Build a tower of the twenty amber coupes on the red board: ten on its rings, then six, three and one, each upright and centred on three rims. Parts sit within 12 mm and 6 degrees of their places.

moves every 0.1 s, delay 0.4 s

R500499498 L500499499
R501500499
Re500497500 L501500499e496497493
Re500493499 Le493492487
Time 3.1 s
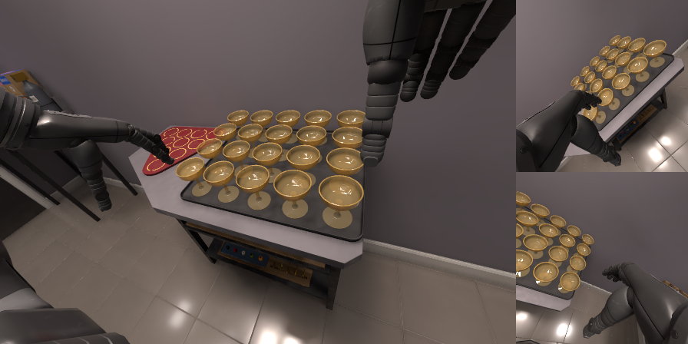C540 R521524296500600500556500583096t515488623i521606624m504606625r487607622l472604602e572494232 L436545313500600500444500417096t515512623i521394624m504394625r487393622l472396602e368552284 E536526

R500500499e500489498 Le490488481
R500501498e501487498 L500500498e489485477
Re501485498 L500500499e488482476
Re500483497 Le488479475
Re500483497 Le488478476
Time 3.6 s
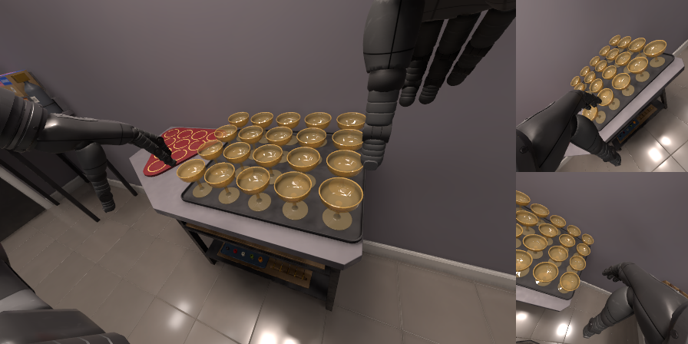C539 R522527298500600500556500583096t515488623i521606624m504606625r487607622l472604602e573494233 L437548314500600500444500417096t515512623i521394624m504394625r487393622l472396602e368553282 E536526

R501500499e499483497 Le489478478
Re499483497 L501498499e491479481
R500499499e498485497 Le492482484
R500498499e498487498 L500498499e494484487
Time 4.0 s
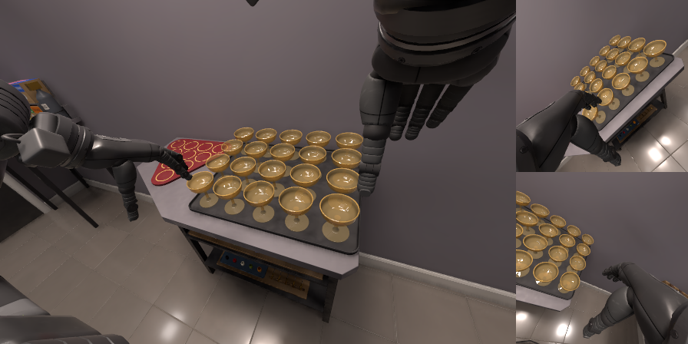C537 R527538303500600500556500583096t515488623i521606624m504606625r487607622l472604602e578500237 L442559321500600499443499418096t515512623i521394624m504394625r487393622l472396602e368557281 E536526

Re498491499 L500498499e495488490
Le496493493
hold
R501498499 L501498499
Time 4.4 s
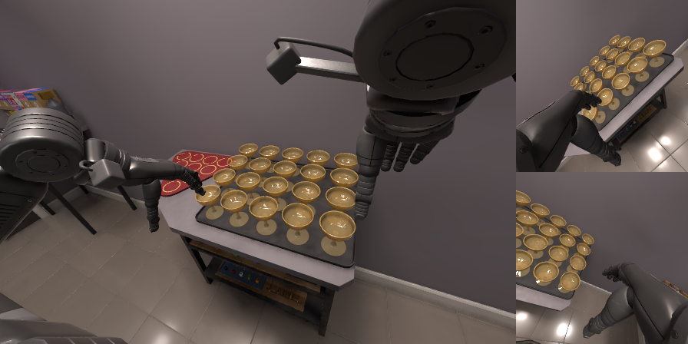C534 R531549309500600500557500582096t515488623i521606624m504606625r487607622l472604602e581504241 L446570327500600499443500418096t515512623i521394624m504394625r487393622l472396602e369560281 E536526

hold
hold
hold
hold
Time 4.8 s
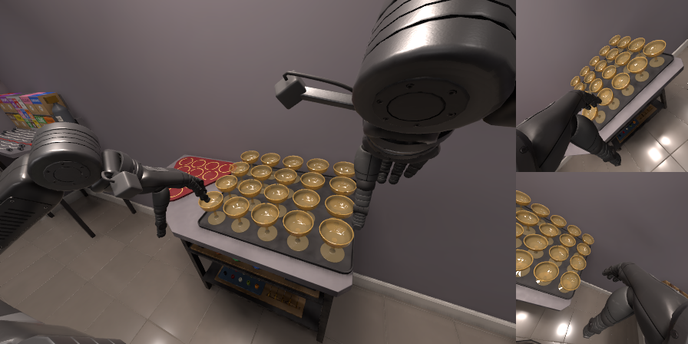C534 R532553311500600500557500582096t515488623i521606624m504606625r487607622l472604602e582507242 L447574329500600500443500418096t515512623i521394624m504394625r487393622l472396602e370561282 E536526

B501503500
B502510500
B504521500
B505531501
B507540501
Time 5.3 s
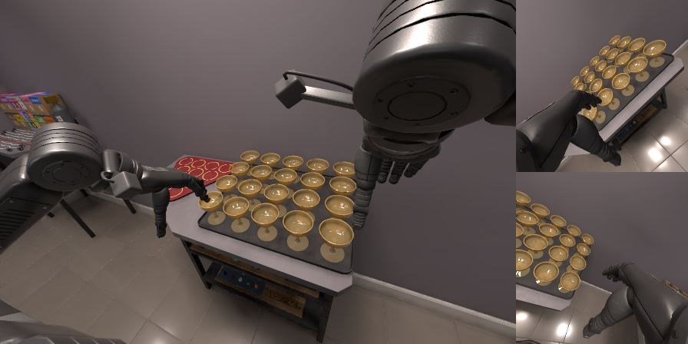C534 R532552310500600500557500582096t515488623i521606624m504606625r487607622l472604602e582506242 L447573329500600500443500418096t515512623i521394624m504394625r487393622l472396602e369561282 E536526

B508547501
B510553501
B511557501
B511561501
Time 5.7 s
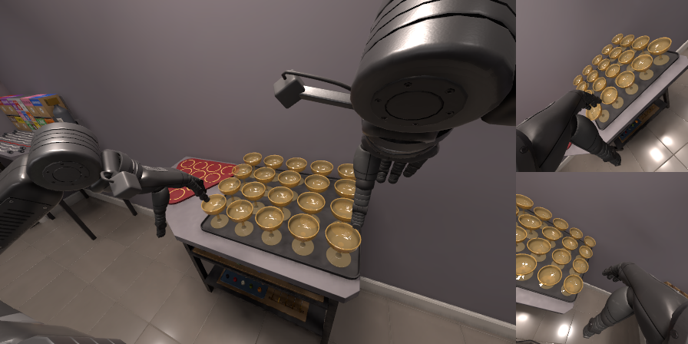C533 R532552311500600500557500582096t515488623i521606624m504606625r487607622l472604602e580506245 L447573329500600500443500418096t515512623i521394624m504394625r487393622l472396602e367561284 E536526

B511563501
B511562501
B511560501
B510556501
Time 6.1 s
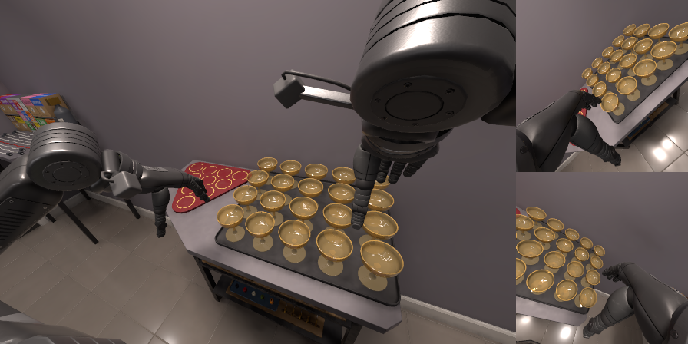C533 R532552311500600500557500582096t515488623i521606624m504606625r487607622l472604602e579506245 L447573329500600500443500418096t515512623i521394624m504394625r487393622l472396602e367561284 E536526

B509550501
B508544501
B507537500
B505528500
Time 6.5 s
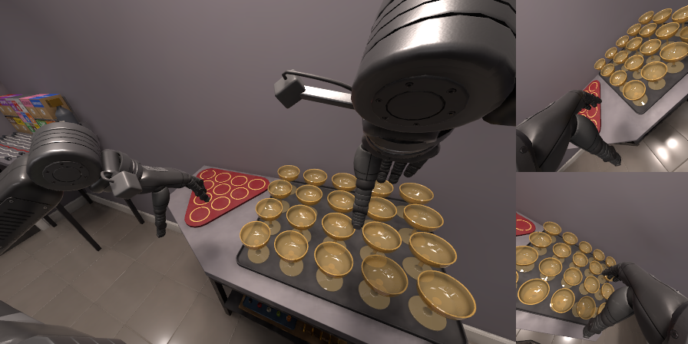C534 R532552310500600500557500582096t515488623i521606624m504606625r487607622l472604602e581506244 L447574329500600499443500418096t515512623i521394624m504394625r487393622l472396602e368561283 E536526

B503518500
hold
hold
hold
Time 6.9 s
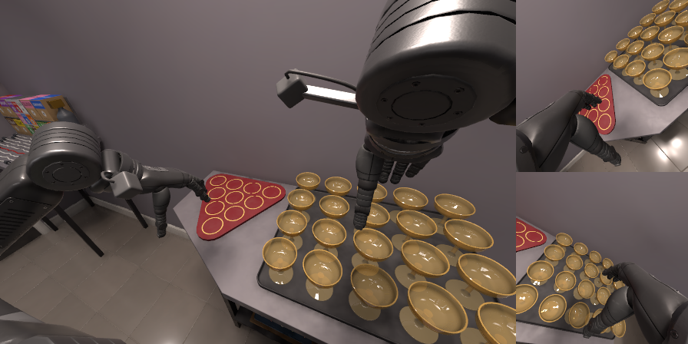C534 R533552310500600500557500582096t515488623i521606624m504606625r487607622l472604602e582506242 L448573329500600500443500418096t515512623i521394624m504394625r487393622l472396602e369561282 E536526

hold
hold
hold
hold
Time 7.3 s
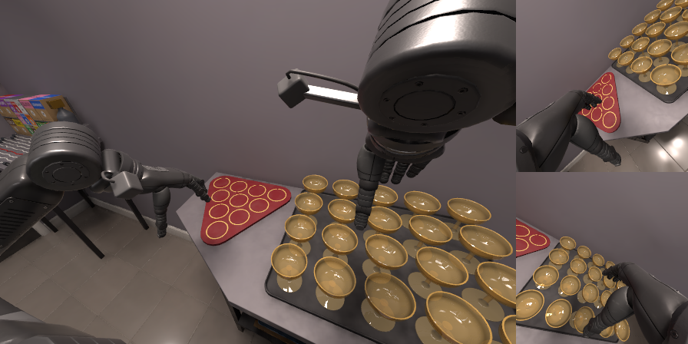C534 R533552310500600500557500582096t515488623i521606624m504606625r487607622l472604602e583506241 L448573328500600500443500418096t515512623i521394624m504394625r487393622l472396602e370561282 E536526

hold
hold
hold
hold
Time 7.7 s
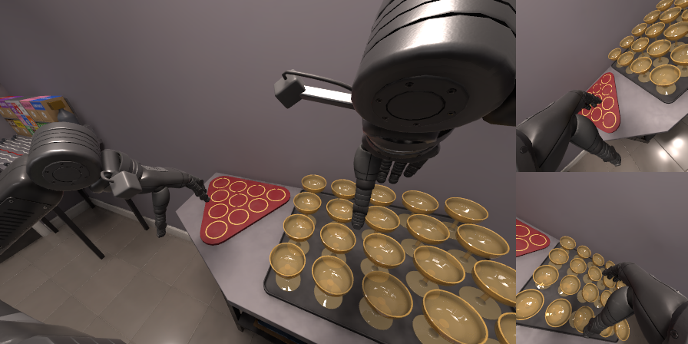C534 R532552310500600500557500582096t515488623i521606624m504606625r487607622l472604602e582506242 L447573329500600500443500418096t515512623i521394624m504394625r487393622l472396602e370561282 E536526

E499500
E483504
E456512
E427520
E411524
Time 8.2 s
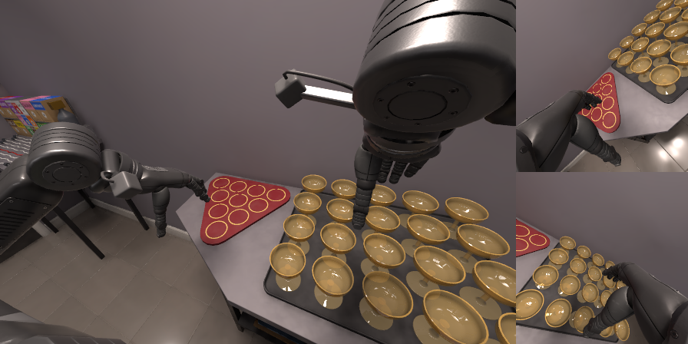C534 R532552310500600500557500582096t515488623i521606624m504606625r487607622l472604602e582506242 L447573329500600500443500418096t515512623i521394624m504394625r487393622l472396602e370561282 E536526

E419522
E446514
hold
hold
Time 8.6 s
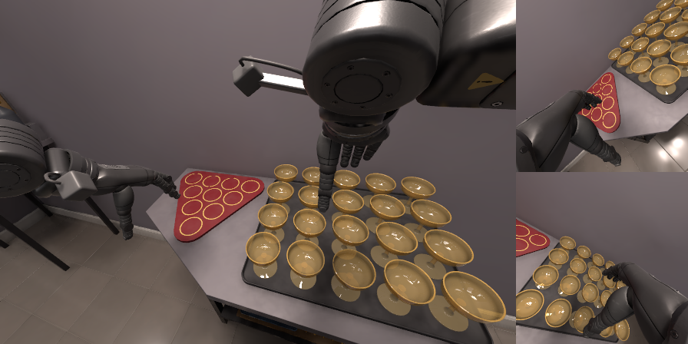C538 R513551317500600500537500593096t515488623i521606624m504606625r487607622l472604602e577505262 L426572315500600500463500407096t515512623i521394624m504394625r487393622l472396602e361560252 E522529

hold
hold
hold
hold
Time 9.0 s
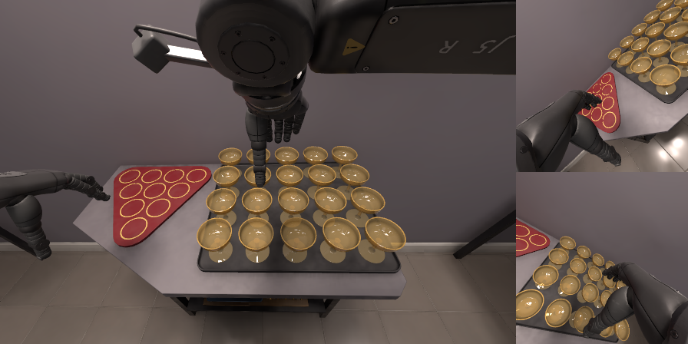C542 R497550319500600500519500598096t515488623i521606624m504606625r487607622l472604602e570504277 L412571302500600500481500402096t515512623i521394624m504394625r487393622l472396602e360559227 E512532

hold
Lr500503501
Li501500500m501500500r500525500l501510505
Li502500500m502500500r501555484l504540505
Li502500500r502558458l507562483
Lr502537446l506551456
Lr501512463l503523457
Lr501501485l500502477
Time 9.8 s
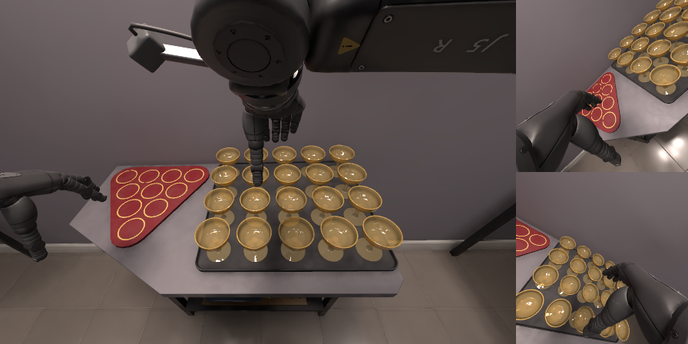C542 R497550319500600500519500598096t515488623i521606624m504606625r487607622l472604602e570504277 L411571301500600500481500402096t515512623i522395624m505394625r487411623l472402606e360559227 E511532

Ll500499494
R504499499 Lr500500499l501500498
R513499495 Lr500500499l501500498
R525499491
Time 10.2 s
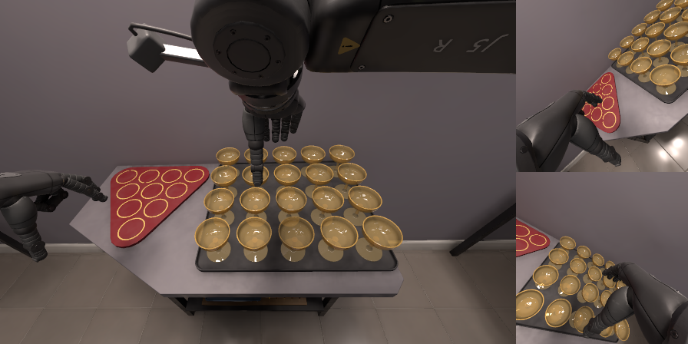C542 R496550319500600500519500598096t515488623i521606624m504606625r487607622l472604602e570504277 L411571301500600500481500402096t515512623i523394624m506394625r490460570l479463569e360559227 E511532

R541499486 Ll500500498
R552499483
R558499481
R560500480 Ll500499499
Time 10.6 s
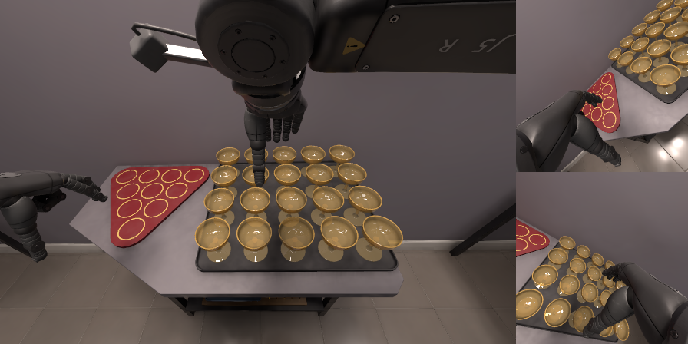C542 R498550319500600500519500598096t515488623i521606624m504606625r487607622l472604602e572504277 L411571301500600500481500402096t515512623i523394624m506394625r490460567l479462562e360559227 E511532

R559500480e552513466
R559500480e550515462
R558499480
R558499481
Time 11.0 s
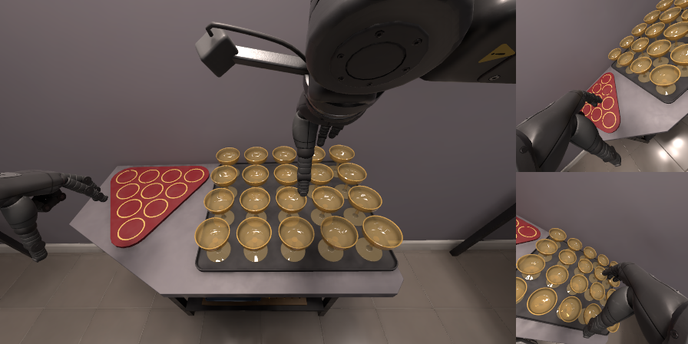C542 R518550313500600500519500598096t515488623i521606624m504606625r487607622l472604602e593508268 L411571301500600500481500402096t515512623i523394624m506394625r490460566l479462560e359559227 E511532

R559499481
R559500481
R559499480e533530450
R558500481e527530450
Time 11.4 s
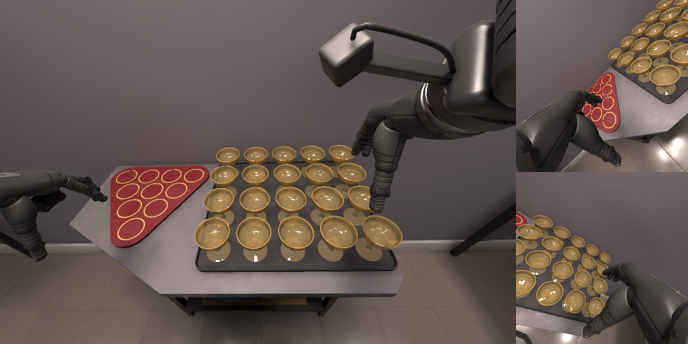C542 R537550306500600500519500598096t515488623i521606624m504606625r487607622l472604602e608513257 L411571302500600500481500402096t515512623i523394624m506394625r490460566l479461560e359559227 E511532

R558499481e523532450
R559499481e518534452
R559499481e514534453
R559500481
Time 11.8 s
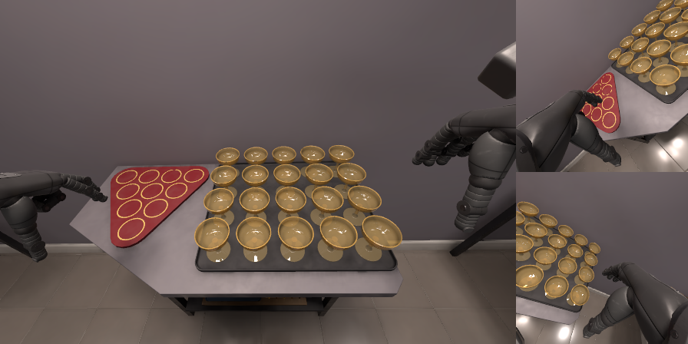C542 R562550298500600500519500598096t515488623i521606624m504606625r487607622l472604602e625527235 L411571301500600500481500402096t515512623i523394624m506394625r490460566l479461560e359559227 E511532

R558500481
R556500482
R547500485
R534500490
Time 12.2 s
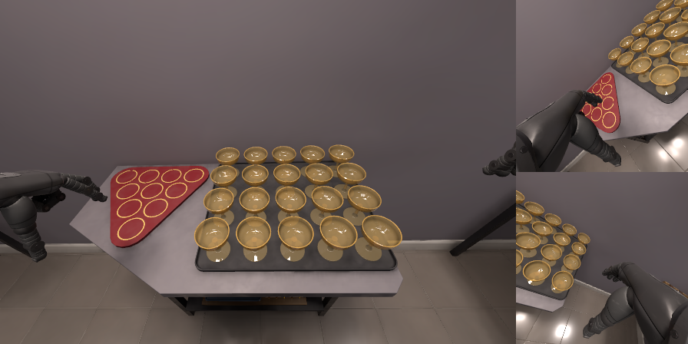C542 R581550292500600500519500598096t515488623i521606624m504606625r487607622l472604602e630537221 L411571301500600500481500402096t515512623i523394624m506394625r490460566l479461560e359559227 E511532

R518500495
hold
hold
R499499501
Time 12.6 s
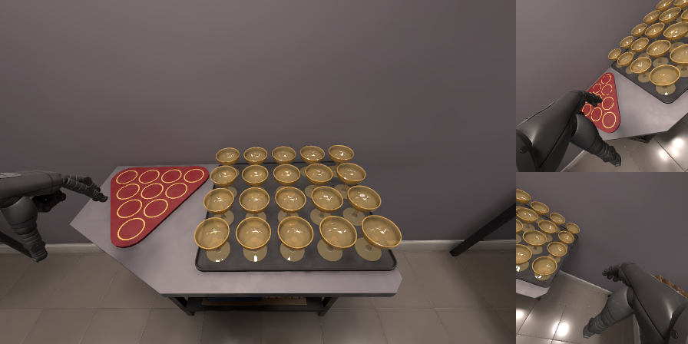C542 R603550285499600500519500598096t515488623i521606624m504606625r487607622l472604602e631549206 L411571302500600500481500402096t515512623i523394624m506394625r490460566l479461560e359559227 E511532

hold
hold
hold
R500499502
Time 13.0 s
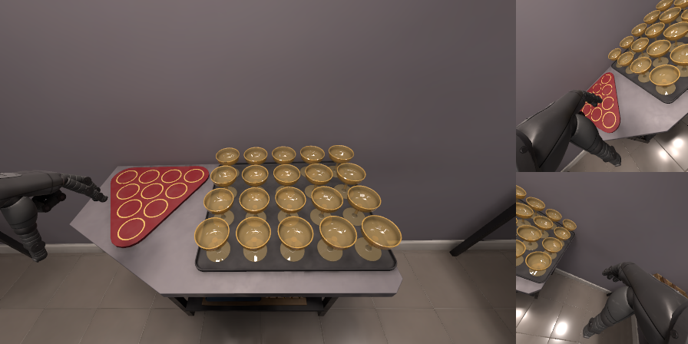C542 R607550284500600500519500598096t515488623i521606624m504606625r487607622l472604602e631549205 L411571302500600500481500402096t515512623i523394624m506394625r490460566l479461560e359559227 E511532

hold
hold
hold
hold
hold
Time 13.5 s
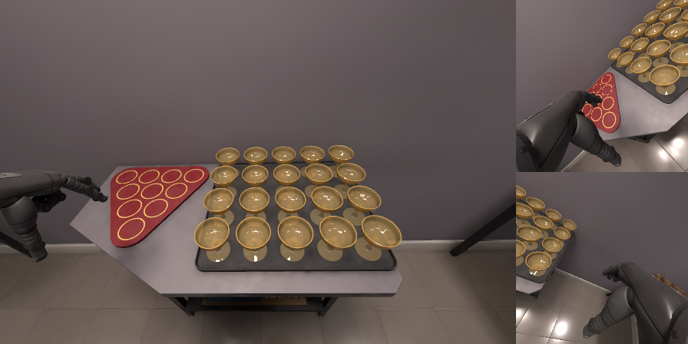C542 R607550284500600500519500598096t515488623i521606624m504606625r487607622l472604602e631549206 L411571302500600500481500402096t515512623i523394624m506394625r490460566l479461560e359559227 E511532

L499500501
L499500502500499499500
L498501503500499498500e500506500
L498502504500499497500e500509501
L497502505500499496500e501509502
L496502506500499496500e500509501
L496503506500499495500e500510500
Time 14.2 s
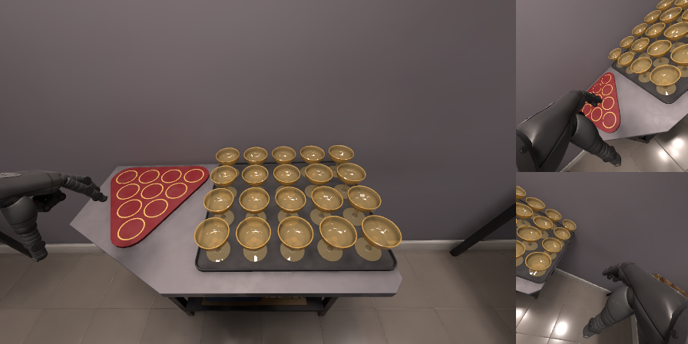C542 R607550284500600500519500598096t515488623i521606624m504606625r487607622l472604602e631549206 L411571302501600500482500402096t515512623i523394624m506394625r490460566l479461560e359559227 E511532

Re500501501 L496504507500498495500e502513501
L496505508500498494500e502515502
L496505510500499494500e502515504
L497507510500499493500e503517505
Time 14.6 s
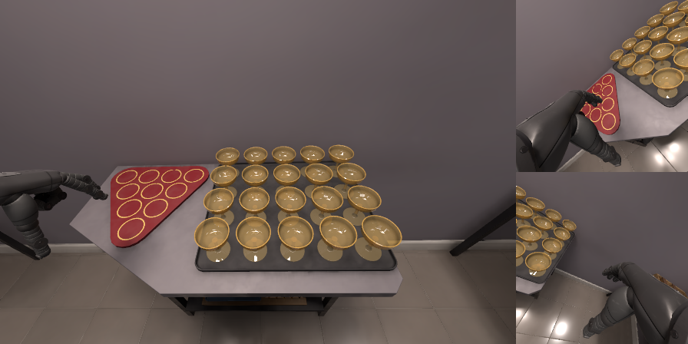C542 R606550284500600500519500598096t515488623i521606624m504606625r487607622l472604602e631549206 L410572304506600500483501401096t515512623i523394624m506394625r490460566l479461560e359562227 E511532

L498508512500499492500e503518505
L499509513500499492500e504522508
L500510514500500492500e505521510
L502510516500500492500e505522512
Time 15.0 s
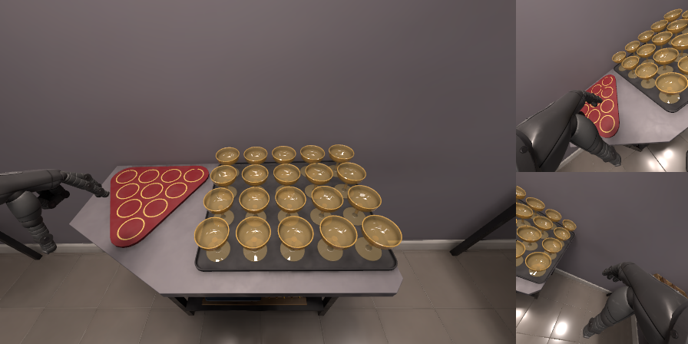C542 R606550284500600500519500598096t515488623i521606624m504606625r487607622l472604602e631549206 L408574307515599500485502401096t515512623i523394624m506394625r490460566l479461560e360569228 E511532

R500499500 L504511517500501491500e506521513
L506511519500502491500e507522516
L509512520500503491500e508522518
L512512521500503492500e509522521
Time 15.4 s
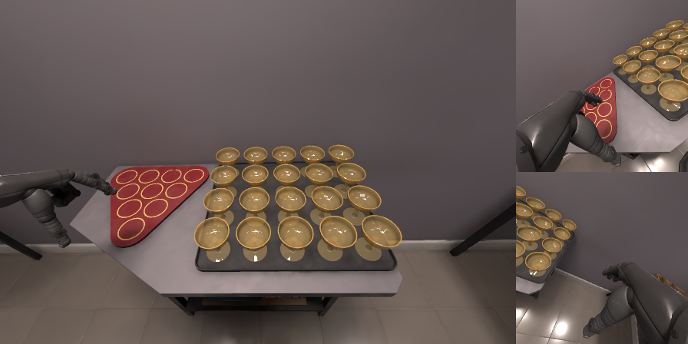C542 R607550284500600500519500598096t515488623i521606624m504606625r487607622l472604602e631549206 L409578312525597500486504401096t515512623i523394624m506394625r490460566l479461560e362577232 E511532

L515512522500503492500e509519522
L519511523500504493500e510518525
L522510524500506493500e511516528
L525509524500507495500e512515531
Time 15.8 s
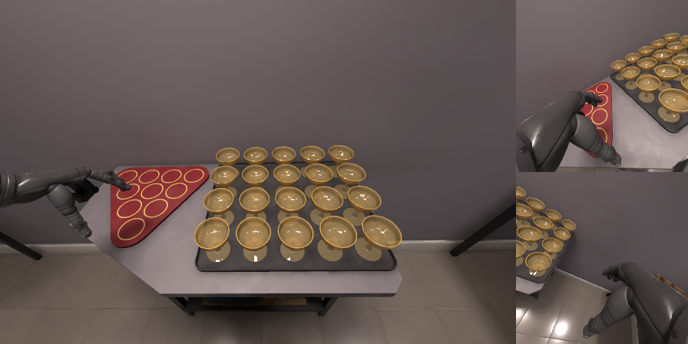C542 R606550284500600500519500598096t515488623i521606624m504606625r487607622l472604602e631549206 L412583320536593499483505402096t515512623i523394624m506394625r490460566l479461560e365585239 E511532

L527508525500507495500e513512532
L530507524500507496500e513510533
L532505524501508497500e514507534
L534504523501508499500e514504535
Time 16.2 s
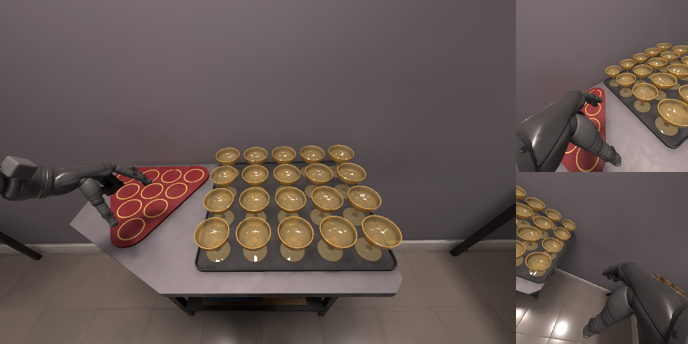C542 R606550284500600500519500598096t515488623i521606624m504606625r487607622l472604602e631549205 L420587328544590495477506403096t515512623i523394624m506394625r490460566l479461560e368591249 E511532

L535502523501508500500e514500535
L535501522501509501500e514497535
L535499521502509502500e514494534
L534498519503508503500e514491532
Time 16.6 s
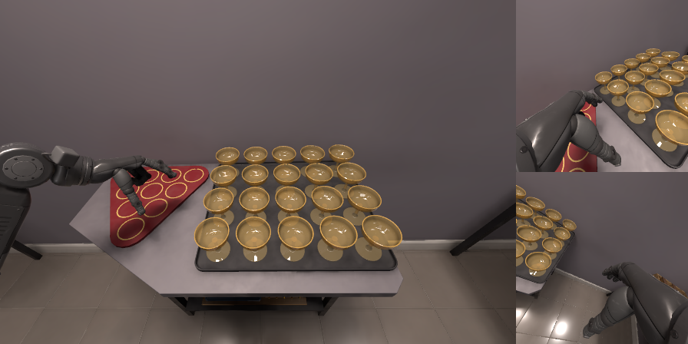C542 R606550284500600500519500598096t515488623i521606624m504606625r487607622l472604602e631549205 L432589337547588491467508406096t515512623i523394624m506394625r490460566l479461560e373593261 E511532

L533497517503508505500e514488531
L531496516503508506500e513485530
L529495515503507507500e512483529
L526495515504506507500e511481526
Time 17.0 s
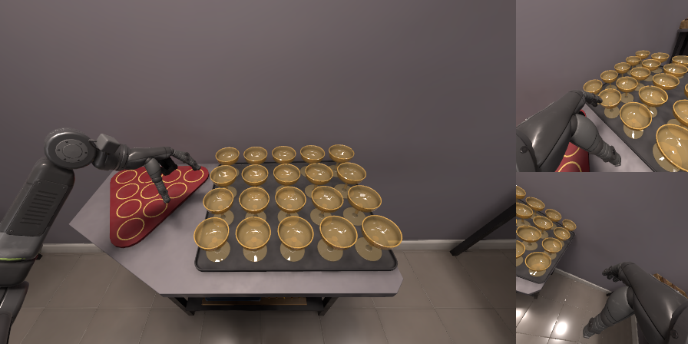C542 R606550284500600500519500598096t515488623i521606624m504606625r487607622l472604602e631549205 L443589344544589487457508410096t515512623i523394624m506394625r490460566l479461560e377592272 E511532

L523495514504506508500e510480524
L521494513505506508500e510478522
L518494512505505508500e509478519
L514494511505504508500e509478517
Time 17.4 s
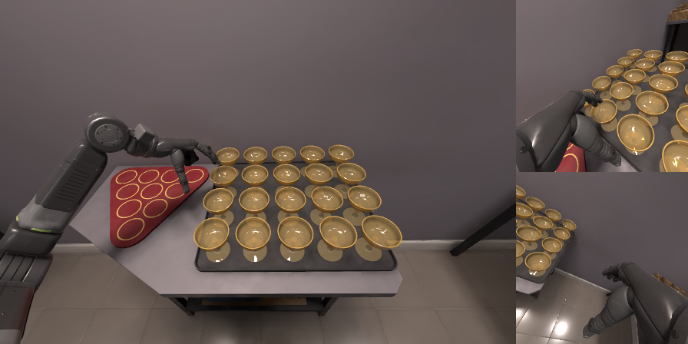C542 R606550284500600500519500598096t515488623i521606624m504606625r487607622l472604602e631549205 L456588351533593486447507416096t515512623i523394624m506394625r490460566l479461560e383585286 E511532

L511494511504503509500e508478515
L509494510504502508500e507478513
L507493510504502508500e506478512
L504494509504502507500e505480509
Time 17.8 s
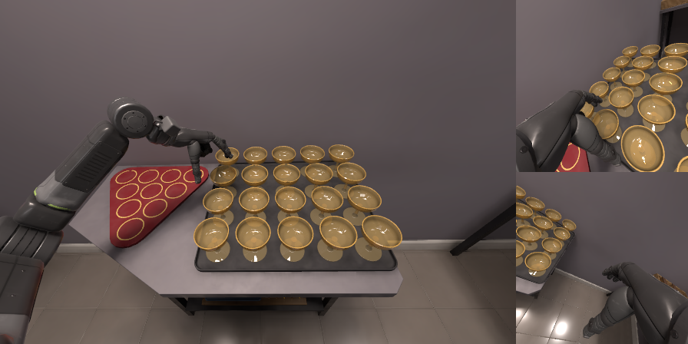C542 R606550284500600500519500598096t515488623i521606624m504606625r487607622l472604602e631549205 L462587356524597489441506420096t515512623i523394624m506394625r490460566l479461560e386579292 E511532

L503494508504501507500e505482508
L501494508504501506500e504484506
L501494506504500506500e503485505
L500495506503500505500e503488504
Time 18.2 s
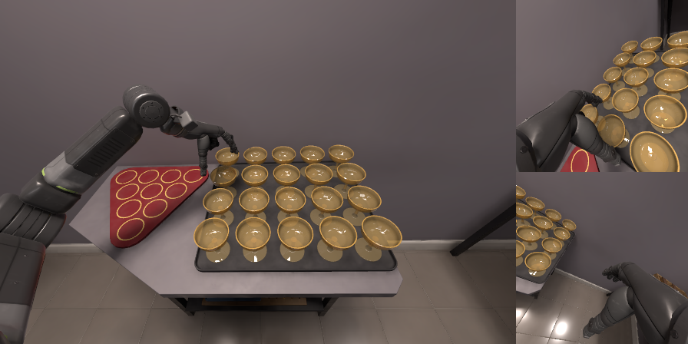C542 R606550284500600500519500598096t515488623i521606624m504606625r487607622l472604602e631549205 L465585360512599493438502422096t515512623i523394624m506394625r490460566l479461560e389570298 E511532

L500495504502500504500e503490503
L499497503501500503500e502493502
L499497502501500502500e501495501
L499498501501500501500
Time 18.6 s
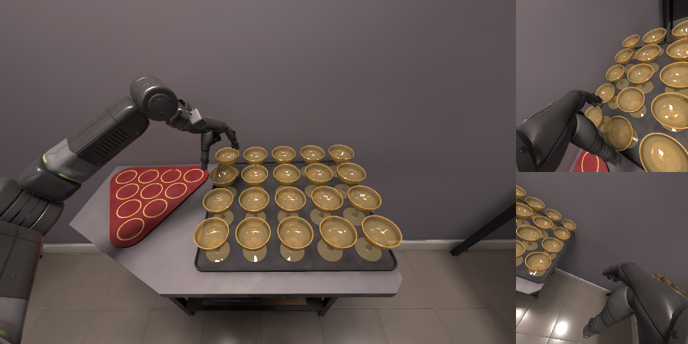C542 R606550284500600500519500598096t515488623i521606624m504606625r487607622l472604602e631549205 L466583364503600498437501422096t515512623i523394624m506394625r490460566l479461560e391562301 E511532

hold
hold
L499499499
hold
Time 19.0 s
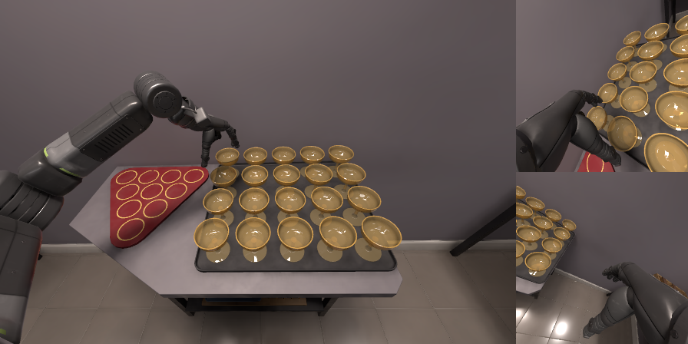C542 R606550284500600500519500598096t515488623i521606624m504606625r487607622l472604602e631549205 L465583365500600499437500422096t515512623i523394624m506394625r490460566l479461560e392561302 E511532

hold
L498498498
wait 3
L499514498t500498500i500503501m500502500
L499528497i500504501m500501500
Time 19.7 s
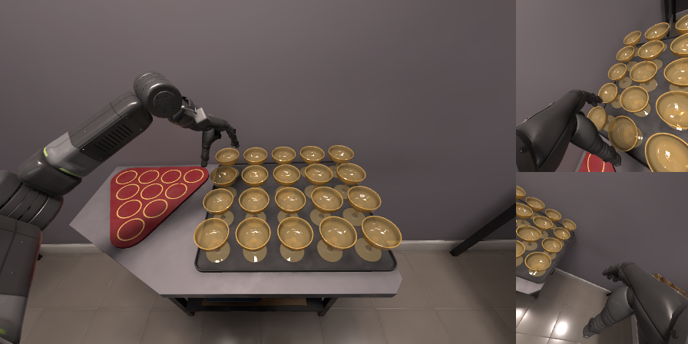C542 R606550284500600500519500598096t515488623i521606624m504606625r487607622l472604602e631549205 L465583365500600500437500422096t515512623i523394624m506394625r490460566l479461560e391561302 E511532

L498540496t500490503i500507502m500506501r500500499l500500499
L498538497t500498501i501501500m500503500r500499500l501500500
L498532497
L499524498r500500501
L499516499i500499500
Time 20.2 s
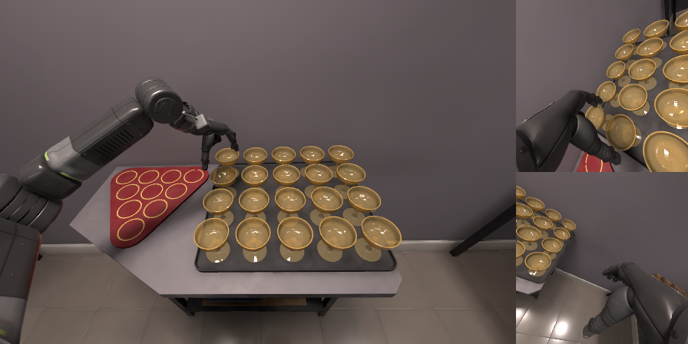C542 R606550284500600500519500598096t515488623i521606624m504606625r487607622l472604602e631549205 L465587365500600500437500423096t515511623i523397625m506395625r490460566l479461560e390563301 E511532

L499512499
hold
hold
hold
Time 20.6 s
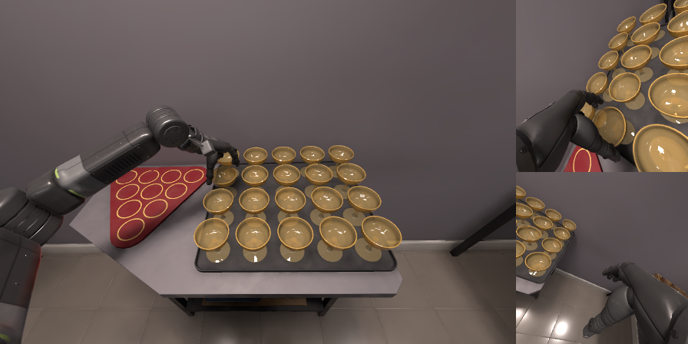C542 R606550284500600500519500598096t515488623i521606624m504606625r487607622l472604602e631549205 L465600364500600500437500422095t515508624i524398625m506398625r490459566l479461560e389568298 E511532

hold
hold
L500500500t500494500i500506500m500505500
L500501500t500489500i500511500m500511500
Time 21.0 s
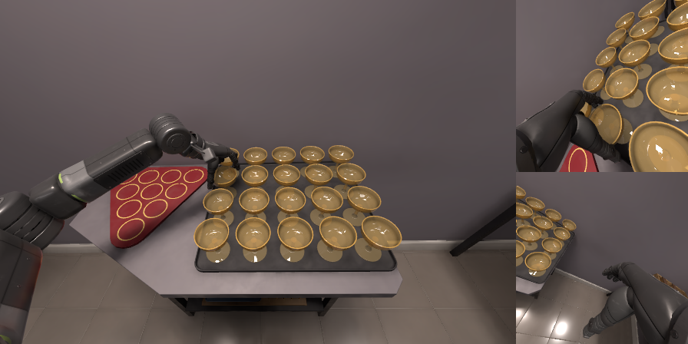C542 R606550284500600500519500598096t515488623i521606624m504606625r487607622l472604602e631549205 L464603364500600500437500423096t515509624i524398625m506398625r490460567l479461560e388569298 E511532

Lt500489500i500511500m500512500
L499500499t500495500i500502500m500501500
Lt500495500i500502500m500503500r500500499l500500499
L499498499t500489500i499505500m500506499r500500497l500500497
L499493499t500482500i499510500m500510499
L499486499r500500497l500500497
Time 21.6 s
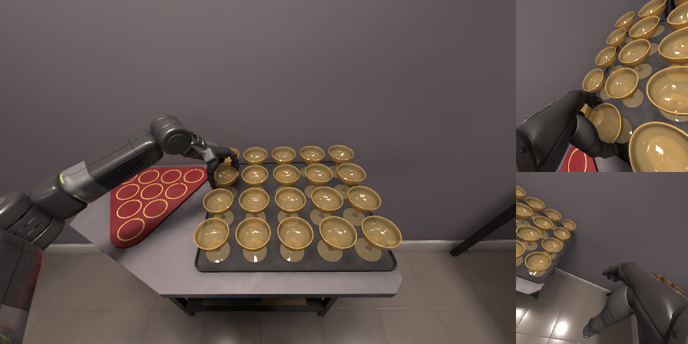C542 R606550284500600500519500598096t515488623i521606624m504606625r487607622l472604602e631549205 L465604364500600500437500423075t515498624i524408626m506407625r490460566l479461560e389570298 E511532

L500473499t501482499i500510500m500510499r500500497
L500466499r500500497l501499498e502484505
L500472499i499510500r500500497l501499498
L499486499r500500497l500499498
hold
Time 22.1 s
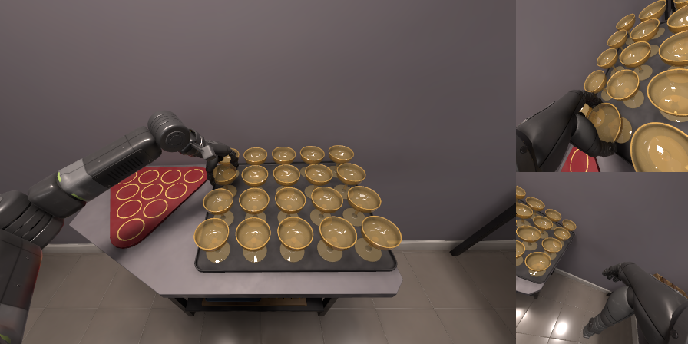C542 R606550284500600500519500598096t515488623i521606624m504606625r487607622l472604602e631549205 L464601364500600500437500422070t515495625i524410625m506409625r490460563l479461556e389569298 E511532

Lr500499497l500500498
hold
L493496501500499500500
L483491503500497500500r499499499l500499499
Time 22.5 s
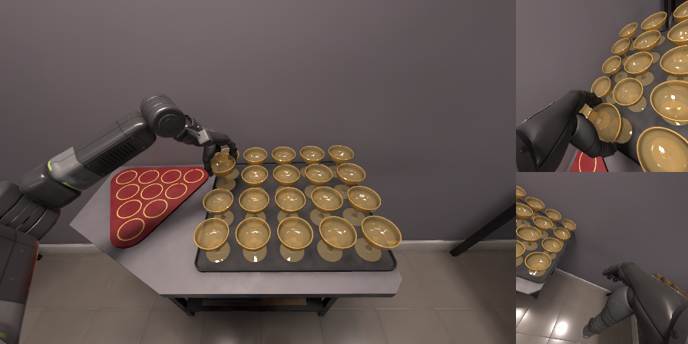C542 R606550284500600500519500598096t515488623i521606624m504606625r487607622l472604602e631549205 L464593364500600500437500422070t515495624i524410625m506410625r491460559l479459553e389565299 E511532

L468484506500493500500
L456480509500489500500
L447478511501485500500r500498499
L443478512501484500500
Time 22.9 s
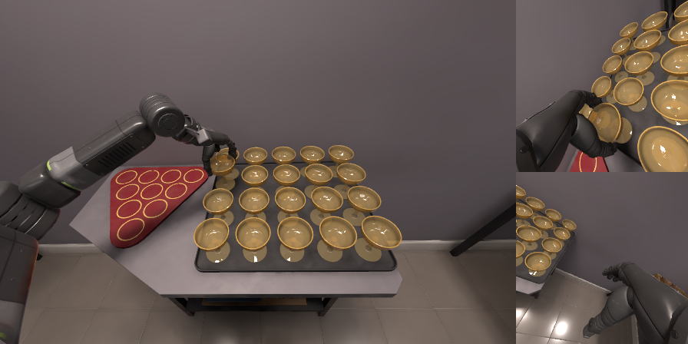C542 R606550284500600500519500598096t515488623i521606624m504606625r487607622l472604602e631549205 L463592364500600500437500422070t515495624i524410625m506410625r491459557l479459552e389564299 E511532

L442480512500483500500
L441483512500483500500
L440487512500482500500
L439490512501482500500e487492486
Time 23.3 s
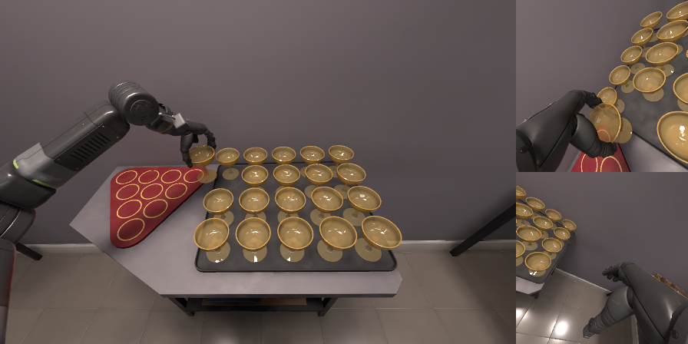C542 R606550284500600500519500598096t515488623i521606624m504606625r487607622l472604602e631549205 L447585368500600500450500413070t515495624i524410625m506410625r490458556l478458551e383562295 E511532

L440495512500482500500e489493487
L440500512500482500500
L440505513500482500500
L441511513500483501500
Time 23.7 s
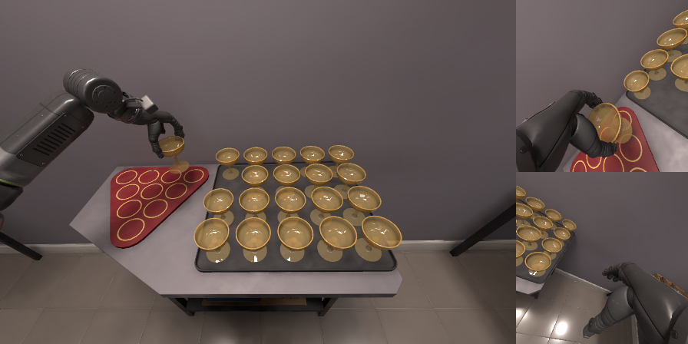C542 R606550284500600500519500598096t515488623i521606624m504606625r487607622l472604602e631549205 L425579373500600500471500404070t515495624i524410625m506410625r490457556l478458551e378559289 E511532

L441515512500483501500
L443517512501483501500
L444519512501483500500
L445522512501484500500
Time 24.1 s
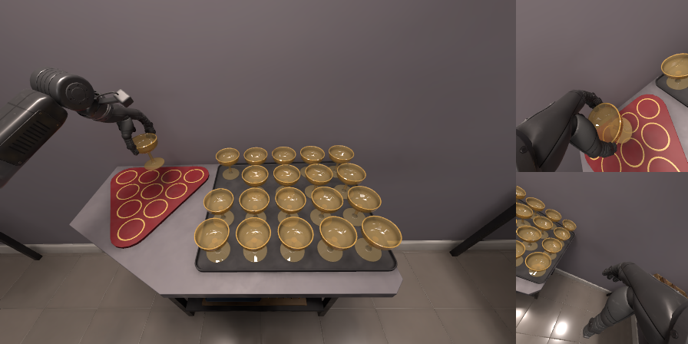C542 R606550284500600500519500598096t515488623i521606624m504606625r487607622l472604602e631549205 L399581378500600500497500400070t515495624i524410625m506410625r490457556l478458551e374558284 E511532

L450525510500486500500
L460527508500489501500e502502502
L473526505500493501500e502504502
L485521503e501505500
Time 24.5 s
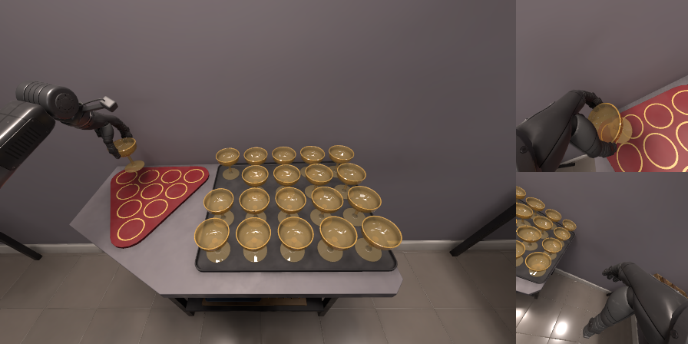C542 R606550284500600500519500598096t515488623i521606624m504606625r487607622l472604602e631549205 L380588382500600500516500401070t515495624i524410625m506410625r490457556l478458551e373559283 E511532

L494515500
hold
hold
hold
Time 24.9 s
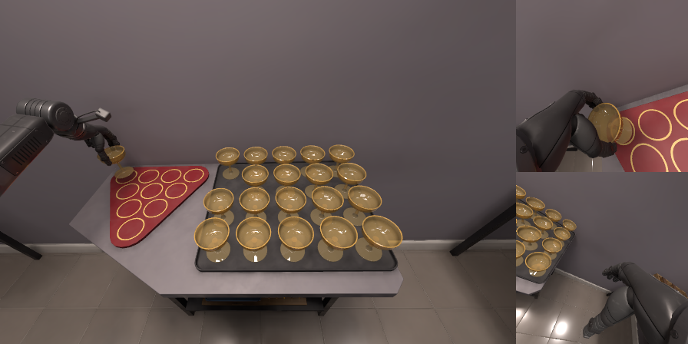C542 R606550284500600500519500598096t515488623i521606624m504606625r487607622l472604602e631549205 L366599385500600500529500404070t515495624i524410625m506410625r490457556l478458551e375561284 E511532

hold
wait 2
L501498499
hold
hold
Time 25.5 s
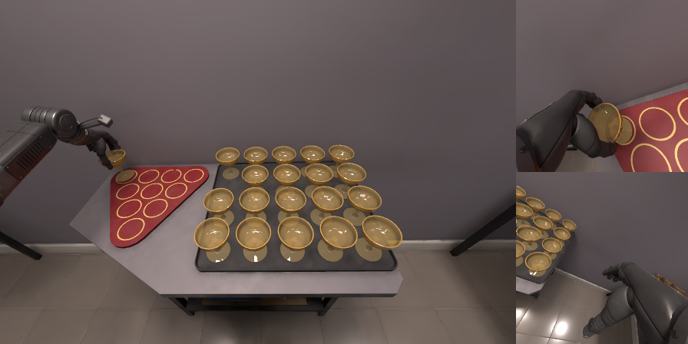C542 R606550284500600500519500598096t515488623i521606624m504606625r487607622l472604602e631549205 L365601385500600500529500404070t515495624i524410625m506410625r490457556l478458551e374561284 E511532

hold
L500501500t501491500i500505500m500505500
L499503500t501500500i500501500m500501500
Lt500501500i500499500m500499500
Lt500501500i500498500m500498500
Lt499501500i500497500m500497500
Lt500502500i500497500m500497500
L500497499t500508500i500492500m500492500r500502504l500501502
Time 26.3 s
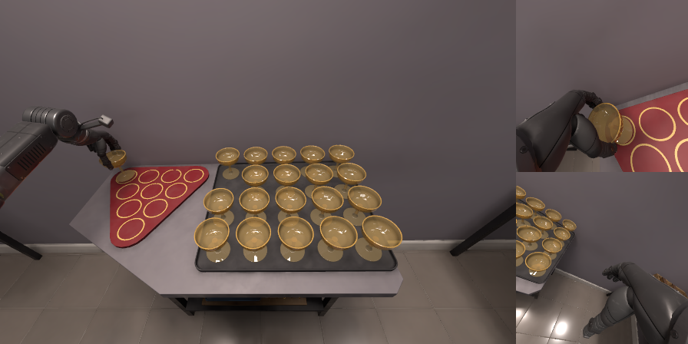C542 R606550284500600500519500598096t515488623i521606624m504606625r487607622l472604602e631549205 L365602385500600500529500404072t516497624i524410625m506409625r490457556l478458551e374562284 E511532

L501493499t500511500i499493501m500490500r500501504l500502505
L504483498t500508500m500493500r500502507l500501504
L510473495500501500500i500498500
L523468488500505500500r500500503l500500502
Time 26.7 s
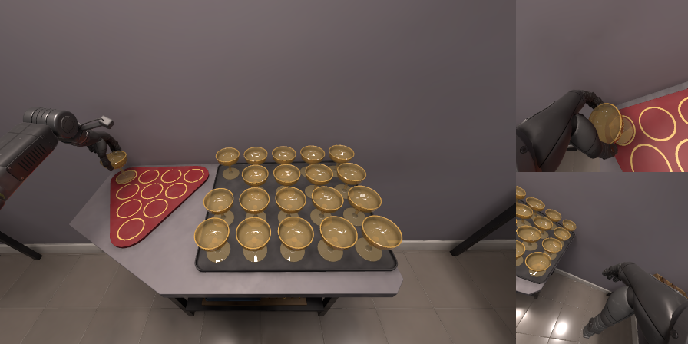C542 R606550284500600500519500598096t515488623i521606624m504606625r487607622l472604602e631549205 L365602385500600500529500404077t515499624i524407625m506407625r490457556l478458551e374562284 E511532

L537469481500510500500m501500500r500500502
L549475475500515500500r500500502
L554482473500517500500l501500502
L557489471499518500500r500500502
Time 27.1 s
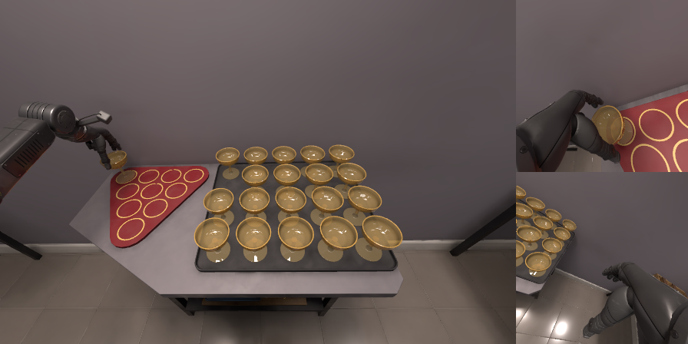C542 R606550284500600500519500598096t515488623i521606624m504606625r487607622l472604602e631549205 L367595385500600500528500404096t515509624i524399626m506398625r490459563l478460556e374560283 E511532

L557492472499517499500e493495489
L558494471499517499500l500501501
L558495472500518499500
L558496472500518499500
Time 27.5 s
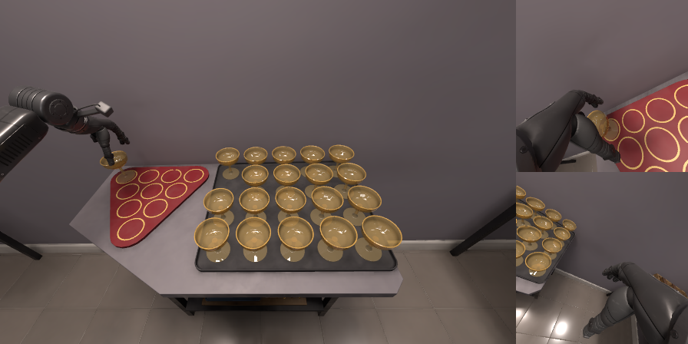C542 R606550284500600500519500598096t515488623i521606624m504606625r487607622l472604602e631549205 L383587377499600501512501401096t515509624i524398626m507398625r490459565l478460558e370559278 E511532

L558497472500518499500
L558499472499517499500
L558500472499518500500
L557501472499518500500
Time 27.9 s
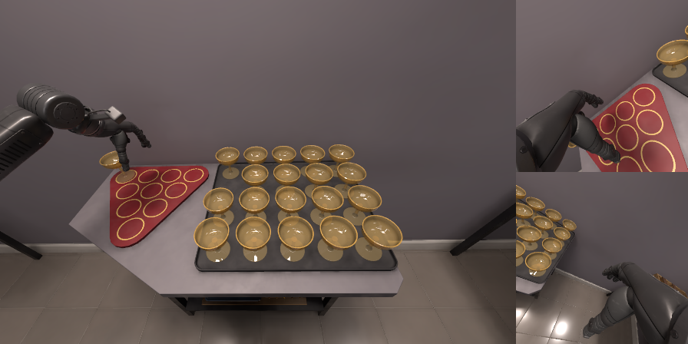C542 R606550284500600500519500598096t515488623i521606624m504606625r487607622l472604602e631549205 L407585366499600500487500401096t515509624i524398626m507398625r490459566l478461559e368557275 E511532

L557502472500518500500
L556504473500517499500e511502516
L556506473500517499500
L555511473500517499500
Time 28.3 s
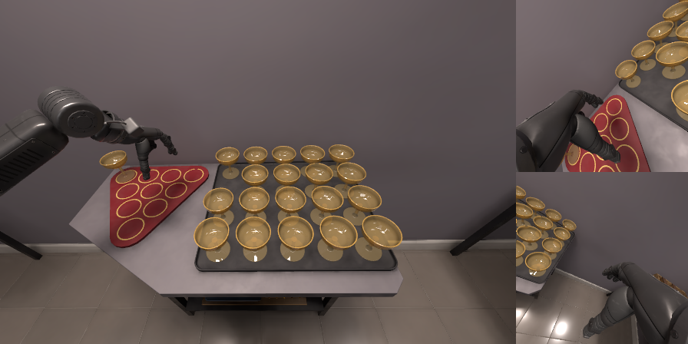C542 R606550284500600500519500598096t515488623i521606624m504606625r487607622l472604602e631549205 L429584355500600500464500407096t515509624i524398626m507398625r490459566l478461559e370558278 E511532

L551517474500515500500
L539524481500511500500
L524525488
L510518494
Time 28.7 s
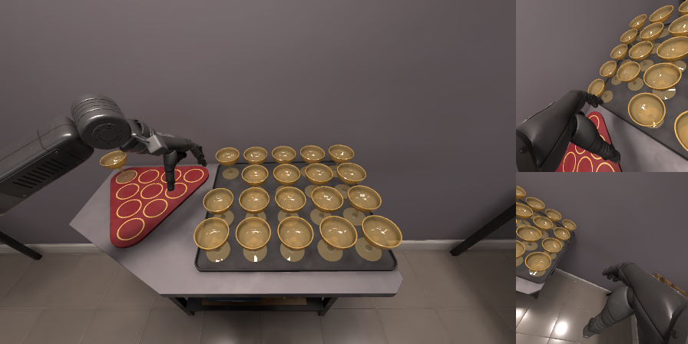C542 R606550284500600500519500598096t515488623i521606624m504606625r487607622l472604602e631549205 L448586347500600500447500416096t515509624i524398626m507398625r490459566l478461559e373560283 E511532

L503507497
hold
hold
hold
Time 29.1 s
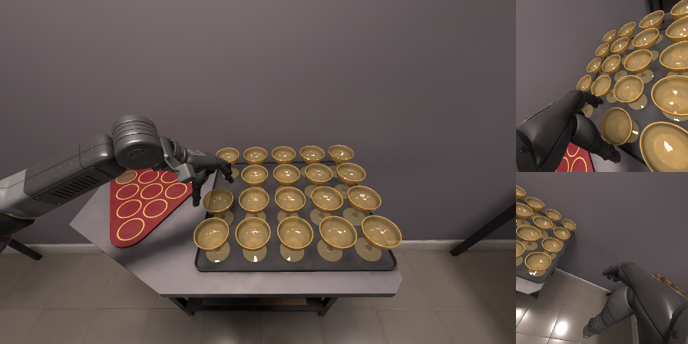C542 R606550284500600500519500598096t515488623i521606624m504606625r487607622l472604602e631549205 L464595339500600500434500425096t515509624i524398626m507398625r490459566l478461559e378565289 E511532

hold
hold
L498499500
hold
L498500500
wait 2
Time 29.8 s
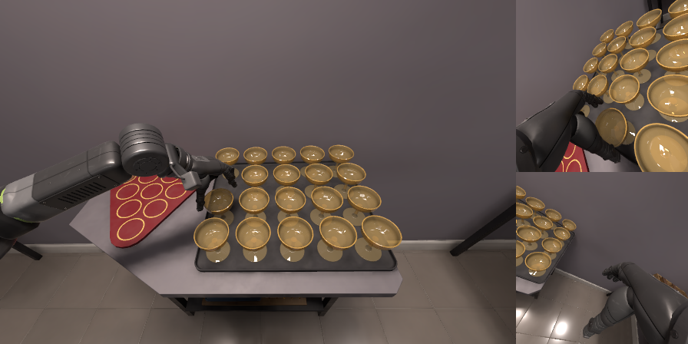C542 R606550284500600500519500598096t515488623i521606624m504606625r487607622l472604602e631549205 L465596339500600500434500425096t515509624i524398626m507398625r490459566l478461559e378565289 E511532

hold
L499508499
L499515499
L499518499
L499512499
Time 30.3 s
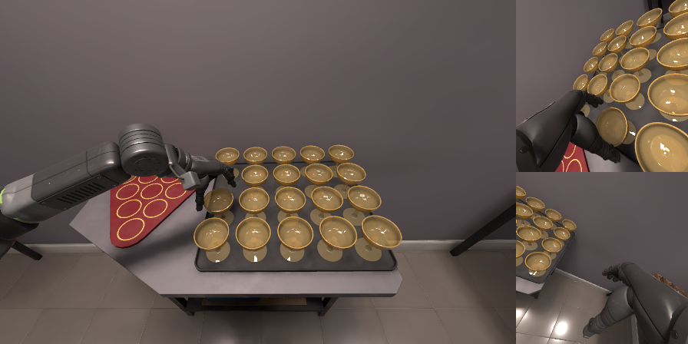C542 R606550284500600500519500598096t515488623i521606624m504606625r487607622l472604602e631549205 L464597339500600500434500425096t515509624i524398626m507398625r490459566l478461559e378565288 E511532

L499506499
hold
hold
L500501500t500497500m500503500
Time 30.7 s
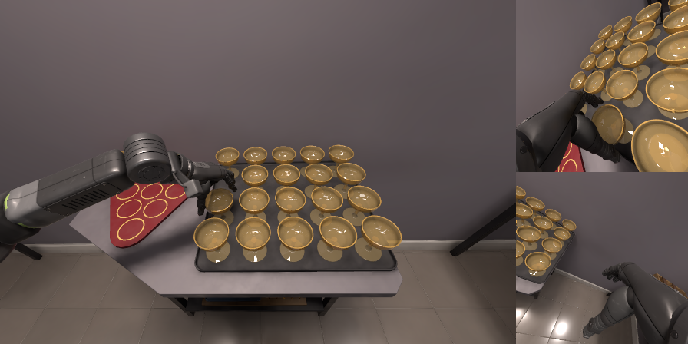C542 R606550284500600500519500598096t515488623i521606624m504606625r487607622l472604602e631549205 L464602339500600500434500425096t515509624i524398626m507398625r490459566l478461559e378567287 E511532

Lt500491500i500506500m500509500
L500501500t500488500i500509500m500513500
Lt500489500i500509499m500512500
Lt500495500i500508499m500505500
Lt499500500i500504500m499500500
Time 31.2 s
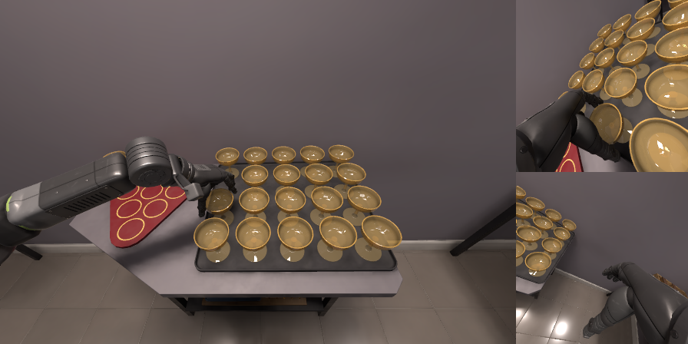C542 R606550284500600500519500598096t515488623i521606624m504606625r487607622l472604602e631549205 L464603339500600500434500425093t515507624i524399626m507399625r490459566l478461559e377567287 E511532

L499494499t500495500i500501500m500502500
L499486499t500487501i500503501m500505500r500500498l501500499
L499473499t501481500i499506501m500508500r500500497l501500497
L500465499t501480499i499509500m500510499e502486506
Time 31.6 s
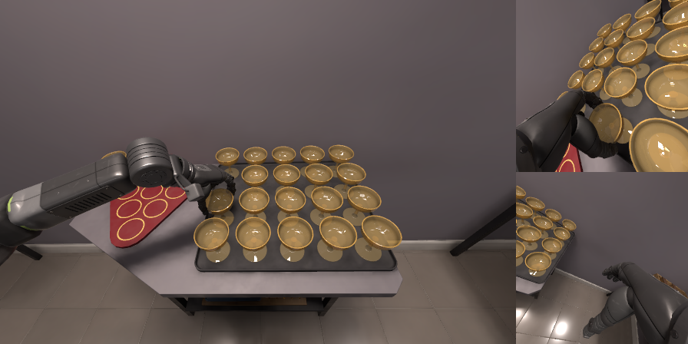C542 R606550284500600500519500598096t515488623i521606624m504606625r487607622l472604602e631549205 L464604339500600500434500425073t515498624i524410625m507409625r490459566l478461559e378567287 E511532

L500473499t501482499i499510500r500500497l501500497
L500486500r500500497
Lr500500497l501499498
Lr500500497l500500498
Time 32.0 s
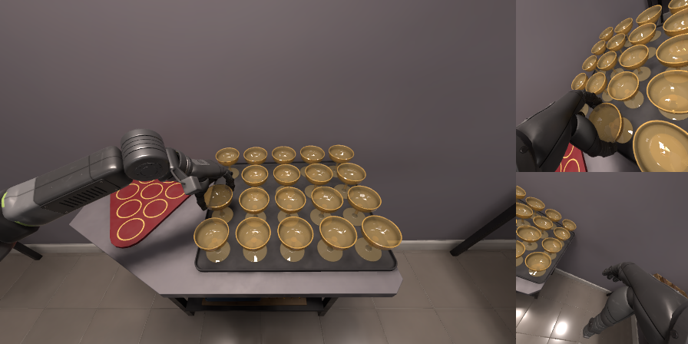C542 R606550284500600500519500598096t515488623i521606624m504606625r487607622l472604602e631549205 L464596339500600500434500425071t515495625i524409626m506409625r490460564l479461557e378564288 E511532

hold
L493496501r500500497l500500498
L483490504500499500500
L468483509500498500500
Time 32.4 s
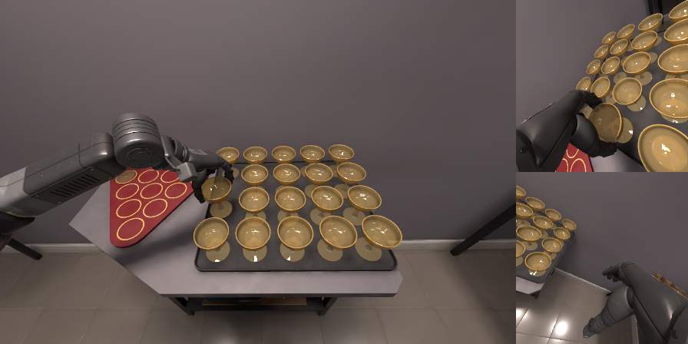C542 R606550284500600500519500598096t515488623i521606624m504606625r487607622l472604602e631549205 L464592339500600500434500425070t515495624i524410625m506410625r490460560l479461554e378563289 E511532

L455479514501496500500r499499498l500499499
L447477517501495500500
L443478518501494500500
L442480518501494500500r500498499l500499499
L441484518501493501500
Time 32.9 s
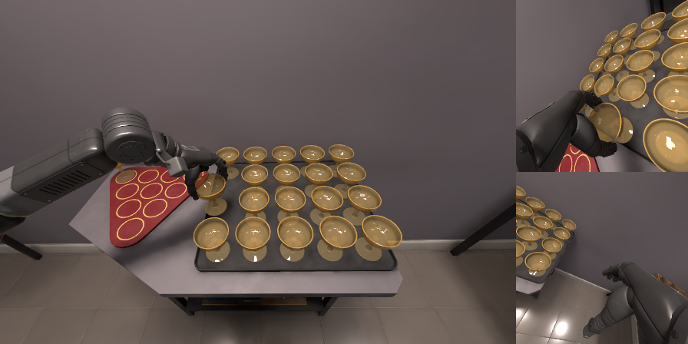C542 R606550284500600500519500598096t515488623i521606624m504606625r487607622l472604602e631549205 L459589340500600500435500424070t515495624i524410625m506410625r491460558l479461552e376561286 E511532

L440489519500493501500
L440495519500494501500
L439502519500494500500
L441507519500494500500
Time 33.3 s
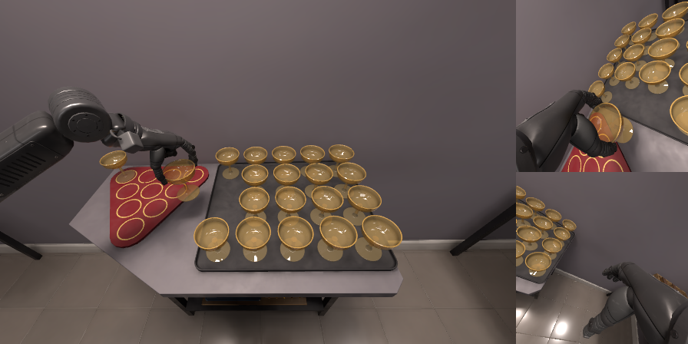C542 R606550284500600500519500598096t515488623i521606624m504606625r487607622l472604602e631549205 L438581347500600501441501419070t515495624i524410625m506410625r490459556l479459551e369558277 E511532

L441513519500493500500
L443517519500494500500
L444522518500494501500e498498496
L445523518501494501500
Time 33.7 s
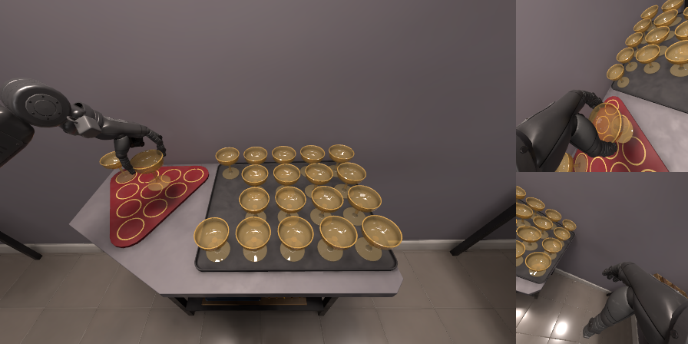C542 R606550284500600500519500598096t515488623i521606624m504606625r487607622l472604602e631549205 L412580355499600501449501414070t515495624i524410625m506410625r490457556l478459551e365556269 E511532

L450525516501494501500
L458528513
L472528508500498500500
L484524505
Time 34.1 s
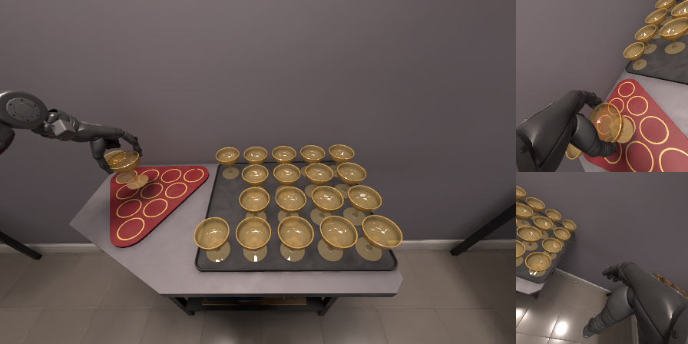C542 R606550284500600500519500598096t515488623i521606624m504606625r487607622l472604602e631549205 L391587362499600501456500410070t515495624i524410625m506410625r490457556l478459551e365556268 E511532

L494516501
L499507500
hold
hold
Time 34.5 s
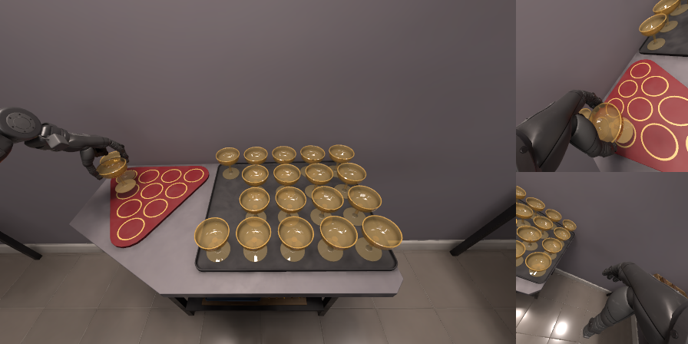C542 R606550284500600500519500598096t515488623i521606624m504606625r487607622l472604602e631549205 L377596367499600501460501409070t515495624i524410625m506410625r490457556l478459551e365558269 E511532

hold
hold
L502498499
hold
hold
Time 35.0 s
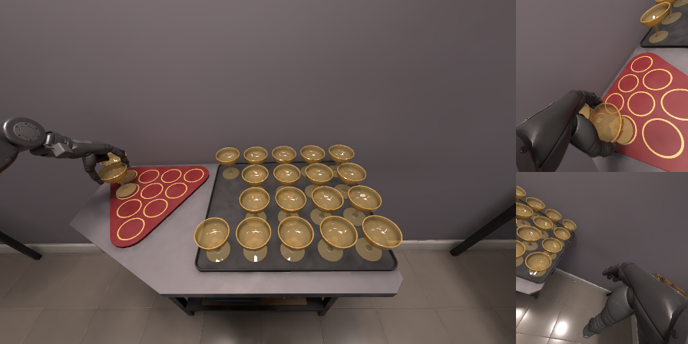C542 R606550284500600500519500598096t515488623i521606624m504606625r487607622l472604602e631549205 L375601367499600501460501408070t515495624i524410625m506410625r490457556l478459551e365559269 E511532

hold
L501501499t500487500i499507501m500507500
L501503498t500496500i500502500m500502500
L500503498t500501500i500499500m500499500
Lt500501500i500499500m500499500
Lt500501500i500498500m500498500
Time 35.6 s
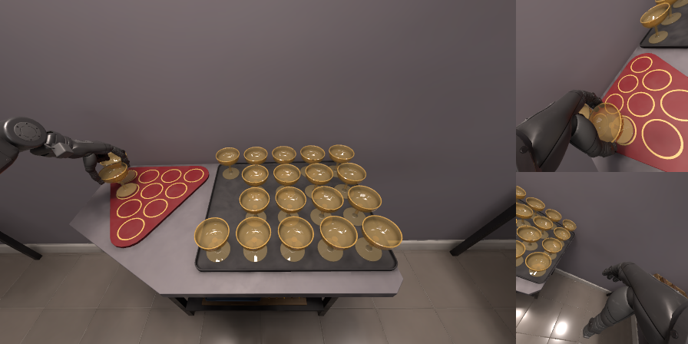C542 R606550284500600500519500598096t515488623i521606624m504606625r487607622l472604602e631549205 L376601367499600502460501408070t515495624i524409626m506409625r490457556l478459551e365559269 E511532

Lt500502500i500498500m500498500
L501497499t500506500i500495500m500495500r500501501l500501501
L502493500t500511500i500492500m500490500r500503503l501502503
L505485501i500495500m500492500r500502506l500501505
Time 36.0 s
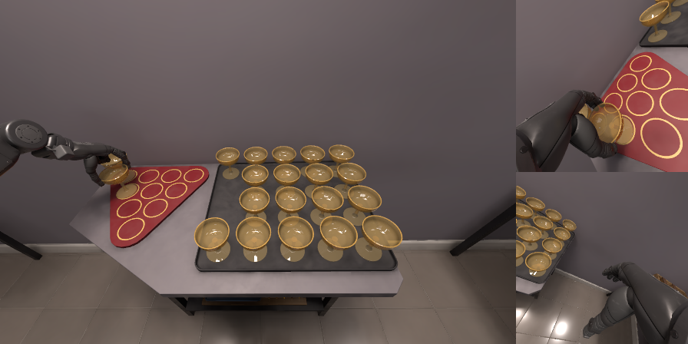C542 R606550284500600500519500598096t515488623i521606624m504606625r487607622l472604602e631549205 L376602367499600501460501408075t515497624i524407625m506407625r490457556l478459551e365559268 E511532

L512477502i500496500r500501504l500501504
L526473505500502500500r500500503
L540473509499504500500r500500502l500500503
L550477512499507500500r500500502
L554482513499507500500r500500502l501500502
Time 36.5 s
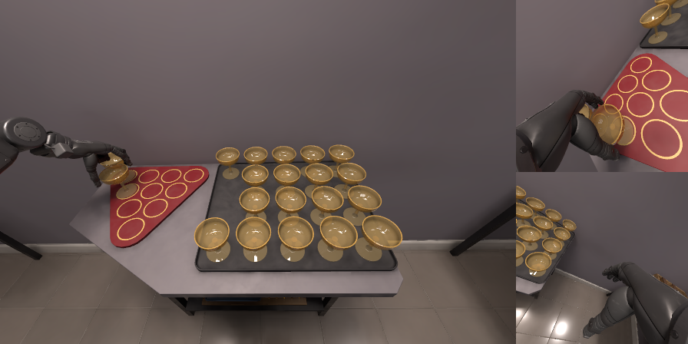C542 R606550284500600500519500598096t515488623i521606624m504606625r487607622l472604602e631549205 L377599367499600501460501408094t515508624i524400626m506398625r490460560l478460555e366558269 E511532

L556487512499507499500r500500502l501500502
L557490512499507499500r500500502e518500527
L557492512500508499500r500500502e520499529
L558493513500508500500e522499528
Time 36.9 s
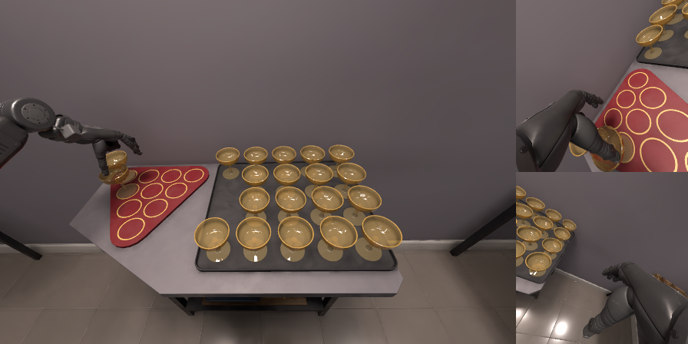C542 R606550284500600500519500598096t515488623i521606624m504606625r487607622l472604602e631549205 L391589371499600501455500411096t515509624i524398626m506398625r490460563l478461558e370559277 E511532

L557496513500508500500
L558497513500507500500
L557498513501507500500
L558500512501507500500
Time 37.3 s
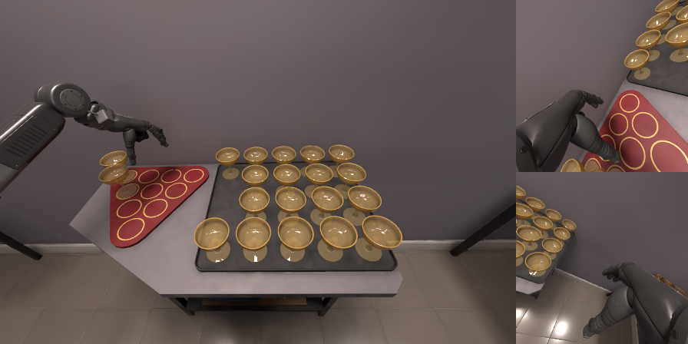C542 R606550284500600500519500598096t515488623i521606624m504606625r487607622l472604602e631549205 L413586376500600500446500416096t515508624i524398626m506398625r490460566l479461560e377559288 E511532

L557503512501508500500
L557506512500508500500
L554511512500507500500
L550517511500506500500e533504519
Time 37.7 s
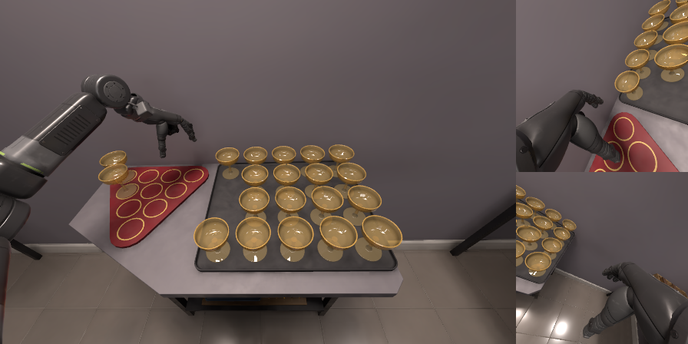C542 R606550284500600500519500598096t515488623i521606624m504606625r487607622l472604602e631549205 L435586381500600500438500421096t515508624i524398626m506398625r490460566l479461560e387560298 E511532

L536522508e523506511
L522523504501502499500
L509515501
L502507500
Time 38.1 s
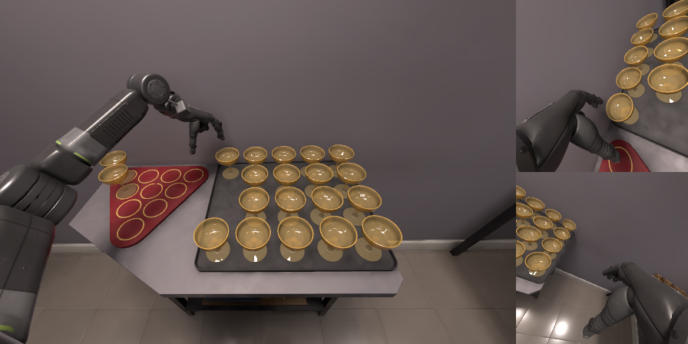C542 R606550284500600500519500598096t515488623i521606624m504606625r487607622l472604602e631549205 L456589386500600499431499428096t515508624i524398626m506398625r490460566l479461560e401561308 E511532

L500500500500500500500
hold
hold
L499507499
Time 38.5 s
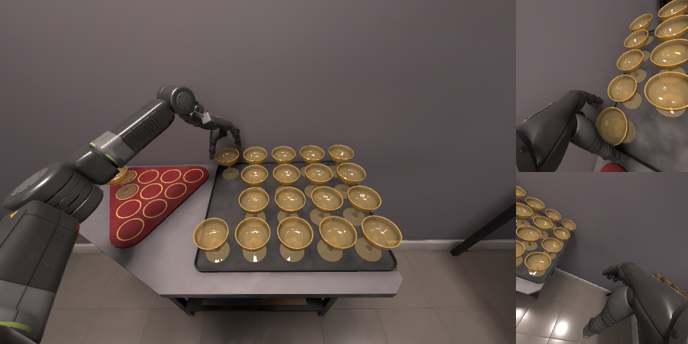C542 R606550284500600500519500598096t515488623i521606624m504606625r487607622l472604602e631549205 L464596388500600500429500430096t515508624i524398626m506398625r490460566l479461560e404564309 E511532

L498515499
L498518499
L499512499
L499506499
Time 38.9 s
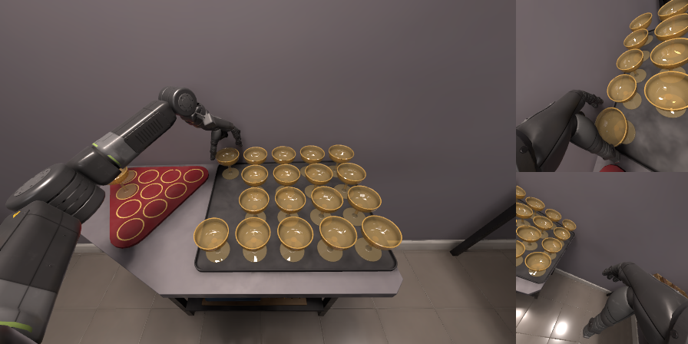C542 R606550284500600500519500598096t515488623i521606624m504606625r487607622l472604602e631549205 L464597388500600500429500430096t515508624i524398626m506398625r490460566l479461560e405564309 E511532

hold
hold
hold
hold
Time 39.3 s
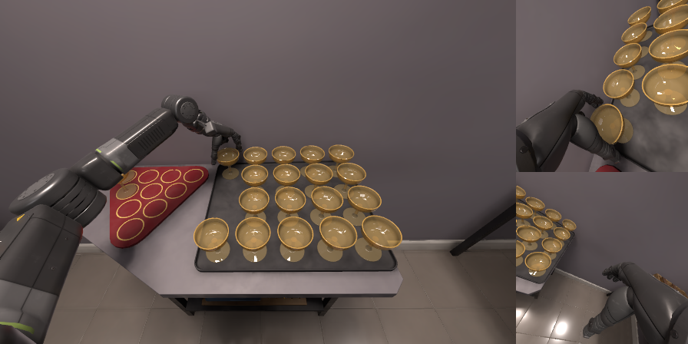C542 R606550284500600500519500598096t515488623i521606624m504606625r487607622l472604602e631549205 L464603388500600500429500430096t515508624i524398626m506398625r490460566l479461560e404567308 E511532

hold
L499499499
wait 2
L499500499t500494500i500504500m500505500
L499501499t500489500i500509500m500511500
Lt500488500i500510500m500512500
L499500500t500491500i500510500m500510500
Li500503500m500505500
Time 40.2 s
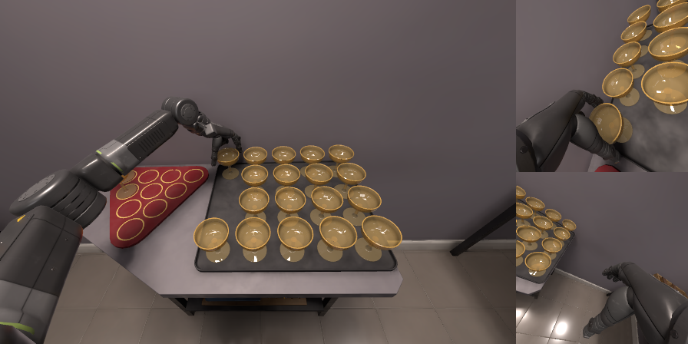C542 R606550284500600500519500598096t515488623i521606624m504606625r487607622l472604602e631549205 L464603388500600500429500430095t515508624i524398626m506398625r490460566l479461560e404567308 E511532

L499498499t500495500i500499500m500501500
L499493499t500488500i499501500m500504499r500500498l500500498
L499486499t500481499i499506500m500507499r500500497
L499473499i499509500m500510499r500500497l501500497
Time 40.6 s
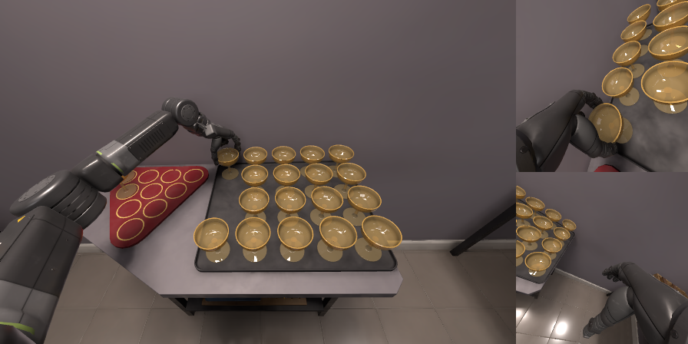C542 R606550284500600500519500598096t515488623i521606624m504606625r487607622l472604602e631549205 L464604389500600500429500430073t515498624i524409626m506410625r490460566l479461560e404567308 E511532

L500465499t501482499i500510500m500511499r500500497
L500471499m500512499r500500497l501499498
Lm500511499r500500497l500500498
Lt501481499r500500497l500500498
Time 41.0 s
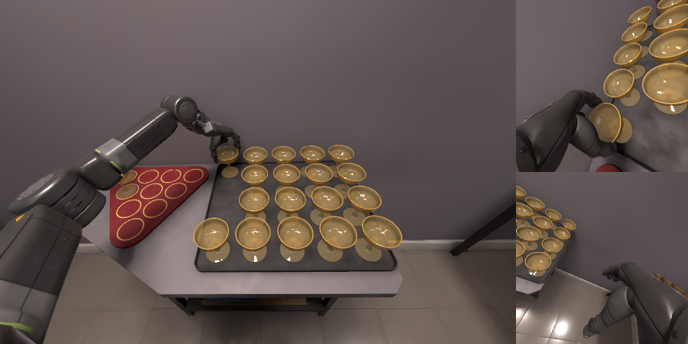C542 R606550284500600500519500598096t515488623i521606624m504606625r487607622l472604602e631549205 L464599388500600500429500430071t515494624i523408625m506409625r490460563l479461557e404565309 E511532

hold
Lr500499497l500499498
L493495498500499500500
L483490496501496500500
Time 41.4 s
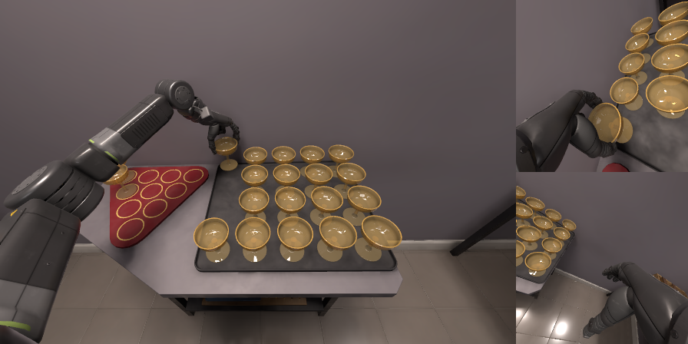C542 R606550284500600500519500598096t515488623i521606624m504606625r487607622l472604602e631549205 L464592388500600500429500430070t515495624i524409625m506409625r490460560l479460555e405562309 E511532

L469484494501491500500r499499499l500499498
L458481491501485500500e470489485
L452480491500481500500
L450481491500480500500r500498499
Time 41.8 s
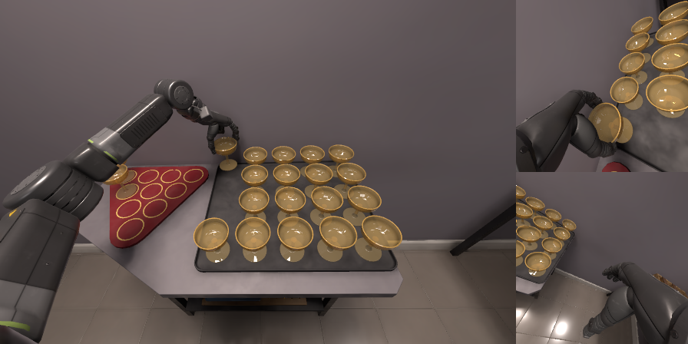C542 R606550284500600500519500598096t515488623i521606624m504606625r487607622l472604602e631549205 L462592388500600500430500429070t515495624i524409625m506409625r490459557l479459553e404562309 E511532

L450483492500480500500
L450486494500480501500
L450490495500480501500
L450494497500480501500
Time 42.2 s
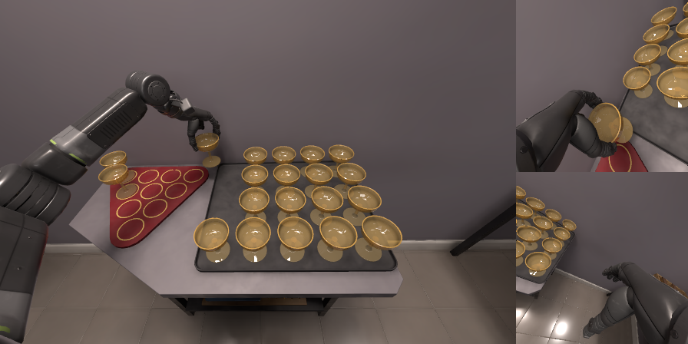C542 R606550284500600500519500598096t515488623i521606624m504606625r487607622l472604602e631549205 L445584385500600501448500415070t515495624i524409625m506409625r490458556l478459551e392559302 E511532

L450499498500480500500
L450506500500480500500
L449512501500479500500e485499484
L450517502500480500500
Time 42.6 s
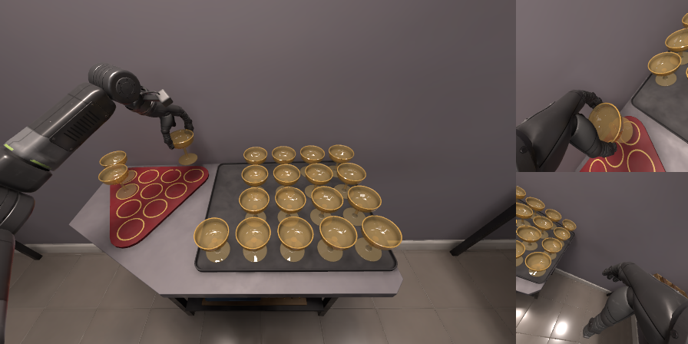C542 R606550284500600500519500598096t515488623i521606624m504606625r487607622l472604602e631549205 L426580383499600501472500404070t515495624i524409625m506409625r490457556l478459551e383557295 E511532

L451520504500480500500
L451522505500480500500
L455524505500482501500
L462526504500486501500
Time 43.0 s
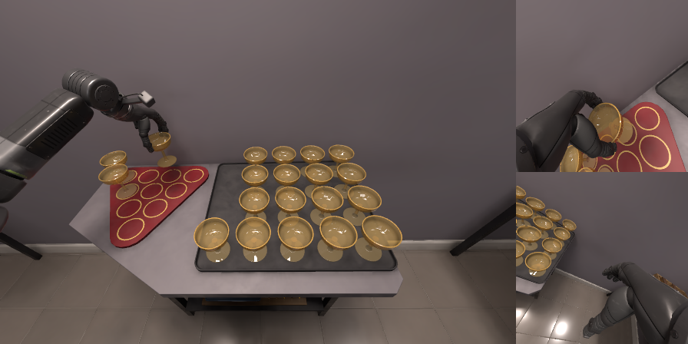C542 R606550284500600500519500598096t515488623i521606624m504606625r487607622l472604602e631549205 L407584384499600500498500400070t515495624i524409625m506409625r490457556l478459551e378557289 E511532

L473526503500491501500
L485522501
L494515500
L499507499
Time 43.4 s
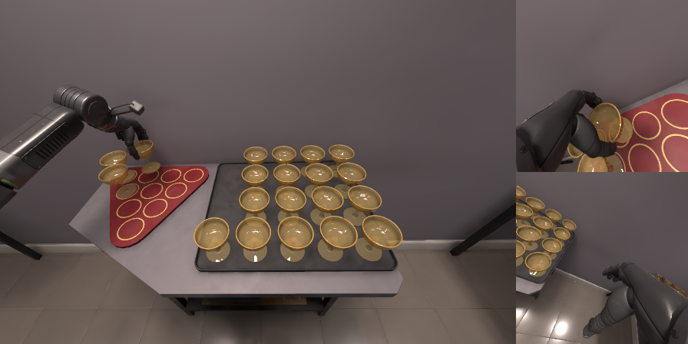C542 R606550284500600500519500598096t515488623i521606624m504606625r487607622l472604602e631549205 L390594385499600499521500402070t515495624i524409625m506409625r490457556l478459551e376559287 E511532

L500501499501500500500
hold
hold
hold
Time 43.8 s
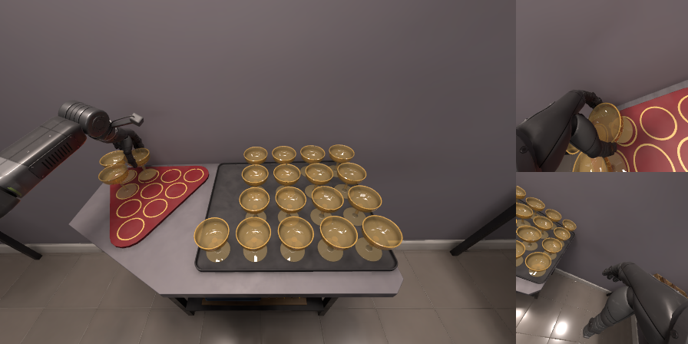C542 R606550284500600500519500598096t515488623i521606624m504606625r487607622l472604602e631549205 L386601386498600499525500403070t515495624i524409625m506409625r490457556l478459551e376561286 E511532

hold
L501498499
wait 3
L500500499t501486500i499506501m499508500
L501501498t500495500i500502500m500503500
Lt500501500i500499500m500499500
L500500499t500501500
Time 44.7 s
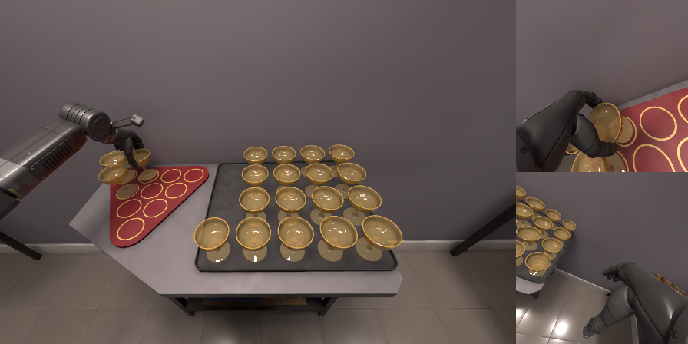C542 R606550284500600500519500598096t515488623i521606624m504606625r487607622l472604602e631549205 L386601386498600500525500403070t515495624i524409625m506409625r490457556l478459551e376561286 E511532

R500499499 Lt500501500i500498500m500498500
L500499499t500502500i500498500m500498500
L500497499t500507500i500495500m500495500r500501501l500501501
L500493498t500511500i500494501m500490500r500501502l501502503
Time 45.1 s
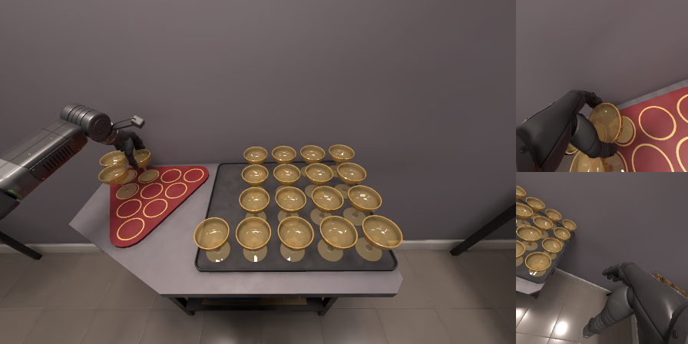C542 R606550284500600500519500598096t515488623i521606624m504606625r487607622l472604602e631549205 L387602386498600500525501403074t515497624i524408625m506408625r490457556l478459551e376562286 E511532

L503483498i500492500r500502506l501502505
L509474497t500505500m500496500r500501504
L524469494500505499500r500503504
L538469490500511499500r500501505l500500502e501490502
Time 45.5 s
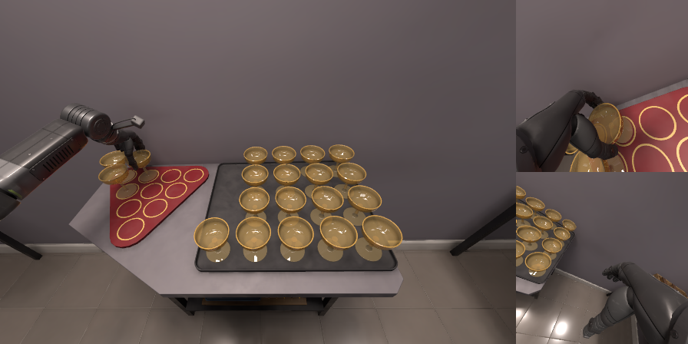C542 R606550284500600500519500598096t515488623i521606624m504606625r487607622l472604602e631549205 L387601386498600500525500403083t515502624i524404625m506404625r490458557l478459551e376562286 E511532

L550475488500516499500
L555481486500517500500l500500502
L558489486499518499500l500500502
L559491486499519499500
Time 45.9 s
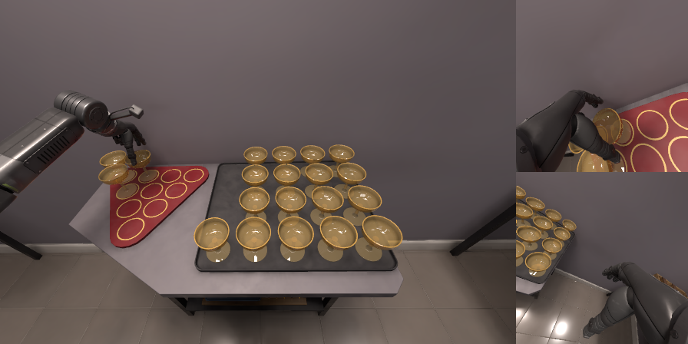C542 R606550284500600500519500598096t515488623i521606624m504606625r487607622l472604602e631549205 L392593385499600500522500402096t515509624i524397625m506398625r490460562l479461556e376560286 E511532

L559494486500519499500
L559494485500519500500e510499512
L559496485500519500500e512499513
L558497486500519500500e515501515
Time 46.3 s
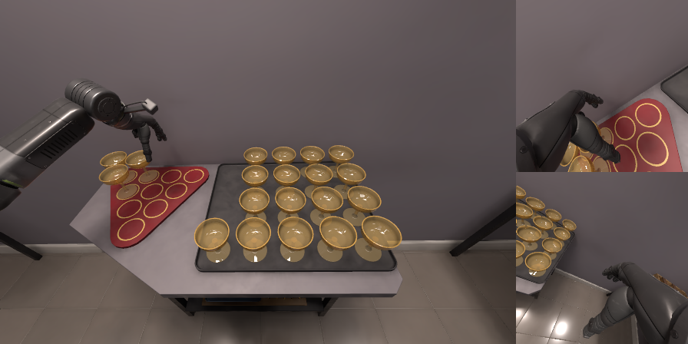C542 R606550284500600500519500598096t515488623i521606624m504606625r487607622l472604602e631549205 L416586380500600500496500400096t515509624i524397625m506398625r490460566l478461559e378559289 E511532

L559498486500519499500e518502517
L559500485500519499500e520502518
L558501486500519500500e522502519
L559501486500519500500e524503519
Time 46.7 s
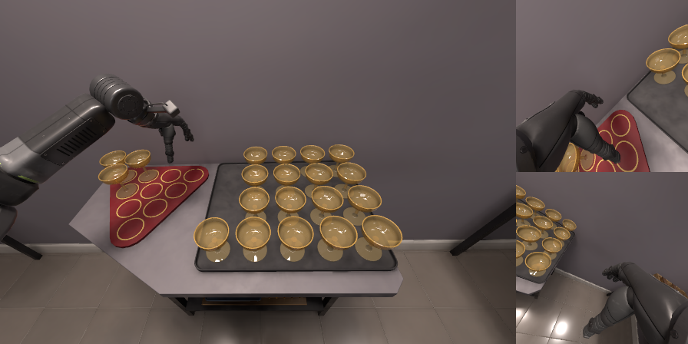C542 R606550284500600500519500598096t515488623i521606624m504606625r487607622l472604602e631549205 L438585375499600500472500404096t515509624i524397625m506398625r490460566l478461559e382558294 E511532

L558504486500519500500e527504520
L558506485500518499500e528505519
L555512486500518499500e528508517
L551518487500516499500e528510515
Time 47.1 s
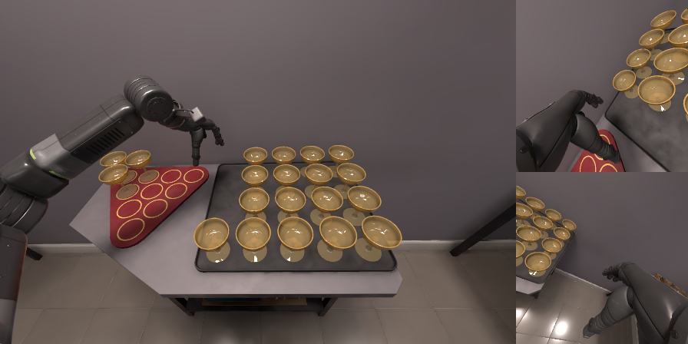C542 R606550284500600500519500598096t515488623i521606624m504606625r487607622l472604602e631549205 L460585370499600500449500414096t515509624i524397625m506398625r490460566l478461559e390559301 E511532

L538523490500511500500
L524524493500506500500
L510516497
L502507499
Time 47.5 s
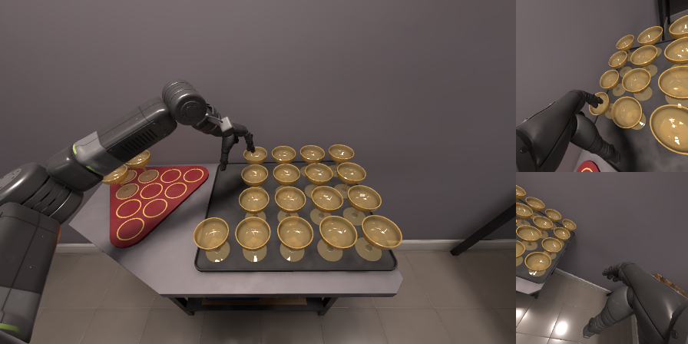C542 R606550284500600500519500598096t515488623i521606624m504606625r487607622l472604602e631549205 L482590365500600500430500428096t515509624i524397625m506398625r490460566l478461559e400562307 E511532

hold
hold
hold
L499499499
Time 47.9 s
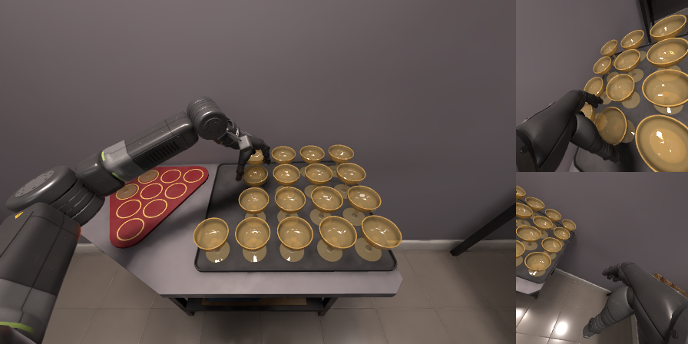C542 R606550284500600500519500598096t515488623i521606624m504606625r487607622l472604602e631549205 L488597363500600500426500432096t515509624i524397625m506398625r490460566l478461559e404565309 E511532

hold
L498500499
hold
L498499500
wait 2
L499499499
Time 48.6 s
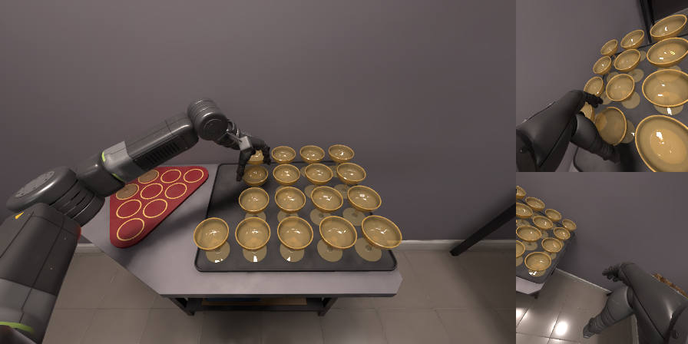C542 R606550284500600500519500598096t515488623i521606624m504606625r487607622l472604602e631549205 L488597363500600500426500432096t515509624i524397625m506398625r490460566l478461559e404565309 E511532

L499504499
L500512499
L500517500
L500515500
L499508500
L499503499
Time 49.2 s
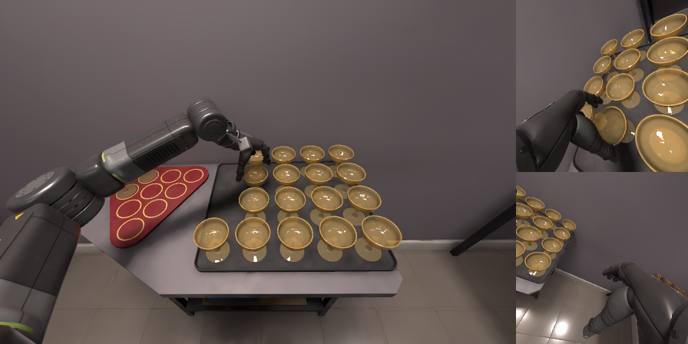C542 R606550284500600500519500598096t515488623i521606624m504606625r487607622l472604602e631549205 L488598363500600500426500432096t515509624i524397625m506398625r490460566l478461559e404565309 E511532

hold
hold
L499500499t500497500i500501500m500503500
L499501500t500491500i500507500m500508500
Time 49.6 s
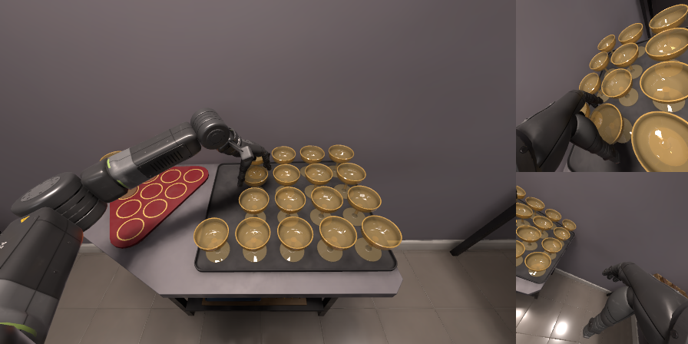C542 R606550284500600500519500598096t515488623i521606624m504606625r487607622l472604602e631549205 L488603363500600500426500432096t515509624i524397625m506398625r490460566l478461559e404568308 E511532

Lt500488500i500511500m500512500
L499500500t500488500i500511500m500512500
Lt500495500i500504500m500505500
L499498499i500499500m500501500
L499493499t500491500i500502500m500503499r500500499
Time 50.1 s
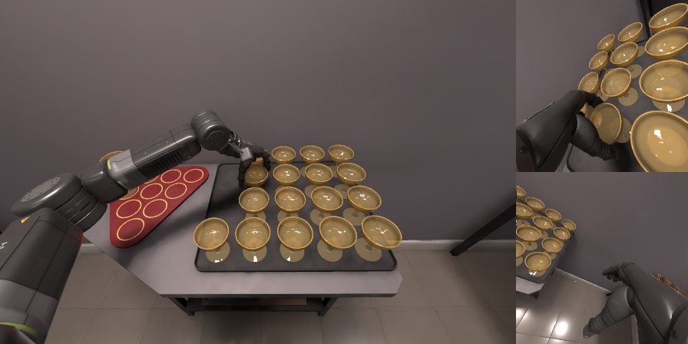C542 R606550284500600500519500598096t515488623i521606624m504606625r487607622l472604602e631549205 L488603364500600500426500432085t515502624i524403626m506403625r490460566l478461559e404568308 E511532

L499486499t500484500i499506500m500506499r500500497l501499498
L499473499t500480499i499509500m500509499
L499465499t501482500r500500497l501499497
L499472499t501481499i500510500m500511499r500500497
L499486499r500500497l500500498
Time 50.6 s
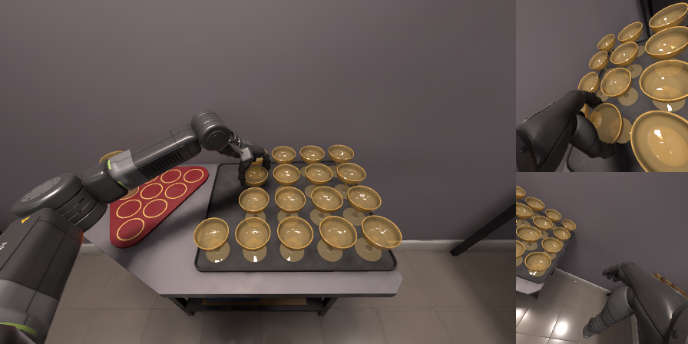C542 R606550284500600500519500598096t515488623i521606624m504606625r487607622l472604602e631549205 L488603363500600500426500432072t515496624i524408625m506409625r490460565l478461559e404568308 E511532

Lr500500497l500500498
hold
Lr500499497l500499498
L493496500
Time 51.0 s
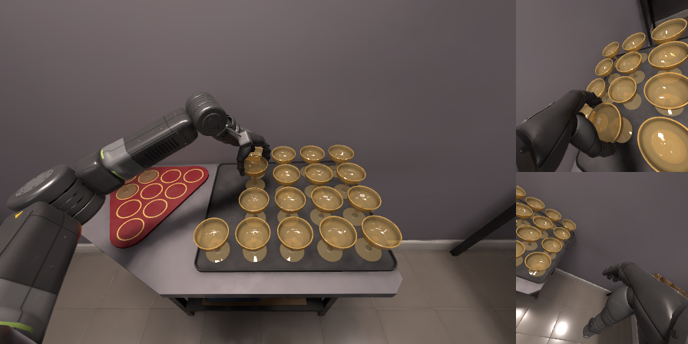C542 R606550284500600500519500598096t515488623i521606624m504606625r487607622l472604602e631549205 L488593363500600500426500432070t515495624i524409625m506409625r490460561l479460556e405564309 E511532

L483490500500498500500
L467483501500496500500r500499499l500499498e478490490
L454479501500495500500e471488485
L445477502500494500500e467489481
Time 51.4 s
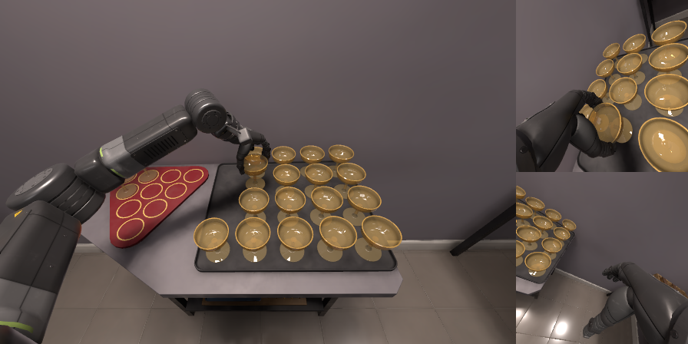C542 R606550284500600500519500598096t515488623i521606624m504606625r487607622l472604602e631549205 L488592363500600500426500432070t515495624i524409625m507410625r490459558l478459553e405564309 E511532

L442478502500493500500t502481499r499499499e467491478
L440481502500492500500
L439484502500492500500
L438489502500493500500
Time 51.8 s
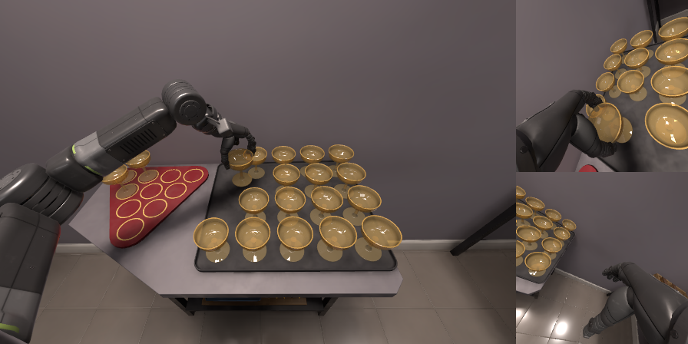C542 R606550284500600500519500598096t515488623i521606624m504606625r487607622l472604602e631549205 L475586364500600500430500429070t515495624i524409625m507410625r490458557l478458551e398561306 E511532

L437495502500492500500
L437501502500492500500
L438507502500492500500
L439513502500493500500
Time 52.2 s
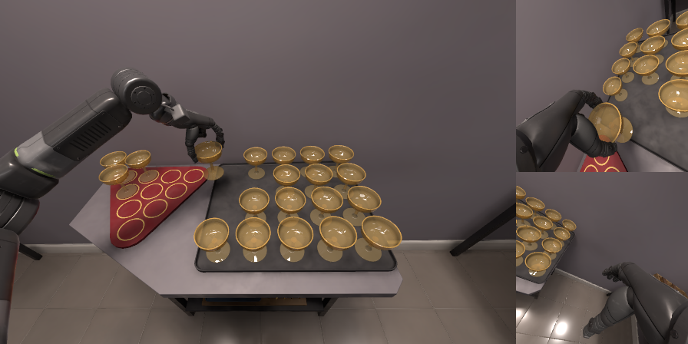C542 R606550284500600500519500598096t515488623i521606624m504606625r487607622l472604602e631549205 L450580365500600500438500421070t516495624i524409625m507410625r490458556l478458551e383558295 E511532

L440518502500493501500
L442521502500493501500e482498473
L443523502500492501500
L448525502500493500500
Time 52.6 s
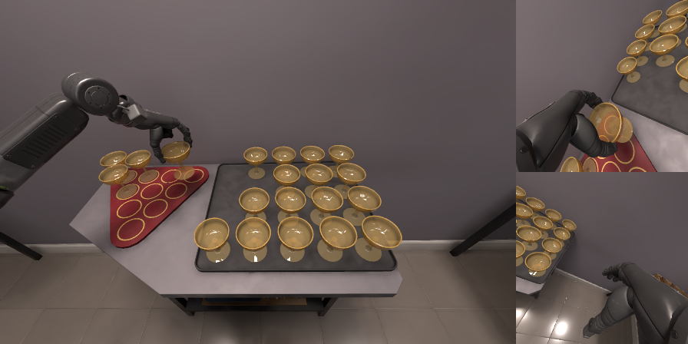C542 R606550284500600500519500598096t515488623i521606624m504606625r487607622l472604602e631549205 L427582366500600500447500415070t516495624i524409625m507410625r490458556l478458551e374559284 E511532

L457528501500495500500
L471527501501497500500
L484523500
L494515500
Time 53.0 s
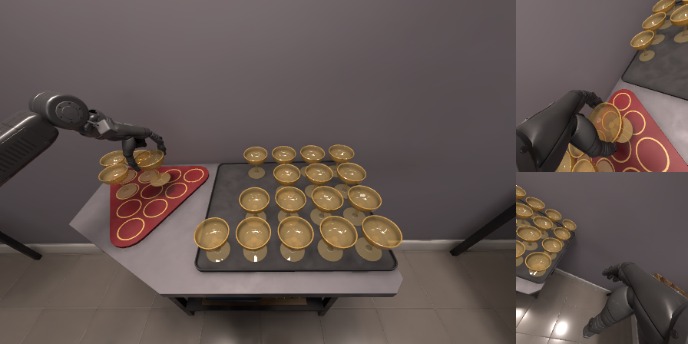C542 R606550284500600500519500598096t515488623i521606624m504606625r487607622l472604602e631549205 L406591367499600500455500411070t516495624i524409625m507410625r490458556l478458551e368558275 E511532

L499507500
hold
hold
hold
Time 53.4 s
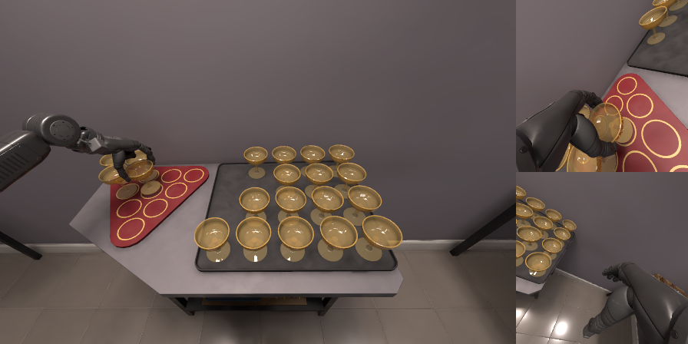C542 R606550284500600500519500598096t515488623i521606624m504606625r487607622l472604602e631549205 L397600367500600501457500410070t516495624i524409625m507410625r490458556l478458551e367559271 E511532

hold
hold
L502498499
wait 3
L500502499t500486500i499507501m499508500
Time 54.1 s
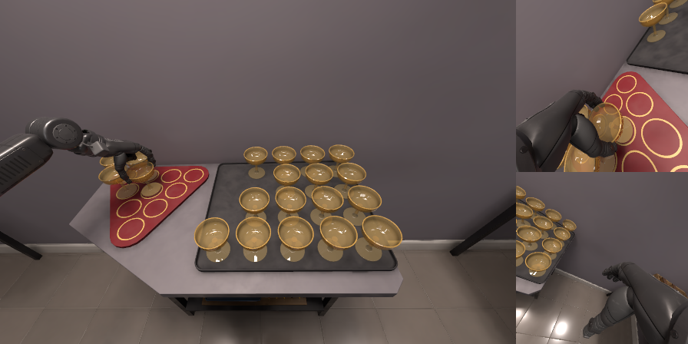C542 R606550284500600500519500598096t515488623i521606624m504606625r487607622l472604602e631549205 L398601367499600501457500410070t516495624i524409625m507410625r490458556l478458551e367559271 E511532

L500504499t500495500i500502500m500503500
L500504499t500501500i500499500m500499500
Lt500501500i500499500
Lt500501500i500498500m500498500
Lt500502500i500498500m500498500
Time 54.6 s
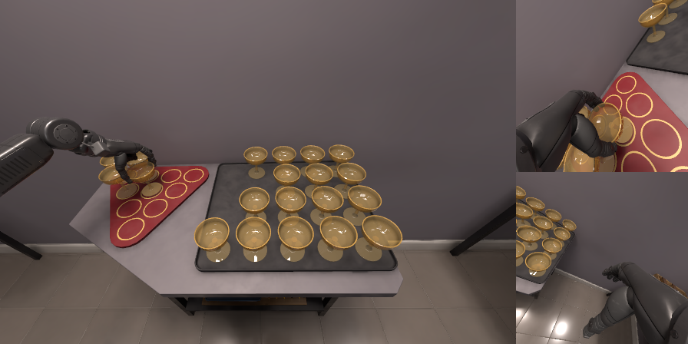C542 R606550284500600500519500598096t515488623i521606624m504606625r487607622l472604602e631549205 L398601367499600501457500410071t516495624i524409625m506409625r490458556l478458551e367559271 E511532

L500497499t500506500i500495500m500494500r500501501l500501501
L500493500t500511500i500491500m500490500r500503503l500500503
L503484500m500492500r500501506l500501504
L510475502r500501505l501502506
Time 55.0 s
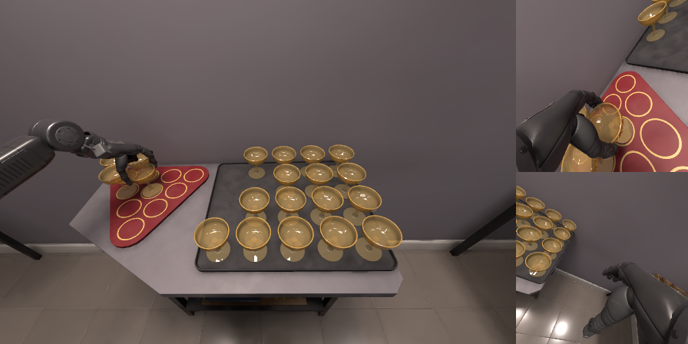C542 R606550284500600500519500598096t515488623i521606624m504606625r487607622l472604602e631549205 L398602367499600501457500410075t516497624i524407625m506407625r490458556l478458551e367560271 E511532

L525470505500503500500
L540469509499505500500r500500502l500500502
L550476511499507500500r500500502l500500502
L556482512500507500500r500500502e521499532
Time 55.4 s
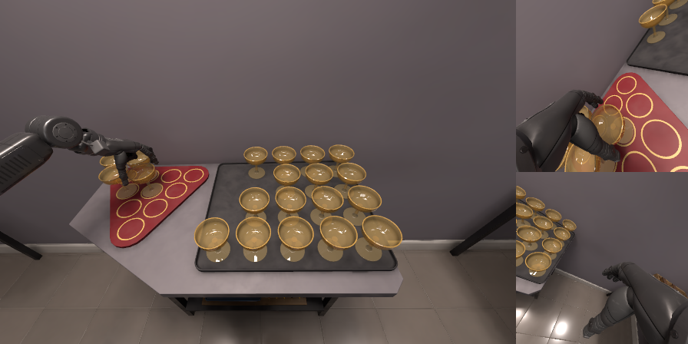C542 R606550284500600500519500598096t515488623i521606624m504606625r487607622l472604602e631549205 L399597367499600501457500410096t516509624i524397625m507398625r490460562l478459555e367559272 E511532

L558488512500508500500r500500502l501501502
L559490512500508500500r500500502
L558493512500508499500
L559495512500508499500
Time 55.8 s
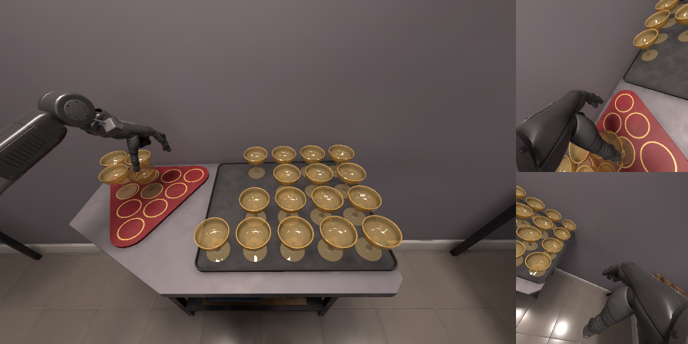C542 R606550284500600500519500598096t515488623i521606624m504606625r487607622l472604602e631549205 L413589371500600500451500413096t516509624i524397625m507398625r490460564l478460558e371559280 E511532

L559497512500508500500
L559498512500508500500e536499529
L559499513501508500500e538497528
L558501513501508500500e540497526
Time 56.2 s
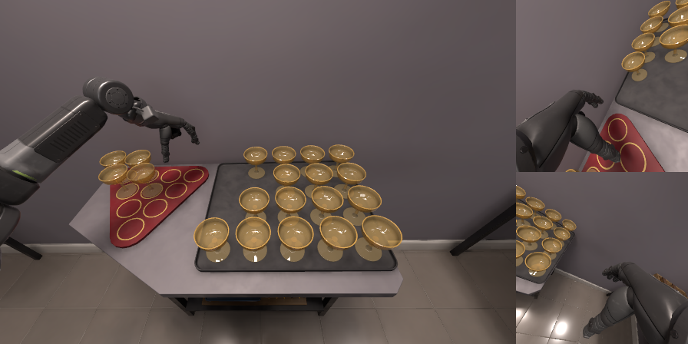C542 R606550284500600500519500598096t515488623i521606624m504606625r487607622l472604602e631549205 L435586376500600500443500418096t516509624i524397625m507398625r490460566l479461560e381559292 E511532

L559504512501509500500e543499524
L558506512500508500500
L556511511500508499500
L552517511500507499500
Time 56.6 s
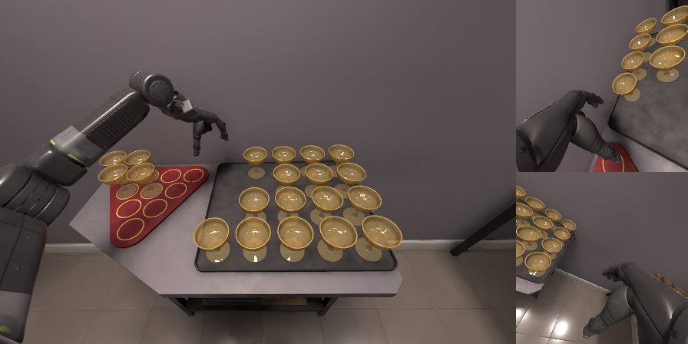C542 R606550284500600500519500598096t515488623i521606624m504606625r487607622l472604602e631549205 L461585382500600500433499426096t516509624i524397625m507398625r490460566l479461560e398559306 E511532

L538523508501505500500
L524524505
L509516502
L502506500
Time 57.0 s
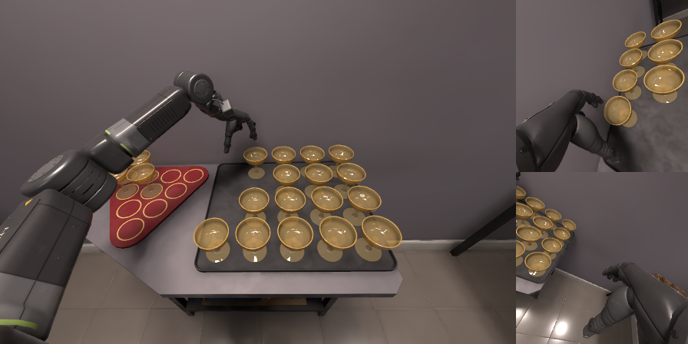C542 R606550284500600500519500598096t515488623i521606624m504606625r487607622l472604602e631549205 L482590387500600499426499433096t516509624i524397625m507398625r490460566l479461560e415560314 E511532

hold
hold
hold
L499499499
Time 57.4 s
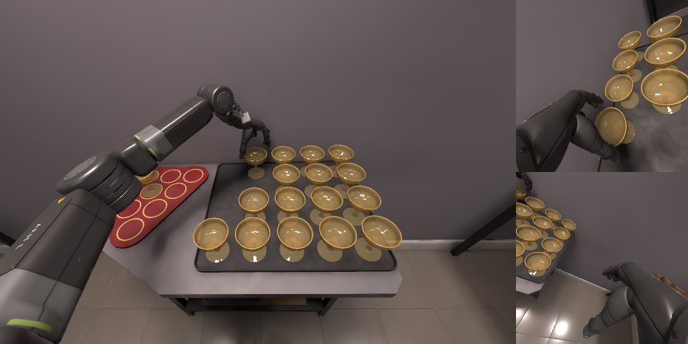C542 R606550284500600500519500598096t515488623i521606624m504606625r487607622l472604602e631549205 L489597388499600500424499435096t516509624i524397625m507398625r490460566l479461560e421563315 E511532

hold
L498499499
L497499499
hold
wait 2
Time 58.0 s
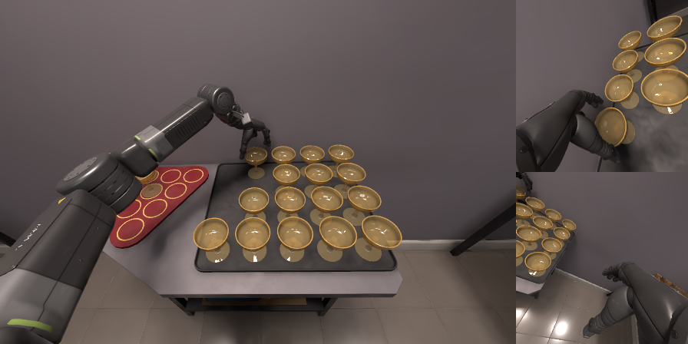C542 R606550284500600500519500598096t515488623i521606624m504606625r487607622l472604602e631549205 L489597388500600500424500435096t516509624i524397625m507398625r490460566l479461560e421563315 E511532

L499507500
L499515500
L499517500
L499512500
hold
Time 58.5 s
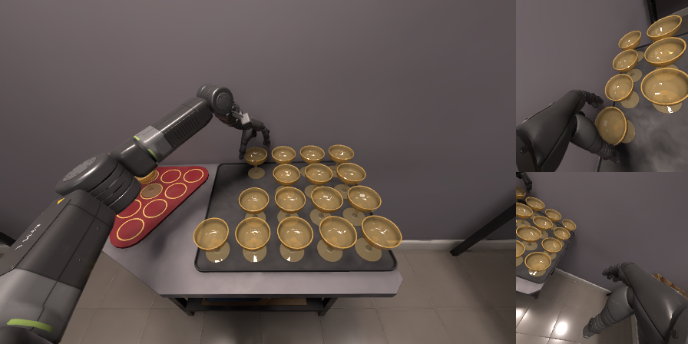C542 R606550284500600500519500598096t515488623i521606624m504606625r487607622l472604602e631549205 L488597388500600500424500435096t516509624i524397625m507398625r490460566l479461560e420563315 E511532

hold
hold
L499500499t499497500i500504500m500503500
L499501499t499491500i500510500m500509500
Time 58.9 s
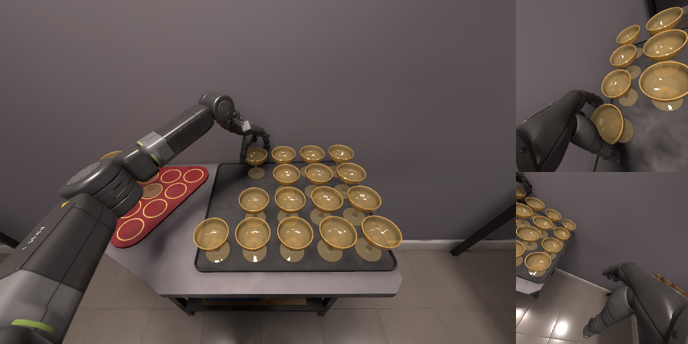C542 R606550284500600500519500598096t515488623i521606624m504606625r487607622l472604602e631549205 L488603388500600500424500435096t516509624i524397625m507398625r490460566l479461560e421566315 E511532

Lt500488500i500512500m500513500
L499500499t500489500i500511500m500512500
Lt500496500i500503500m500503500l500500499
L499498499t500490501i499505501m500503500r500499498l500500498
L499493499t501483501i499507501m500506500r500500497l501500497
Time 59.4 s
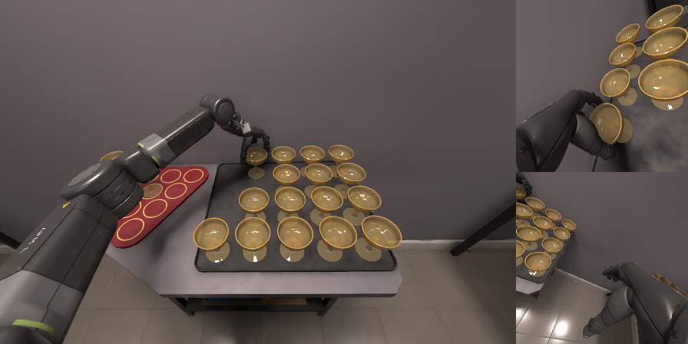C542 R606550284500600500519500598096t515488623i521606624m504606625r487607622l472604602e631549205 L488603388500600500424500435083t515502625i524405625m507404625r490460566l479461560e420566315 E511532

L499486499t501483501i499509501r500500497
L499473499t501483499i499511500m500509499r500500497l501499497e501485502
L499465499r500500497e502481503
L499471499r500500497l500500498e502484502
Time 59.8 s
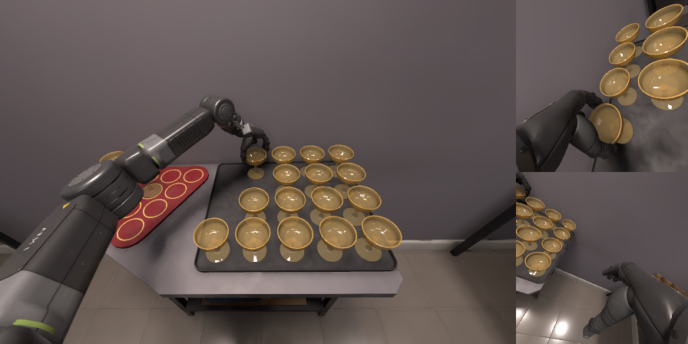C542 R606550284500600500519500598096t515488623i521606624m504606625r487607622l472604602e631549205 L488604388500600500424500435073t515498624i524409625m507410625r490460566l479461559e420566315 E511532

Lr500500497l500500498
hold
Lt501483500r500499497l500499498
hold
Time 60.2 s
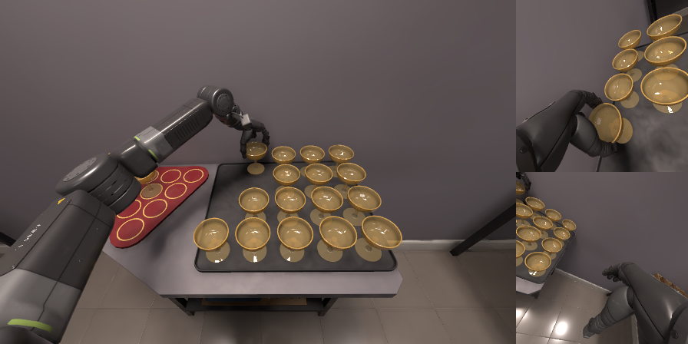C542 R606550284500600500519500598096t515488623i521606624m504606625r487607622l472604602e631549205 L488595388500600500424500435071t515496624i524410626m507410625r490460562l479460555e420562315 E511532

L492495498500498499500
L481490496500495499500r500499499l500499499
L467485493500490500500
L456482491500485500500
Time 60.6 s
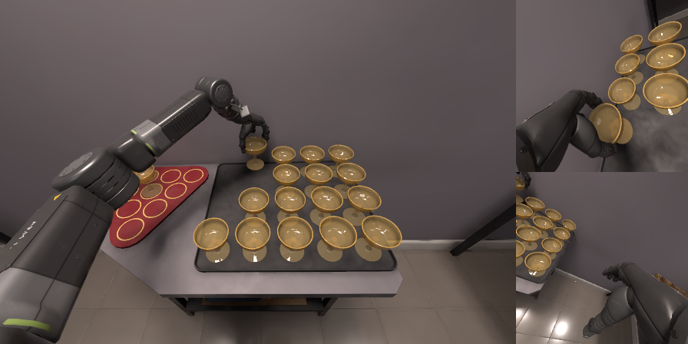C542 R606550284500600500519500598096t515488623i521606624m504606625r487607622l472604602e631549205 L488592388500600500424500435071t515496624i524410625m507411625r490460558l479460553e421560315 E511532

L450481491500480500500r500499499l500500499
L447481491500478499500
L449484492500479500500
L448486494500479500500e467492482
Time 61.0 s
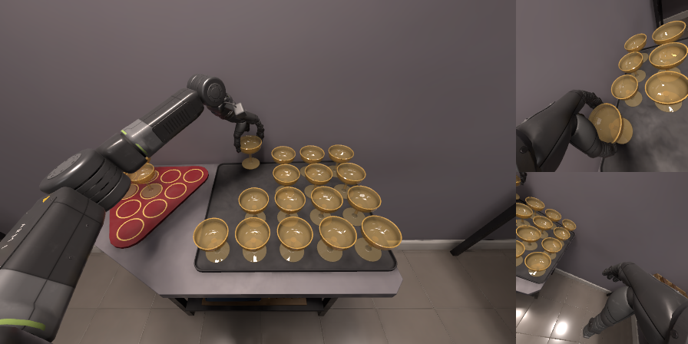C542 R606550284500600500519500598096t515488623i521606624m504606625r487607622l472604602e631549205 L483590387500600500428500430071t515496624i524410625m507411625r490459557l478459552e415560314 E511532

L449489496500479500500e471492483
L448493497500479500500e473495482
L448498498500479500500e477497484
L449503500500479500500
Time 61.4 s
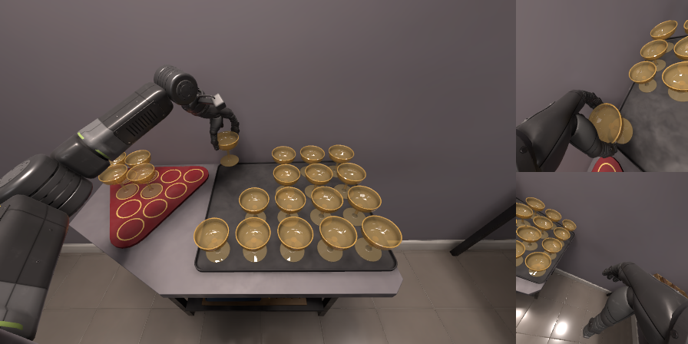C542 R606550284500600500519500598096t515488623i521606624m504606625r487607622l472604602e631549205 L464583384500600500450500414071t515496624i524410625m507411625r490458556l478459551e401558308 E511532

L449510502500479500500
L449515504500479500500
L449519505500479501500
L449522506500478501500
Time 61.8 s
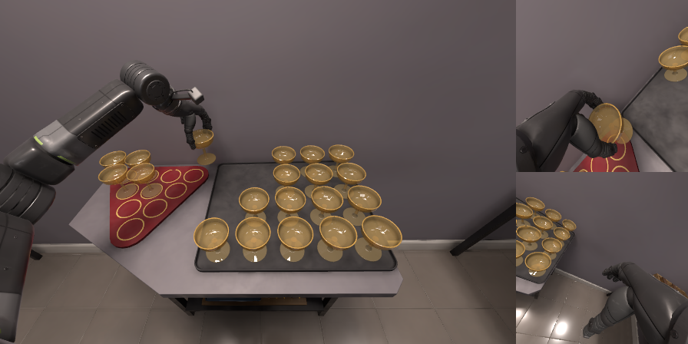C542 R606550284500600500519500598096t515488623i521606624m504606625r487607622l472604602e631549205 L442581383501600501478501402071t515496624i524410625m507411625r490458556l478459551e388556299 E511532

L453525506500481500500
L459527506500484500500
L469527504500489500500
L483524502
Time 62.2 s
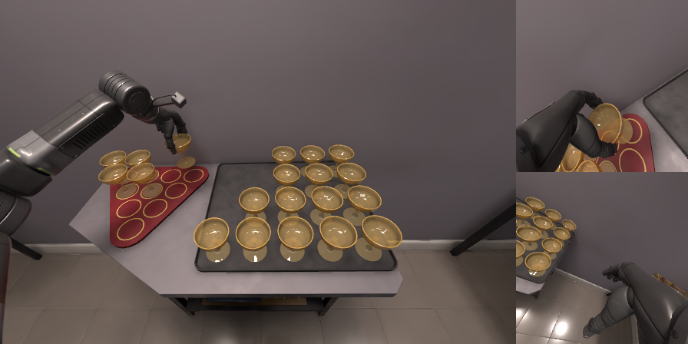C542 R606550284500600500519500598096t515488623i521606624m504606625r487607622l472604602e631549205 L423587384500600501506501400071t515496624i524410625m507411625r490458556l478459551e383558294 E511532

L493517500
Le499499499
hold
hold
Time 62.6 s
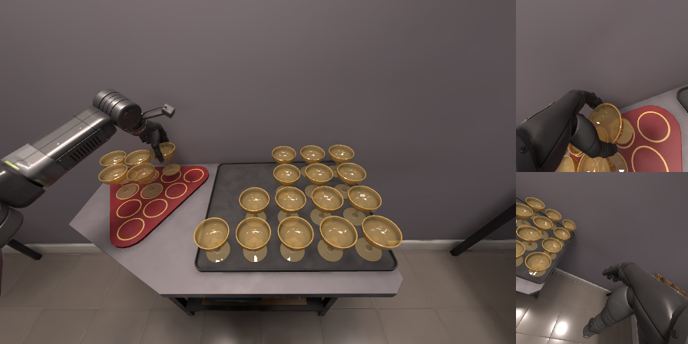C542 R606550284500600500519500598096t515488623i521606624m504606625r487607622l472604602e631549205 L410596386500600500524500403071t515496624i524410625m507411625r490458556l478459551e381561292 E511532

hold
hold
hold
hold
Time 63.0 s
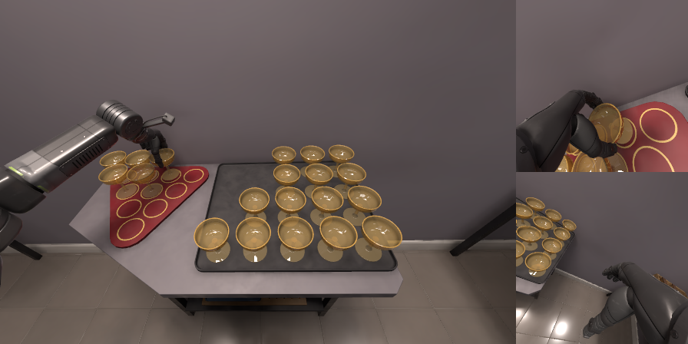C542 R606550284500600500519500598096t515488623i521606624m504606625r487607622l472604602e631549205 L408601387500600501526501403071t515496624i524410625m507411625r490458556l478459551e380561291 E511532

L501498499
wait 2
L500501500t500491500i500505500m500504500
L501503499t499500500i500501500m500501500
Lt500501500i500499500m500499500
L500500499t500501500i500498500m500498500
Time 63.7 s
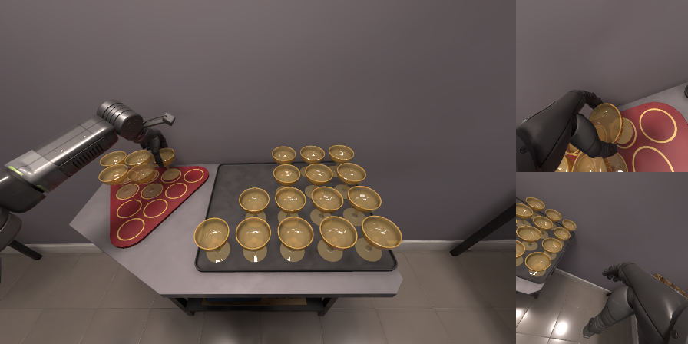C542 R606550284500600500519500598096t515488623i521606624m504606625r487607622l472604602e631549205 L408601387500600501525501403071t515496624i524410625m507411625r490458556l478459551e380561292 E511532

Lt500501500i500497500m500497500
Lt500502500i500497500m500497500
L500497499t500508500i500492500m500492500r500500503l500501503
L501493499t500509500i500491500m500490500r500501504
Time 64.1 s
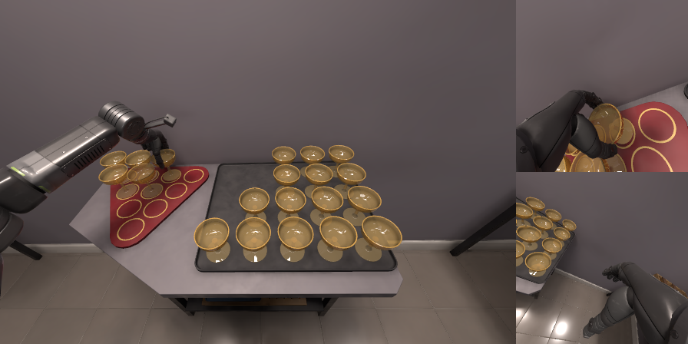C542 R606550284500600500519500598096t515488623i521606624m504606625r487607622l472604602e631549205 L409602387500600501525501403075t515499624i524409625m507409625r490458556l478459551e380562291 E511532

L503484496i500494500r500503505l501502506
L508474492500501500500r500501505
L518469481500506500500r500500504l500500503
L530468471500512500500r500499503l500500502
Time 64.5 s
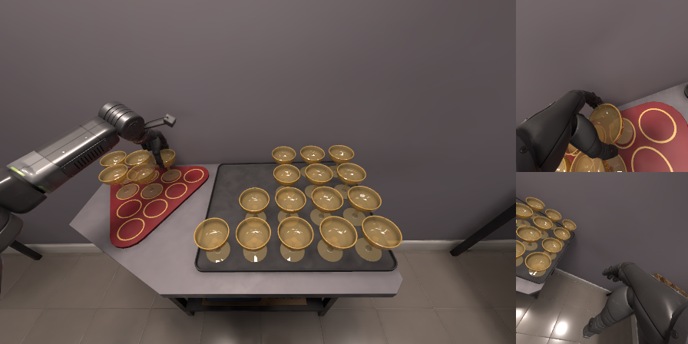C542 R606550284500600500519500598096t515488623i521606624m504606625r487607622l472604602e631549205 L408602387500600501525501403087t515504624i524401625m507403625r490458558l478459552e381562292 E511532

L539474462500516500500r500500502
L542481459499518500500r500500502l501500501
L545487458499519500500l501500501
L545491458499519500500e495495494
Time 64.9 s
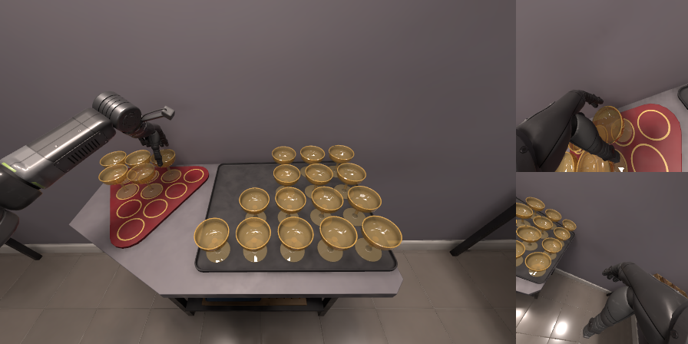C542 R606550284500600500519500598096t515488623i521606624m504606625r487607622l472604602e631549205 L413593383500600501521501402096t515509624i524398625m507397625r490459564l478461557e379559290 E511532

L546493457499519500500
L546494456499520499500
L546497456499520499500
L545498456500519499500
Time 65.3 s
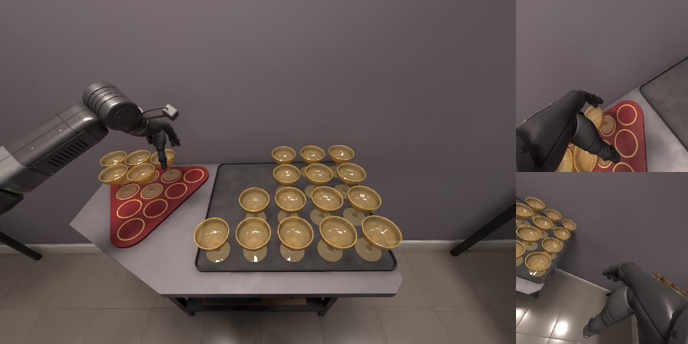C542 R606550284500600500519500598096t515488623i521606624m504606625r487607622l472604602e631549205 L427586370500600501501501400096t515509624i524398625m507397625r490459566l479461559e377558288 E511532

L546499457500519500500
L546500456500520500500e508499510
L547501457499520500500e511499514
L546503456499519500500e514500516
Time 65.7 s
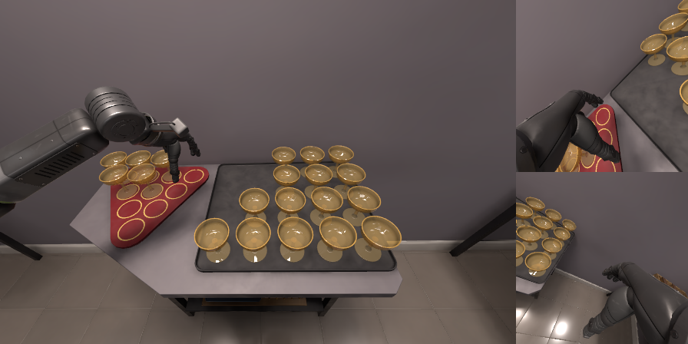C542 R606550285500600500519500598096t515488623i521606624m504606625r487607622l472604602e631549205 L445585354500600500476500403096t515509624i524398625m507397625r490459566l479461559e376557287 E511532

L545505457499519500500e519502519
L544508457500519499500
L543514459500519499500
L540518462500517499500
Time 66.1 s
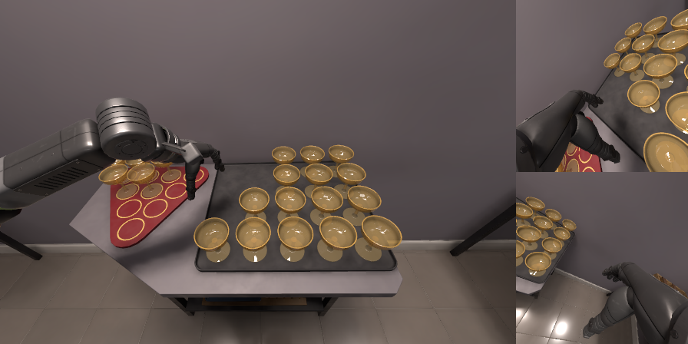C542 R606550284500600500519500598096t515488623i521606624m504606625r487607622l472604602e631549205 L464584336500600500449500414096t515509624i524398625m507397625r490459566l479461559e380557292 E511532

L531524471499512500500
L520525480499506500500
L508517491
L502507496
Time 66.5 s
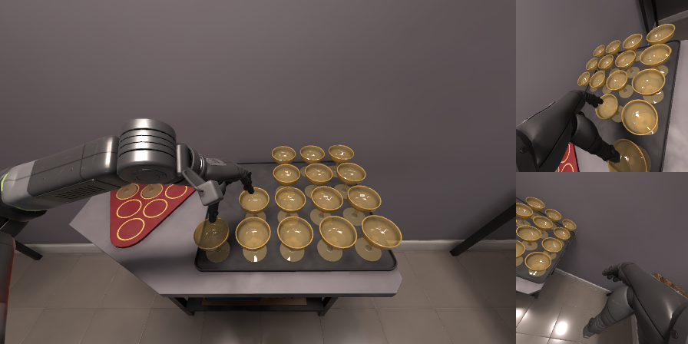C542 R606550284500600500519500598096t515488623i521606624m504606625r487607622l472604602e631549205 L481589320500600501430500429096t515509624i524398625m507397625r490459566l479461559e388560299 E511532

hold
hold
hold
hold
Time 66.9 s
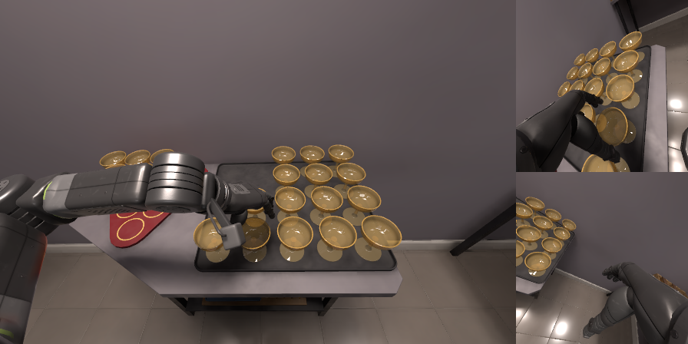C542 R606550284500600500519500598096t515488623i521606624m504606625r487607622l472604602e631549205 L489596313500600500424499435096t515509624i524398625m507397625r490459566l479461559e392564302 E511532

L498499500
hold
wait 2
L498508500
L498516500
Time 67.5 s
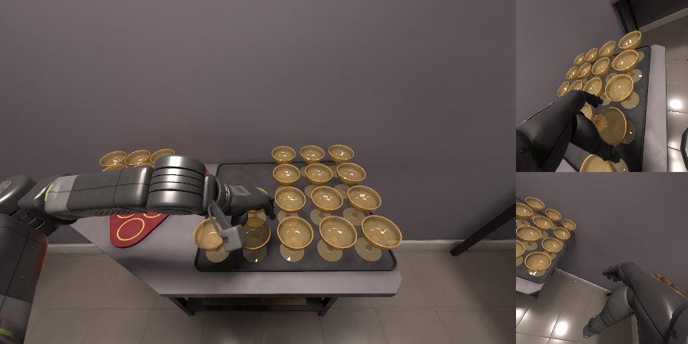C542 R606550284500600500519500598096t515488623i521606624m504606625r487607622l472604602e631549205 L488597313500600500424500435096t515509624i524398625m507397625r490459566l479461559e392564302 E511532

L498519499
L499513499
hold
hold
hold
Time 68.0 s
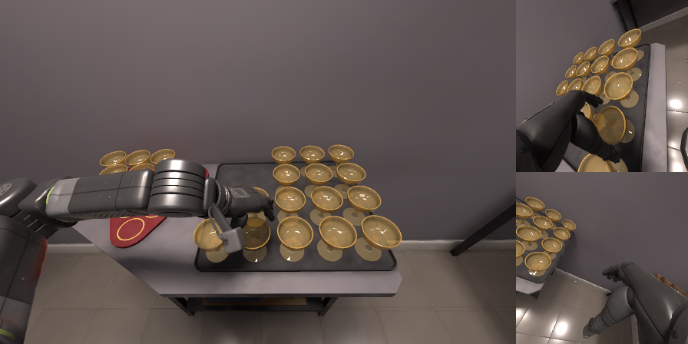C542 R606550284500600500519500598096t515488623i521606624m504606625r487607622l472604602e631549205 L488599314500600500424499435096t515509624i524398625m507397625r490459566l479461559e392565301 E511532

L499501500t500496500i500501500m500503500
Lt500491500i500507500m500509500
L499501500t500488500i500511500m500512500
Lt500489500i500510499m500512500
Lt500494500i500503499m500505500
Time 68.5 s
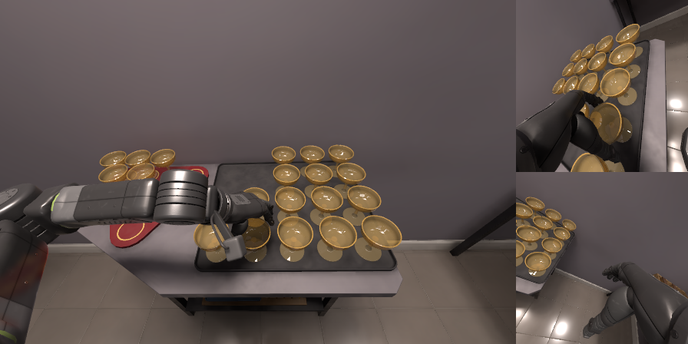C542 R606550284500600500519500598096t515488623i521606624m504606625r487607622l472604602e631549205 L488603313500600500424500435096t515508624i524398625m507397625r490459566l479461559e391567301 E511532

Lt500497500m499500500
L499494499t500490501i500503501m500503500r500500499l500500499
L499486499t501484500i499507501m500507500r500500497l500500497e500490502
L499473499t501481499i499510501m500510499e501483504
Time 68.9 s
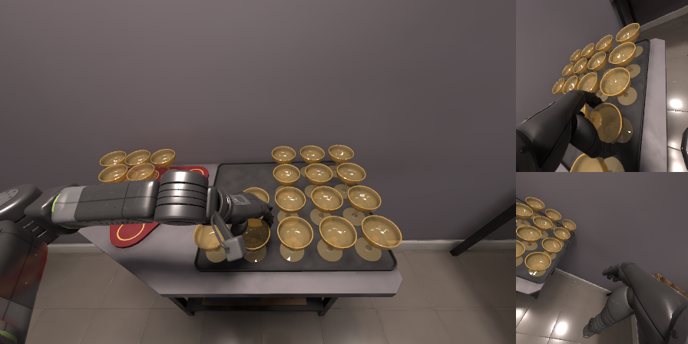C542 R606550284500600500519500598096t515488623i521606624m504606625r487607622l472604602e631549205 L488604314500600500424500435073t515497624i524408625m507409625r490459566l479461559e391568300 E511532

L499465499t501482499r500500497l501500497
L500472499m500510499r500500497l501499498
Ll501499498
Lr499500497l500500498
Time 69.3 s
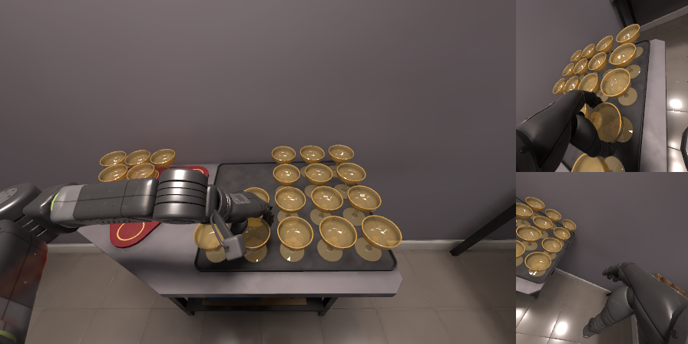C542 R606550284500600500519500598096t515488623i521606624m504606625r487607622l472604602e631549205 L488601314500600500424500435071t515495624i524408625m507409625r490459564l479461557e391565301 E511532

hold
Lr500499497l500500498
L498492500
L497479500
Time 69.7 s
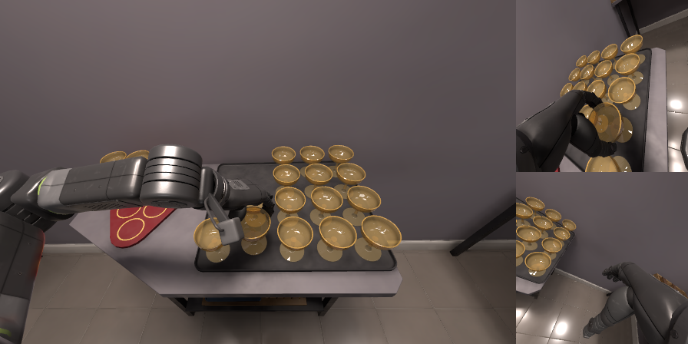C542 R606550284500600500519500598096t515488623i521606624m504606625r487607622l472604602e631549205 L488592314500600500424500435071t515495624i524408625m507409625r490459560l479460554e392561302 E511532

L492463502501501500500t500482499r499499498l500499499
L483452505501502500500
L469453510501504500500
L455464514500507500500
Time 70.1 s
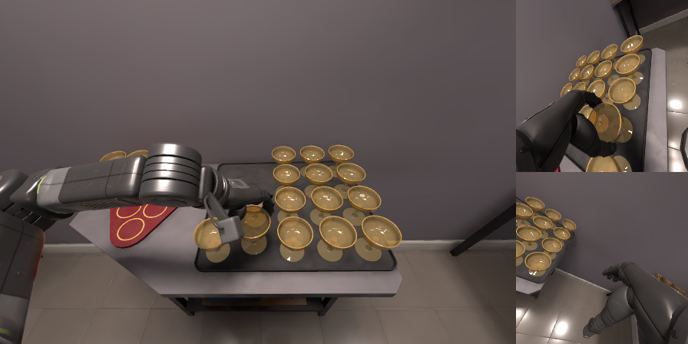C542 R606550284500600500519500598096t515488623i521606624m504606625r487607622l472604602e631549205 L488590314500600500424500435071t515495624i524408625m507409625r490459558l479460552e392560303 E511532

L445479518500509500500
L439492520500510500500
L438501521501510500500
L438505521501510500500
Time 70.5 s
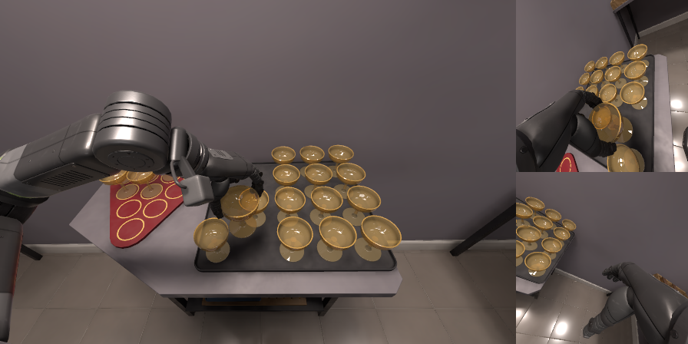C542 R606550284500600500519500598096t515488623i521606624m504606625r487607622l472604602e631549205 L478574317499600501421500438071t515494624i524408625m507409625r490458556l478459551e385553297 E511532

L438507521500510501500
L438508521500510501500
L439509521500510501500
L439510521500510500500
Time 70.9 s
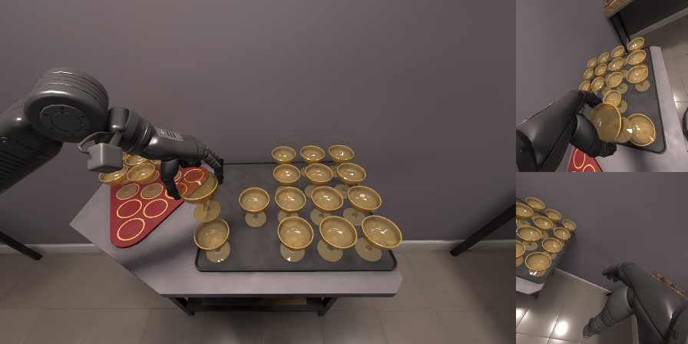C542 R606550284500600500519500598096t515488623i521606624m504606625r487607622l472604602e631549205 L456572325500600501414501449071t514494624i524408625m507409625r490458556l478459551e371555280 E511532

L440512521500510500500
L440514521501510500500
L441517520501510501500
L441520520500510501500e500500501
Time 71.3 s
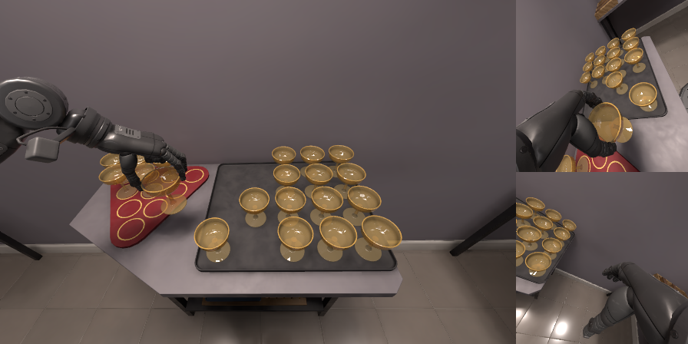C542 R606550284500600500519500598096t515488623i521606624m504606625r487607622l472604602e631549205 L435575332500600501409500459071t514494624i524408625m507409625r490458556l478459551e366556271 E511532

L444523519500510501500
L446526519500509501500
L451529517500508501500
L459532514500507501500
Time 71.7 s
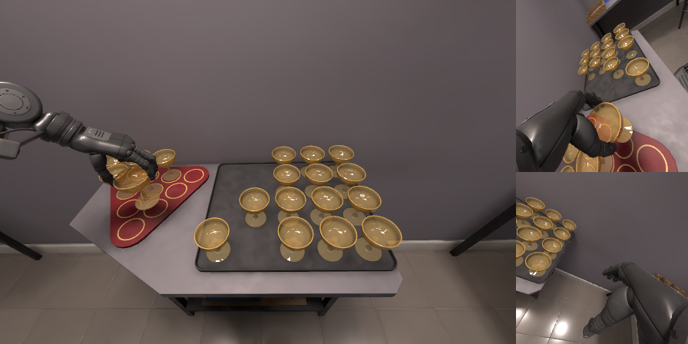C542 R606550284500600500519500598096t515488623i521606624m504606625r487607622l472604602e631549205 L410583340500600501404501472071t514494624i524408625m507409625r490458556l478459551e364556266 E511532

L471529510
L483525506501502501500
L492516502
L498508500
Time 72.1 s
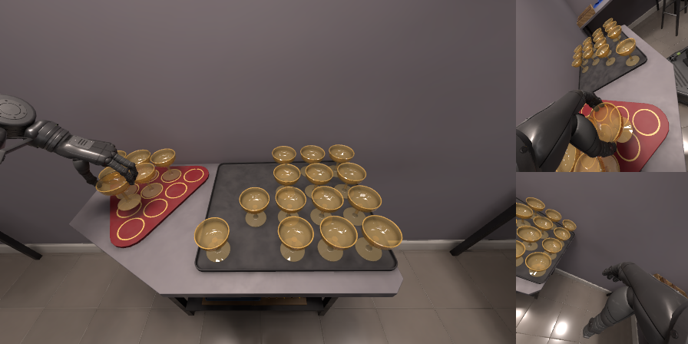C542 R606550284500600500519500598096t515488623i521606624m504606625r487607622l472604602e631549205 L392592346501600501402501482071t514494624i524408625m507409625r490458556l478459551e366557269 E511532

hold
L501498500500500500500
hold
hold
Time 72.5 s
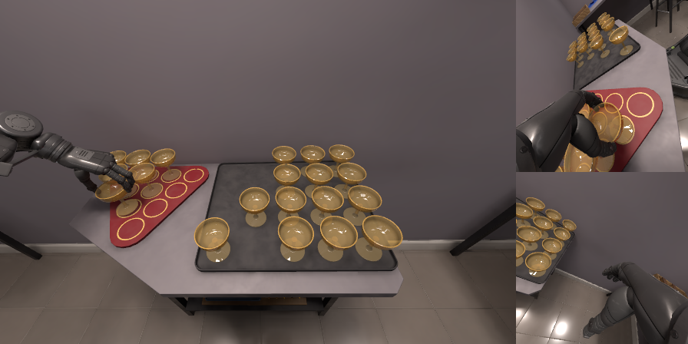C542 R606550284500600500519500598096t515488623i521606624m504606625r487607622l472604602e631549205 L386601348500600502401500485071t514494624i524408625m507409625r490458556l478459551e367560272 E511532

L500499499
hold
L500500499t501491500i500505501m500505500
L501502499t500499500i500501500m500501500
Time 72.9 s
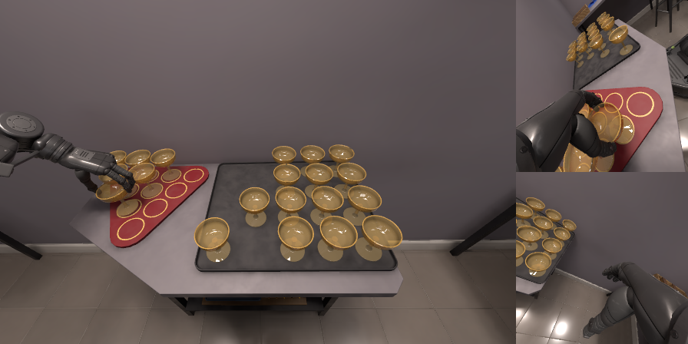C542 R606550284500600500519500598096t515488623i521606624m504606625r487607622l472604602e631549205 L386601348500600501401500485071t514494624i524408625m507409625r490458556l478459551e367560272 E511532

L501503499t500501500i500499500m500499500
Lt500501500i500498500m500498500
Lt500501500i500498500m500498500
Lt500502500i500497500m500497500
Lt500509500i500492500m500492500r500501504l500501502
L500496500t500511500i500491500m500491500l500502505
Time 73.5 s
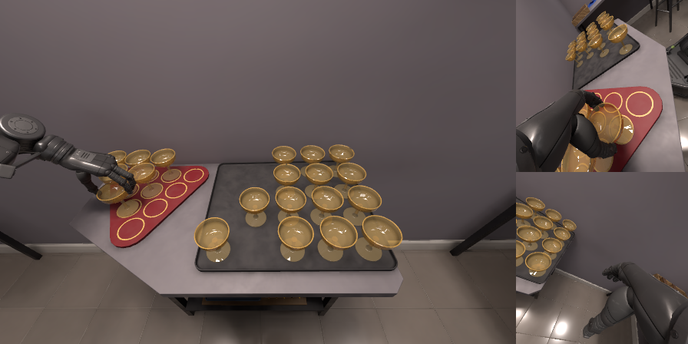C542 R606550284500600500519500598096t515488623i521606624m504606625r487607622l472604602e631549205 L386602348500600501401500485075t514497624i524406625m507407625r490458556l478459551e367560272 E511532

L502489499i500496500r501503504
L506478497r500501505
L516470492500499500500t501501500r500500504l501500502
L530467485499498500500r500499503
L544471480499496500500r500500502l501500502
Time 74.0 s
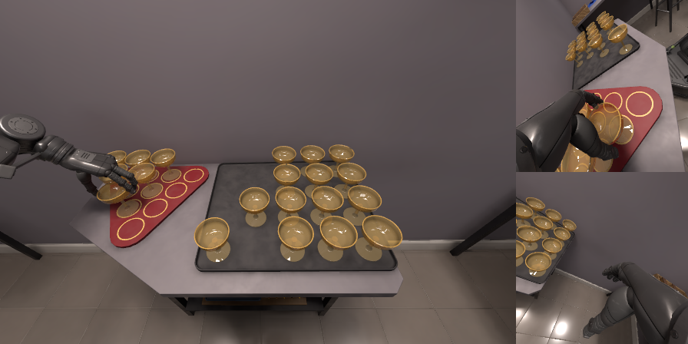C542 R606550284500600500519500598096t515488623i521606624m504606625r487607622l472604602e631549205 L386601348500600501401500485094t514507624i524397625m507399625r490459560l478461555e367560272 E511532

L552479476499495500500r500500502
L556486474499495500500l500500502
L557491473499495499500
L557494473500495499500
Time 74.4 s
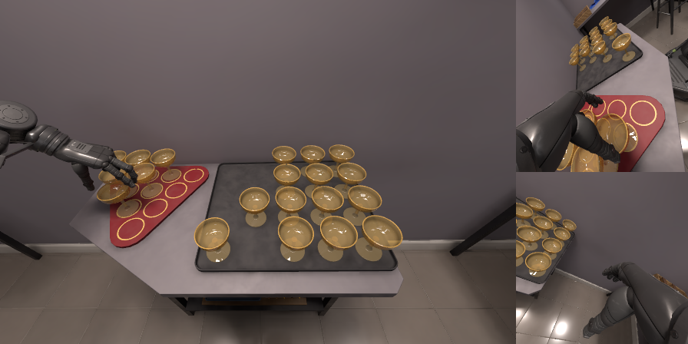C542 R606550284500600500519500598096t515488623i521606624m504606625r487607622l472604602e631549205 L394591345500600501401500483096t515509624i524398625m507397625r490460564l479461557e365557269 E511532

L557496474500494499500
L557498474500494499500
L557500474500495499500e502499506
L557502473500495499500e504500510
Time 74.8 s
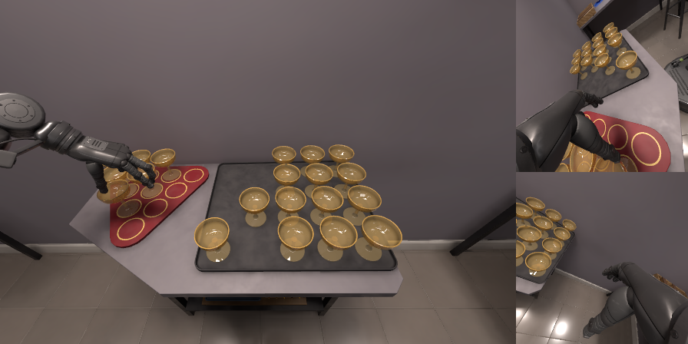C542 R606550284500600500519500598096t515488623i521606624m504606625r487607622l472604602e631549205 L412586337499600500403499477096t515509624i524398625m507397625r490460566l479461559e364556265 E511532

L557504474500495500500e507502518
L556509474500494500500
L554515476500494500500
L545520479
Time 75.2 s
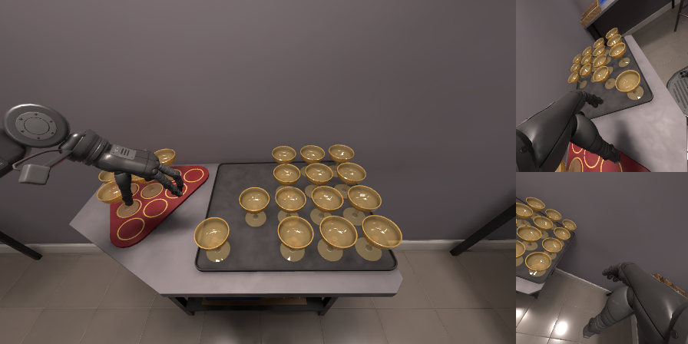C542 R606550284500600500519500598096t515488623i521606624m504606625r487607622l472604602e631549205 L436586326500600500405500470096t515509624i524398625m507397625r490460566l479461560e364556266 E511532

L532524485499498499500
L517521491
L507512496500499499500
hold
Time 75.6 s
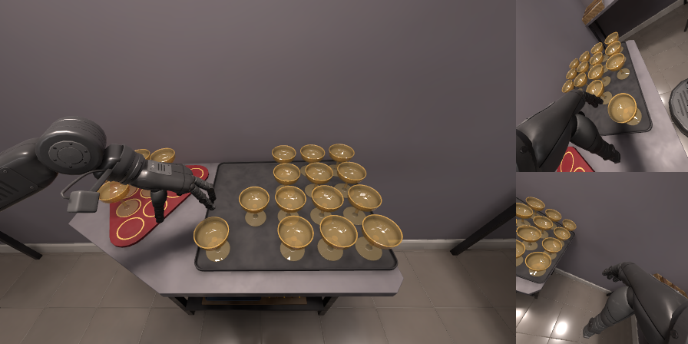C542 R606549284500600500519500598096t515488623i521606624m504606625r487607622l472604602e631549205 L457590317499600500407499463096t515509624i524398625m507397625r490460566l479461560e368558275 E511532

hold
hold
L499507499
L500514499
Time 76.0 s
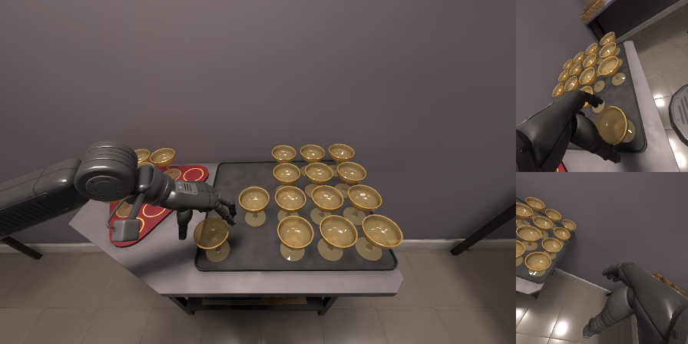C542 R606549284500600500519500598096t515488623i521606624m504606625r487607622l472604602e631549205 L464596313500600500408500462096t515509624i524398625m507397625r490460566l479461560e370560277 E511532

L500517499
L500512500
hold
L499502499
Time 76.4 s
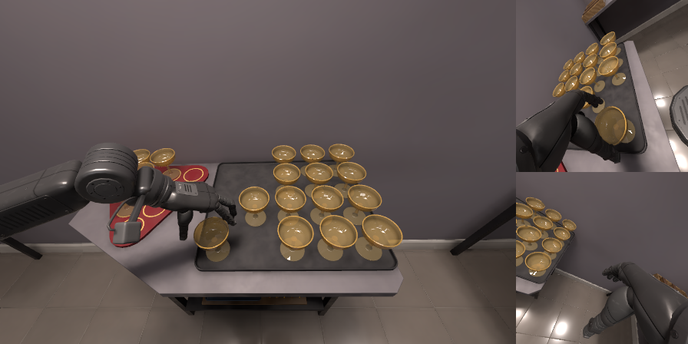C542 R606549284500600500519500598096t515488623i521606624m504606625r487607622l472604602e631549205 L464598313500600500408500461096t515509624i524398625m507397625r490460566l479461560e369561277 E511532

hold
hold
L500499500
hold
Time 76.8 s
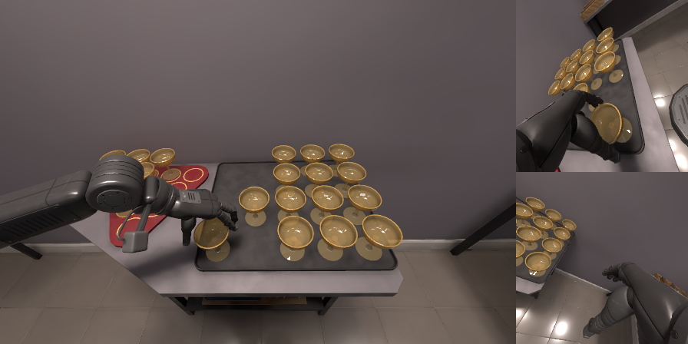C542 R606549284500600500519500598096t515488623i521606624m504606625r487607622l472604602e631549205 L464602313500600500408500461096t515509624i524398625m507397625r490460566l479461560e369562276 E511532

hold
L501499500
hold
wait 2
L499501500t500497500i500501500m500503500
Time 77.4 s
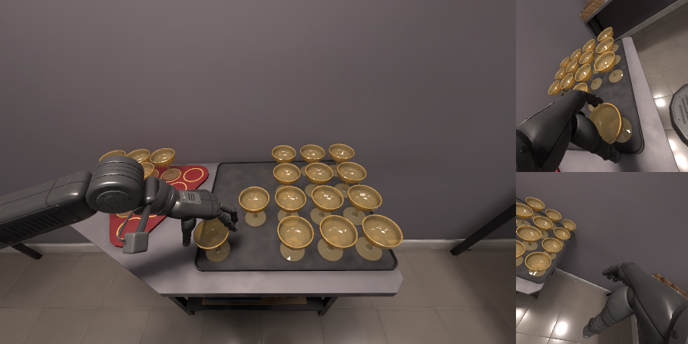C542 R606549284500600500519500598096t515488623i521606624m504606625r487607622l472604602e631549205 L464602313500600500408500461096t515509624i524398625m507397625r490460566l479461560e369562276 E511532

Lt500491500i500506500m500509500
L499501500t500488500i500510500m500512500
Lt500488500i500510499m500512500
Lt500495500i500509500m500505500
Lt499500500i500504500m500499500
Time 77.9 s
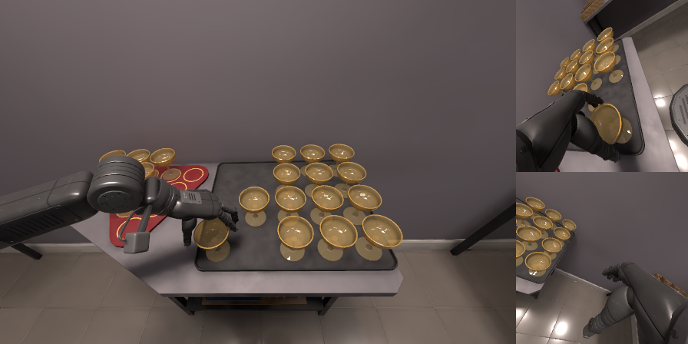C542 R606549284500600500519500598096t515488623i521606624m504606625r487607622l472604602e631549205 L464603313500600500408500461093t515507624i524399626m507399625r490460566l479461560e369562277 E511532

L500494499t500492500i500501500m500503500r500500499l500500499
L500486499t501483500i499503500m500506499r500500497l501500498
L500473500t501478499i499507500m500509499l501500497
L500466500t501481499i499509500m500510499r500500497
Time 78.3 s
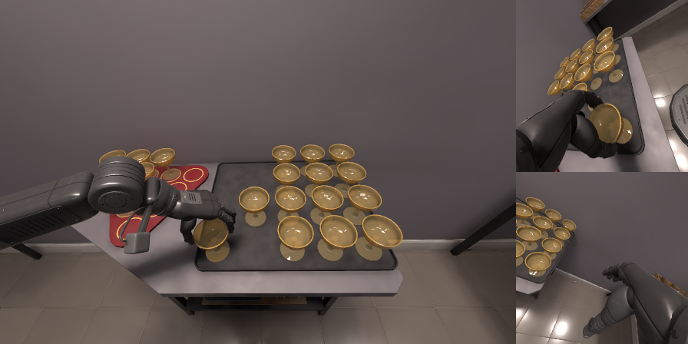C542 R606549284500600500519500598096t515488623i521606624m504606625r487607622l472604602e631549205 L464603313500600500408500461074t515498624i524410625m507409625r490460566l479461560e369562277 E511532

L500472500t501481499i499510500m500511499r500500497l501500497
Lr500500497
L499497499r500500497l500499498
Lr500500497l500500498
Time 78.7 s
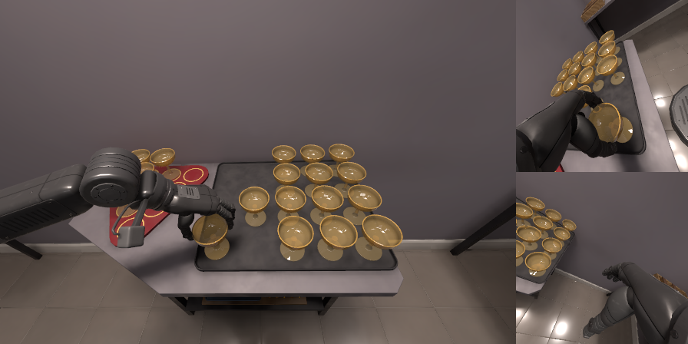C542 R606549284500600500519500598096t515488623i521606624m504606625r487607622l472604602e631549205 L464597313500600500408500461071t515495624i524409625m507409625r490460563l479461557e370561277 E511532

hold
Lt501482499r500499498l500499498
hold
hold
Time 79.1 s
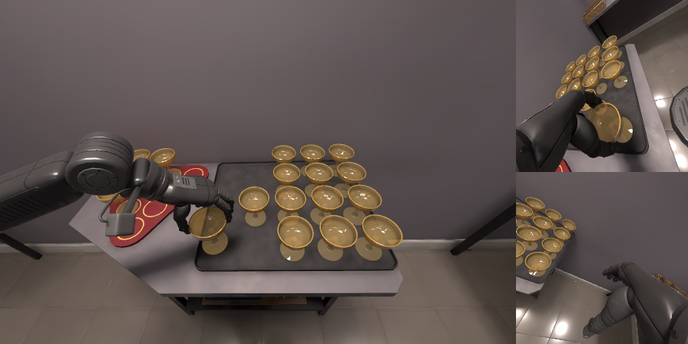C542 R606549284500600500519500598096t515488623i521606624m504606625r487607622l472604602e631549205 L464591313500600500408500461070t515495624i524409625m506409625r490460560l479460554e370559278 E511532

L499500499i499509501r499499499l500499499
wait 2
Li499510500r500499499
hold
L496494502
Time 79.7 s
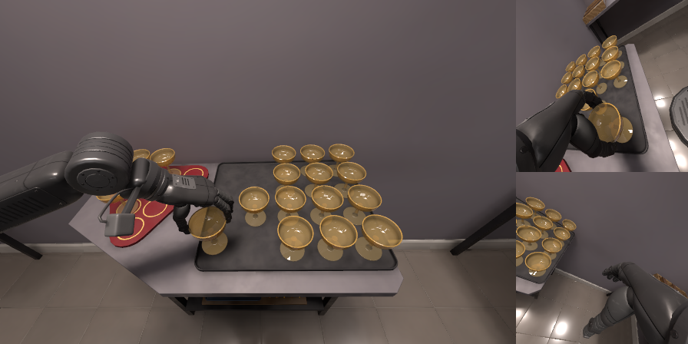C542 R606549284500600500519500598096t515488623i521606624m504606625r487607622l472604602e631549205 L464592313500600500408500461070t515495624i524409625m506409625r490459557l478459552e370559278 E511532

L490485506501499500500
L479478513501495500500
L466478521501490500500
L455482527501487500500
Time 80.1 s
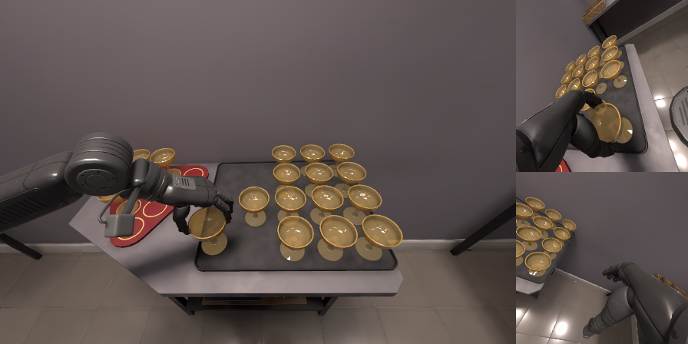C542 R606549284500600500519500598096t515488623i521606624m504606625r487607622l472604602e631549205 L464591313500600500408500461070t515495624i524410625m506409625r490458556l478459551e370559278 E511532

L449489531501485500500
L448495532501484500500
L448500532501484500500
L448504532501484500500
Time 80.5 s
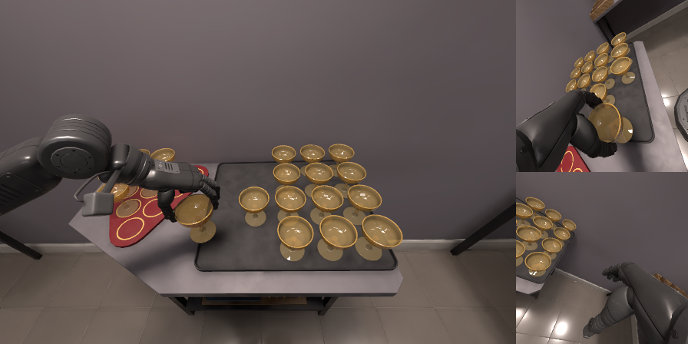C542 R606549284500600500519500598096t515488623i521606624m504606625r487607622l472604602e631549205 L455585319500600501411500454070t515495624i524410625m506409625r490458556l478459551e368557274 E511532

L448508532500484500500
L449513531500484500500
L451519530500485501500
L458524526501487501500
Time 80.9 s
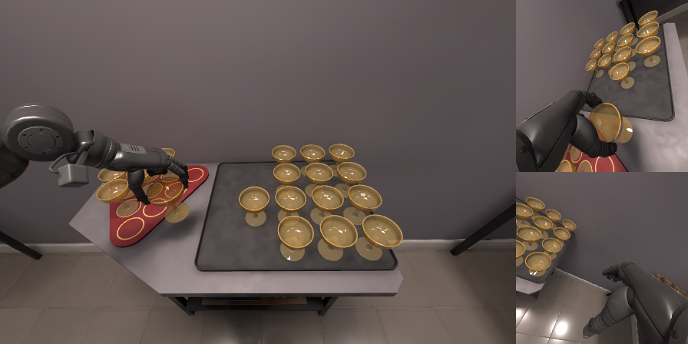C542 R606549284500600500519500598096t515488623i521606624m504606625r487607622l472604602e631549205 L433583332500600502424501435070t515495624i524410625m506409625r490458556l478459551e362554262 E511532

L466528521500491500500
L477527514500494500500
L487523508
L495516503
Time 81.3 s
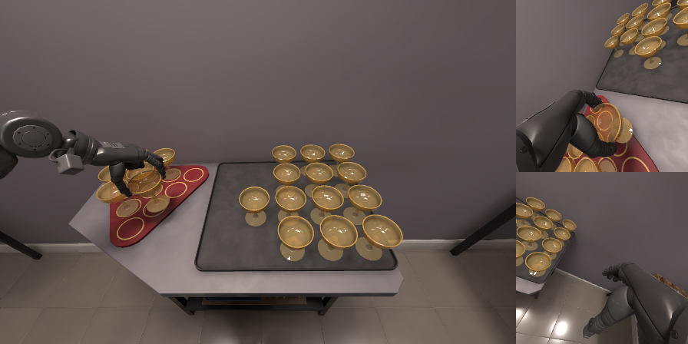C542 R606549284500600500519500598096t515488623i521606624m504606625r487607622l472604602e631549205 L416589342499600502436501423070t515495624i524410625m506409625r490458556l478459551e362554259 E511532

hold
hold
hold
hold
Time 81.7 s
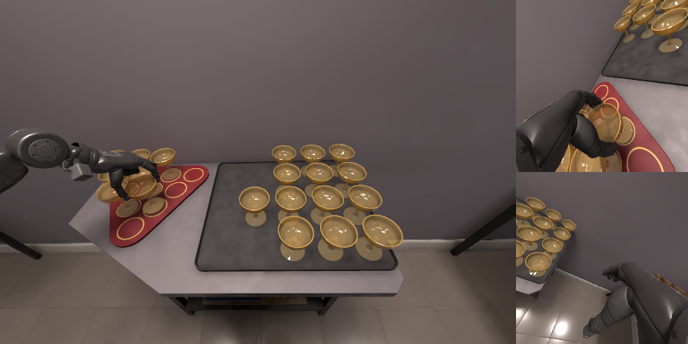C542 R606549284500600500519500598096t515488623i521606624m504606625r487607622l472604602e631549205 L408600348499600501442501418070t515495624i524410625m506409625r490458556l478459551e361554258 E511532

hold
L501498500
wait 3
L500501500t500486500i499507501m500508500r500499499
L500503500t500495500i500502500m500503500r500499500
L500504500t500501500i500499500m500499500r500501500
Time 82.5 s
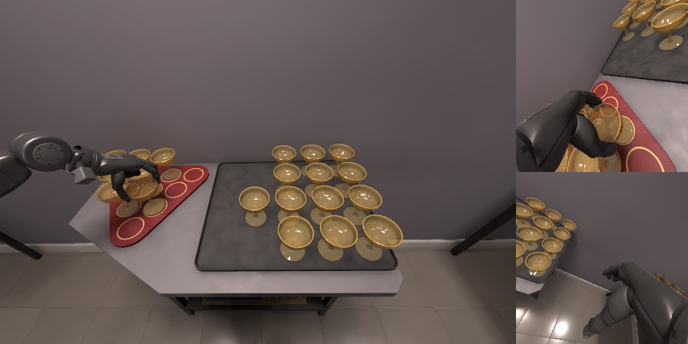C542 R606549284500600500519500598096t515488623i521606624m504606625r487607622l472604602e631549205 L408600348499600502442501418070t515495624i524410625m506409625r490458556l478459551e361554258 E511532

Lt500501500i500499500m500499500r500501500
Lt500501500i500498500m500498500
L500498500t500502500i500498500m500498500
L500497500t500507500i500495500m500495500r500500502l500501501
L501493499t500511500i500493501m500490500r500501504l501502503
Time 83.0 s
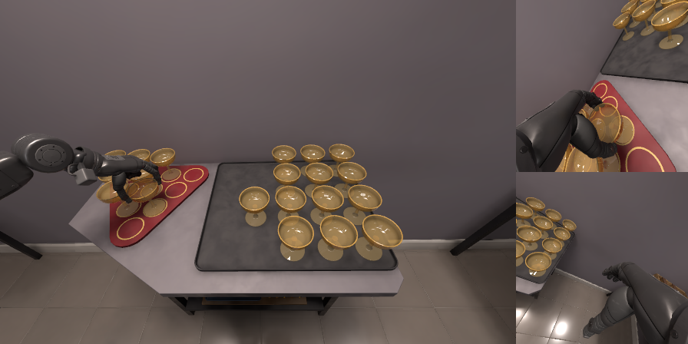C542 R606549284500600500519500598096t515488623i521606624m504606625r487607622l472604602e631549205 L408601348499600502442501418074t515497624i524408625m506408625r490458556l478459551e361555258 E511532

L505485498i500492500m500492500l501502505
L512477498m500496500r500501506
L527472496500502500500
L541474494499504500500r500500504l500500502e506501520
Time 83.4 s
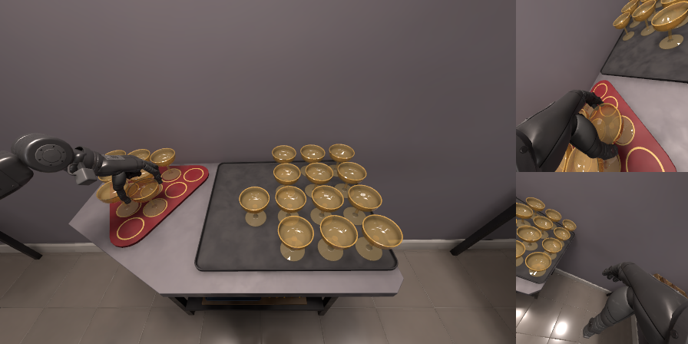C542 R606549284500600500519500598096t515488623i521606624m504606625r487607622l472604602e631549205 L408601348499600502442501418083t515502624i524404626m506404625r490459557l478459552e361555258 E511532

L552477493499505500500r500500502
L556482492499505500500r500500502l500500502
L559488491499505499500
L559491492499505499500l500500502
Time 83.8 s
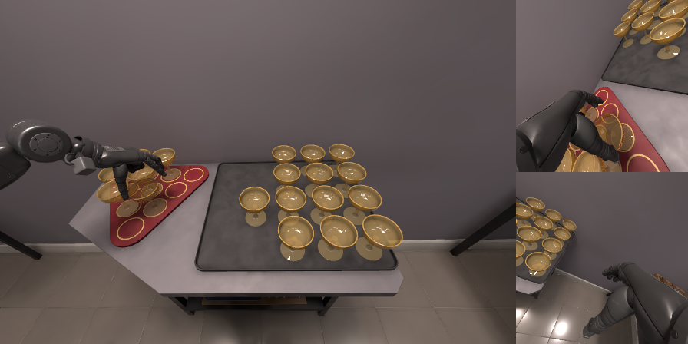C542 R606549284500600500519500598096t515488623i521606624m504606625r487607622l472604602e631549205 L415593347499600502441501419096t515509624i524398625m506398625r490460564l479461556e362555260 E511532

L559493492500506499500
L559495491500506500500
L560497491500505500500
L560499491500505500500e531503539
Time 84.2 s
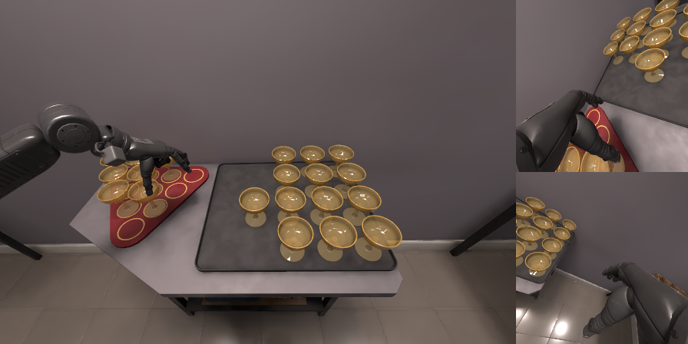C542 R606550284500600500519500598096t515488623i521606624m504606625r487607622l472604602e631549205 L439587344500600500435500424096t515509624i524398625m506398625r490460566l478461559e368557274 E511532

L560502491500505500500e534502538
L558506491500506500500
L556511491500506499500
L552517492500505499500
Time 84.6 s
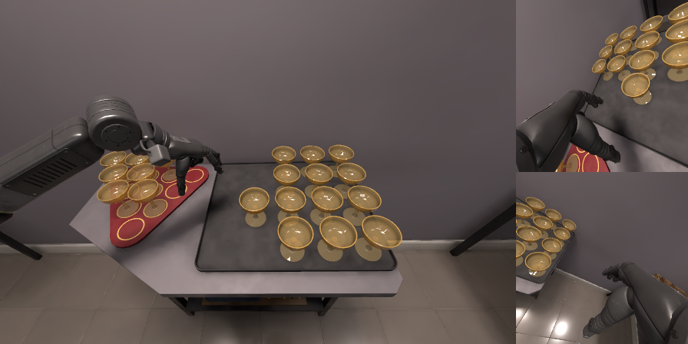C542 R606550284500600500519500598096t515488623i521606624m504606625r487607622l472604602e631549205 L459586342500600500431500428096t515509624i524398625m506398625r490460566l478461560e375560285 E511532

L539522493
L524523495
L510516497
hold
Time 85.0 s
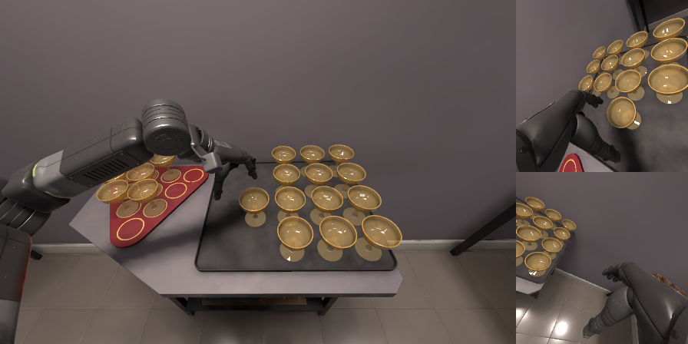C542 R606550284500600500519500598096t515488623i521606624m504606625r487607622l472604602e631549205 L481589338500600500425500433096t515509624i524398625m506398625r490460566l478461560e388561299 E511532

hold
L499499500500501500500
L499499500
hold
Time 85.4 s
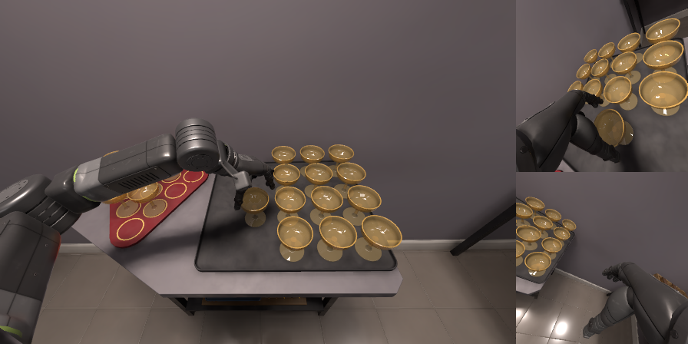C542 R606550284500600500519500598096t515488623i521606624m504606625r487607622l472604602e631549205 L490596337500600500425500434096t515509624i524398625m506398625r490460566l478461560e396566304 E511532

hold
hold
hold
L497499499
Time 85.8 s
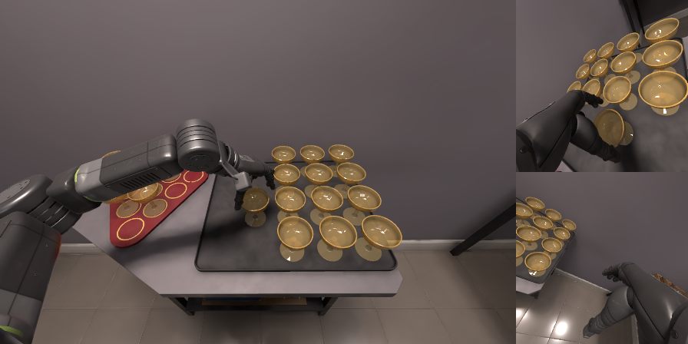C542 R606550284500600500519500598096t515488623i521606624m504606625r487607622l472604602e631549205 L490596337500600500424500435096t515509624i524398625m506398625r490460566l478461560e396566304 E511532

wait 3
L499508499
L499515499
L499518499
L499512499
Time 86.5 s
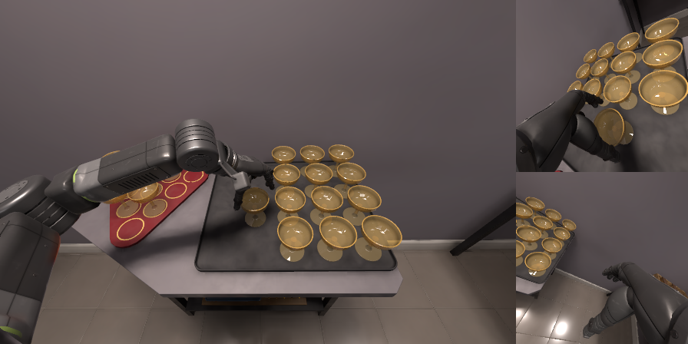C542 R606550284500600500519500598096t515488623i521606624m504606625r487607622l472604602e631549205 L489596337500600500424500435096t515509624i524398625m506398625r490460566l478461560e396566304 E511532

L499506499
hold
hold
hold
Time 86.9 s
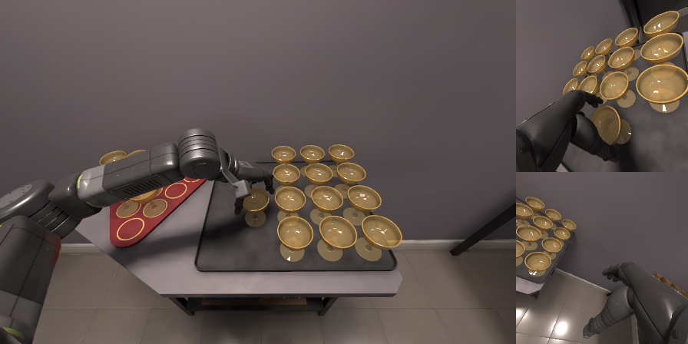C542 R606550284500600500519500598096t515488623i521606624m504606625r487607622l472604602e631549205 L489602337500600499424500435096t515509624i524398625m506398625r490460566l478461560e395569303 E511532

L499500499t500493500i500504500m500506500
L499501499t500488500i500509500m500511500
Lt500488500i500510500m500512500
Lt500495500i500510500m500505500
Lt500496500i500503500m500505500
L499498500t500498500i500503500m499500500
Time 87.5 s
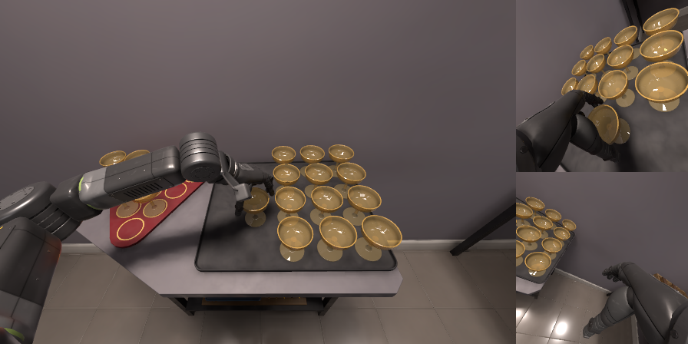C542 R606550284500600500519500598096t515488623i521606624m504606625r487607622l472604602e631549205 L489603337500600500424500435093t515507624i524399626m506399625r490460566l478461560e395569303 E511532

L499493499t500495500i500499500m500501500
L499486499t500488500i499503500m500505500r500500498l501500498e500491502
L499473499t500482500i499507500m500509499r500500497e501485504
L499465499t500482500i499508500m500510499r500500497l501500497e503482505
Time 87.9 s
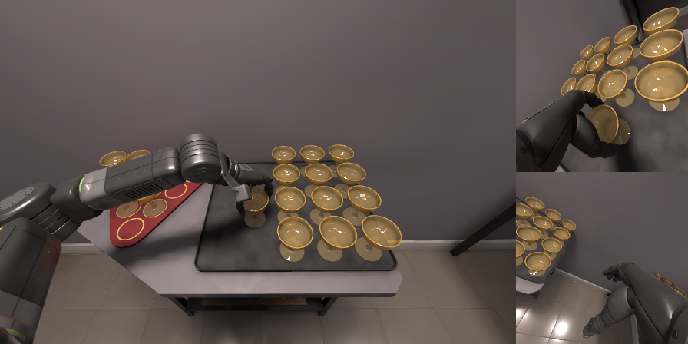C542 R606550284500600500519500598096t515488623i521606624m504606625r487607622l472604602e631549205 L489603337500600500424500435072t516497624i524410626m506409625r490460566l478461560e395569303 E511532

L499472499t500482499i500509500m500511499r500500497
L499486499m500511499r500500497l501500497
Lr500500497
L499499500r500500497l500500498
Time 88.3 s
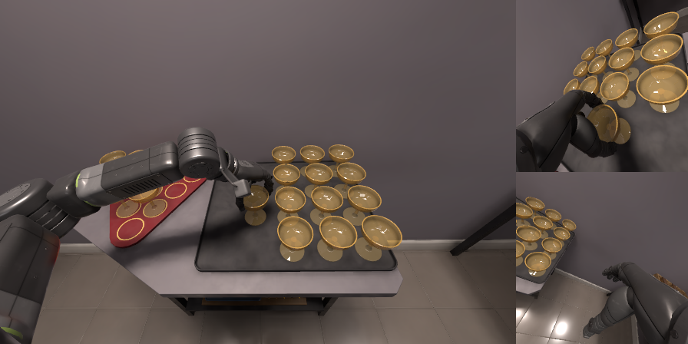C542 R606550284500600500519500598096t515488623i521606624m504606625r487607622l472604602e631549205 L489599337500600500424500435070t515494624i524411626m506408625r490460564l479461558e395566304 E511532

Lr500500497l500500498
hold
L498497500r500499498l500499498
L493489502501499500500
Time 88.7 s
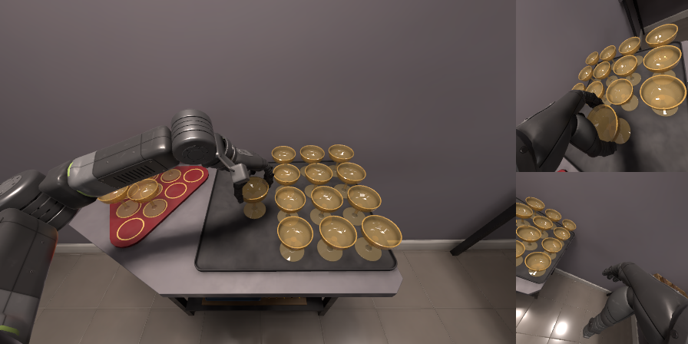C542 R606550284500600500519500598096t515488623i521606624m504606625r487607622l472604602e631549205 L489592337500600500424500435069t515494624i524411626m506409625r491460560l479461554e396563304 E511532

L485481506501497500500
L471477511501492500500r499499499l500499499
L458479517501487501500
L449484521501483501500
L446490523501481501500t501482499i499508500r500498499l500499499
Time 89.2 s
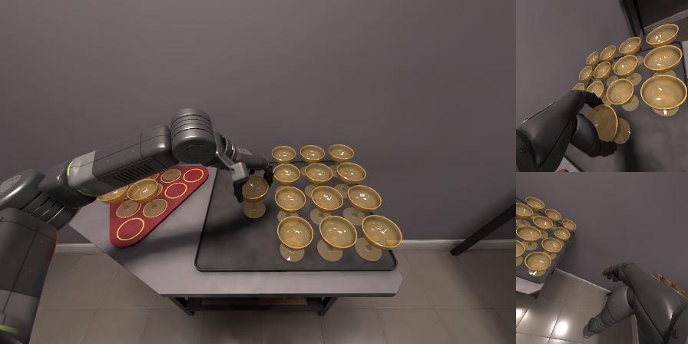C542 R606550284500600500519500598096t515488623i521606624m504606625r487607622l472604602e631549205 L489591337500600500424500435069t515494624i524411626m506409625r491460557l479460552e396563304 E511532

L445496523501480501500
L445499523501480501500e477495478
L445501523500481500500e478495478
L445504523500481500500
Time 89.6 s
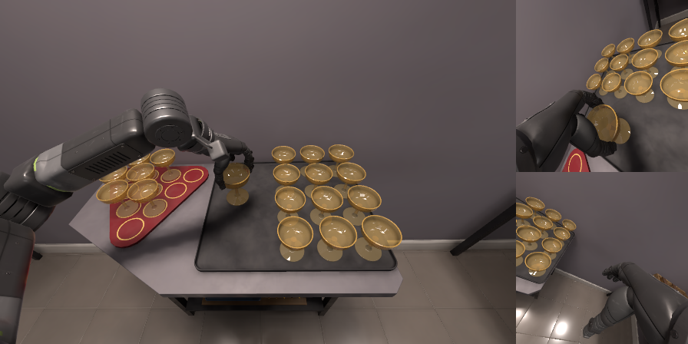C542 R606550284500600500519500598096t515488623i521606624m504606625r487607622l472604602e631549205 L473583344499600501437500422069t515494624i524411626m506409625r490459557l478459551e386559298 E511532

L446508523500481500500
L447511523500481501500
L448516522500482500500
L452521521501483500500
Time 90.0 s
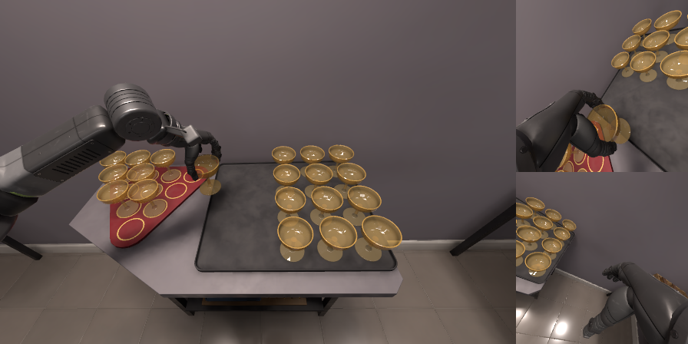C542 R606550284500600500519500598096t515488623i521606624m504606625r487607622l472604602e631549205 L455583352498600501456500410069t515494624i524411626m506409625r490457556l478458550e380558291 E511532

L460526517501487500500
L471528512500491501500
L483525507
L492519503
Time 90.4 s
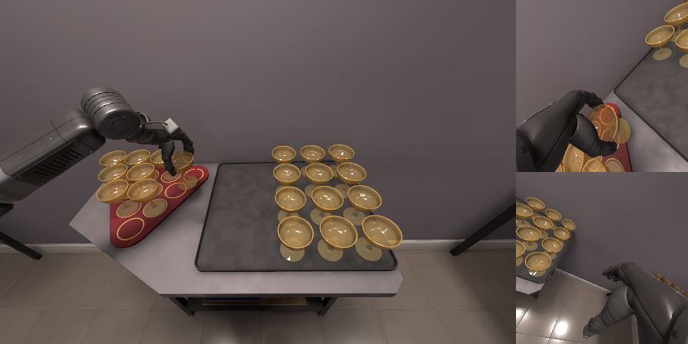C542 R606550284500600500519500598096t515488623i521606624m504606625r487607622l472604602e631549205 L432588362498600500482500402069t515494624i524411626m506409625r490457556l478458550e373559283 E511532

L497510500501500500500
hold
hold
hold
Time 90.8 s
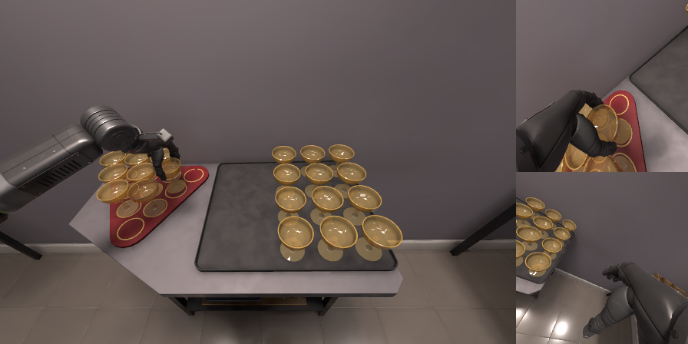C542 R606550284500600500519500598096t515488623i521606624m504606625r487607622l472604602e631549205 L422598366497600500492500400069t515494624i524411626m506409625r490457556l478458550e372561281 E511532

hold
hold
L501499500
L502499500
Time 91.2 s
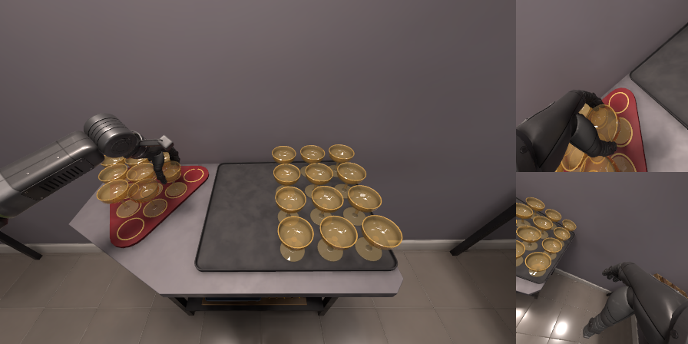C542 R606550284500600500519500598096t515488623i521606624m504606625r487607622l472604602e631549205 L422600366497600501492500400069t515494624i524411626m506409625r490457556l478458550e372561280 E511532

hold
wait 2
L499501498t500487499i499507500m500508499
L499503498t500496500i500502500m500503500
Lt500501500i500499500m500499500
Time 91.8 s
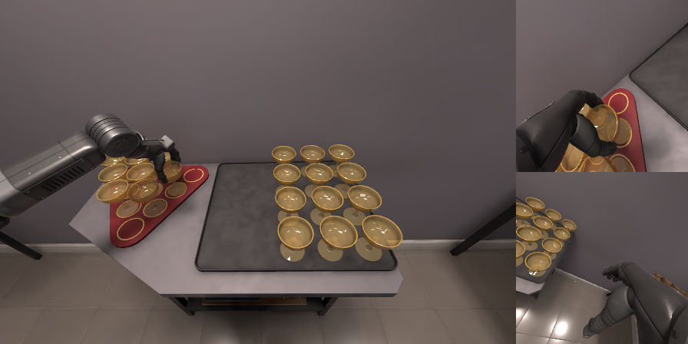C542 R606550284500600500519500598096t515488623i521606624m504606625r487607622l472604602e631549205 L422601367497600501492500400069t515494624i524411626m506409625r490457556l478458550e372562281 E511532

Li500498500m500498500
L500499500t500501500i500498500m500498500
Lt500502500i500498500m500498500
L500497499t500507500i500495500m500495500r500501501l500501501
L500494499t500512500i500489500m500490500r500501502l501503503
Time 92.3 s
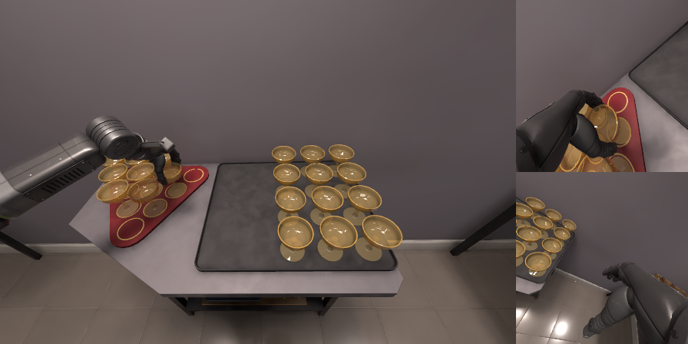C542 R606550284500600500519500598096t515488623i521606624m504606625r487607622l472604602e631549205 L422602366497600501492500400072t515496624i524410626m506408625r490457556l478458550e372562280 E511532

L505486499r500502506l500501504
L512478499500501499500m500496500r500501504l500501503e505493508
L528474498500505499500r500502504l501500505e510492515
L541475497500510499500r500502503l501501504
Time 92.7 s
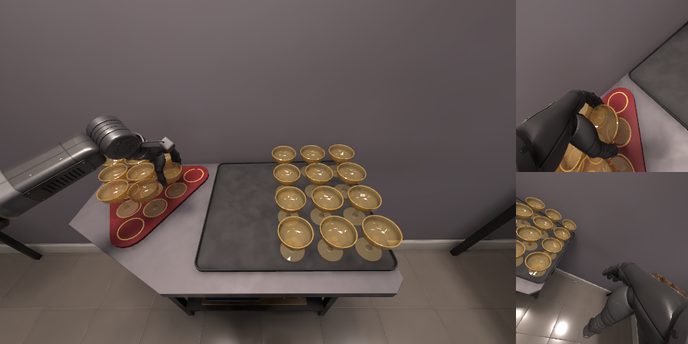C542 R606550284500600500519500598096t515488623i521606624m504606625r487607622l472604602e631549205 L422601366497600501492500400082t515501624i524405626m506403625r490458556l478459551e372562280 E511532

L552481497499513499500r500501503l501500504
L555484497499515499500r500500502l500500502
L557489497499515499500
L558491497500515499500r500499501
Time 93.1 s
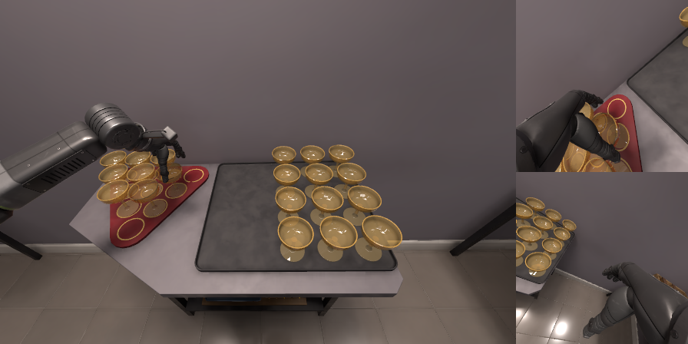C542 R606550284500600500519500598096t515488623i521606624m504606625r487607622l472604602e631549205 L431593366499600501487501401096t515509624i524398625m506397625r490461563l479461557e375560285 E511532

L558493497500515499500r500499501
L558494497500515499500r500499501e532499526
L558496496500515500500e534498525
L558496496501515500500e535498523
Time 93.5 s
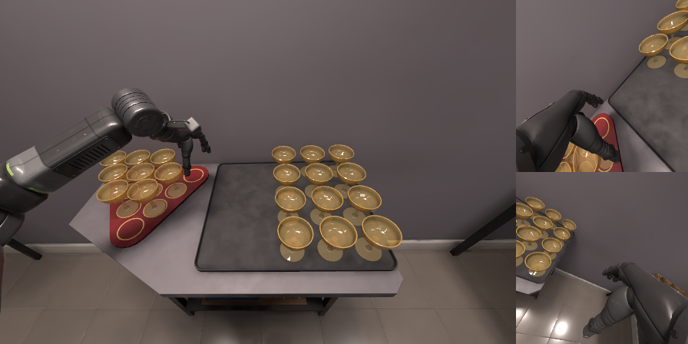C542 R606550284500600500519500598096t515488623i521606624m504606625r487607622l472604602e631549205 L452588365500600500468500405096t515509624i524398625m506397625r490460565l479461559e384560295 E511532

L558498496501516500500e537500522
L557498497500515499500e539500521
L557501497500515499500e541501519
L557503497500515500500e543501517
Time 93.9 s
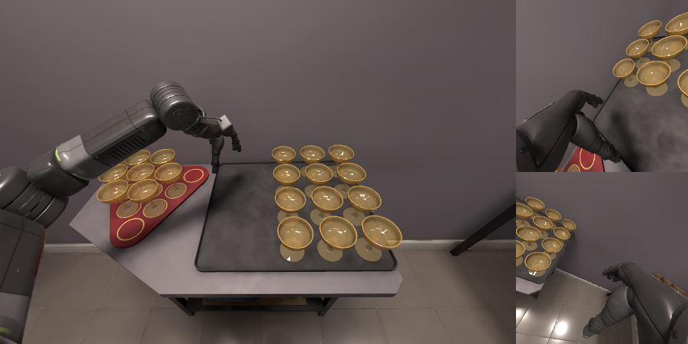C542 R606550284500600500519500598096t515488623i521606624m504606625r487607622l472604602e631549205 L475587365500600500450499414096t515509624i524398625m506397625r490460566l479461559e397560305 E511532

L555509497501515500500
L550515496500513500500
L537521497500509499500
L524522498
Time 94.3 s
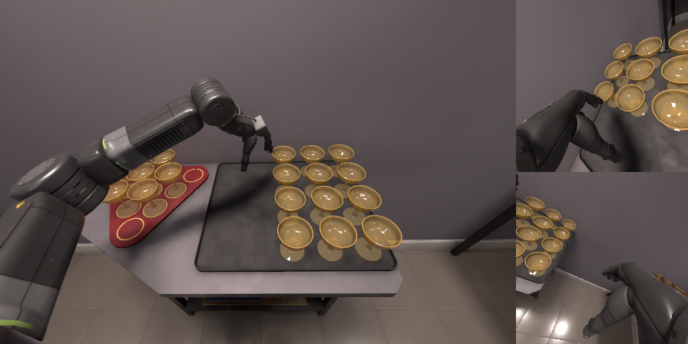C542 R606550284500600500519500598096t515488623i521606624m504606625r487607622l472604602e631549205 L494587364500600500435500424096t515509624i524398625m506397625r490460566l479461559e408560311 E511532

L510516499
hold
hold
hold
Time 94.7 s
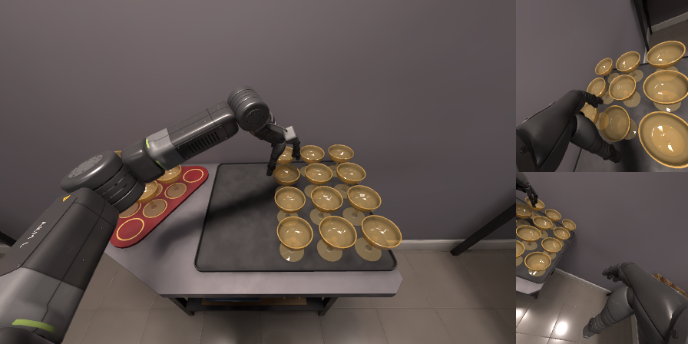C542 R606550284500600500519500598096t515488623i521606624m504606625r487607622l472604602e630549205 L512595363500600500424499435096t515509624i524398625m506397625r490460566l479461559e424563316 E511532

hold
hold
hold
L497498500
hold
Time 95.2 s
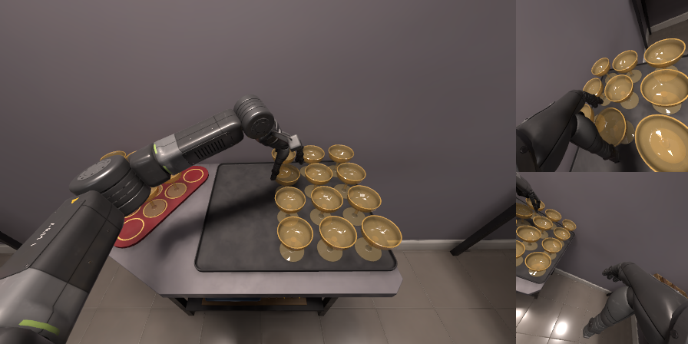C542 R606550284500600500519500598096t515488623i521606624m504606625r487607622l472604602e631549205 L513597363500600500424500435096t515509624i524398625m506397625r490460566l479461559e424565316 E511532

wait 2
L499508499
L499515499
L499518499
L499512500
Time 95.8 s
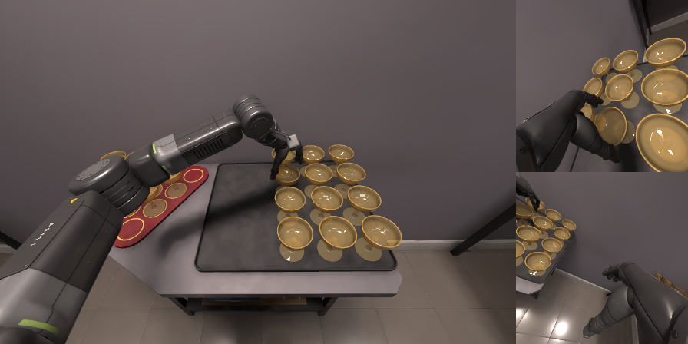C542 R606550284500600500519500598096t515488623i521606624m504606625r487607622l472604602e631549205 L513596363500600500424500435096t515509624i524398625m506397625r490460566l479461559e424565316 E511532

L499506500
hold
hold
L499499499
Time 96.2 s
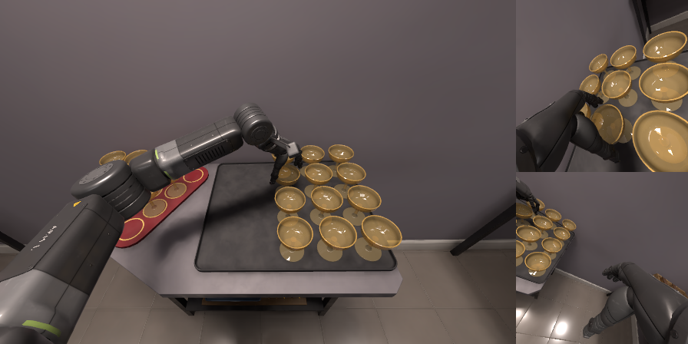C542 R606550284500600500519500598096t515488623i521606624m504606625r487607622l472604602e631549205 L513602363500600500424500435096t515509624i524398625m506397625r490460566l479461559e424568315 E511532

hold
L499500499t500494500i500504500m500505500
L499501499t500489500i500509500m500511500
Lt500488500i500510500m500512500
Lt500491500i500510500m500511500
Li500503500m500505500
Lt500495500i500499500m500501500
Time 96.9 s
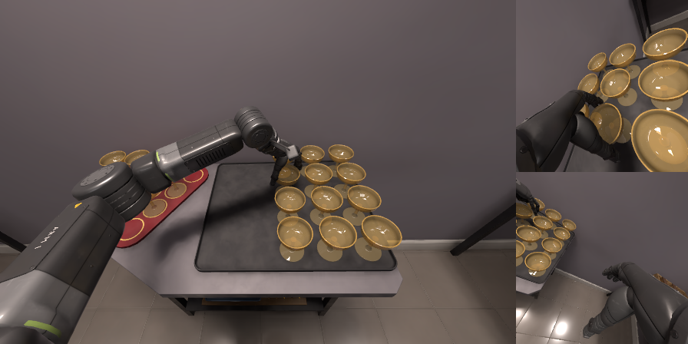C542 R606550284500600500519500598096t515488623i521606624m504606625r487607622l472604602e631549205 L513603363500600500424500435089t515505625i524401626m506400625r490460566l479461559e424568315 E511532

L499496499t500487500i499502500m500503499r500500499l500500499
L499490499t500481500i499507501m500507500r500500497l501500497
L499479500t501481499i499509500m500509499
L499467500i499510500m500511499r500500497e503481503
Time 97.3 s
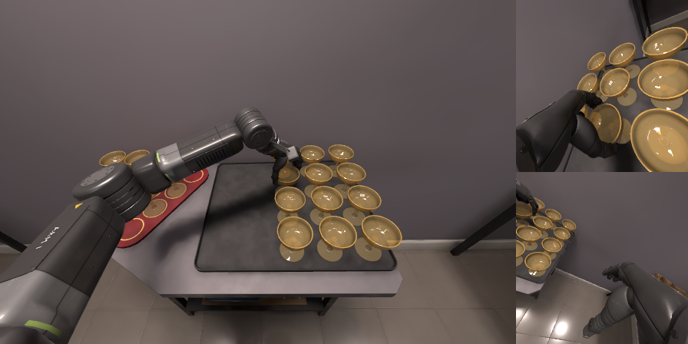C542 R606550284500600500519500598096t515488623i521606624m504606625r487607622l472604602e631549205 L513603363500600500424500435073t515498624i524409626m506410625r490460566l479461559e424568315 E511532

L499467499r500500497l500500498
L499479499l500500498
Lr500500497l500500498
Lm500509499l500499498
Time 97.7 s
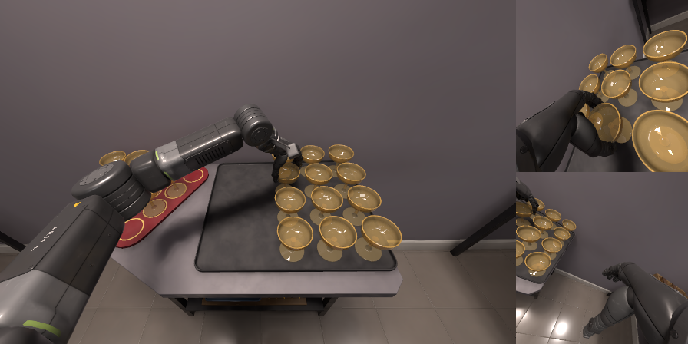C542 R606550284500600500519500598096t515488623i521606624m504606625r487607622l472604602e631549205 L513599363500600500424500435071t515494624i524408625m506409625r490460563l479461557e424565315 E511532

Lr500499497l500499498
L498496499
L492488501501499500500t500482499l500499498
L483480503501497500500r499499499
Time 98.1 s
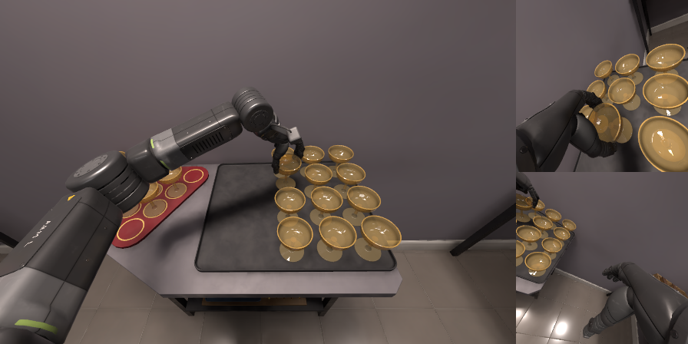C542 R606550284500600500519500598096t515488623i521606624m504606625r487607622l472604602e631549205 L513593363500600500424500435071t515495624i524409625m506410625r491460560l479461554e424562316 E511532

L470476508501491500500
L459478510500484500500
L452484512500480500500r500499499l500499499
L450489513501479501500e472492492
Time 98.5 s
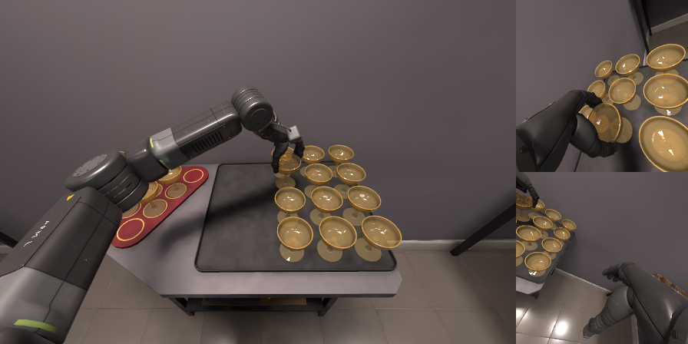C542 R606550284500600500519500598096t515488623i521606624m504606625r487607622l472604602e631549205 L512591363500600500425500434071t515495624i524409625m506410625r491459557l479459552e424562316 E511532

L450494513501480501500e473493491
L451496513500480501500
L451498513500480500500
L451499513500480500500
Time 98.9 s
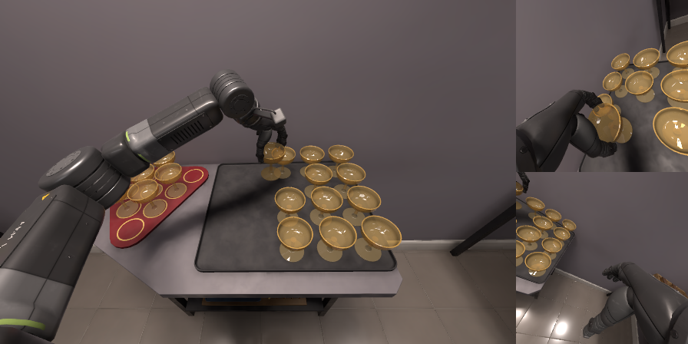C542 R606550284500600500519500598096t515488623i521606624m504606625r487607622l472604602e631549205 L496583368500600501439501420071t515495624i524409625m506410625r490458556l478458551e413558313 E511532

L451502513500480500500
L451503513500480500500
L451505513500479500500e482499490
L451505513500479501500e483498490
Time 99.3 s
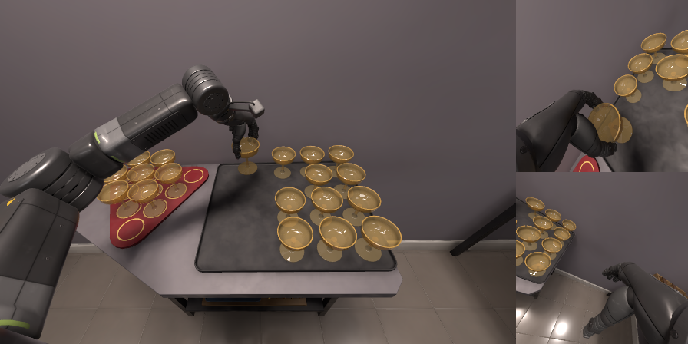C542 R606550284500600500519500598096t515488623i521606624m504606625r487607622l472604602e631549205 L480582372499600501459500409071t515495624i524409625m506410625r490457556l478458551e406557310 E511532

L451507513500480501500
L451510513500480500500
L451515513500480500500
L452519512500480500500
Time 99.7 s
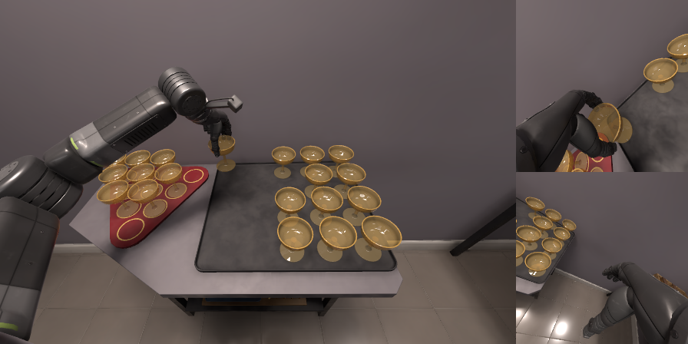C542 R606550284500600500519500598096t515488623i521606624m504606625r487607622l472604602e631549205 L460584378499600501489500401071t515495624i524409625m506410625r490457556l478458551e397557305 E511532

L459524510500484500500
L468527508500489500500
L481525505501494501500
L490520502
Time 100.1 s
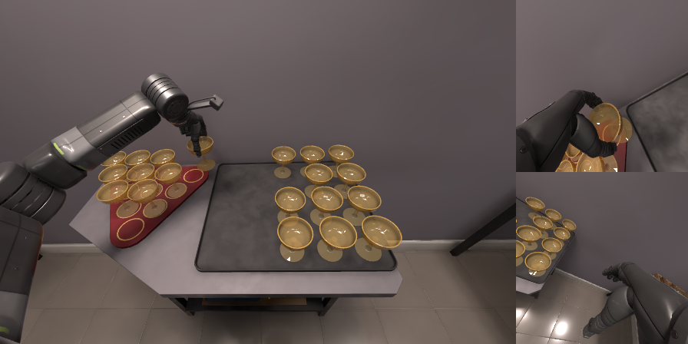C542 R606550284500600500519500598096t515488623i521606624m504606625r487607622l472604602e631549205 L441589383498600500515500401071t515495624i524409625m506410625r490457556l478458551e392559302 E511532

L497511500
L499504499500500500500e499497500
Le499496500
hold
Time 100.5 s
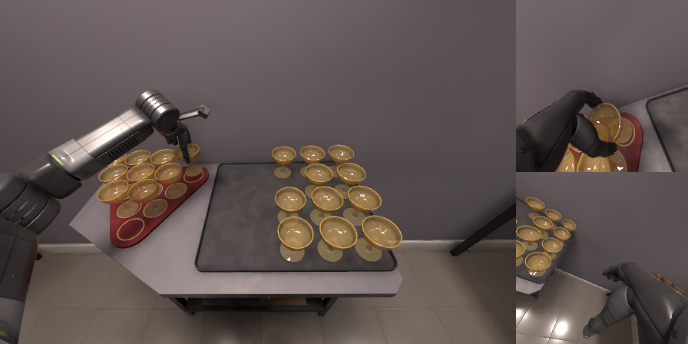C542 R606550284500600500519500598096t515488623i521606624m504606625r487607622l472604602e631549205 L431598386498600500529501404071t515495624i524409625m506410625r490457556l478458551e390563300 E511532

hold
hold
hold
hold
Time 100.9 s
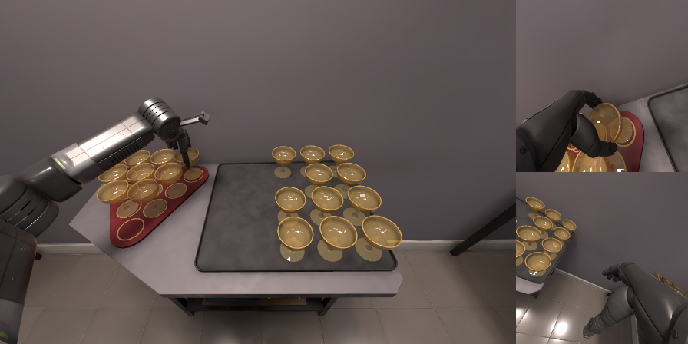C542 R606550284500600500519500598096t515488623i521606624m504606625r487607622l472604602e631549205 L430601386498600500529501404071t515495624i524409625m506410625r490457556l478458551e389562300 E511532

L501499499
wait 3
L499501500t500486500i500506501m500507500
L499503500t500495500i500502500m500502500
L499503500t500501500i500499500m500499500
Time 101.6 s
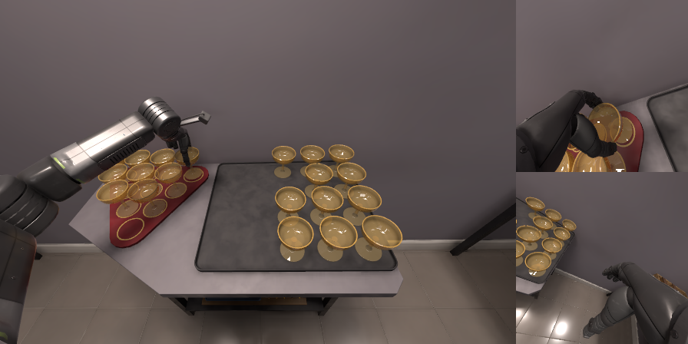C542 R606550284500600500519500598096t515488623i521606624m504606625r487607622l472604602e631549205 L431600386498600500529501404071t515495624i524409625m506410625r490457556l478458551e390562300 E511532

Lt500501500m500499500
Lt500502500i500498500m500498500
Lt500502500i500498500m500498500
L500497499t500507500i500495500m500495500r500501502l500501501
L500493499t500511500i500492500m500490500r500503503
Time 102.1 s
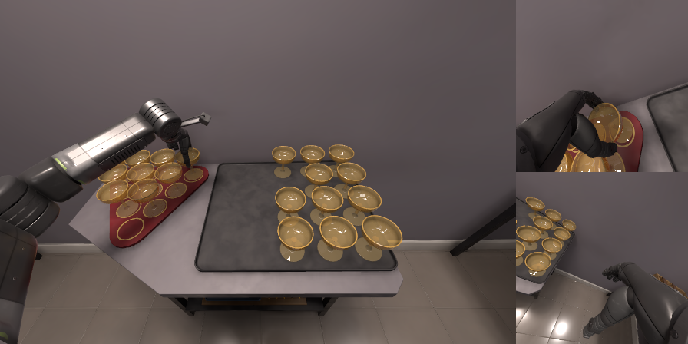C542 R606550284500600500519500598096t515488623i521606624m504606625r487607622l472604602e631549205 L430602386498600500529501404074t515496624i524407625m506408625r490457556l478458551e390562300 E511532

L503484498i500495501m500492500r500502506l501502505
L509474497500501499500i500497500l501501503
L523469496500507499500r500500503l501501506
L537469494500514499500r500500502l500501504
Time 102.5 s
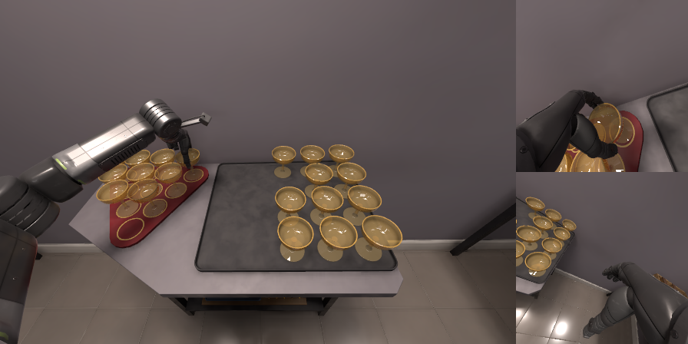C542 R606550284500600500519500598096t515488623i521606624m504606625r487607622l472604602e631549205 L430602386498600500529501404080t515500624i524404625m506405625r490458556l478458551e390562300 E511532

L547476493500519499500r500500502l500501504
L551482492500520499500r500500502l500500502
L552489493500520499500r500500502e519495512
L551492495500520499500r500500502e520494512
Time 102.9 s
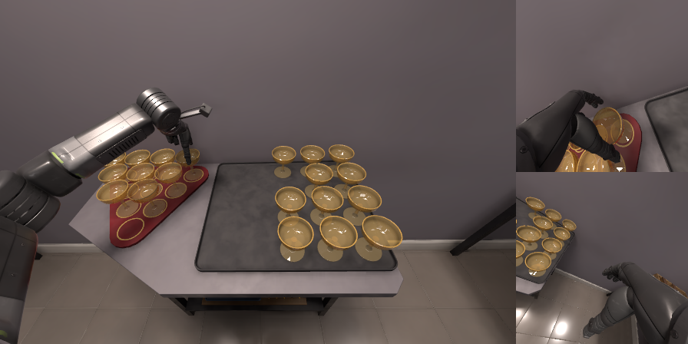C542 R606550284500600500519500598096t515488623i521606624m504606625r487607622l472604602e631549205 L436593385499600500524500403096t515509624i524398625m506398625r490460562l479460557e392559302 E511532

L550494496500520500500e523496513
L551496497500521500500
L552497499500521500500
L551498501500521499500
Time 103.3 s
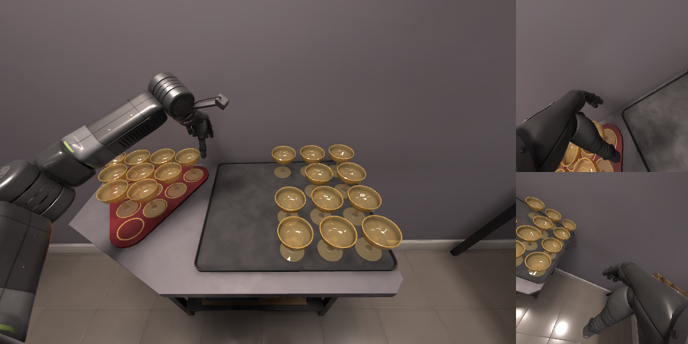C542 R606550284500600500519500598096t515488623i521606624m504606625r487607622l472604602e631549205 L455587383500600500498500400096t515509624i524398625m506398625r490460565l478461559e399557307 E511532

L551500502500520499500
L550502504500520499500
L551504505500520500500
L550506506501520500500e542499509
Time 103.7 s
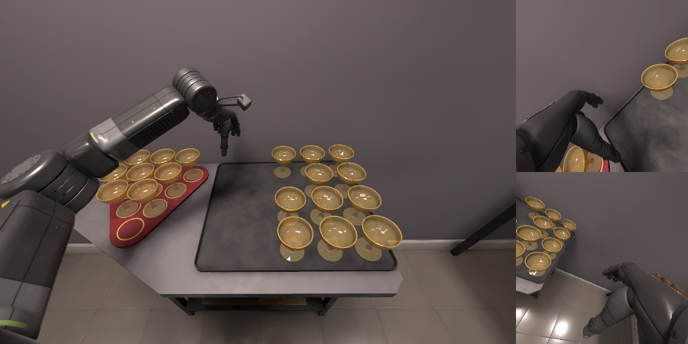C542 R606550284500600500519500598096t515488623i521606624m504606625r487607622l472604602e631549205 L475585383499600500471500404096t515509624i524398625m506398625r490460566l478461559e410557312 E511532

L550511507501520500500e545500507
L547516507501519499500
L538522506500514499500
L524523504500507500500
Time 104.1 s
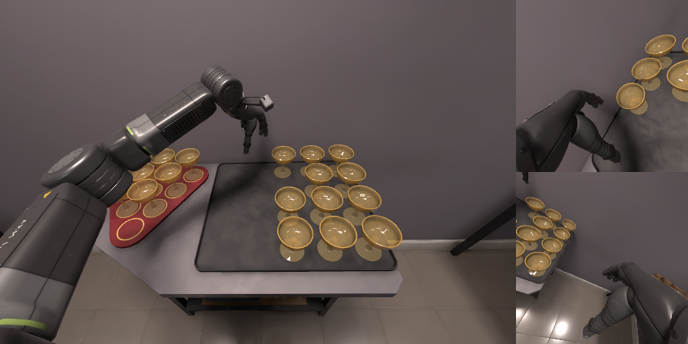C542 R606550284500600500519500598096t515488623i521606624m504606625r487607622l472604602e631549205 L494587385500600499447499415096t515509624i524398625m506398625r490460566l478461559e425558316 E511532

L511516501
L503506500501501500500
hold
hold
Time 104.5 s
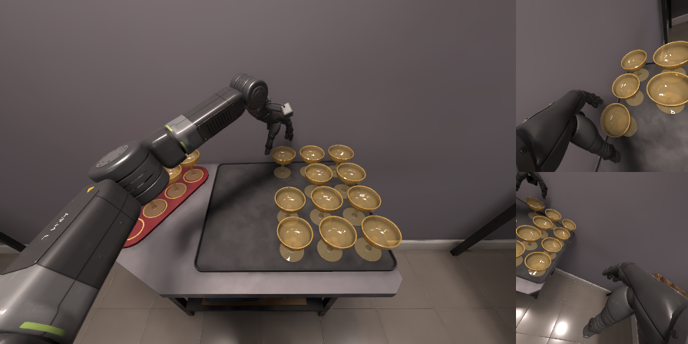C542 R606550284500600500519500598096t515488623i521606624m504606625r487607622l472604602e631549205 L510592387500600500430500428096t515509624i524398625m506398625r490460566l478461559e437559318 E511532

hold
hold
L498499499
hold
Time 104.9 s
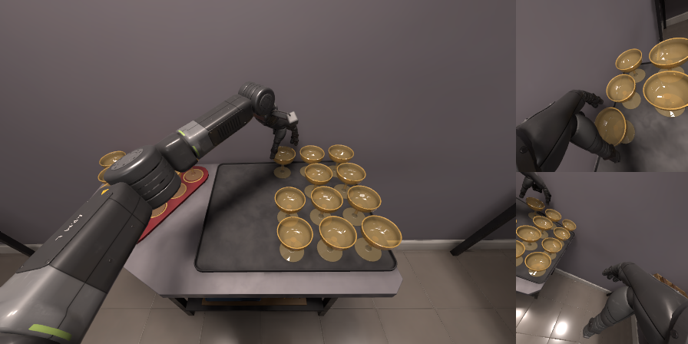C542 R606550284500600500519500598096t515488623i521606624m504606625r487607622l472604602e631549205 L513597388500600500429500430096t515509624i524398625m506398625r490460566l478461559e441561318 E511532

hold
L498499499
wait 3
L499507500
L499514500
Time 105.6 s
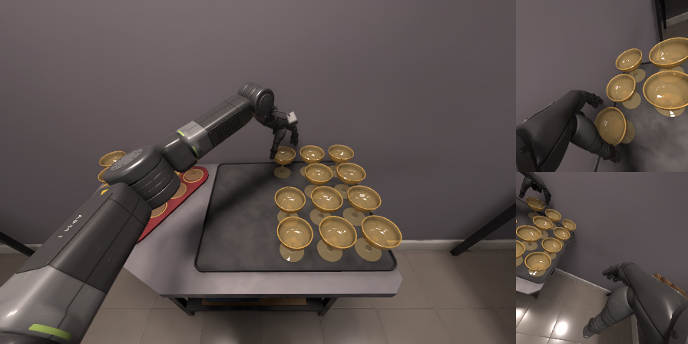C542 R606550284500600500519500598096t515488623i521606624m504606625r487607622l472604602e631549205 L513597388500600500429500430096t515509624i524398625m506398625r490460566l478461559e440561318 E511532

L499517500
L499511500
L499505500
hold
hold
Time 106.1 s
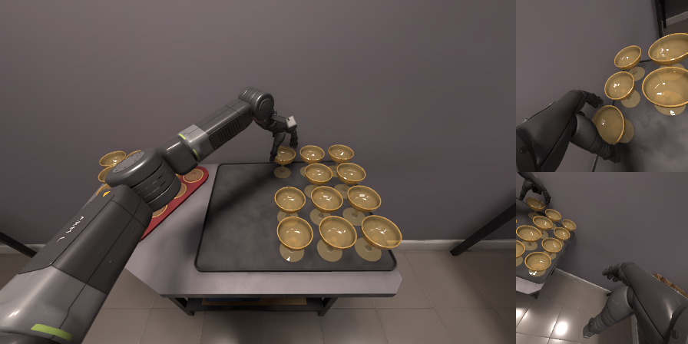C542 R606550284500600500519500598096t515488623i521606624m504606625r487607622l472604602e631549205 L513601388500600500429500430096t515509624i524398625m506398625r490460566l478461559e440563317 E511532

hold
L498500499t500494500i500506500m500506500
L499501499t500489500i500512500m500511500
Lt500488500i500511500m500512500
L499500499t500498500i500499500m500501500
Lt500494500i500502500m500503500r500500499
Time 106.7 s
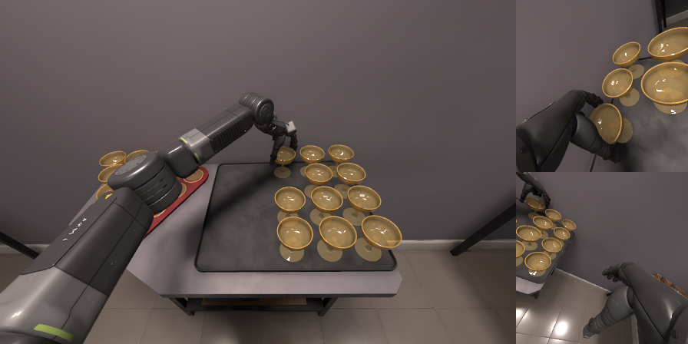C542 R606550284500600500519500598096t515488623i521606624m504606625r487607622l472604602e631549205 L513603388500600500429500430095t515508624i524398625m506398625r490460566l478461559e440564317 E511532

L498498499t500487501i499506501m500506500r500500497l500500497
L499492499t500481500i499511500m500510499l501500497
L499485499m500509499r500500497
L499472499m500509499r500500497l501499498
L499466499l501500498
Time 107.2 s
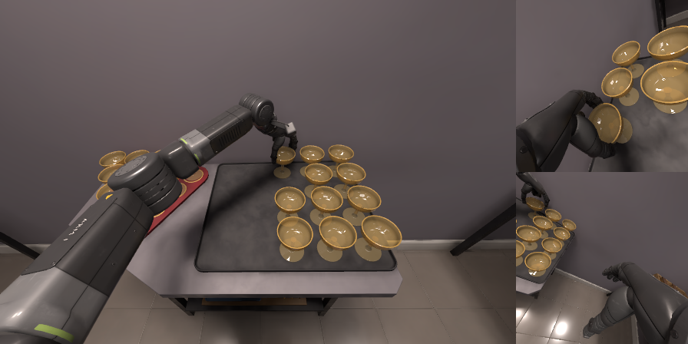C542 R606550284500600500519500598096t515488623i521606624m504606625r487607622l472604602e631549205 L513604388500600500429500430074t515497625i524408626m506408625r490460565l478461559e440565317 E511532

L499471499t501484499r500500497l500500498
Lr500500497l500500498
hold
Lt501484500r500499498l500499498
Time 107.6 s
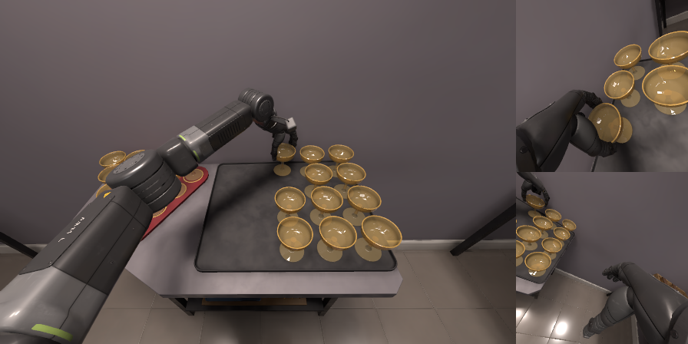C542 R606550284500600500519500598096t515488623i521606624m504606625r487607622l472604602e631549205 L513597388500600500429500430071t515495625i524409625m506409625r490460561l479460556e440560317 E511532

hold
L494495496
L484490491500501500500r499499499l500499499e480496500
L470483485500504500500
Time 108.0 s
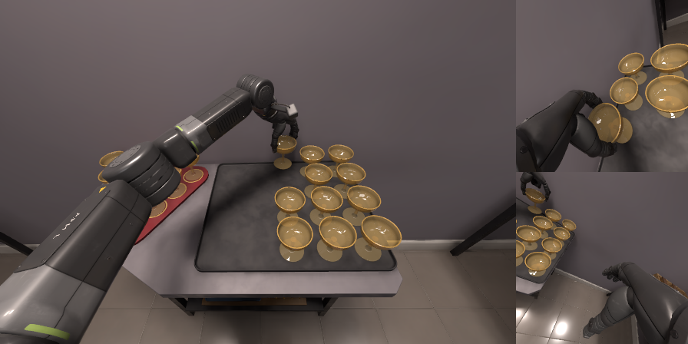C542 R606550284500600500519500598096t515488623i521606624m504606625r487607622l472604602e631549205 L513592388500600500429500430071t515495624i524410625m506409625r490460559l479460554e441559318 E511532

L457478479500506500500
L450475475500508500500r500499499l500500499
L447474473500509500500
L447475473500509500500
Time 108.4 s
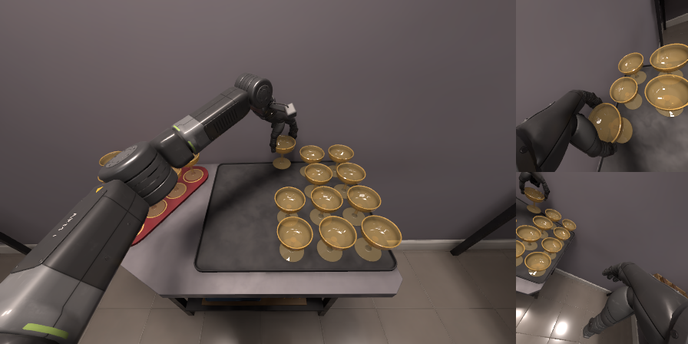C542 R606550284500600500519500598096t515488623i521606624m504606625r487607622l472604602e630549205 L509590386499600500428500430071t515495625i524410625m506409625r490459557l478459552e434558317 E511532

L446476472500509500500
L445477472499509500500e453494481
L444477472499510500500
L444478472499510500500
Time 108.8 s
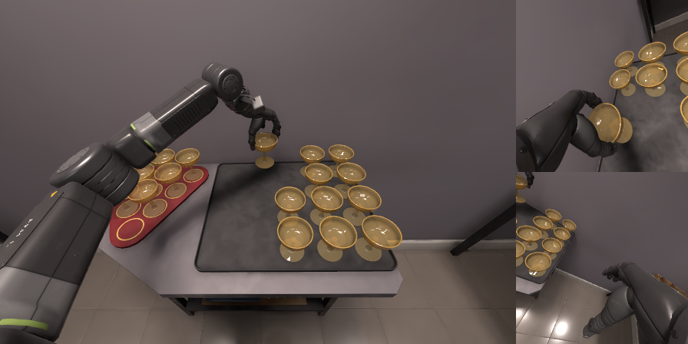C542 R606550284500600500519500598096t515488623i521606624m504606625r487607622l472604602e631549205 L494582379499600501422500437071t515495625i524410625m506409625r490458556l478458551e419558315 E511532

L444480472499510500500
L443482472499510500500
L443484472500510500500
L443486471500510500500
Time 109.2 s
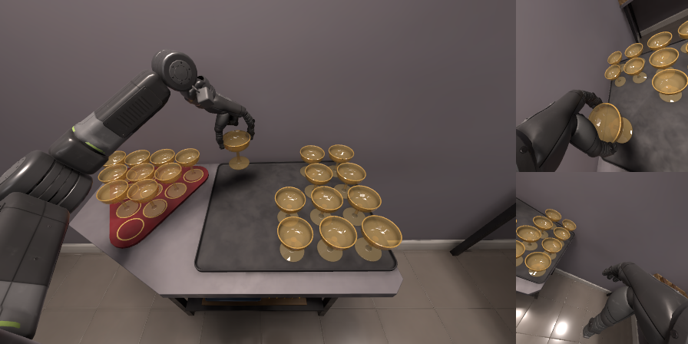C542 R606550284500600500519500598096t515488623i521606624m504606625r487607622l472604602e631549205 L472573367500600501415500448071t515495625i524410625m506409625r490458556l478458551e397556306 E511532

L443488471499510500500
L443490471499510500500
L443493471499510500500
L443496471500509500500e472496463
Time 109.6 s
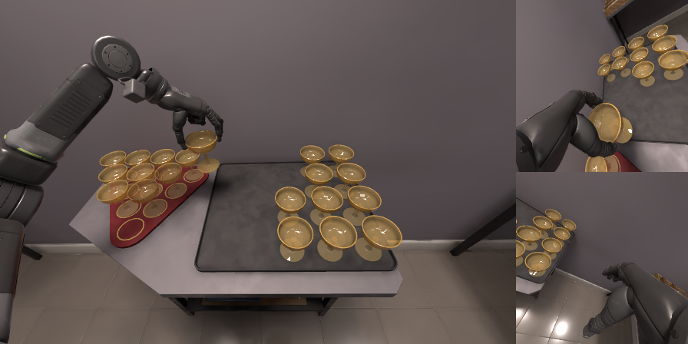C542 R606550284500600500519500598096t515488623i521606624m504606625r487607622l472604602e631549205 L451567357500600502409500459071t515495625i524410625m506409625r490458556l478458551e384556295 E511532

L442499471500509501500
L442504471500510501500
L444509472499510500500
L449520474499509500500
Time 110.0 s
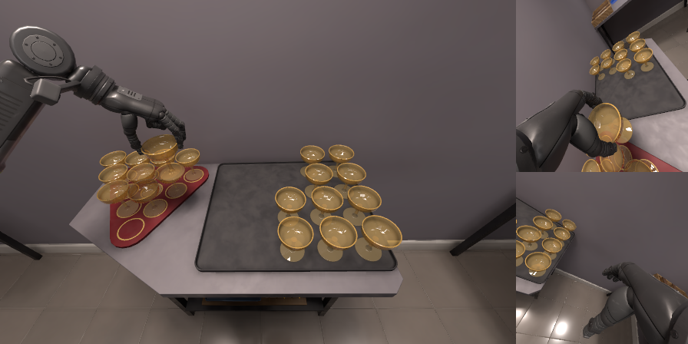C542 R606550284500600500519500598096t515488623i521606624m504606625r487607622l472604602e631549205 L430564346500600501404500471071t515495625i524410625m506409625r490458556l478458551e373556283 E511532

L457532478499507500500
L469545484
L482554490500502500500
L492557495
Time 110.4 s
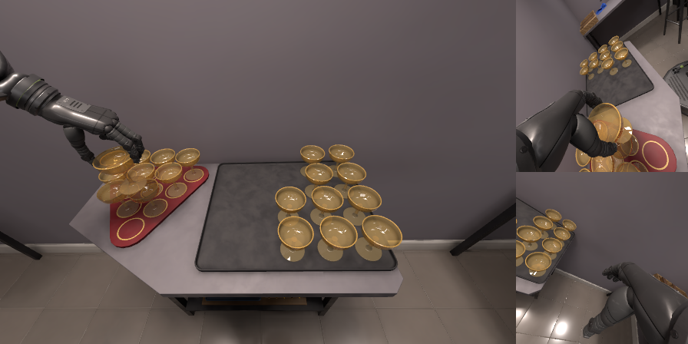C542 R606550284500600500519500598096t515488623i521606624m504606625r487607622l472604602e631549205 L408566335500600501401500483071t515495625i524410625m506409625r490458556l478458551e365554268 E511532

L497553498
L499542500
L500531500
L501519500
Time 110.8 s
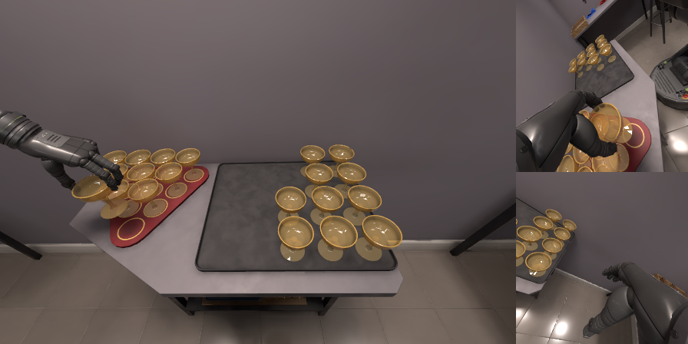C542 R606550284500600500519500598096t515488623i521606624m504606625r487607622l472604602e631549205 L398584330500600501401500488071t515495625i524410625m506409625r490458556l478458551e361553256 E511532

hold
hold
hold
hold
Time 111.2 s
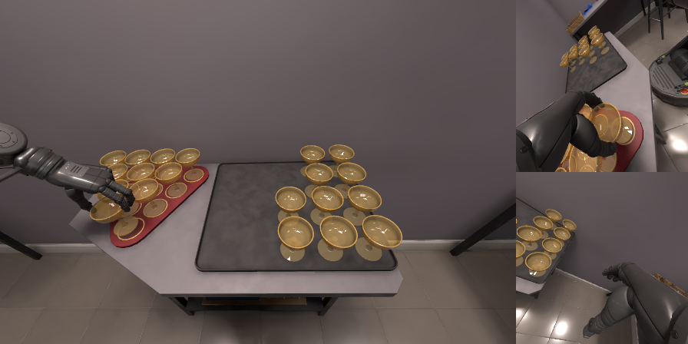C542 R606550284500600500519500598096t515488623i521606624m504606625r487607622l472604602e631549205 L397598329500600501401500488071t515495625i524410625m506409625r490458556l478458551e360552254 E511532

L500499500
L501500500t500492500i500504500m500504500
L502503500t500501500i500501500m500501500
L502503500i500499500m500499500
L501502500t500501500i500498500m500498500
Lt500501500i500497500m500497500
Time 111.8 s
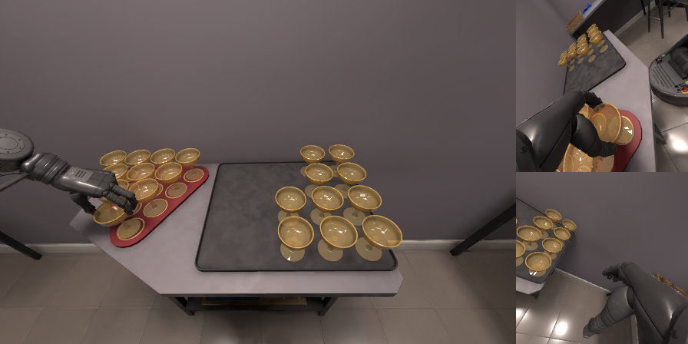C542 R606550284500600500519500598096t515488623i521606624m504606625r487607622l472604602e631549205 L397601329500600501401500488071t515495624i524409625m506409625r490458556l478458551e360553254 E511532

Lt500502500i500497500m500497500
L500498499t500508500i500492500m500492500r500500503l500501503
L501496499t500510500i500494501m500492500r500501504
L502489500i500495500m500494500r500502507l501502506
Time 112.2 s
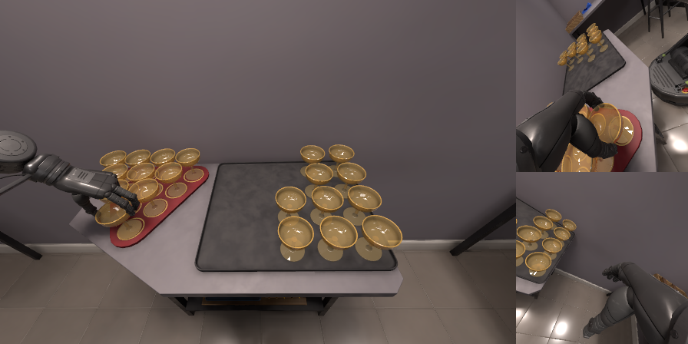C542 R606550284500600500519500598096t515488623i521606624m504606625r487607622l472604602e631549205 L398602329500600501401500488075t515498624i524408625m506407625r490458556l478458551e360553254 E511532

L505479500i500498500
L516472501500499500500r500500504l500500503
L532469502499496500500r500500502l500500502
L546472504499494500500r500500502
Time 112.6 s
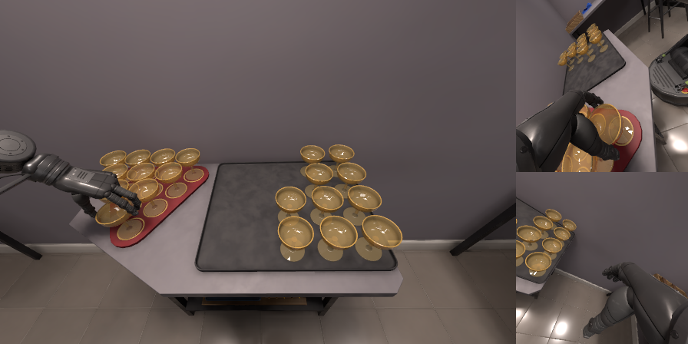C542 R606550284500600500519500598096t515488623i521606624m504606625r487607622l472604602e631549205 L398600329500600501401500488095t515508624i524398626m506399625r490459561l478460555e360553254 E511532

L555478504499492500500
L558486504500491500500r500500501l501500501
L560490504500490500500e508505524
L561492504500490499500e512506529
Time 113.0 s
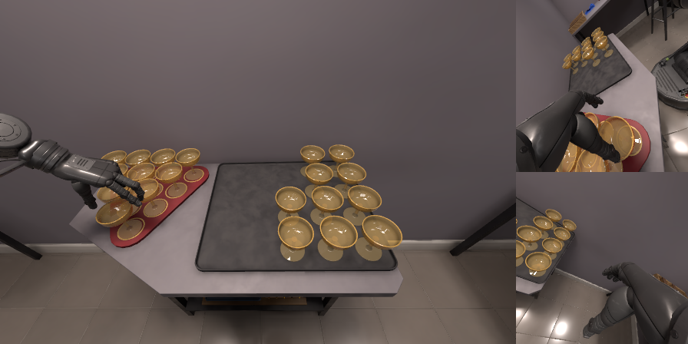C542 R606550284500600500519500598096t515488623i521606624m504606625r487607622l472604602e631549205 L408590330500600500401500484096t515509624i524398626m506398625r490460565l478461558e361554258 E511532

L560494504500491499500
L560496503500491499500
L560497504500491500500
L560497504500490500500
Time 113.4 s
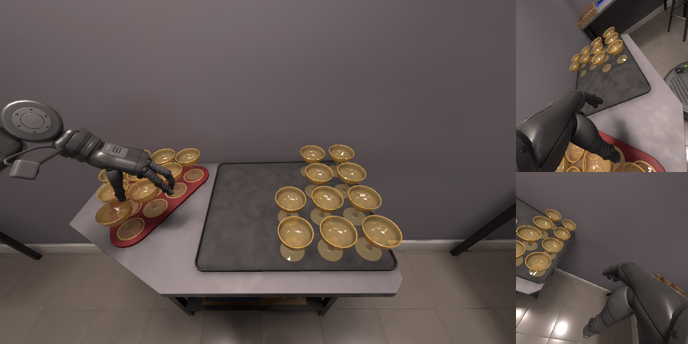C542 R606550284500600500519500598096t515488623i521606624m504606625r487607622l472604602e631549205 L430586332499600500404499472096t515508624i524398626m506398625r490460566l479461559e364556267 E511532

L560498504500490500500e529505541
L560499503501491499500e533503540
L560500503501491499500e537502540
L560501503500491499500e541503539
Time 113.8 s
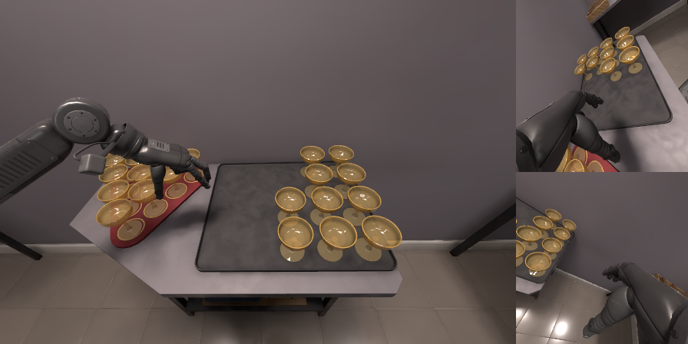C542 R606550284500600500519500598096t515488623i521606624m504606625r487607622l472604602e631549205 L453585334499600500408499461096t515508624i524398626m506398625r490460566l479461559e372561282 E511532

L559502503500490500500e545502538
L560503503500490500500e549501535
L560505503501490500500e551501532
L558509503501491499500e551502527
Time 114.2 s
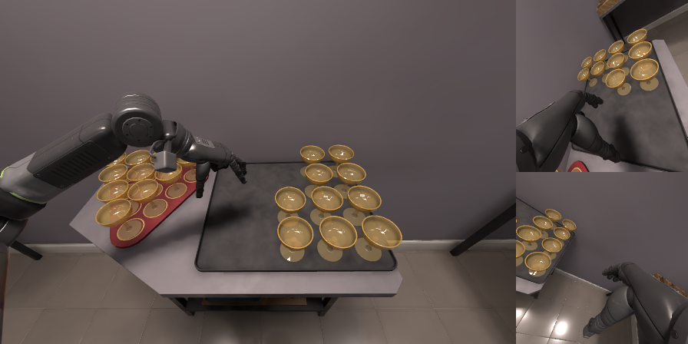C542 R606550284500600500519500598096t515488623i521606624m504606625r487607622l472604602e631549205 L476585335500600500413500451096t515508624i524398626m506398625r490460566l479461559e386561297 E511532

L555515503501492499500
L546519503500493499500
L532524501
L516520500
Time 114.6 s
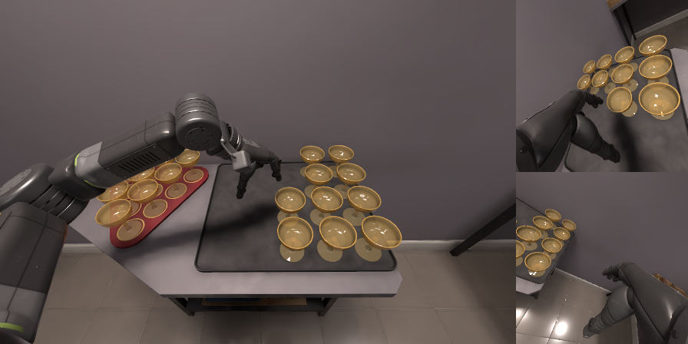C542 R606550284500600500519500598096t515488623i521606624m504606625r487607622l472604602e631549205 L496587337499600500419499441096t515508624i524398626m506398625r490460566l479461559e400562307 E511532

L505512499
hold
hold
hold
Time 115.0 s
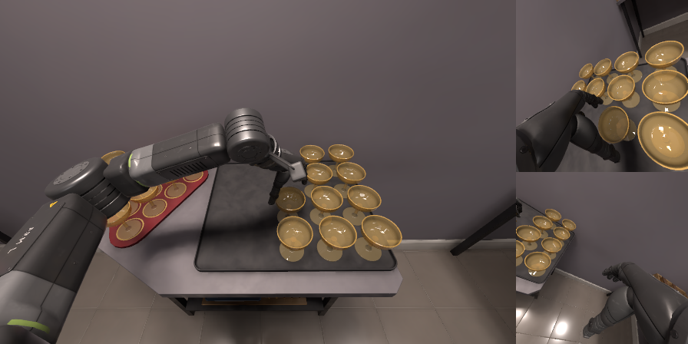C542 R606550284500600500519500598096t515488623i521606624m504606625r487607622l472604602e630549205 L512595338500600499424499435096t515508624i524398626m506398625r490460566l479461559e417565314 E511532

L499507501
L499515501
L498518501
L498512500
L499505499
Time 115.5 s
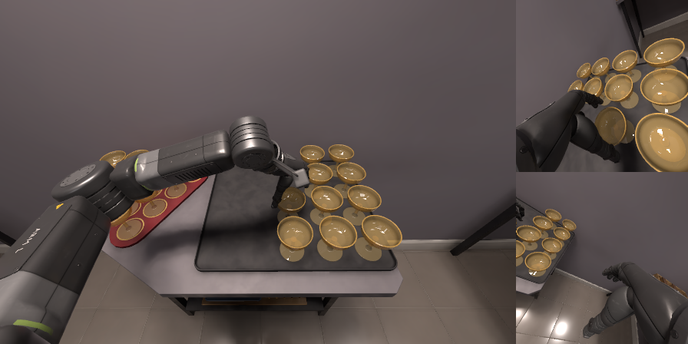C542 R606550284500600500519500598096t515488623i521606624m504606625r487607622l472604602e631549205 L513596338500600500424500435096t515508624i524398626m506398625r490460566l479461559e417567314 E511532

hold
hold
hold
L499501499t500497500i500501500m500503500
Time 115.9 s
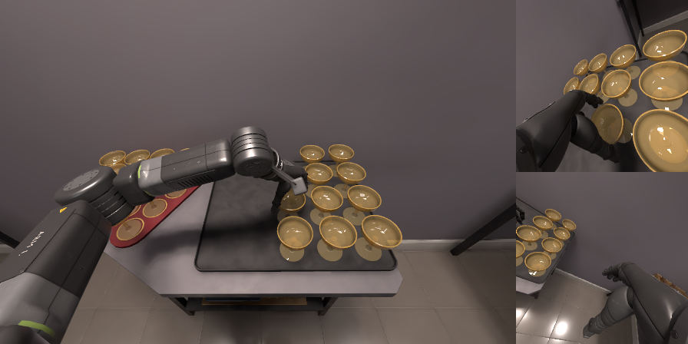C542 R606550284500600500519500598096t515488623i521606624m504606625r487607622l472604602e631549205 L512602338500600500424500435096t515508624i524398626m506398625r490460566l479461559e417569313 E511532

Lt500491500i500506500m500508500
L499501500t500488500i500510500m500512500
Lt500489500i500510500m500512500
Lt500495500i500509500m500505500
L499498499t500497500i500499500m500501500
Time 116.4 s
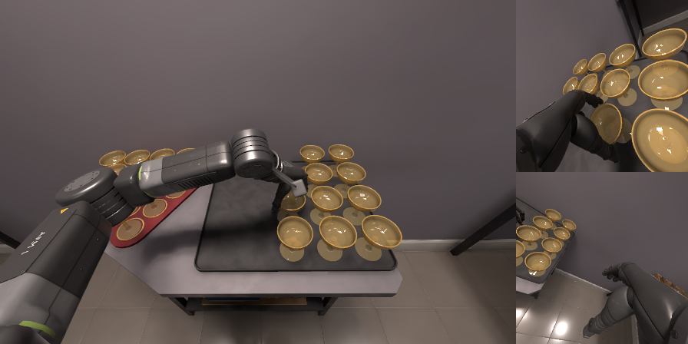C542 R606550284500600500519500598096t515488623i521606624m504606625r487607622l472604602e631549205 L513603338500600500424500435094t515508624i524398626m506399625r490460566l479461559e417570313 E511532

L499493499t500489500i500501500m500503499r500500499l500500499
L499486499t501482500i499504500m500506499r500500497l500500497
L499473499t501481500i499508501m500509500
L499465499t501482499i499510500m500511499r500500497l501500497
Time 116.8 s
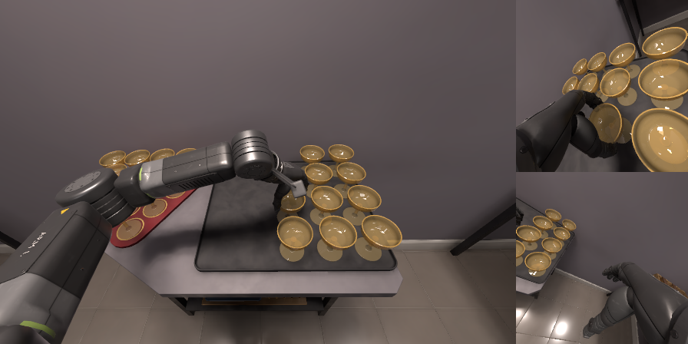C542 R606550284500600500519500598096t515488623i521606624m504606625r487607622l472604602e631549205 L513603338500600500424500435074t515498624i524409626m506410625r490460566l479461559e417570313 E511532

L499472499m500512499r500500497e503482503
L499487499l501499498
Lt500481499m500510499r500500497l500500498
hold
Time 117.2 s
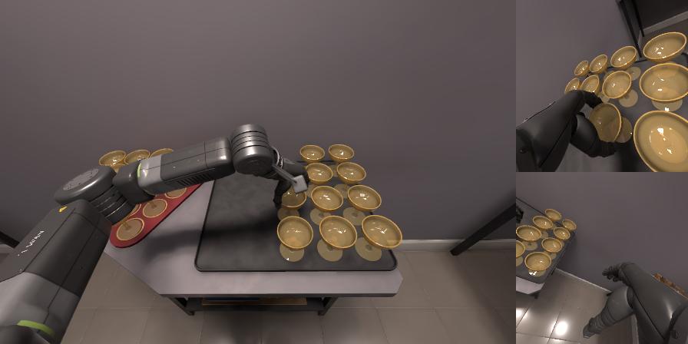C542 R606550284500600500519500598096t515488623i521606624m504606625r487607622l472604602e631549205 L513597338500600500424500435071t515494624i524407626m506409625r490460563l479461557e418566314 E511532

Li500508501r500499497l500500498
L493495501501499500500
L482490504501498500500
L467483509501496500500r500499499l500499499
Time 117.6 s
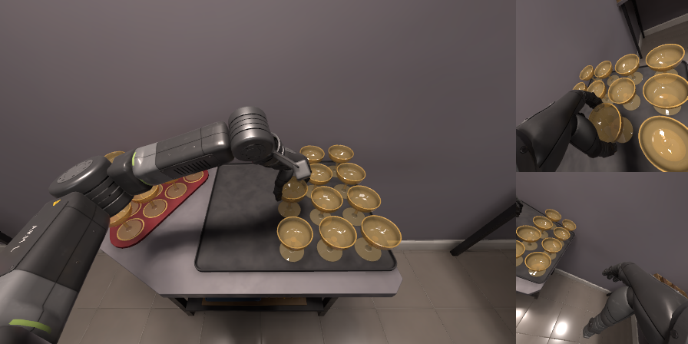C542 R606550284500600500519500598096t515488623i521606624m504606625r487607622l472604602e631549205 L513592338500600500424500435071t515495624i524409625m506410625r490460559l479460554e418564314 E511532

L454479513500494500500
L447476516500492501500
L443476517500491501500t501481499r499499499l500499499
L443476517501491501500
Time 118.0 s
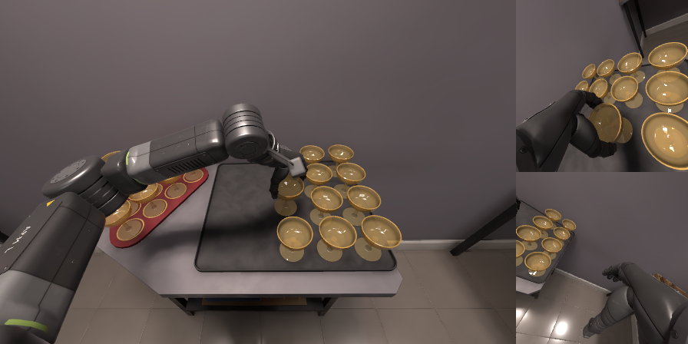C542 R606550284500600500519500598096t515488623i521606624m504606625r487607622l472604602e631549205 L507589340500600501425500433071t515495624i524408626m506410625r490459557l479460552e413562313 E511532

L442478517501491500500e464489480
L442478517500491500500e466489479
L441479517500490500500e469490478
L441480517500491500500e472492478
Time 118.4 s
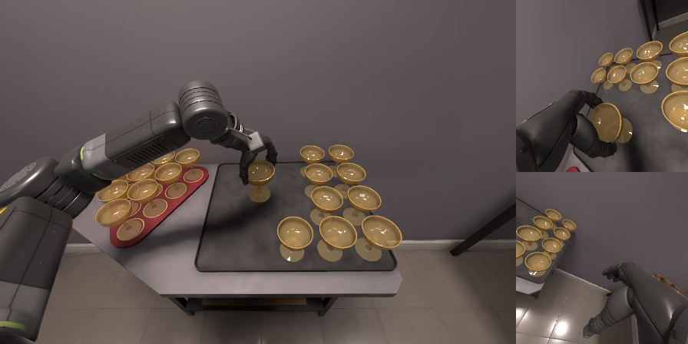C542 R606550284500600500519500598096t515488623i521606624m504606625r487607622l472604602e631549205 L489582346499600501432500426071t515495624i524408626m506410625r490458557l478459551e403560309 E511532

L440483517500491501500
L440485518500491500500
L440486518500490500500
L439488518500490500500
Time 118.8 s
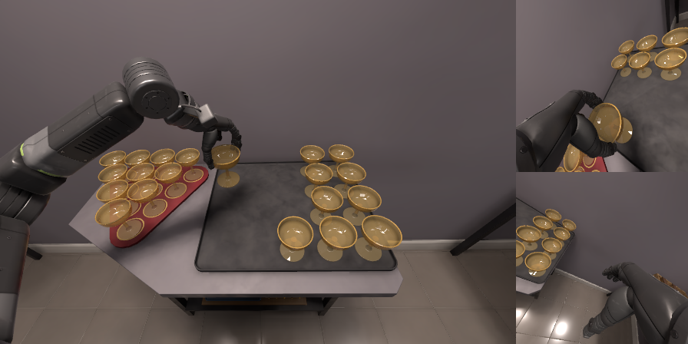C542 R606550284500600500519500598096t515488623i521606624m504606625r487607622l472604602e631549205 L465573353499600501443501418071t515495624i524408626m506410625r490458556l478458551e387555299 E511532

L439490517500490501500
L439493518500490501500
L439495518500490500500
L439497518500491500500e489496486
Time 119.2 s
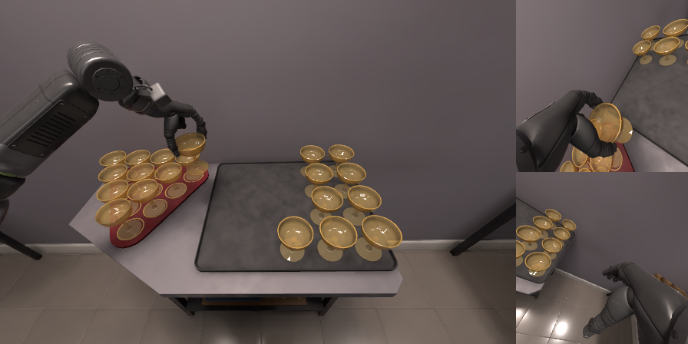C542 R606550284500600500519500598096t515488623i521606624m504606625r487607622l472604602e631549205 L442568360499600501453500411071t515495624i524408626m506410625r490458556l478458551e379554291 E511532

L440499518501491500500
L439500518501490501500
L439503518500490501500
L440505518500490500500
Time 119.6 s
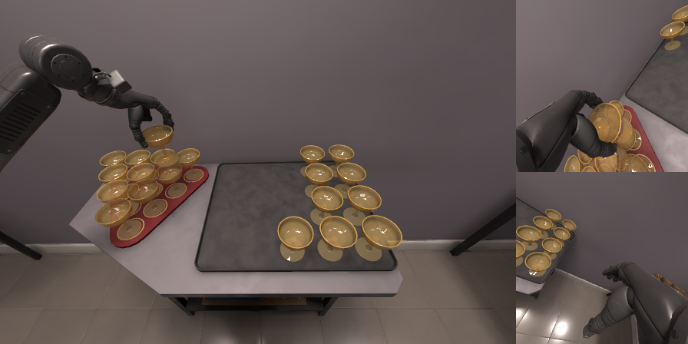C542 R606550284500600500519500598096t515488623i521606624m504606625r487607622l472604602e631549205 L419567367499600500465500406071t515495624i524408626m506410625r490458556l478458551e375554285 E511532

L441507517500491500500
L445511516501491500500
L454515513501493501500
L467519510501495501500
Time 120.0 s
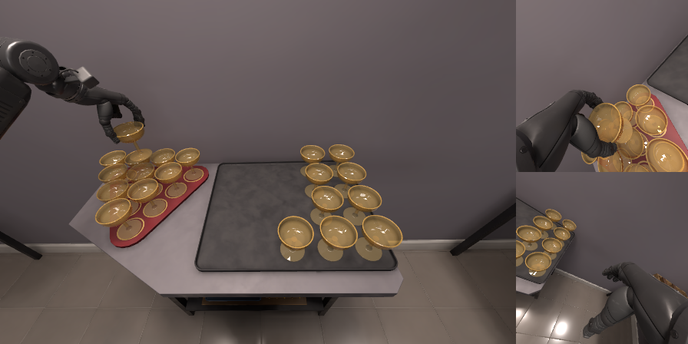C542 R606549284500600500519500598096t515488623i521606624m504606625r487607622l472604602e631549205 L396568374499600500477500403071t515495624i524408626m506410625r490458556l478458551e373553283 E511532

L481519506
L492514502
L498506499
hold
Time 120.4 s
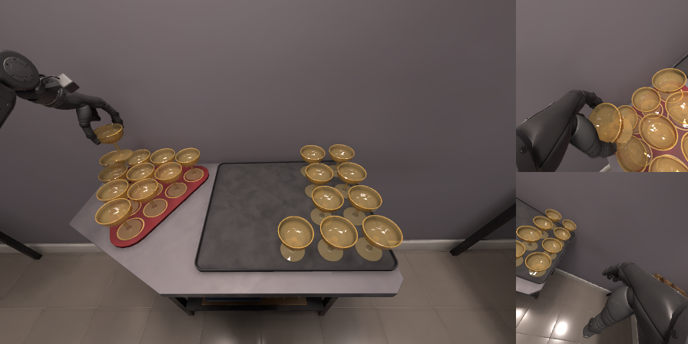C542 R606549284500600500519500598096t515488623i521606624m504606625r487607622l472604602e631549205 L378573379499600500487500401071t515495624i524408626m506410625r490458556l478458551e374554284 E511532

hold
hold
hold
Lt502481499i499509500r500499499
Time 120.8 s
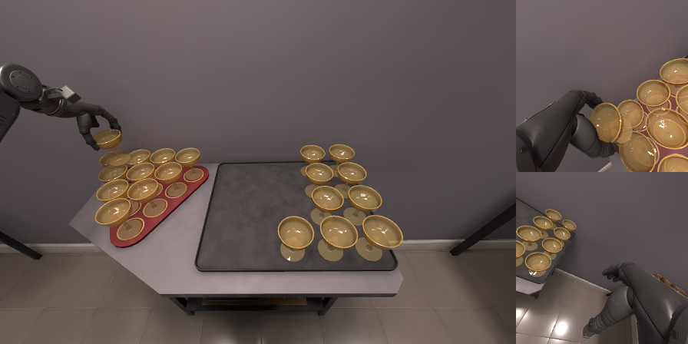C542 R606549284500600500519500598096t515488623i521606624m504606625r487607622l472604602e631549205 L376577380498600501487501401071t515495624i524408626m506410625r490458556l478458551e373555283 E511532

L501498499
L502498499
hold
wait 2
L499502499t500486500i499507501m500508500
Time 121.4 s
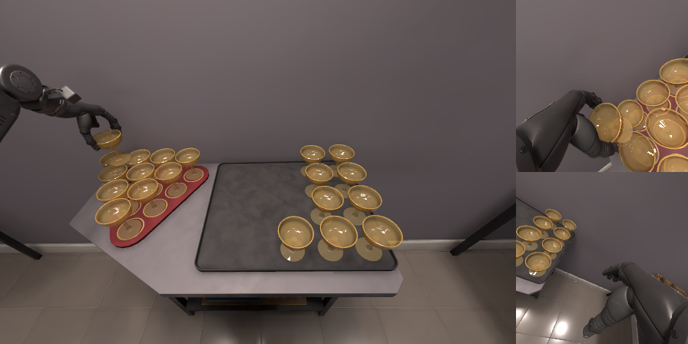C542 R606550284500600500519500598096t515488623i521606624m504606625r487607622l472604602e631549205 L376577380498600501487501401071t516495624i524409625m506410625r490457556l478458551e373555283 E511532

L498504498t500495500i500502500m500503500
Lt500501500i500499500m500499500
Lt500501500i500499500m500499500
Lt500501500i500498500m500498500
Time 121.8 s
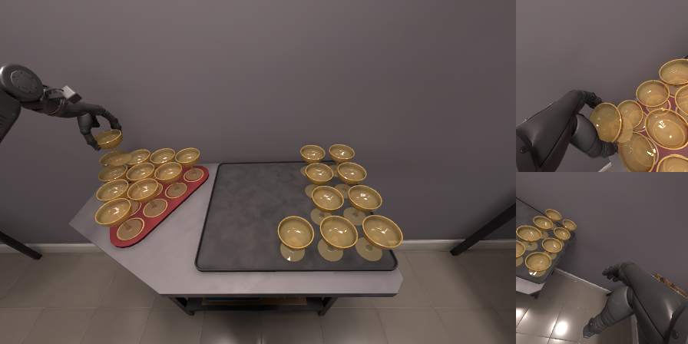C542 R606550284500600500519500598096t515488623i521606624m504606625r487607622l472604602e631549205 L376577380498600501487501401071t516495624i524409625m506410625r490457556l478458551e373555283 E511532

Lt500502500i500498500m500498500
L500497499t500507500i500495500m500495500r500501501l500501501
L501493499t500511500i500492500m500490500r500501502e500495500
L503483498t499509500i500495501r500500505l501502505
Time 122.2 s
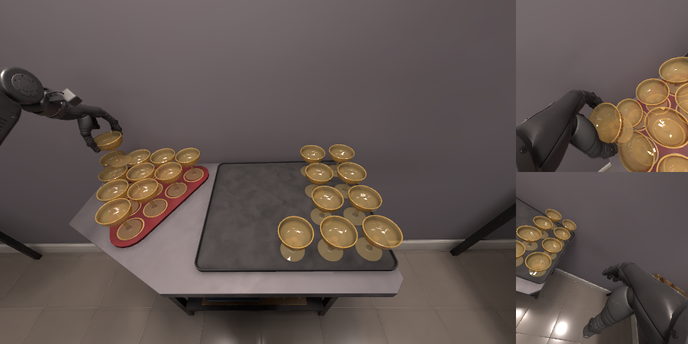C542 R606549284500600500519500598096t515488623i521606624m504606625r487607622l472604602e631549205 L376579380498600501487501401075t516497624i524406625m506408625r490457556l478458551e373556282 E511532

L509474495500500499500i500497500r500501504l501501504
L523470488500503499500r500501506l501502504
L537472481499505499500l501502503
L548480475499508500500r500501504l501501503
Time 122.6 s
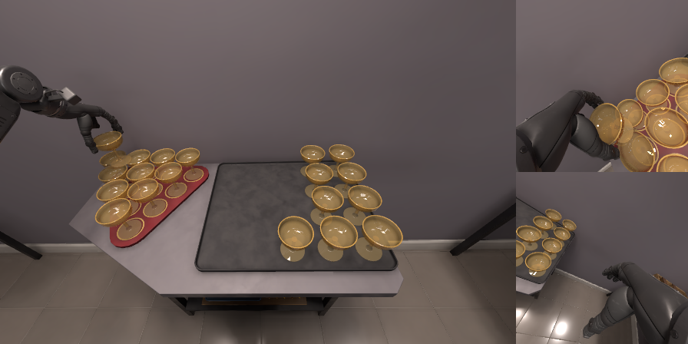C542 R606550284500600500519500598096t515488623i521606624m504606625r487607622l472604602e631549205 L376578380498600501487501401092t516507624i524399625m506400625r490458557l478459552e373555282 E511532

L553489472499508500500r500500502
L556499472500509499500r500500502
L556504472500509499500l500499501e494500491
L555507472500509499500
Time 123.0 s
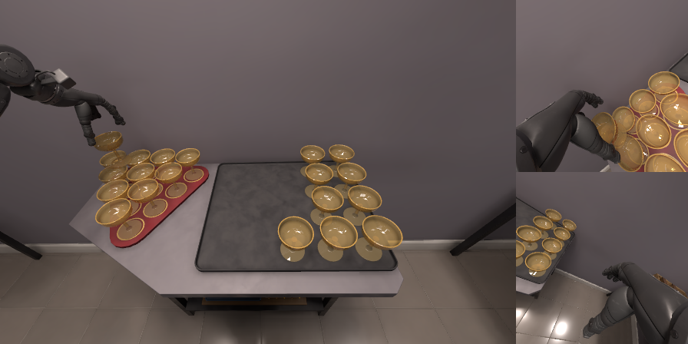C542 R606550284500600500519500598096t515488623i521606624m504606625r487607622l472604602e631549205 L388567374499600500482500402096t515509624i524398625m506397625r490459564l479462558e372553282 E511532

L555508472499509499500
L555509472499509499500
L555509472499509499500
L555508472500509500500
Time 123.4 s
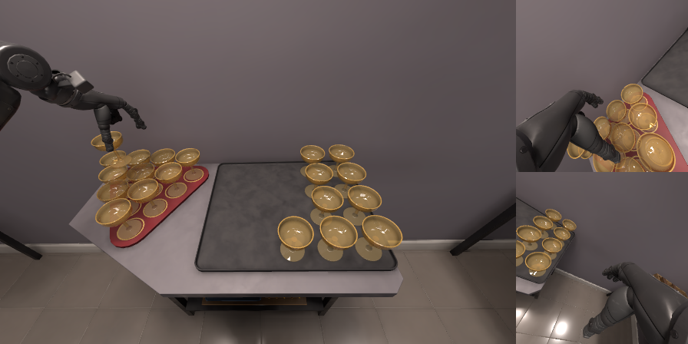C542 R606550284500600500519500598096t515488623i521606624m504606625r487607622l472604602e631549205 L406567365499600501472500404096t515509624i524398625m506397625r490459566l479461559e370553279 E511532

L556507473500509500500
L556507473500509500500
L554508473500509499500
L554508472500509499500e515500519
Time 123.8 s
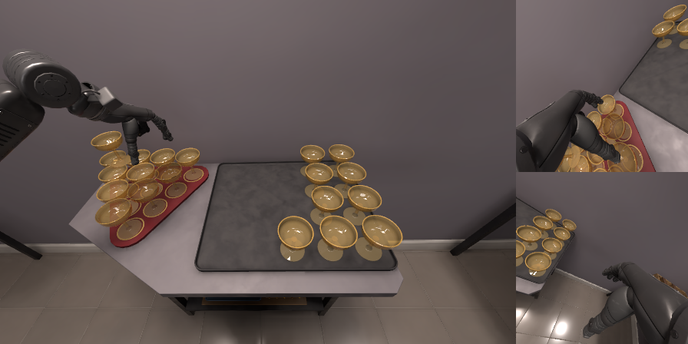C542 R606549284500600500519500598096t515488623i521606624m504606625r487607622l472604602e631549205 L427571355500600500461500408096t515509624i524398625m506397625r490459566l479461559e370554278 E511532

L555507472500509499500
L555507472500509500500
L555508472499509500500
L555509473499508500500
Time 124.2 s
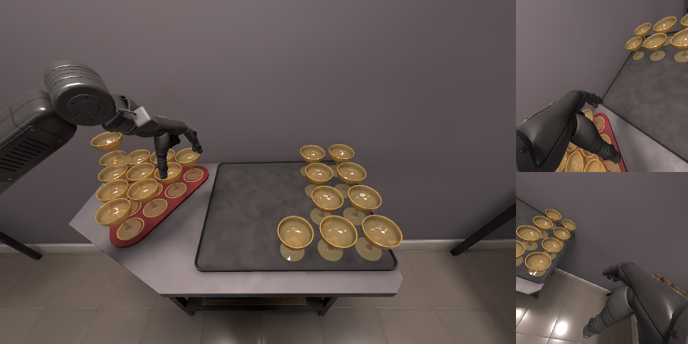C542 R606550284500600500519500598096t515488623i521606624m504606625r487607622l472604602e631549205 L451575343500600500449500414096t515509624i524398625m506397625r490459566l479461559e375556286 E511532

L555510473500508500500
L554511472500509499500e537502528
L553512472500509499500e538502526
L552514473500509500500
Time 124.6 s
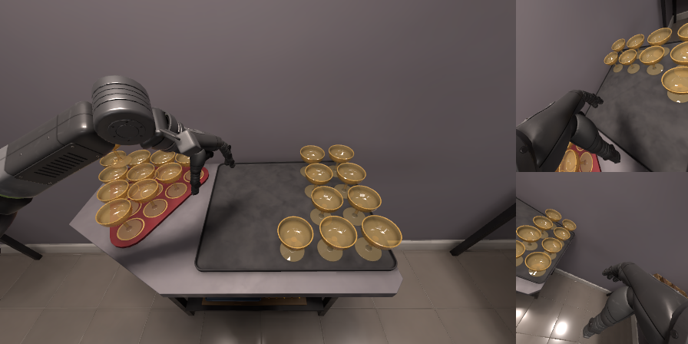C542 R606550284500600500519500598096t515488623i521606624m504606625r487607622l472604602e631549205 L472578333500600500440500420096t515509624i524398625m506397625r490459566l479461559e385557297 E511532

L553516473500508500500
L551521474500508500500
L546524476500507499500
L534527482500505499500
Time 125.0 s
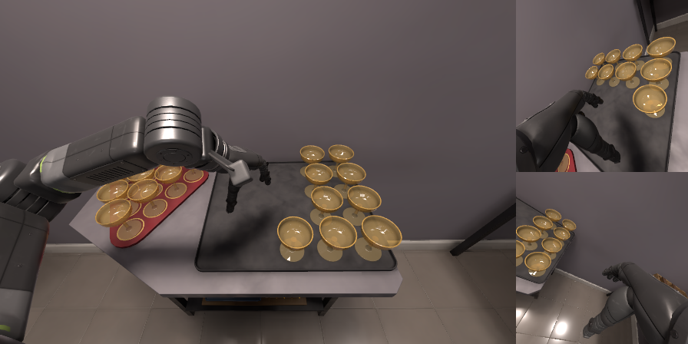C542 R606550284500600500519500598096t515488623i521606624m504606625r487607622l472604602e631549205 L492583324500600500431500427096t515509624i524398625m506397625r490459566l479461559e400558307 E511532

L521526488500503499500
L509517494
hold
hold
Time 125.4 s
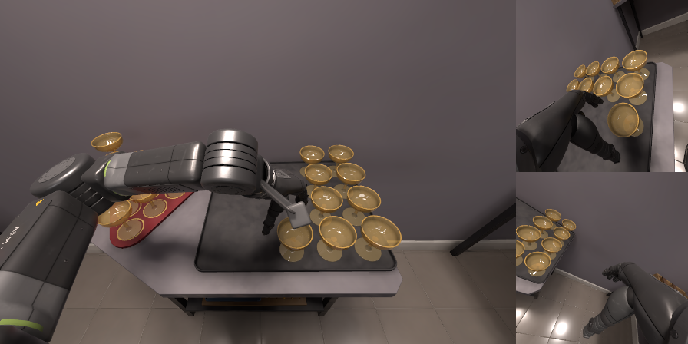C542 R606550284500600500519500598096t515488623i521606624m504606625r487607622l472604602e631549205 L510592315500600500425499434096t515509624i524398625m506397625r490459566l479461559e416563314 E511532

hold
L499499500
hold
L498500500
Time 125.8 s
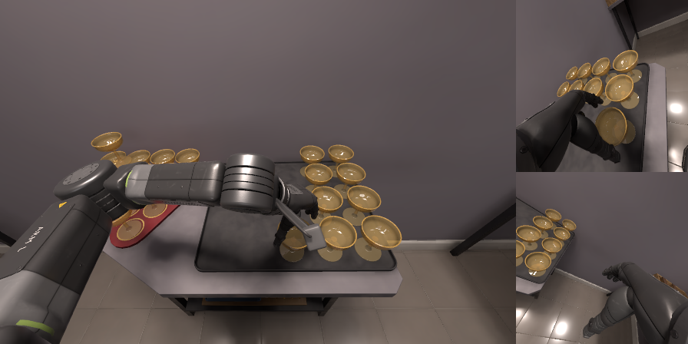C542 R606550284500600500519500598096t515488623i521606624m504606625r487607622l472604602e631549205 L513596313500600500424500435096t515509624i524398625m506397625r490459566l479461559e418566314 E511532

L497500501
hold
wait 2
L500507498
L500514497e500506499
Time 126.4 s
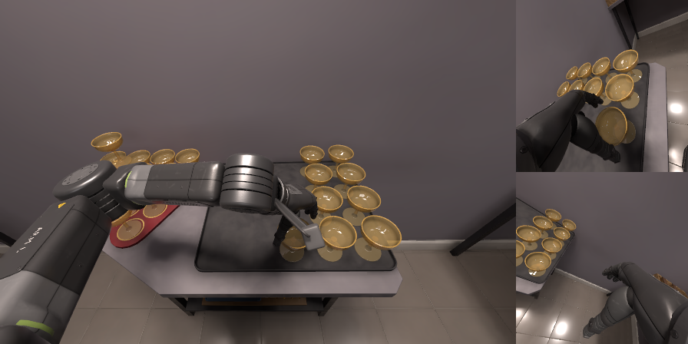C542 R606550284500600500519500598096t515488623i521606624m504606625r487607622l472604602e631549205 L512597314500600500424500435096t515509624i524398625m506397625r490459566l479461559e418566314 E511532

L499517497e499507499
L499512499
L499506499
L499501499
hold
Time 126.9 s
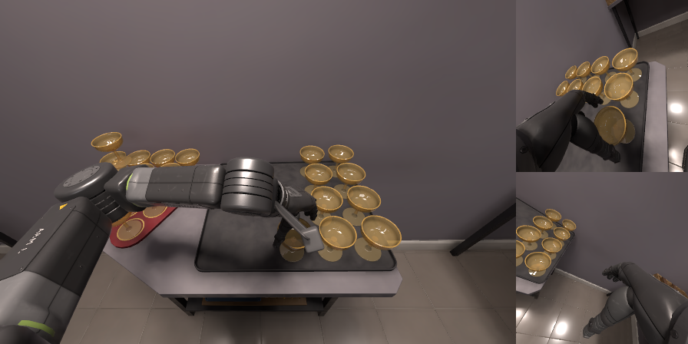C542 R606550284500600500519500598096t515488623i521606624m504606625r487607622l472604602e631549205 L513600313500600500424500435096t515509624i524398625m506397625r490459566l479461559e417568314 E511532

hold
hold
L499500500t500494500i500506500m500506500
L499501500t500488500i500511500m500511500
Lt500488500i500511500m500512500
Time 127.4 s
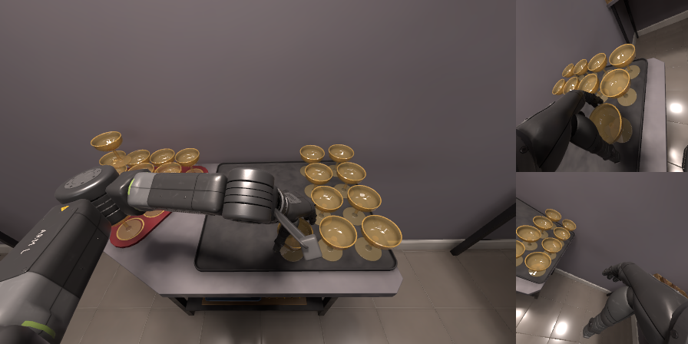C542 R606550284500600500519500598096t515488623i521606624m504606625r487607622l472604602e631549205 L513602313500600500424500435096t515509624i524398625m506397625r490459566l479461559e417568313 E511532

L499500499t500498500i500499500m500501500
Lt500494501i500503500m500503500r500500499
L499498499t500487501i499507501m500506500r500500497l500500498
L499493499t501481499i499511500m500511499l501500497
L499486499t501483499m500509499r500500497
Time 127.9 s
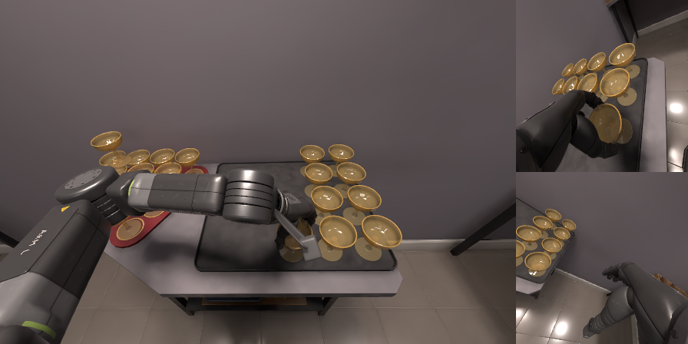C542 R606550284500600500519500598096t515488623i521606624m504606625r487607622l472604602e631549205 L513603313500600500424500435077t515499624i524406626m506407625r490459566l479461559e417569313 E511532

L499474499r500500497l501499497
L499466499r500500497
L499472500r500500497l500500498
L499486499t500484500r500500497l500500498
L499497499
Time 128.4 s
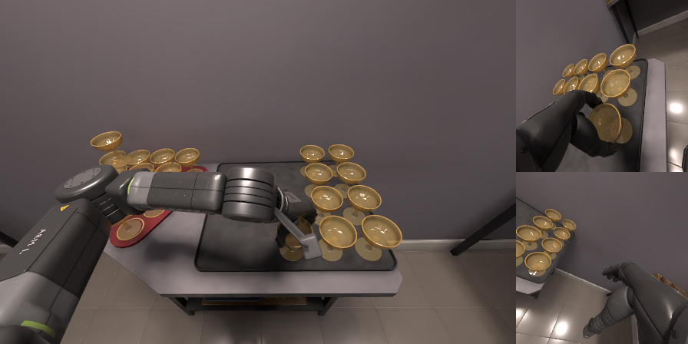C542 R606550284500600500519500598096t515488623i521606624m504606625r487607622l472604602e631549205 L512600313500600500424500435071t515495624i524409625m506410625r490460563l479461556e418567314 E511532

Lr500499497l500499498
hold
L493496502
L481492506501499500500r499499499l500499499
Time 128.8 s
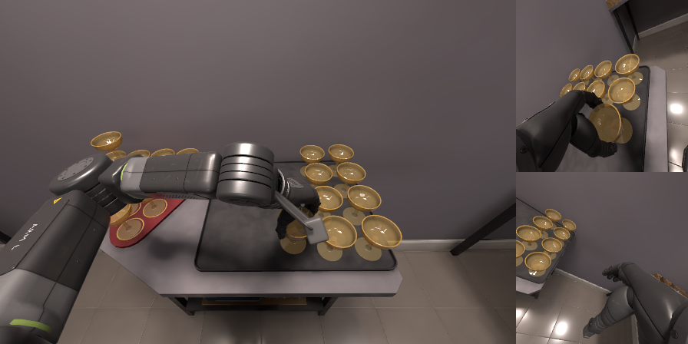C542 R606550284500600500519500598096t515488623i521606624m504606625r487607622l472604602e631549205 L512592313500600500424500435071t515495624i524409625m506410625r490460559l479460553e418563315 E511532

L466486512501497500500
L453482517501495500500e455489484
L445479520500494500500e449488478
L442478522500494500500e447488473
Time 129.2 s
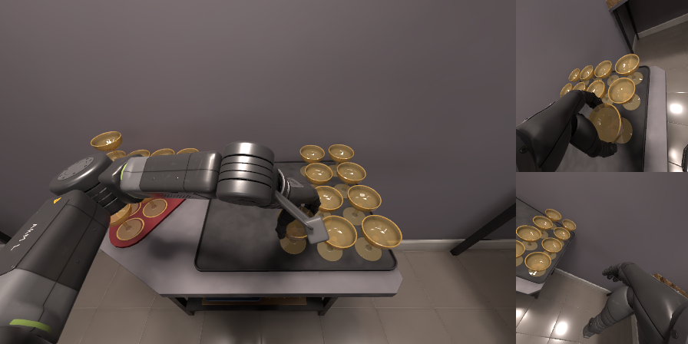C542 R606550284500600500519500598096t515488623i521606624m504606625r487607622l472604602e631549205 L511591313500600500424500435071t515496624i524409625m506410625r490459557l479459552e416562314 E511532

L442479521500494500500
L441479522501494500500
L441480522501494500500
L441480522500494500500
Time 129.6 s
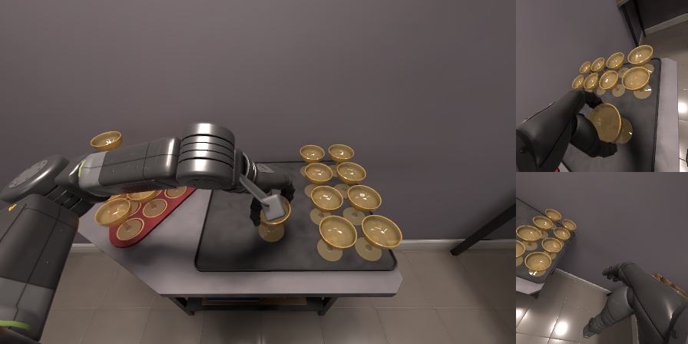C542 R606550284500600500519500598096t515488623i521606624m504606625r487607622l472604602e631549205 L494585320500600501428501430071t515496624i524409625m506410625r490458556l478458551e398559306 E511532

L441481522500494500500
L441481522500494501500
L441483522500493501500
L441484522500493500500
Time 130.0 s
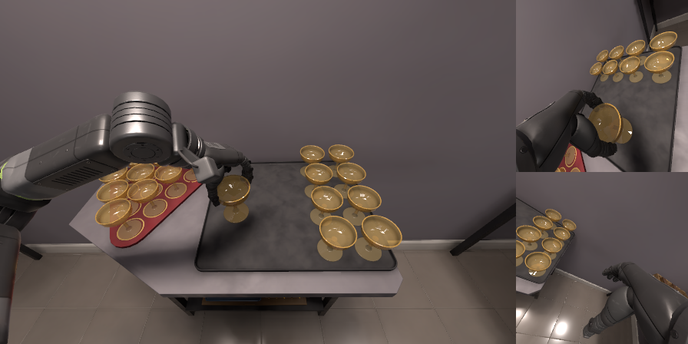C542 R606550284500600500519500598096t515488623i521606624m504606625r487607622l472604602e631549205 L475578328500600502433501426071t515496624i524409625m506410625r490458556l478458551e385557297 E511532

L440486522500493500500
L440487523500494500500e484494474
L439490523500494500500
L439493523500494500500
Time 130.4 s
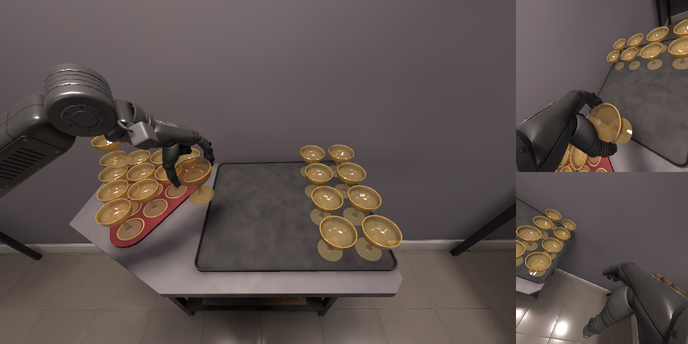C542 R606550284500600500519500598096t515488623i521606624m504606625r487607622l472604602e631549205 L450571337500600501441501420071t515496624i524409625m506410625r490458556l478458551e372555281 E511532

L439498523500493501500
L440502523500493501500
L440505523500493501500
L440508523501494500500
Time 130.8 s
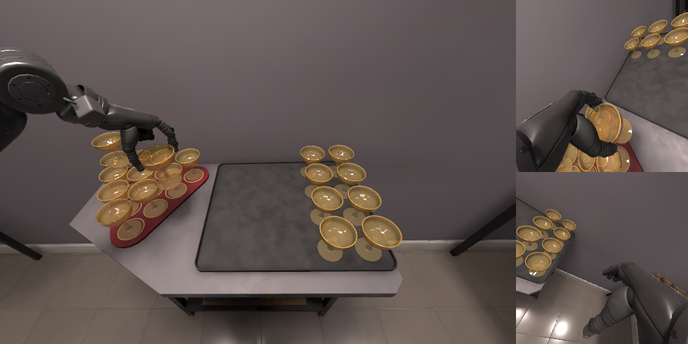C542 R606550284500600500519500598096t515488623i521606624m504606625r487607622l472604602e631549205 L428567346500600501447501415071t515496624i524409625m506410625r490458556l478458551e367553273 E511532

L444511521501494500500
L452517518501495500500
L466519512500496501500
L480520507
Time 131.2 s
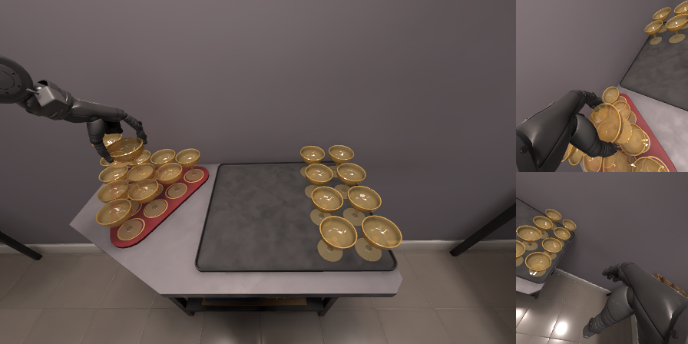C542 R606550284500600500519500598096t515488623i521606624m504606625r487607622l472604602e631549205 L405568355500600501455500411071t515496624i524409625m506410625r490458556l478458551e365554269 E511532

L492515503
hold
hold
L501499499
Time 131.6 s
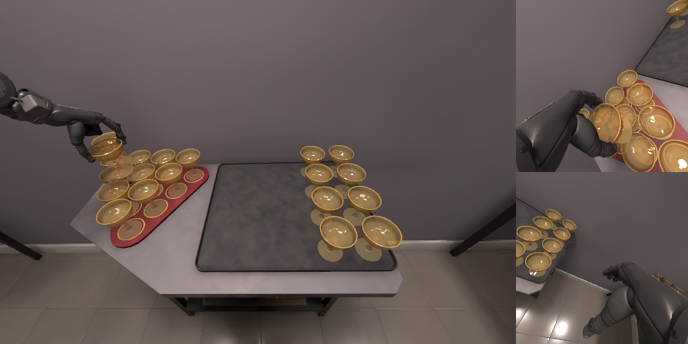C542 R606550284500600500519500598096t515488623i521606624m504606625r487607622l472604602e631549205 L388575361500600501460501408071t515496624i524409625m506410625r490458556l478458551e365555268 E511532

L501499499
Lt501488500i500506500m500506499r500499500
L502501499t500496500i500502500m500502500
L503502498t500501500i500499500m500499500r500501500
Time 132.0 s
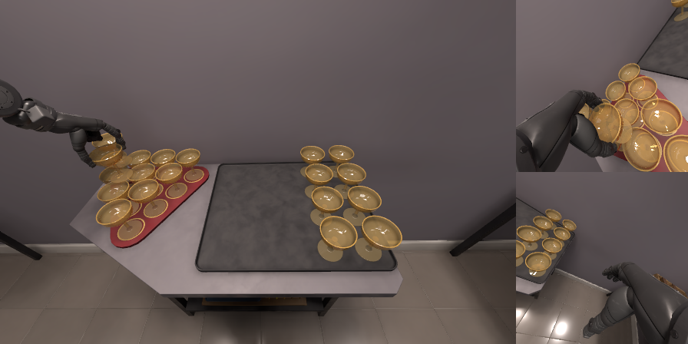C542 R606550284500600500519500598096t515488623i521606624m504606625r487607622l472604602e631549205 L387578361499600501461501408071t515496624i524409625m506410625r490458556l478458551e365555267 E511532

L502502498t500501500i500499500m500499500r500501500
Lt500501500i500498500m500498500
Lt500502500i500498500m500498500
Lt500506500i500495500m500495500r500500501l500501501
L500497499t500510500i500490500m500490500r500500502l501502503
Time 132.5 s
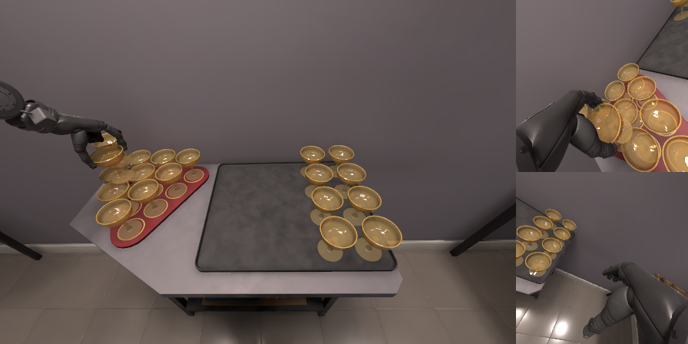C542 R606550284500600500519500598096t515488623i521606624m504606625r487607622l472604602e631549205 L387579361499600501461501408075t515498624i524408625m506408625r490458556l478458551e364555267 E511532

L501494499i500493500r500501506l501502505
L505484500r500501504
L512476500500501500500t500501500
L528472500500502499500r500500502l500500502
L543476500500504500500e508496517
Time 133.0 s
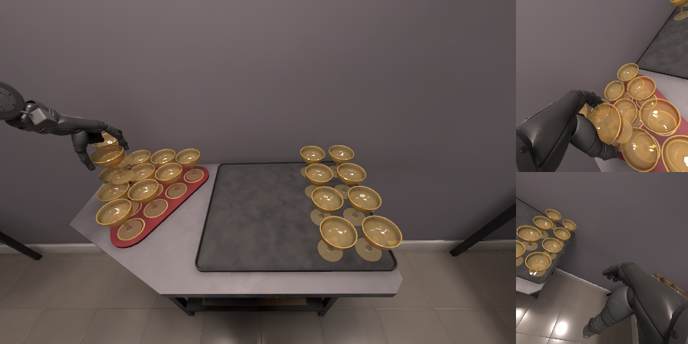C542 R606550284500600500519500598096t515488623i521606624m504606625r487607622l472604602e631549205 L387579361499600501461501408092t515506624i524398625m506400625r490459558l478460553e364555267 E511532

L555484500499505500500r500500502l500500502
L559491500499505500500r500500502
L561499500499505500500r500500502l500500502
L561503500500505500500r500500502
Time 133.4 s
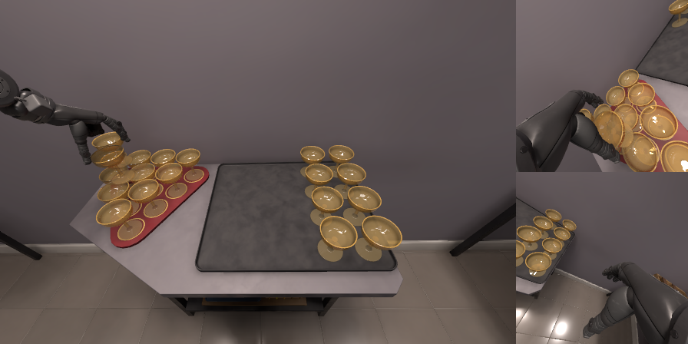C542 R606550284500600500519500598096t515488623i521606624m504606625r487607622l472604602e631549205 L394571361500600501459501409096t515508624i524398625m506398625r490460563l479461557e367554272 E511532

L561507500500506499500
L561509500500506499500l501500500
L560510500500506500500e520502525
L560509499500505500500e522501526
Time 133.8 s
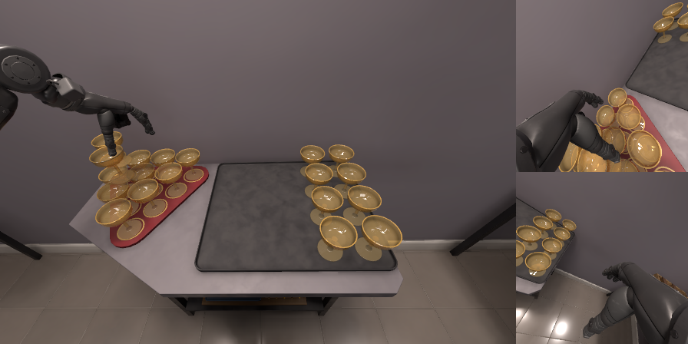C542 R606550284500600500519500598096t515488623i521606624m504606625r487607622l472604602e631549205 L416568361499600500453500412096t515508624i524398625m506397625r490460565l478461559e371554281 E511532

L560507499500505500500e525501527
L560507499500505499500e528503528
L559506500500506499500e531502528
L560507500500506500500e534502527
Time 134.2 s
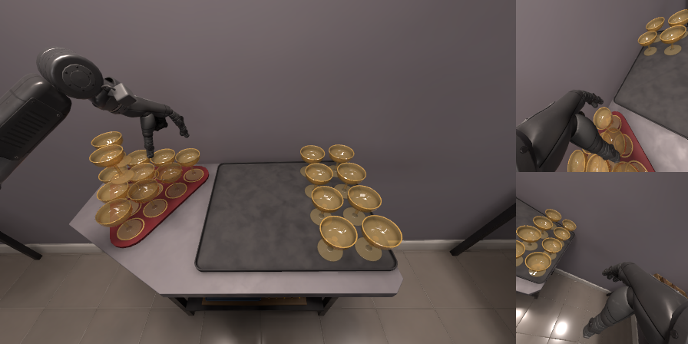C542 R606550284500600500519500598096t515488623i521606624m504606625r487607622l472604602e631549205 L436571362500600500447500415096t515508624i524398625m506397625r490460566l479461559e377556288 E511532

L560506500501505500500e536501526
L560506499501505500500
L559507499500505500500
L559506500500505500500
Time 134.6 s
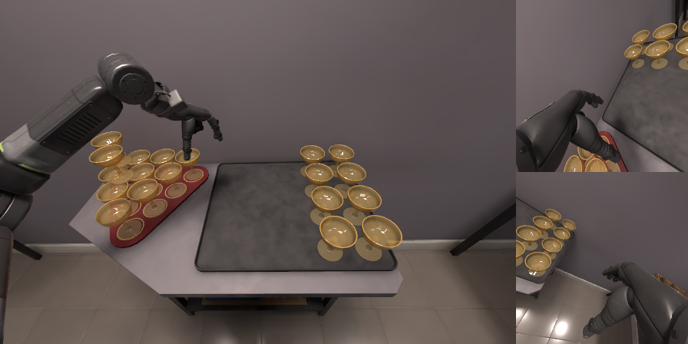C542 R606550284500600500519500598096t515488623i521606624m504606625r487607622l472604602e631549205 L461575362500600499441500419096t515508624i524398625m506397625r490460566l479461559e390556301 E511532

L559507500500505499500
L559508500501506499500
L558510499501506499500e546500514
L558511499501505500500
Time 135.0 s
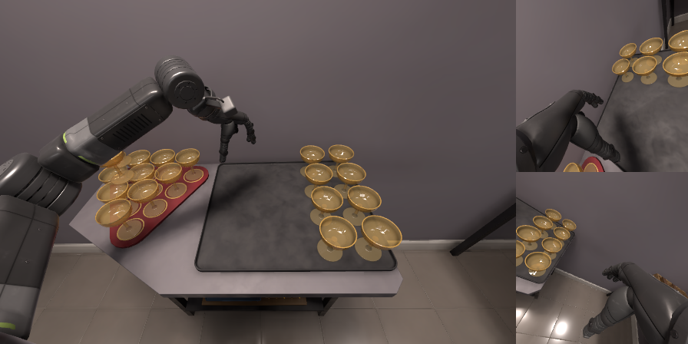C542 R606550284500600500519500598096t515488623i521606624m504606625r487607622l472604602e631549205 L481577362500600500436499423096t515508624i524398625m506397625r490460566l479461559e401556308 E511532

L557512499500505500500
L557515500500505499500
L554519500501505499500
L550523500501504499500
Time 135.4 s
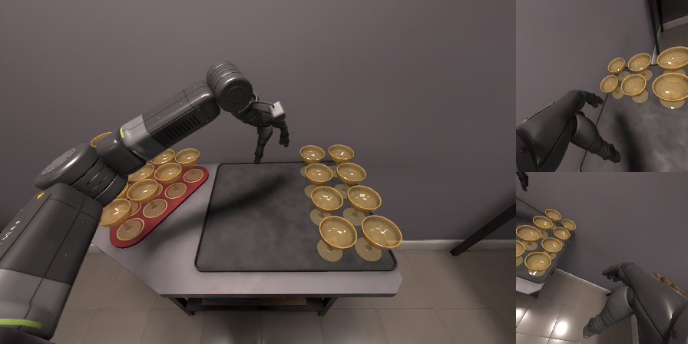C542 R606550284500600500519500598096t515488623i521606624m504606625r487607622l472604602e631549205 L507581363500600500430500429096t515508624i524398625m506397625r490460566l479461559e423557316 E511532

L538527499501503500500
L523526499
L510517499
hold
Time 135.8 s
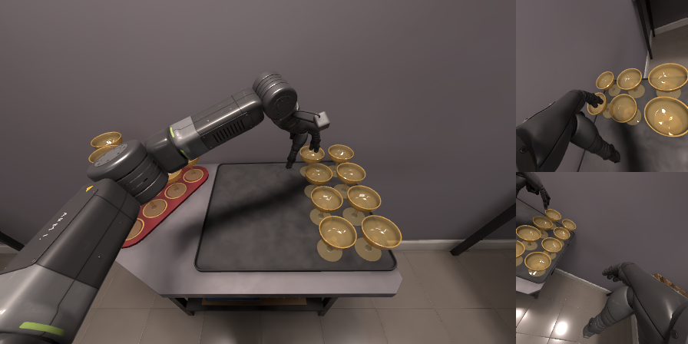C542 R606550284500600500519500598096t515488623i521606624m504606625r487607622l472604602e631549205 L526587363500600499426500433096t515508624i524398625m506397625r490460566l479461559e437558318 E511532

hold
hold
hold
hold
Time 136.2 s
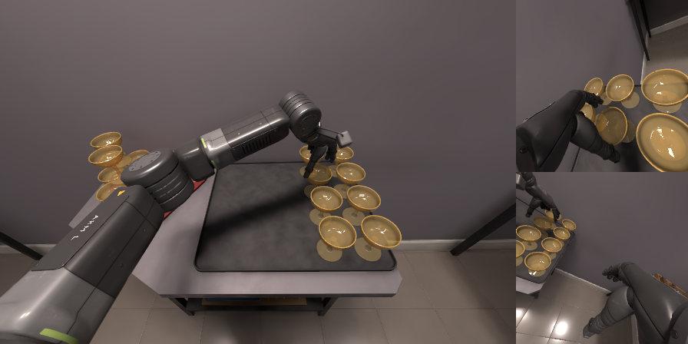C542 R606550284500600500519500598096t515488623i521606624m504606625r487607622l472604602e630549205 L537596363500600500424500435096t515508624i524398625m506397625r490460566l479461559e447563317 E511532

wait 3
L498507500e499501500
L498515500
L498517500
L499512499
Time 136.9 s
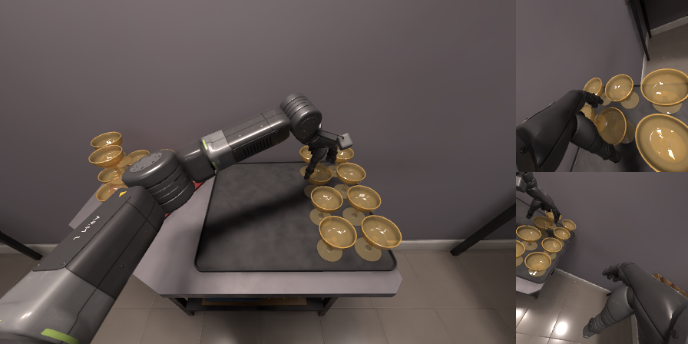C542 R606550284500600500519500598096t515488623i521606624m504606625r487607622l472604602e631549205 L537596363500600500424500435096t515508624i524398625m506397625r490460566l479461559e447563317 E511532

hold
hold
hold
L499500499t500497500i500503500m500503500
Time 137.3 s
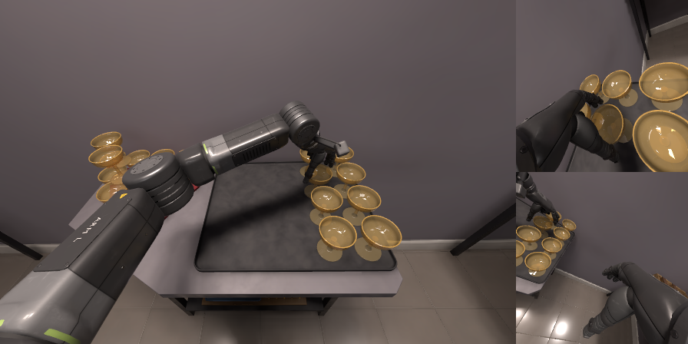C542 R606550284500600500519500598096t515488623i521606624m504606625r487607622l472604602e631549205 L537602363500600500424500435096t515508624i524398625m506397625r490460566l479461559e446565317 E511532

L499501500t500492500i500509500m500509500
Lt500488500i500512500m500513500
Lt500489500i500511500m500512500
L499499499t500496500i500502500m500502500
L499498499t501490501i499504501m500503500r500500498l500500498
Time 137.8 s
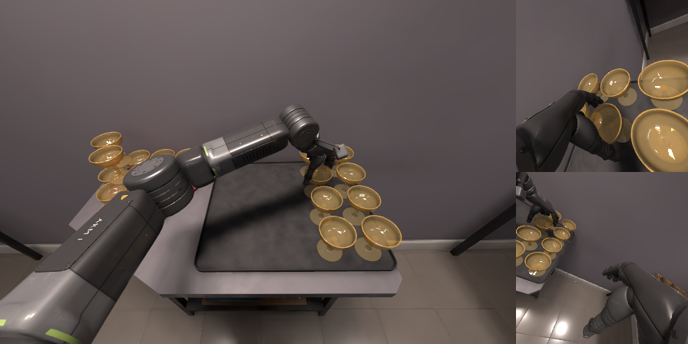C542 R606550284500600500519500598096t515488623i521606624m504606625r487607622l472604602e631549205 L537603363500600500424500435091t515506624i524400626m506399625r490460566l479461559e446565317 E511532

L499493499t501483501i499507501m500506500r500500497
L499485499i499509501m500507500r500500497l501500497
L499472499t500483499i499511500m500509499r500500497
L499465499r500500497l501499497
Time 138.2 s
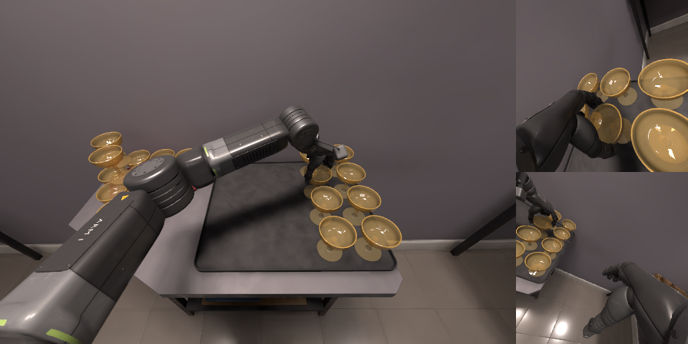C542 R606550284500600500519500598096t515488623i521606624m504606625r487607622l472604602e631549205 L537603363500600500424500435074t515498624i524409625m506409625r490460566l479461559e446566317 E511532

L499472499r500500497
L499486499t501483500r500500497l500500498
Li500509500r500499497l500500498
hold
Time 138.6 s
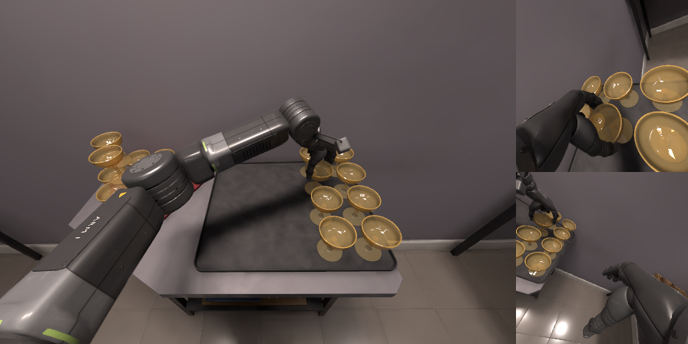C542 R606550284500600500519500598096t515488623i521606624m504606625r487607622l472604602e631549205 L537595363500600500424500435071t515496624i524410626m506410625r490460561l479461556e447562317 E511532

hold
L487493500500499500500r500499498l500499499
L474488502500496500500
L457482505500492500500e464493501
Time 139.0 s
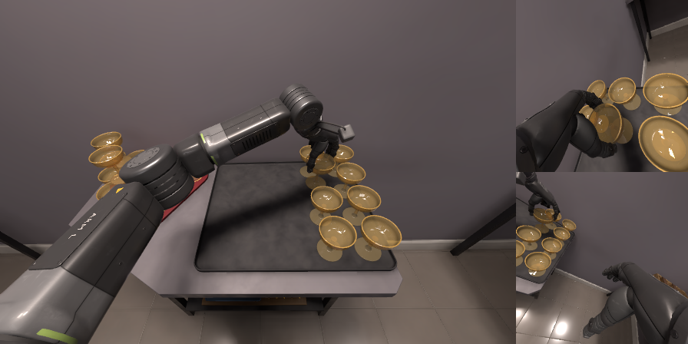C542 R606550284500600500519500598096t515488623i521606624m504606625r487607622l472604602e631549205 L537592363500600500424500435071t515496624i524410625m506410625r490459558l479460553e447560317 E511532

L448480506501489499500r499499499l500499499e458491500
L442478506501487500500e454490498
L441478506500486500500e456491496
L440479506500486500500e458491494
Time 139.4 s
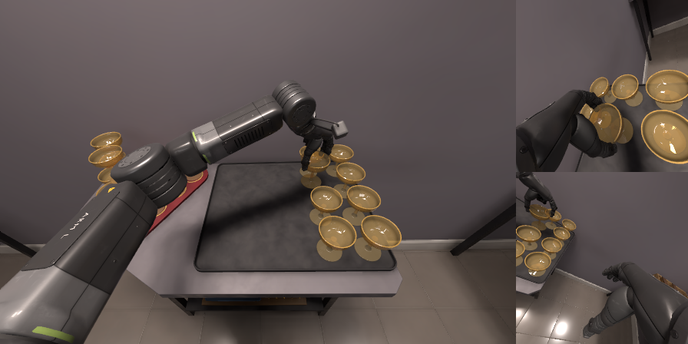C542 R606550284500600500519500598096t515488623i521606624m504606625r487607622l472604602e630549205 L531590364500600500426500432071t515496624i524410625m506410625r490458557l479459552e444560318 E511532

L440479507500486500500
L440480507500486500500
L439480507500486500500
L440481507500486500500
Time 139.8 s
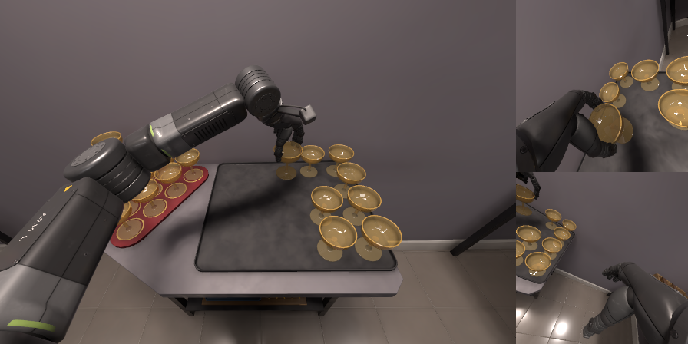C542 R606550284500600500519500598096t515488623i521606624m504606625r487607622l472604602e631549205 L510582366500600501439501421071t515496624i524410625m506410625r490458556l478458551e427556317 E511532

L439481507500486501500
L439482507499485501500e467491484
L439484506499486500500e468491483
L438485507500486500500
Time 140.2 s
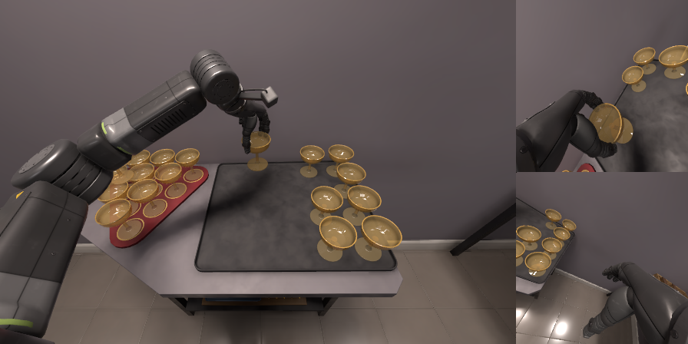C542 R606550284500600500519500598096t515488623i521606624m504606625r487607622l472604602e631549205 L488575369500600502454502411071t515496624i524410625m506410625r490458556l478458551e412554313 E511532

L439488507500486500500
L438490507500485501500
L437492507500485500500
L437495507500485500500
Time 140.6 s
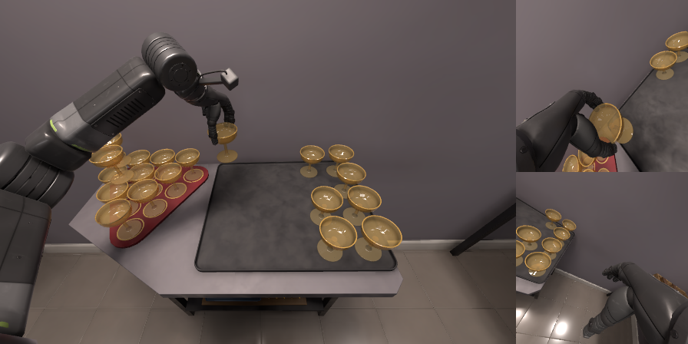C542 R606550284500600500519500598096t515488623i521606624m504606625r487607622l472604602e631549205 L462568372500600501474501403071t515496624i524410625m506410625r490458556l478458551e396551305 E511532

L437499507500485500500t502483500r500499500e478499481
L438503507500485501500e480499482
L438505507500485500500
L439509506500486500500
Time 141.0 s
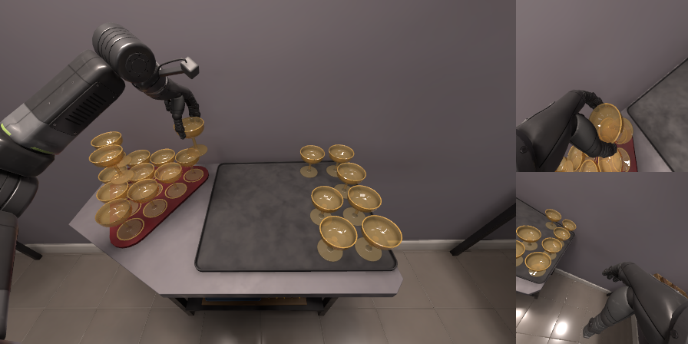C542 R606550284500600500519500598096t515488623i521606624m504606625r487607622l472604602e631549205 L442565374500600501491501400071t515496624i524410625m506410625r490458556l478458551e390550300 E511532

L441510507500486500500
L448515506500488501500
L459518504500491501500
L474520502
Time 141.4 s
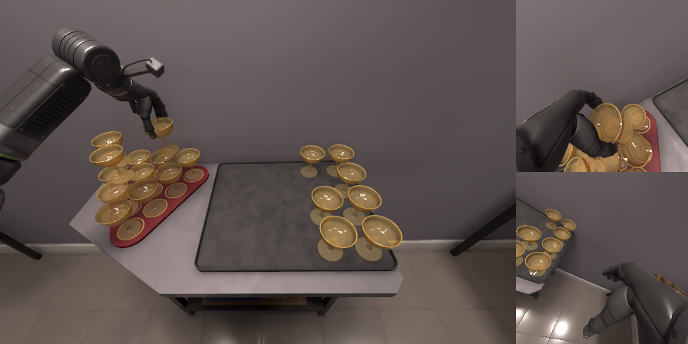C542 R606550284500600500519500598096t515488623i521606624m504606625r487607622l472604602e631549205 L416567378500600500513500401071t515496624i524410625m506410625r490457556l478458551e380551292 E511532

L487517500
L496511499
hold
hold
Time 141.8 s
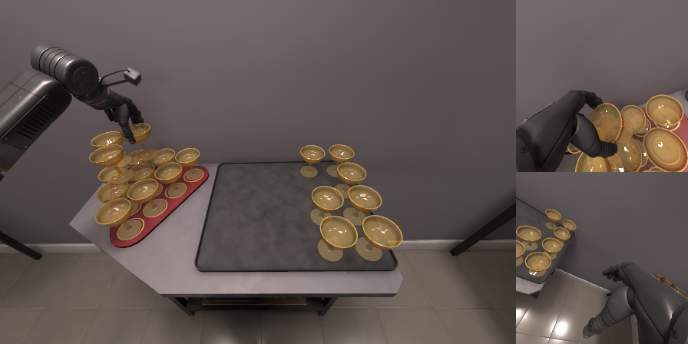C542 R606550284500600500519500598096t515488623i521606624m504606625r487607622l472604602e631549205 L399574379499600500525500403071t515496624i524410625m506410625r490457556l478458551e377553288 E511532

hold
hold
hold
L502498499
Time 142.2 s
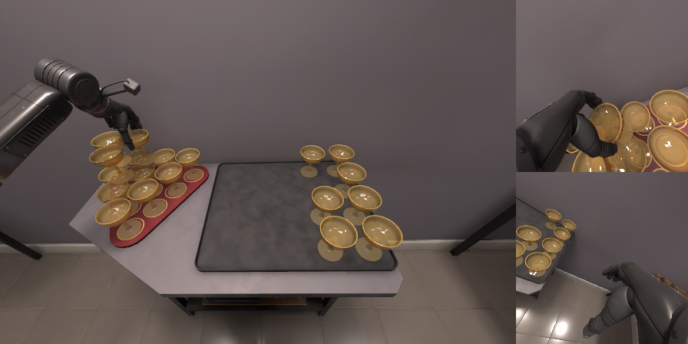C542 R606550284500600500519500598096t515488623i521606624m504606625r487607622l472604602e631549205 L398577379499600500525501403071t515496624i524410625m506410625r490457556l478458551e376554287 E511532

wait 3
L499501500t501487500i499507500m500506500
L498504500t500496500i500502500m500502500
L497504500t500501500i500499500m500499500
Lt500501500i500499500m500499500
Lt500501500i500498500m500498500
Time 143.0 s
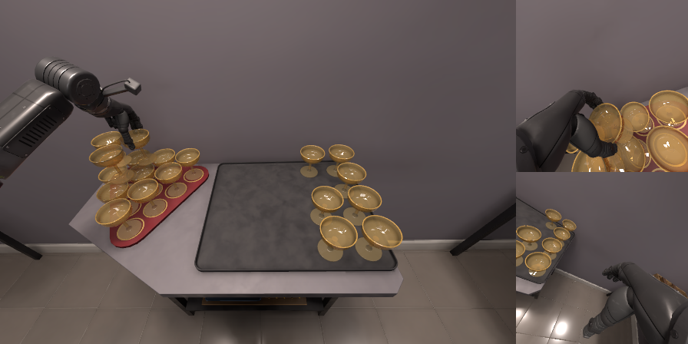C542 R606550284500600500519500598096t515488623i521606624m504606625r487607622l472604602e631549205 L398577380499600500525501403071t515496624i524410625m506410625r490457556l478458551e376555287 E511532

L500498499t500502500i500498500m500498500
L500497499t500505500i500495500m500494500r500501501l500501501
L501493499t500510500i500493501m500490500r500500503l500500503
L505484497r500501504l500501503
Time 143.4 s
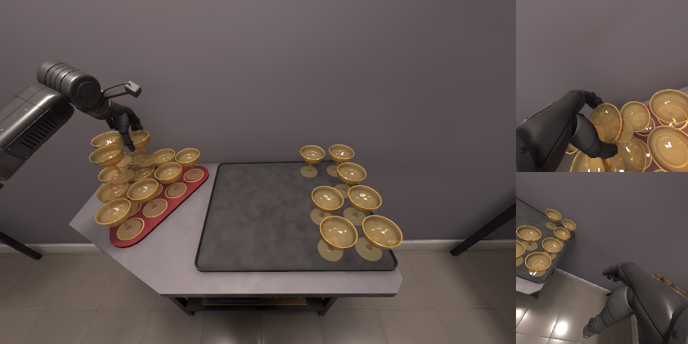C542 R606550284500600500519500598096t515488623i521606624m504606625r487607622l472604602e631549205 L398579380499600500525501403075t515499624i524408625m506409625r490457556l478458551e376555286 E511532

L512475495500501499500i500496500r500501503l501502505e504489505
L528471490500505499500r500503504l501502504
L544474486500509499500r500502504l500500503
L556483482500513500500r500502503l500500502
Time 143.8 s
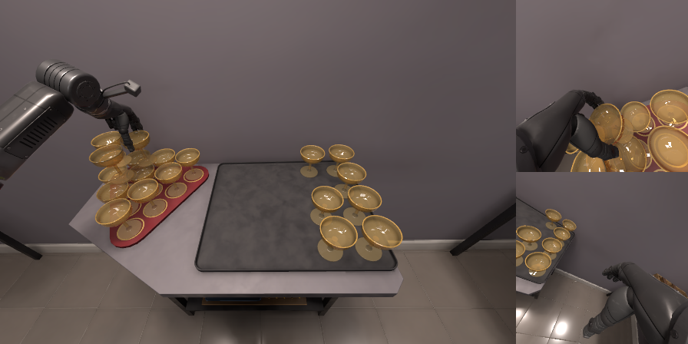C542 R606550284500600500519500598096t515488623i521606624m504606625r487607622l472604602e631549205 L398577380499600500525501403092t515507624i524400626m507400625r490457558l478459553e376554287 E511532

L559491481500514500500r500500502
L559501481499514500500r500500502l501500501
L559506481499514499500l501500501e510502511
L560509481500514499500e511501511
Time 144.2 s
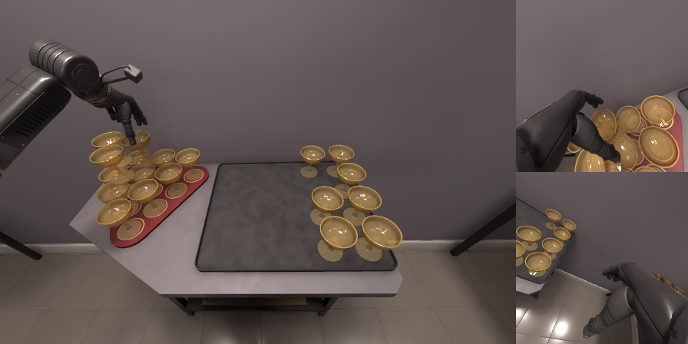C542 R606550284500600500519500598096t515488623i521606624m504606625r487607622l472604602e631549205 L407569377500600500520500402096t515509624i524398626m507398625r490460563l478461557e378552289 E511532

L560509481500515499500r500499501e513502513
L560509480500515500500e516502515
L559509480499514500500
L559507481500514500500
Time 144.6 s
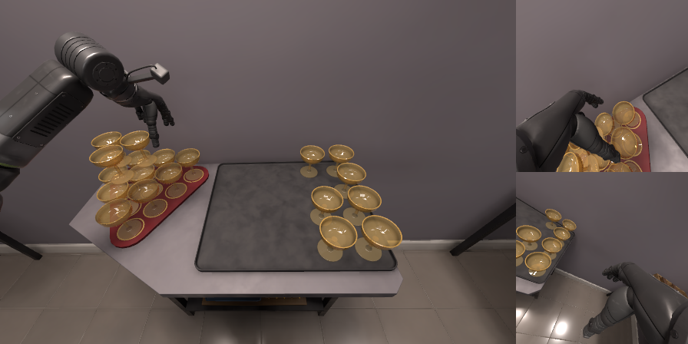C542 R606550284500600500519500598096t515488623i521606624m504606625r487607622l472604602e631549205 L432569370500600500499500400096t515509624i524398626m507398625r490460565l479461559e382552294 E511532

L559507481500514499500
L559508481500514499500
L559508481500514499500
L559508481500514500500e533500519
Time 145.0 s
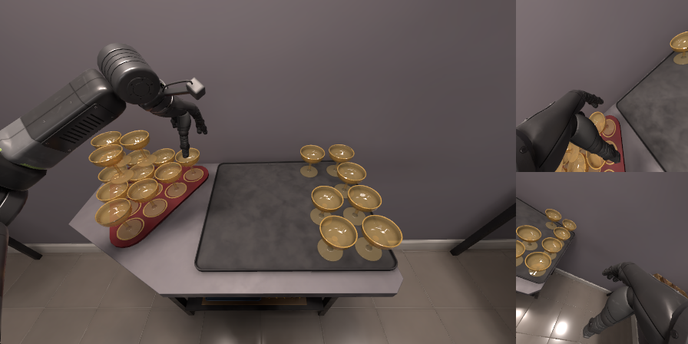C542 R606550284500600500519500598096t515488623i521606624m504606625r487607622l472604602e631549205 L455572363499600500480500402096t515509624i524398626m507398625r490460566l479461559e389553300 E511532

L559508480500515500500
L559508481500515500500
L559509481500514499500
L559511481500514499500
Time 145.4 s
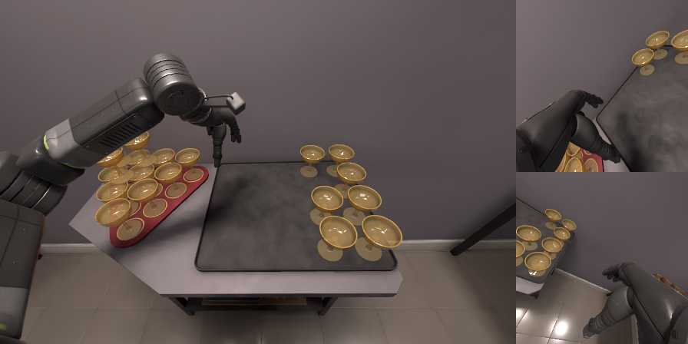C542 R606550284500600500519500598096t515488623i521606624m504606625r487607622l472604602e631549205 L478576356500600500462500407096t515509624i524398626m507398625r490460566l479461559e400554308 E511532

L558512481500514500500e542504512
L558514481500514500500e543504510
L557515482500513499500e544505508
L555520482500513499500e542510505
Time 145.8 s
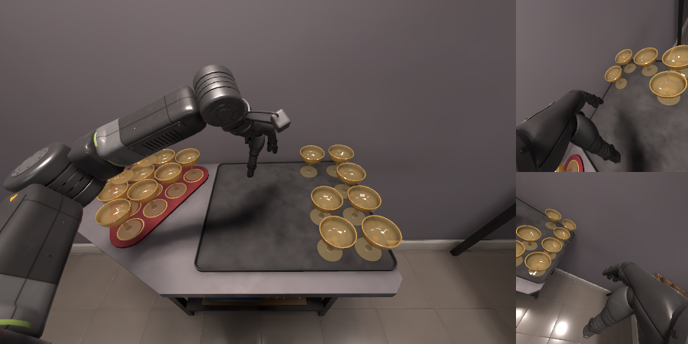C542 R606550284500600500519500598096t515488623i521606624m504606625r487607622l472604602e631549205 L501579349500600500446500416096t515509624i524398626m507398625r490460566l479461559e415556314 E511532

L550524483501512499500
L538526487501509499500
L524526491
L510517496
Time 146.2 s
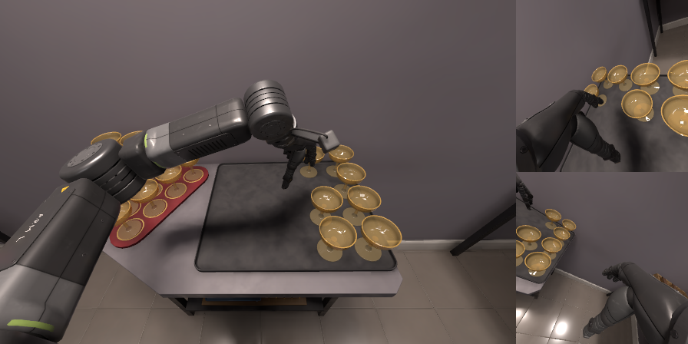C542 R606550284500600500519500598096t515488623i521606624m504606625r487607622l472604602e631549205 L520584343500600499433499426096t515509624i524398626m507398625r490460566l479461559e428557317 E511532

L503507498500500500500
hold
hold
hold
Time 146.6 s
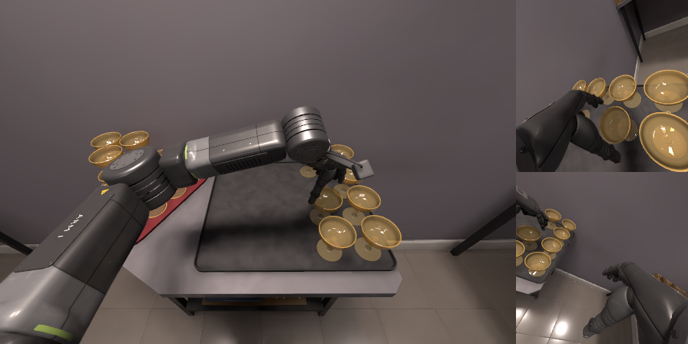C542 R606550284500600500519500598096t515488623i521606624m504606625r487607622l472604602e630549205 L537595338500600500424500435096t515509624i524398626m507398625r490460566l479461559e440563317 E511532

hold
hold
L497499500
hold
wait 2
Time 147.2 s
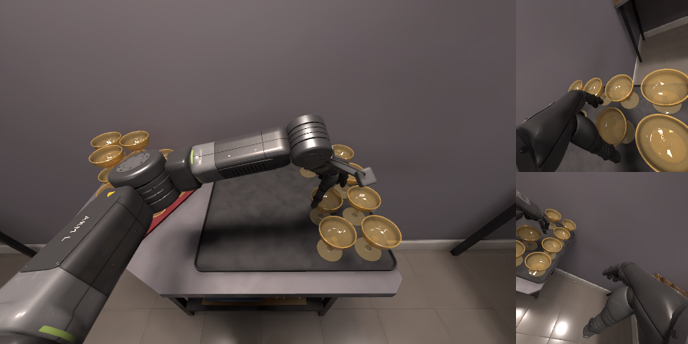C542 R606550284500600500519500598096t515488623i521606624m504606625r487607622l472604602e631549205 L537596338500600500424500435096t515509624i524398626m507398625r490460566l479461559e441563317 E511532

L499507499
L500515499
L500518499
L499512500
L499505500
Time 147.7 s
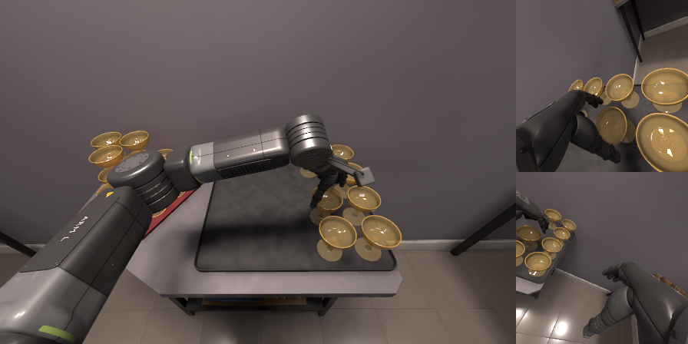C542 R606550284500600500519500598096t515488623i521606624m504606625r487607622l472604602e631549205 L537596338500600500424500435096t515509624i524398626m507398625r490460566l479461559e440563317 E511532

hold
L499500499
hold
hold
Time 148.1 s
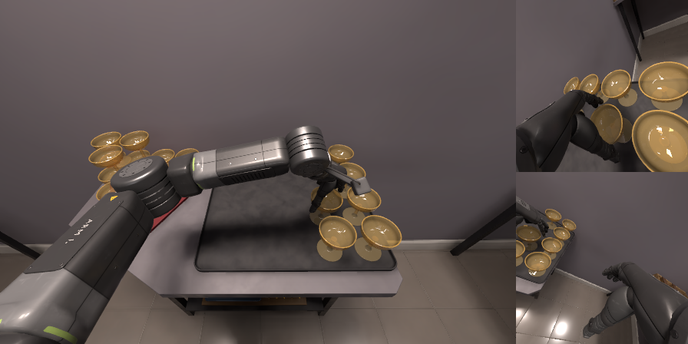C542 R606550284500600500519500598096t515488623i521606624m504606625r487607622l472604602e631549205 L537602338500600500424500435096t515509624i524398626m507398625r490460566l479461559e440567317 E511532

hold
L499500499t500497500i499500500m500503500
L499501499t500491500i499506500m500509500
Lt500488500i500510500m500513500
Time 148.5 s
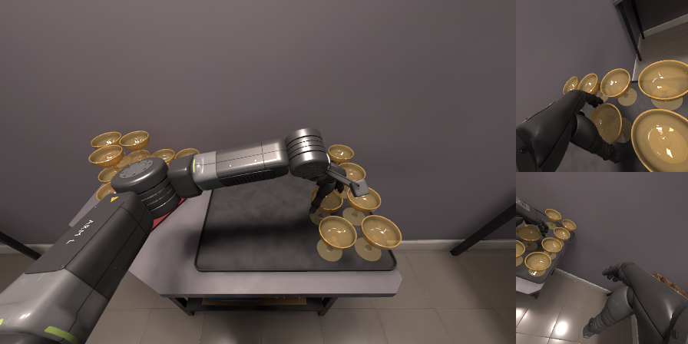C542 R606550284500600500519500598096t515488623i521606624m504606625r487607622l472604602e631549205 L537603338500600500424500435096t515509624i524398626m507398625r490460566l479461559e440567317 E511532

Lt500488500i500509499m500511500
Lt499495500i500508499m500505500
L499498500i500499500m500501500
L499493500t500491501i500501501m500504500r500500499
L499485500t501483500i500504501m500507500r500500497l500500497
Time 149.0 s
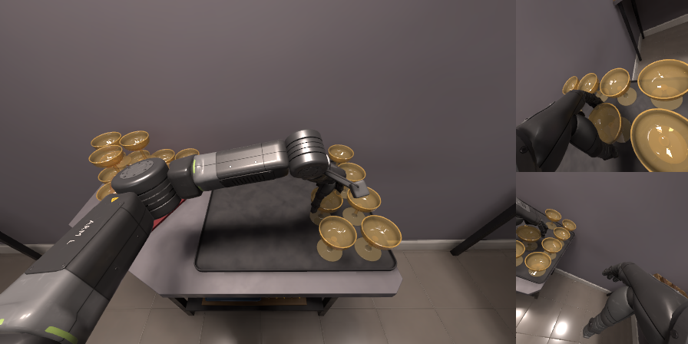C542 R606550284500600500519500598096t515488623i521606624m504606625r487607622l472604602e631549205 L537603338500600500424500435076t516498624i524407626m506409625r490460566l479461559e440567317 E511532

L499472499t501480499i499509500m500510499
L499465499t501482499r500500497e503479502
L499471499m500511499r500500497l501499498
Ll501499498
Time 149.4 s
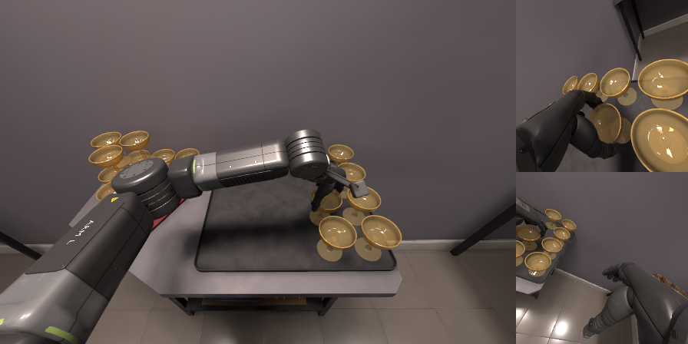C542 R606550284500600500519500598096t515488623i521606624m504606625r487607622l472604602e631549205 L537602338500600500424500435073t515496625i524407626m506409625r490460566l479461559e440566317 E511532

Li500508501r500500497l501499498
Ll500500498
Lr500499497l500500498
L493495500
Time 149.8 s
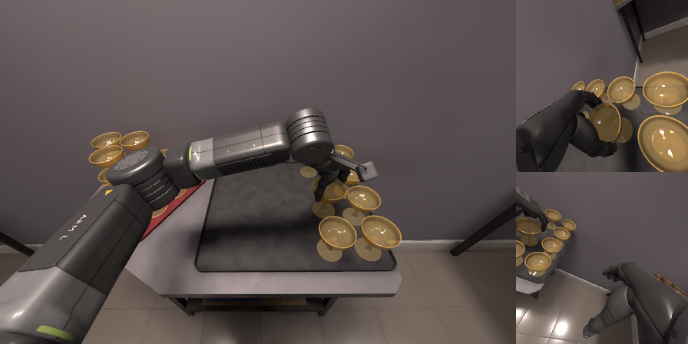C542 R606550284500600500519500598096t515488623i521606624m504606625r487607622l472604602e631549205 L537592339500600500424500435071t515495624i523408625m506410625r490460562l479460555e441561318 E511532

L482489502r500499498l500499498
L467483505501498500500
L454478507501497500500r499499498
L445475509501496500500
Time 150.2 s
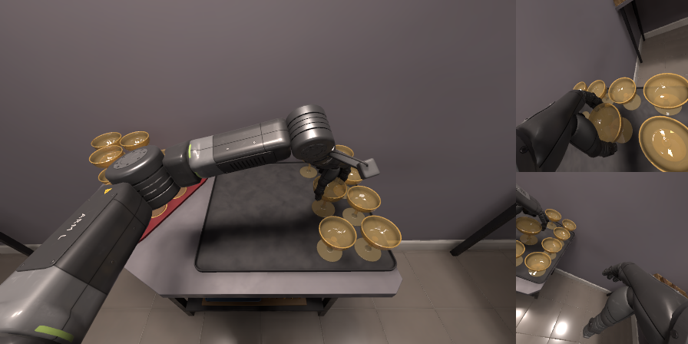C542 R606550284500600500519500598096t515488623i521606624m504606625r487607622l472604602e631549205 L537592339500600500424500435071t516495624i524408626m507410625r490460559l479460553e441561318 E511532

L441474510500496500500e453488493
L441475510500496501500
L441476510501496501500
L441477509501496501500
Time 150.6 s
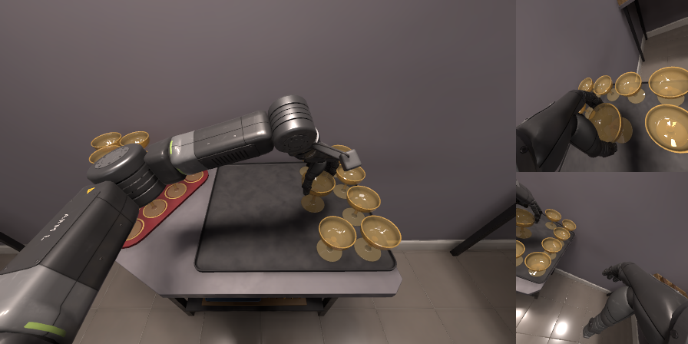C542 R606550284500600500519500598096t515488623i521606624m504606625r487607622l472604602e630549205 L524586341500600501426500433071t516495624i524408626m507410625r490458556l478459551e427558317 E511532

L440479510500496501500
L439480510499496500500
L439482510500496500500e459494478
L438485510500495500500e459495475
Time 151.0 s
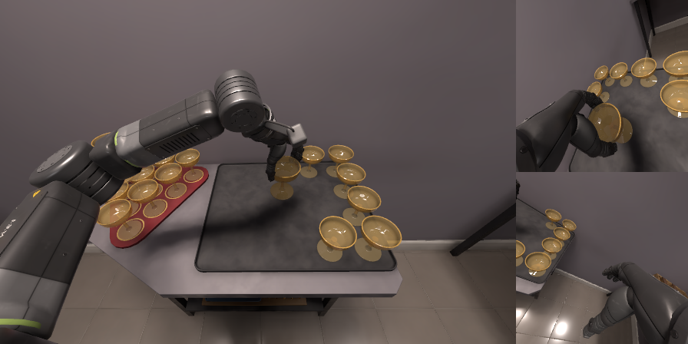C542 R606550284500600500519500598096t515488623i521606624m504606625r487607622l472604602e631549205 L505578344499600502429501429071t516495624i524408626m507410625r490458556l478459551e414555314 E511532

L438487511500495500500
L437491511500495500500
L437493511500496501500
L437496510500496501500
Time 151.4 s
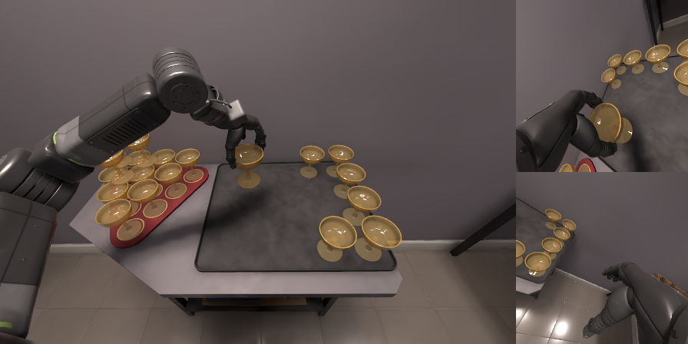C542 R606550284500600500519500598096t515488623i521606624m504606625r487607622l472604602e631549205 L480570348499600502434501425071t516495624i524408626m507410625r490458556l478459551e394553304 E511532

L437498510500496500500
L437501510500495500500
L436502511500495500500
L437504511500495501500e480499473
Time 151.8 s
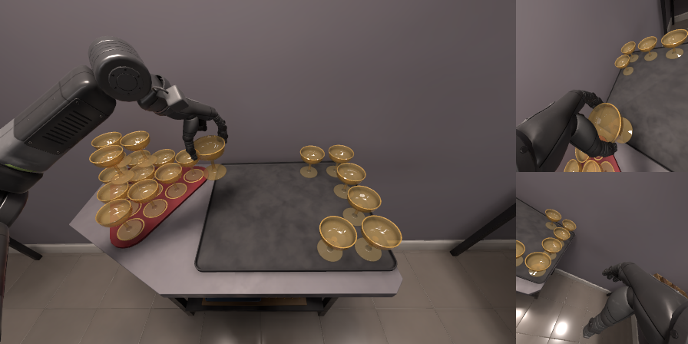C542 R606550284500600500519500598096t515488623i521606624m504606625r487607622l472604602e631549205 L459567352499600502438501422071t516495624i524408626m507410625r490458556l478459551e384553296 E511532

L437507511500496500500e482498474
L444510509500496500500
L451516508500497500500
L465519506500497501500
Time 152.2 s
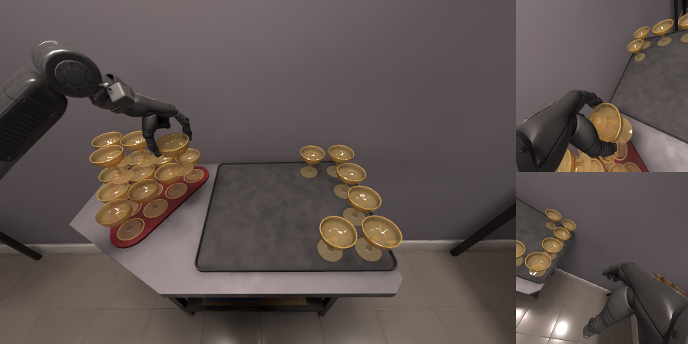C542 R606550284500600500519500598096t515488623i521606624m504606625r487607622l472604602e631549205 L436568356499600502443501418071t516495624i524408626m507410625r490458556l478459551e375555285 E511532

L479520503
L491515501
L498507500
Lt502482499i499508500r500499500
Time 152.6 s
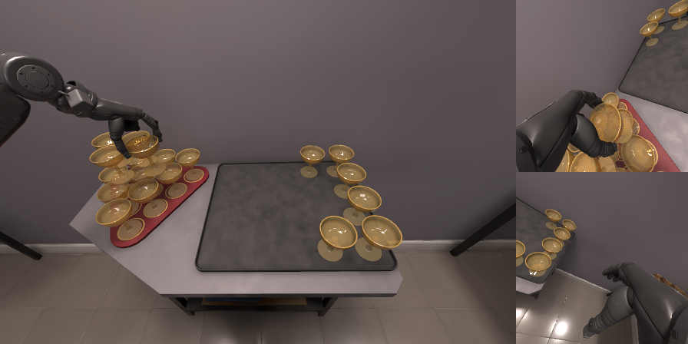C542 R606550284500600500519500598096t515488623i521606624m504606625r487607622l472604602e631549205 L412573360499600501447500415071t516495624i524408626m507410625r490458556l478459551e368555275 E511532

hold
hold
hold
hold
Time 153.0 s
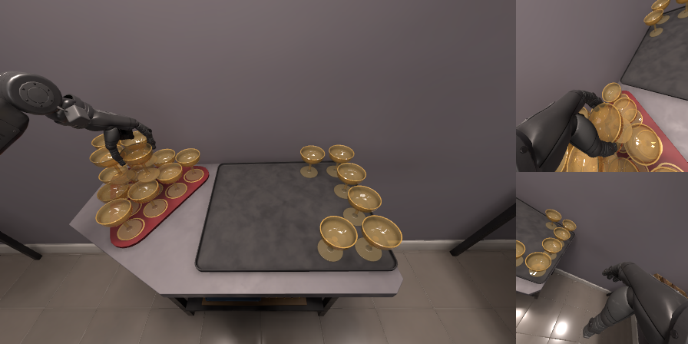C542 R606550284500600500519500598096t515488623i521606624m504606625r487607622l472604602e631549205 L408578361498600501448500414071t516495624i524408626m507410625r490458556l478459551e367556274 E511532

L502499499
hold
Lt500483499i499508501
hold
hold
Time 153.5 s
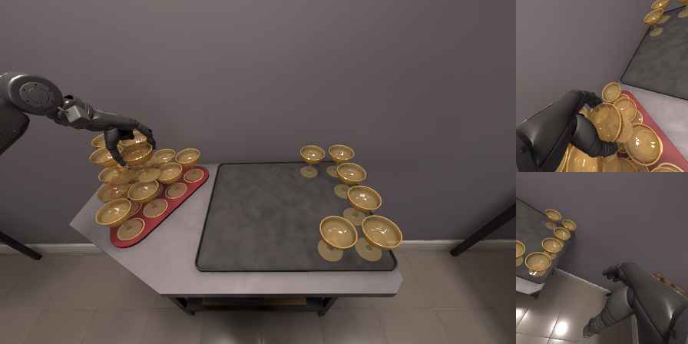C542 R606550284500600500519500598096t515488623i521606624m504606625r487607622l472604602e631549205 L408578361498600501448500414071t517495624i524408625m507410625r490457556l478459551e367556274 E511532

L500501499t500491500i500504500m500505500
L500503499t500499500i500500499m500499500
L500503499t500501500i500499500
Lt500501500i500498500m500498500
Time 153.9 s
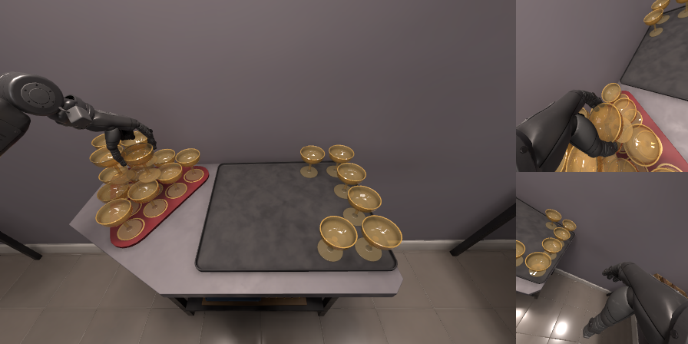C542 R606550284500600500519500598096t515488623i521606624m504606625r487607622l472604602e631549205 L409578361498600501448500414071t517495624i524408626m507410625r490457556l478459551e367556274 E511532

Lt500502500i500498500m500498500
Lt500502500i500497500m500497500
L500497499t499509500i500492500m500493500r500501502l500501501
L501494499t499511500m500491500r500502506l500502505
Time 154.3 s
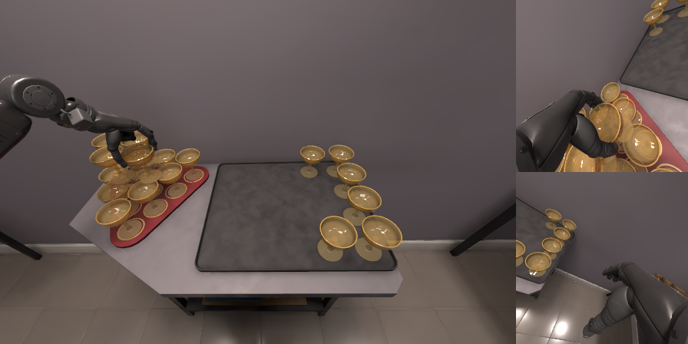C542 R606550284500600500519500598096t515488623i521606624m504606625r487607622l472604602e631549205 L409579361498600501448500414074t517497624i524407625m507408625r490457556l478459551e367556273 E511532

L507484497500501499500
L515477494
L531475488500502499500r500500502l501500502
L546480482499503500500r500500502
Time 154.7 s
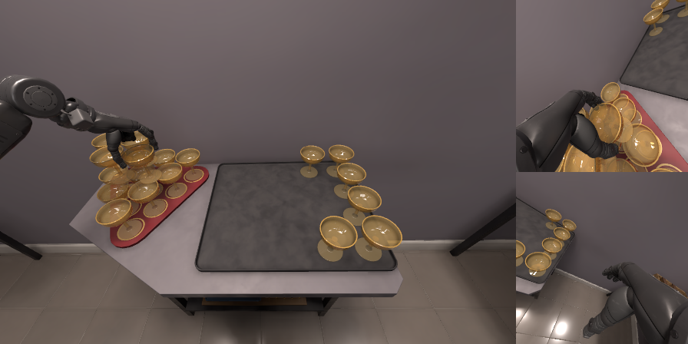C542 R606550284500600500519500598096t515488623i521606624m504606625r487607622l472604602e631549205 L409579361498600501448500414087t516503624i524400625m507402625r490458557l478459552e367556273 E511532

L556488478499504500500t499500500r500500502l501500502
L559494477499504499500r500500502e510497516
L559501477500503499500r500500502l500500502
L560505477499504499500
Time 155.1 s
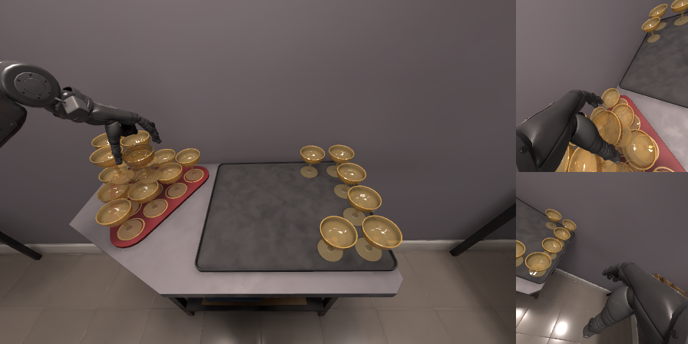C542 R606550284500600500519500598096t515488623i521606624m504606625r487607622l472604602e631549205 L414572359499600501447501415096t516509624i524398625m507398625r490459562l478461556e369555276 E511532

L559508477499504499500
L560508477499504499500
L560508477500504500500
L560508477500504500500e527499529
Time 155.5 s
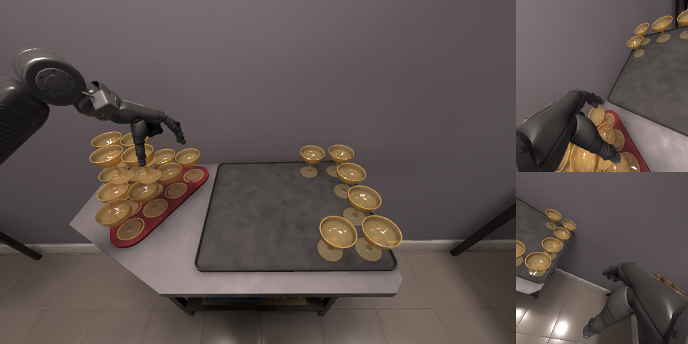C542 R606550284500600500519500598096t515488623i521606624m504606625r487607622l472604602e631549205 L439570350499600501443500418096t515509624i524398625m507397625r490459565l479461559e373554283 E511532

L559507477500504500500
L559507476500504499500
L559507476500504499500
L559508476500504500500
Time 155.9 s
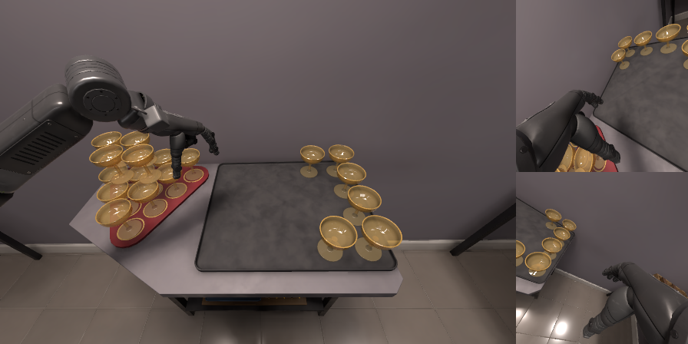C542 R606550284500600500519500598096t515488623i521606624m504606625r487607622l472604602e631549205 L462573341500600500439500421096t515509624i524398625m507397625r490459566l478461559e382555294 E511532

L558508478501504500500
L558510477501504500500e551499525
L558511477500504499500e552499521
L558512477500503499500e554500518
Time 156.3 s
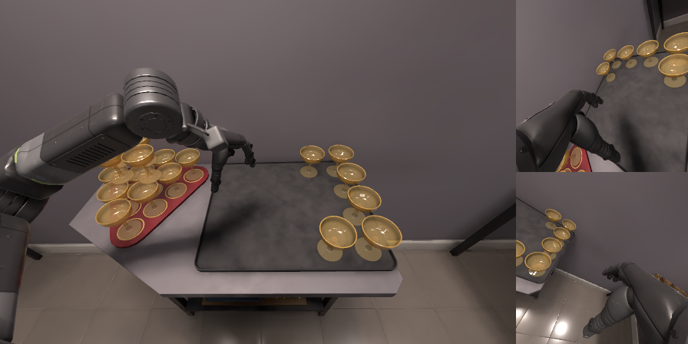C542 R606550284500600500519500598096t515488623i521606624m504606625r487607622l472604602e631549205 L481576334500600500435500424096t515509624i524398625m507397625r490459566l478461559e393555303 E511532

L557513477500503499500e556503515
L557516477500504500500e556505512
L554520479500504500500e554508507
L550525480500503499500e550511503
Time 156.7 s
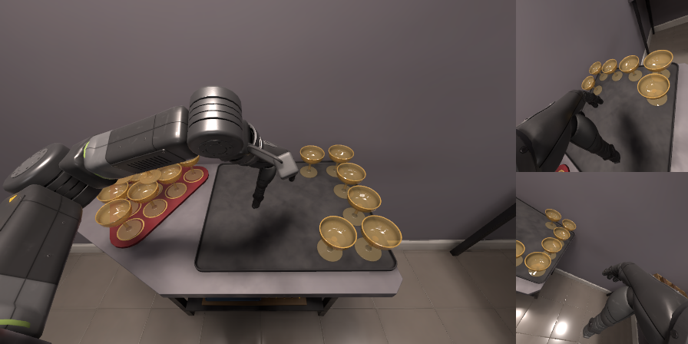C542 R606550284500600500519500598096t515488623i521606624m504606625r487607622l472604602e631549205 L507581325500600500431500428096t515509624i524398625m507397625r490459566l478461559e417555315 E511532

L537528484500502499500
L524527490
L510517496
L503508498
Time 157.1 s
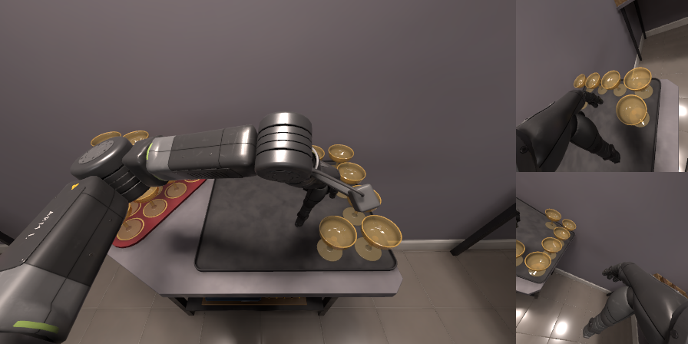C542 R606550284500600500519500598096t515488623i521606624m504606625r487607622l472604602e631549205 L526586317499600500428499431096t515509624i524398625m507397625r490459566l478461559e433556318 E511532

hold
hold
hold
hold
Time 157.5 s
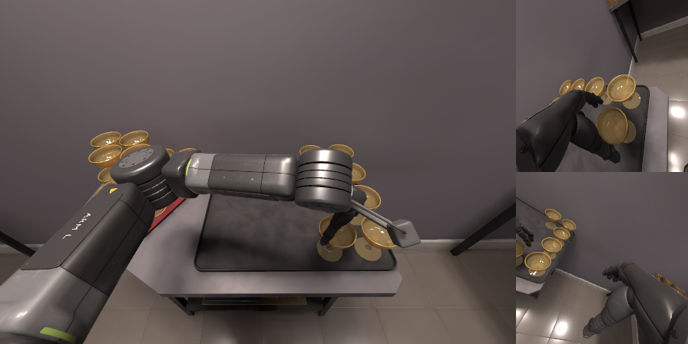C542 R606550284500600500519500598096t515488623i521606624m504606625r487607622l472604602e630549205 L537596313500600499427499432096t515509624i524398625m507397625r490459566l478461559e443561317 E511532

hold
L497499500
hold
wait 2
L499507499
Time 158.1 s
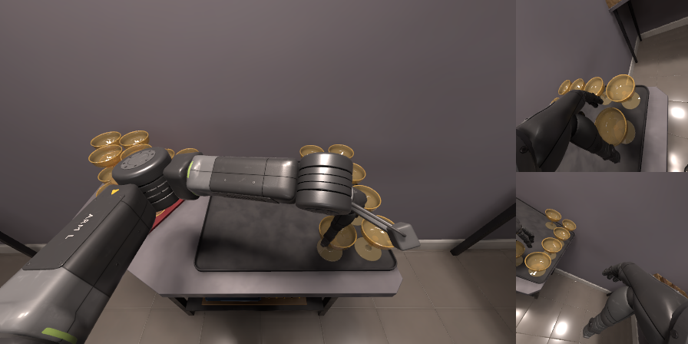C542 R606550284500600500519500598096t515488623i521606624m504606625r487607622l472604602e631549205 L537596313500600500427500432096t515509624i524398625m507397625r490459566l478461559e443562318 E511532

L499515499
L499517499
L499512499
L499505499
L499502499
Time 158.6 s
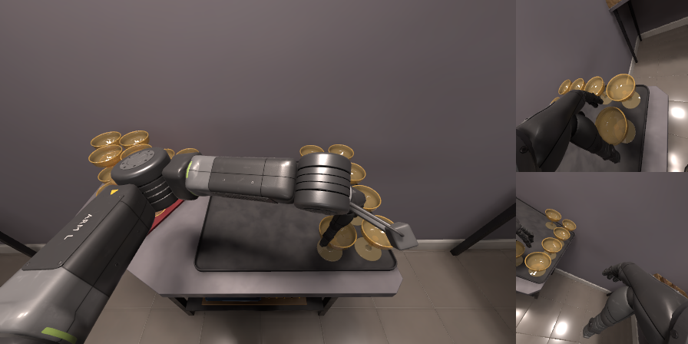C542 R606550284500600500519500598096t515488623i521606624m504606625r487607622l472604602e631549205 L537597313500600500427500432096t515509624i524398625m507397625r490459566l478461559e443562318 E511532

hold
hold
L499500499t500494500i500507500m500506500
L499501499t500488500i500512500m500511500
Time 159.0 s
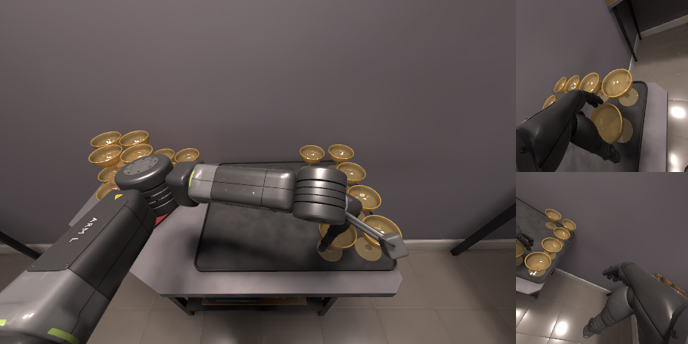C542 R606550284500600500519500598096t515488623i521606624m504606625r487607622l472604602e631549205 L537602313500600500427500432096t515509624i524398625m507397625r490459566l478461559e442565317 E511532

Lt500488500i500512500m500512500
Lt500498500i500501500m500501500
Lt500495501i500503501m500503500l501500499
L499498500t501487501i499507501m500505500r500500497l501500497
L499493500t501481500i499511500m499510499
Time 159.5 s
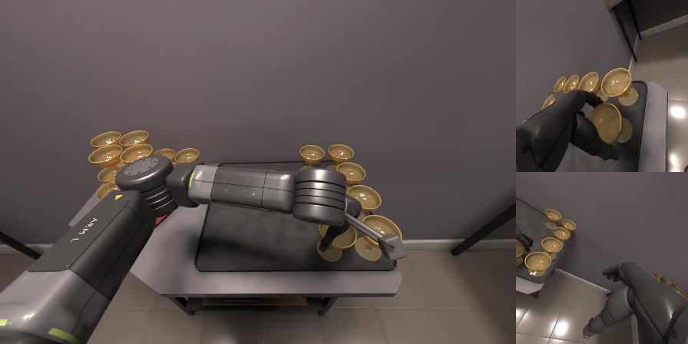C542 R606550284500600500519500598096t515488623i521606624m504606625r487607622l472604602e631549205 L537603313500600499427500432078t515500624i524407625m507406625r490459566l478461559e442566317 E511532

L499486500r500500497
L499473499r500500497l501500498
L499465499l501499498
L499472499i500510500r500500497l500500498
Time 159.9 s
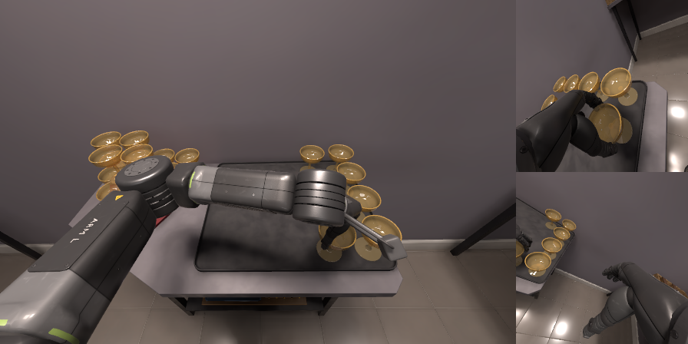C542 R606550284500600500519500598096t515488623i521606624m504606625r487607622l472604602e631549205 L537603313500600499427500432072t515496625i524409626m506409625r490459563l479461557e442566317 E511532

L499486499t500484499r500499497l500500498e502489500
hold
Lm500507500r500499497l500499498
hold
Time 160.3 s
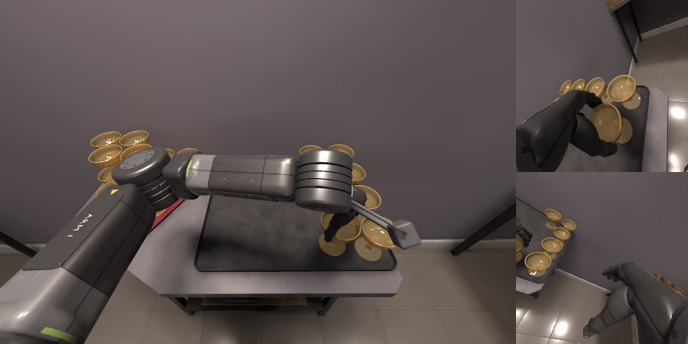C542 R606550284500600500519500598096t515488623i521606624m504606625r487607622l472604602e631549205 L537592313500600500427500432071t515496625i523410625m506410625r490459560l479460555e443560318 E511532

hold
L489494505501499500500r500499499l500499499
L478488511501496500500
L465481519501492500500
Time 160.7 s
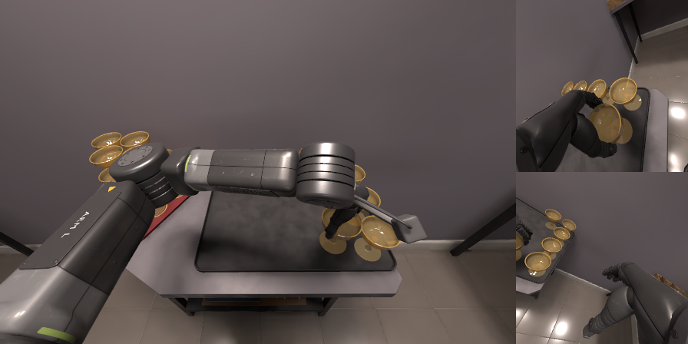C542 R606550284500600500519500598096t515488623i521606624m504606625r487607622l472604602e631549205 L537592313500600500427500432071t515496624i524410625m506410625r490458557l478460552e443559318 E511532

L458477523500490500500
L452476526500488500500
L451476527500487500500
L450478527500486500500e460487493
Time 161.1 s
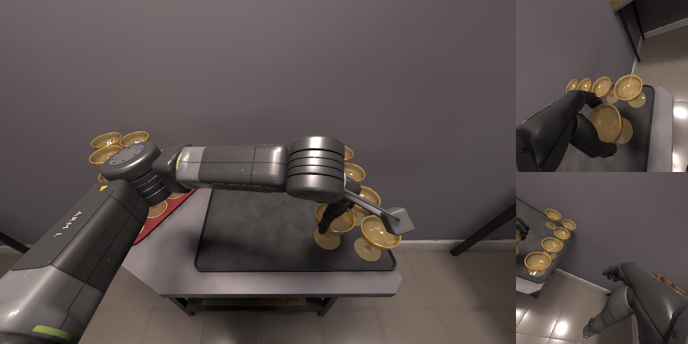C542 R606550284500600500519500598096t515488623i521606624m504606625r487607622l472604602e630549205 L530589317500600500430500429071t515496624i524410625m506410625r490458556l478459551e437558318 E511532

L450478528500486500500
L449478528500486500500
L449480528500487501500
L448481528500486501500
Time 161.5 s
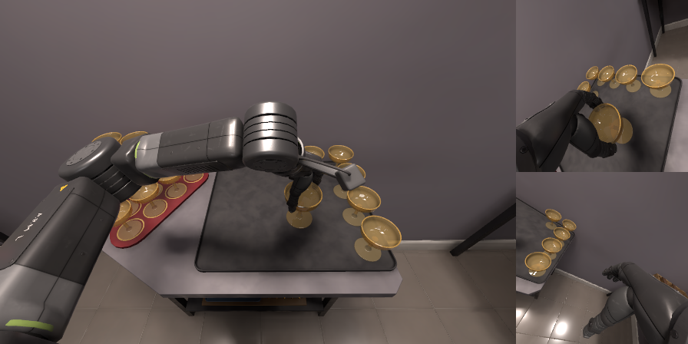C542 R606550284500600500519500598096t515488623i521606624m504606625r487607622l472604602e631549205 L513581327500600500443500418071t515496624i524410625m506410625r490458556l478459551e422554316 E511532

L448483529501486500500
L448485529500486500500
L448487529500486500500e471495485
L447489529500486501500e472494484
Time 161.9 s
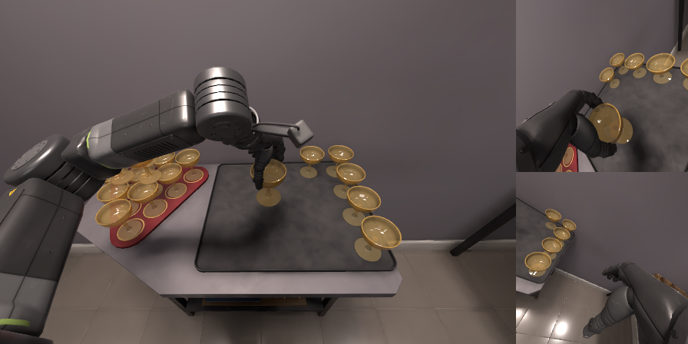C542 R606550284500600500519500598096t515488623i521606624m504606625r487607622l472604602e631549205 L496574337500600500456500410071t515496624i524410625m506410625r490458556l478459551e411552313 E511532

L447491529501486500500
L447494529501486500500
L446497529500485500500
L446499530500485500500
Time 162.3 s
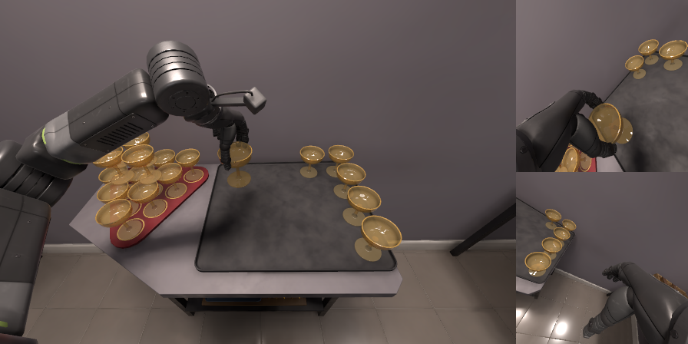C542 R606550284500600500519500598096t515488623i521606624m504606625r487607622l472604602e631549205 L474568349500600500476500403071t515496624i524410625m506410625r490458556l478459551e397549306 E511532

L447500529500486500500
L447502529501486501500
L448503529500486501500e489500491
L448506529500486500500e491500492
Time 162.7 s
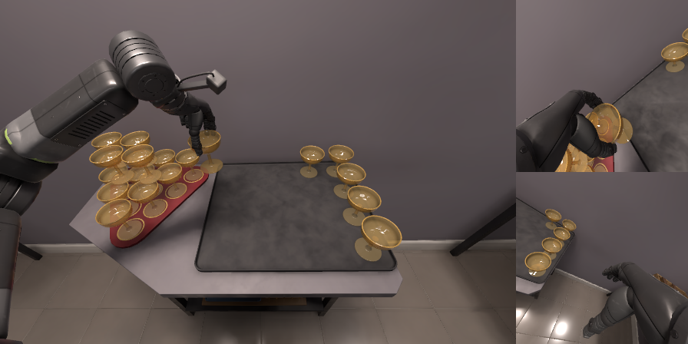C542 R606550284500600500519500598096t515488623i521606624m504606625r487607622l472604602e631549205 L454567360500600500495500400071t515496624i524410625m506410625r490458556l478459551e389550300 E511532

L450508528500486500500e493501494
L456513524501488500500
L465518518501491501500
L478519511
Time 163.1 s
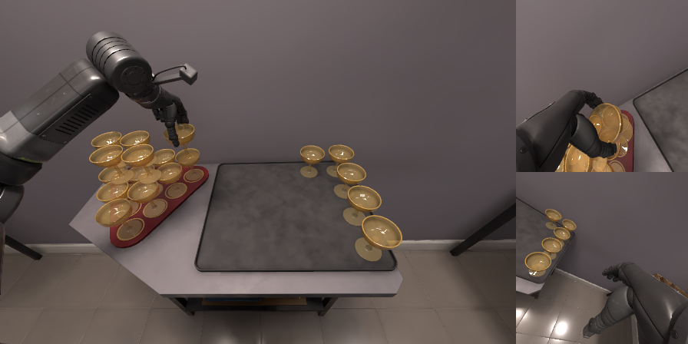C542 R606550284500600500519500598096t515488623i521606624m504606625r487607622l472604602e631549205 L437568370499600500511500401071t515496624i524410625m506410625r490458556l478459551e386550297 E511532

L489517505
L496510501
hold
hold
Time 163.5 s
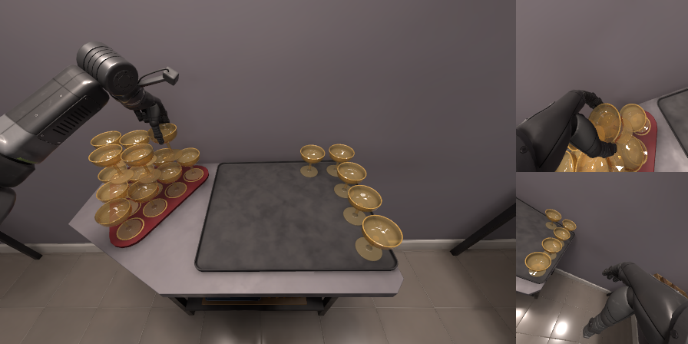C542 R606549284500600500519500598096t515488623i521606624m504606625r487607622l472604602e631549205 L420575379499600500525500403071t515496624i524410625m506410625r490458556l478459551e383552295 E511532

hold
L500499499
hold
L501499499
hold
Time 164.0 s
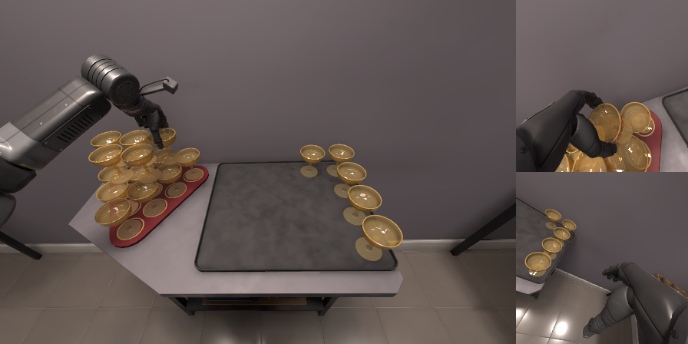C542 R606549284500600500519500598096t515488623i521606624m504606625r487607622l472604602e631549205 L419578380499600500525500403071t515496624i524410625m506410625r490458556l478459551e382554294 E511532

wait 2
L500501499t501488500i499507500m500506499
L500503499t500496500i500502500m500502500
Lt500501500i500499500m500499500
Lt500501500i500499500m500498500
Lt500501500i500498500m500498500
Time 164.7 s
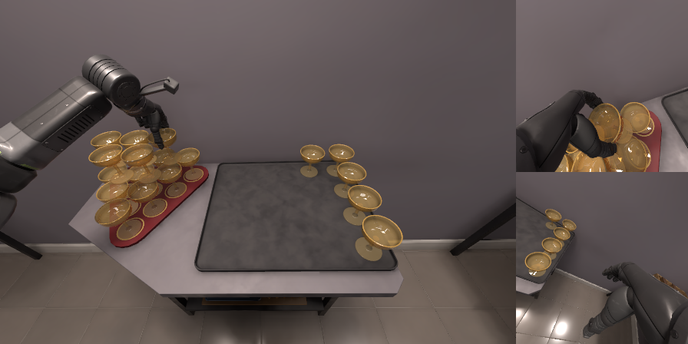C542 R606549284500600500519500598096t515488623i521606624m504606625r487607622l472604602e631549205 L420578380499600500525501403071t515496624i524410625m506410625r490458556l478459551e382554294 E511532

Lt500502500i500498500m500498500
L500497499t500506500i500495500m500495500r500501501l500501501
L500494498t500510500i500490500m500490500r500501504l500501504
L503483497l500501503
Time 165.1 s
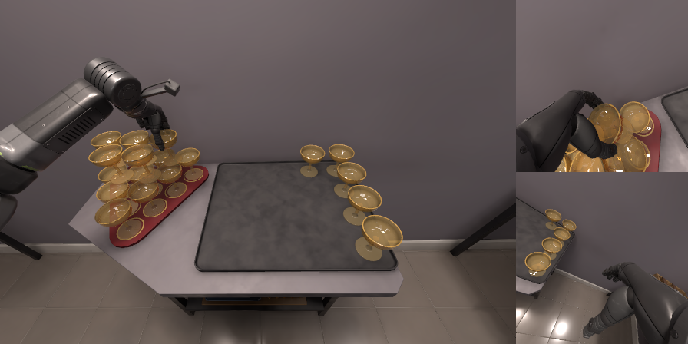C542 R606549284500600500519500598096t515488623i521606624m504606625r487607622l472604602e631549205 L420579380499600500525501403075t514498624i524408625m506408625r490458556l478459551e382554294 E511532

L508473495500501499500r500501507l501501506
L522467489500506499500t501501500
L537471482500512500500r500501505l501501504
L549482476500517500500e507493506
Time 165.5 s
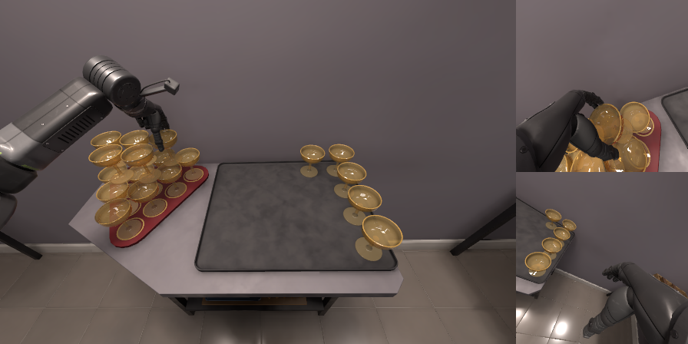C542 R606549284500600500519500598096t515488623i521606624m504606625r487607622l472604602e631549205 L420577379499600500525500403094t514508624i524398625m506399625r490459560l478460554e383553294 E511532

L554494473500519500500e506496505
L557503472499520499500
L557507472499520499500
L556508472500520499500
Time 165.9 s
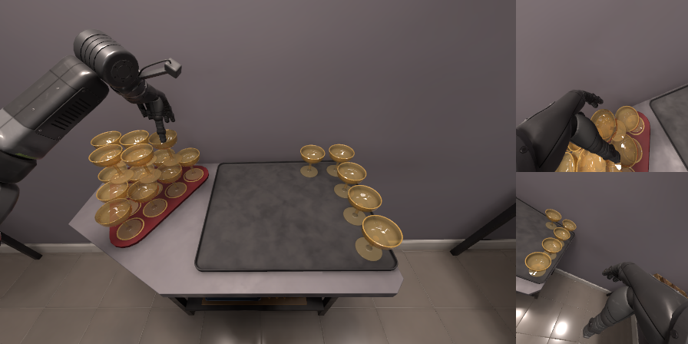C542 R606549284500600500519500598096t515488623i521606624m504606625r487607622l472604602e631549205 L430567375499600500515501401096t515509624i524397625m506398625r490460565l479461559e385551296 E511532

L556507472500521500500
L556507471500521500500e518502513
L556507472500520500500e521500514
L557507472500520499500
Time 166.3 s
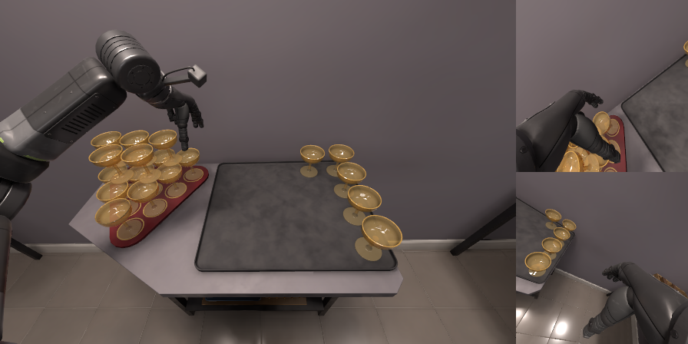C542 R606550284500600500519500598096t515488623i521606624m504606625r487607622l472604602e631549205 L454569364500600500486500401096t515509624i524397625m506398625r490460566l479461559e389551300 E511532

L557507472500520499500
L556508472499521500500
L556507472500521500500
L555507472500520500500
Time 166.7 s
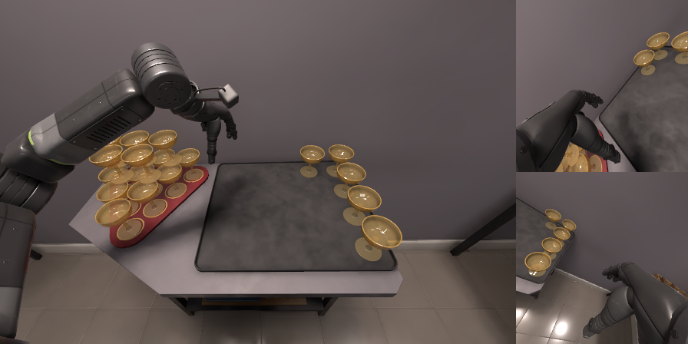C542 R606550284500600500519500598096t515488623i521606624m504606625r487607622l472604602e631549205 L475572354500600500461500408096t515509624i524397625m506398625r490460566l479461559e396552305 E511532

L556508471500520499500e536502514
L556508472500520499500
L555508473500520499500
L555509473500520500500
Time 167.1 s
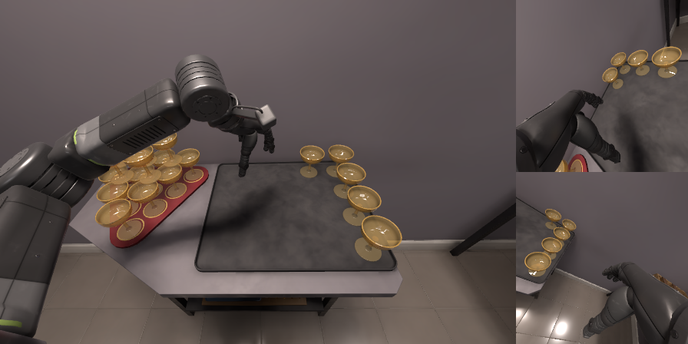C542 R606550284500600500519500598096t515488623i521606624m504606625r487607622l472604602e631549205 L497575344499600500437500422096t515509624i524397625m506398625r490460566l479461559e409554312 E511532

L555510472500520500500
L555511472500520499500
L554512473500520499500e545505503
L554514473500520499500
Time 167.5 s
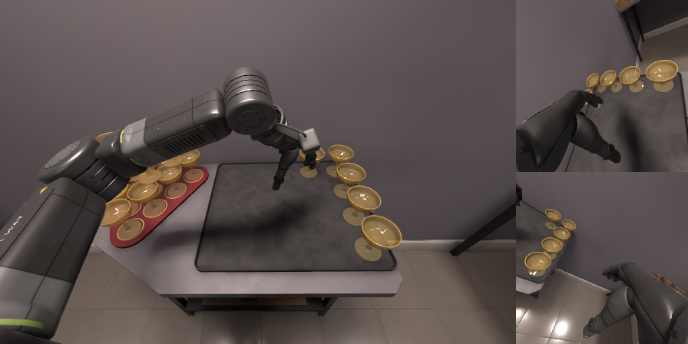C542 R606550284500600500519500598096t515488623i521606624m504606625r487607622l472604602e631549205 L518579334500600500419500441096t515509624i524397625m506398625r490460566l479461559e424555316 E511532

L554515473500520500500
L552519473500519499500
L548522475500517499500
L537525481500512499500
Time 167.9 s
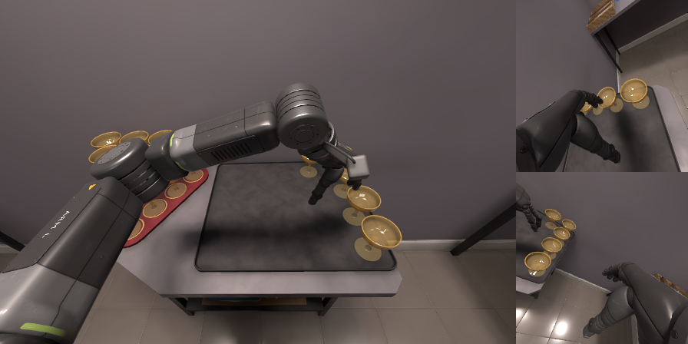C542 R606550284500600500519500598096t515488623i521606624m504606625r487607622l472604602e631549205 L537583325500600500408500461096t515509624i524397625m506398625r490460566l479461559e437557318 E511532

L524524487500507499500
L511517494
L503507497
L499500500501500500500
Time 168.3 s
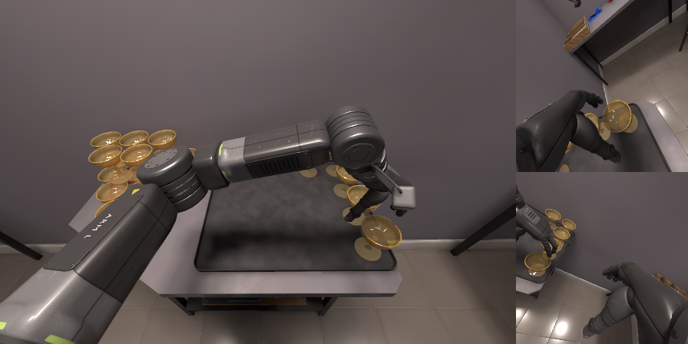C542 R606550284500600500519500598096t515488623i521606624m504606625r487607622l472604602e630549205 L558592315500600499401500486096t515509624i524397625m506398625r490460566l479461559e458562315 E511532

hold
hold
L498507500
L497515500
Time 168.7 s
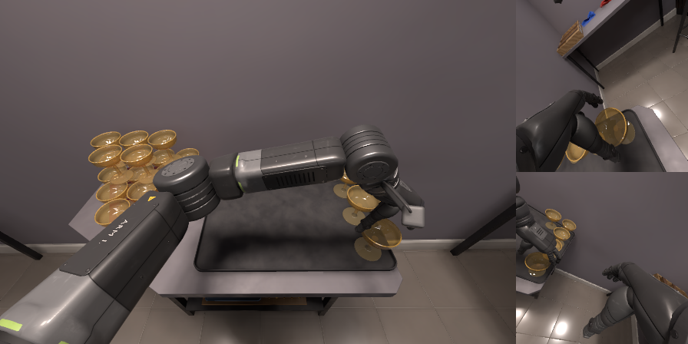C542 R606550284500600500519500598096t515488623i521606624m504606625r487607622l472604602e630548205 L561596313500600500401500489096t515509624i524397625m506398625r490460566l479461559e461564314 E511532

L497517500
L498512500
Le500500499
L499502499
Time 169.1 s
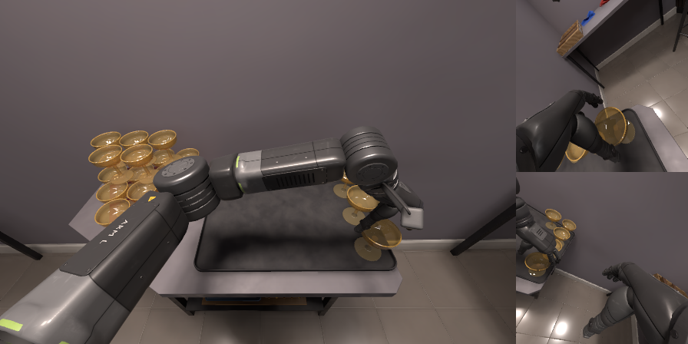C542 R606550284500600500519500598096t515488623i521606624m504606625r487607622l472604602e630549205 L561598313500600500401500489096t515509624i524397625m506398625r490460566l479461559e461565315 E511532

hold
hold
hold
hold
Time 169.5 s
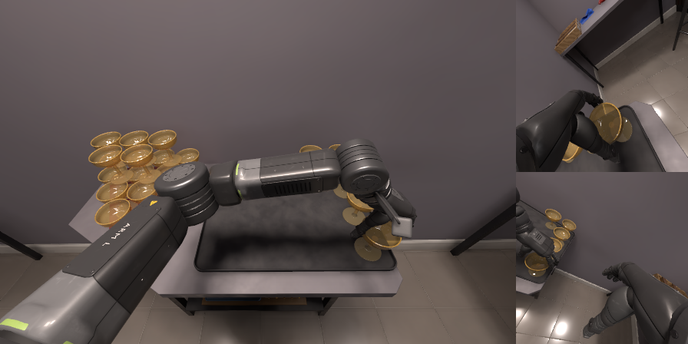C542 R606550284500600500519500598096t515488623i521606624m504606625r487607622l472604602e630549205 L561603314500600500401500489096t515509624i524397625m506398625r490460566l479461559e460567314 E511532

hold
L499497499
hold
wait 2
L498500500t500497500i500503500m500503500
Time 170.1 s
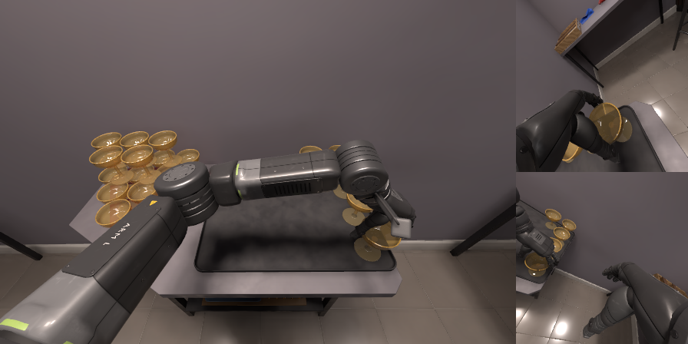C542 R606550284500600500519500598096t515488623i521606624m504606625r487607622l472604602e630549205 L561603314500600500401500489096t515509624i524397625m506398625r490460566l479461559e460568314 E511532

L498501500t500491500i500509500m500508500
Lt500488500i500512500m500512500
L499500499t500489500i500511500m500512500
Lt500496500i500502500m500503500
L499498499t500490501i499504501m500503500r500499498l500499498
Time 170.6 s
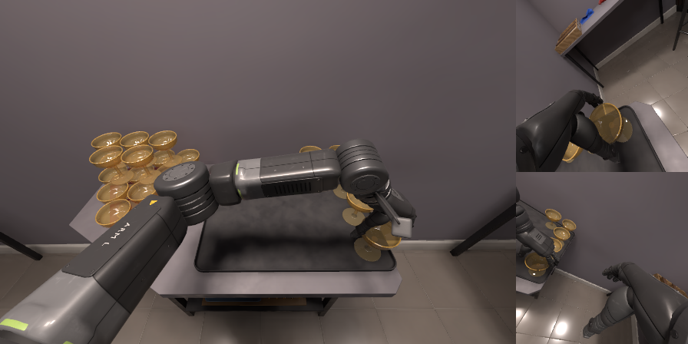C542 R606550284500600500519500598096t515488623i521606624m504606625r487607622l472604602e630549205 L561603314500600500401500489092t515507624i524400625m506399625r490460566l479461559e459568314 E511532

L499493499t500482501i499507501m500506500r500500497l500500497
L499486499i499509500l501500497
L499473499t501483499i499511500m500509499r500500497l501500498
L499465499r500500497l501499498
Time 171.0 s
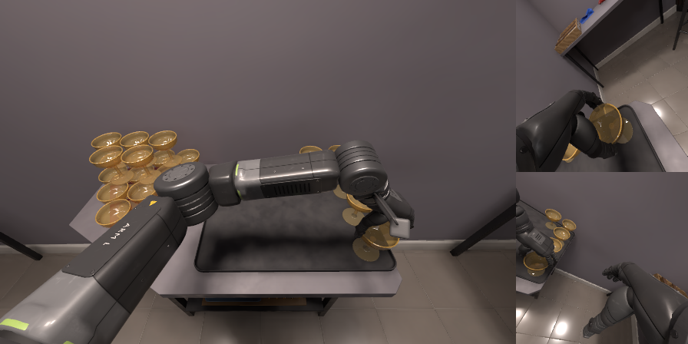C542 R606550284500600500519500598096t515488623i521606624m504606625r487607622l472604602e630549205 L561603314500600500401500489075t515498624i524408625m506409625r490460566l479461559e459568314 E511532

L499471499l500500498
Lr499500497l500500498
hold
L499499500r500499497l500499498
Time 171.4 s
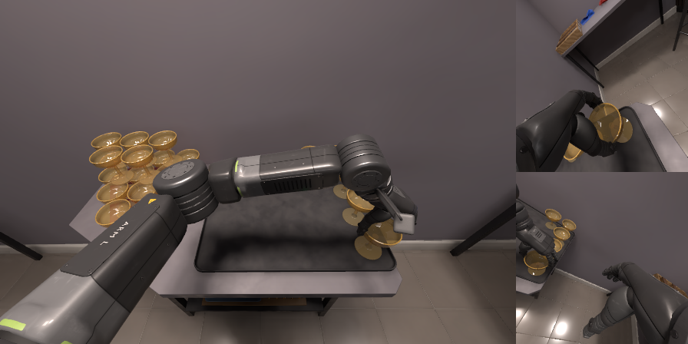C542 R606550284500600500519500598096t515488623i521606624m504606625r487607622l472604602e630549205 L561599314500600500401500489072t515496625i524409625m506409625r491460563l479461556e460566315 E511532

hold
L493495500
L482490502r500499499l500499499
L467483505
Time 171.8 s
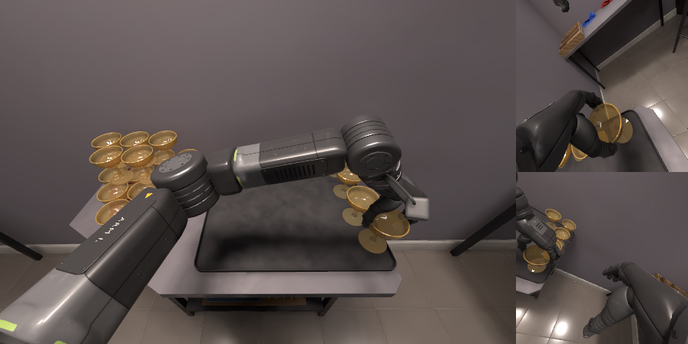C542 R606550284500600500519500598096t515488623i521606624m504606625r487607622l472604602e630549205 L561592314500600500401500489071t515496624i524409625m506410625r490460559l479460554e461562315 E511532

L455478508e461491508
L447473509r499499499l500499499
L443473510
L442473509500500500500
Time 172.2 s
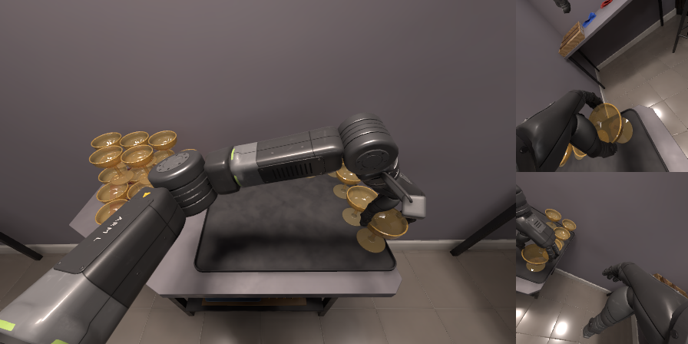C542 R606550284500600500519500598096t515488623i521606624m504606625r487607622l472604602e630549205 L557590314500600500401500489071t515496624i524409625m506410625r490459557l479459552e455561316 E511532

L442474509
L442474509
L441474510
L442475510e453491491
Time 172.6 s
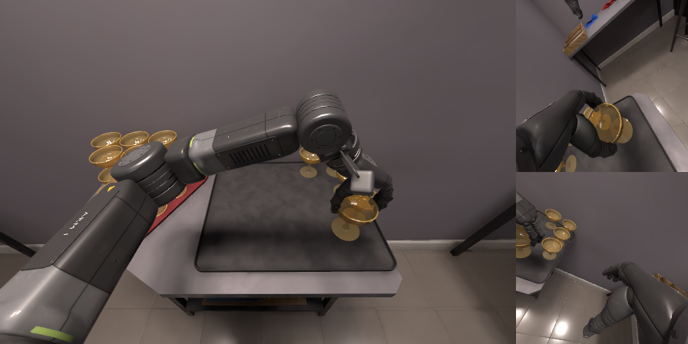C542 R606550284500600500519500598096t515488623i521606624m504606625r487607622l472604602e631549205 L538581318500600501401500489071t515496624i524409625m506410625r490458556l478458551e437558318 E511532

L441475510
L441475510
L441476509
L441477509
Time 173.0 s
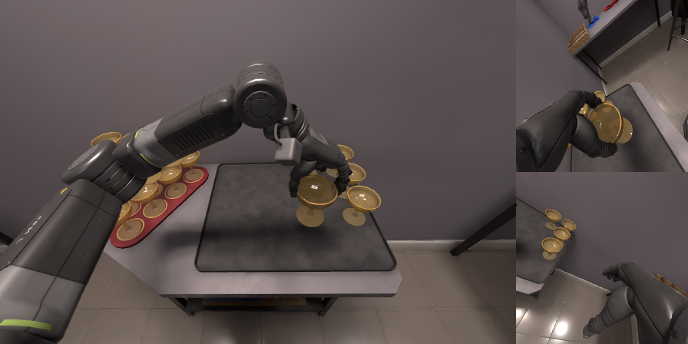C542 R606550284500600500519500598096t515488623i521606624m504606625r487607622l472604602e631549205 L519573321501600501401501489071t515496624i524409625m506410625r490458556l478458551e424557316 E511532

L441479510
L441480510
L440481510e466495478
L439481510e468494477
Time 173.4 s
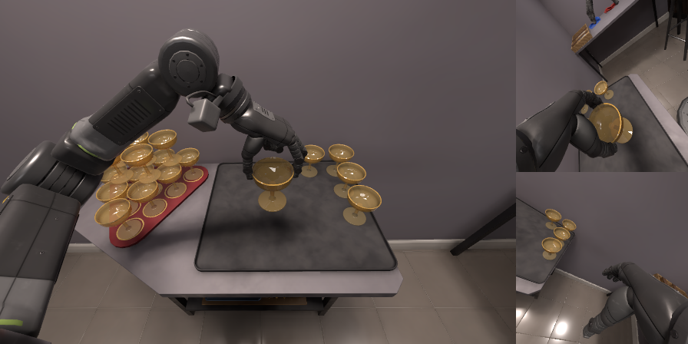C542 R606550284500600500519500598096t515488623i521606624m504606625r487607622l472604602e631549205 L494562325501600501401501489071t515496624i524409625m506410625r490458556l478458551e403553309 E511532

L439482510e471494477
L439484510
L439486510
L439487510
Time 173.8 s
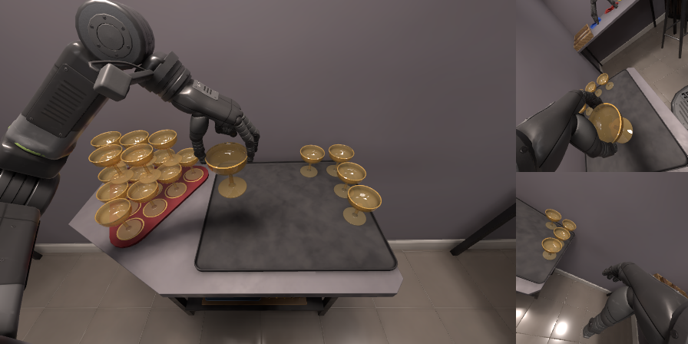C542 R606550284500600500519500598096t515488623i521606624m504606625r487607622l472604602e631549205 L472555329500600501401500489071t515496624i524409625m506410625r490458556l478458551e390552301 E511532

L439488510
L438490511
L439493510
L438496510
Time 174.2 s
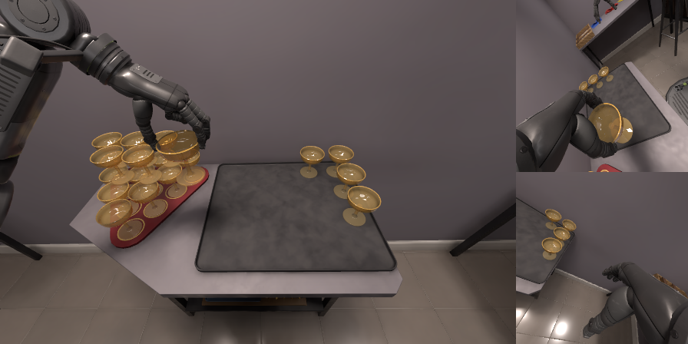C542 R606550284500600500519500598096t515488623i521606624m504606625r487607622l472604602e631549205 L452551333501600501401501489071t515496624i524409625m506410625r490458556l478458551e383552295 E511532

L438500510e489495486
L440508510
L444519510
L455533508
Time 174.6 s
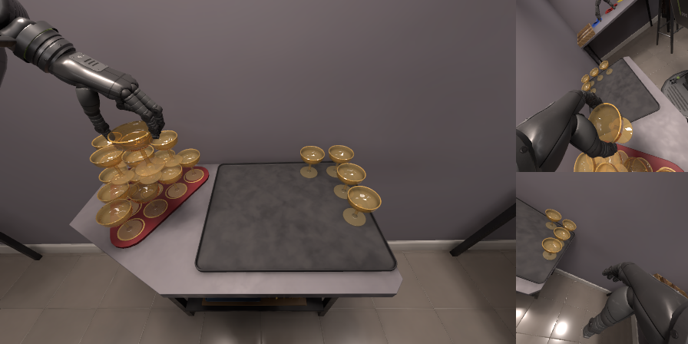C542 R606550284500600500519500598096t515488623i521606624m504606625r487607622l472604602e631549205 L426547337501600501401501489071t515496624i524409625m506410625r490458556l478458551e377551288 E511532

L469547505
L483552502
L492550500
L498540500
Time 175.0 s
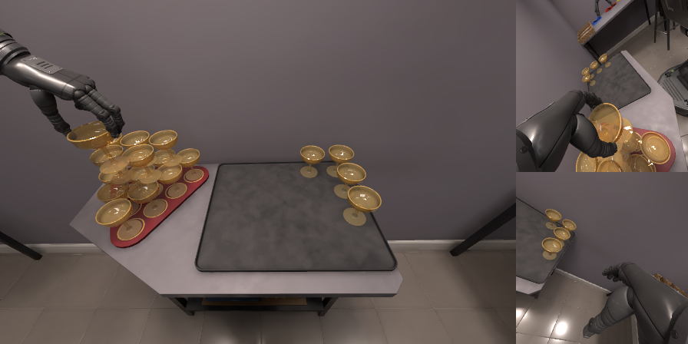C542 R606550284500600500519500598096t515488623i521606624m504606625r487607622l472604602e631549205 L404552341501600500401501489071t515496624i524409625m506410625r490458556l478458551e373552282 E511532

L500530500
L501518500
L501508499
hold
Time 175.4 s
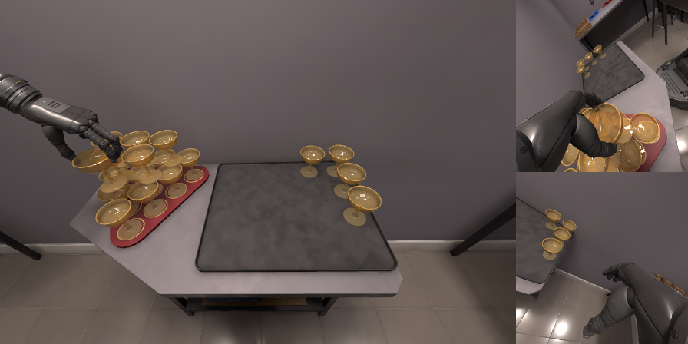C542 R606550284500600500519500598096t515488623i521606624m504606625r487607622l472604602e631549205 L398571342500600500401500489071t515496624i524409625m506410625r490458556l478458551e368557274 E511532

hold
hold
hold
hold
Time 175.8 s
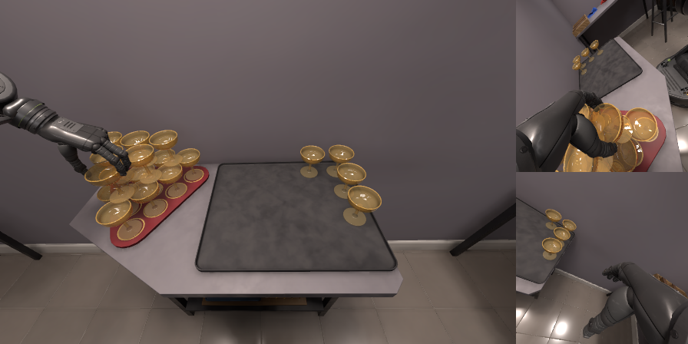C542 R606550284500600500519500598096t515488623i521606624m504606625r487607622l472604602e631549205 L398578342500600501401500489071t515496624i524409625m506410625r490458556l478458551e367558272 E511532

L501498500
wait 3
L501502499t501488500i500507500m500506499
L501505499t500496500i500502500m500502500
Lt500501500i500499500m500499500
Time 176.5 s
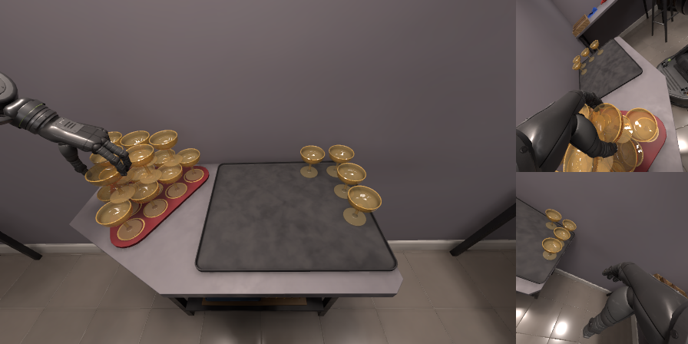C542 R606550284500600500519500598096t515488623i521606624m504606625r487607622l472604602e631549205 L398577342500600501401500489071t515496624i524409625m506410625r490458556l478458551e367558273 E511532

Lt500501500i500499500m500499500
Lt500501500i500498500m500498500
Lt500502500i500497500m500497500
L500497500t500506500i500495500m500494500r500501501l500501501
L501494500t500511500i500492500m500490500r500503503l500500503
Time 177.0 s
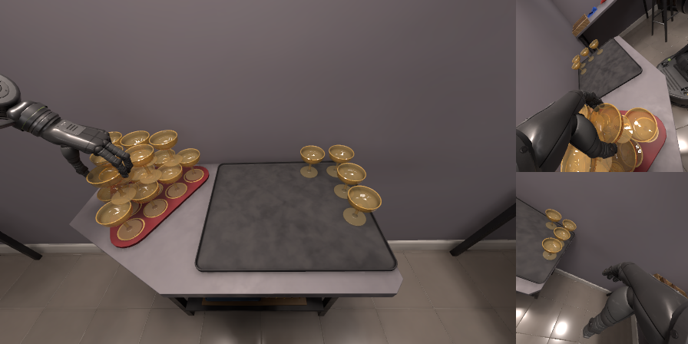C542 R606550284500600500519500598096t515488623i521606624m504606625r487607622l472604602e631549205 L398579342500600500401500489074t515497624i524408625m506409625r490458556l478458551e367558272 E511532

L503483500t500508500i499496501r500501506l500501504
L509474501i500496500r500501505l501502506
L524468506500497500500
L541471511500494500500r500500502l500500502e513494523
L553481515500491500500r500500502l500500502
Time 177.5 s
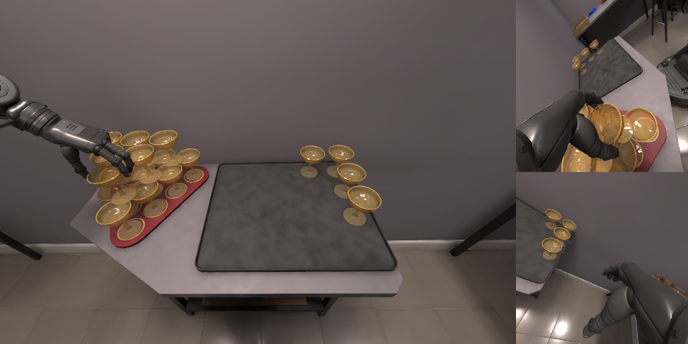C542 R606550284500600500519500598096t515488623i521606624m504606625r487607622l472604602e631549205 L398578342500600501401500489093t515507624i524400625m506400625r490460558l478458553e367558273 E511532

L559491516500490500500r500500502
L560501517500489500500r500500502
L561505517500489500500r500500502l501501501
L560509517500489500500
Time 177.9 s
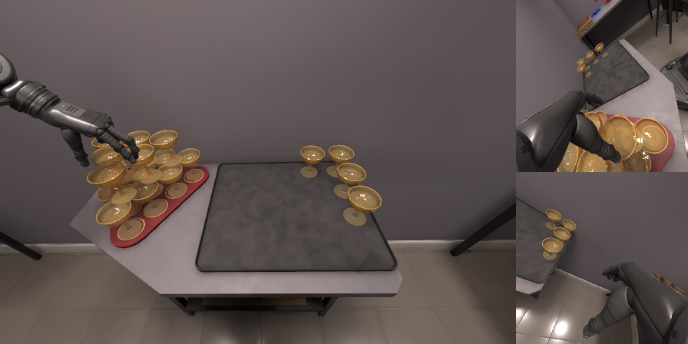C542 R606550284500600500519500598096t515488623i521606624m504606625r487607622l472604602e631549205 L408567345500600500401500484096t515509624i524398625m506397625r490460563l478460558e372556281 E511532

L560510516500490499500e522503524
L560511516500490499500e523503523
L560511516501490499500
L559512517501489500500
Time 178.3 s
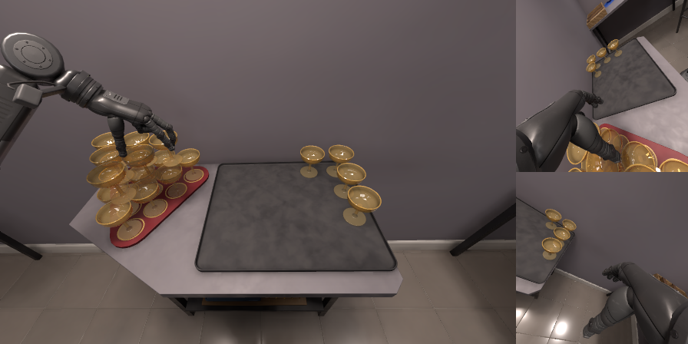C542 R606550284500600500519500598096t515488623i521606624m504606625r487607622l472604602e631549205 L431568352499600500405499470096t515509624i524397625m506397625r490460566l479461560e379558290 E511532

L558512516501490500500
L559513516501490500500
L558514516501490500500
L558516516501490499500e539501521
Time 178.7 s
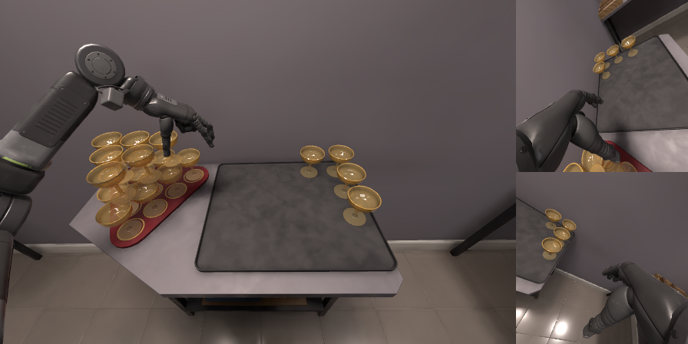C542 R606550284500600500519500598096t515488623i521606624m504606625r487607622l472604602e631549205 L451572358500600499409500459096t515509624i524397625m506397625r490460566l479461560e386559297 E511532

L556518516500490499500
L554522515500490500500
L549527514501491500500
L537530510501494500500
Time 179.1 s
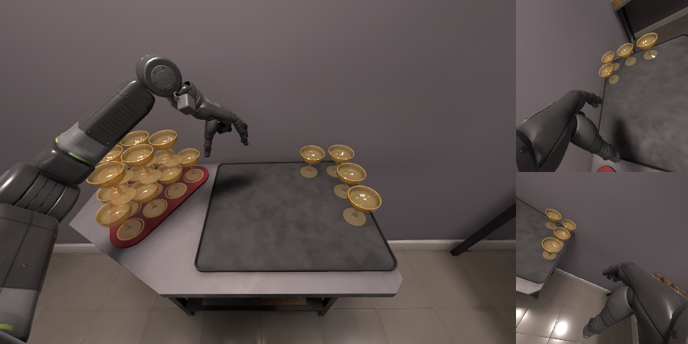C542 R606550284500600500519500598096t515488623i521606624m504606625r487607622l472604602e631549205 L476578365499600500416499446096t515509624i524397625m506397625r490460566l479461560e403560309 E511532

L522528506
L509518503
L502508501
hold
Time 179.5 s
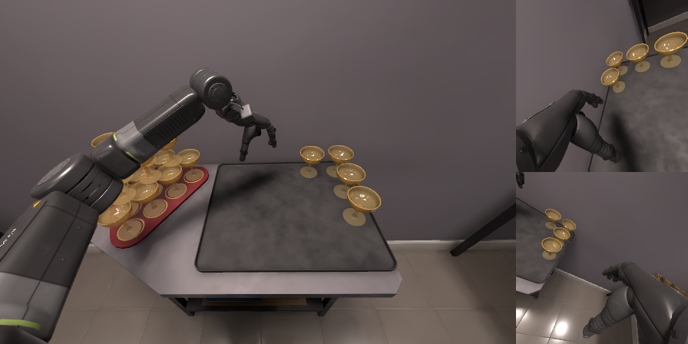C542 R606550284500600500519500598096t515488623i521606624m504606625r487607622l472604602e631549205 L494586371500600499422499437096t515509624i524397625m506397625r490460566l479461560e415562314 E511532

hold
hold
hold
hold
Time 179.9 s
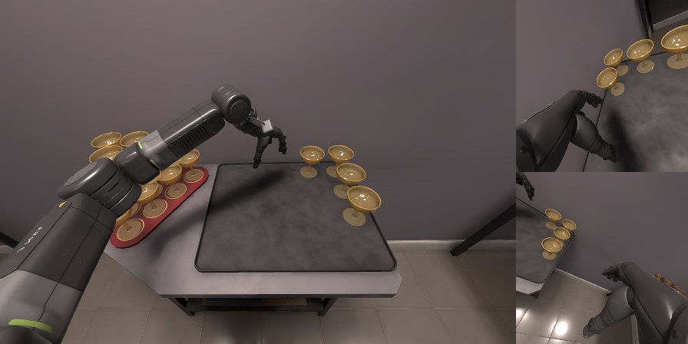C542 R606550284500600500519500598096t515488623i521606624m504606625r487607622l472604602e631549205 L501594373500600500424500435096t515509624i524397625m506397625r490460566l479461560e420565315 E511532

L498498499
hold
L498498499
L498499499500499500500
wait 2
B502497500
B507487500
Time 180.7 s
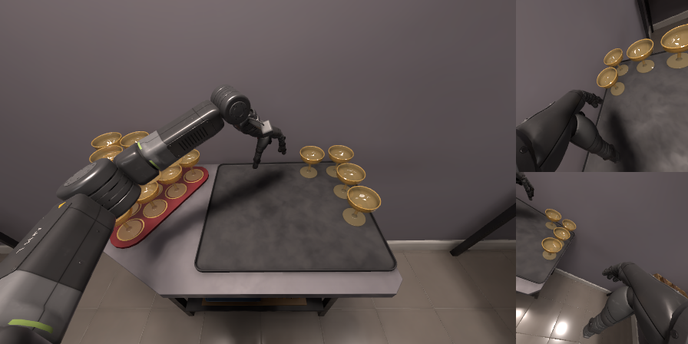C542 R606550284500600500519500598096t515488623i521606624m504606625r487607622l472604602e631549205 L500594373500600500424500435096t515509624i524397625m506397625r490460566l479461560e419565315 E511532

B515473500
B522460500
B526452500
B528449500
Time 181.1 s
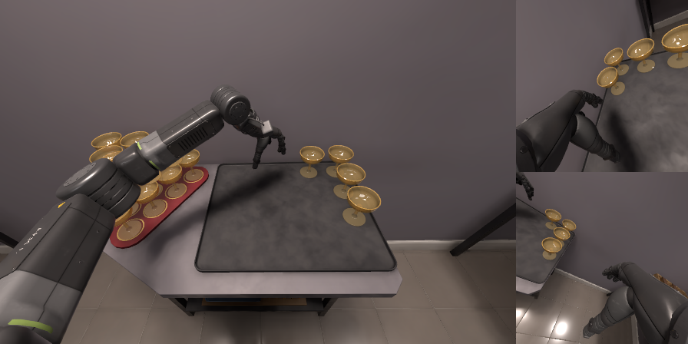C542 R606550284500600500519500598096t515488623i521606624m504606625r487607622l472604602e633549206 L500593373500600500425500434096t515509624i524397625m506397625r490460566l479461560e421565315 E511532

B527451501
B523459501
B516471500
B508486500
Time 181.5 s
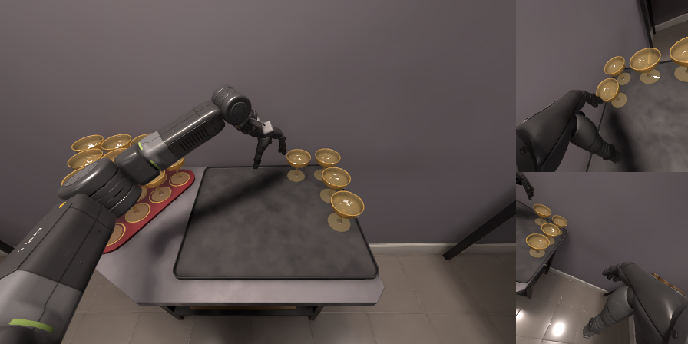C542 R607550284500600500519500598096t515488623i521606624m504606625r487607622l472604602e634549206 L501594373500600500424500434096t515509624i524397625m506397625r490460566l479461560e423565315 E511532

hold
hold
hold
hold
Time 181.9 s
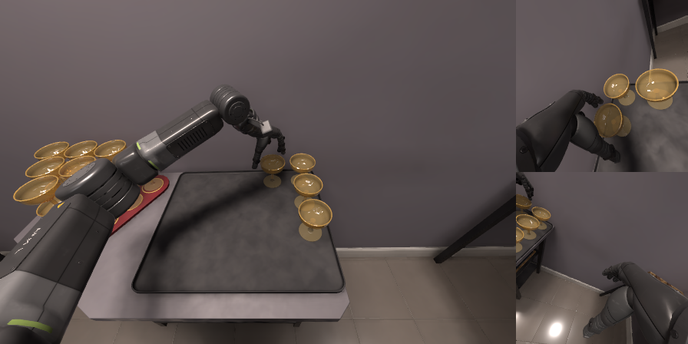C542 R605551284499600499519501598096t515488623i521606624m504606625r487607622l472604602e629548205 L499594372499600500425499434096t515509624i524397625m506397625r490460566l479461560e417565314 E511532

hold
hold
hold
hold
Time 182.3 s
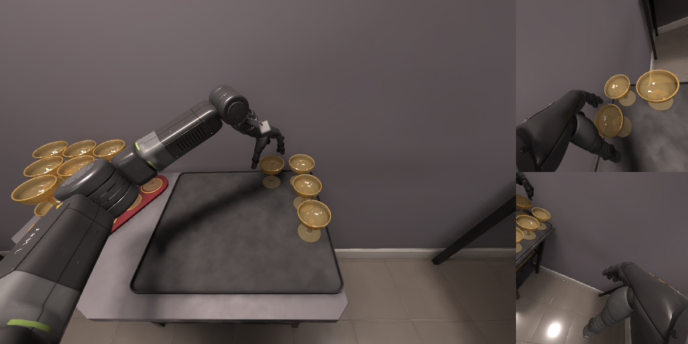C542 R606550284500600500519500598096t515488623i521606624m504606625r487607622l472604602e631549205 L500594373500600500425500434096t515509624i524397625m506397625r490460566l479461560e420565315 E511532

L499499499 E505500
E524500
E551500
E574500
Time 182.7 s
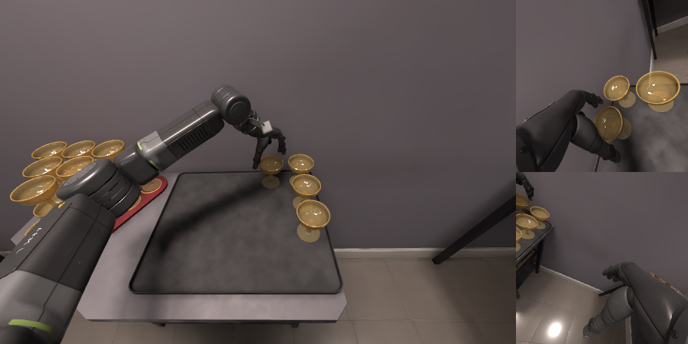C542 R606550284500600500519500598096t515488623i521606624m504606625r487607622l472604602e631549205 L500594373500600500425500434096t515509624i524397625m506397625r490460566l479461560e419565314 E511532

R499499499 E577500
E558500
hold
hold
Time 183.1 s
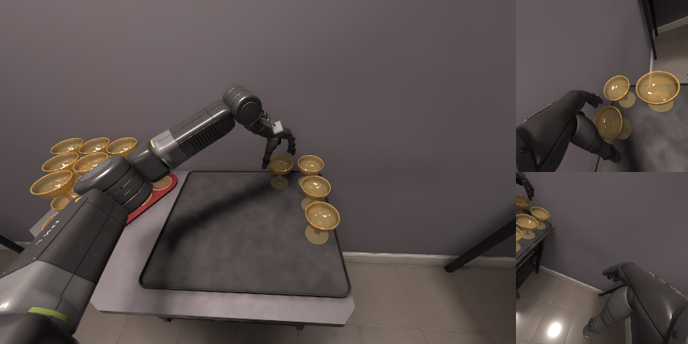C541 R612550271500600500530500595096t515488623i521606624m504606625r487607622l472604602e627549190 L516594371500600500418500443096t515509624i524397625m506397625r490460566l479461560e429565323 E518532

hold
hold
hold
hold
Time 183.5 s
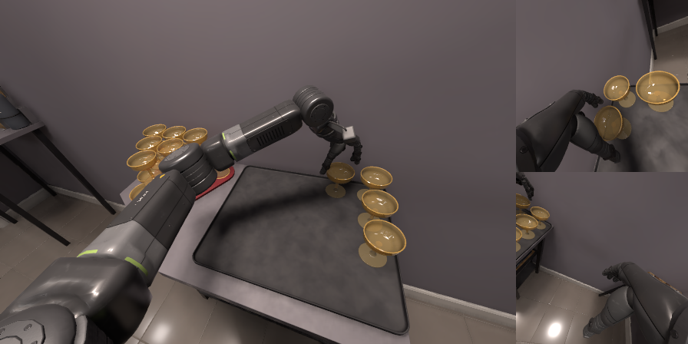C540 R618550244500600500550500586096t515488623i521606624m504606625r487607622l472604602e614549161 L547594363500600500407500463096t515509624i524397625m506397625r490460566l479461560e452566335 E531532

L504499506
L508500511
L508505510
L503512504
L499518501
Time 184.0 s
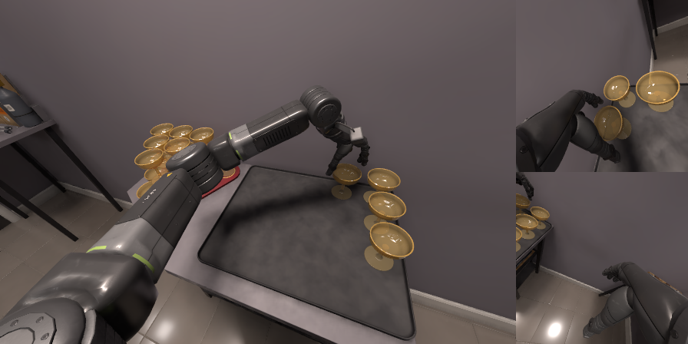C540 R618550242500600500552500585096t515488623i521606624m504606625r487607622l472604602e613549159 L550594363500600500406500465096t515509624i524397625m506397625r490460566l479461560e454566336 E532532

L498519500
L499515500
L499511499
L499505499
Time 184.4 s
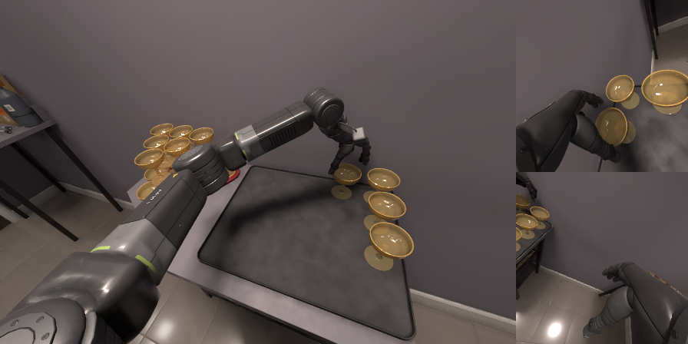C540 R618551242500600500552500585096t515488623i521606624m504606625r487607622l472604602e613549159 L552598365499600500406499465096t515509624i524397625m506397625r490460566l479461560e457567335 E532532

hold
hold
hold
L499500500t500494500i500506500m500506500
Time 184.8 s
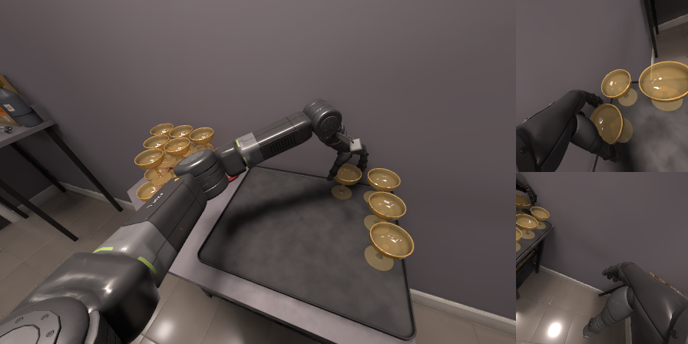C540 R618550242500600500552500586096t515488623i521606624m504606625r487607622l472604602e613549159 L552603365500600500406500465096t515509624i524397625m506397625r490460566l479461560e456569335 E532532

L499501500t500488500i500512500m500512500
Lt500488500i500512500m500512500
Lt500498500i500499500m500501500
Lt500494500i499502500m500503500r500499499l500500499
Lt500487501i499506501m500506500r500500497l500500497
L498493500t500481500i499511500m500511499r500500497l501500497
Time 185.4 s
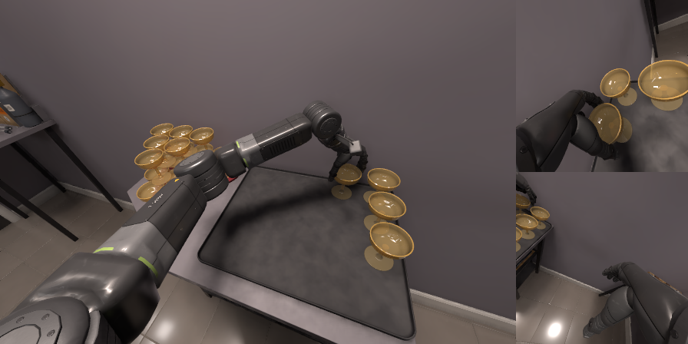C540 R618550242500600500552500585096t515488623i521606624m504606625r487607622l472604602e613549159 L552604365500600500406500465078t515500625i524407626m506406625r490460566l479461560e456570335 E532532

L498486500r500500497
L499472500i500510500r500500497l501499497
L499465499r500500497
L499471499t501483499r500500497l500500498
L499486499r500499497l500500498
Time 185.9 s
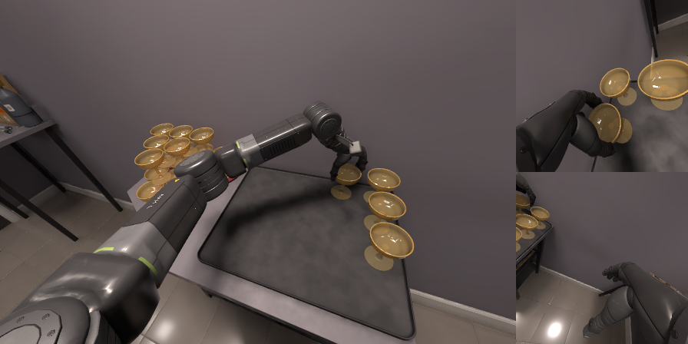C540 R618550242500600500552500586096t515488623i521606624m504606625r487607622l472604602e613549159 L552603365499600500406499465072t515496625i523408626m506409625r490460564l479461557e456570335 E532532

L499497500
hold
Lt502483500r500499498l500499498
L493495501500499500500
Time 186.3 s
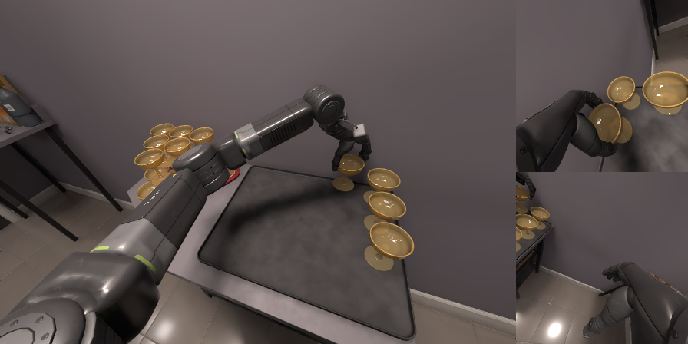C540 R618550242500600500552500586096t515488623i521606624m504606625r487607622l472604602e613549160 L552593365500600500406500465071t515496625i524409625m507410625r490460560l479460554e457565336 E532532

L483487503500498500500
L470477507500495500500t501483500r499499499l500499499e476488504
L458470510501492500500
L450466512501489500500
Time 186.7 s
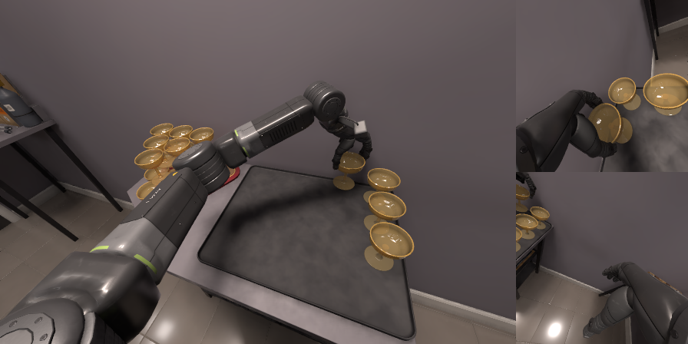C540 R618550242500600500552500585096t515488623i521606624m504606625r487607622l472604602e613549159 L552593365500600500406500465071t515496624i524409625m507410625r490459558l479460553e458565336 E532532

L446465513500488500500
L446466513500488500500
L445467514500487501500
L444468513500487501500
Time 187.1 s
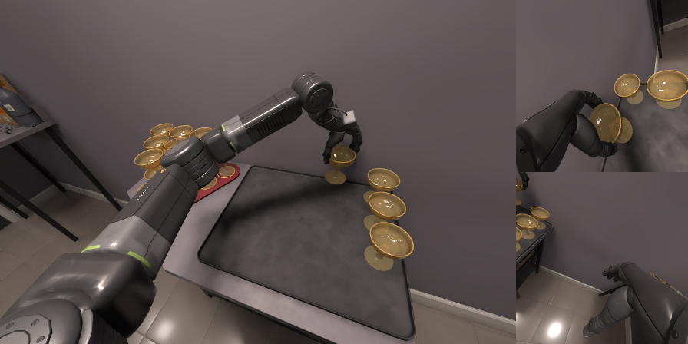C540 R618550242500600500552500586096t515488623i521606624m504606625r487607622l472604602e613549159 L541584368499600501409500458071t516496625i524409625m507410625r490458556l478458551e446560337 E532532

L443469514500487500500e464485494
L443472514500488500500
L442473515500487500500
L441475515499487500500
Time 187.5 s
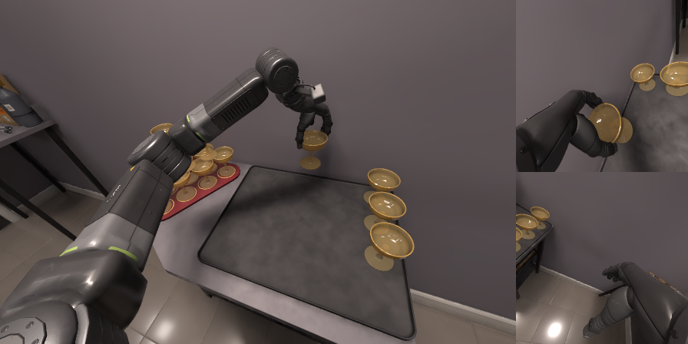C540 R618551242500600500552500586096t515488623i521606624m504606625r487607622l472604602e613549159 L520572373499600501418500443071t516496625i524409625m507410625r490458556l478458551e432556336 E532532

L441477515499486500500
L441479515500487501500
L440480515500486501500
L440482515500486501500
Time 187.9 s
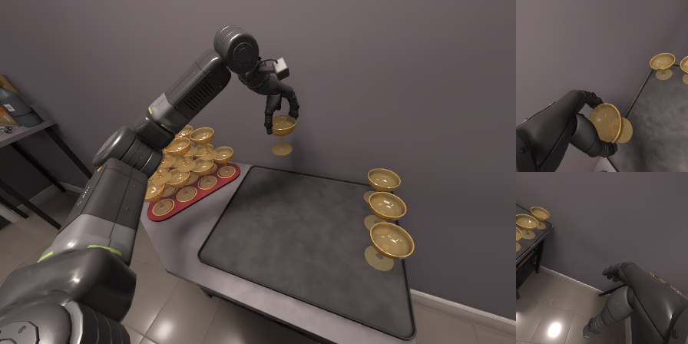C540 R618551242500600500552500585096t515488623i521606624m504606625r487607622l472604602e613549159 L499562379499600501428500430071t516496625i524409625m507410625r490458556l478458551e419552333 E532532

L440484516500486500500e474493486
L439485516501486500500
L438487517500486500500
L438489516500486500500
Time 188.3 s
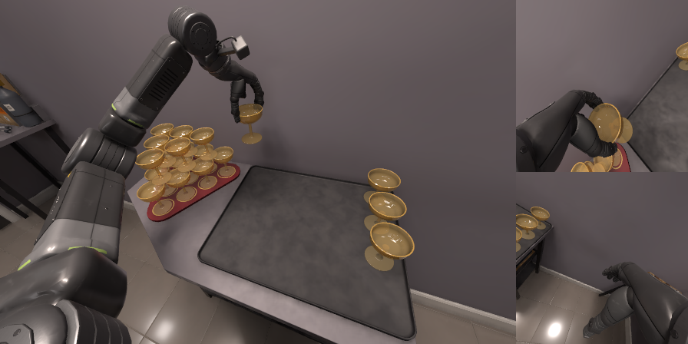C540 R618551242500600500552500585096t515488623i521606624m504606625r487607622l472604602e614549159 L477554384499600500442499419071t516496625i524409625m507410625r490458556l478458551e409550328 E532532

L439490517500486500500
L439492517501486501500
L439493517500486501500
L439496516500486501500
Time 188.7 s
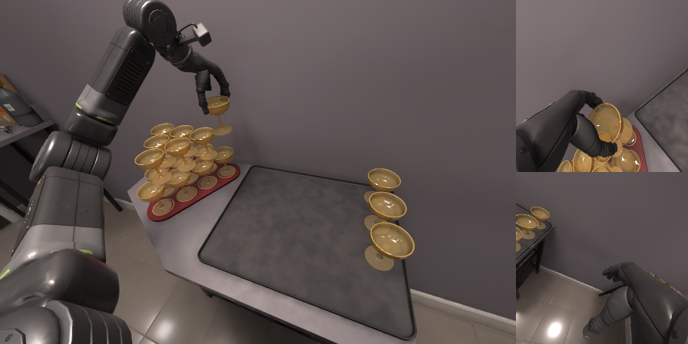C540 R618550242500600500552500586096t515488623i521606624m504606625r487607622l472604602e614549160 L457550390499600500456500410071t516496625i524409625m507410625r490458556l478458551e402548325 E532532

L438498517500485500500
L443504516501487500500
L452510513501489500500
L465515509501492501500
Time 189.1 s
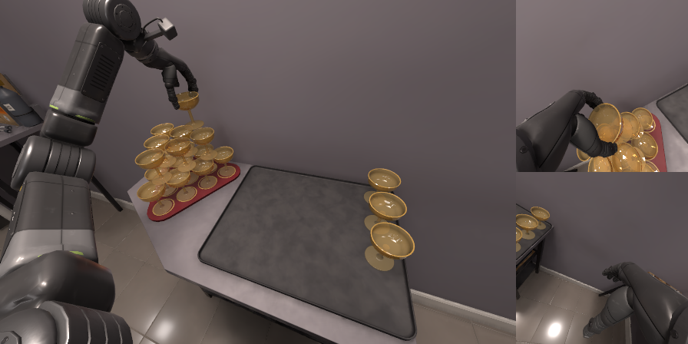C540 R618550242500600500552500586096t515488623i521606624m504606625r487607622l472604602e614549159 L431547397499600500475499403071t516496625i524409625m507410625r490458556l478458551e397547321 E532532

L479518505
L491514502
L497507500
hold
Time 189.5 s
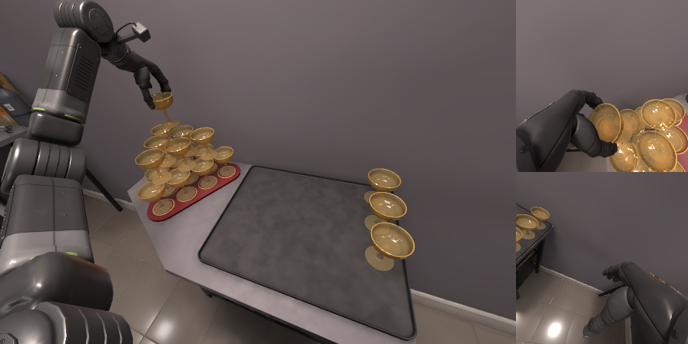C540 R618550242500600500552500586096t515488623i521606624m504606625r487607622l472604602e614549159 L410549403499600500491500400071t516496625i524409625m507410625r490458556l478458551e394547319 E532532

L501499499
Lt500483500r500499500
Lt500487500i499506500m500506500
L501503500t500496500i500502500m500502500e497498498
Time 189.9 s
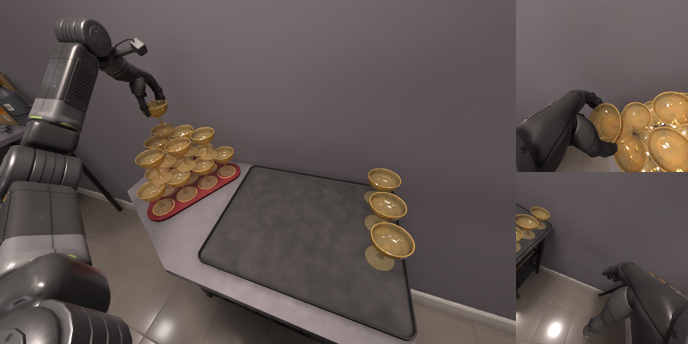C540 R618550242500600500552500585096t515488623i521606624m504606625r487607622l472604602e614549159 L406554404498600500494500400071t516496625i524409625m507410625r490458556l478458551e392549317 E532532

L502507500t500501500i500499500m500499500r500501500
L502506500t500501500i500499500m500499500
Lt500501500i500498500m500498500
Lt500502500i500498500m500498500
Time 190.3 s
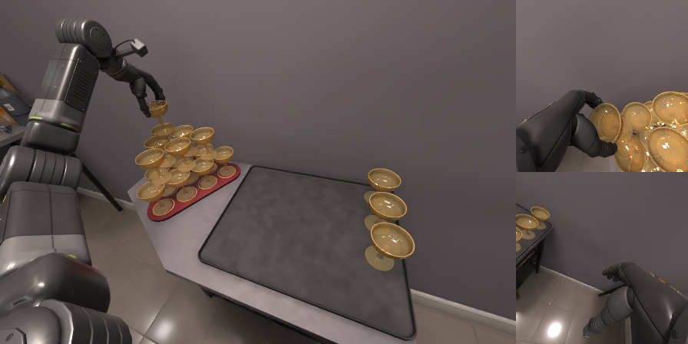C540 R618550242500600500552500585096t515488623i521606624m504606625r487607622l472604602e614549159 L406554404498600500494500400072t515496625i524409625m507410625r490457556l478458551e392549317 E532532

Lt500506500i500495500m500495500r500500501l500501501
L501497499t500510500i500490500m500490500r500502503
L501493499i500493500r500501506l500501504
L504483498r500501504
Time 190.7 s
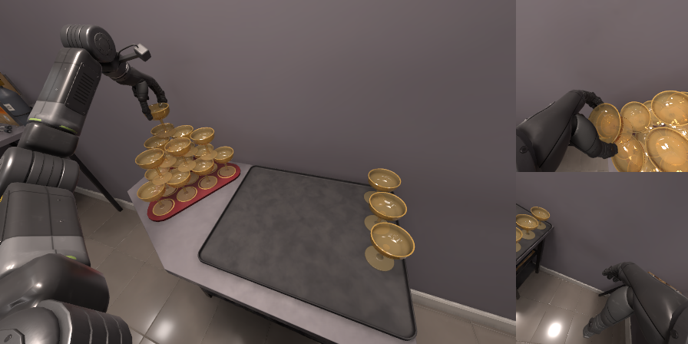C540 R618550242500600500552500586096t515488623i521606624m504606625r487607622l472604602e614549160 L407556405498600500494500400077t515498624i524406625m507407625r490458556l478458551e391549316 E532532

L510474495500501499500t500501500r500500503l501501506
L525471488500505499500r500500502l501501504
L540474481500509500500r500500502l501501504
L551484476500512500500r500500502
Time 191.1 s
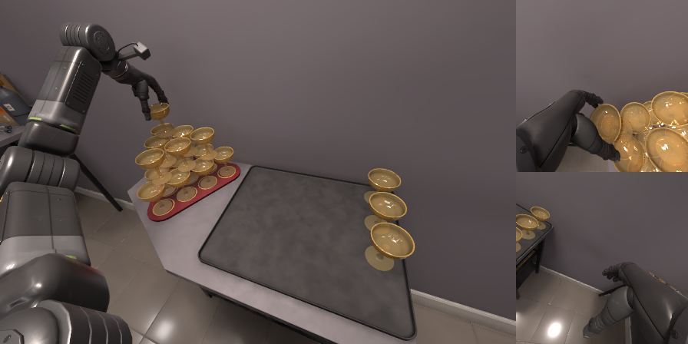C540 R618550242500600500552500586096t515488623i521606624m504606625r487607622l472604602e614549159 L407555404498600500494500400095t515508624i524398625m507398625r490460560l478460554e392549316 E532532

L556494474500513500500r500500502
L557505473499514500500r500500502
L557509473499514499500e499504500
L556514473499514499500
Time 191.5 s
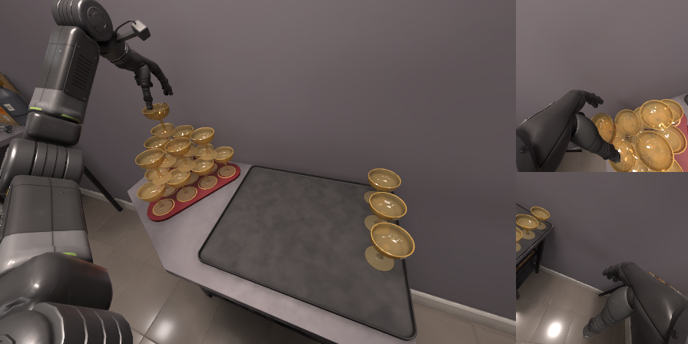C540 R618550242500600500552500585096t515488623i521606624m504606625r487607622l472604602e614549160 L420545399499600501484501401096t515508624i524398625m507397625r490460564l479461559e395546319 E532532

L556516474500514499500
L555516474500514500500
L556516474500514500500
L555516474499514499500
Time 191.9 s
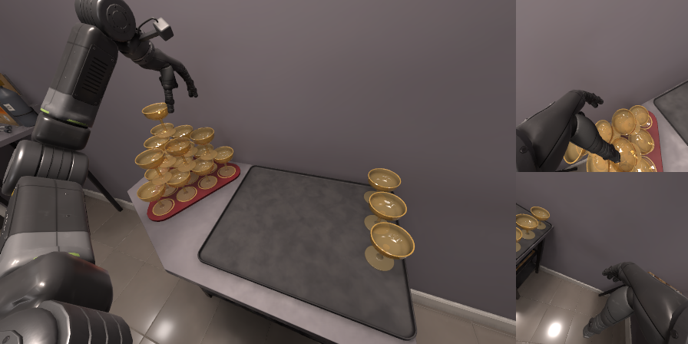C540 R618550242500600500552500586096t515488623i521606624m504606625r487607622l472604602e614549159 L439547390499600500469500405096t515509624i524398625m507397625r490460566l479461560e395548319 E532532

L555516475499514499500
L555515474499514499500e517502511
L556514474500514500500
L555514474500513500500
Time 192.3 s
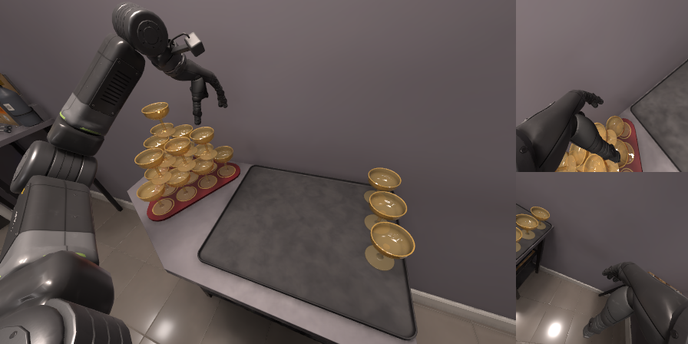C540 R618550242500600500552500586096t515488623i521606624m504606625r487607622l472604602e614549160 L462554380499600500450500413096t515509624i524398625m507397625r490460566l479461560e398550322 E532532

L555515474500513500500
L555515475500514499500
L555514475500514499500
L555515474500514499500e536504514
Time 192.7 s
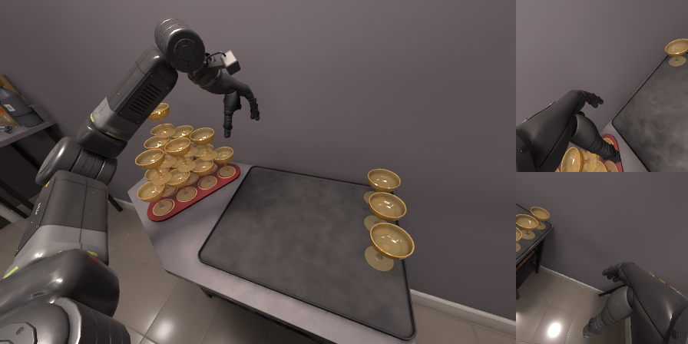C540 R618551243500600500552500585096t515488623i521606624m504606625r487607622l472604602e614549160 L484561370499600500435499424096t515509624i524398625m507397625r490460566l479461560e406552327 E532532

L555515473500514500500e538503513
L554515474500513500500e538504511
L554515475500513500500e541505509
L554517475500513499500e542507507
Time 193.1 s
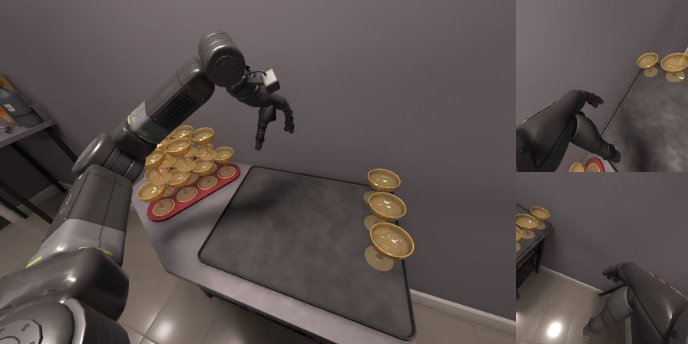C540 R618551243500600500552500585096t515488623i521606624m504606625r487607622l472604602e614549160 L502566362500600500424500435096t515509624i524398625m507397625r490460566l479461560e414554331 E532532

L553518475500514499500
L553519475500514499500
L553519475500513500500
L552521475500513500500
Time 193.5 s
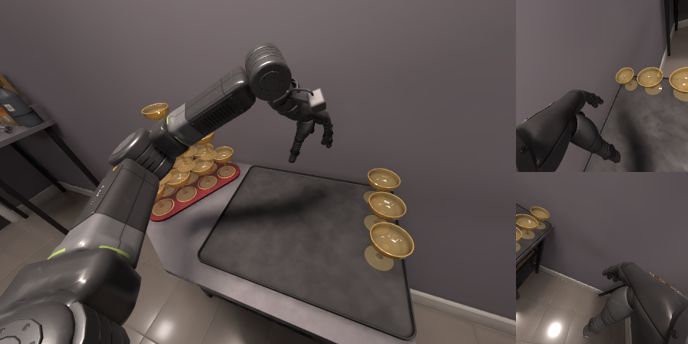C540 R618551242500600500552500586096t515488623i521606624m504606625r487607622l472604602e613549160 L526573352499600500413499451096t515509624i524398625m507397625r490460566l479461560e433556336 E532532

L551523475500513499500
L549528477500512499500e541512494
L544531479500511499500e537512492
L533531485501507499500
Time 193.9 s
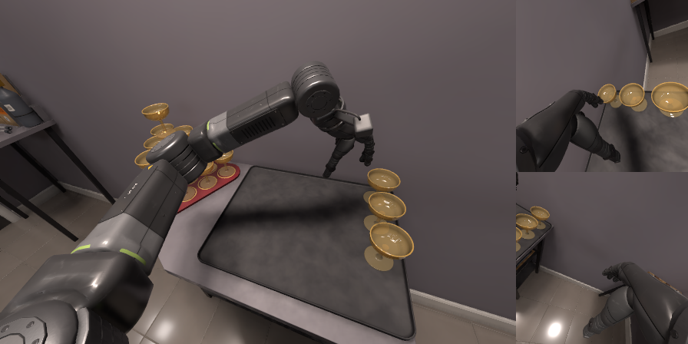C540 R618551242500600500552500585096t515488623i521606624m504606625r487607622l472604602e613549159 L546581342499600500406499467096t515509624i524398625m507397625r490460566l479461560e450560337 E532532

L521528490501504499500
L508519495
hold
hold
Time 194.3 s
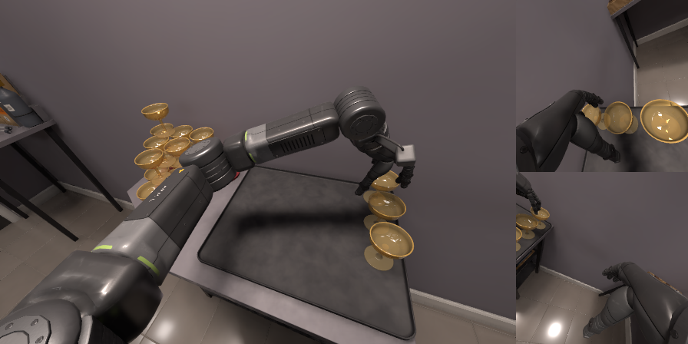C540 R618551242500600500552500585096t515488623i521606624m504606625r487607622l472604602e613549160 L564592335499600500402499481096t515509624i524398625m507397625r490460566l479461560e464564334 E532532

hold
L499499500
L499503500
L499511500
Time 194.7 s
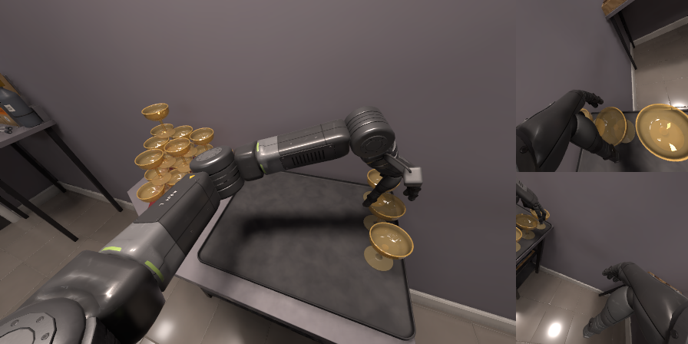C540 R618551242500600500552500585096t515488623i521606624m504606625r487607622l472604602e613549160 L566597334500600500402500482096t515509624i524398625m507397625r490460566l479461560e466567334 E532532

L499516500
L499515500
L499509500
hold
hold
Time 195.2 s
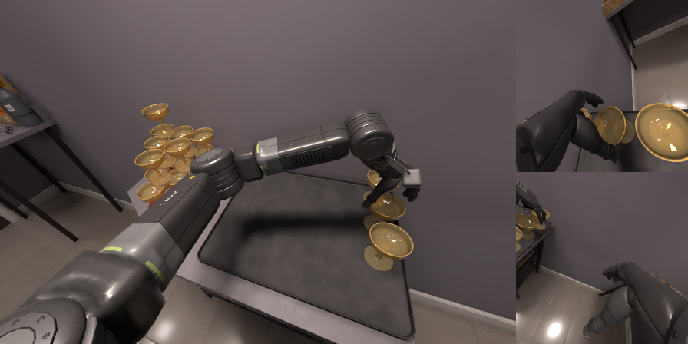C540 R618551242500600500552500585096t515488623i521606624m504606625r487607622l472604602e613549160 L566600334500600500402500482096t515509624i524398625m507397625r490460566l479461560e466569333 E532532

hold
L498500500t500494500i500506500m500506500
L498501500t500489500i500512500m500512500
Lt500488500i500511500m500512500
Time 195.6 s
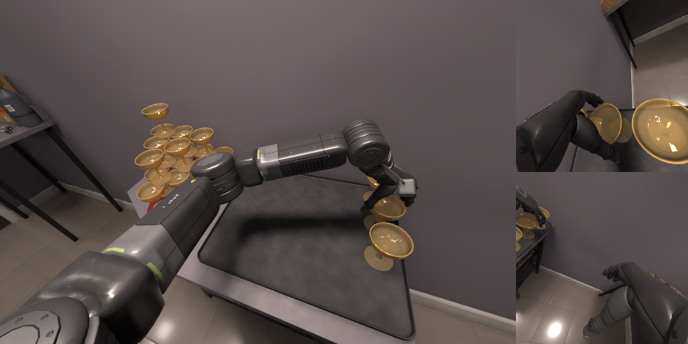C540 R618551242500600500552500585096t515488623i521606624m504606625r487607622l472604602e613549160 L566603334500600500402500482096t515509624i524398625m507397625r490460566l479461560e466570333 E532532

L499500499t500498500i500499500m500501500
Lt500495500i499502500m500502500l500500499
L499498499t500488501i499506501m500505500r500500497l500500497
L499493500t500481500i499511500m500510499l501500497
L499485500r500500497
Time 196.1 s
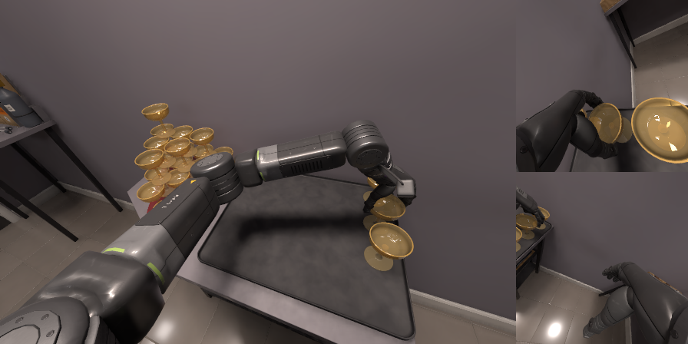C540 R618551242500600500552500585096t515488623i521606624m504606625r487607622l472604602e613549160 L566604334500600500402500482076t515499624i524409625m507408625r490460566l479461560e465571333 E532532

L499473500i500510500m500509499r500500497l501499497
L499465499t501483500
L499472499r500500497l500500498
L499486499r500499497l500500498
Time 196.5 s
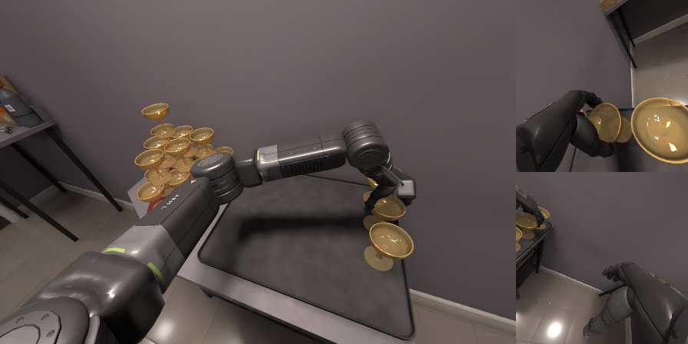C540 R618551242500600500552500585096t515488623i521606624m504606625r487607622l472604602e613549160 L566604334500600500402500482072t515496625i524409626m507409625r490460563l479461557e465571333 E532532

hold
hold
L488491504500499500500t502483500r500499498l500499498
L477482507500498500500
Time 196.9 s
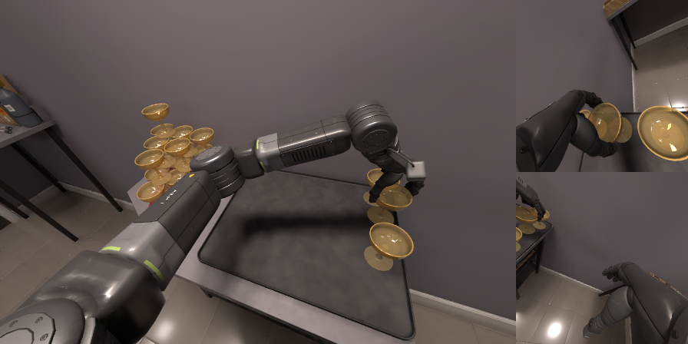C540 R618551242500600500552500585096t515488623i521606624m504606625r487607622l472604602e613549160 L566593333500600500402500482072t515496625i524409625m507409625r490460560l479460554e467565334 E532532

L462473512500496500500e469487509
L454470514500495500500r499499499l500499499e462485509
L448468517500494500500
L446468516500494500500
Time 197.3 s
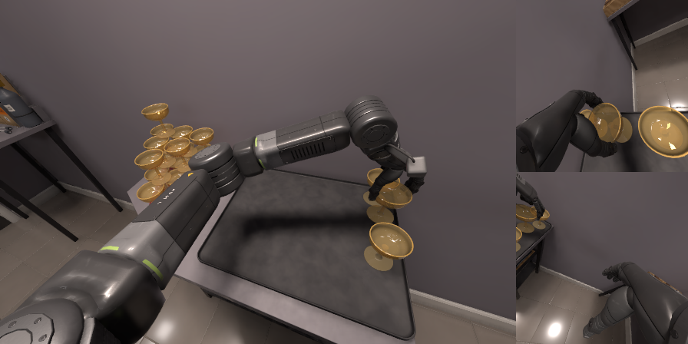C540 R618551242500600500552500585096t515488623i521606624m504606625r487607622l472604602e613549160 L564591334499600500402499482071t515496625i524409625m507409625r490459557l479460552e466565334 E532532

L445469516500494500500
L444469517500494501500
L444471518500494501500
L443472518500494501500
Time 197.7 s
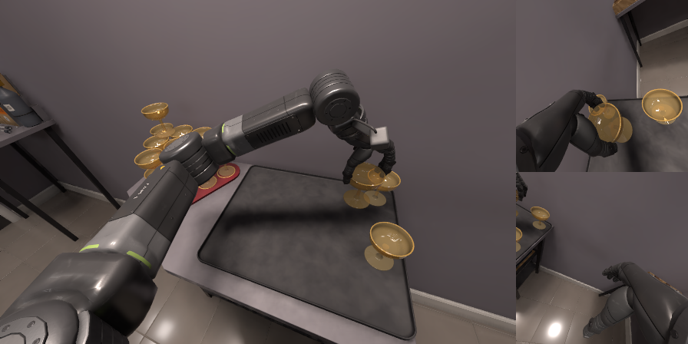C540 R618550242500600500552500586096t515488623i521606624m504606625r487607622l472604602e613549160 L547580339500600501403500475071t516496625i524409625m507409625r490458556l478458551e452560337 E532532

L443474518500493500500e455489492
L442475518500493500500
L442478518500493500500
L442480518500494500500
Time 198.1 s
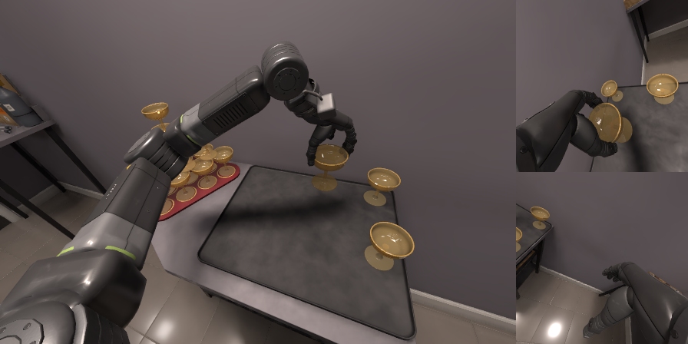C540 R618550242500600500552500586096t515488623i521606624m504606625r487607622l472604602e613549160 L524568347499600501406500466071t516496625i524410625m507409625r490458556l478458551e432555336 E532532

L441481518500493500500
L441482518499493500500
L440483518499493501500
L440485519500493501500e466495480
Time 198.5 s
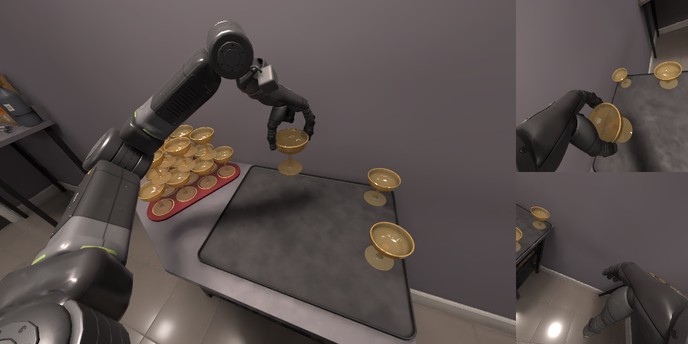C540 R618550242500600500552500586096t515488623i521606624m504606625r487607622l472604602e613549160 L502560354500600501409500458071t516496625i524409625m507409625r490458556l478458551e415552332 E532532

L440486519500493500500
L439487519500493500500
L440489518500493500500
L440490519500493501500
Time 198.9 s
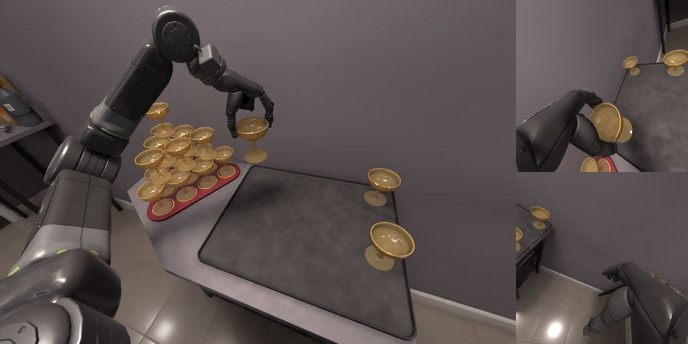C540 R618550242500600500552500586096t515488623i521606624m504606625r487607622l472604602e614549160 L483554360499600500413500451071t516496625i524409625m507409625r490458556l478458551e405552327 E532532

L439491519500493501500
L439492519500493501500
L440494519501493500500
L439496519501492500500
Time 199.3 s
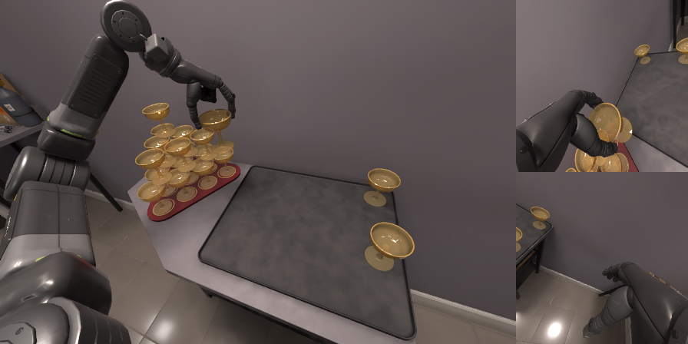C540 R618551242500600500552500586096t515488623i521606624m504606625r487607622l472604602e614549160 L457550368500600500419500442071t516496625i524409625m507409625r490458556l478458551e392551317 E532532

L440498519500492500500
L441501518500493501500
L448508516500494501500
L458514513500495501500
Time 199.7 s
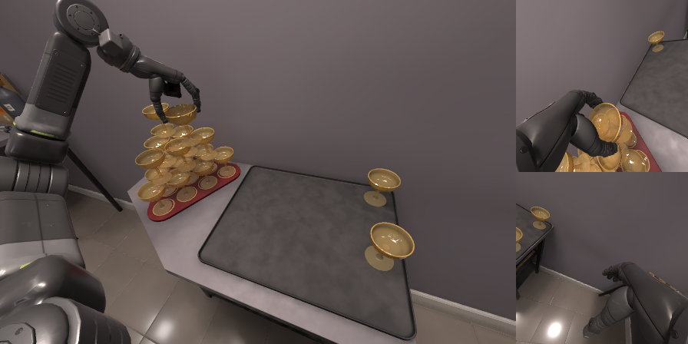C540 R618550242500600500552500586096t515488623i521606624m504606625r487607622l472604602e614549160 L437548374499600501424500436071t516496625i524409625m507409625r490458556l478458551e388551313 E532532

L473518509
L486517504
L495511501501500500500
hold
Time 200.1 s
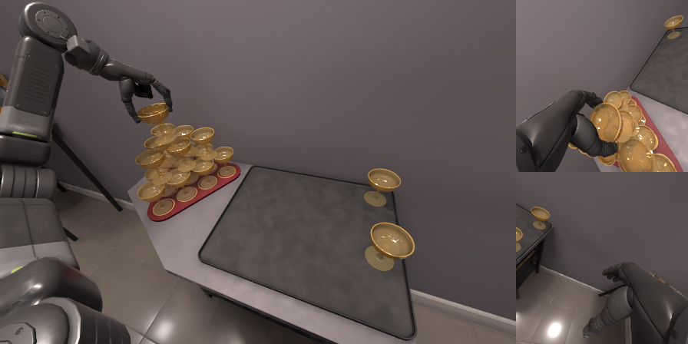C540 R618550242500600500552500585096t515488623i521606624m504606625r487607622l472604602e614549160 L414550381499600500430499428071t516496625i524409625m507409625r490458556l478458551e384551309 E532532

hold
hold
hold
L501499499
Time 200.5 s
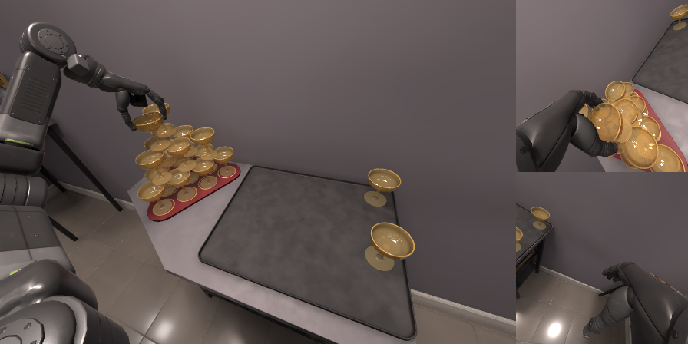C540 R618550242500600500552500585096t515488623i521606624m504606625r487607622l472604602e614549160 L410555383499600501431500428071t516496625i524410625m507409625r490458556l478458551e381551306 E532532

L503499499
hold
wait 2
L499501500t500487500i498507500m500507500r500499500
L498503500t500495500i499503500m500503500
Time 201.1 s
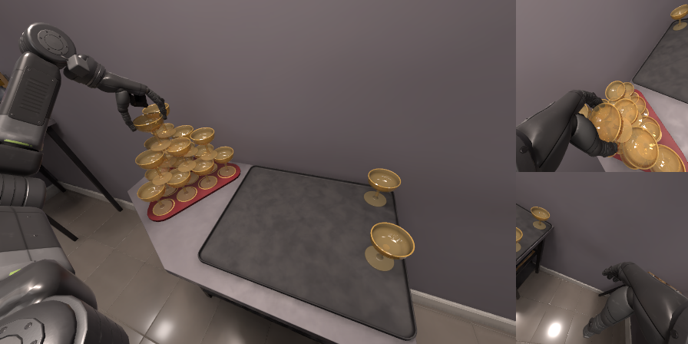C540 R618550242500600500552500585096t515488623i521606624m504606625r487607622l472604602e614549160 L411555383499600501431500428071t516496625i524410625m507409625r490458556l478458551e381551306 E532532

Lt500501500i500499500m500499500r500501500
Lt500501500i501499500m500499500r500501500
Lt500501500i501498500m500498500
Lt500502500i500498500m500498500
L501497500t500505500i500495500m500494500r500500501l500500501
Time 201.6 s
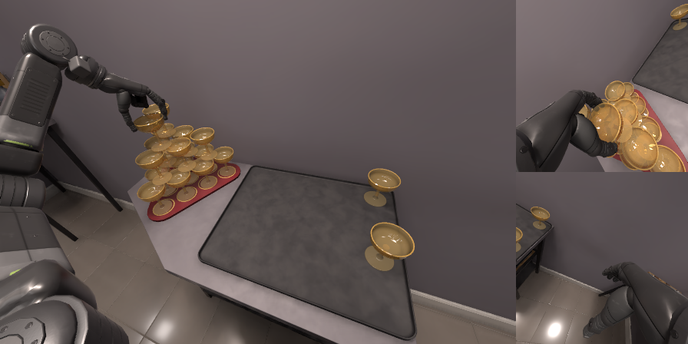C540 R618550242500600500552500586096t515488623i521606624m504606625r487607622l472604602e614549160 L410556383499600501431500428072t516496625i524409625m507409625r490457556l478458551e381551305 E532532

L501493499t500510500i499491500m500490500r500500503l501502503
L503484499r500501503l501502505
L508474498r500501507l500501503
L522468496500501500500r500501505l500500502e516492520
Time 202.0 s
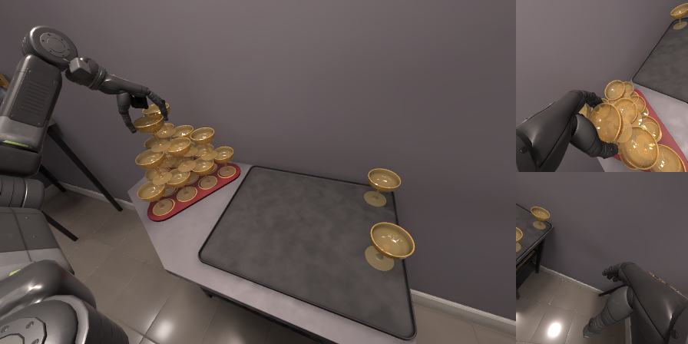C540 R618550242500600500552500585096t515488623i521606624m504606625r487607622l472604602e614549160 L410556383499600501431500428078t516499625i524406625m507407625r490458556l478458551e381551305 E532532

L538469493499502500500r500500504l500500502e517491519
L552480491499503500500r500500502e516493516
L558493490500504500500r500500502
L560504490500504500500l501500502
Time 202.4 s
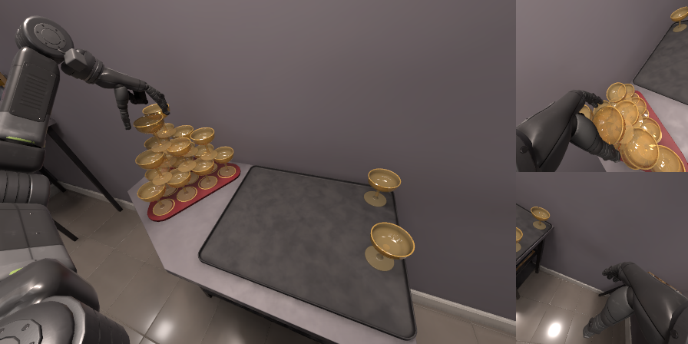C540 R618550242500600500552500585096t515488623i521606624m504606625r487607622l472604602e614549160 L411552383499600501431500428096t515508624i524398625m507397625r490459560l478460555e383551308 E532532

L559510489500504500500r500500501
L559514489500504499500
L559515490500504499500l500500501
L558516490500504499500
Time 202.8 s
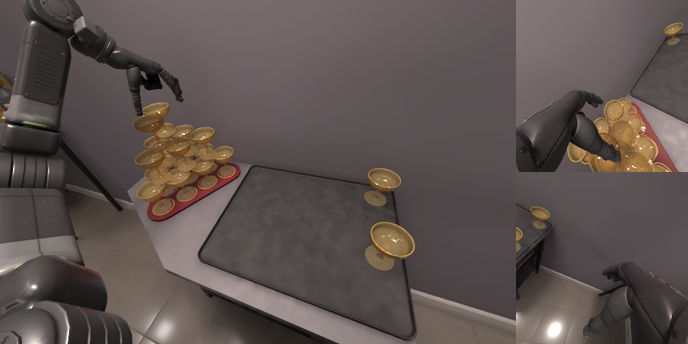C540 R618550242500600500552500585096t515488623i521606624m504606625r487607622l472604602e614549160 L431544379499600500428500431096t515509624i524398625m507397625r490460565l478460557e390549315 E532532

L558516490500504500500l500500501
L558517489500505500500
L558516490500504500500
L558516490500504499500e526502516
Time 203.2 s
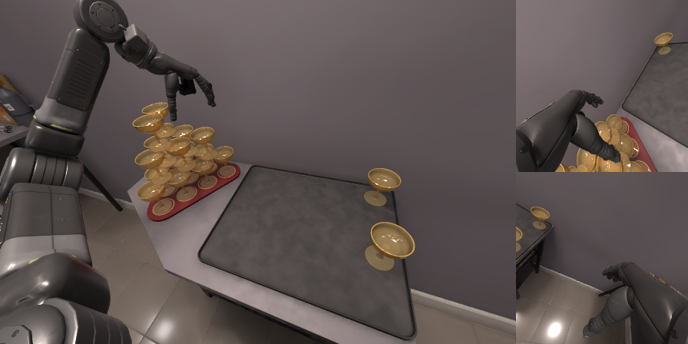C540 R618550242500600500552500585096t515488623i521606624m504606625r487607622l472604602e614549160 L450548376500600500425500434096t515509624i524398625m507397625r490460566l479461558e393550318 E532532

L558516490500504499500
L558515489500504500500
L558515489500504500500
L559515489500504500500
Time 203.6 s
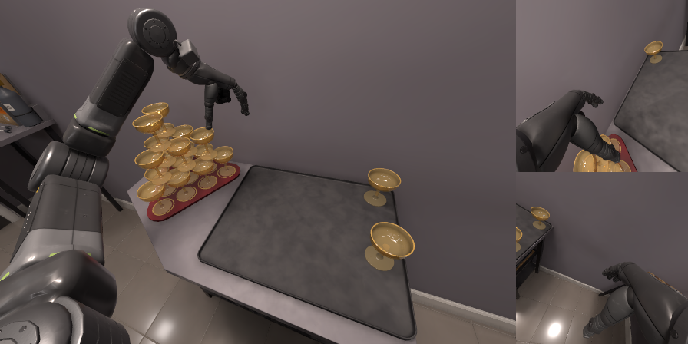C540 R618550242500600500552500585096t515488623i521606624m504606625r487607622l472604602e614549160 L475556372499600500421499439096t515509624i524398625m507397625r490460566l478461559e404552326 E532532

L557515490500504499500
L557515490500504499500
L557515490500504499500e542502510
L558516489501504500500
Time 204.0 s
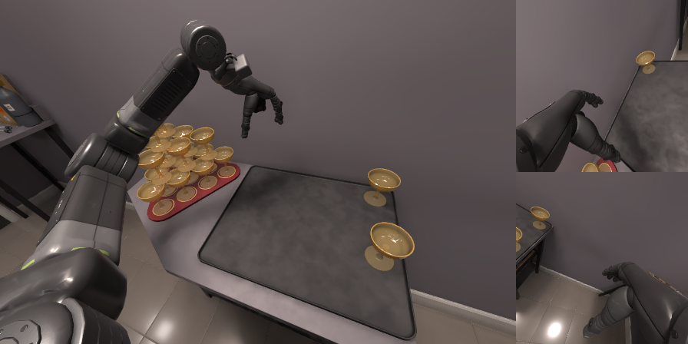C540 R618550242500600500552500585096t515488623i521606624m504606625r487607622l472604602e614549160 L495561369499600500418499443096t515509624i524398625m507397625r490460566l479461559e414553331 E532532

L557516489501504500500
L557517489501504500500
L556518490500504499500
L555519490500504499500
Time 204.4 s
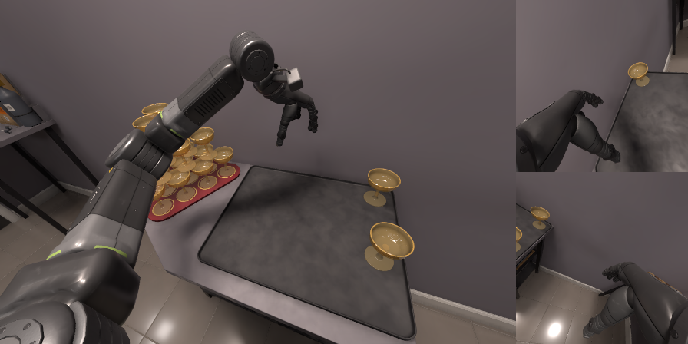C540 R618550242500600500552500585096t515488623i521606624m504606625r487607622l472604602e613549159 L517567366500600499415499447096t515509624i524398625m507397625r490460566l479461559e430555336 E532532

L556520490500504499500
L555522490501504500500e547504492
L553525491501503500500e546504489
L550528491501503499500e544505488
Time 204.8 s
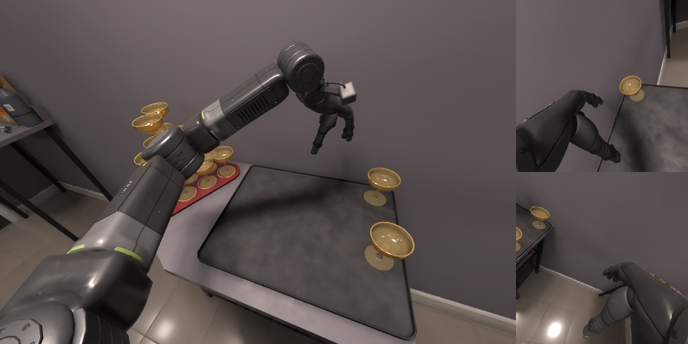C540 R618550242500600500552500585096t515488623i521606624m504606625r487607622l472604602e613549160 L539574362499600500412499452096t515509624i524398625m507397625r490460566l479461559e447556337 E532532

L546531492500503499500e541510486
L534532494
L521529497
L508518499
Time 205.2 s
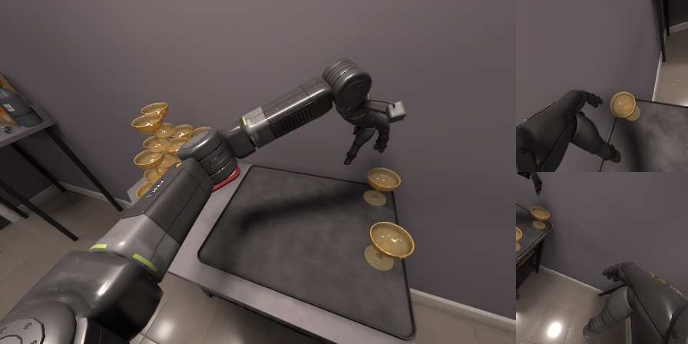C540 R618550242500600500552500586096t515488623i521606624m504606625r487607622l472604602e613549159 L563584358499600500410499457096t515509624i524398625m507397625r490460566l478461559e469559333 E532532

hold
hold
hold
hold
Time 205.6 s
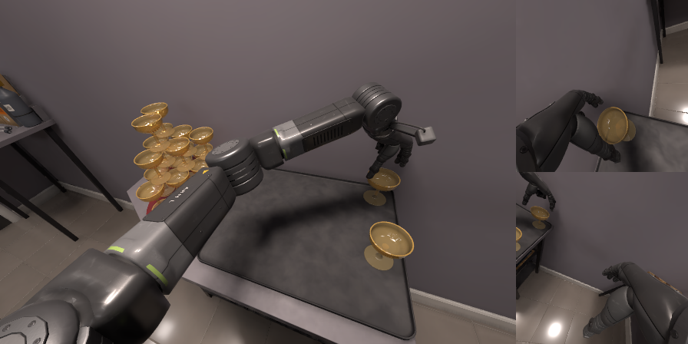C540 R618550242500600500552500585096t515488623i521606624m504606625r487607622l472604602e613549160 L574594356499600500409499459096t515509624i524398625m507397625r490460566l479461559e477562330 E532532

R499499500
hold
L497498500
hold
hold
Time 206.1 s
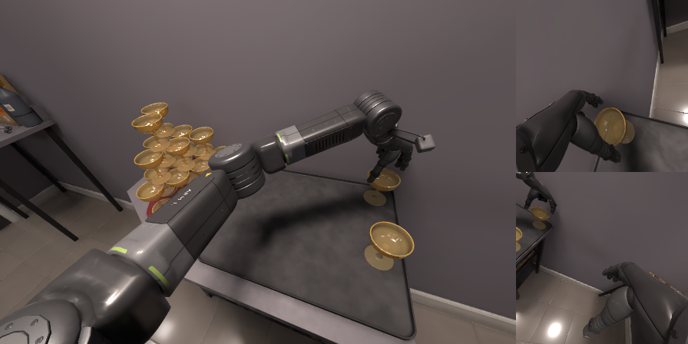C540 R618550242500600500552500586096t515488623i521606624m504606625r487607622l472604602e613549160 L575597356499600500409499459096t515509624i524398625m507397625r490460566l479461559e478563330 E532532

hold
L498508500
L498515501
L498518501
L499512501
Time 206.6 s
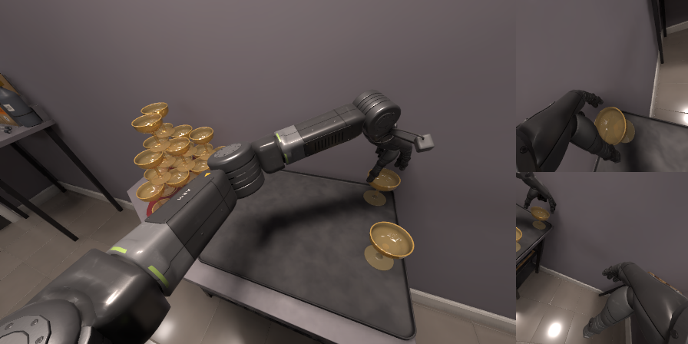C540 R618550242500600500552500586096t515488623i521606624m504606625r487607622l472604602e613549160 L575597356499600500409500459096t515509624i524398625m507397625r490460566l479461559e477563330 E532532

L499506500
hold
hold
hold
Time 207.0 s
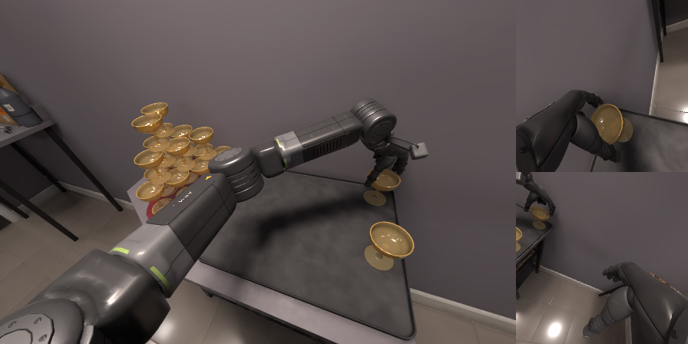C540 R618550242500600500552500586096t515488623i521606624m504606625r487607622l472604602e613549160 L575602357499600500409499459096t515509624i524398625m507397625r490460566l479461559e477566330 E532532

L499500499t500494500i500506500m500506500
Lt500488500i500511500m500512500
L499501500t499488500i500511500m500513500
Lt499499500i500499500m500501500
Lt500493500i500503500m499503500r500500499l500500499
L499498499t500486501i500507501m499507500r500500497l500500497
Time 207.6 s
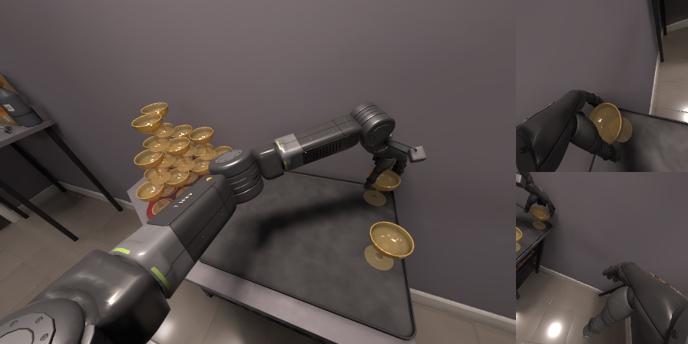C540 R618550242500600500552500586096t515488623i521606624m504606625r487607622l472604602e613549160 L575603357499600500409499459088t516505625i523402626m507401625r490460566l479461559e477567330 E532532

L499492499t501481499i500511500m500510499l501500497
L499485499r500500497
L499472499m500509499r500500497l501499498
L498466499t500483500l501499498
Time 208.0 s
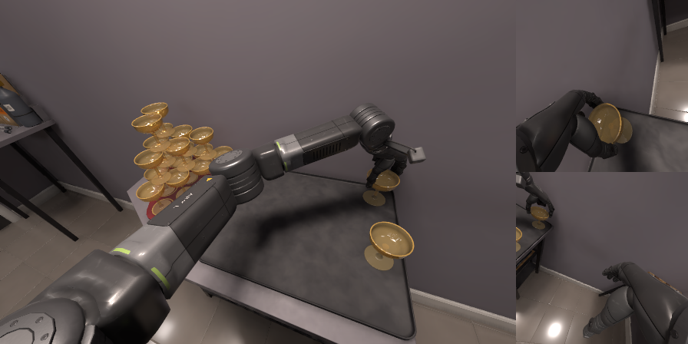C540 R618550242500600500552500586096t515488623i521606624m504606625r487607622l472604602e613549160 L575604357499600500409499459073t515496625i523408626m506408625r490460565l478461559e477567330 E532532

L498471500r500500497l500500498
L498486500l500500498
Lt501483500r500499497l500500498
hold
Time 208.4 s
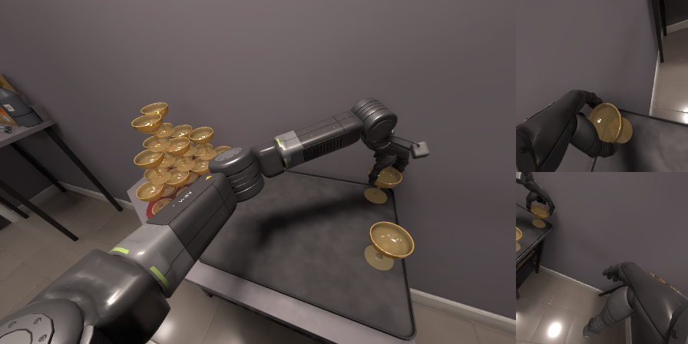C540 R618550242500600500552500586096t515488623i521606624m504606625r487607622l472604602e613549160 L575599356499600500409499459071t515495624i524410625m507409625r490460562l479460556e477565330 E532532

Lr500499498l500499498
L493494501
L483486503500498500500
L469477507500496500500r499499499l500499499e474490510
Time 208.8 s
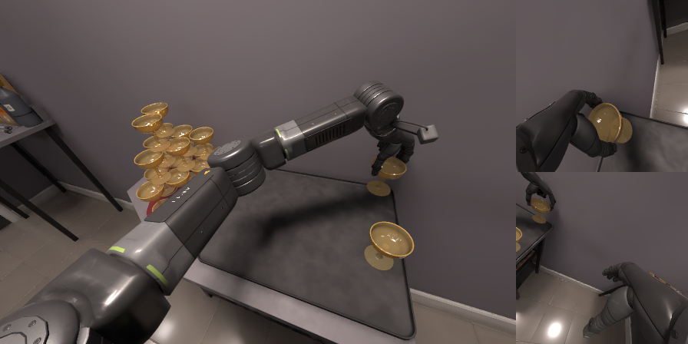C540 R618550242500600500552500585096t515488623i521606624m504606625r487607622l472604602e613549160 L575592357499600500409499459071t515495625i524410625m506409625r490460559l479460553e478561330 E532532

L457470510501492500500e464487513
L449466512501490500500e459486513
L446465512500489500500e458487511
L444465513500489500500
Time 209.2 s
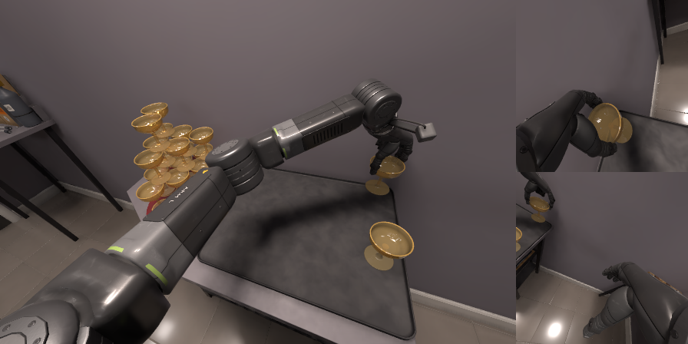C540 R618550242500600500552500586096t515488623i521606624m504606625r487607622l472604602e613549160 L571589357499600500410499457071t515495625i524410625m506409625r490459557l478459551e473560332 E532532

L444467513500489500500
L443468514500489500500
L442469514500488501500
L442471514499488501500
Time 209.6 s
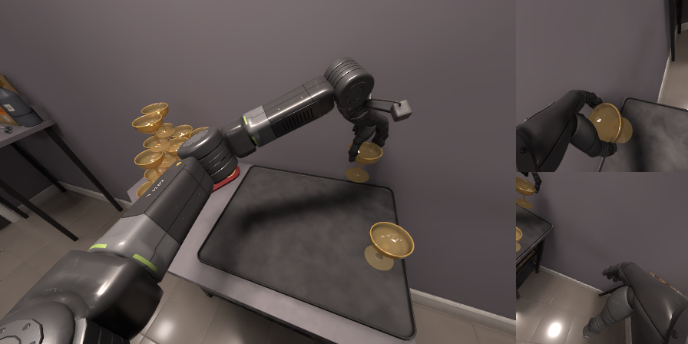C540 R618550242500600500552500586096t515488623i521606624m504606625r487607622l472604602e613549160 L553578362500600501416500446071t515495625i524410625m506409625r490458556l478458551e457555336 E532532

L441474514499488501500
L440476515500488500500e458490495
L439478516500488500500
L439479516500488500500
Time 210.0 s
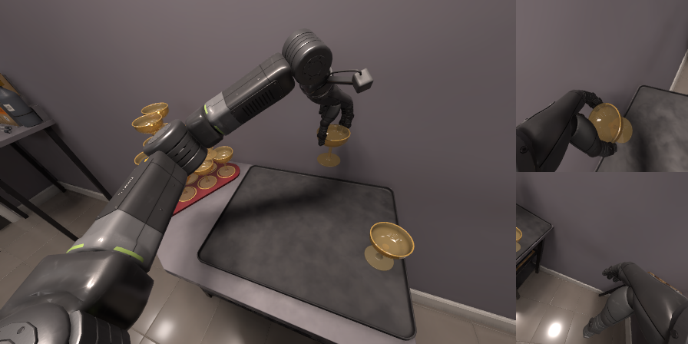C540 R618550242500600500552500586096t515488623i521606624m504606625r487607622l472604602e613549159 L534567366500600501423501436071t515495625i524410625m506409625r490458556l478458551e445552337 E532532

L439482516500488500500
L438484517500487500500
L438485517500487500500
L438486517500487500500
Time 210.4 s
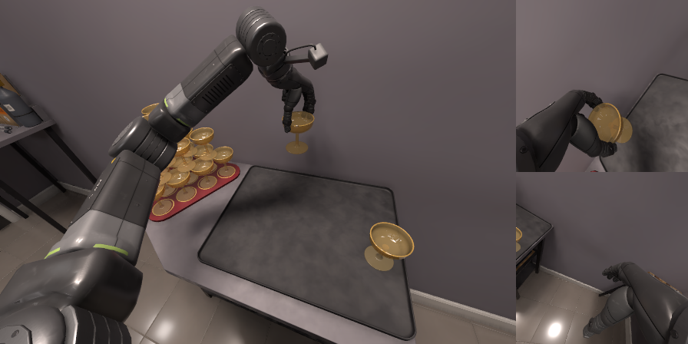C540 R618551242500600500552500586096t515488623i521606624m504606625r487607622l472604602e613549159 L510558373499600501436500423071t515495625i524410625m506409625r490458556l478458551e427549335 E532532

L438488517500487501500e470496487
L437490518500487501500e471497486
L437492518500487501500e473497486
L437492518500487500500e475499486
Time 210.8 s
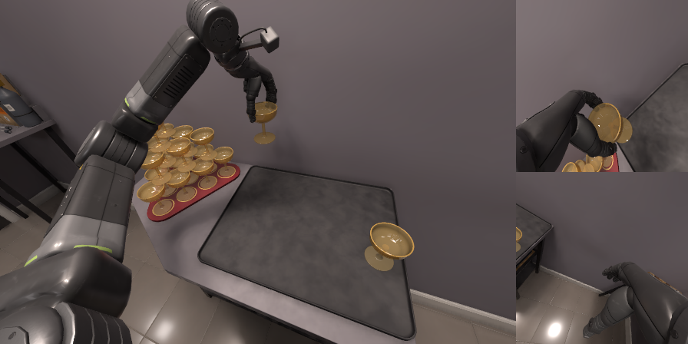C540 R618551242500600500552500585096t515488623i521606624m504606625r487607622l472604602e614549159 L487552379500600501450500413071t515495625i524410625m506409625r490458556l478458551e414548331 E532532

L437494518500487500500e477500486
L437496518500487500500t502483500i498508501r500499499e480501487
L438499519501487500500e481502487
L443504517500488500500e483502488
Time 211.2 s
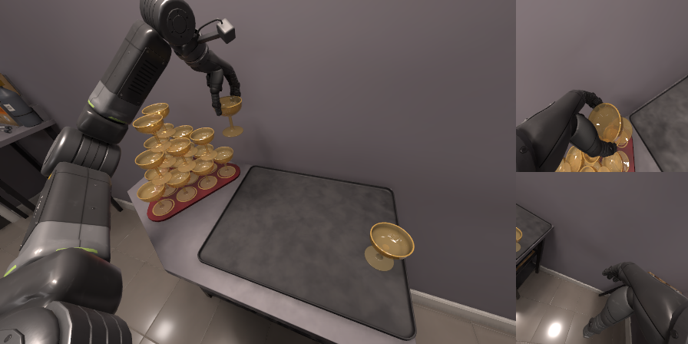C540 R618550242500600500552500585096t515488623i521606624m504606625r487607622l472604602e614549160 L463549386499600500465500406071t515495625i524410625m506409625r490458556l478458551e403547325 E532532

L449511515500490501500
L463516511500493501500
L479518506
L491515502
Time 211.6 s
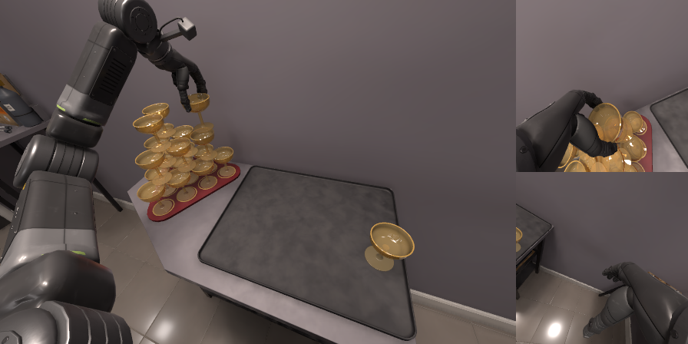C540 R618550243500600500552500586096t515488623i521606624m504606625r487607622l472604602e614549160 L443548392499600500480500402071t516495625i523409626m506409625r490457556l478458551e398548322 E532532

hold
Lt500483500i500509500
hold
hold
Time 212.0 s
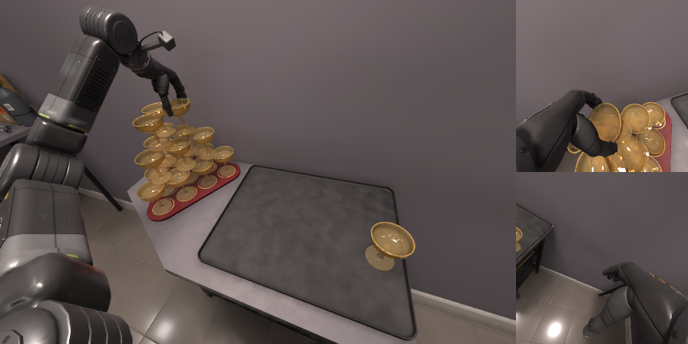C540 R618550242500600500552500586096t515488623i521606624m504606625r487607622l472604602e614549159 L427553396499600500490500401071t516495625i523409626m506409625r490457556l478458550e392549317 E532532

hold
hold
L501499499t499483499
L502499499
hold
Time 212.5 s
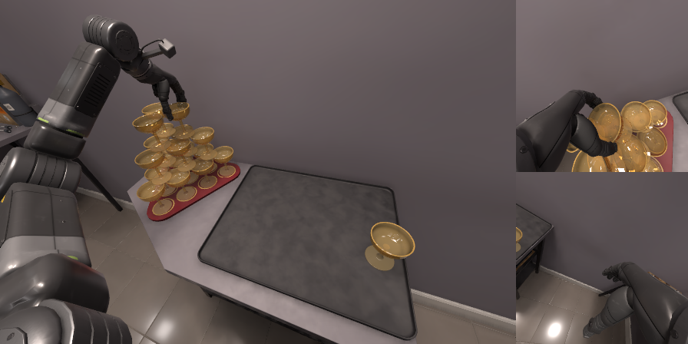C540 R618550242500600500552500586096t515488623i521606624m504606625r487607622l472604602e614549160 L426555397498600500490500401071t516495625i523410626m506409625r490457555l478458550e391550316 E532532

hold
hold
L500501499t501487500i500506500m500507500
L500503499t500496500i500502500m500502500
Lt500501500i500499500m500499500
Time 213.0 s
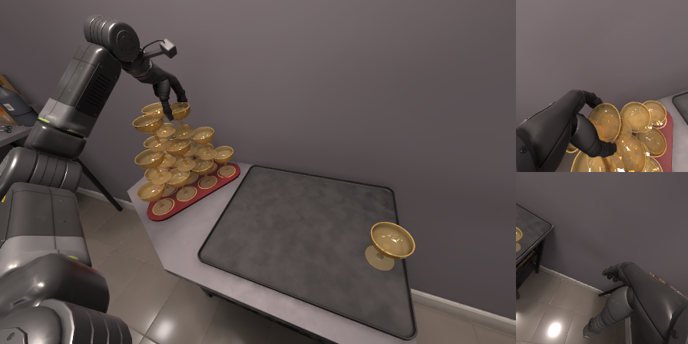C540 R618550242500600500552500586096t515488623i521606624m504606625r487607622l472604602e614549160 L427555397498600500490500401071t514495624i523410626m506409625r490457556l478458550e391550316 E532532

Lt500501500i500499500m500499500
Lt500501500i500498500m500498500
Lt500502500i500498500m500498500
L500497499t500506500i500494500m500495500r500501501l500501501
L500493499t500511500i500490500m500491500r500501502l501503503
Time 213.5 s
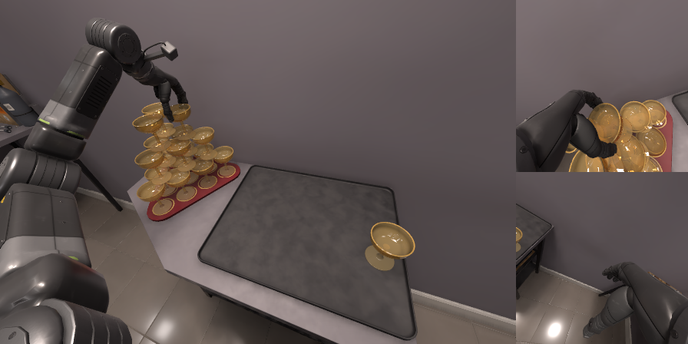C540 R618550242500600500552500586096t515488623i521606624m504606625r487607622l472604602e614549160 L427556397498600500490500401074t514497624i524408625m506408625r490457555l478458550e391550316 E532532

L503484498i500493500r500500505l500501504
L508475494500501499500i500497500r500501504l501502504
L521471485500505499500t501501500r500501507l501501505
L533473476500510500500
L545484469500515500500r500501504l500499503
L549495467500517500500r500500502l500500502
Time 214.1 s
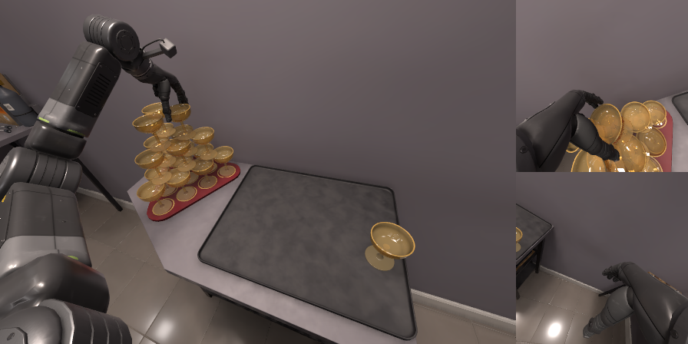C540 R618550242500600500552500586096t515488623i521606624m504606625r487607622l472604602e614549160 L428553396499600500490500401095t514508624i524398625m506398625r490458559l478460554e393549318 E532532

L550508466500517500500r500500501e500503500
L549514466499517500500e498503499
L548518466499517499500
L548519467499517499500
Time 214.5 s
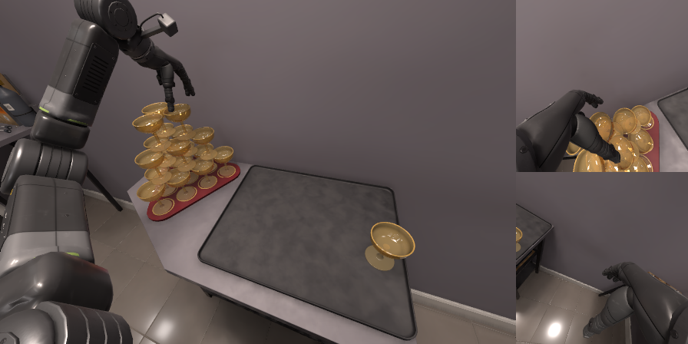C540 R618550242500600500552500585096t515488623i521606624m504606625r487607622l472604602e614549160 L438545389499600500479500402096t515509624i524398625m506398625r490460565l479461558e395547320 E532532

L549518467500517499500
L548518467500517500500
L548518466499517500500
L548517467499517500500
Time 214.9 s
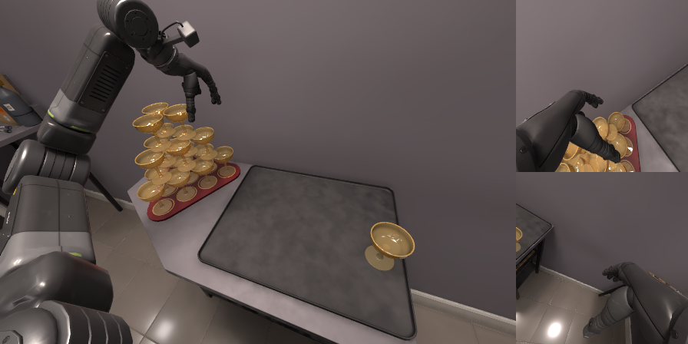C540 R618550242500600500552500586096t515488623i521606624m504606625r487607622l472604602e614549160 L459550375499600500455500411096t515509624i524398625m506398625r490460566l478461559e396549320 E532532

L548517467499517499500
L549516467500517499500
L548516467500517499500e525503513
L548516467500517500500e528503514
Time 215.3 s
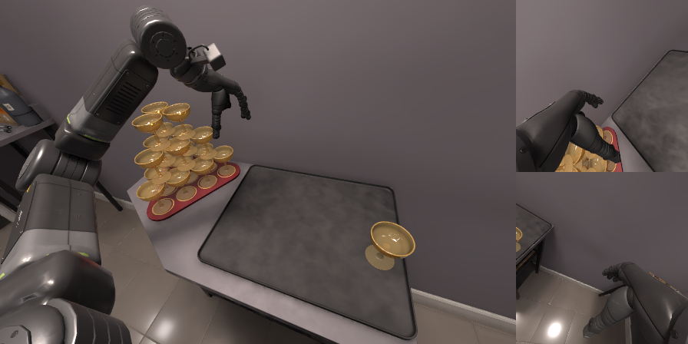C540 R618550242500600500552500586096t515488623i521606624m504606625r487607622l472604602e614549160 L478557363499600500436500423096t515509624i524398625m506398625r490460566l478461559e401551324 E532532

L548516467500517500500e531503514
L548516466500517500500
L548516467500517499500
L548517467500517499500
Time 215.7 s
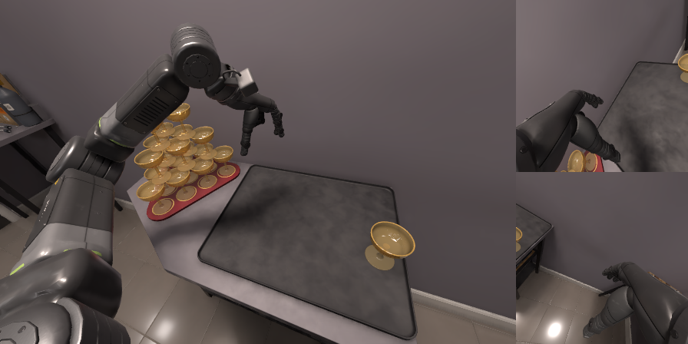C540 R618550242500600500552500586096t515488623i521606624m504606625r487607622l472604602e614549160 L496564351499600500421500439096t515509624i524398625m506398625r490460566l478461559e410553329 E532532

L548518467499517500500
L547517467500517500500
L547518467500517500500
L547520467500517499500e544509503
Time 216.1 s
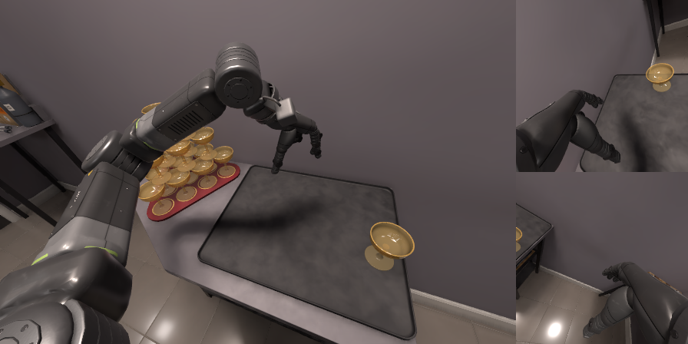C540 R618550242500600500552500585096t515488623i521606624m504606625r487607622l472604602e613549160 L515570338499600501409500458096t515509624i524398625m506398625r490460566l478461559e424555334 E532532

L546522468500516499500
L544524469500516499500
L542527470500515500500
L539529473500514499500
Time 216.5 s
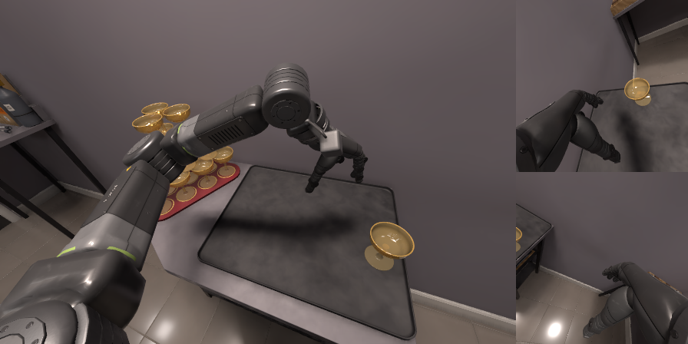C540 R618550242500600500552500585096t515488623i521606624m504606625r487607622l472604602e613549160 L533578326499600500402499480096t515509624i524398625m506398625r490460566l478461559e441559337 E532532

L529531479500509499500
L518528486500505499500
L507518494
hold
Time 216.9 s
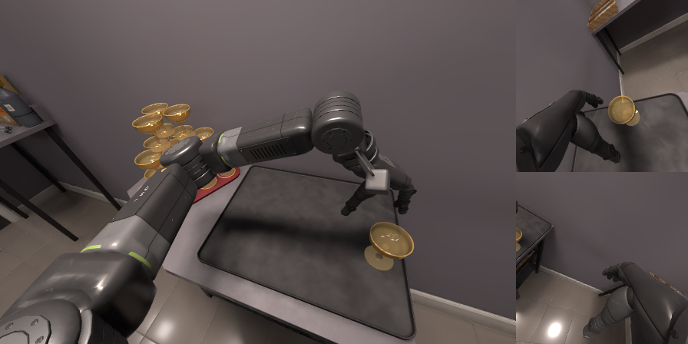C540 R618550242500600500552500585096t515488623i521606624m504606625r487607622l472604602e613549160 L549586316499600500400499498096t515509624i524398625m506398625r490460566l478461559e454563337 E532532

hold
hold
hold
hold
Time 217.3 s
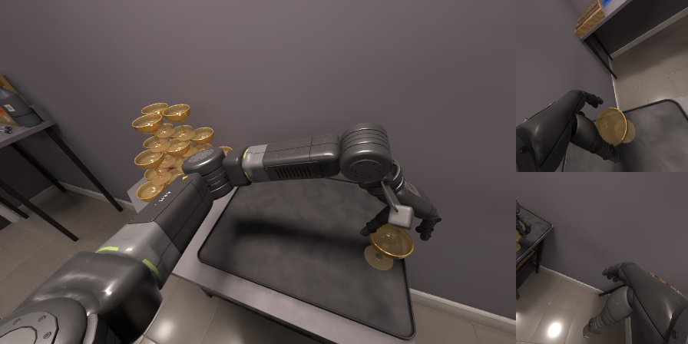C540 R618550242500600500552500585096t515488623i521606624m504606625r487607622l472604602e613549160 L557597310499600500400499507096t515509624i524398625m506398625r490460566l478461559e461569334 E532532

L498499500
L497499500
hold
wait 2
L499507500
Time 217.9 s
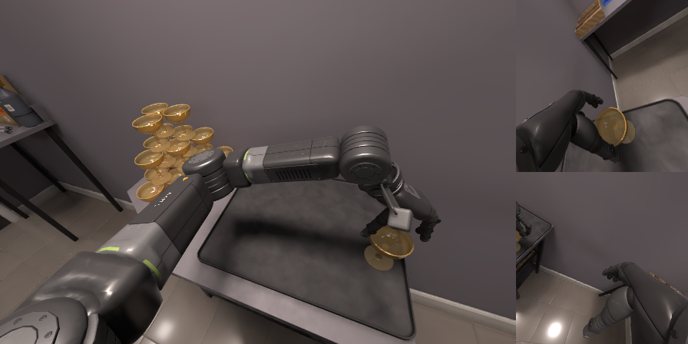C540 R618550242500600500552500586096t515488623i521606624m504606625r487607622l472604602e613549160 L557597310500600500400500507096t515509624i524398625m506398625r490460566l478461559e461569334 E532532

L499514501
L499516501
L499511501
L499506499
hold
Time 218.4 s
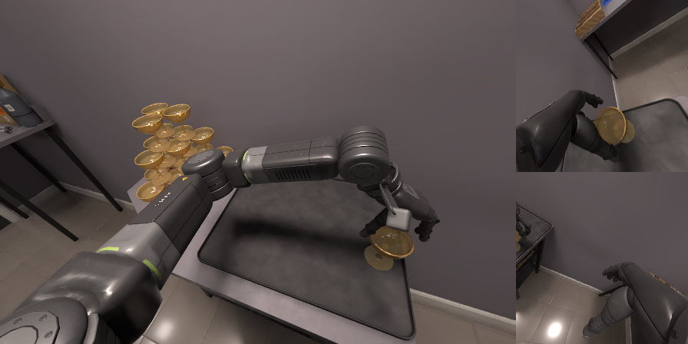C540 R618550242500600500552500585096t515488623i521606624m504606625r487607622l472604602e613549160 L557599310500600500400500507096t515509624i524398625m506398625r490460566l478461559e461571334 E532532

hold
hold
L499500500t500494500i500504500m500506500
L499501500t500488500i500509500m500512500
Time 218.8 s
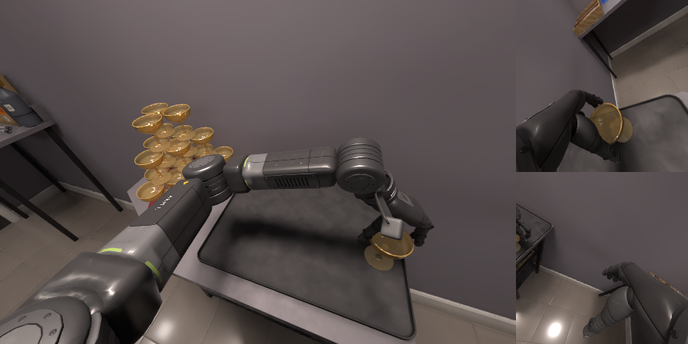C540 R618550242500600500552500585096t515488623i521606624m504606625r487607622l472604602e613549160 L557603310500600500400500507096t515509624i524398625m506398625r490460566l478461559e460572334 E532532

Lt500488500i500510499m500512500
Lt500491499i500510499m500505500
Lt500499500i500504500
L498498500t500495500m500502500e500496501
L498493500t500488501i500504501m500505500r500500498l500499499
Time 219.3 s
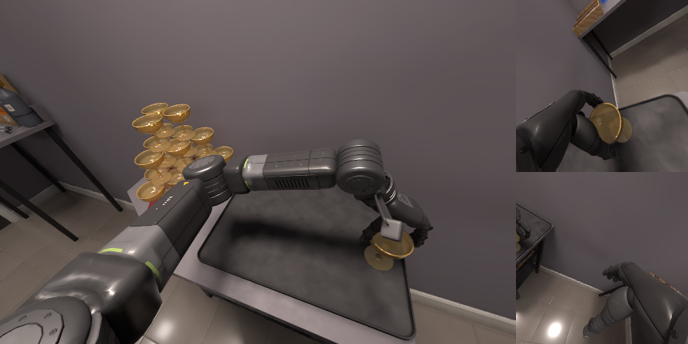C540 R618550242500600500552500585096t515488623i521606624m504606625r487607622l472604602e613549160 L557603310500600500400500507084t515502625i524403626m506404625r490460566l478461559e460573334 E532532

L499485500t500481500i499508501m500509500r500500497l501500497
L499473499t501480499i499509500m500510499l501499497
L499465499i499510500r500500497
L499472500r500500497l501500498
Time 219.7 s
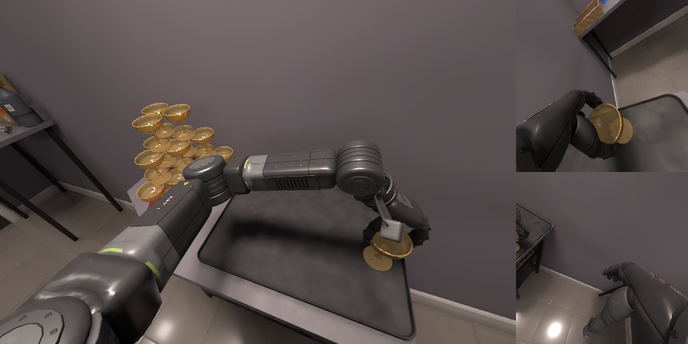C540 R618550242500600500552500585096t515488623i521606624m504606625r487607622l472604602e613549160 L557604310500600500400500507073t515497624i524409625m506409625r490460566l478461559e460572334 E532532

L499486500l500500498
Lr500500497l500500498
hold
Lr500499497l500499498
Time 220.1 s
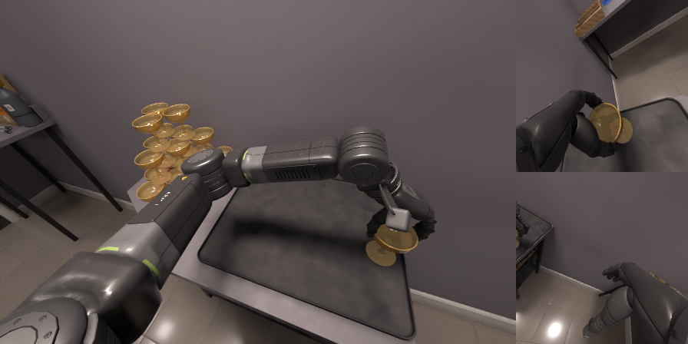C540 R618550242500600500552500586096t515488623i521606624m504606625r487607622l472604602e613549160 L557594310500600500400500507071t515495624i523410625m506409625r490460562l479460556e461566335 E532532

L493495502500499500500
L484489508500497500500
L472481516500494500500r500499498l500499498
L462475522500490499500
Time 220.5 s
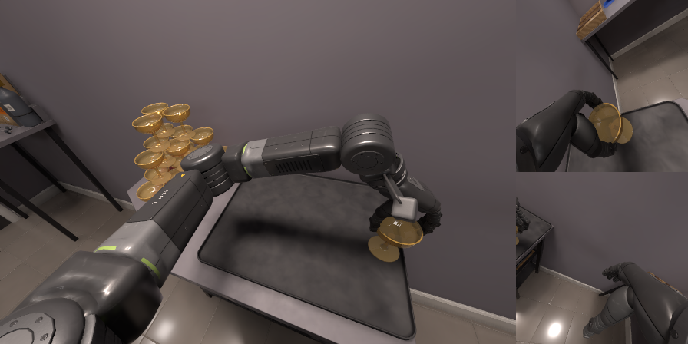C540 R618550242500600500552500585096t515488623i521606624m504606625r487607622l472604602e613549160 L557592310500600500400500507071t515495624i523410625m506409625r490460559l479460553e462566335 E532532

L455471526501488499500e457484505
L452469528501486500500r499498499e454482503
L451469528500486500500e455482500
L451470527500486500500
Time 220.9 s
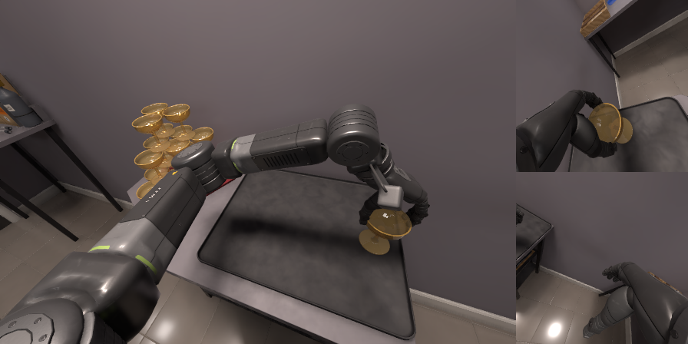C540 R618550242500600500552500586096t515488623i521606624m504606625r487607622l472604602e613549160 L549587315500600500400500500071t515495624i523410625m506409625r490458556l478458551e453564336 E532532

L451470528500486500500
L452470528500486500500
L451470529500486500500
L451470528500486500500
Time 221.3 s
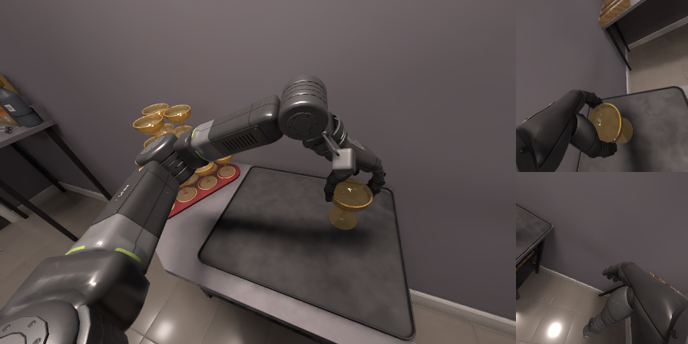C540 R618551243500600500552500586096t515488623i521606624m504606625r487607622l472604602e613549160 L531576326501600501402501481071t515495624i523410625m506409625r490457556l478458551e436558337 E532532

L451470528500486501500
L451471528500486501500
L451471529500486501500
L450470529501486500500e470488486
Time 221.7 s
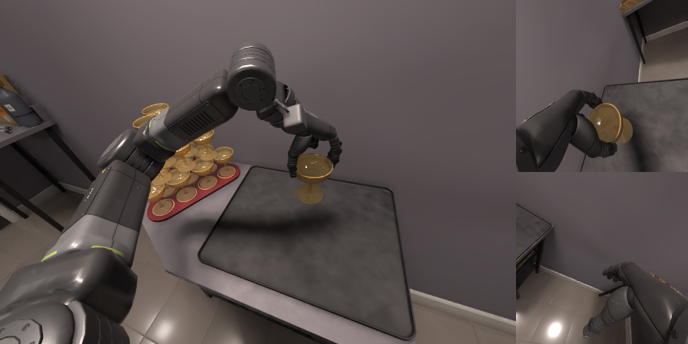C540 R618551243500600500552500586096t515488623i521606624m504606625r487607622l472604602e613549160 L513565337501600501407501464071t515495624i523410625m506409625r489457556l478458551e421554334 E532532

L451471528501486500500
L450471528500485500500
L451472528500485500500
L451472529500486500500
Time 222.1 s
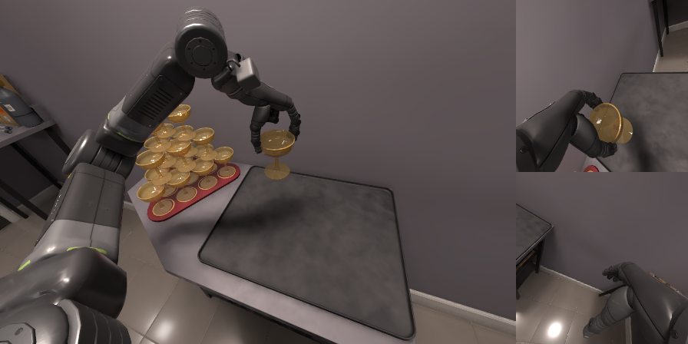C540 R618551243500600500552500585096t515488623i521606624m504606625r487607622l472604602e614549160 L495554348500600501415501447071t515495624i523410625m506409625r489457556l478458551e409550329 E532532

L451473529500486501500
L450473529500486501500
L450474529501485500500
L450475529501485500500
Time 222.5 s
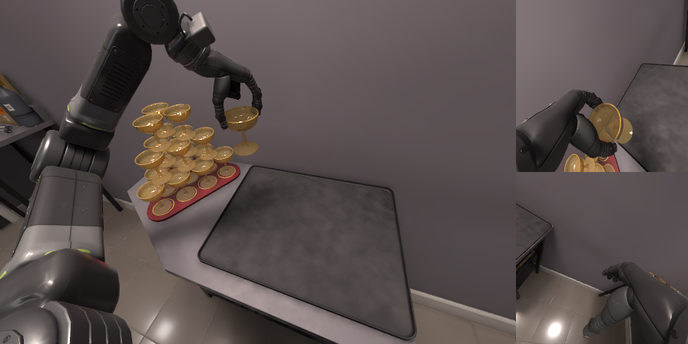C540 R618550242500600500552500585096t515488623i521606624m504606625r487607622l472604602e614549160 L476544358500600501427501432071t515495624i523410625m506409625r489457556l478458551e402547324 E532532

L449477530501485500500e494489496
L449478530500485501500
L448481530500485501500
L448484530500484501500
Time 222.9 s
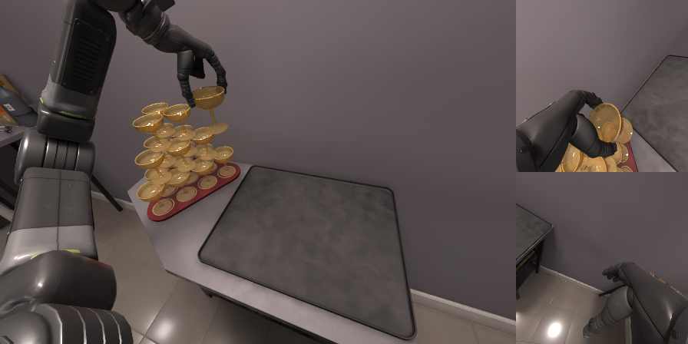C540 R618550242500600500552500586096t515488623i521606624m504606625r487607622l472604602e614549160 L457534369500600501441501419071t515495624i523410625m506409625r489457556l478458551e399544322 E532532

L448488531501484500500
L448492531501484500500
L451499529501486501500
L458508525501488501500
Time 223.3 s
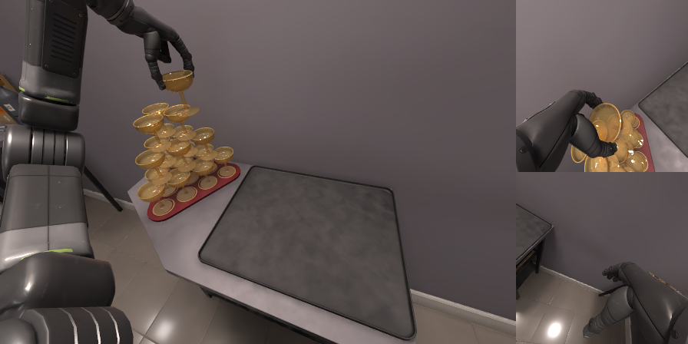C540 R618550243500600500552500585096t515488623i521606624m504606625r487607622l472604602e614549160 L440528379499600501456500410071t515495624i523410625m506409625r489457556l478458551e399541321 E532532

L469514519501492501500
L482517511
L493514505
L498507501
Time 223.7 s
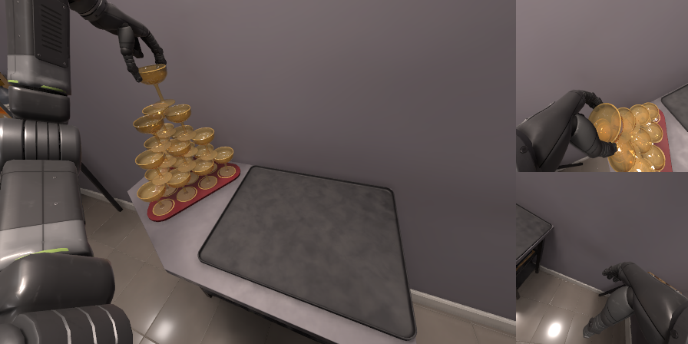C540 R618550243500600500552500585096t515488623i521606624m504606625r487607622l472604602e614549160 L419527392499600501476501403071t515495624i523410625m506409625r489457556l478458551e400538321 E532532

hold
hold
hold
hold
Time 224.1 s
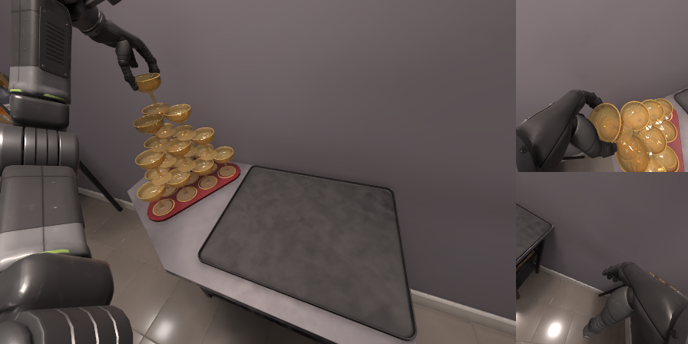C540 R618550242500600500552500585096t515488623i521606624m504606625r487607622l472604602e614549159 L414532395499600501479501402071t515495624i523410625m506409625r489457556l478458551e398540320 E532532

hold
L501499499
L502499499
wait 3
L500501499t501486500i500507500m500507499
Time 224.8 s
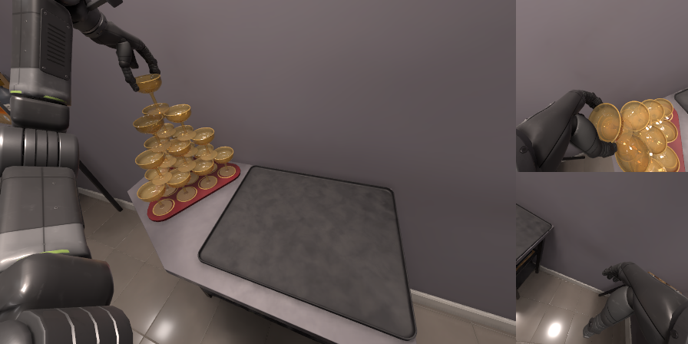C540 R618550243500600500552500585096t515488623i521606624m504606625r487607622l472604602e614549160 L414532395499600501479501402071t515495624i523410625m506409625r489457556l478458551e397540320 E532532

L500503499t500495500i500502500m500502500
L500503499t500501500i500499500m500499500
Lt500501500i500499500m500499500
Lt500501500i500498500m500498500
Lt500502500i500498500m500498500
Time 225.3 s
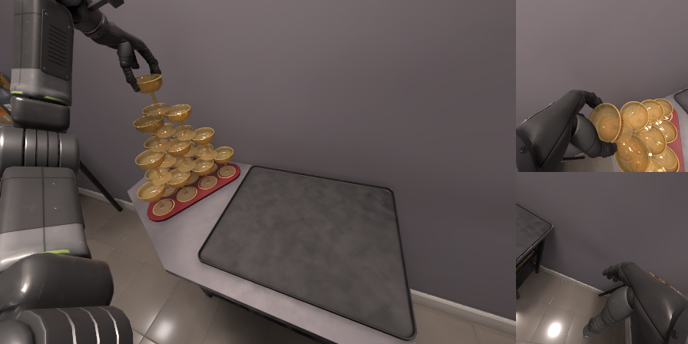C540 R618550243500600500552500586096t515488623i521606624m504606625r487607622l472604602e614549160 L415533395499600501479501402072t515496624i524409625m506409625r489457556l478458551e397541320 E532532

L500497499t500507500i500495500m500495500r500501501l500501501
L500494499t500511500i500493501m500490500r500501502
L500486498t500513499i500489499m500489500r500502506l501502505e504489500
L501477498m500492500r500501504l501501504e510484503
L505466495r500501506l501502504e517476506
L511460490499500500500r500501505l501501503e521474505
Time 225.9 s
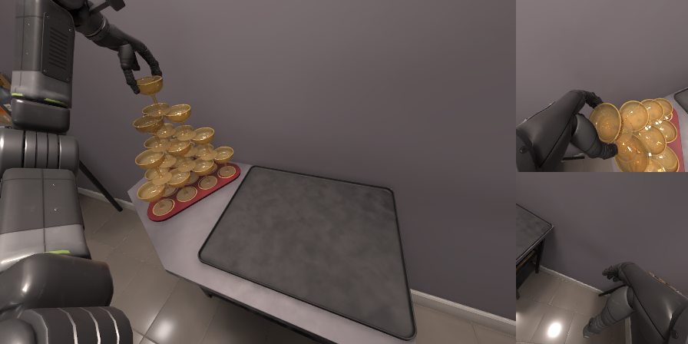C540 R618550243500600500552500585096t515488623i521606624m504606625r487607622l472604602e614549160 L414533395499600501479501402083t515502624i524404625m506404625r490457556l478459551e397541320 E532532

L522465480i500497499
L531475471l501500502
L538487466r500500501
L539493464500500499500l500500501e496504499
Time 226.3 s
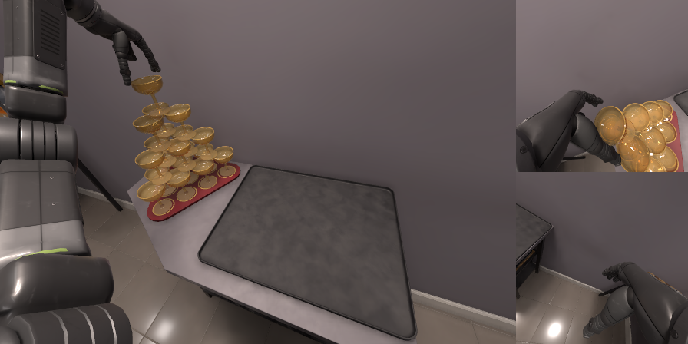C540 R618550242500600500552500585096t515488623i521606624m504606625r487607622l472604602e614549160 L415524394499600501479501402096t515512623i524397625m506394625r490459563l478461556e402533321 E532532

L539497465499500499500e493499495
L537498466l500499501e491494492
L531499471e493493493
L523499478e495492494
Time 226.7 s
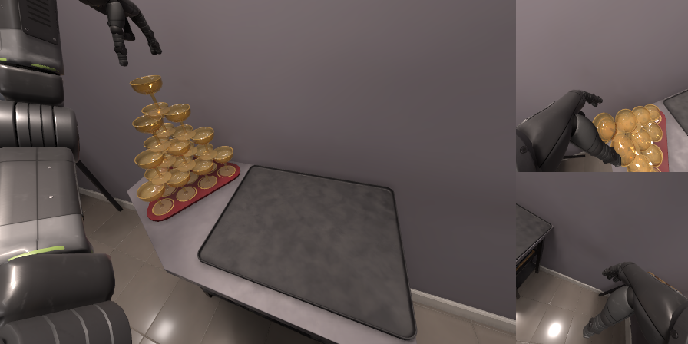C540 R618550242500600500552500586096t515488623i521606624m504606625r487607622l472604602e614549160 L427515383499600501479501402096t515513623i524394624m506394625r490460566l479462559e403532322 E532532

L513500488
hold
L501499499
hold
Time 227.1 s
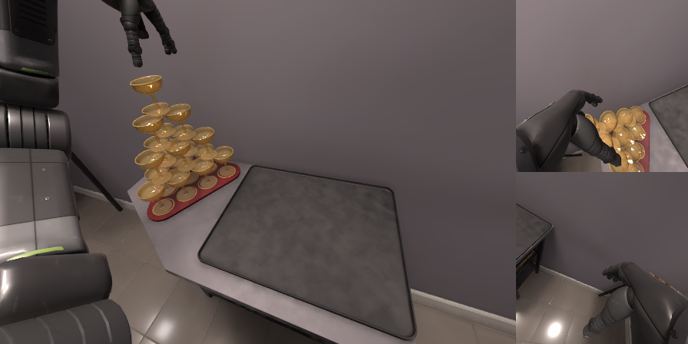C540 R618550243500600500552500585096t515488623i521606624m504606625r487607622l472604602e614549160 L441515372499600501479500402096t515513623i524394624m506394625r490460566l479461560e401530319 E532532

hold
hold
hold
hold
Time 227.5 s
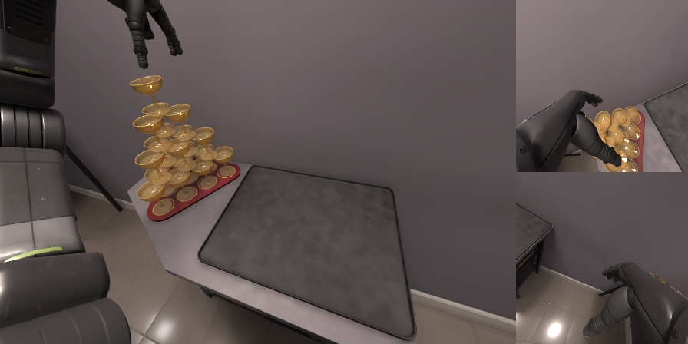C540 R618550242500600500552500585096t515488623i521606624m504606625r487607622l472604602e614549160 L443515370500600500479500402096t515513623i524394624m506394625r490460566l479461560e400529319 E532532

hold
hold
hold
hold
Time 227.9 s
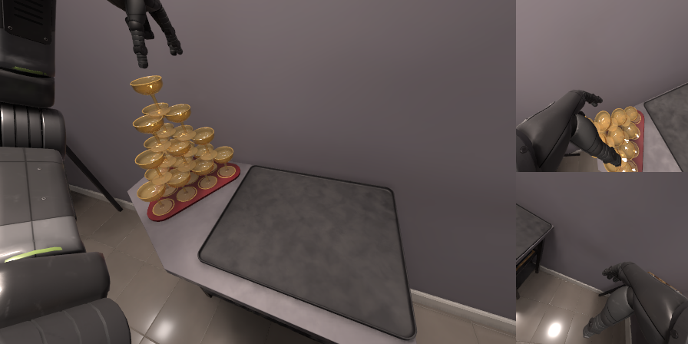C540 R618550242500600500552500585096t515488623i521606624m504606625r487607622l472604602e614549160 L443515370500600500479500402096t515513623i524394624m506394625r490460566l479461560e400529319 E532532

hold
hold
hold
hold
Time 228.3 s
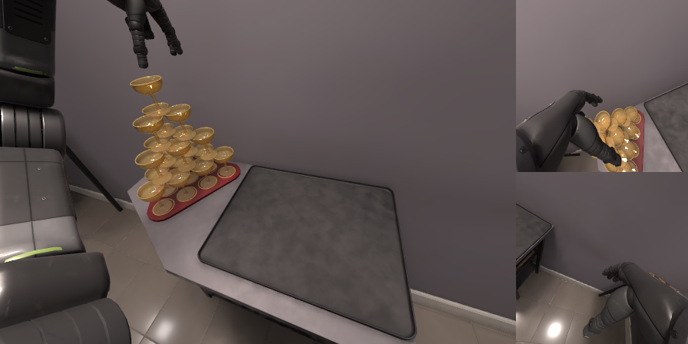C540 R618550242500600500552500586096t515488623i521606624m504606625r487607622l472604602e614549160 L443515370500600500479500402096t515513623i524394624m506394625r490460566l479461560e400529319 E532532

done
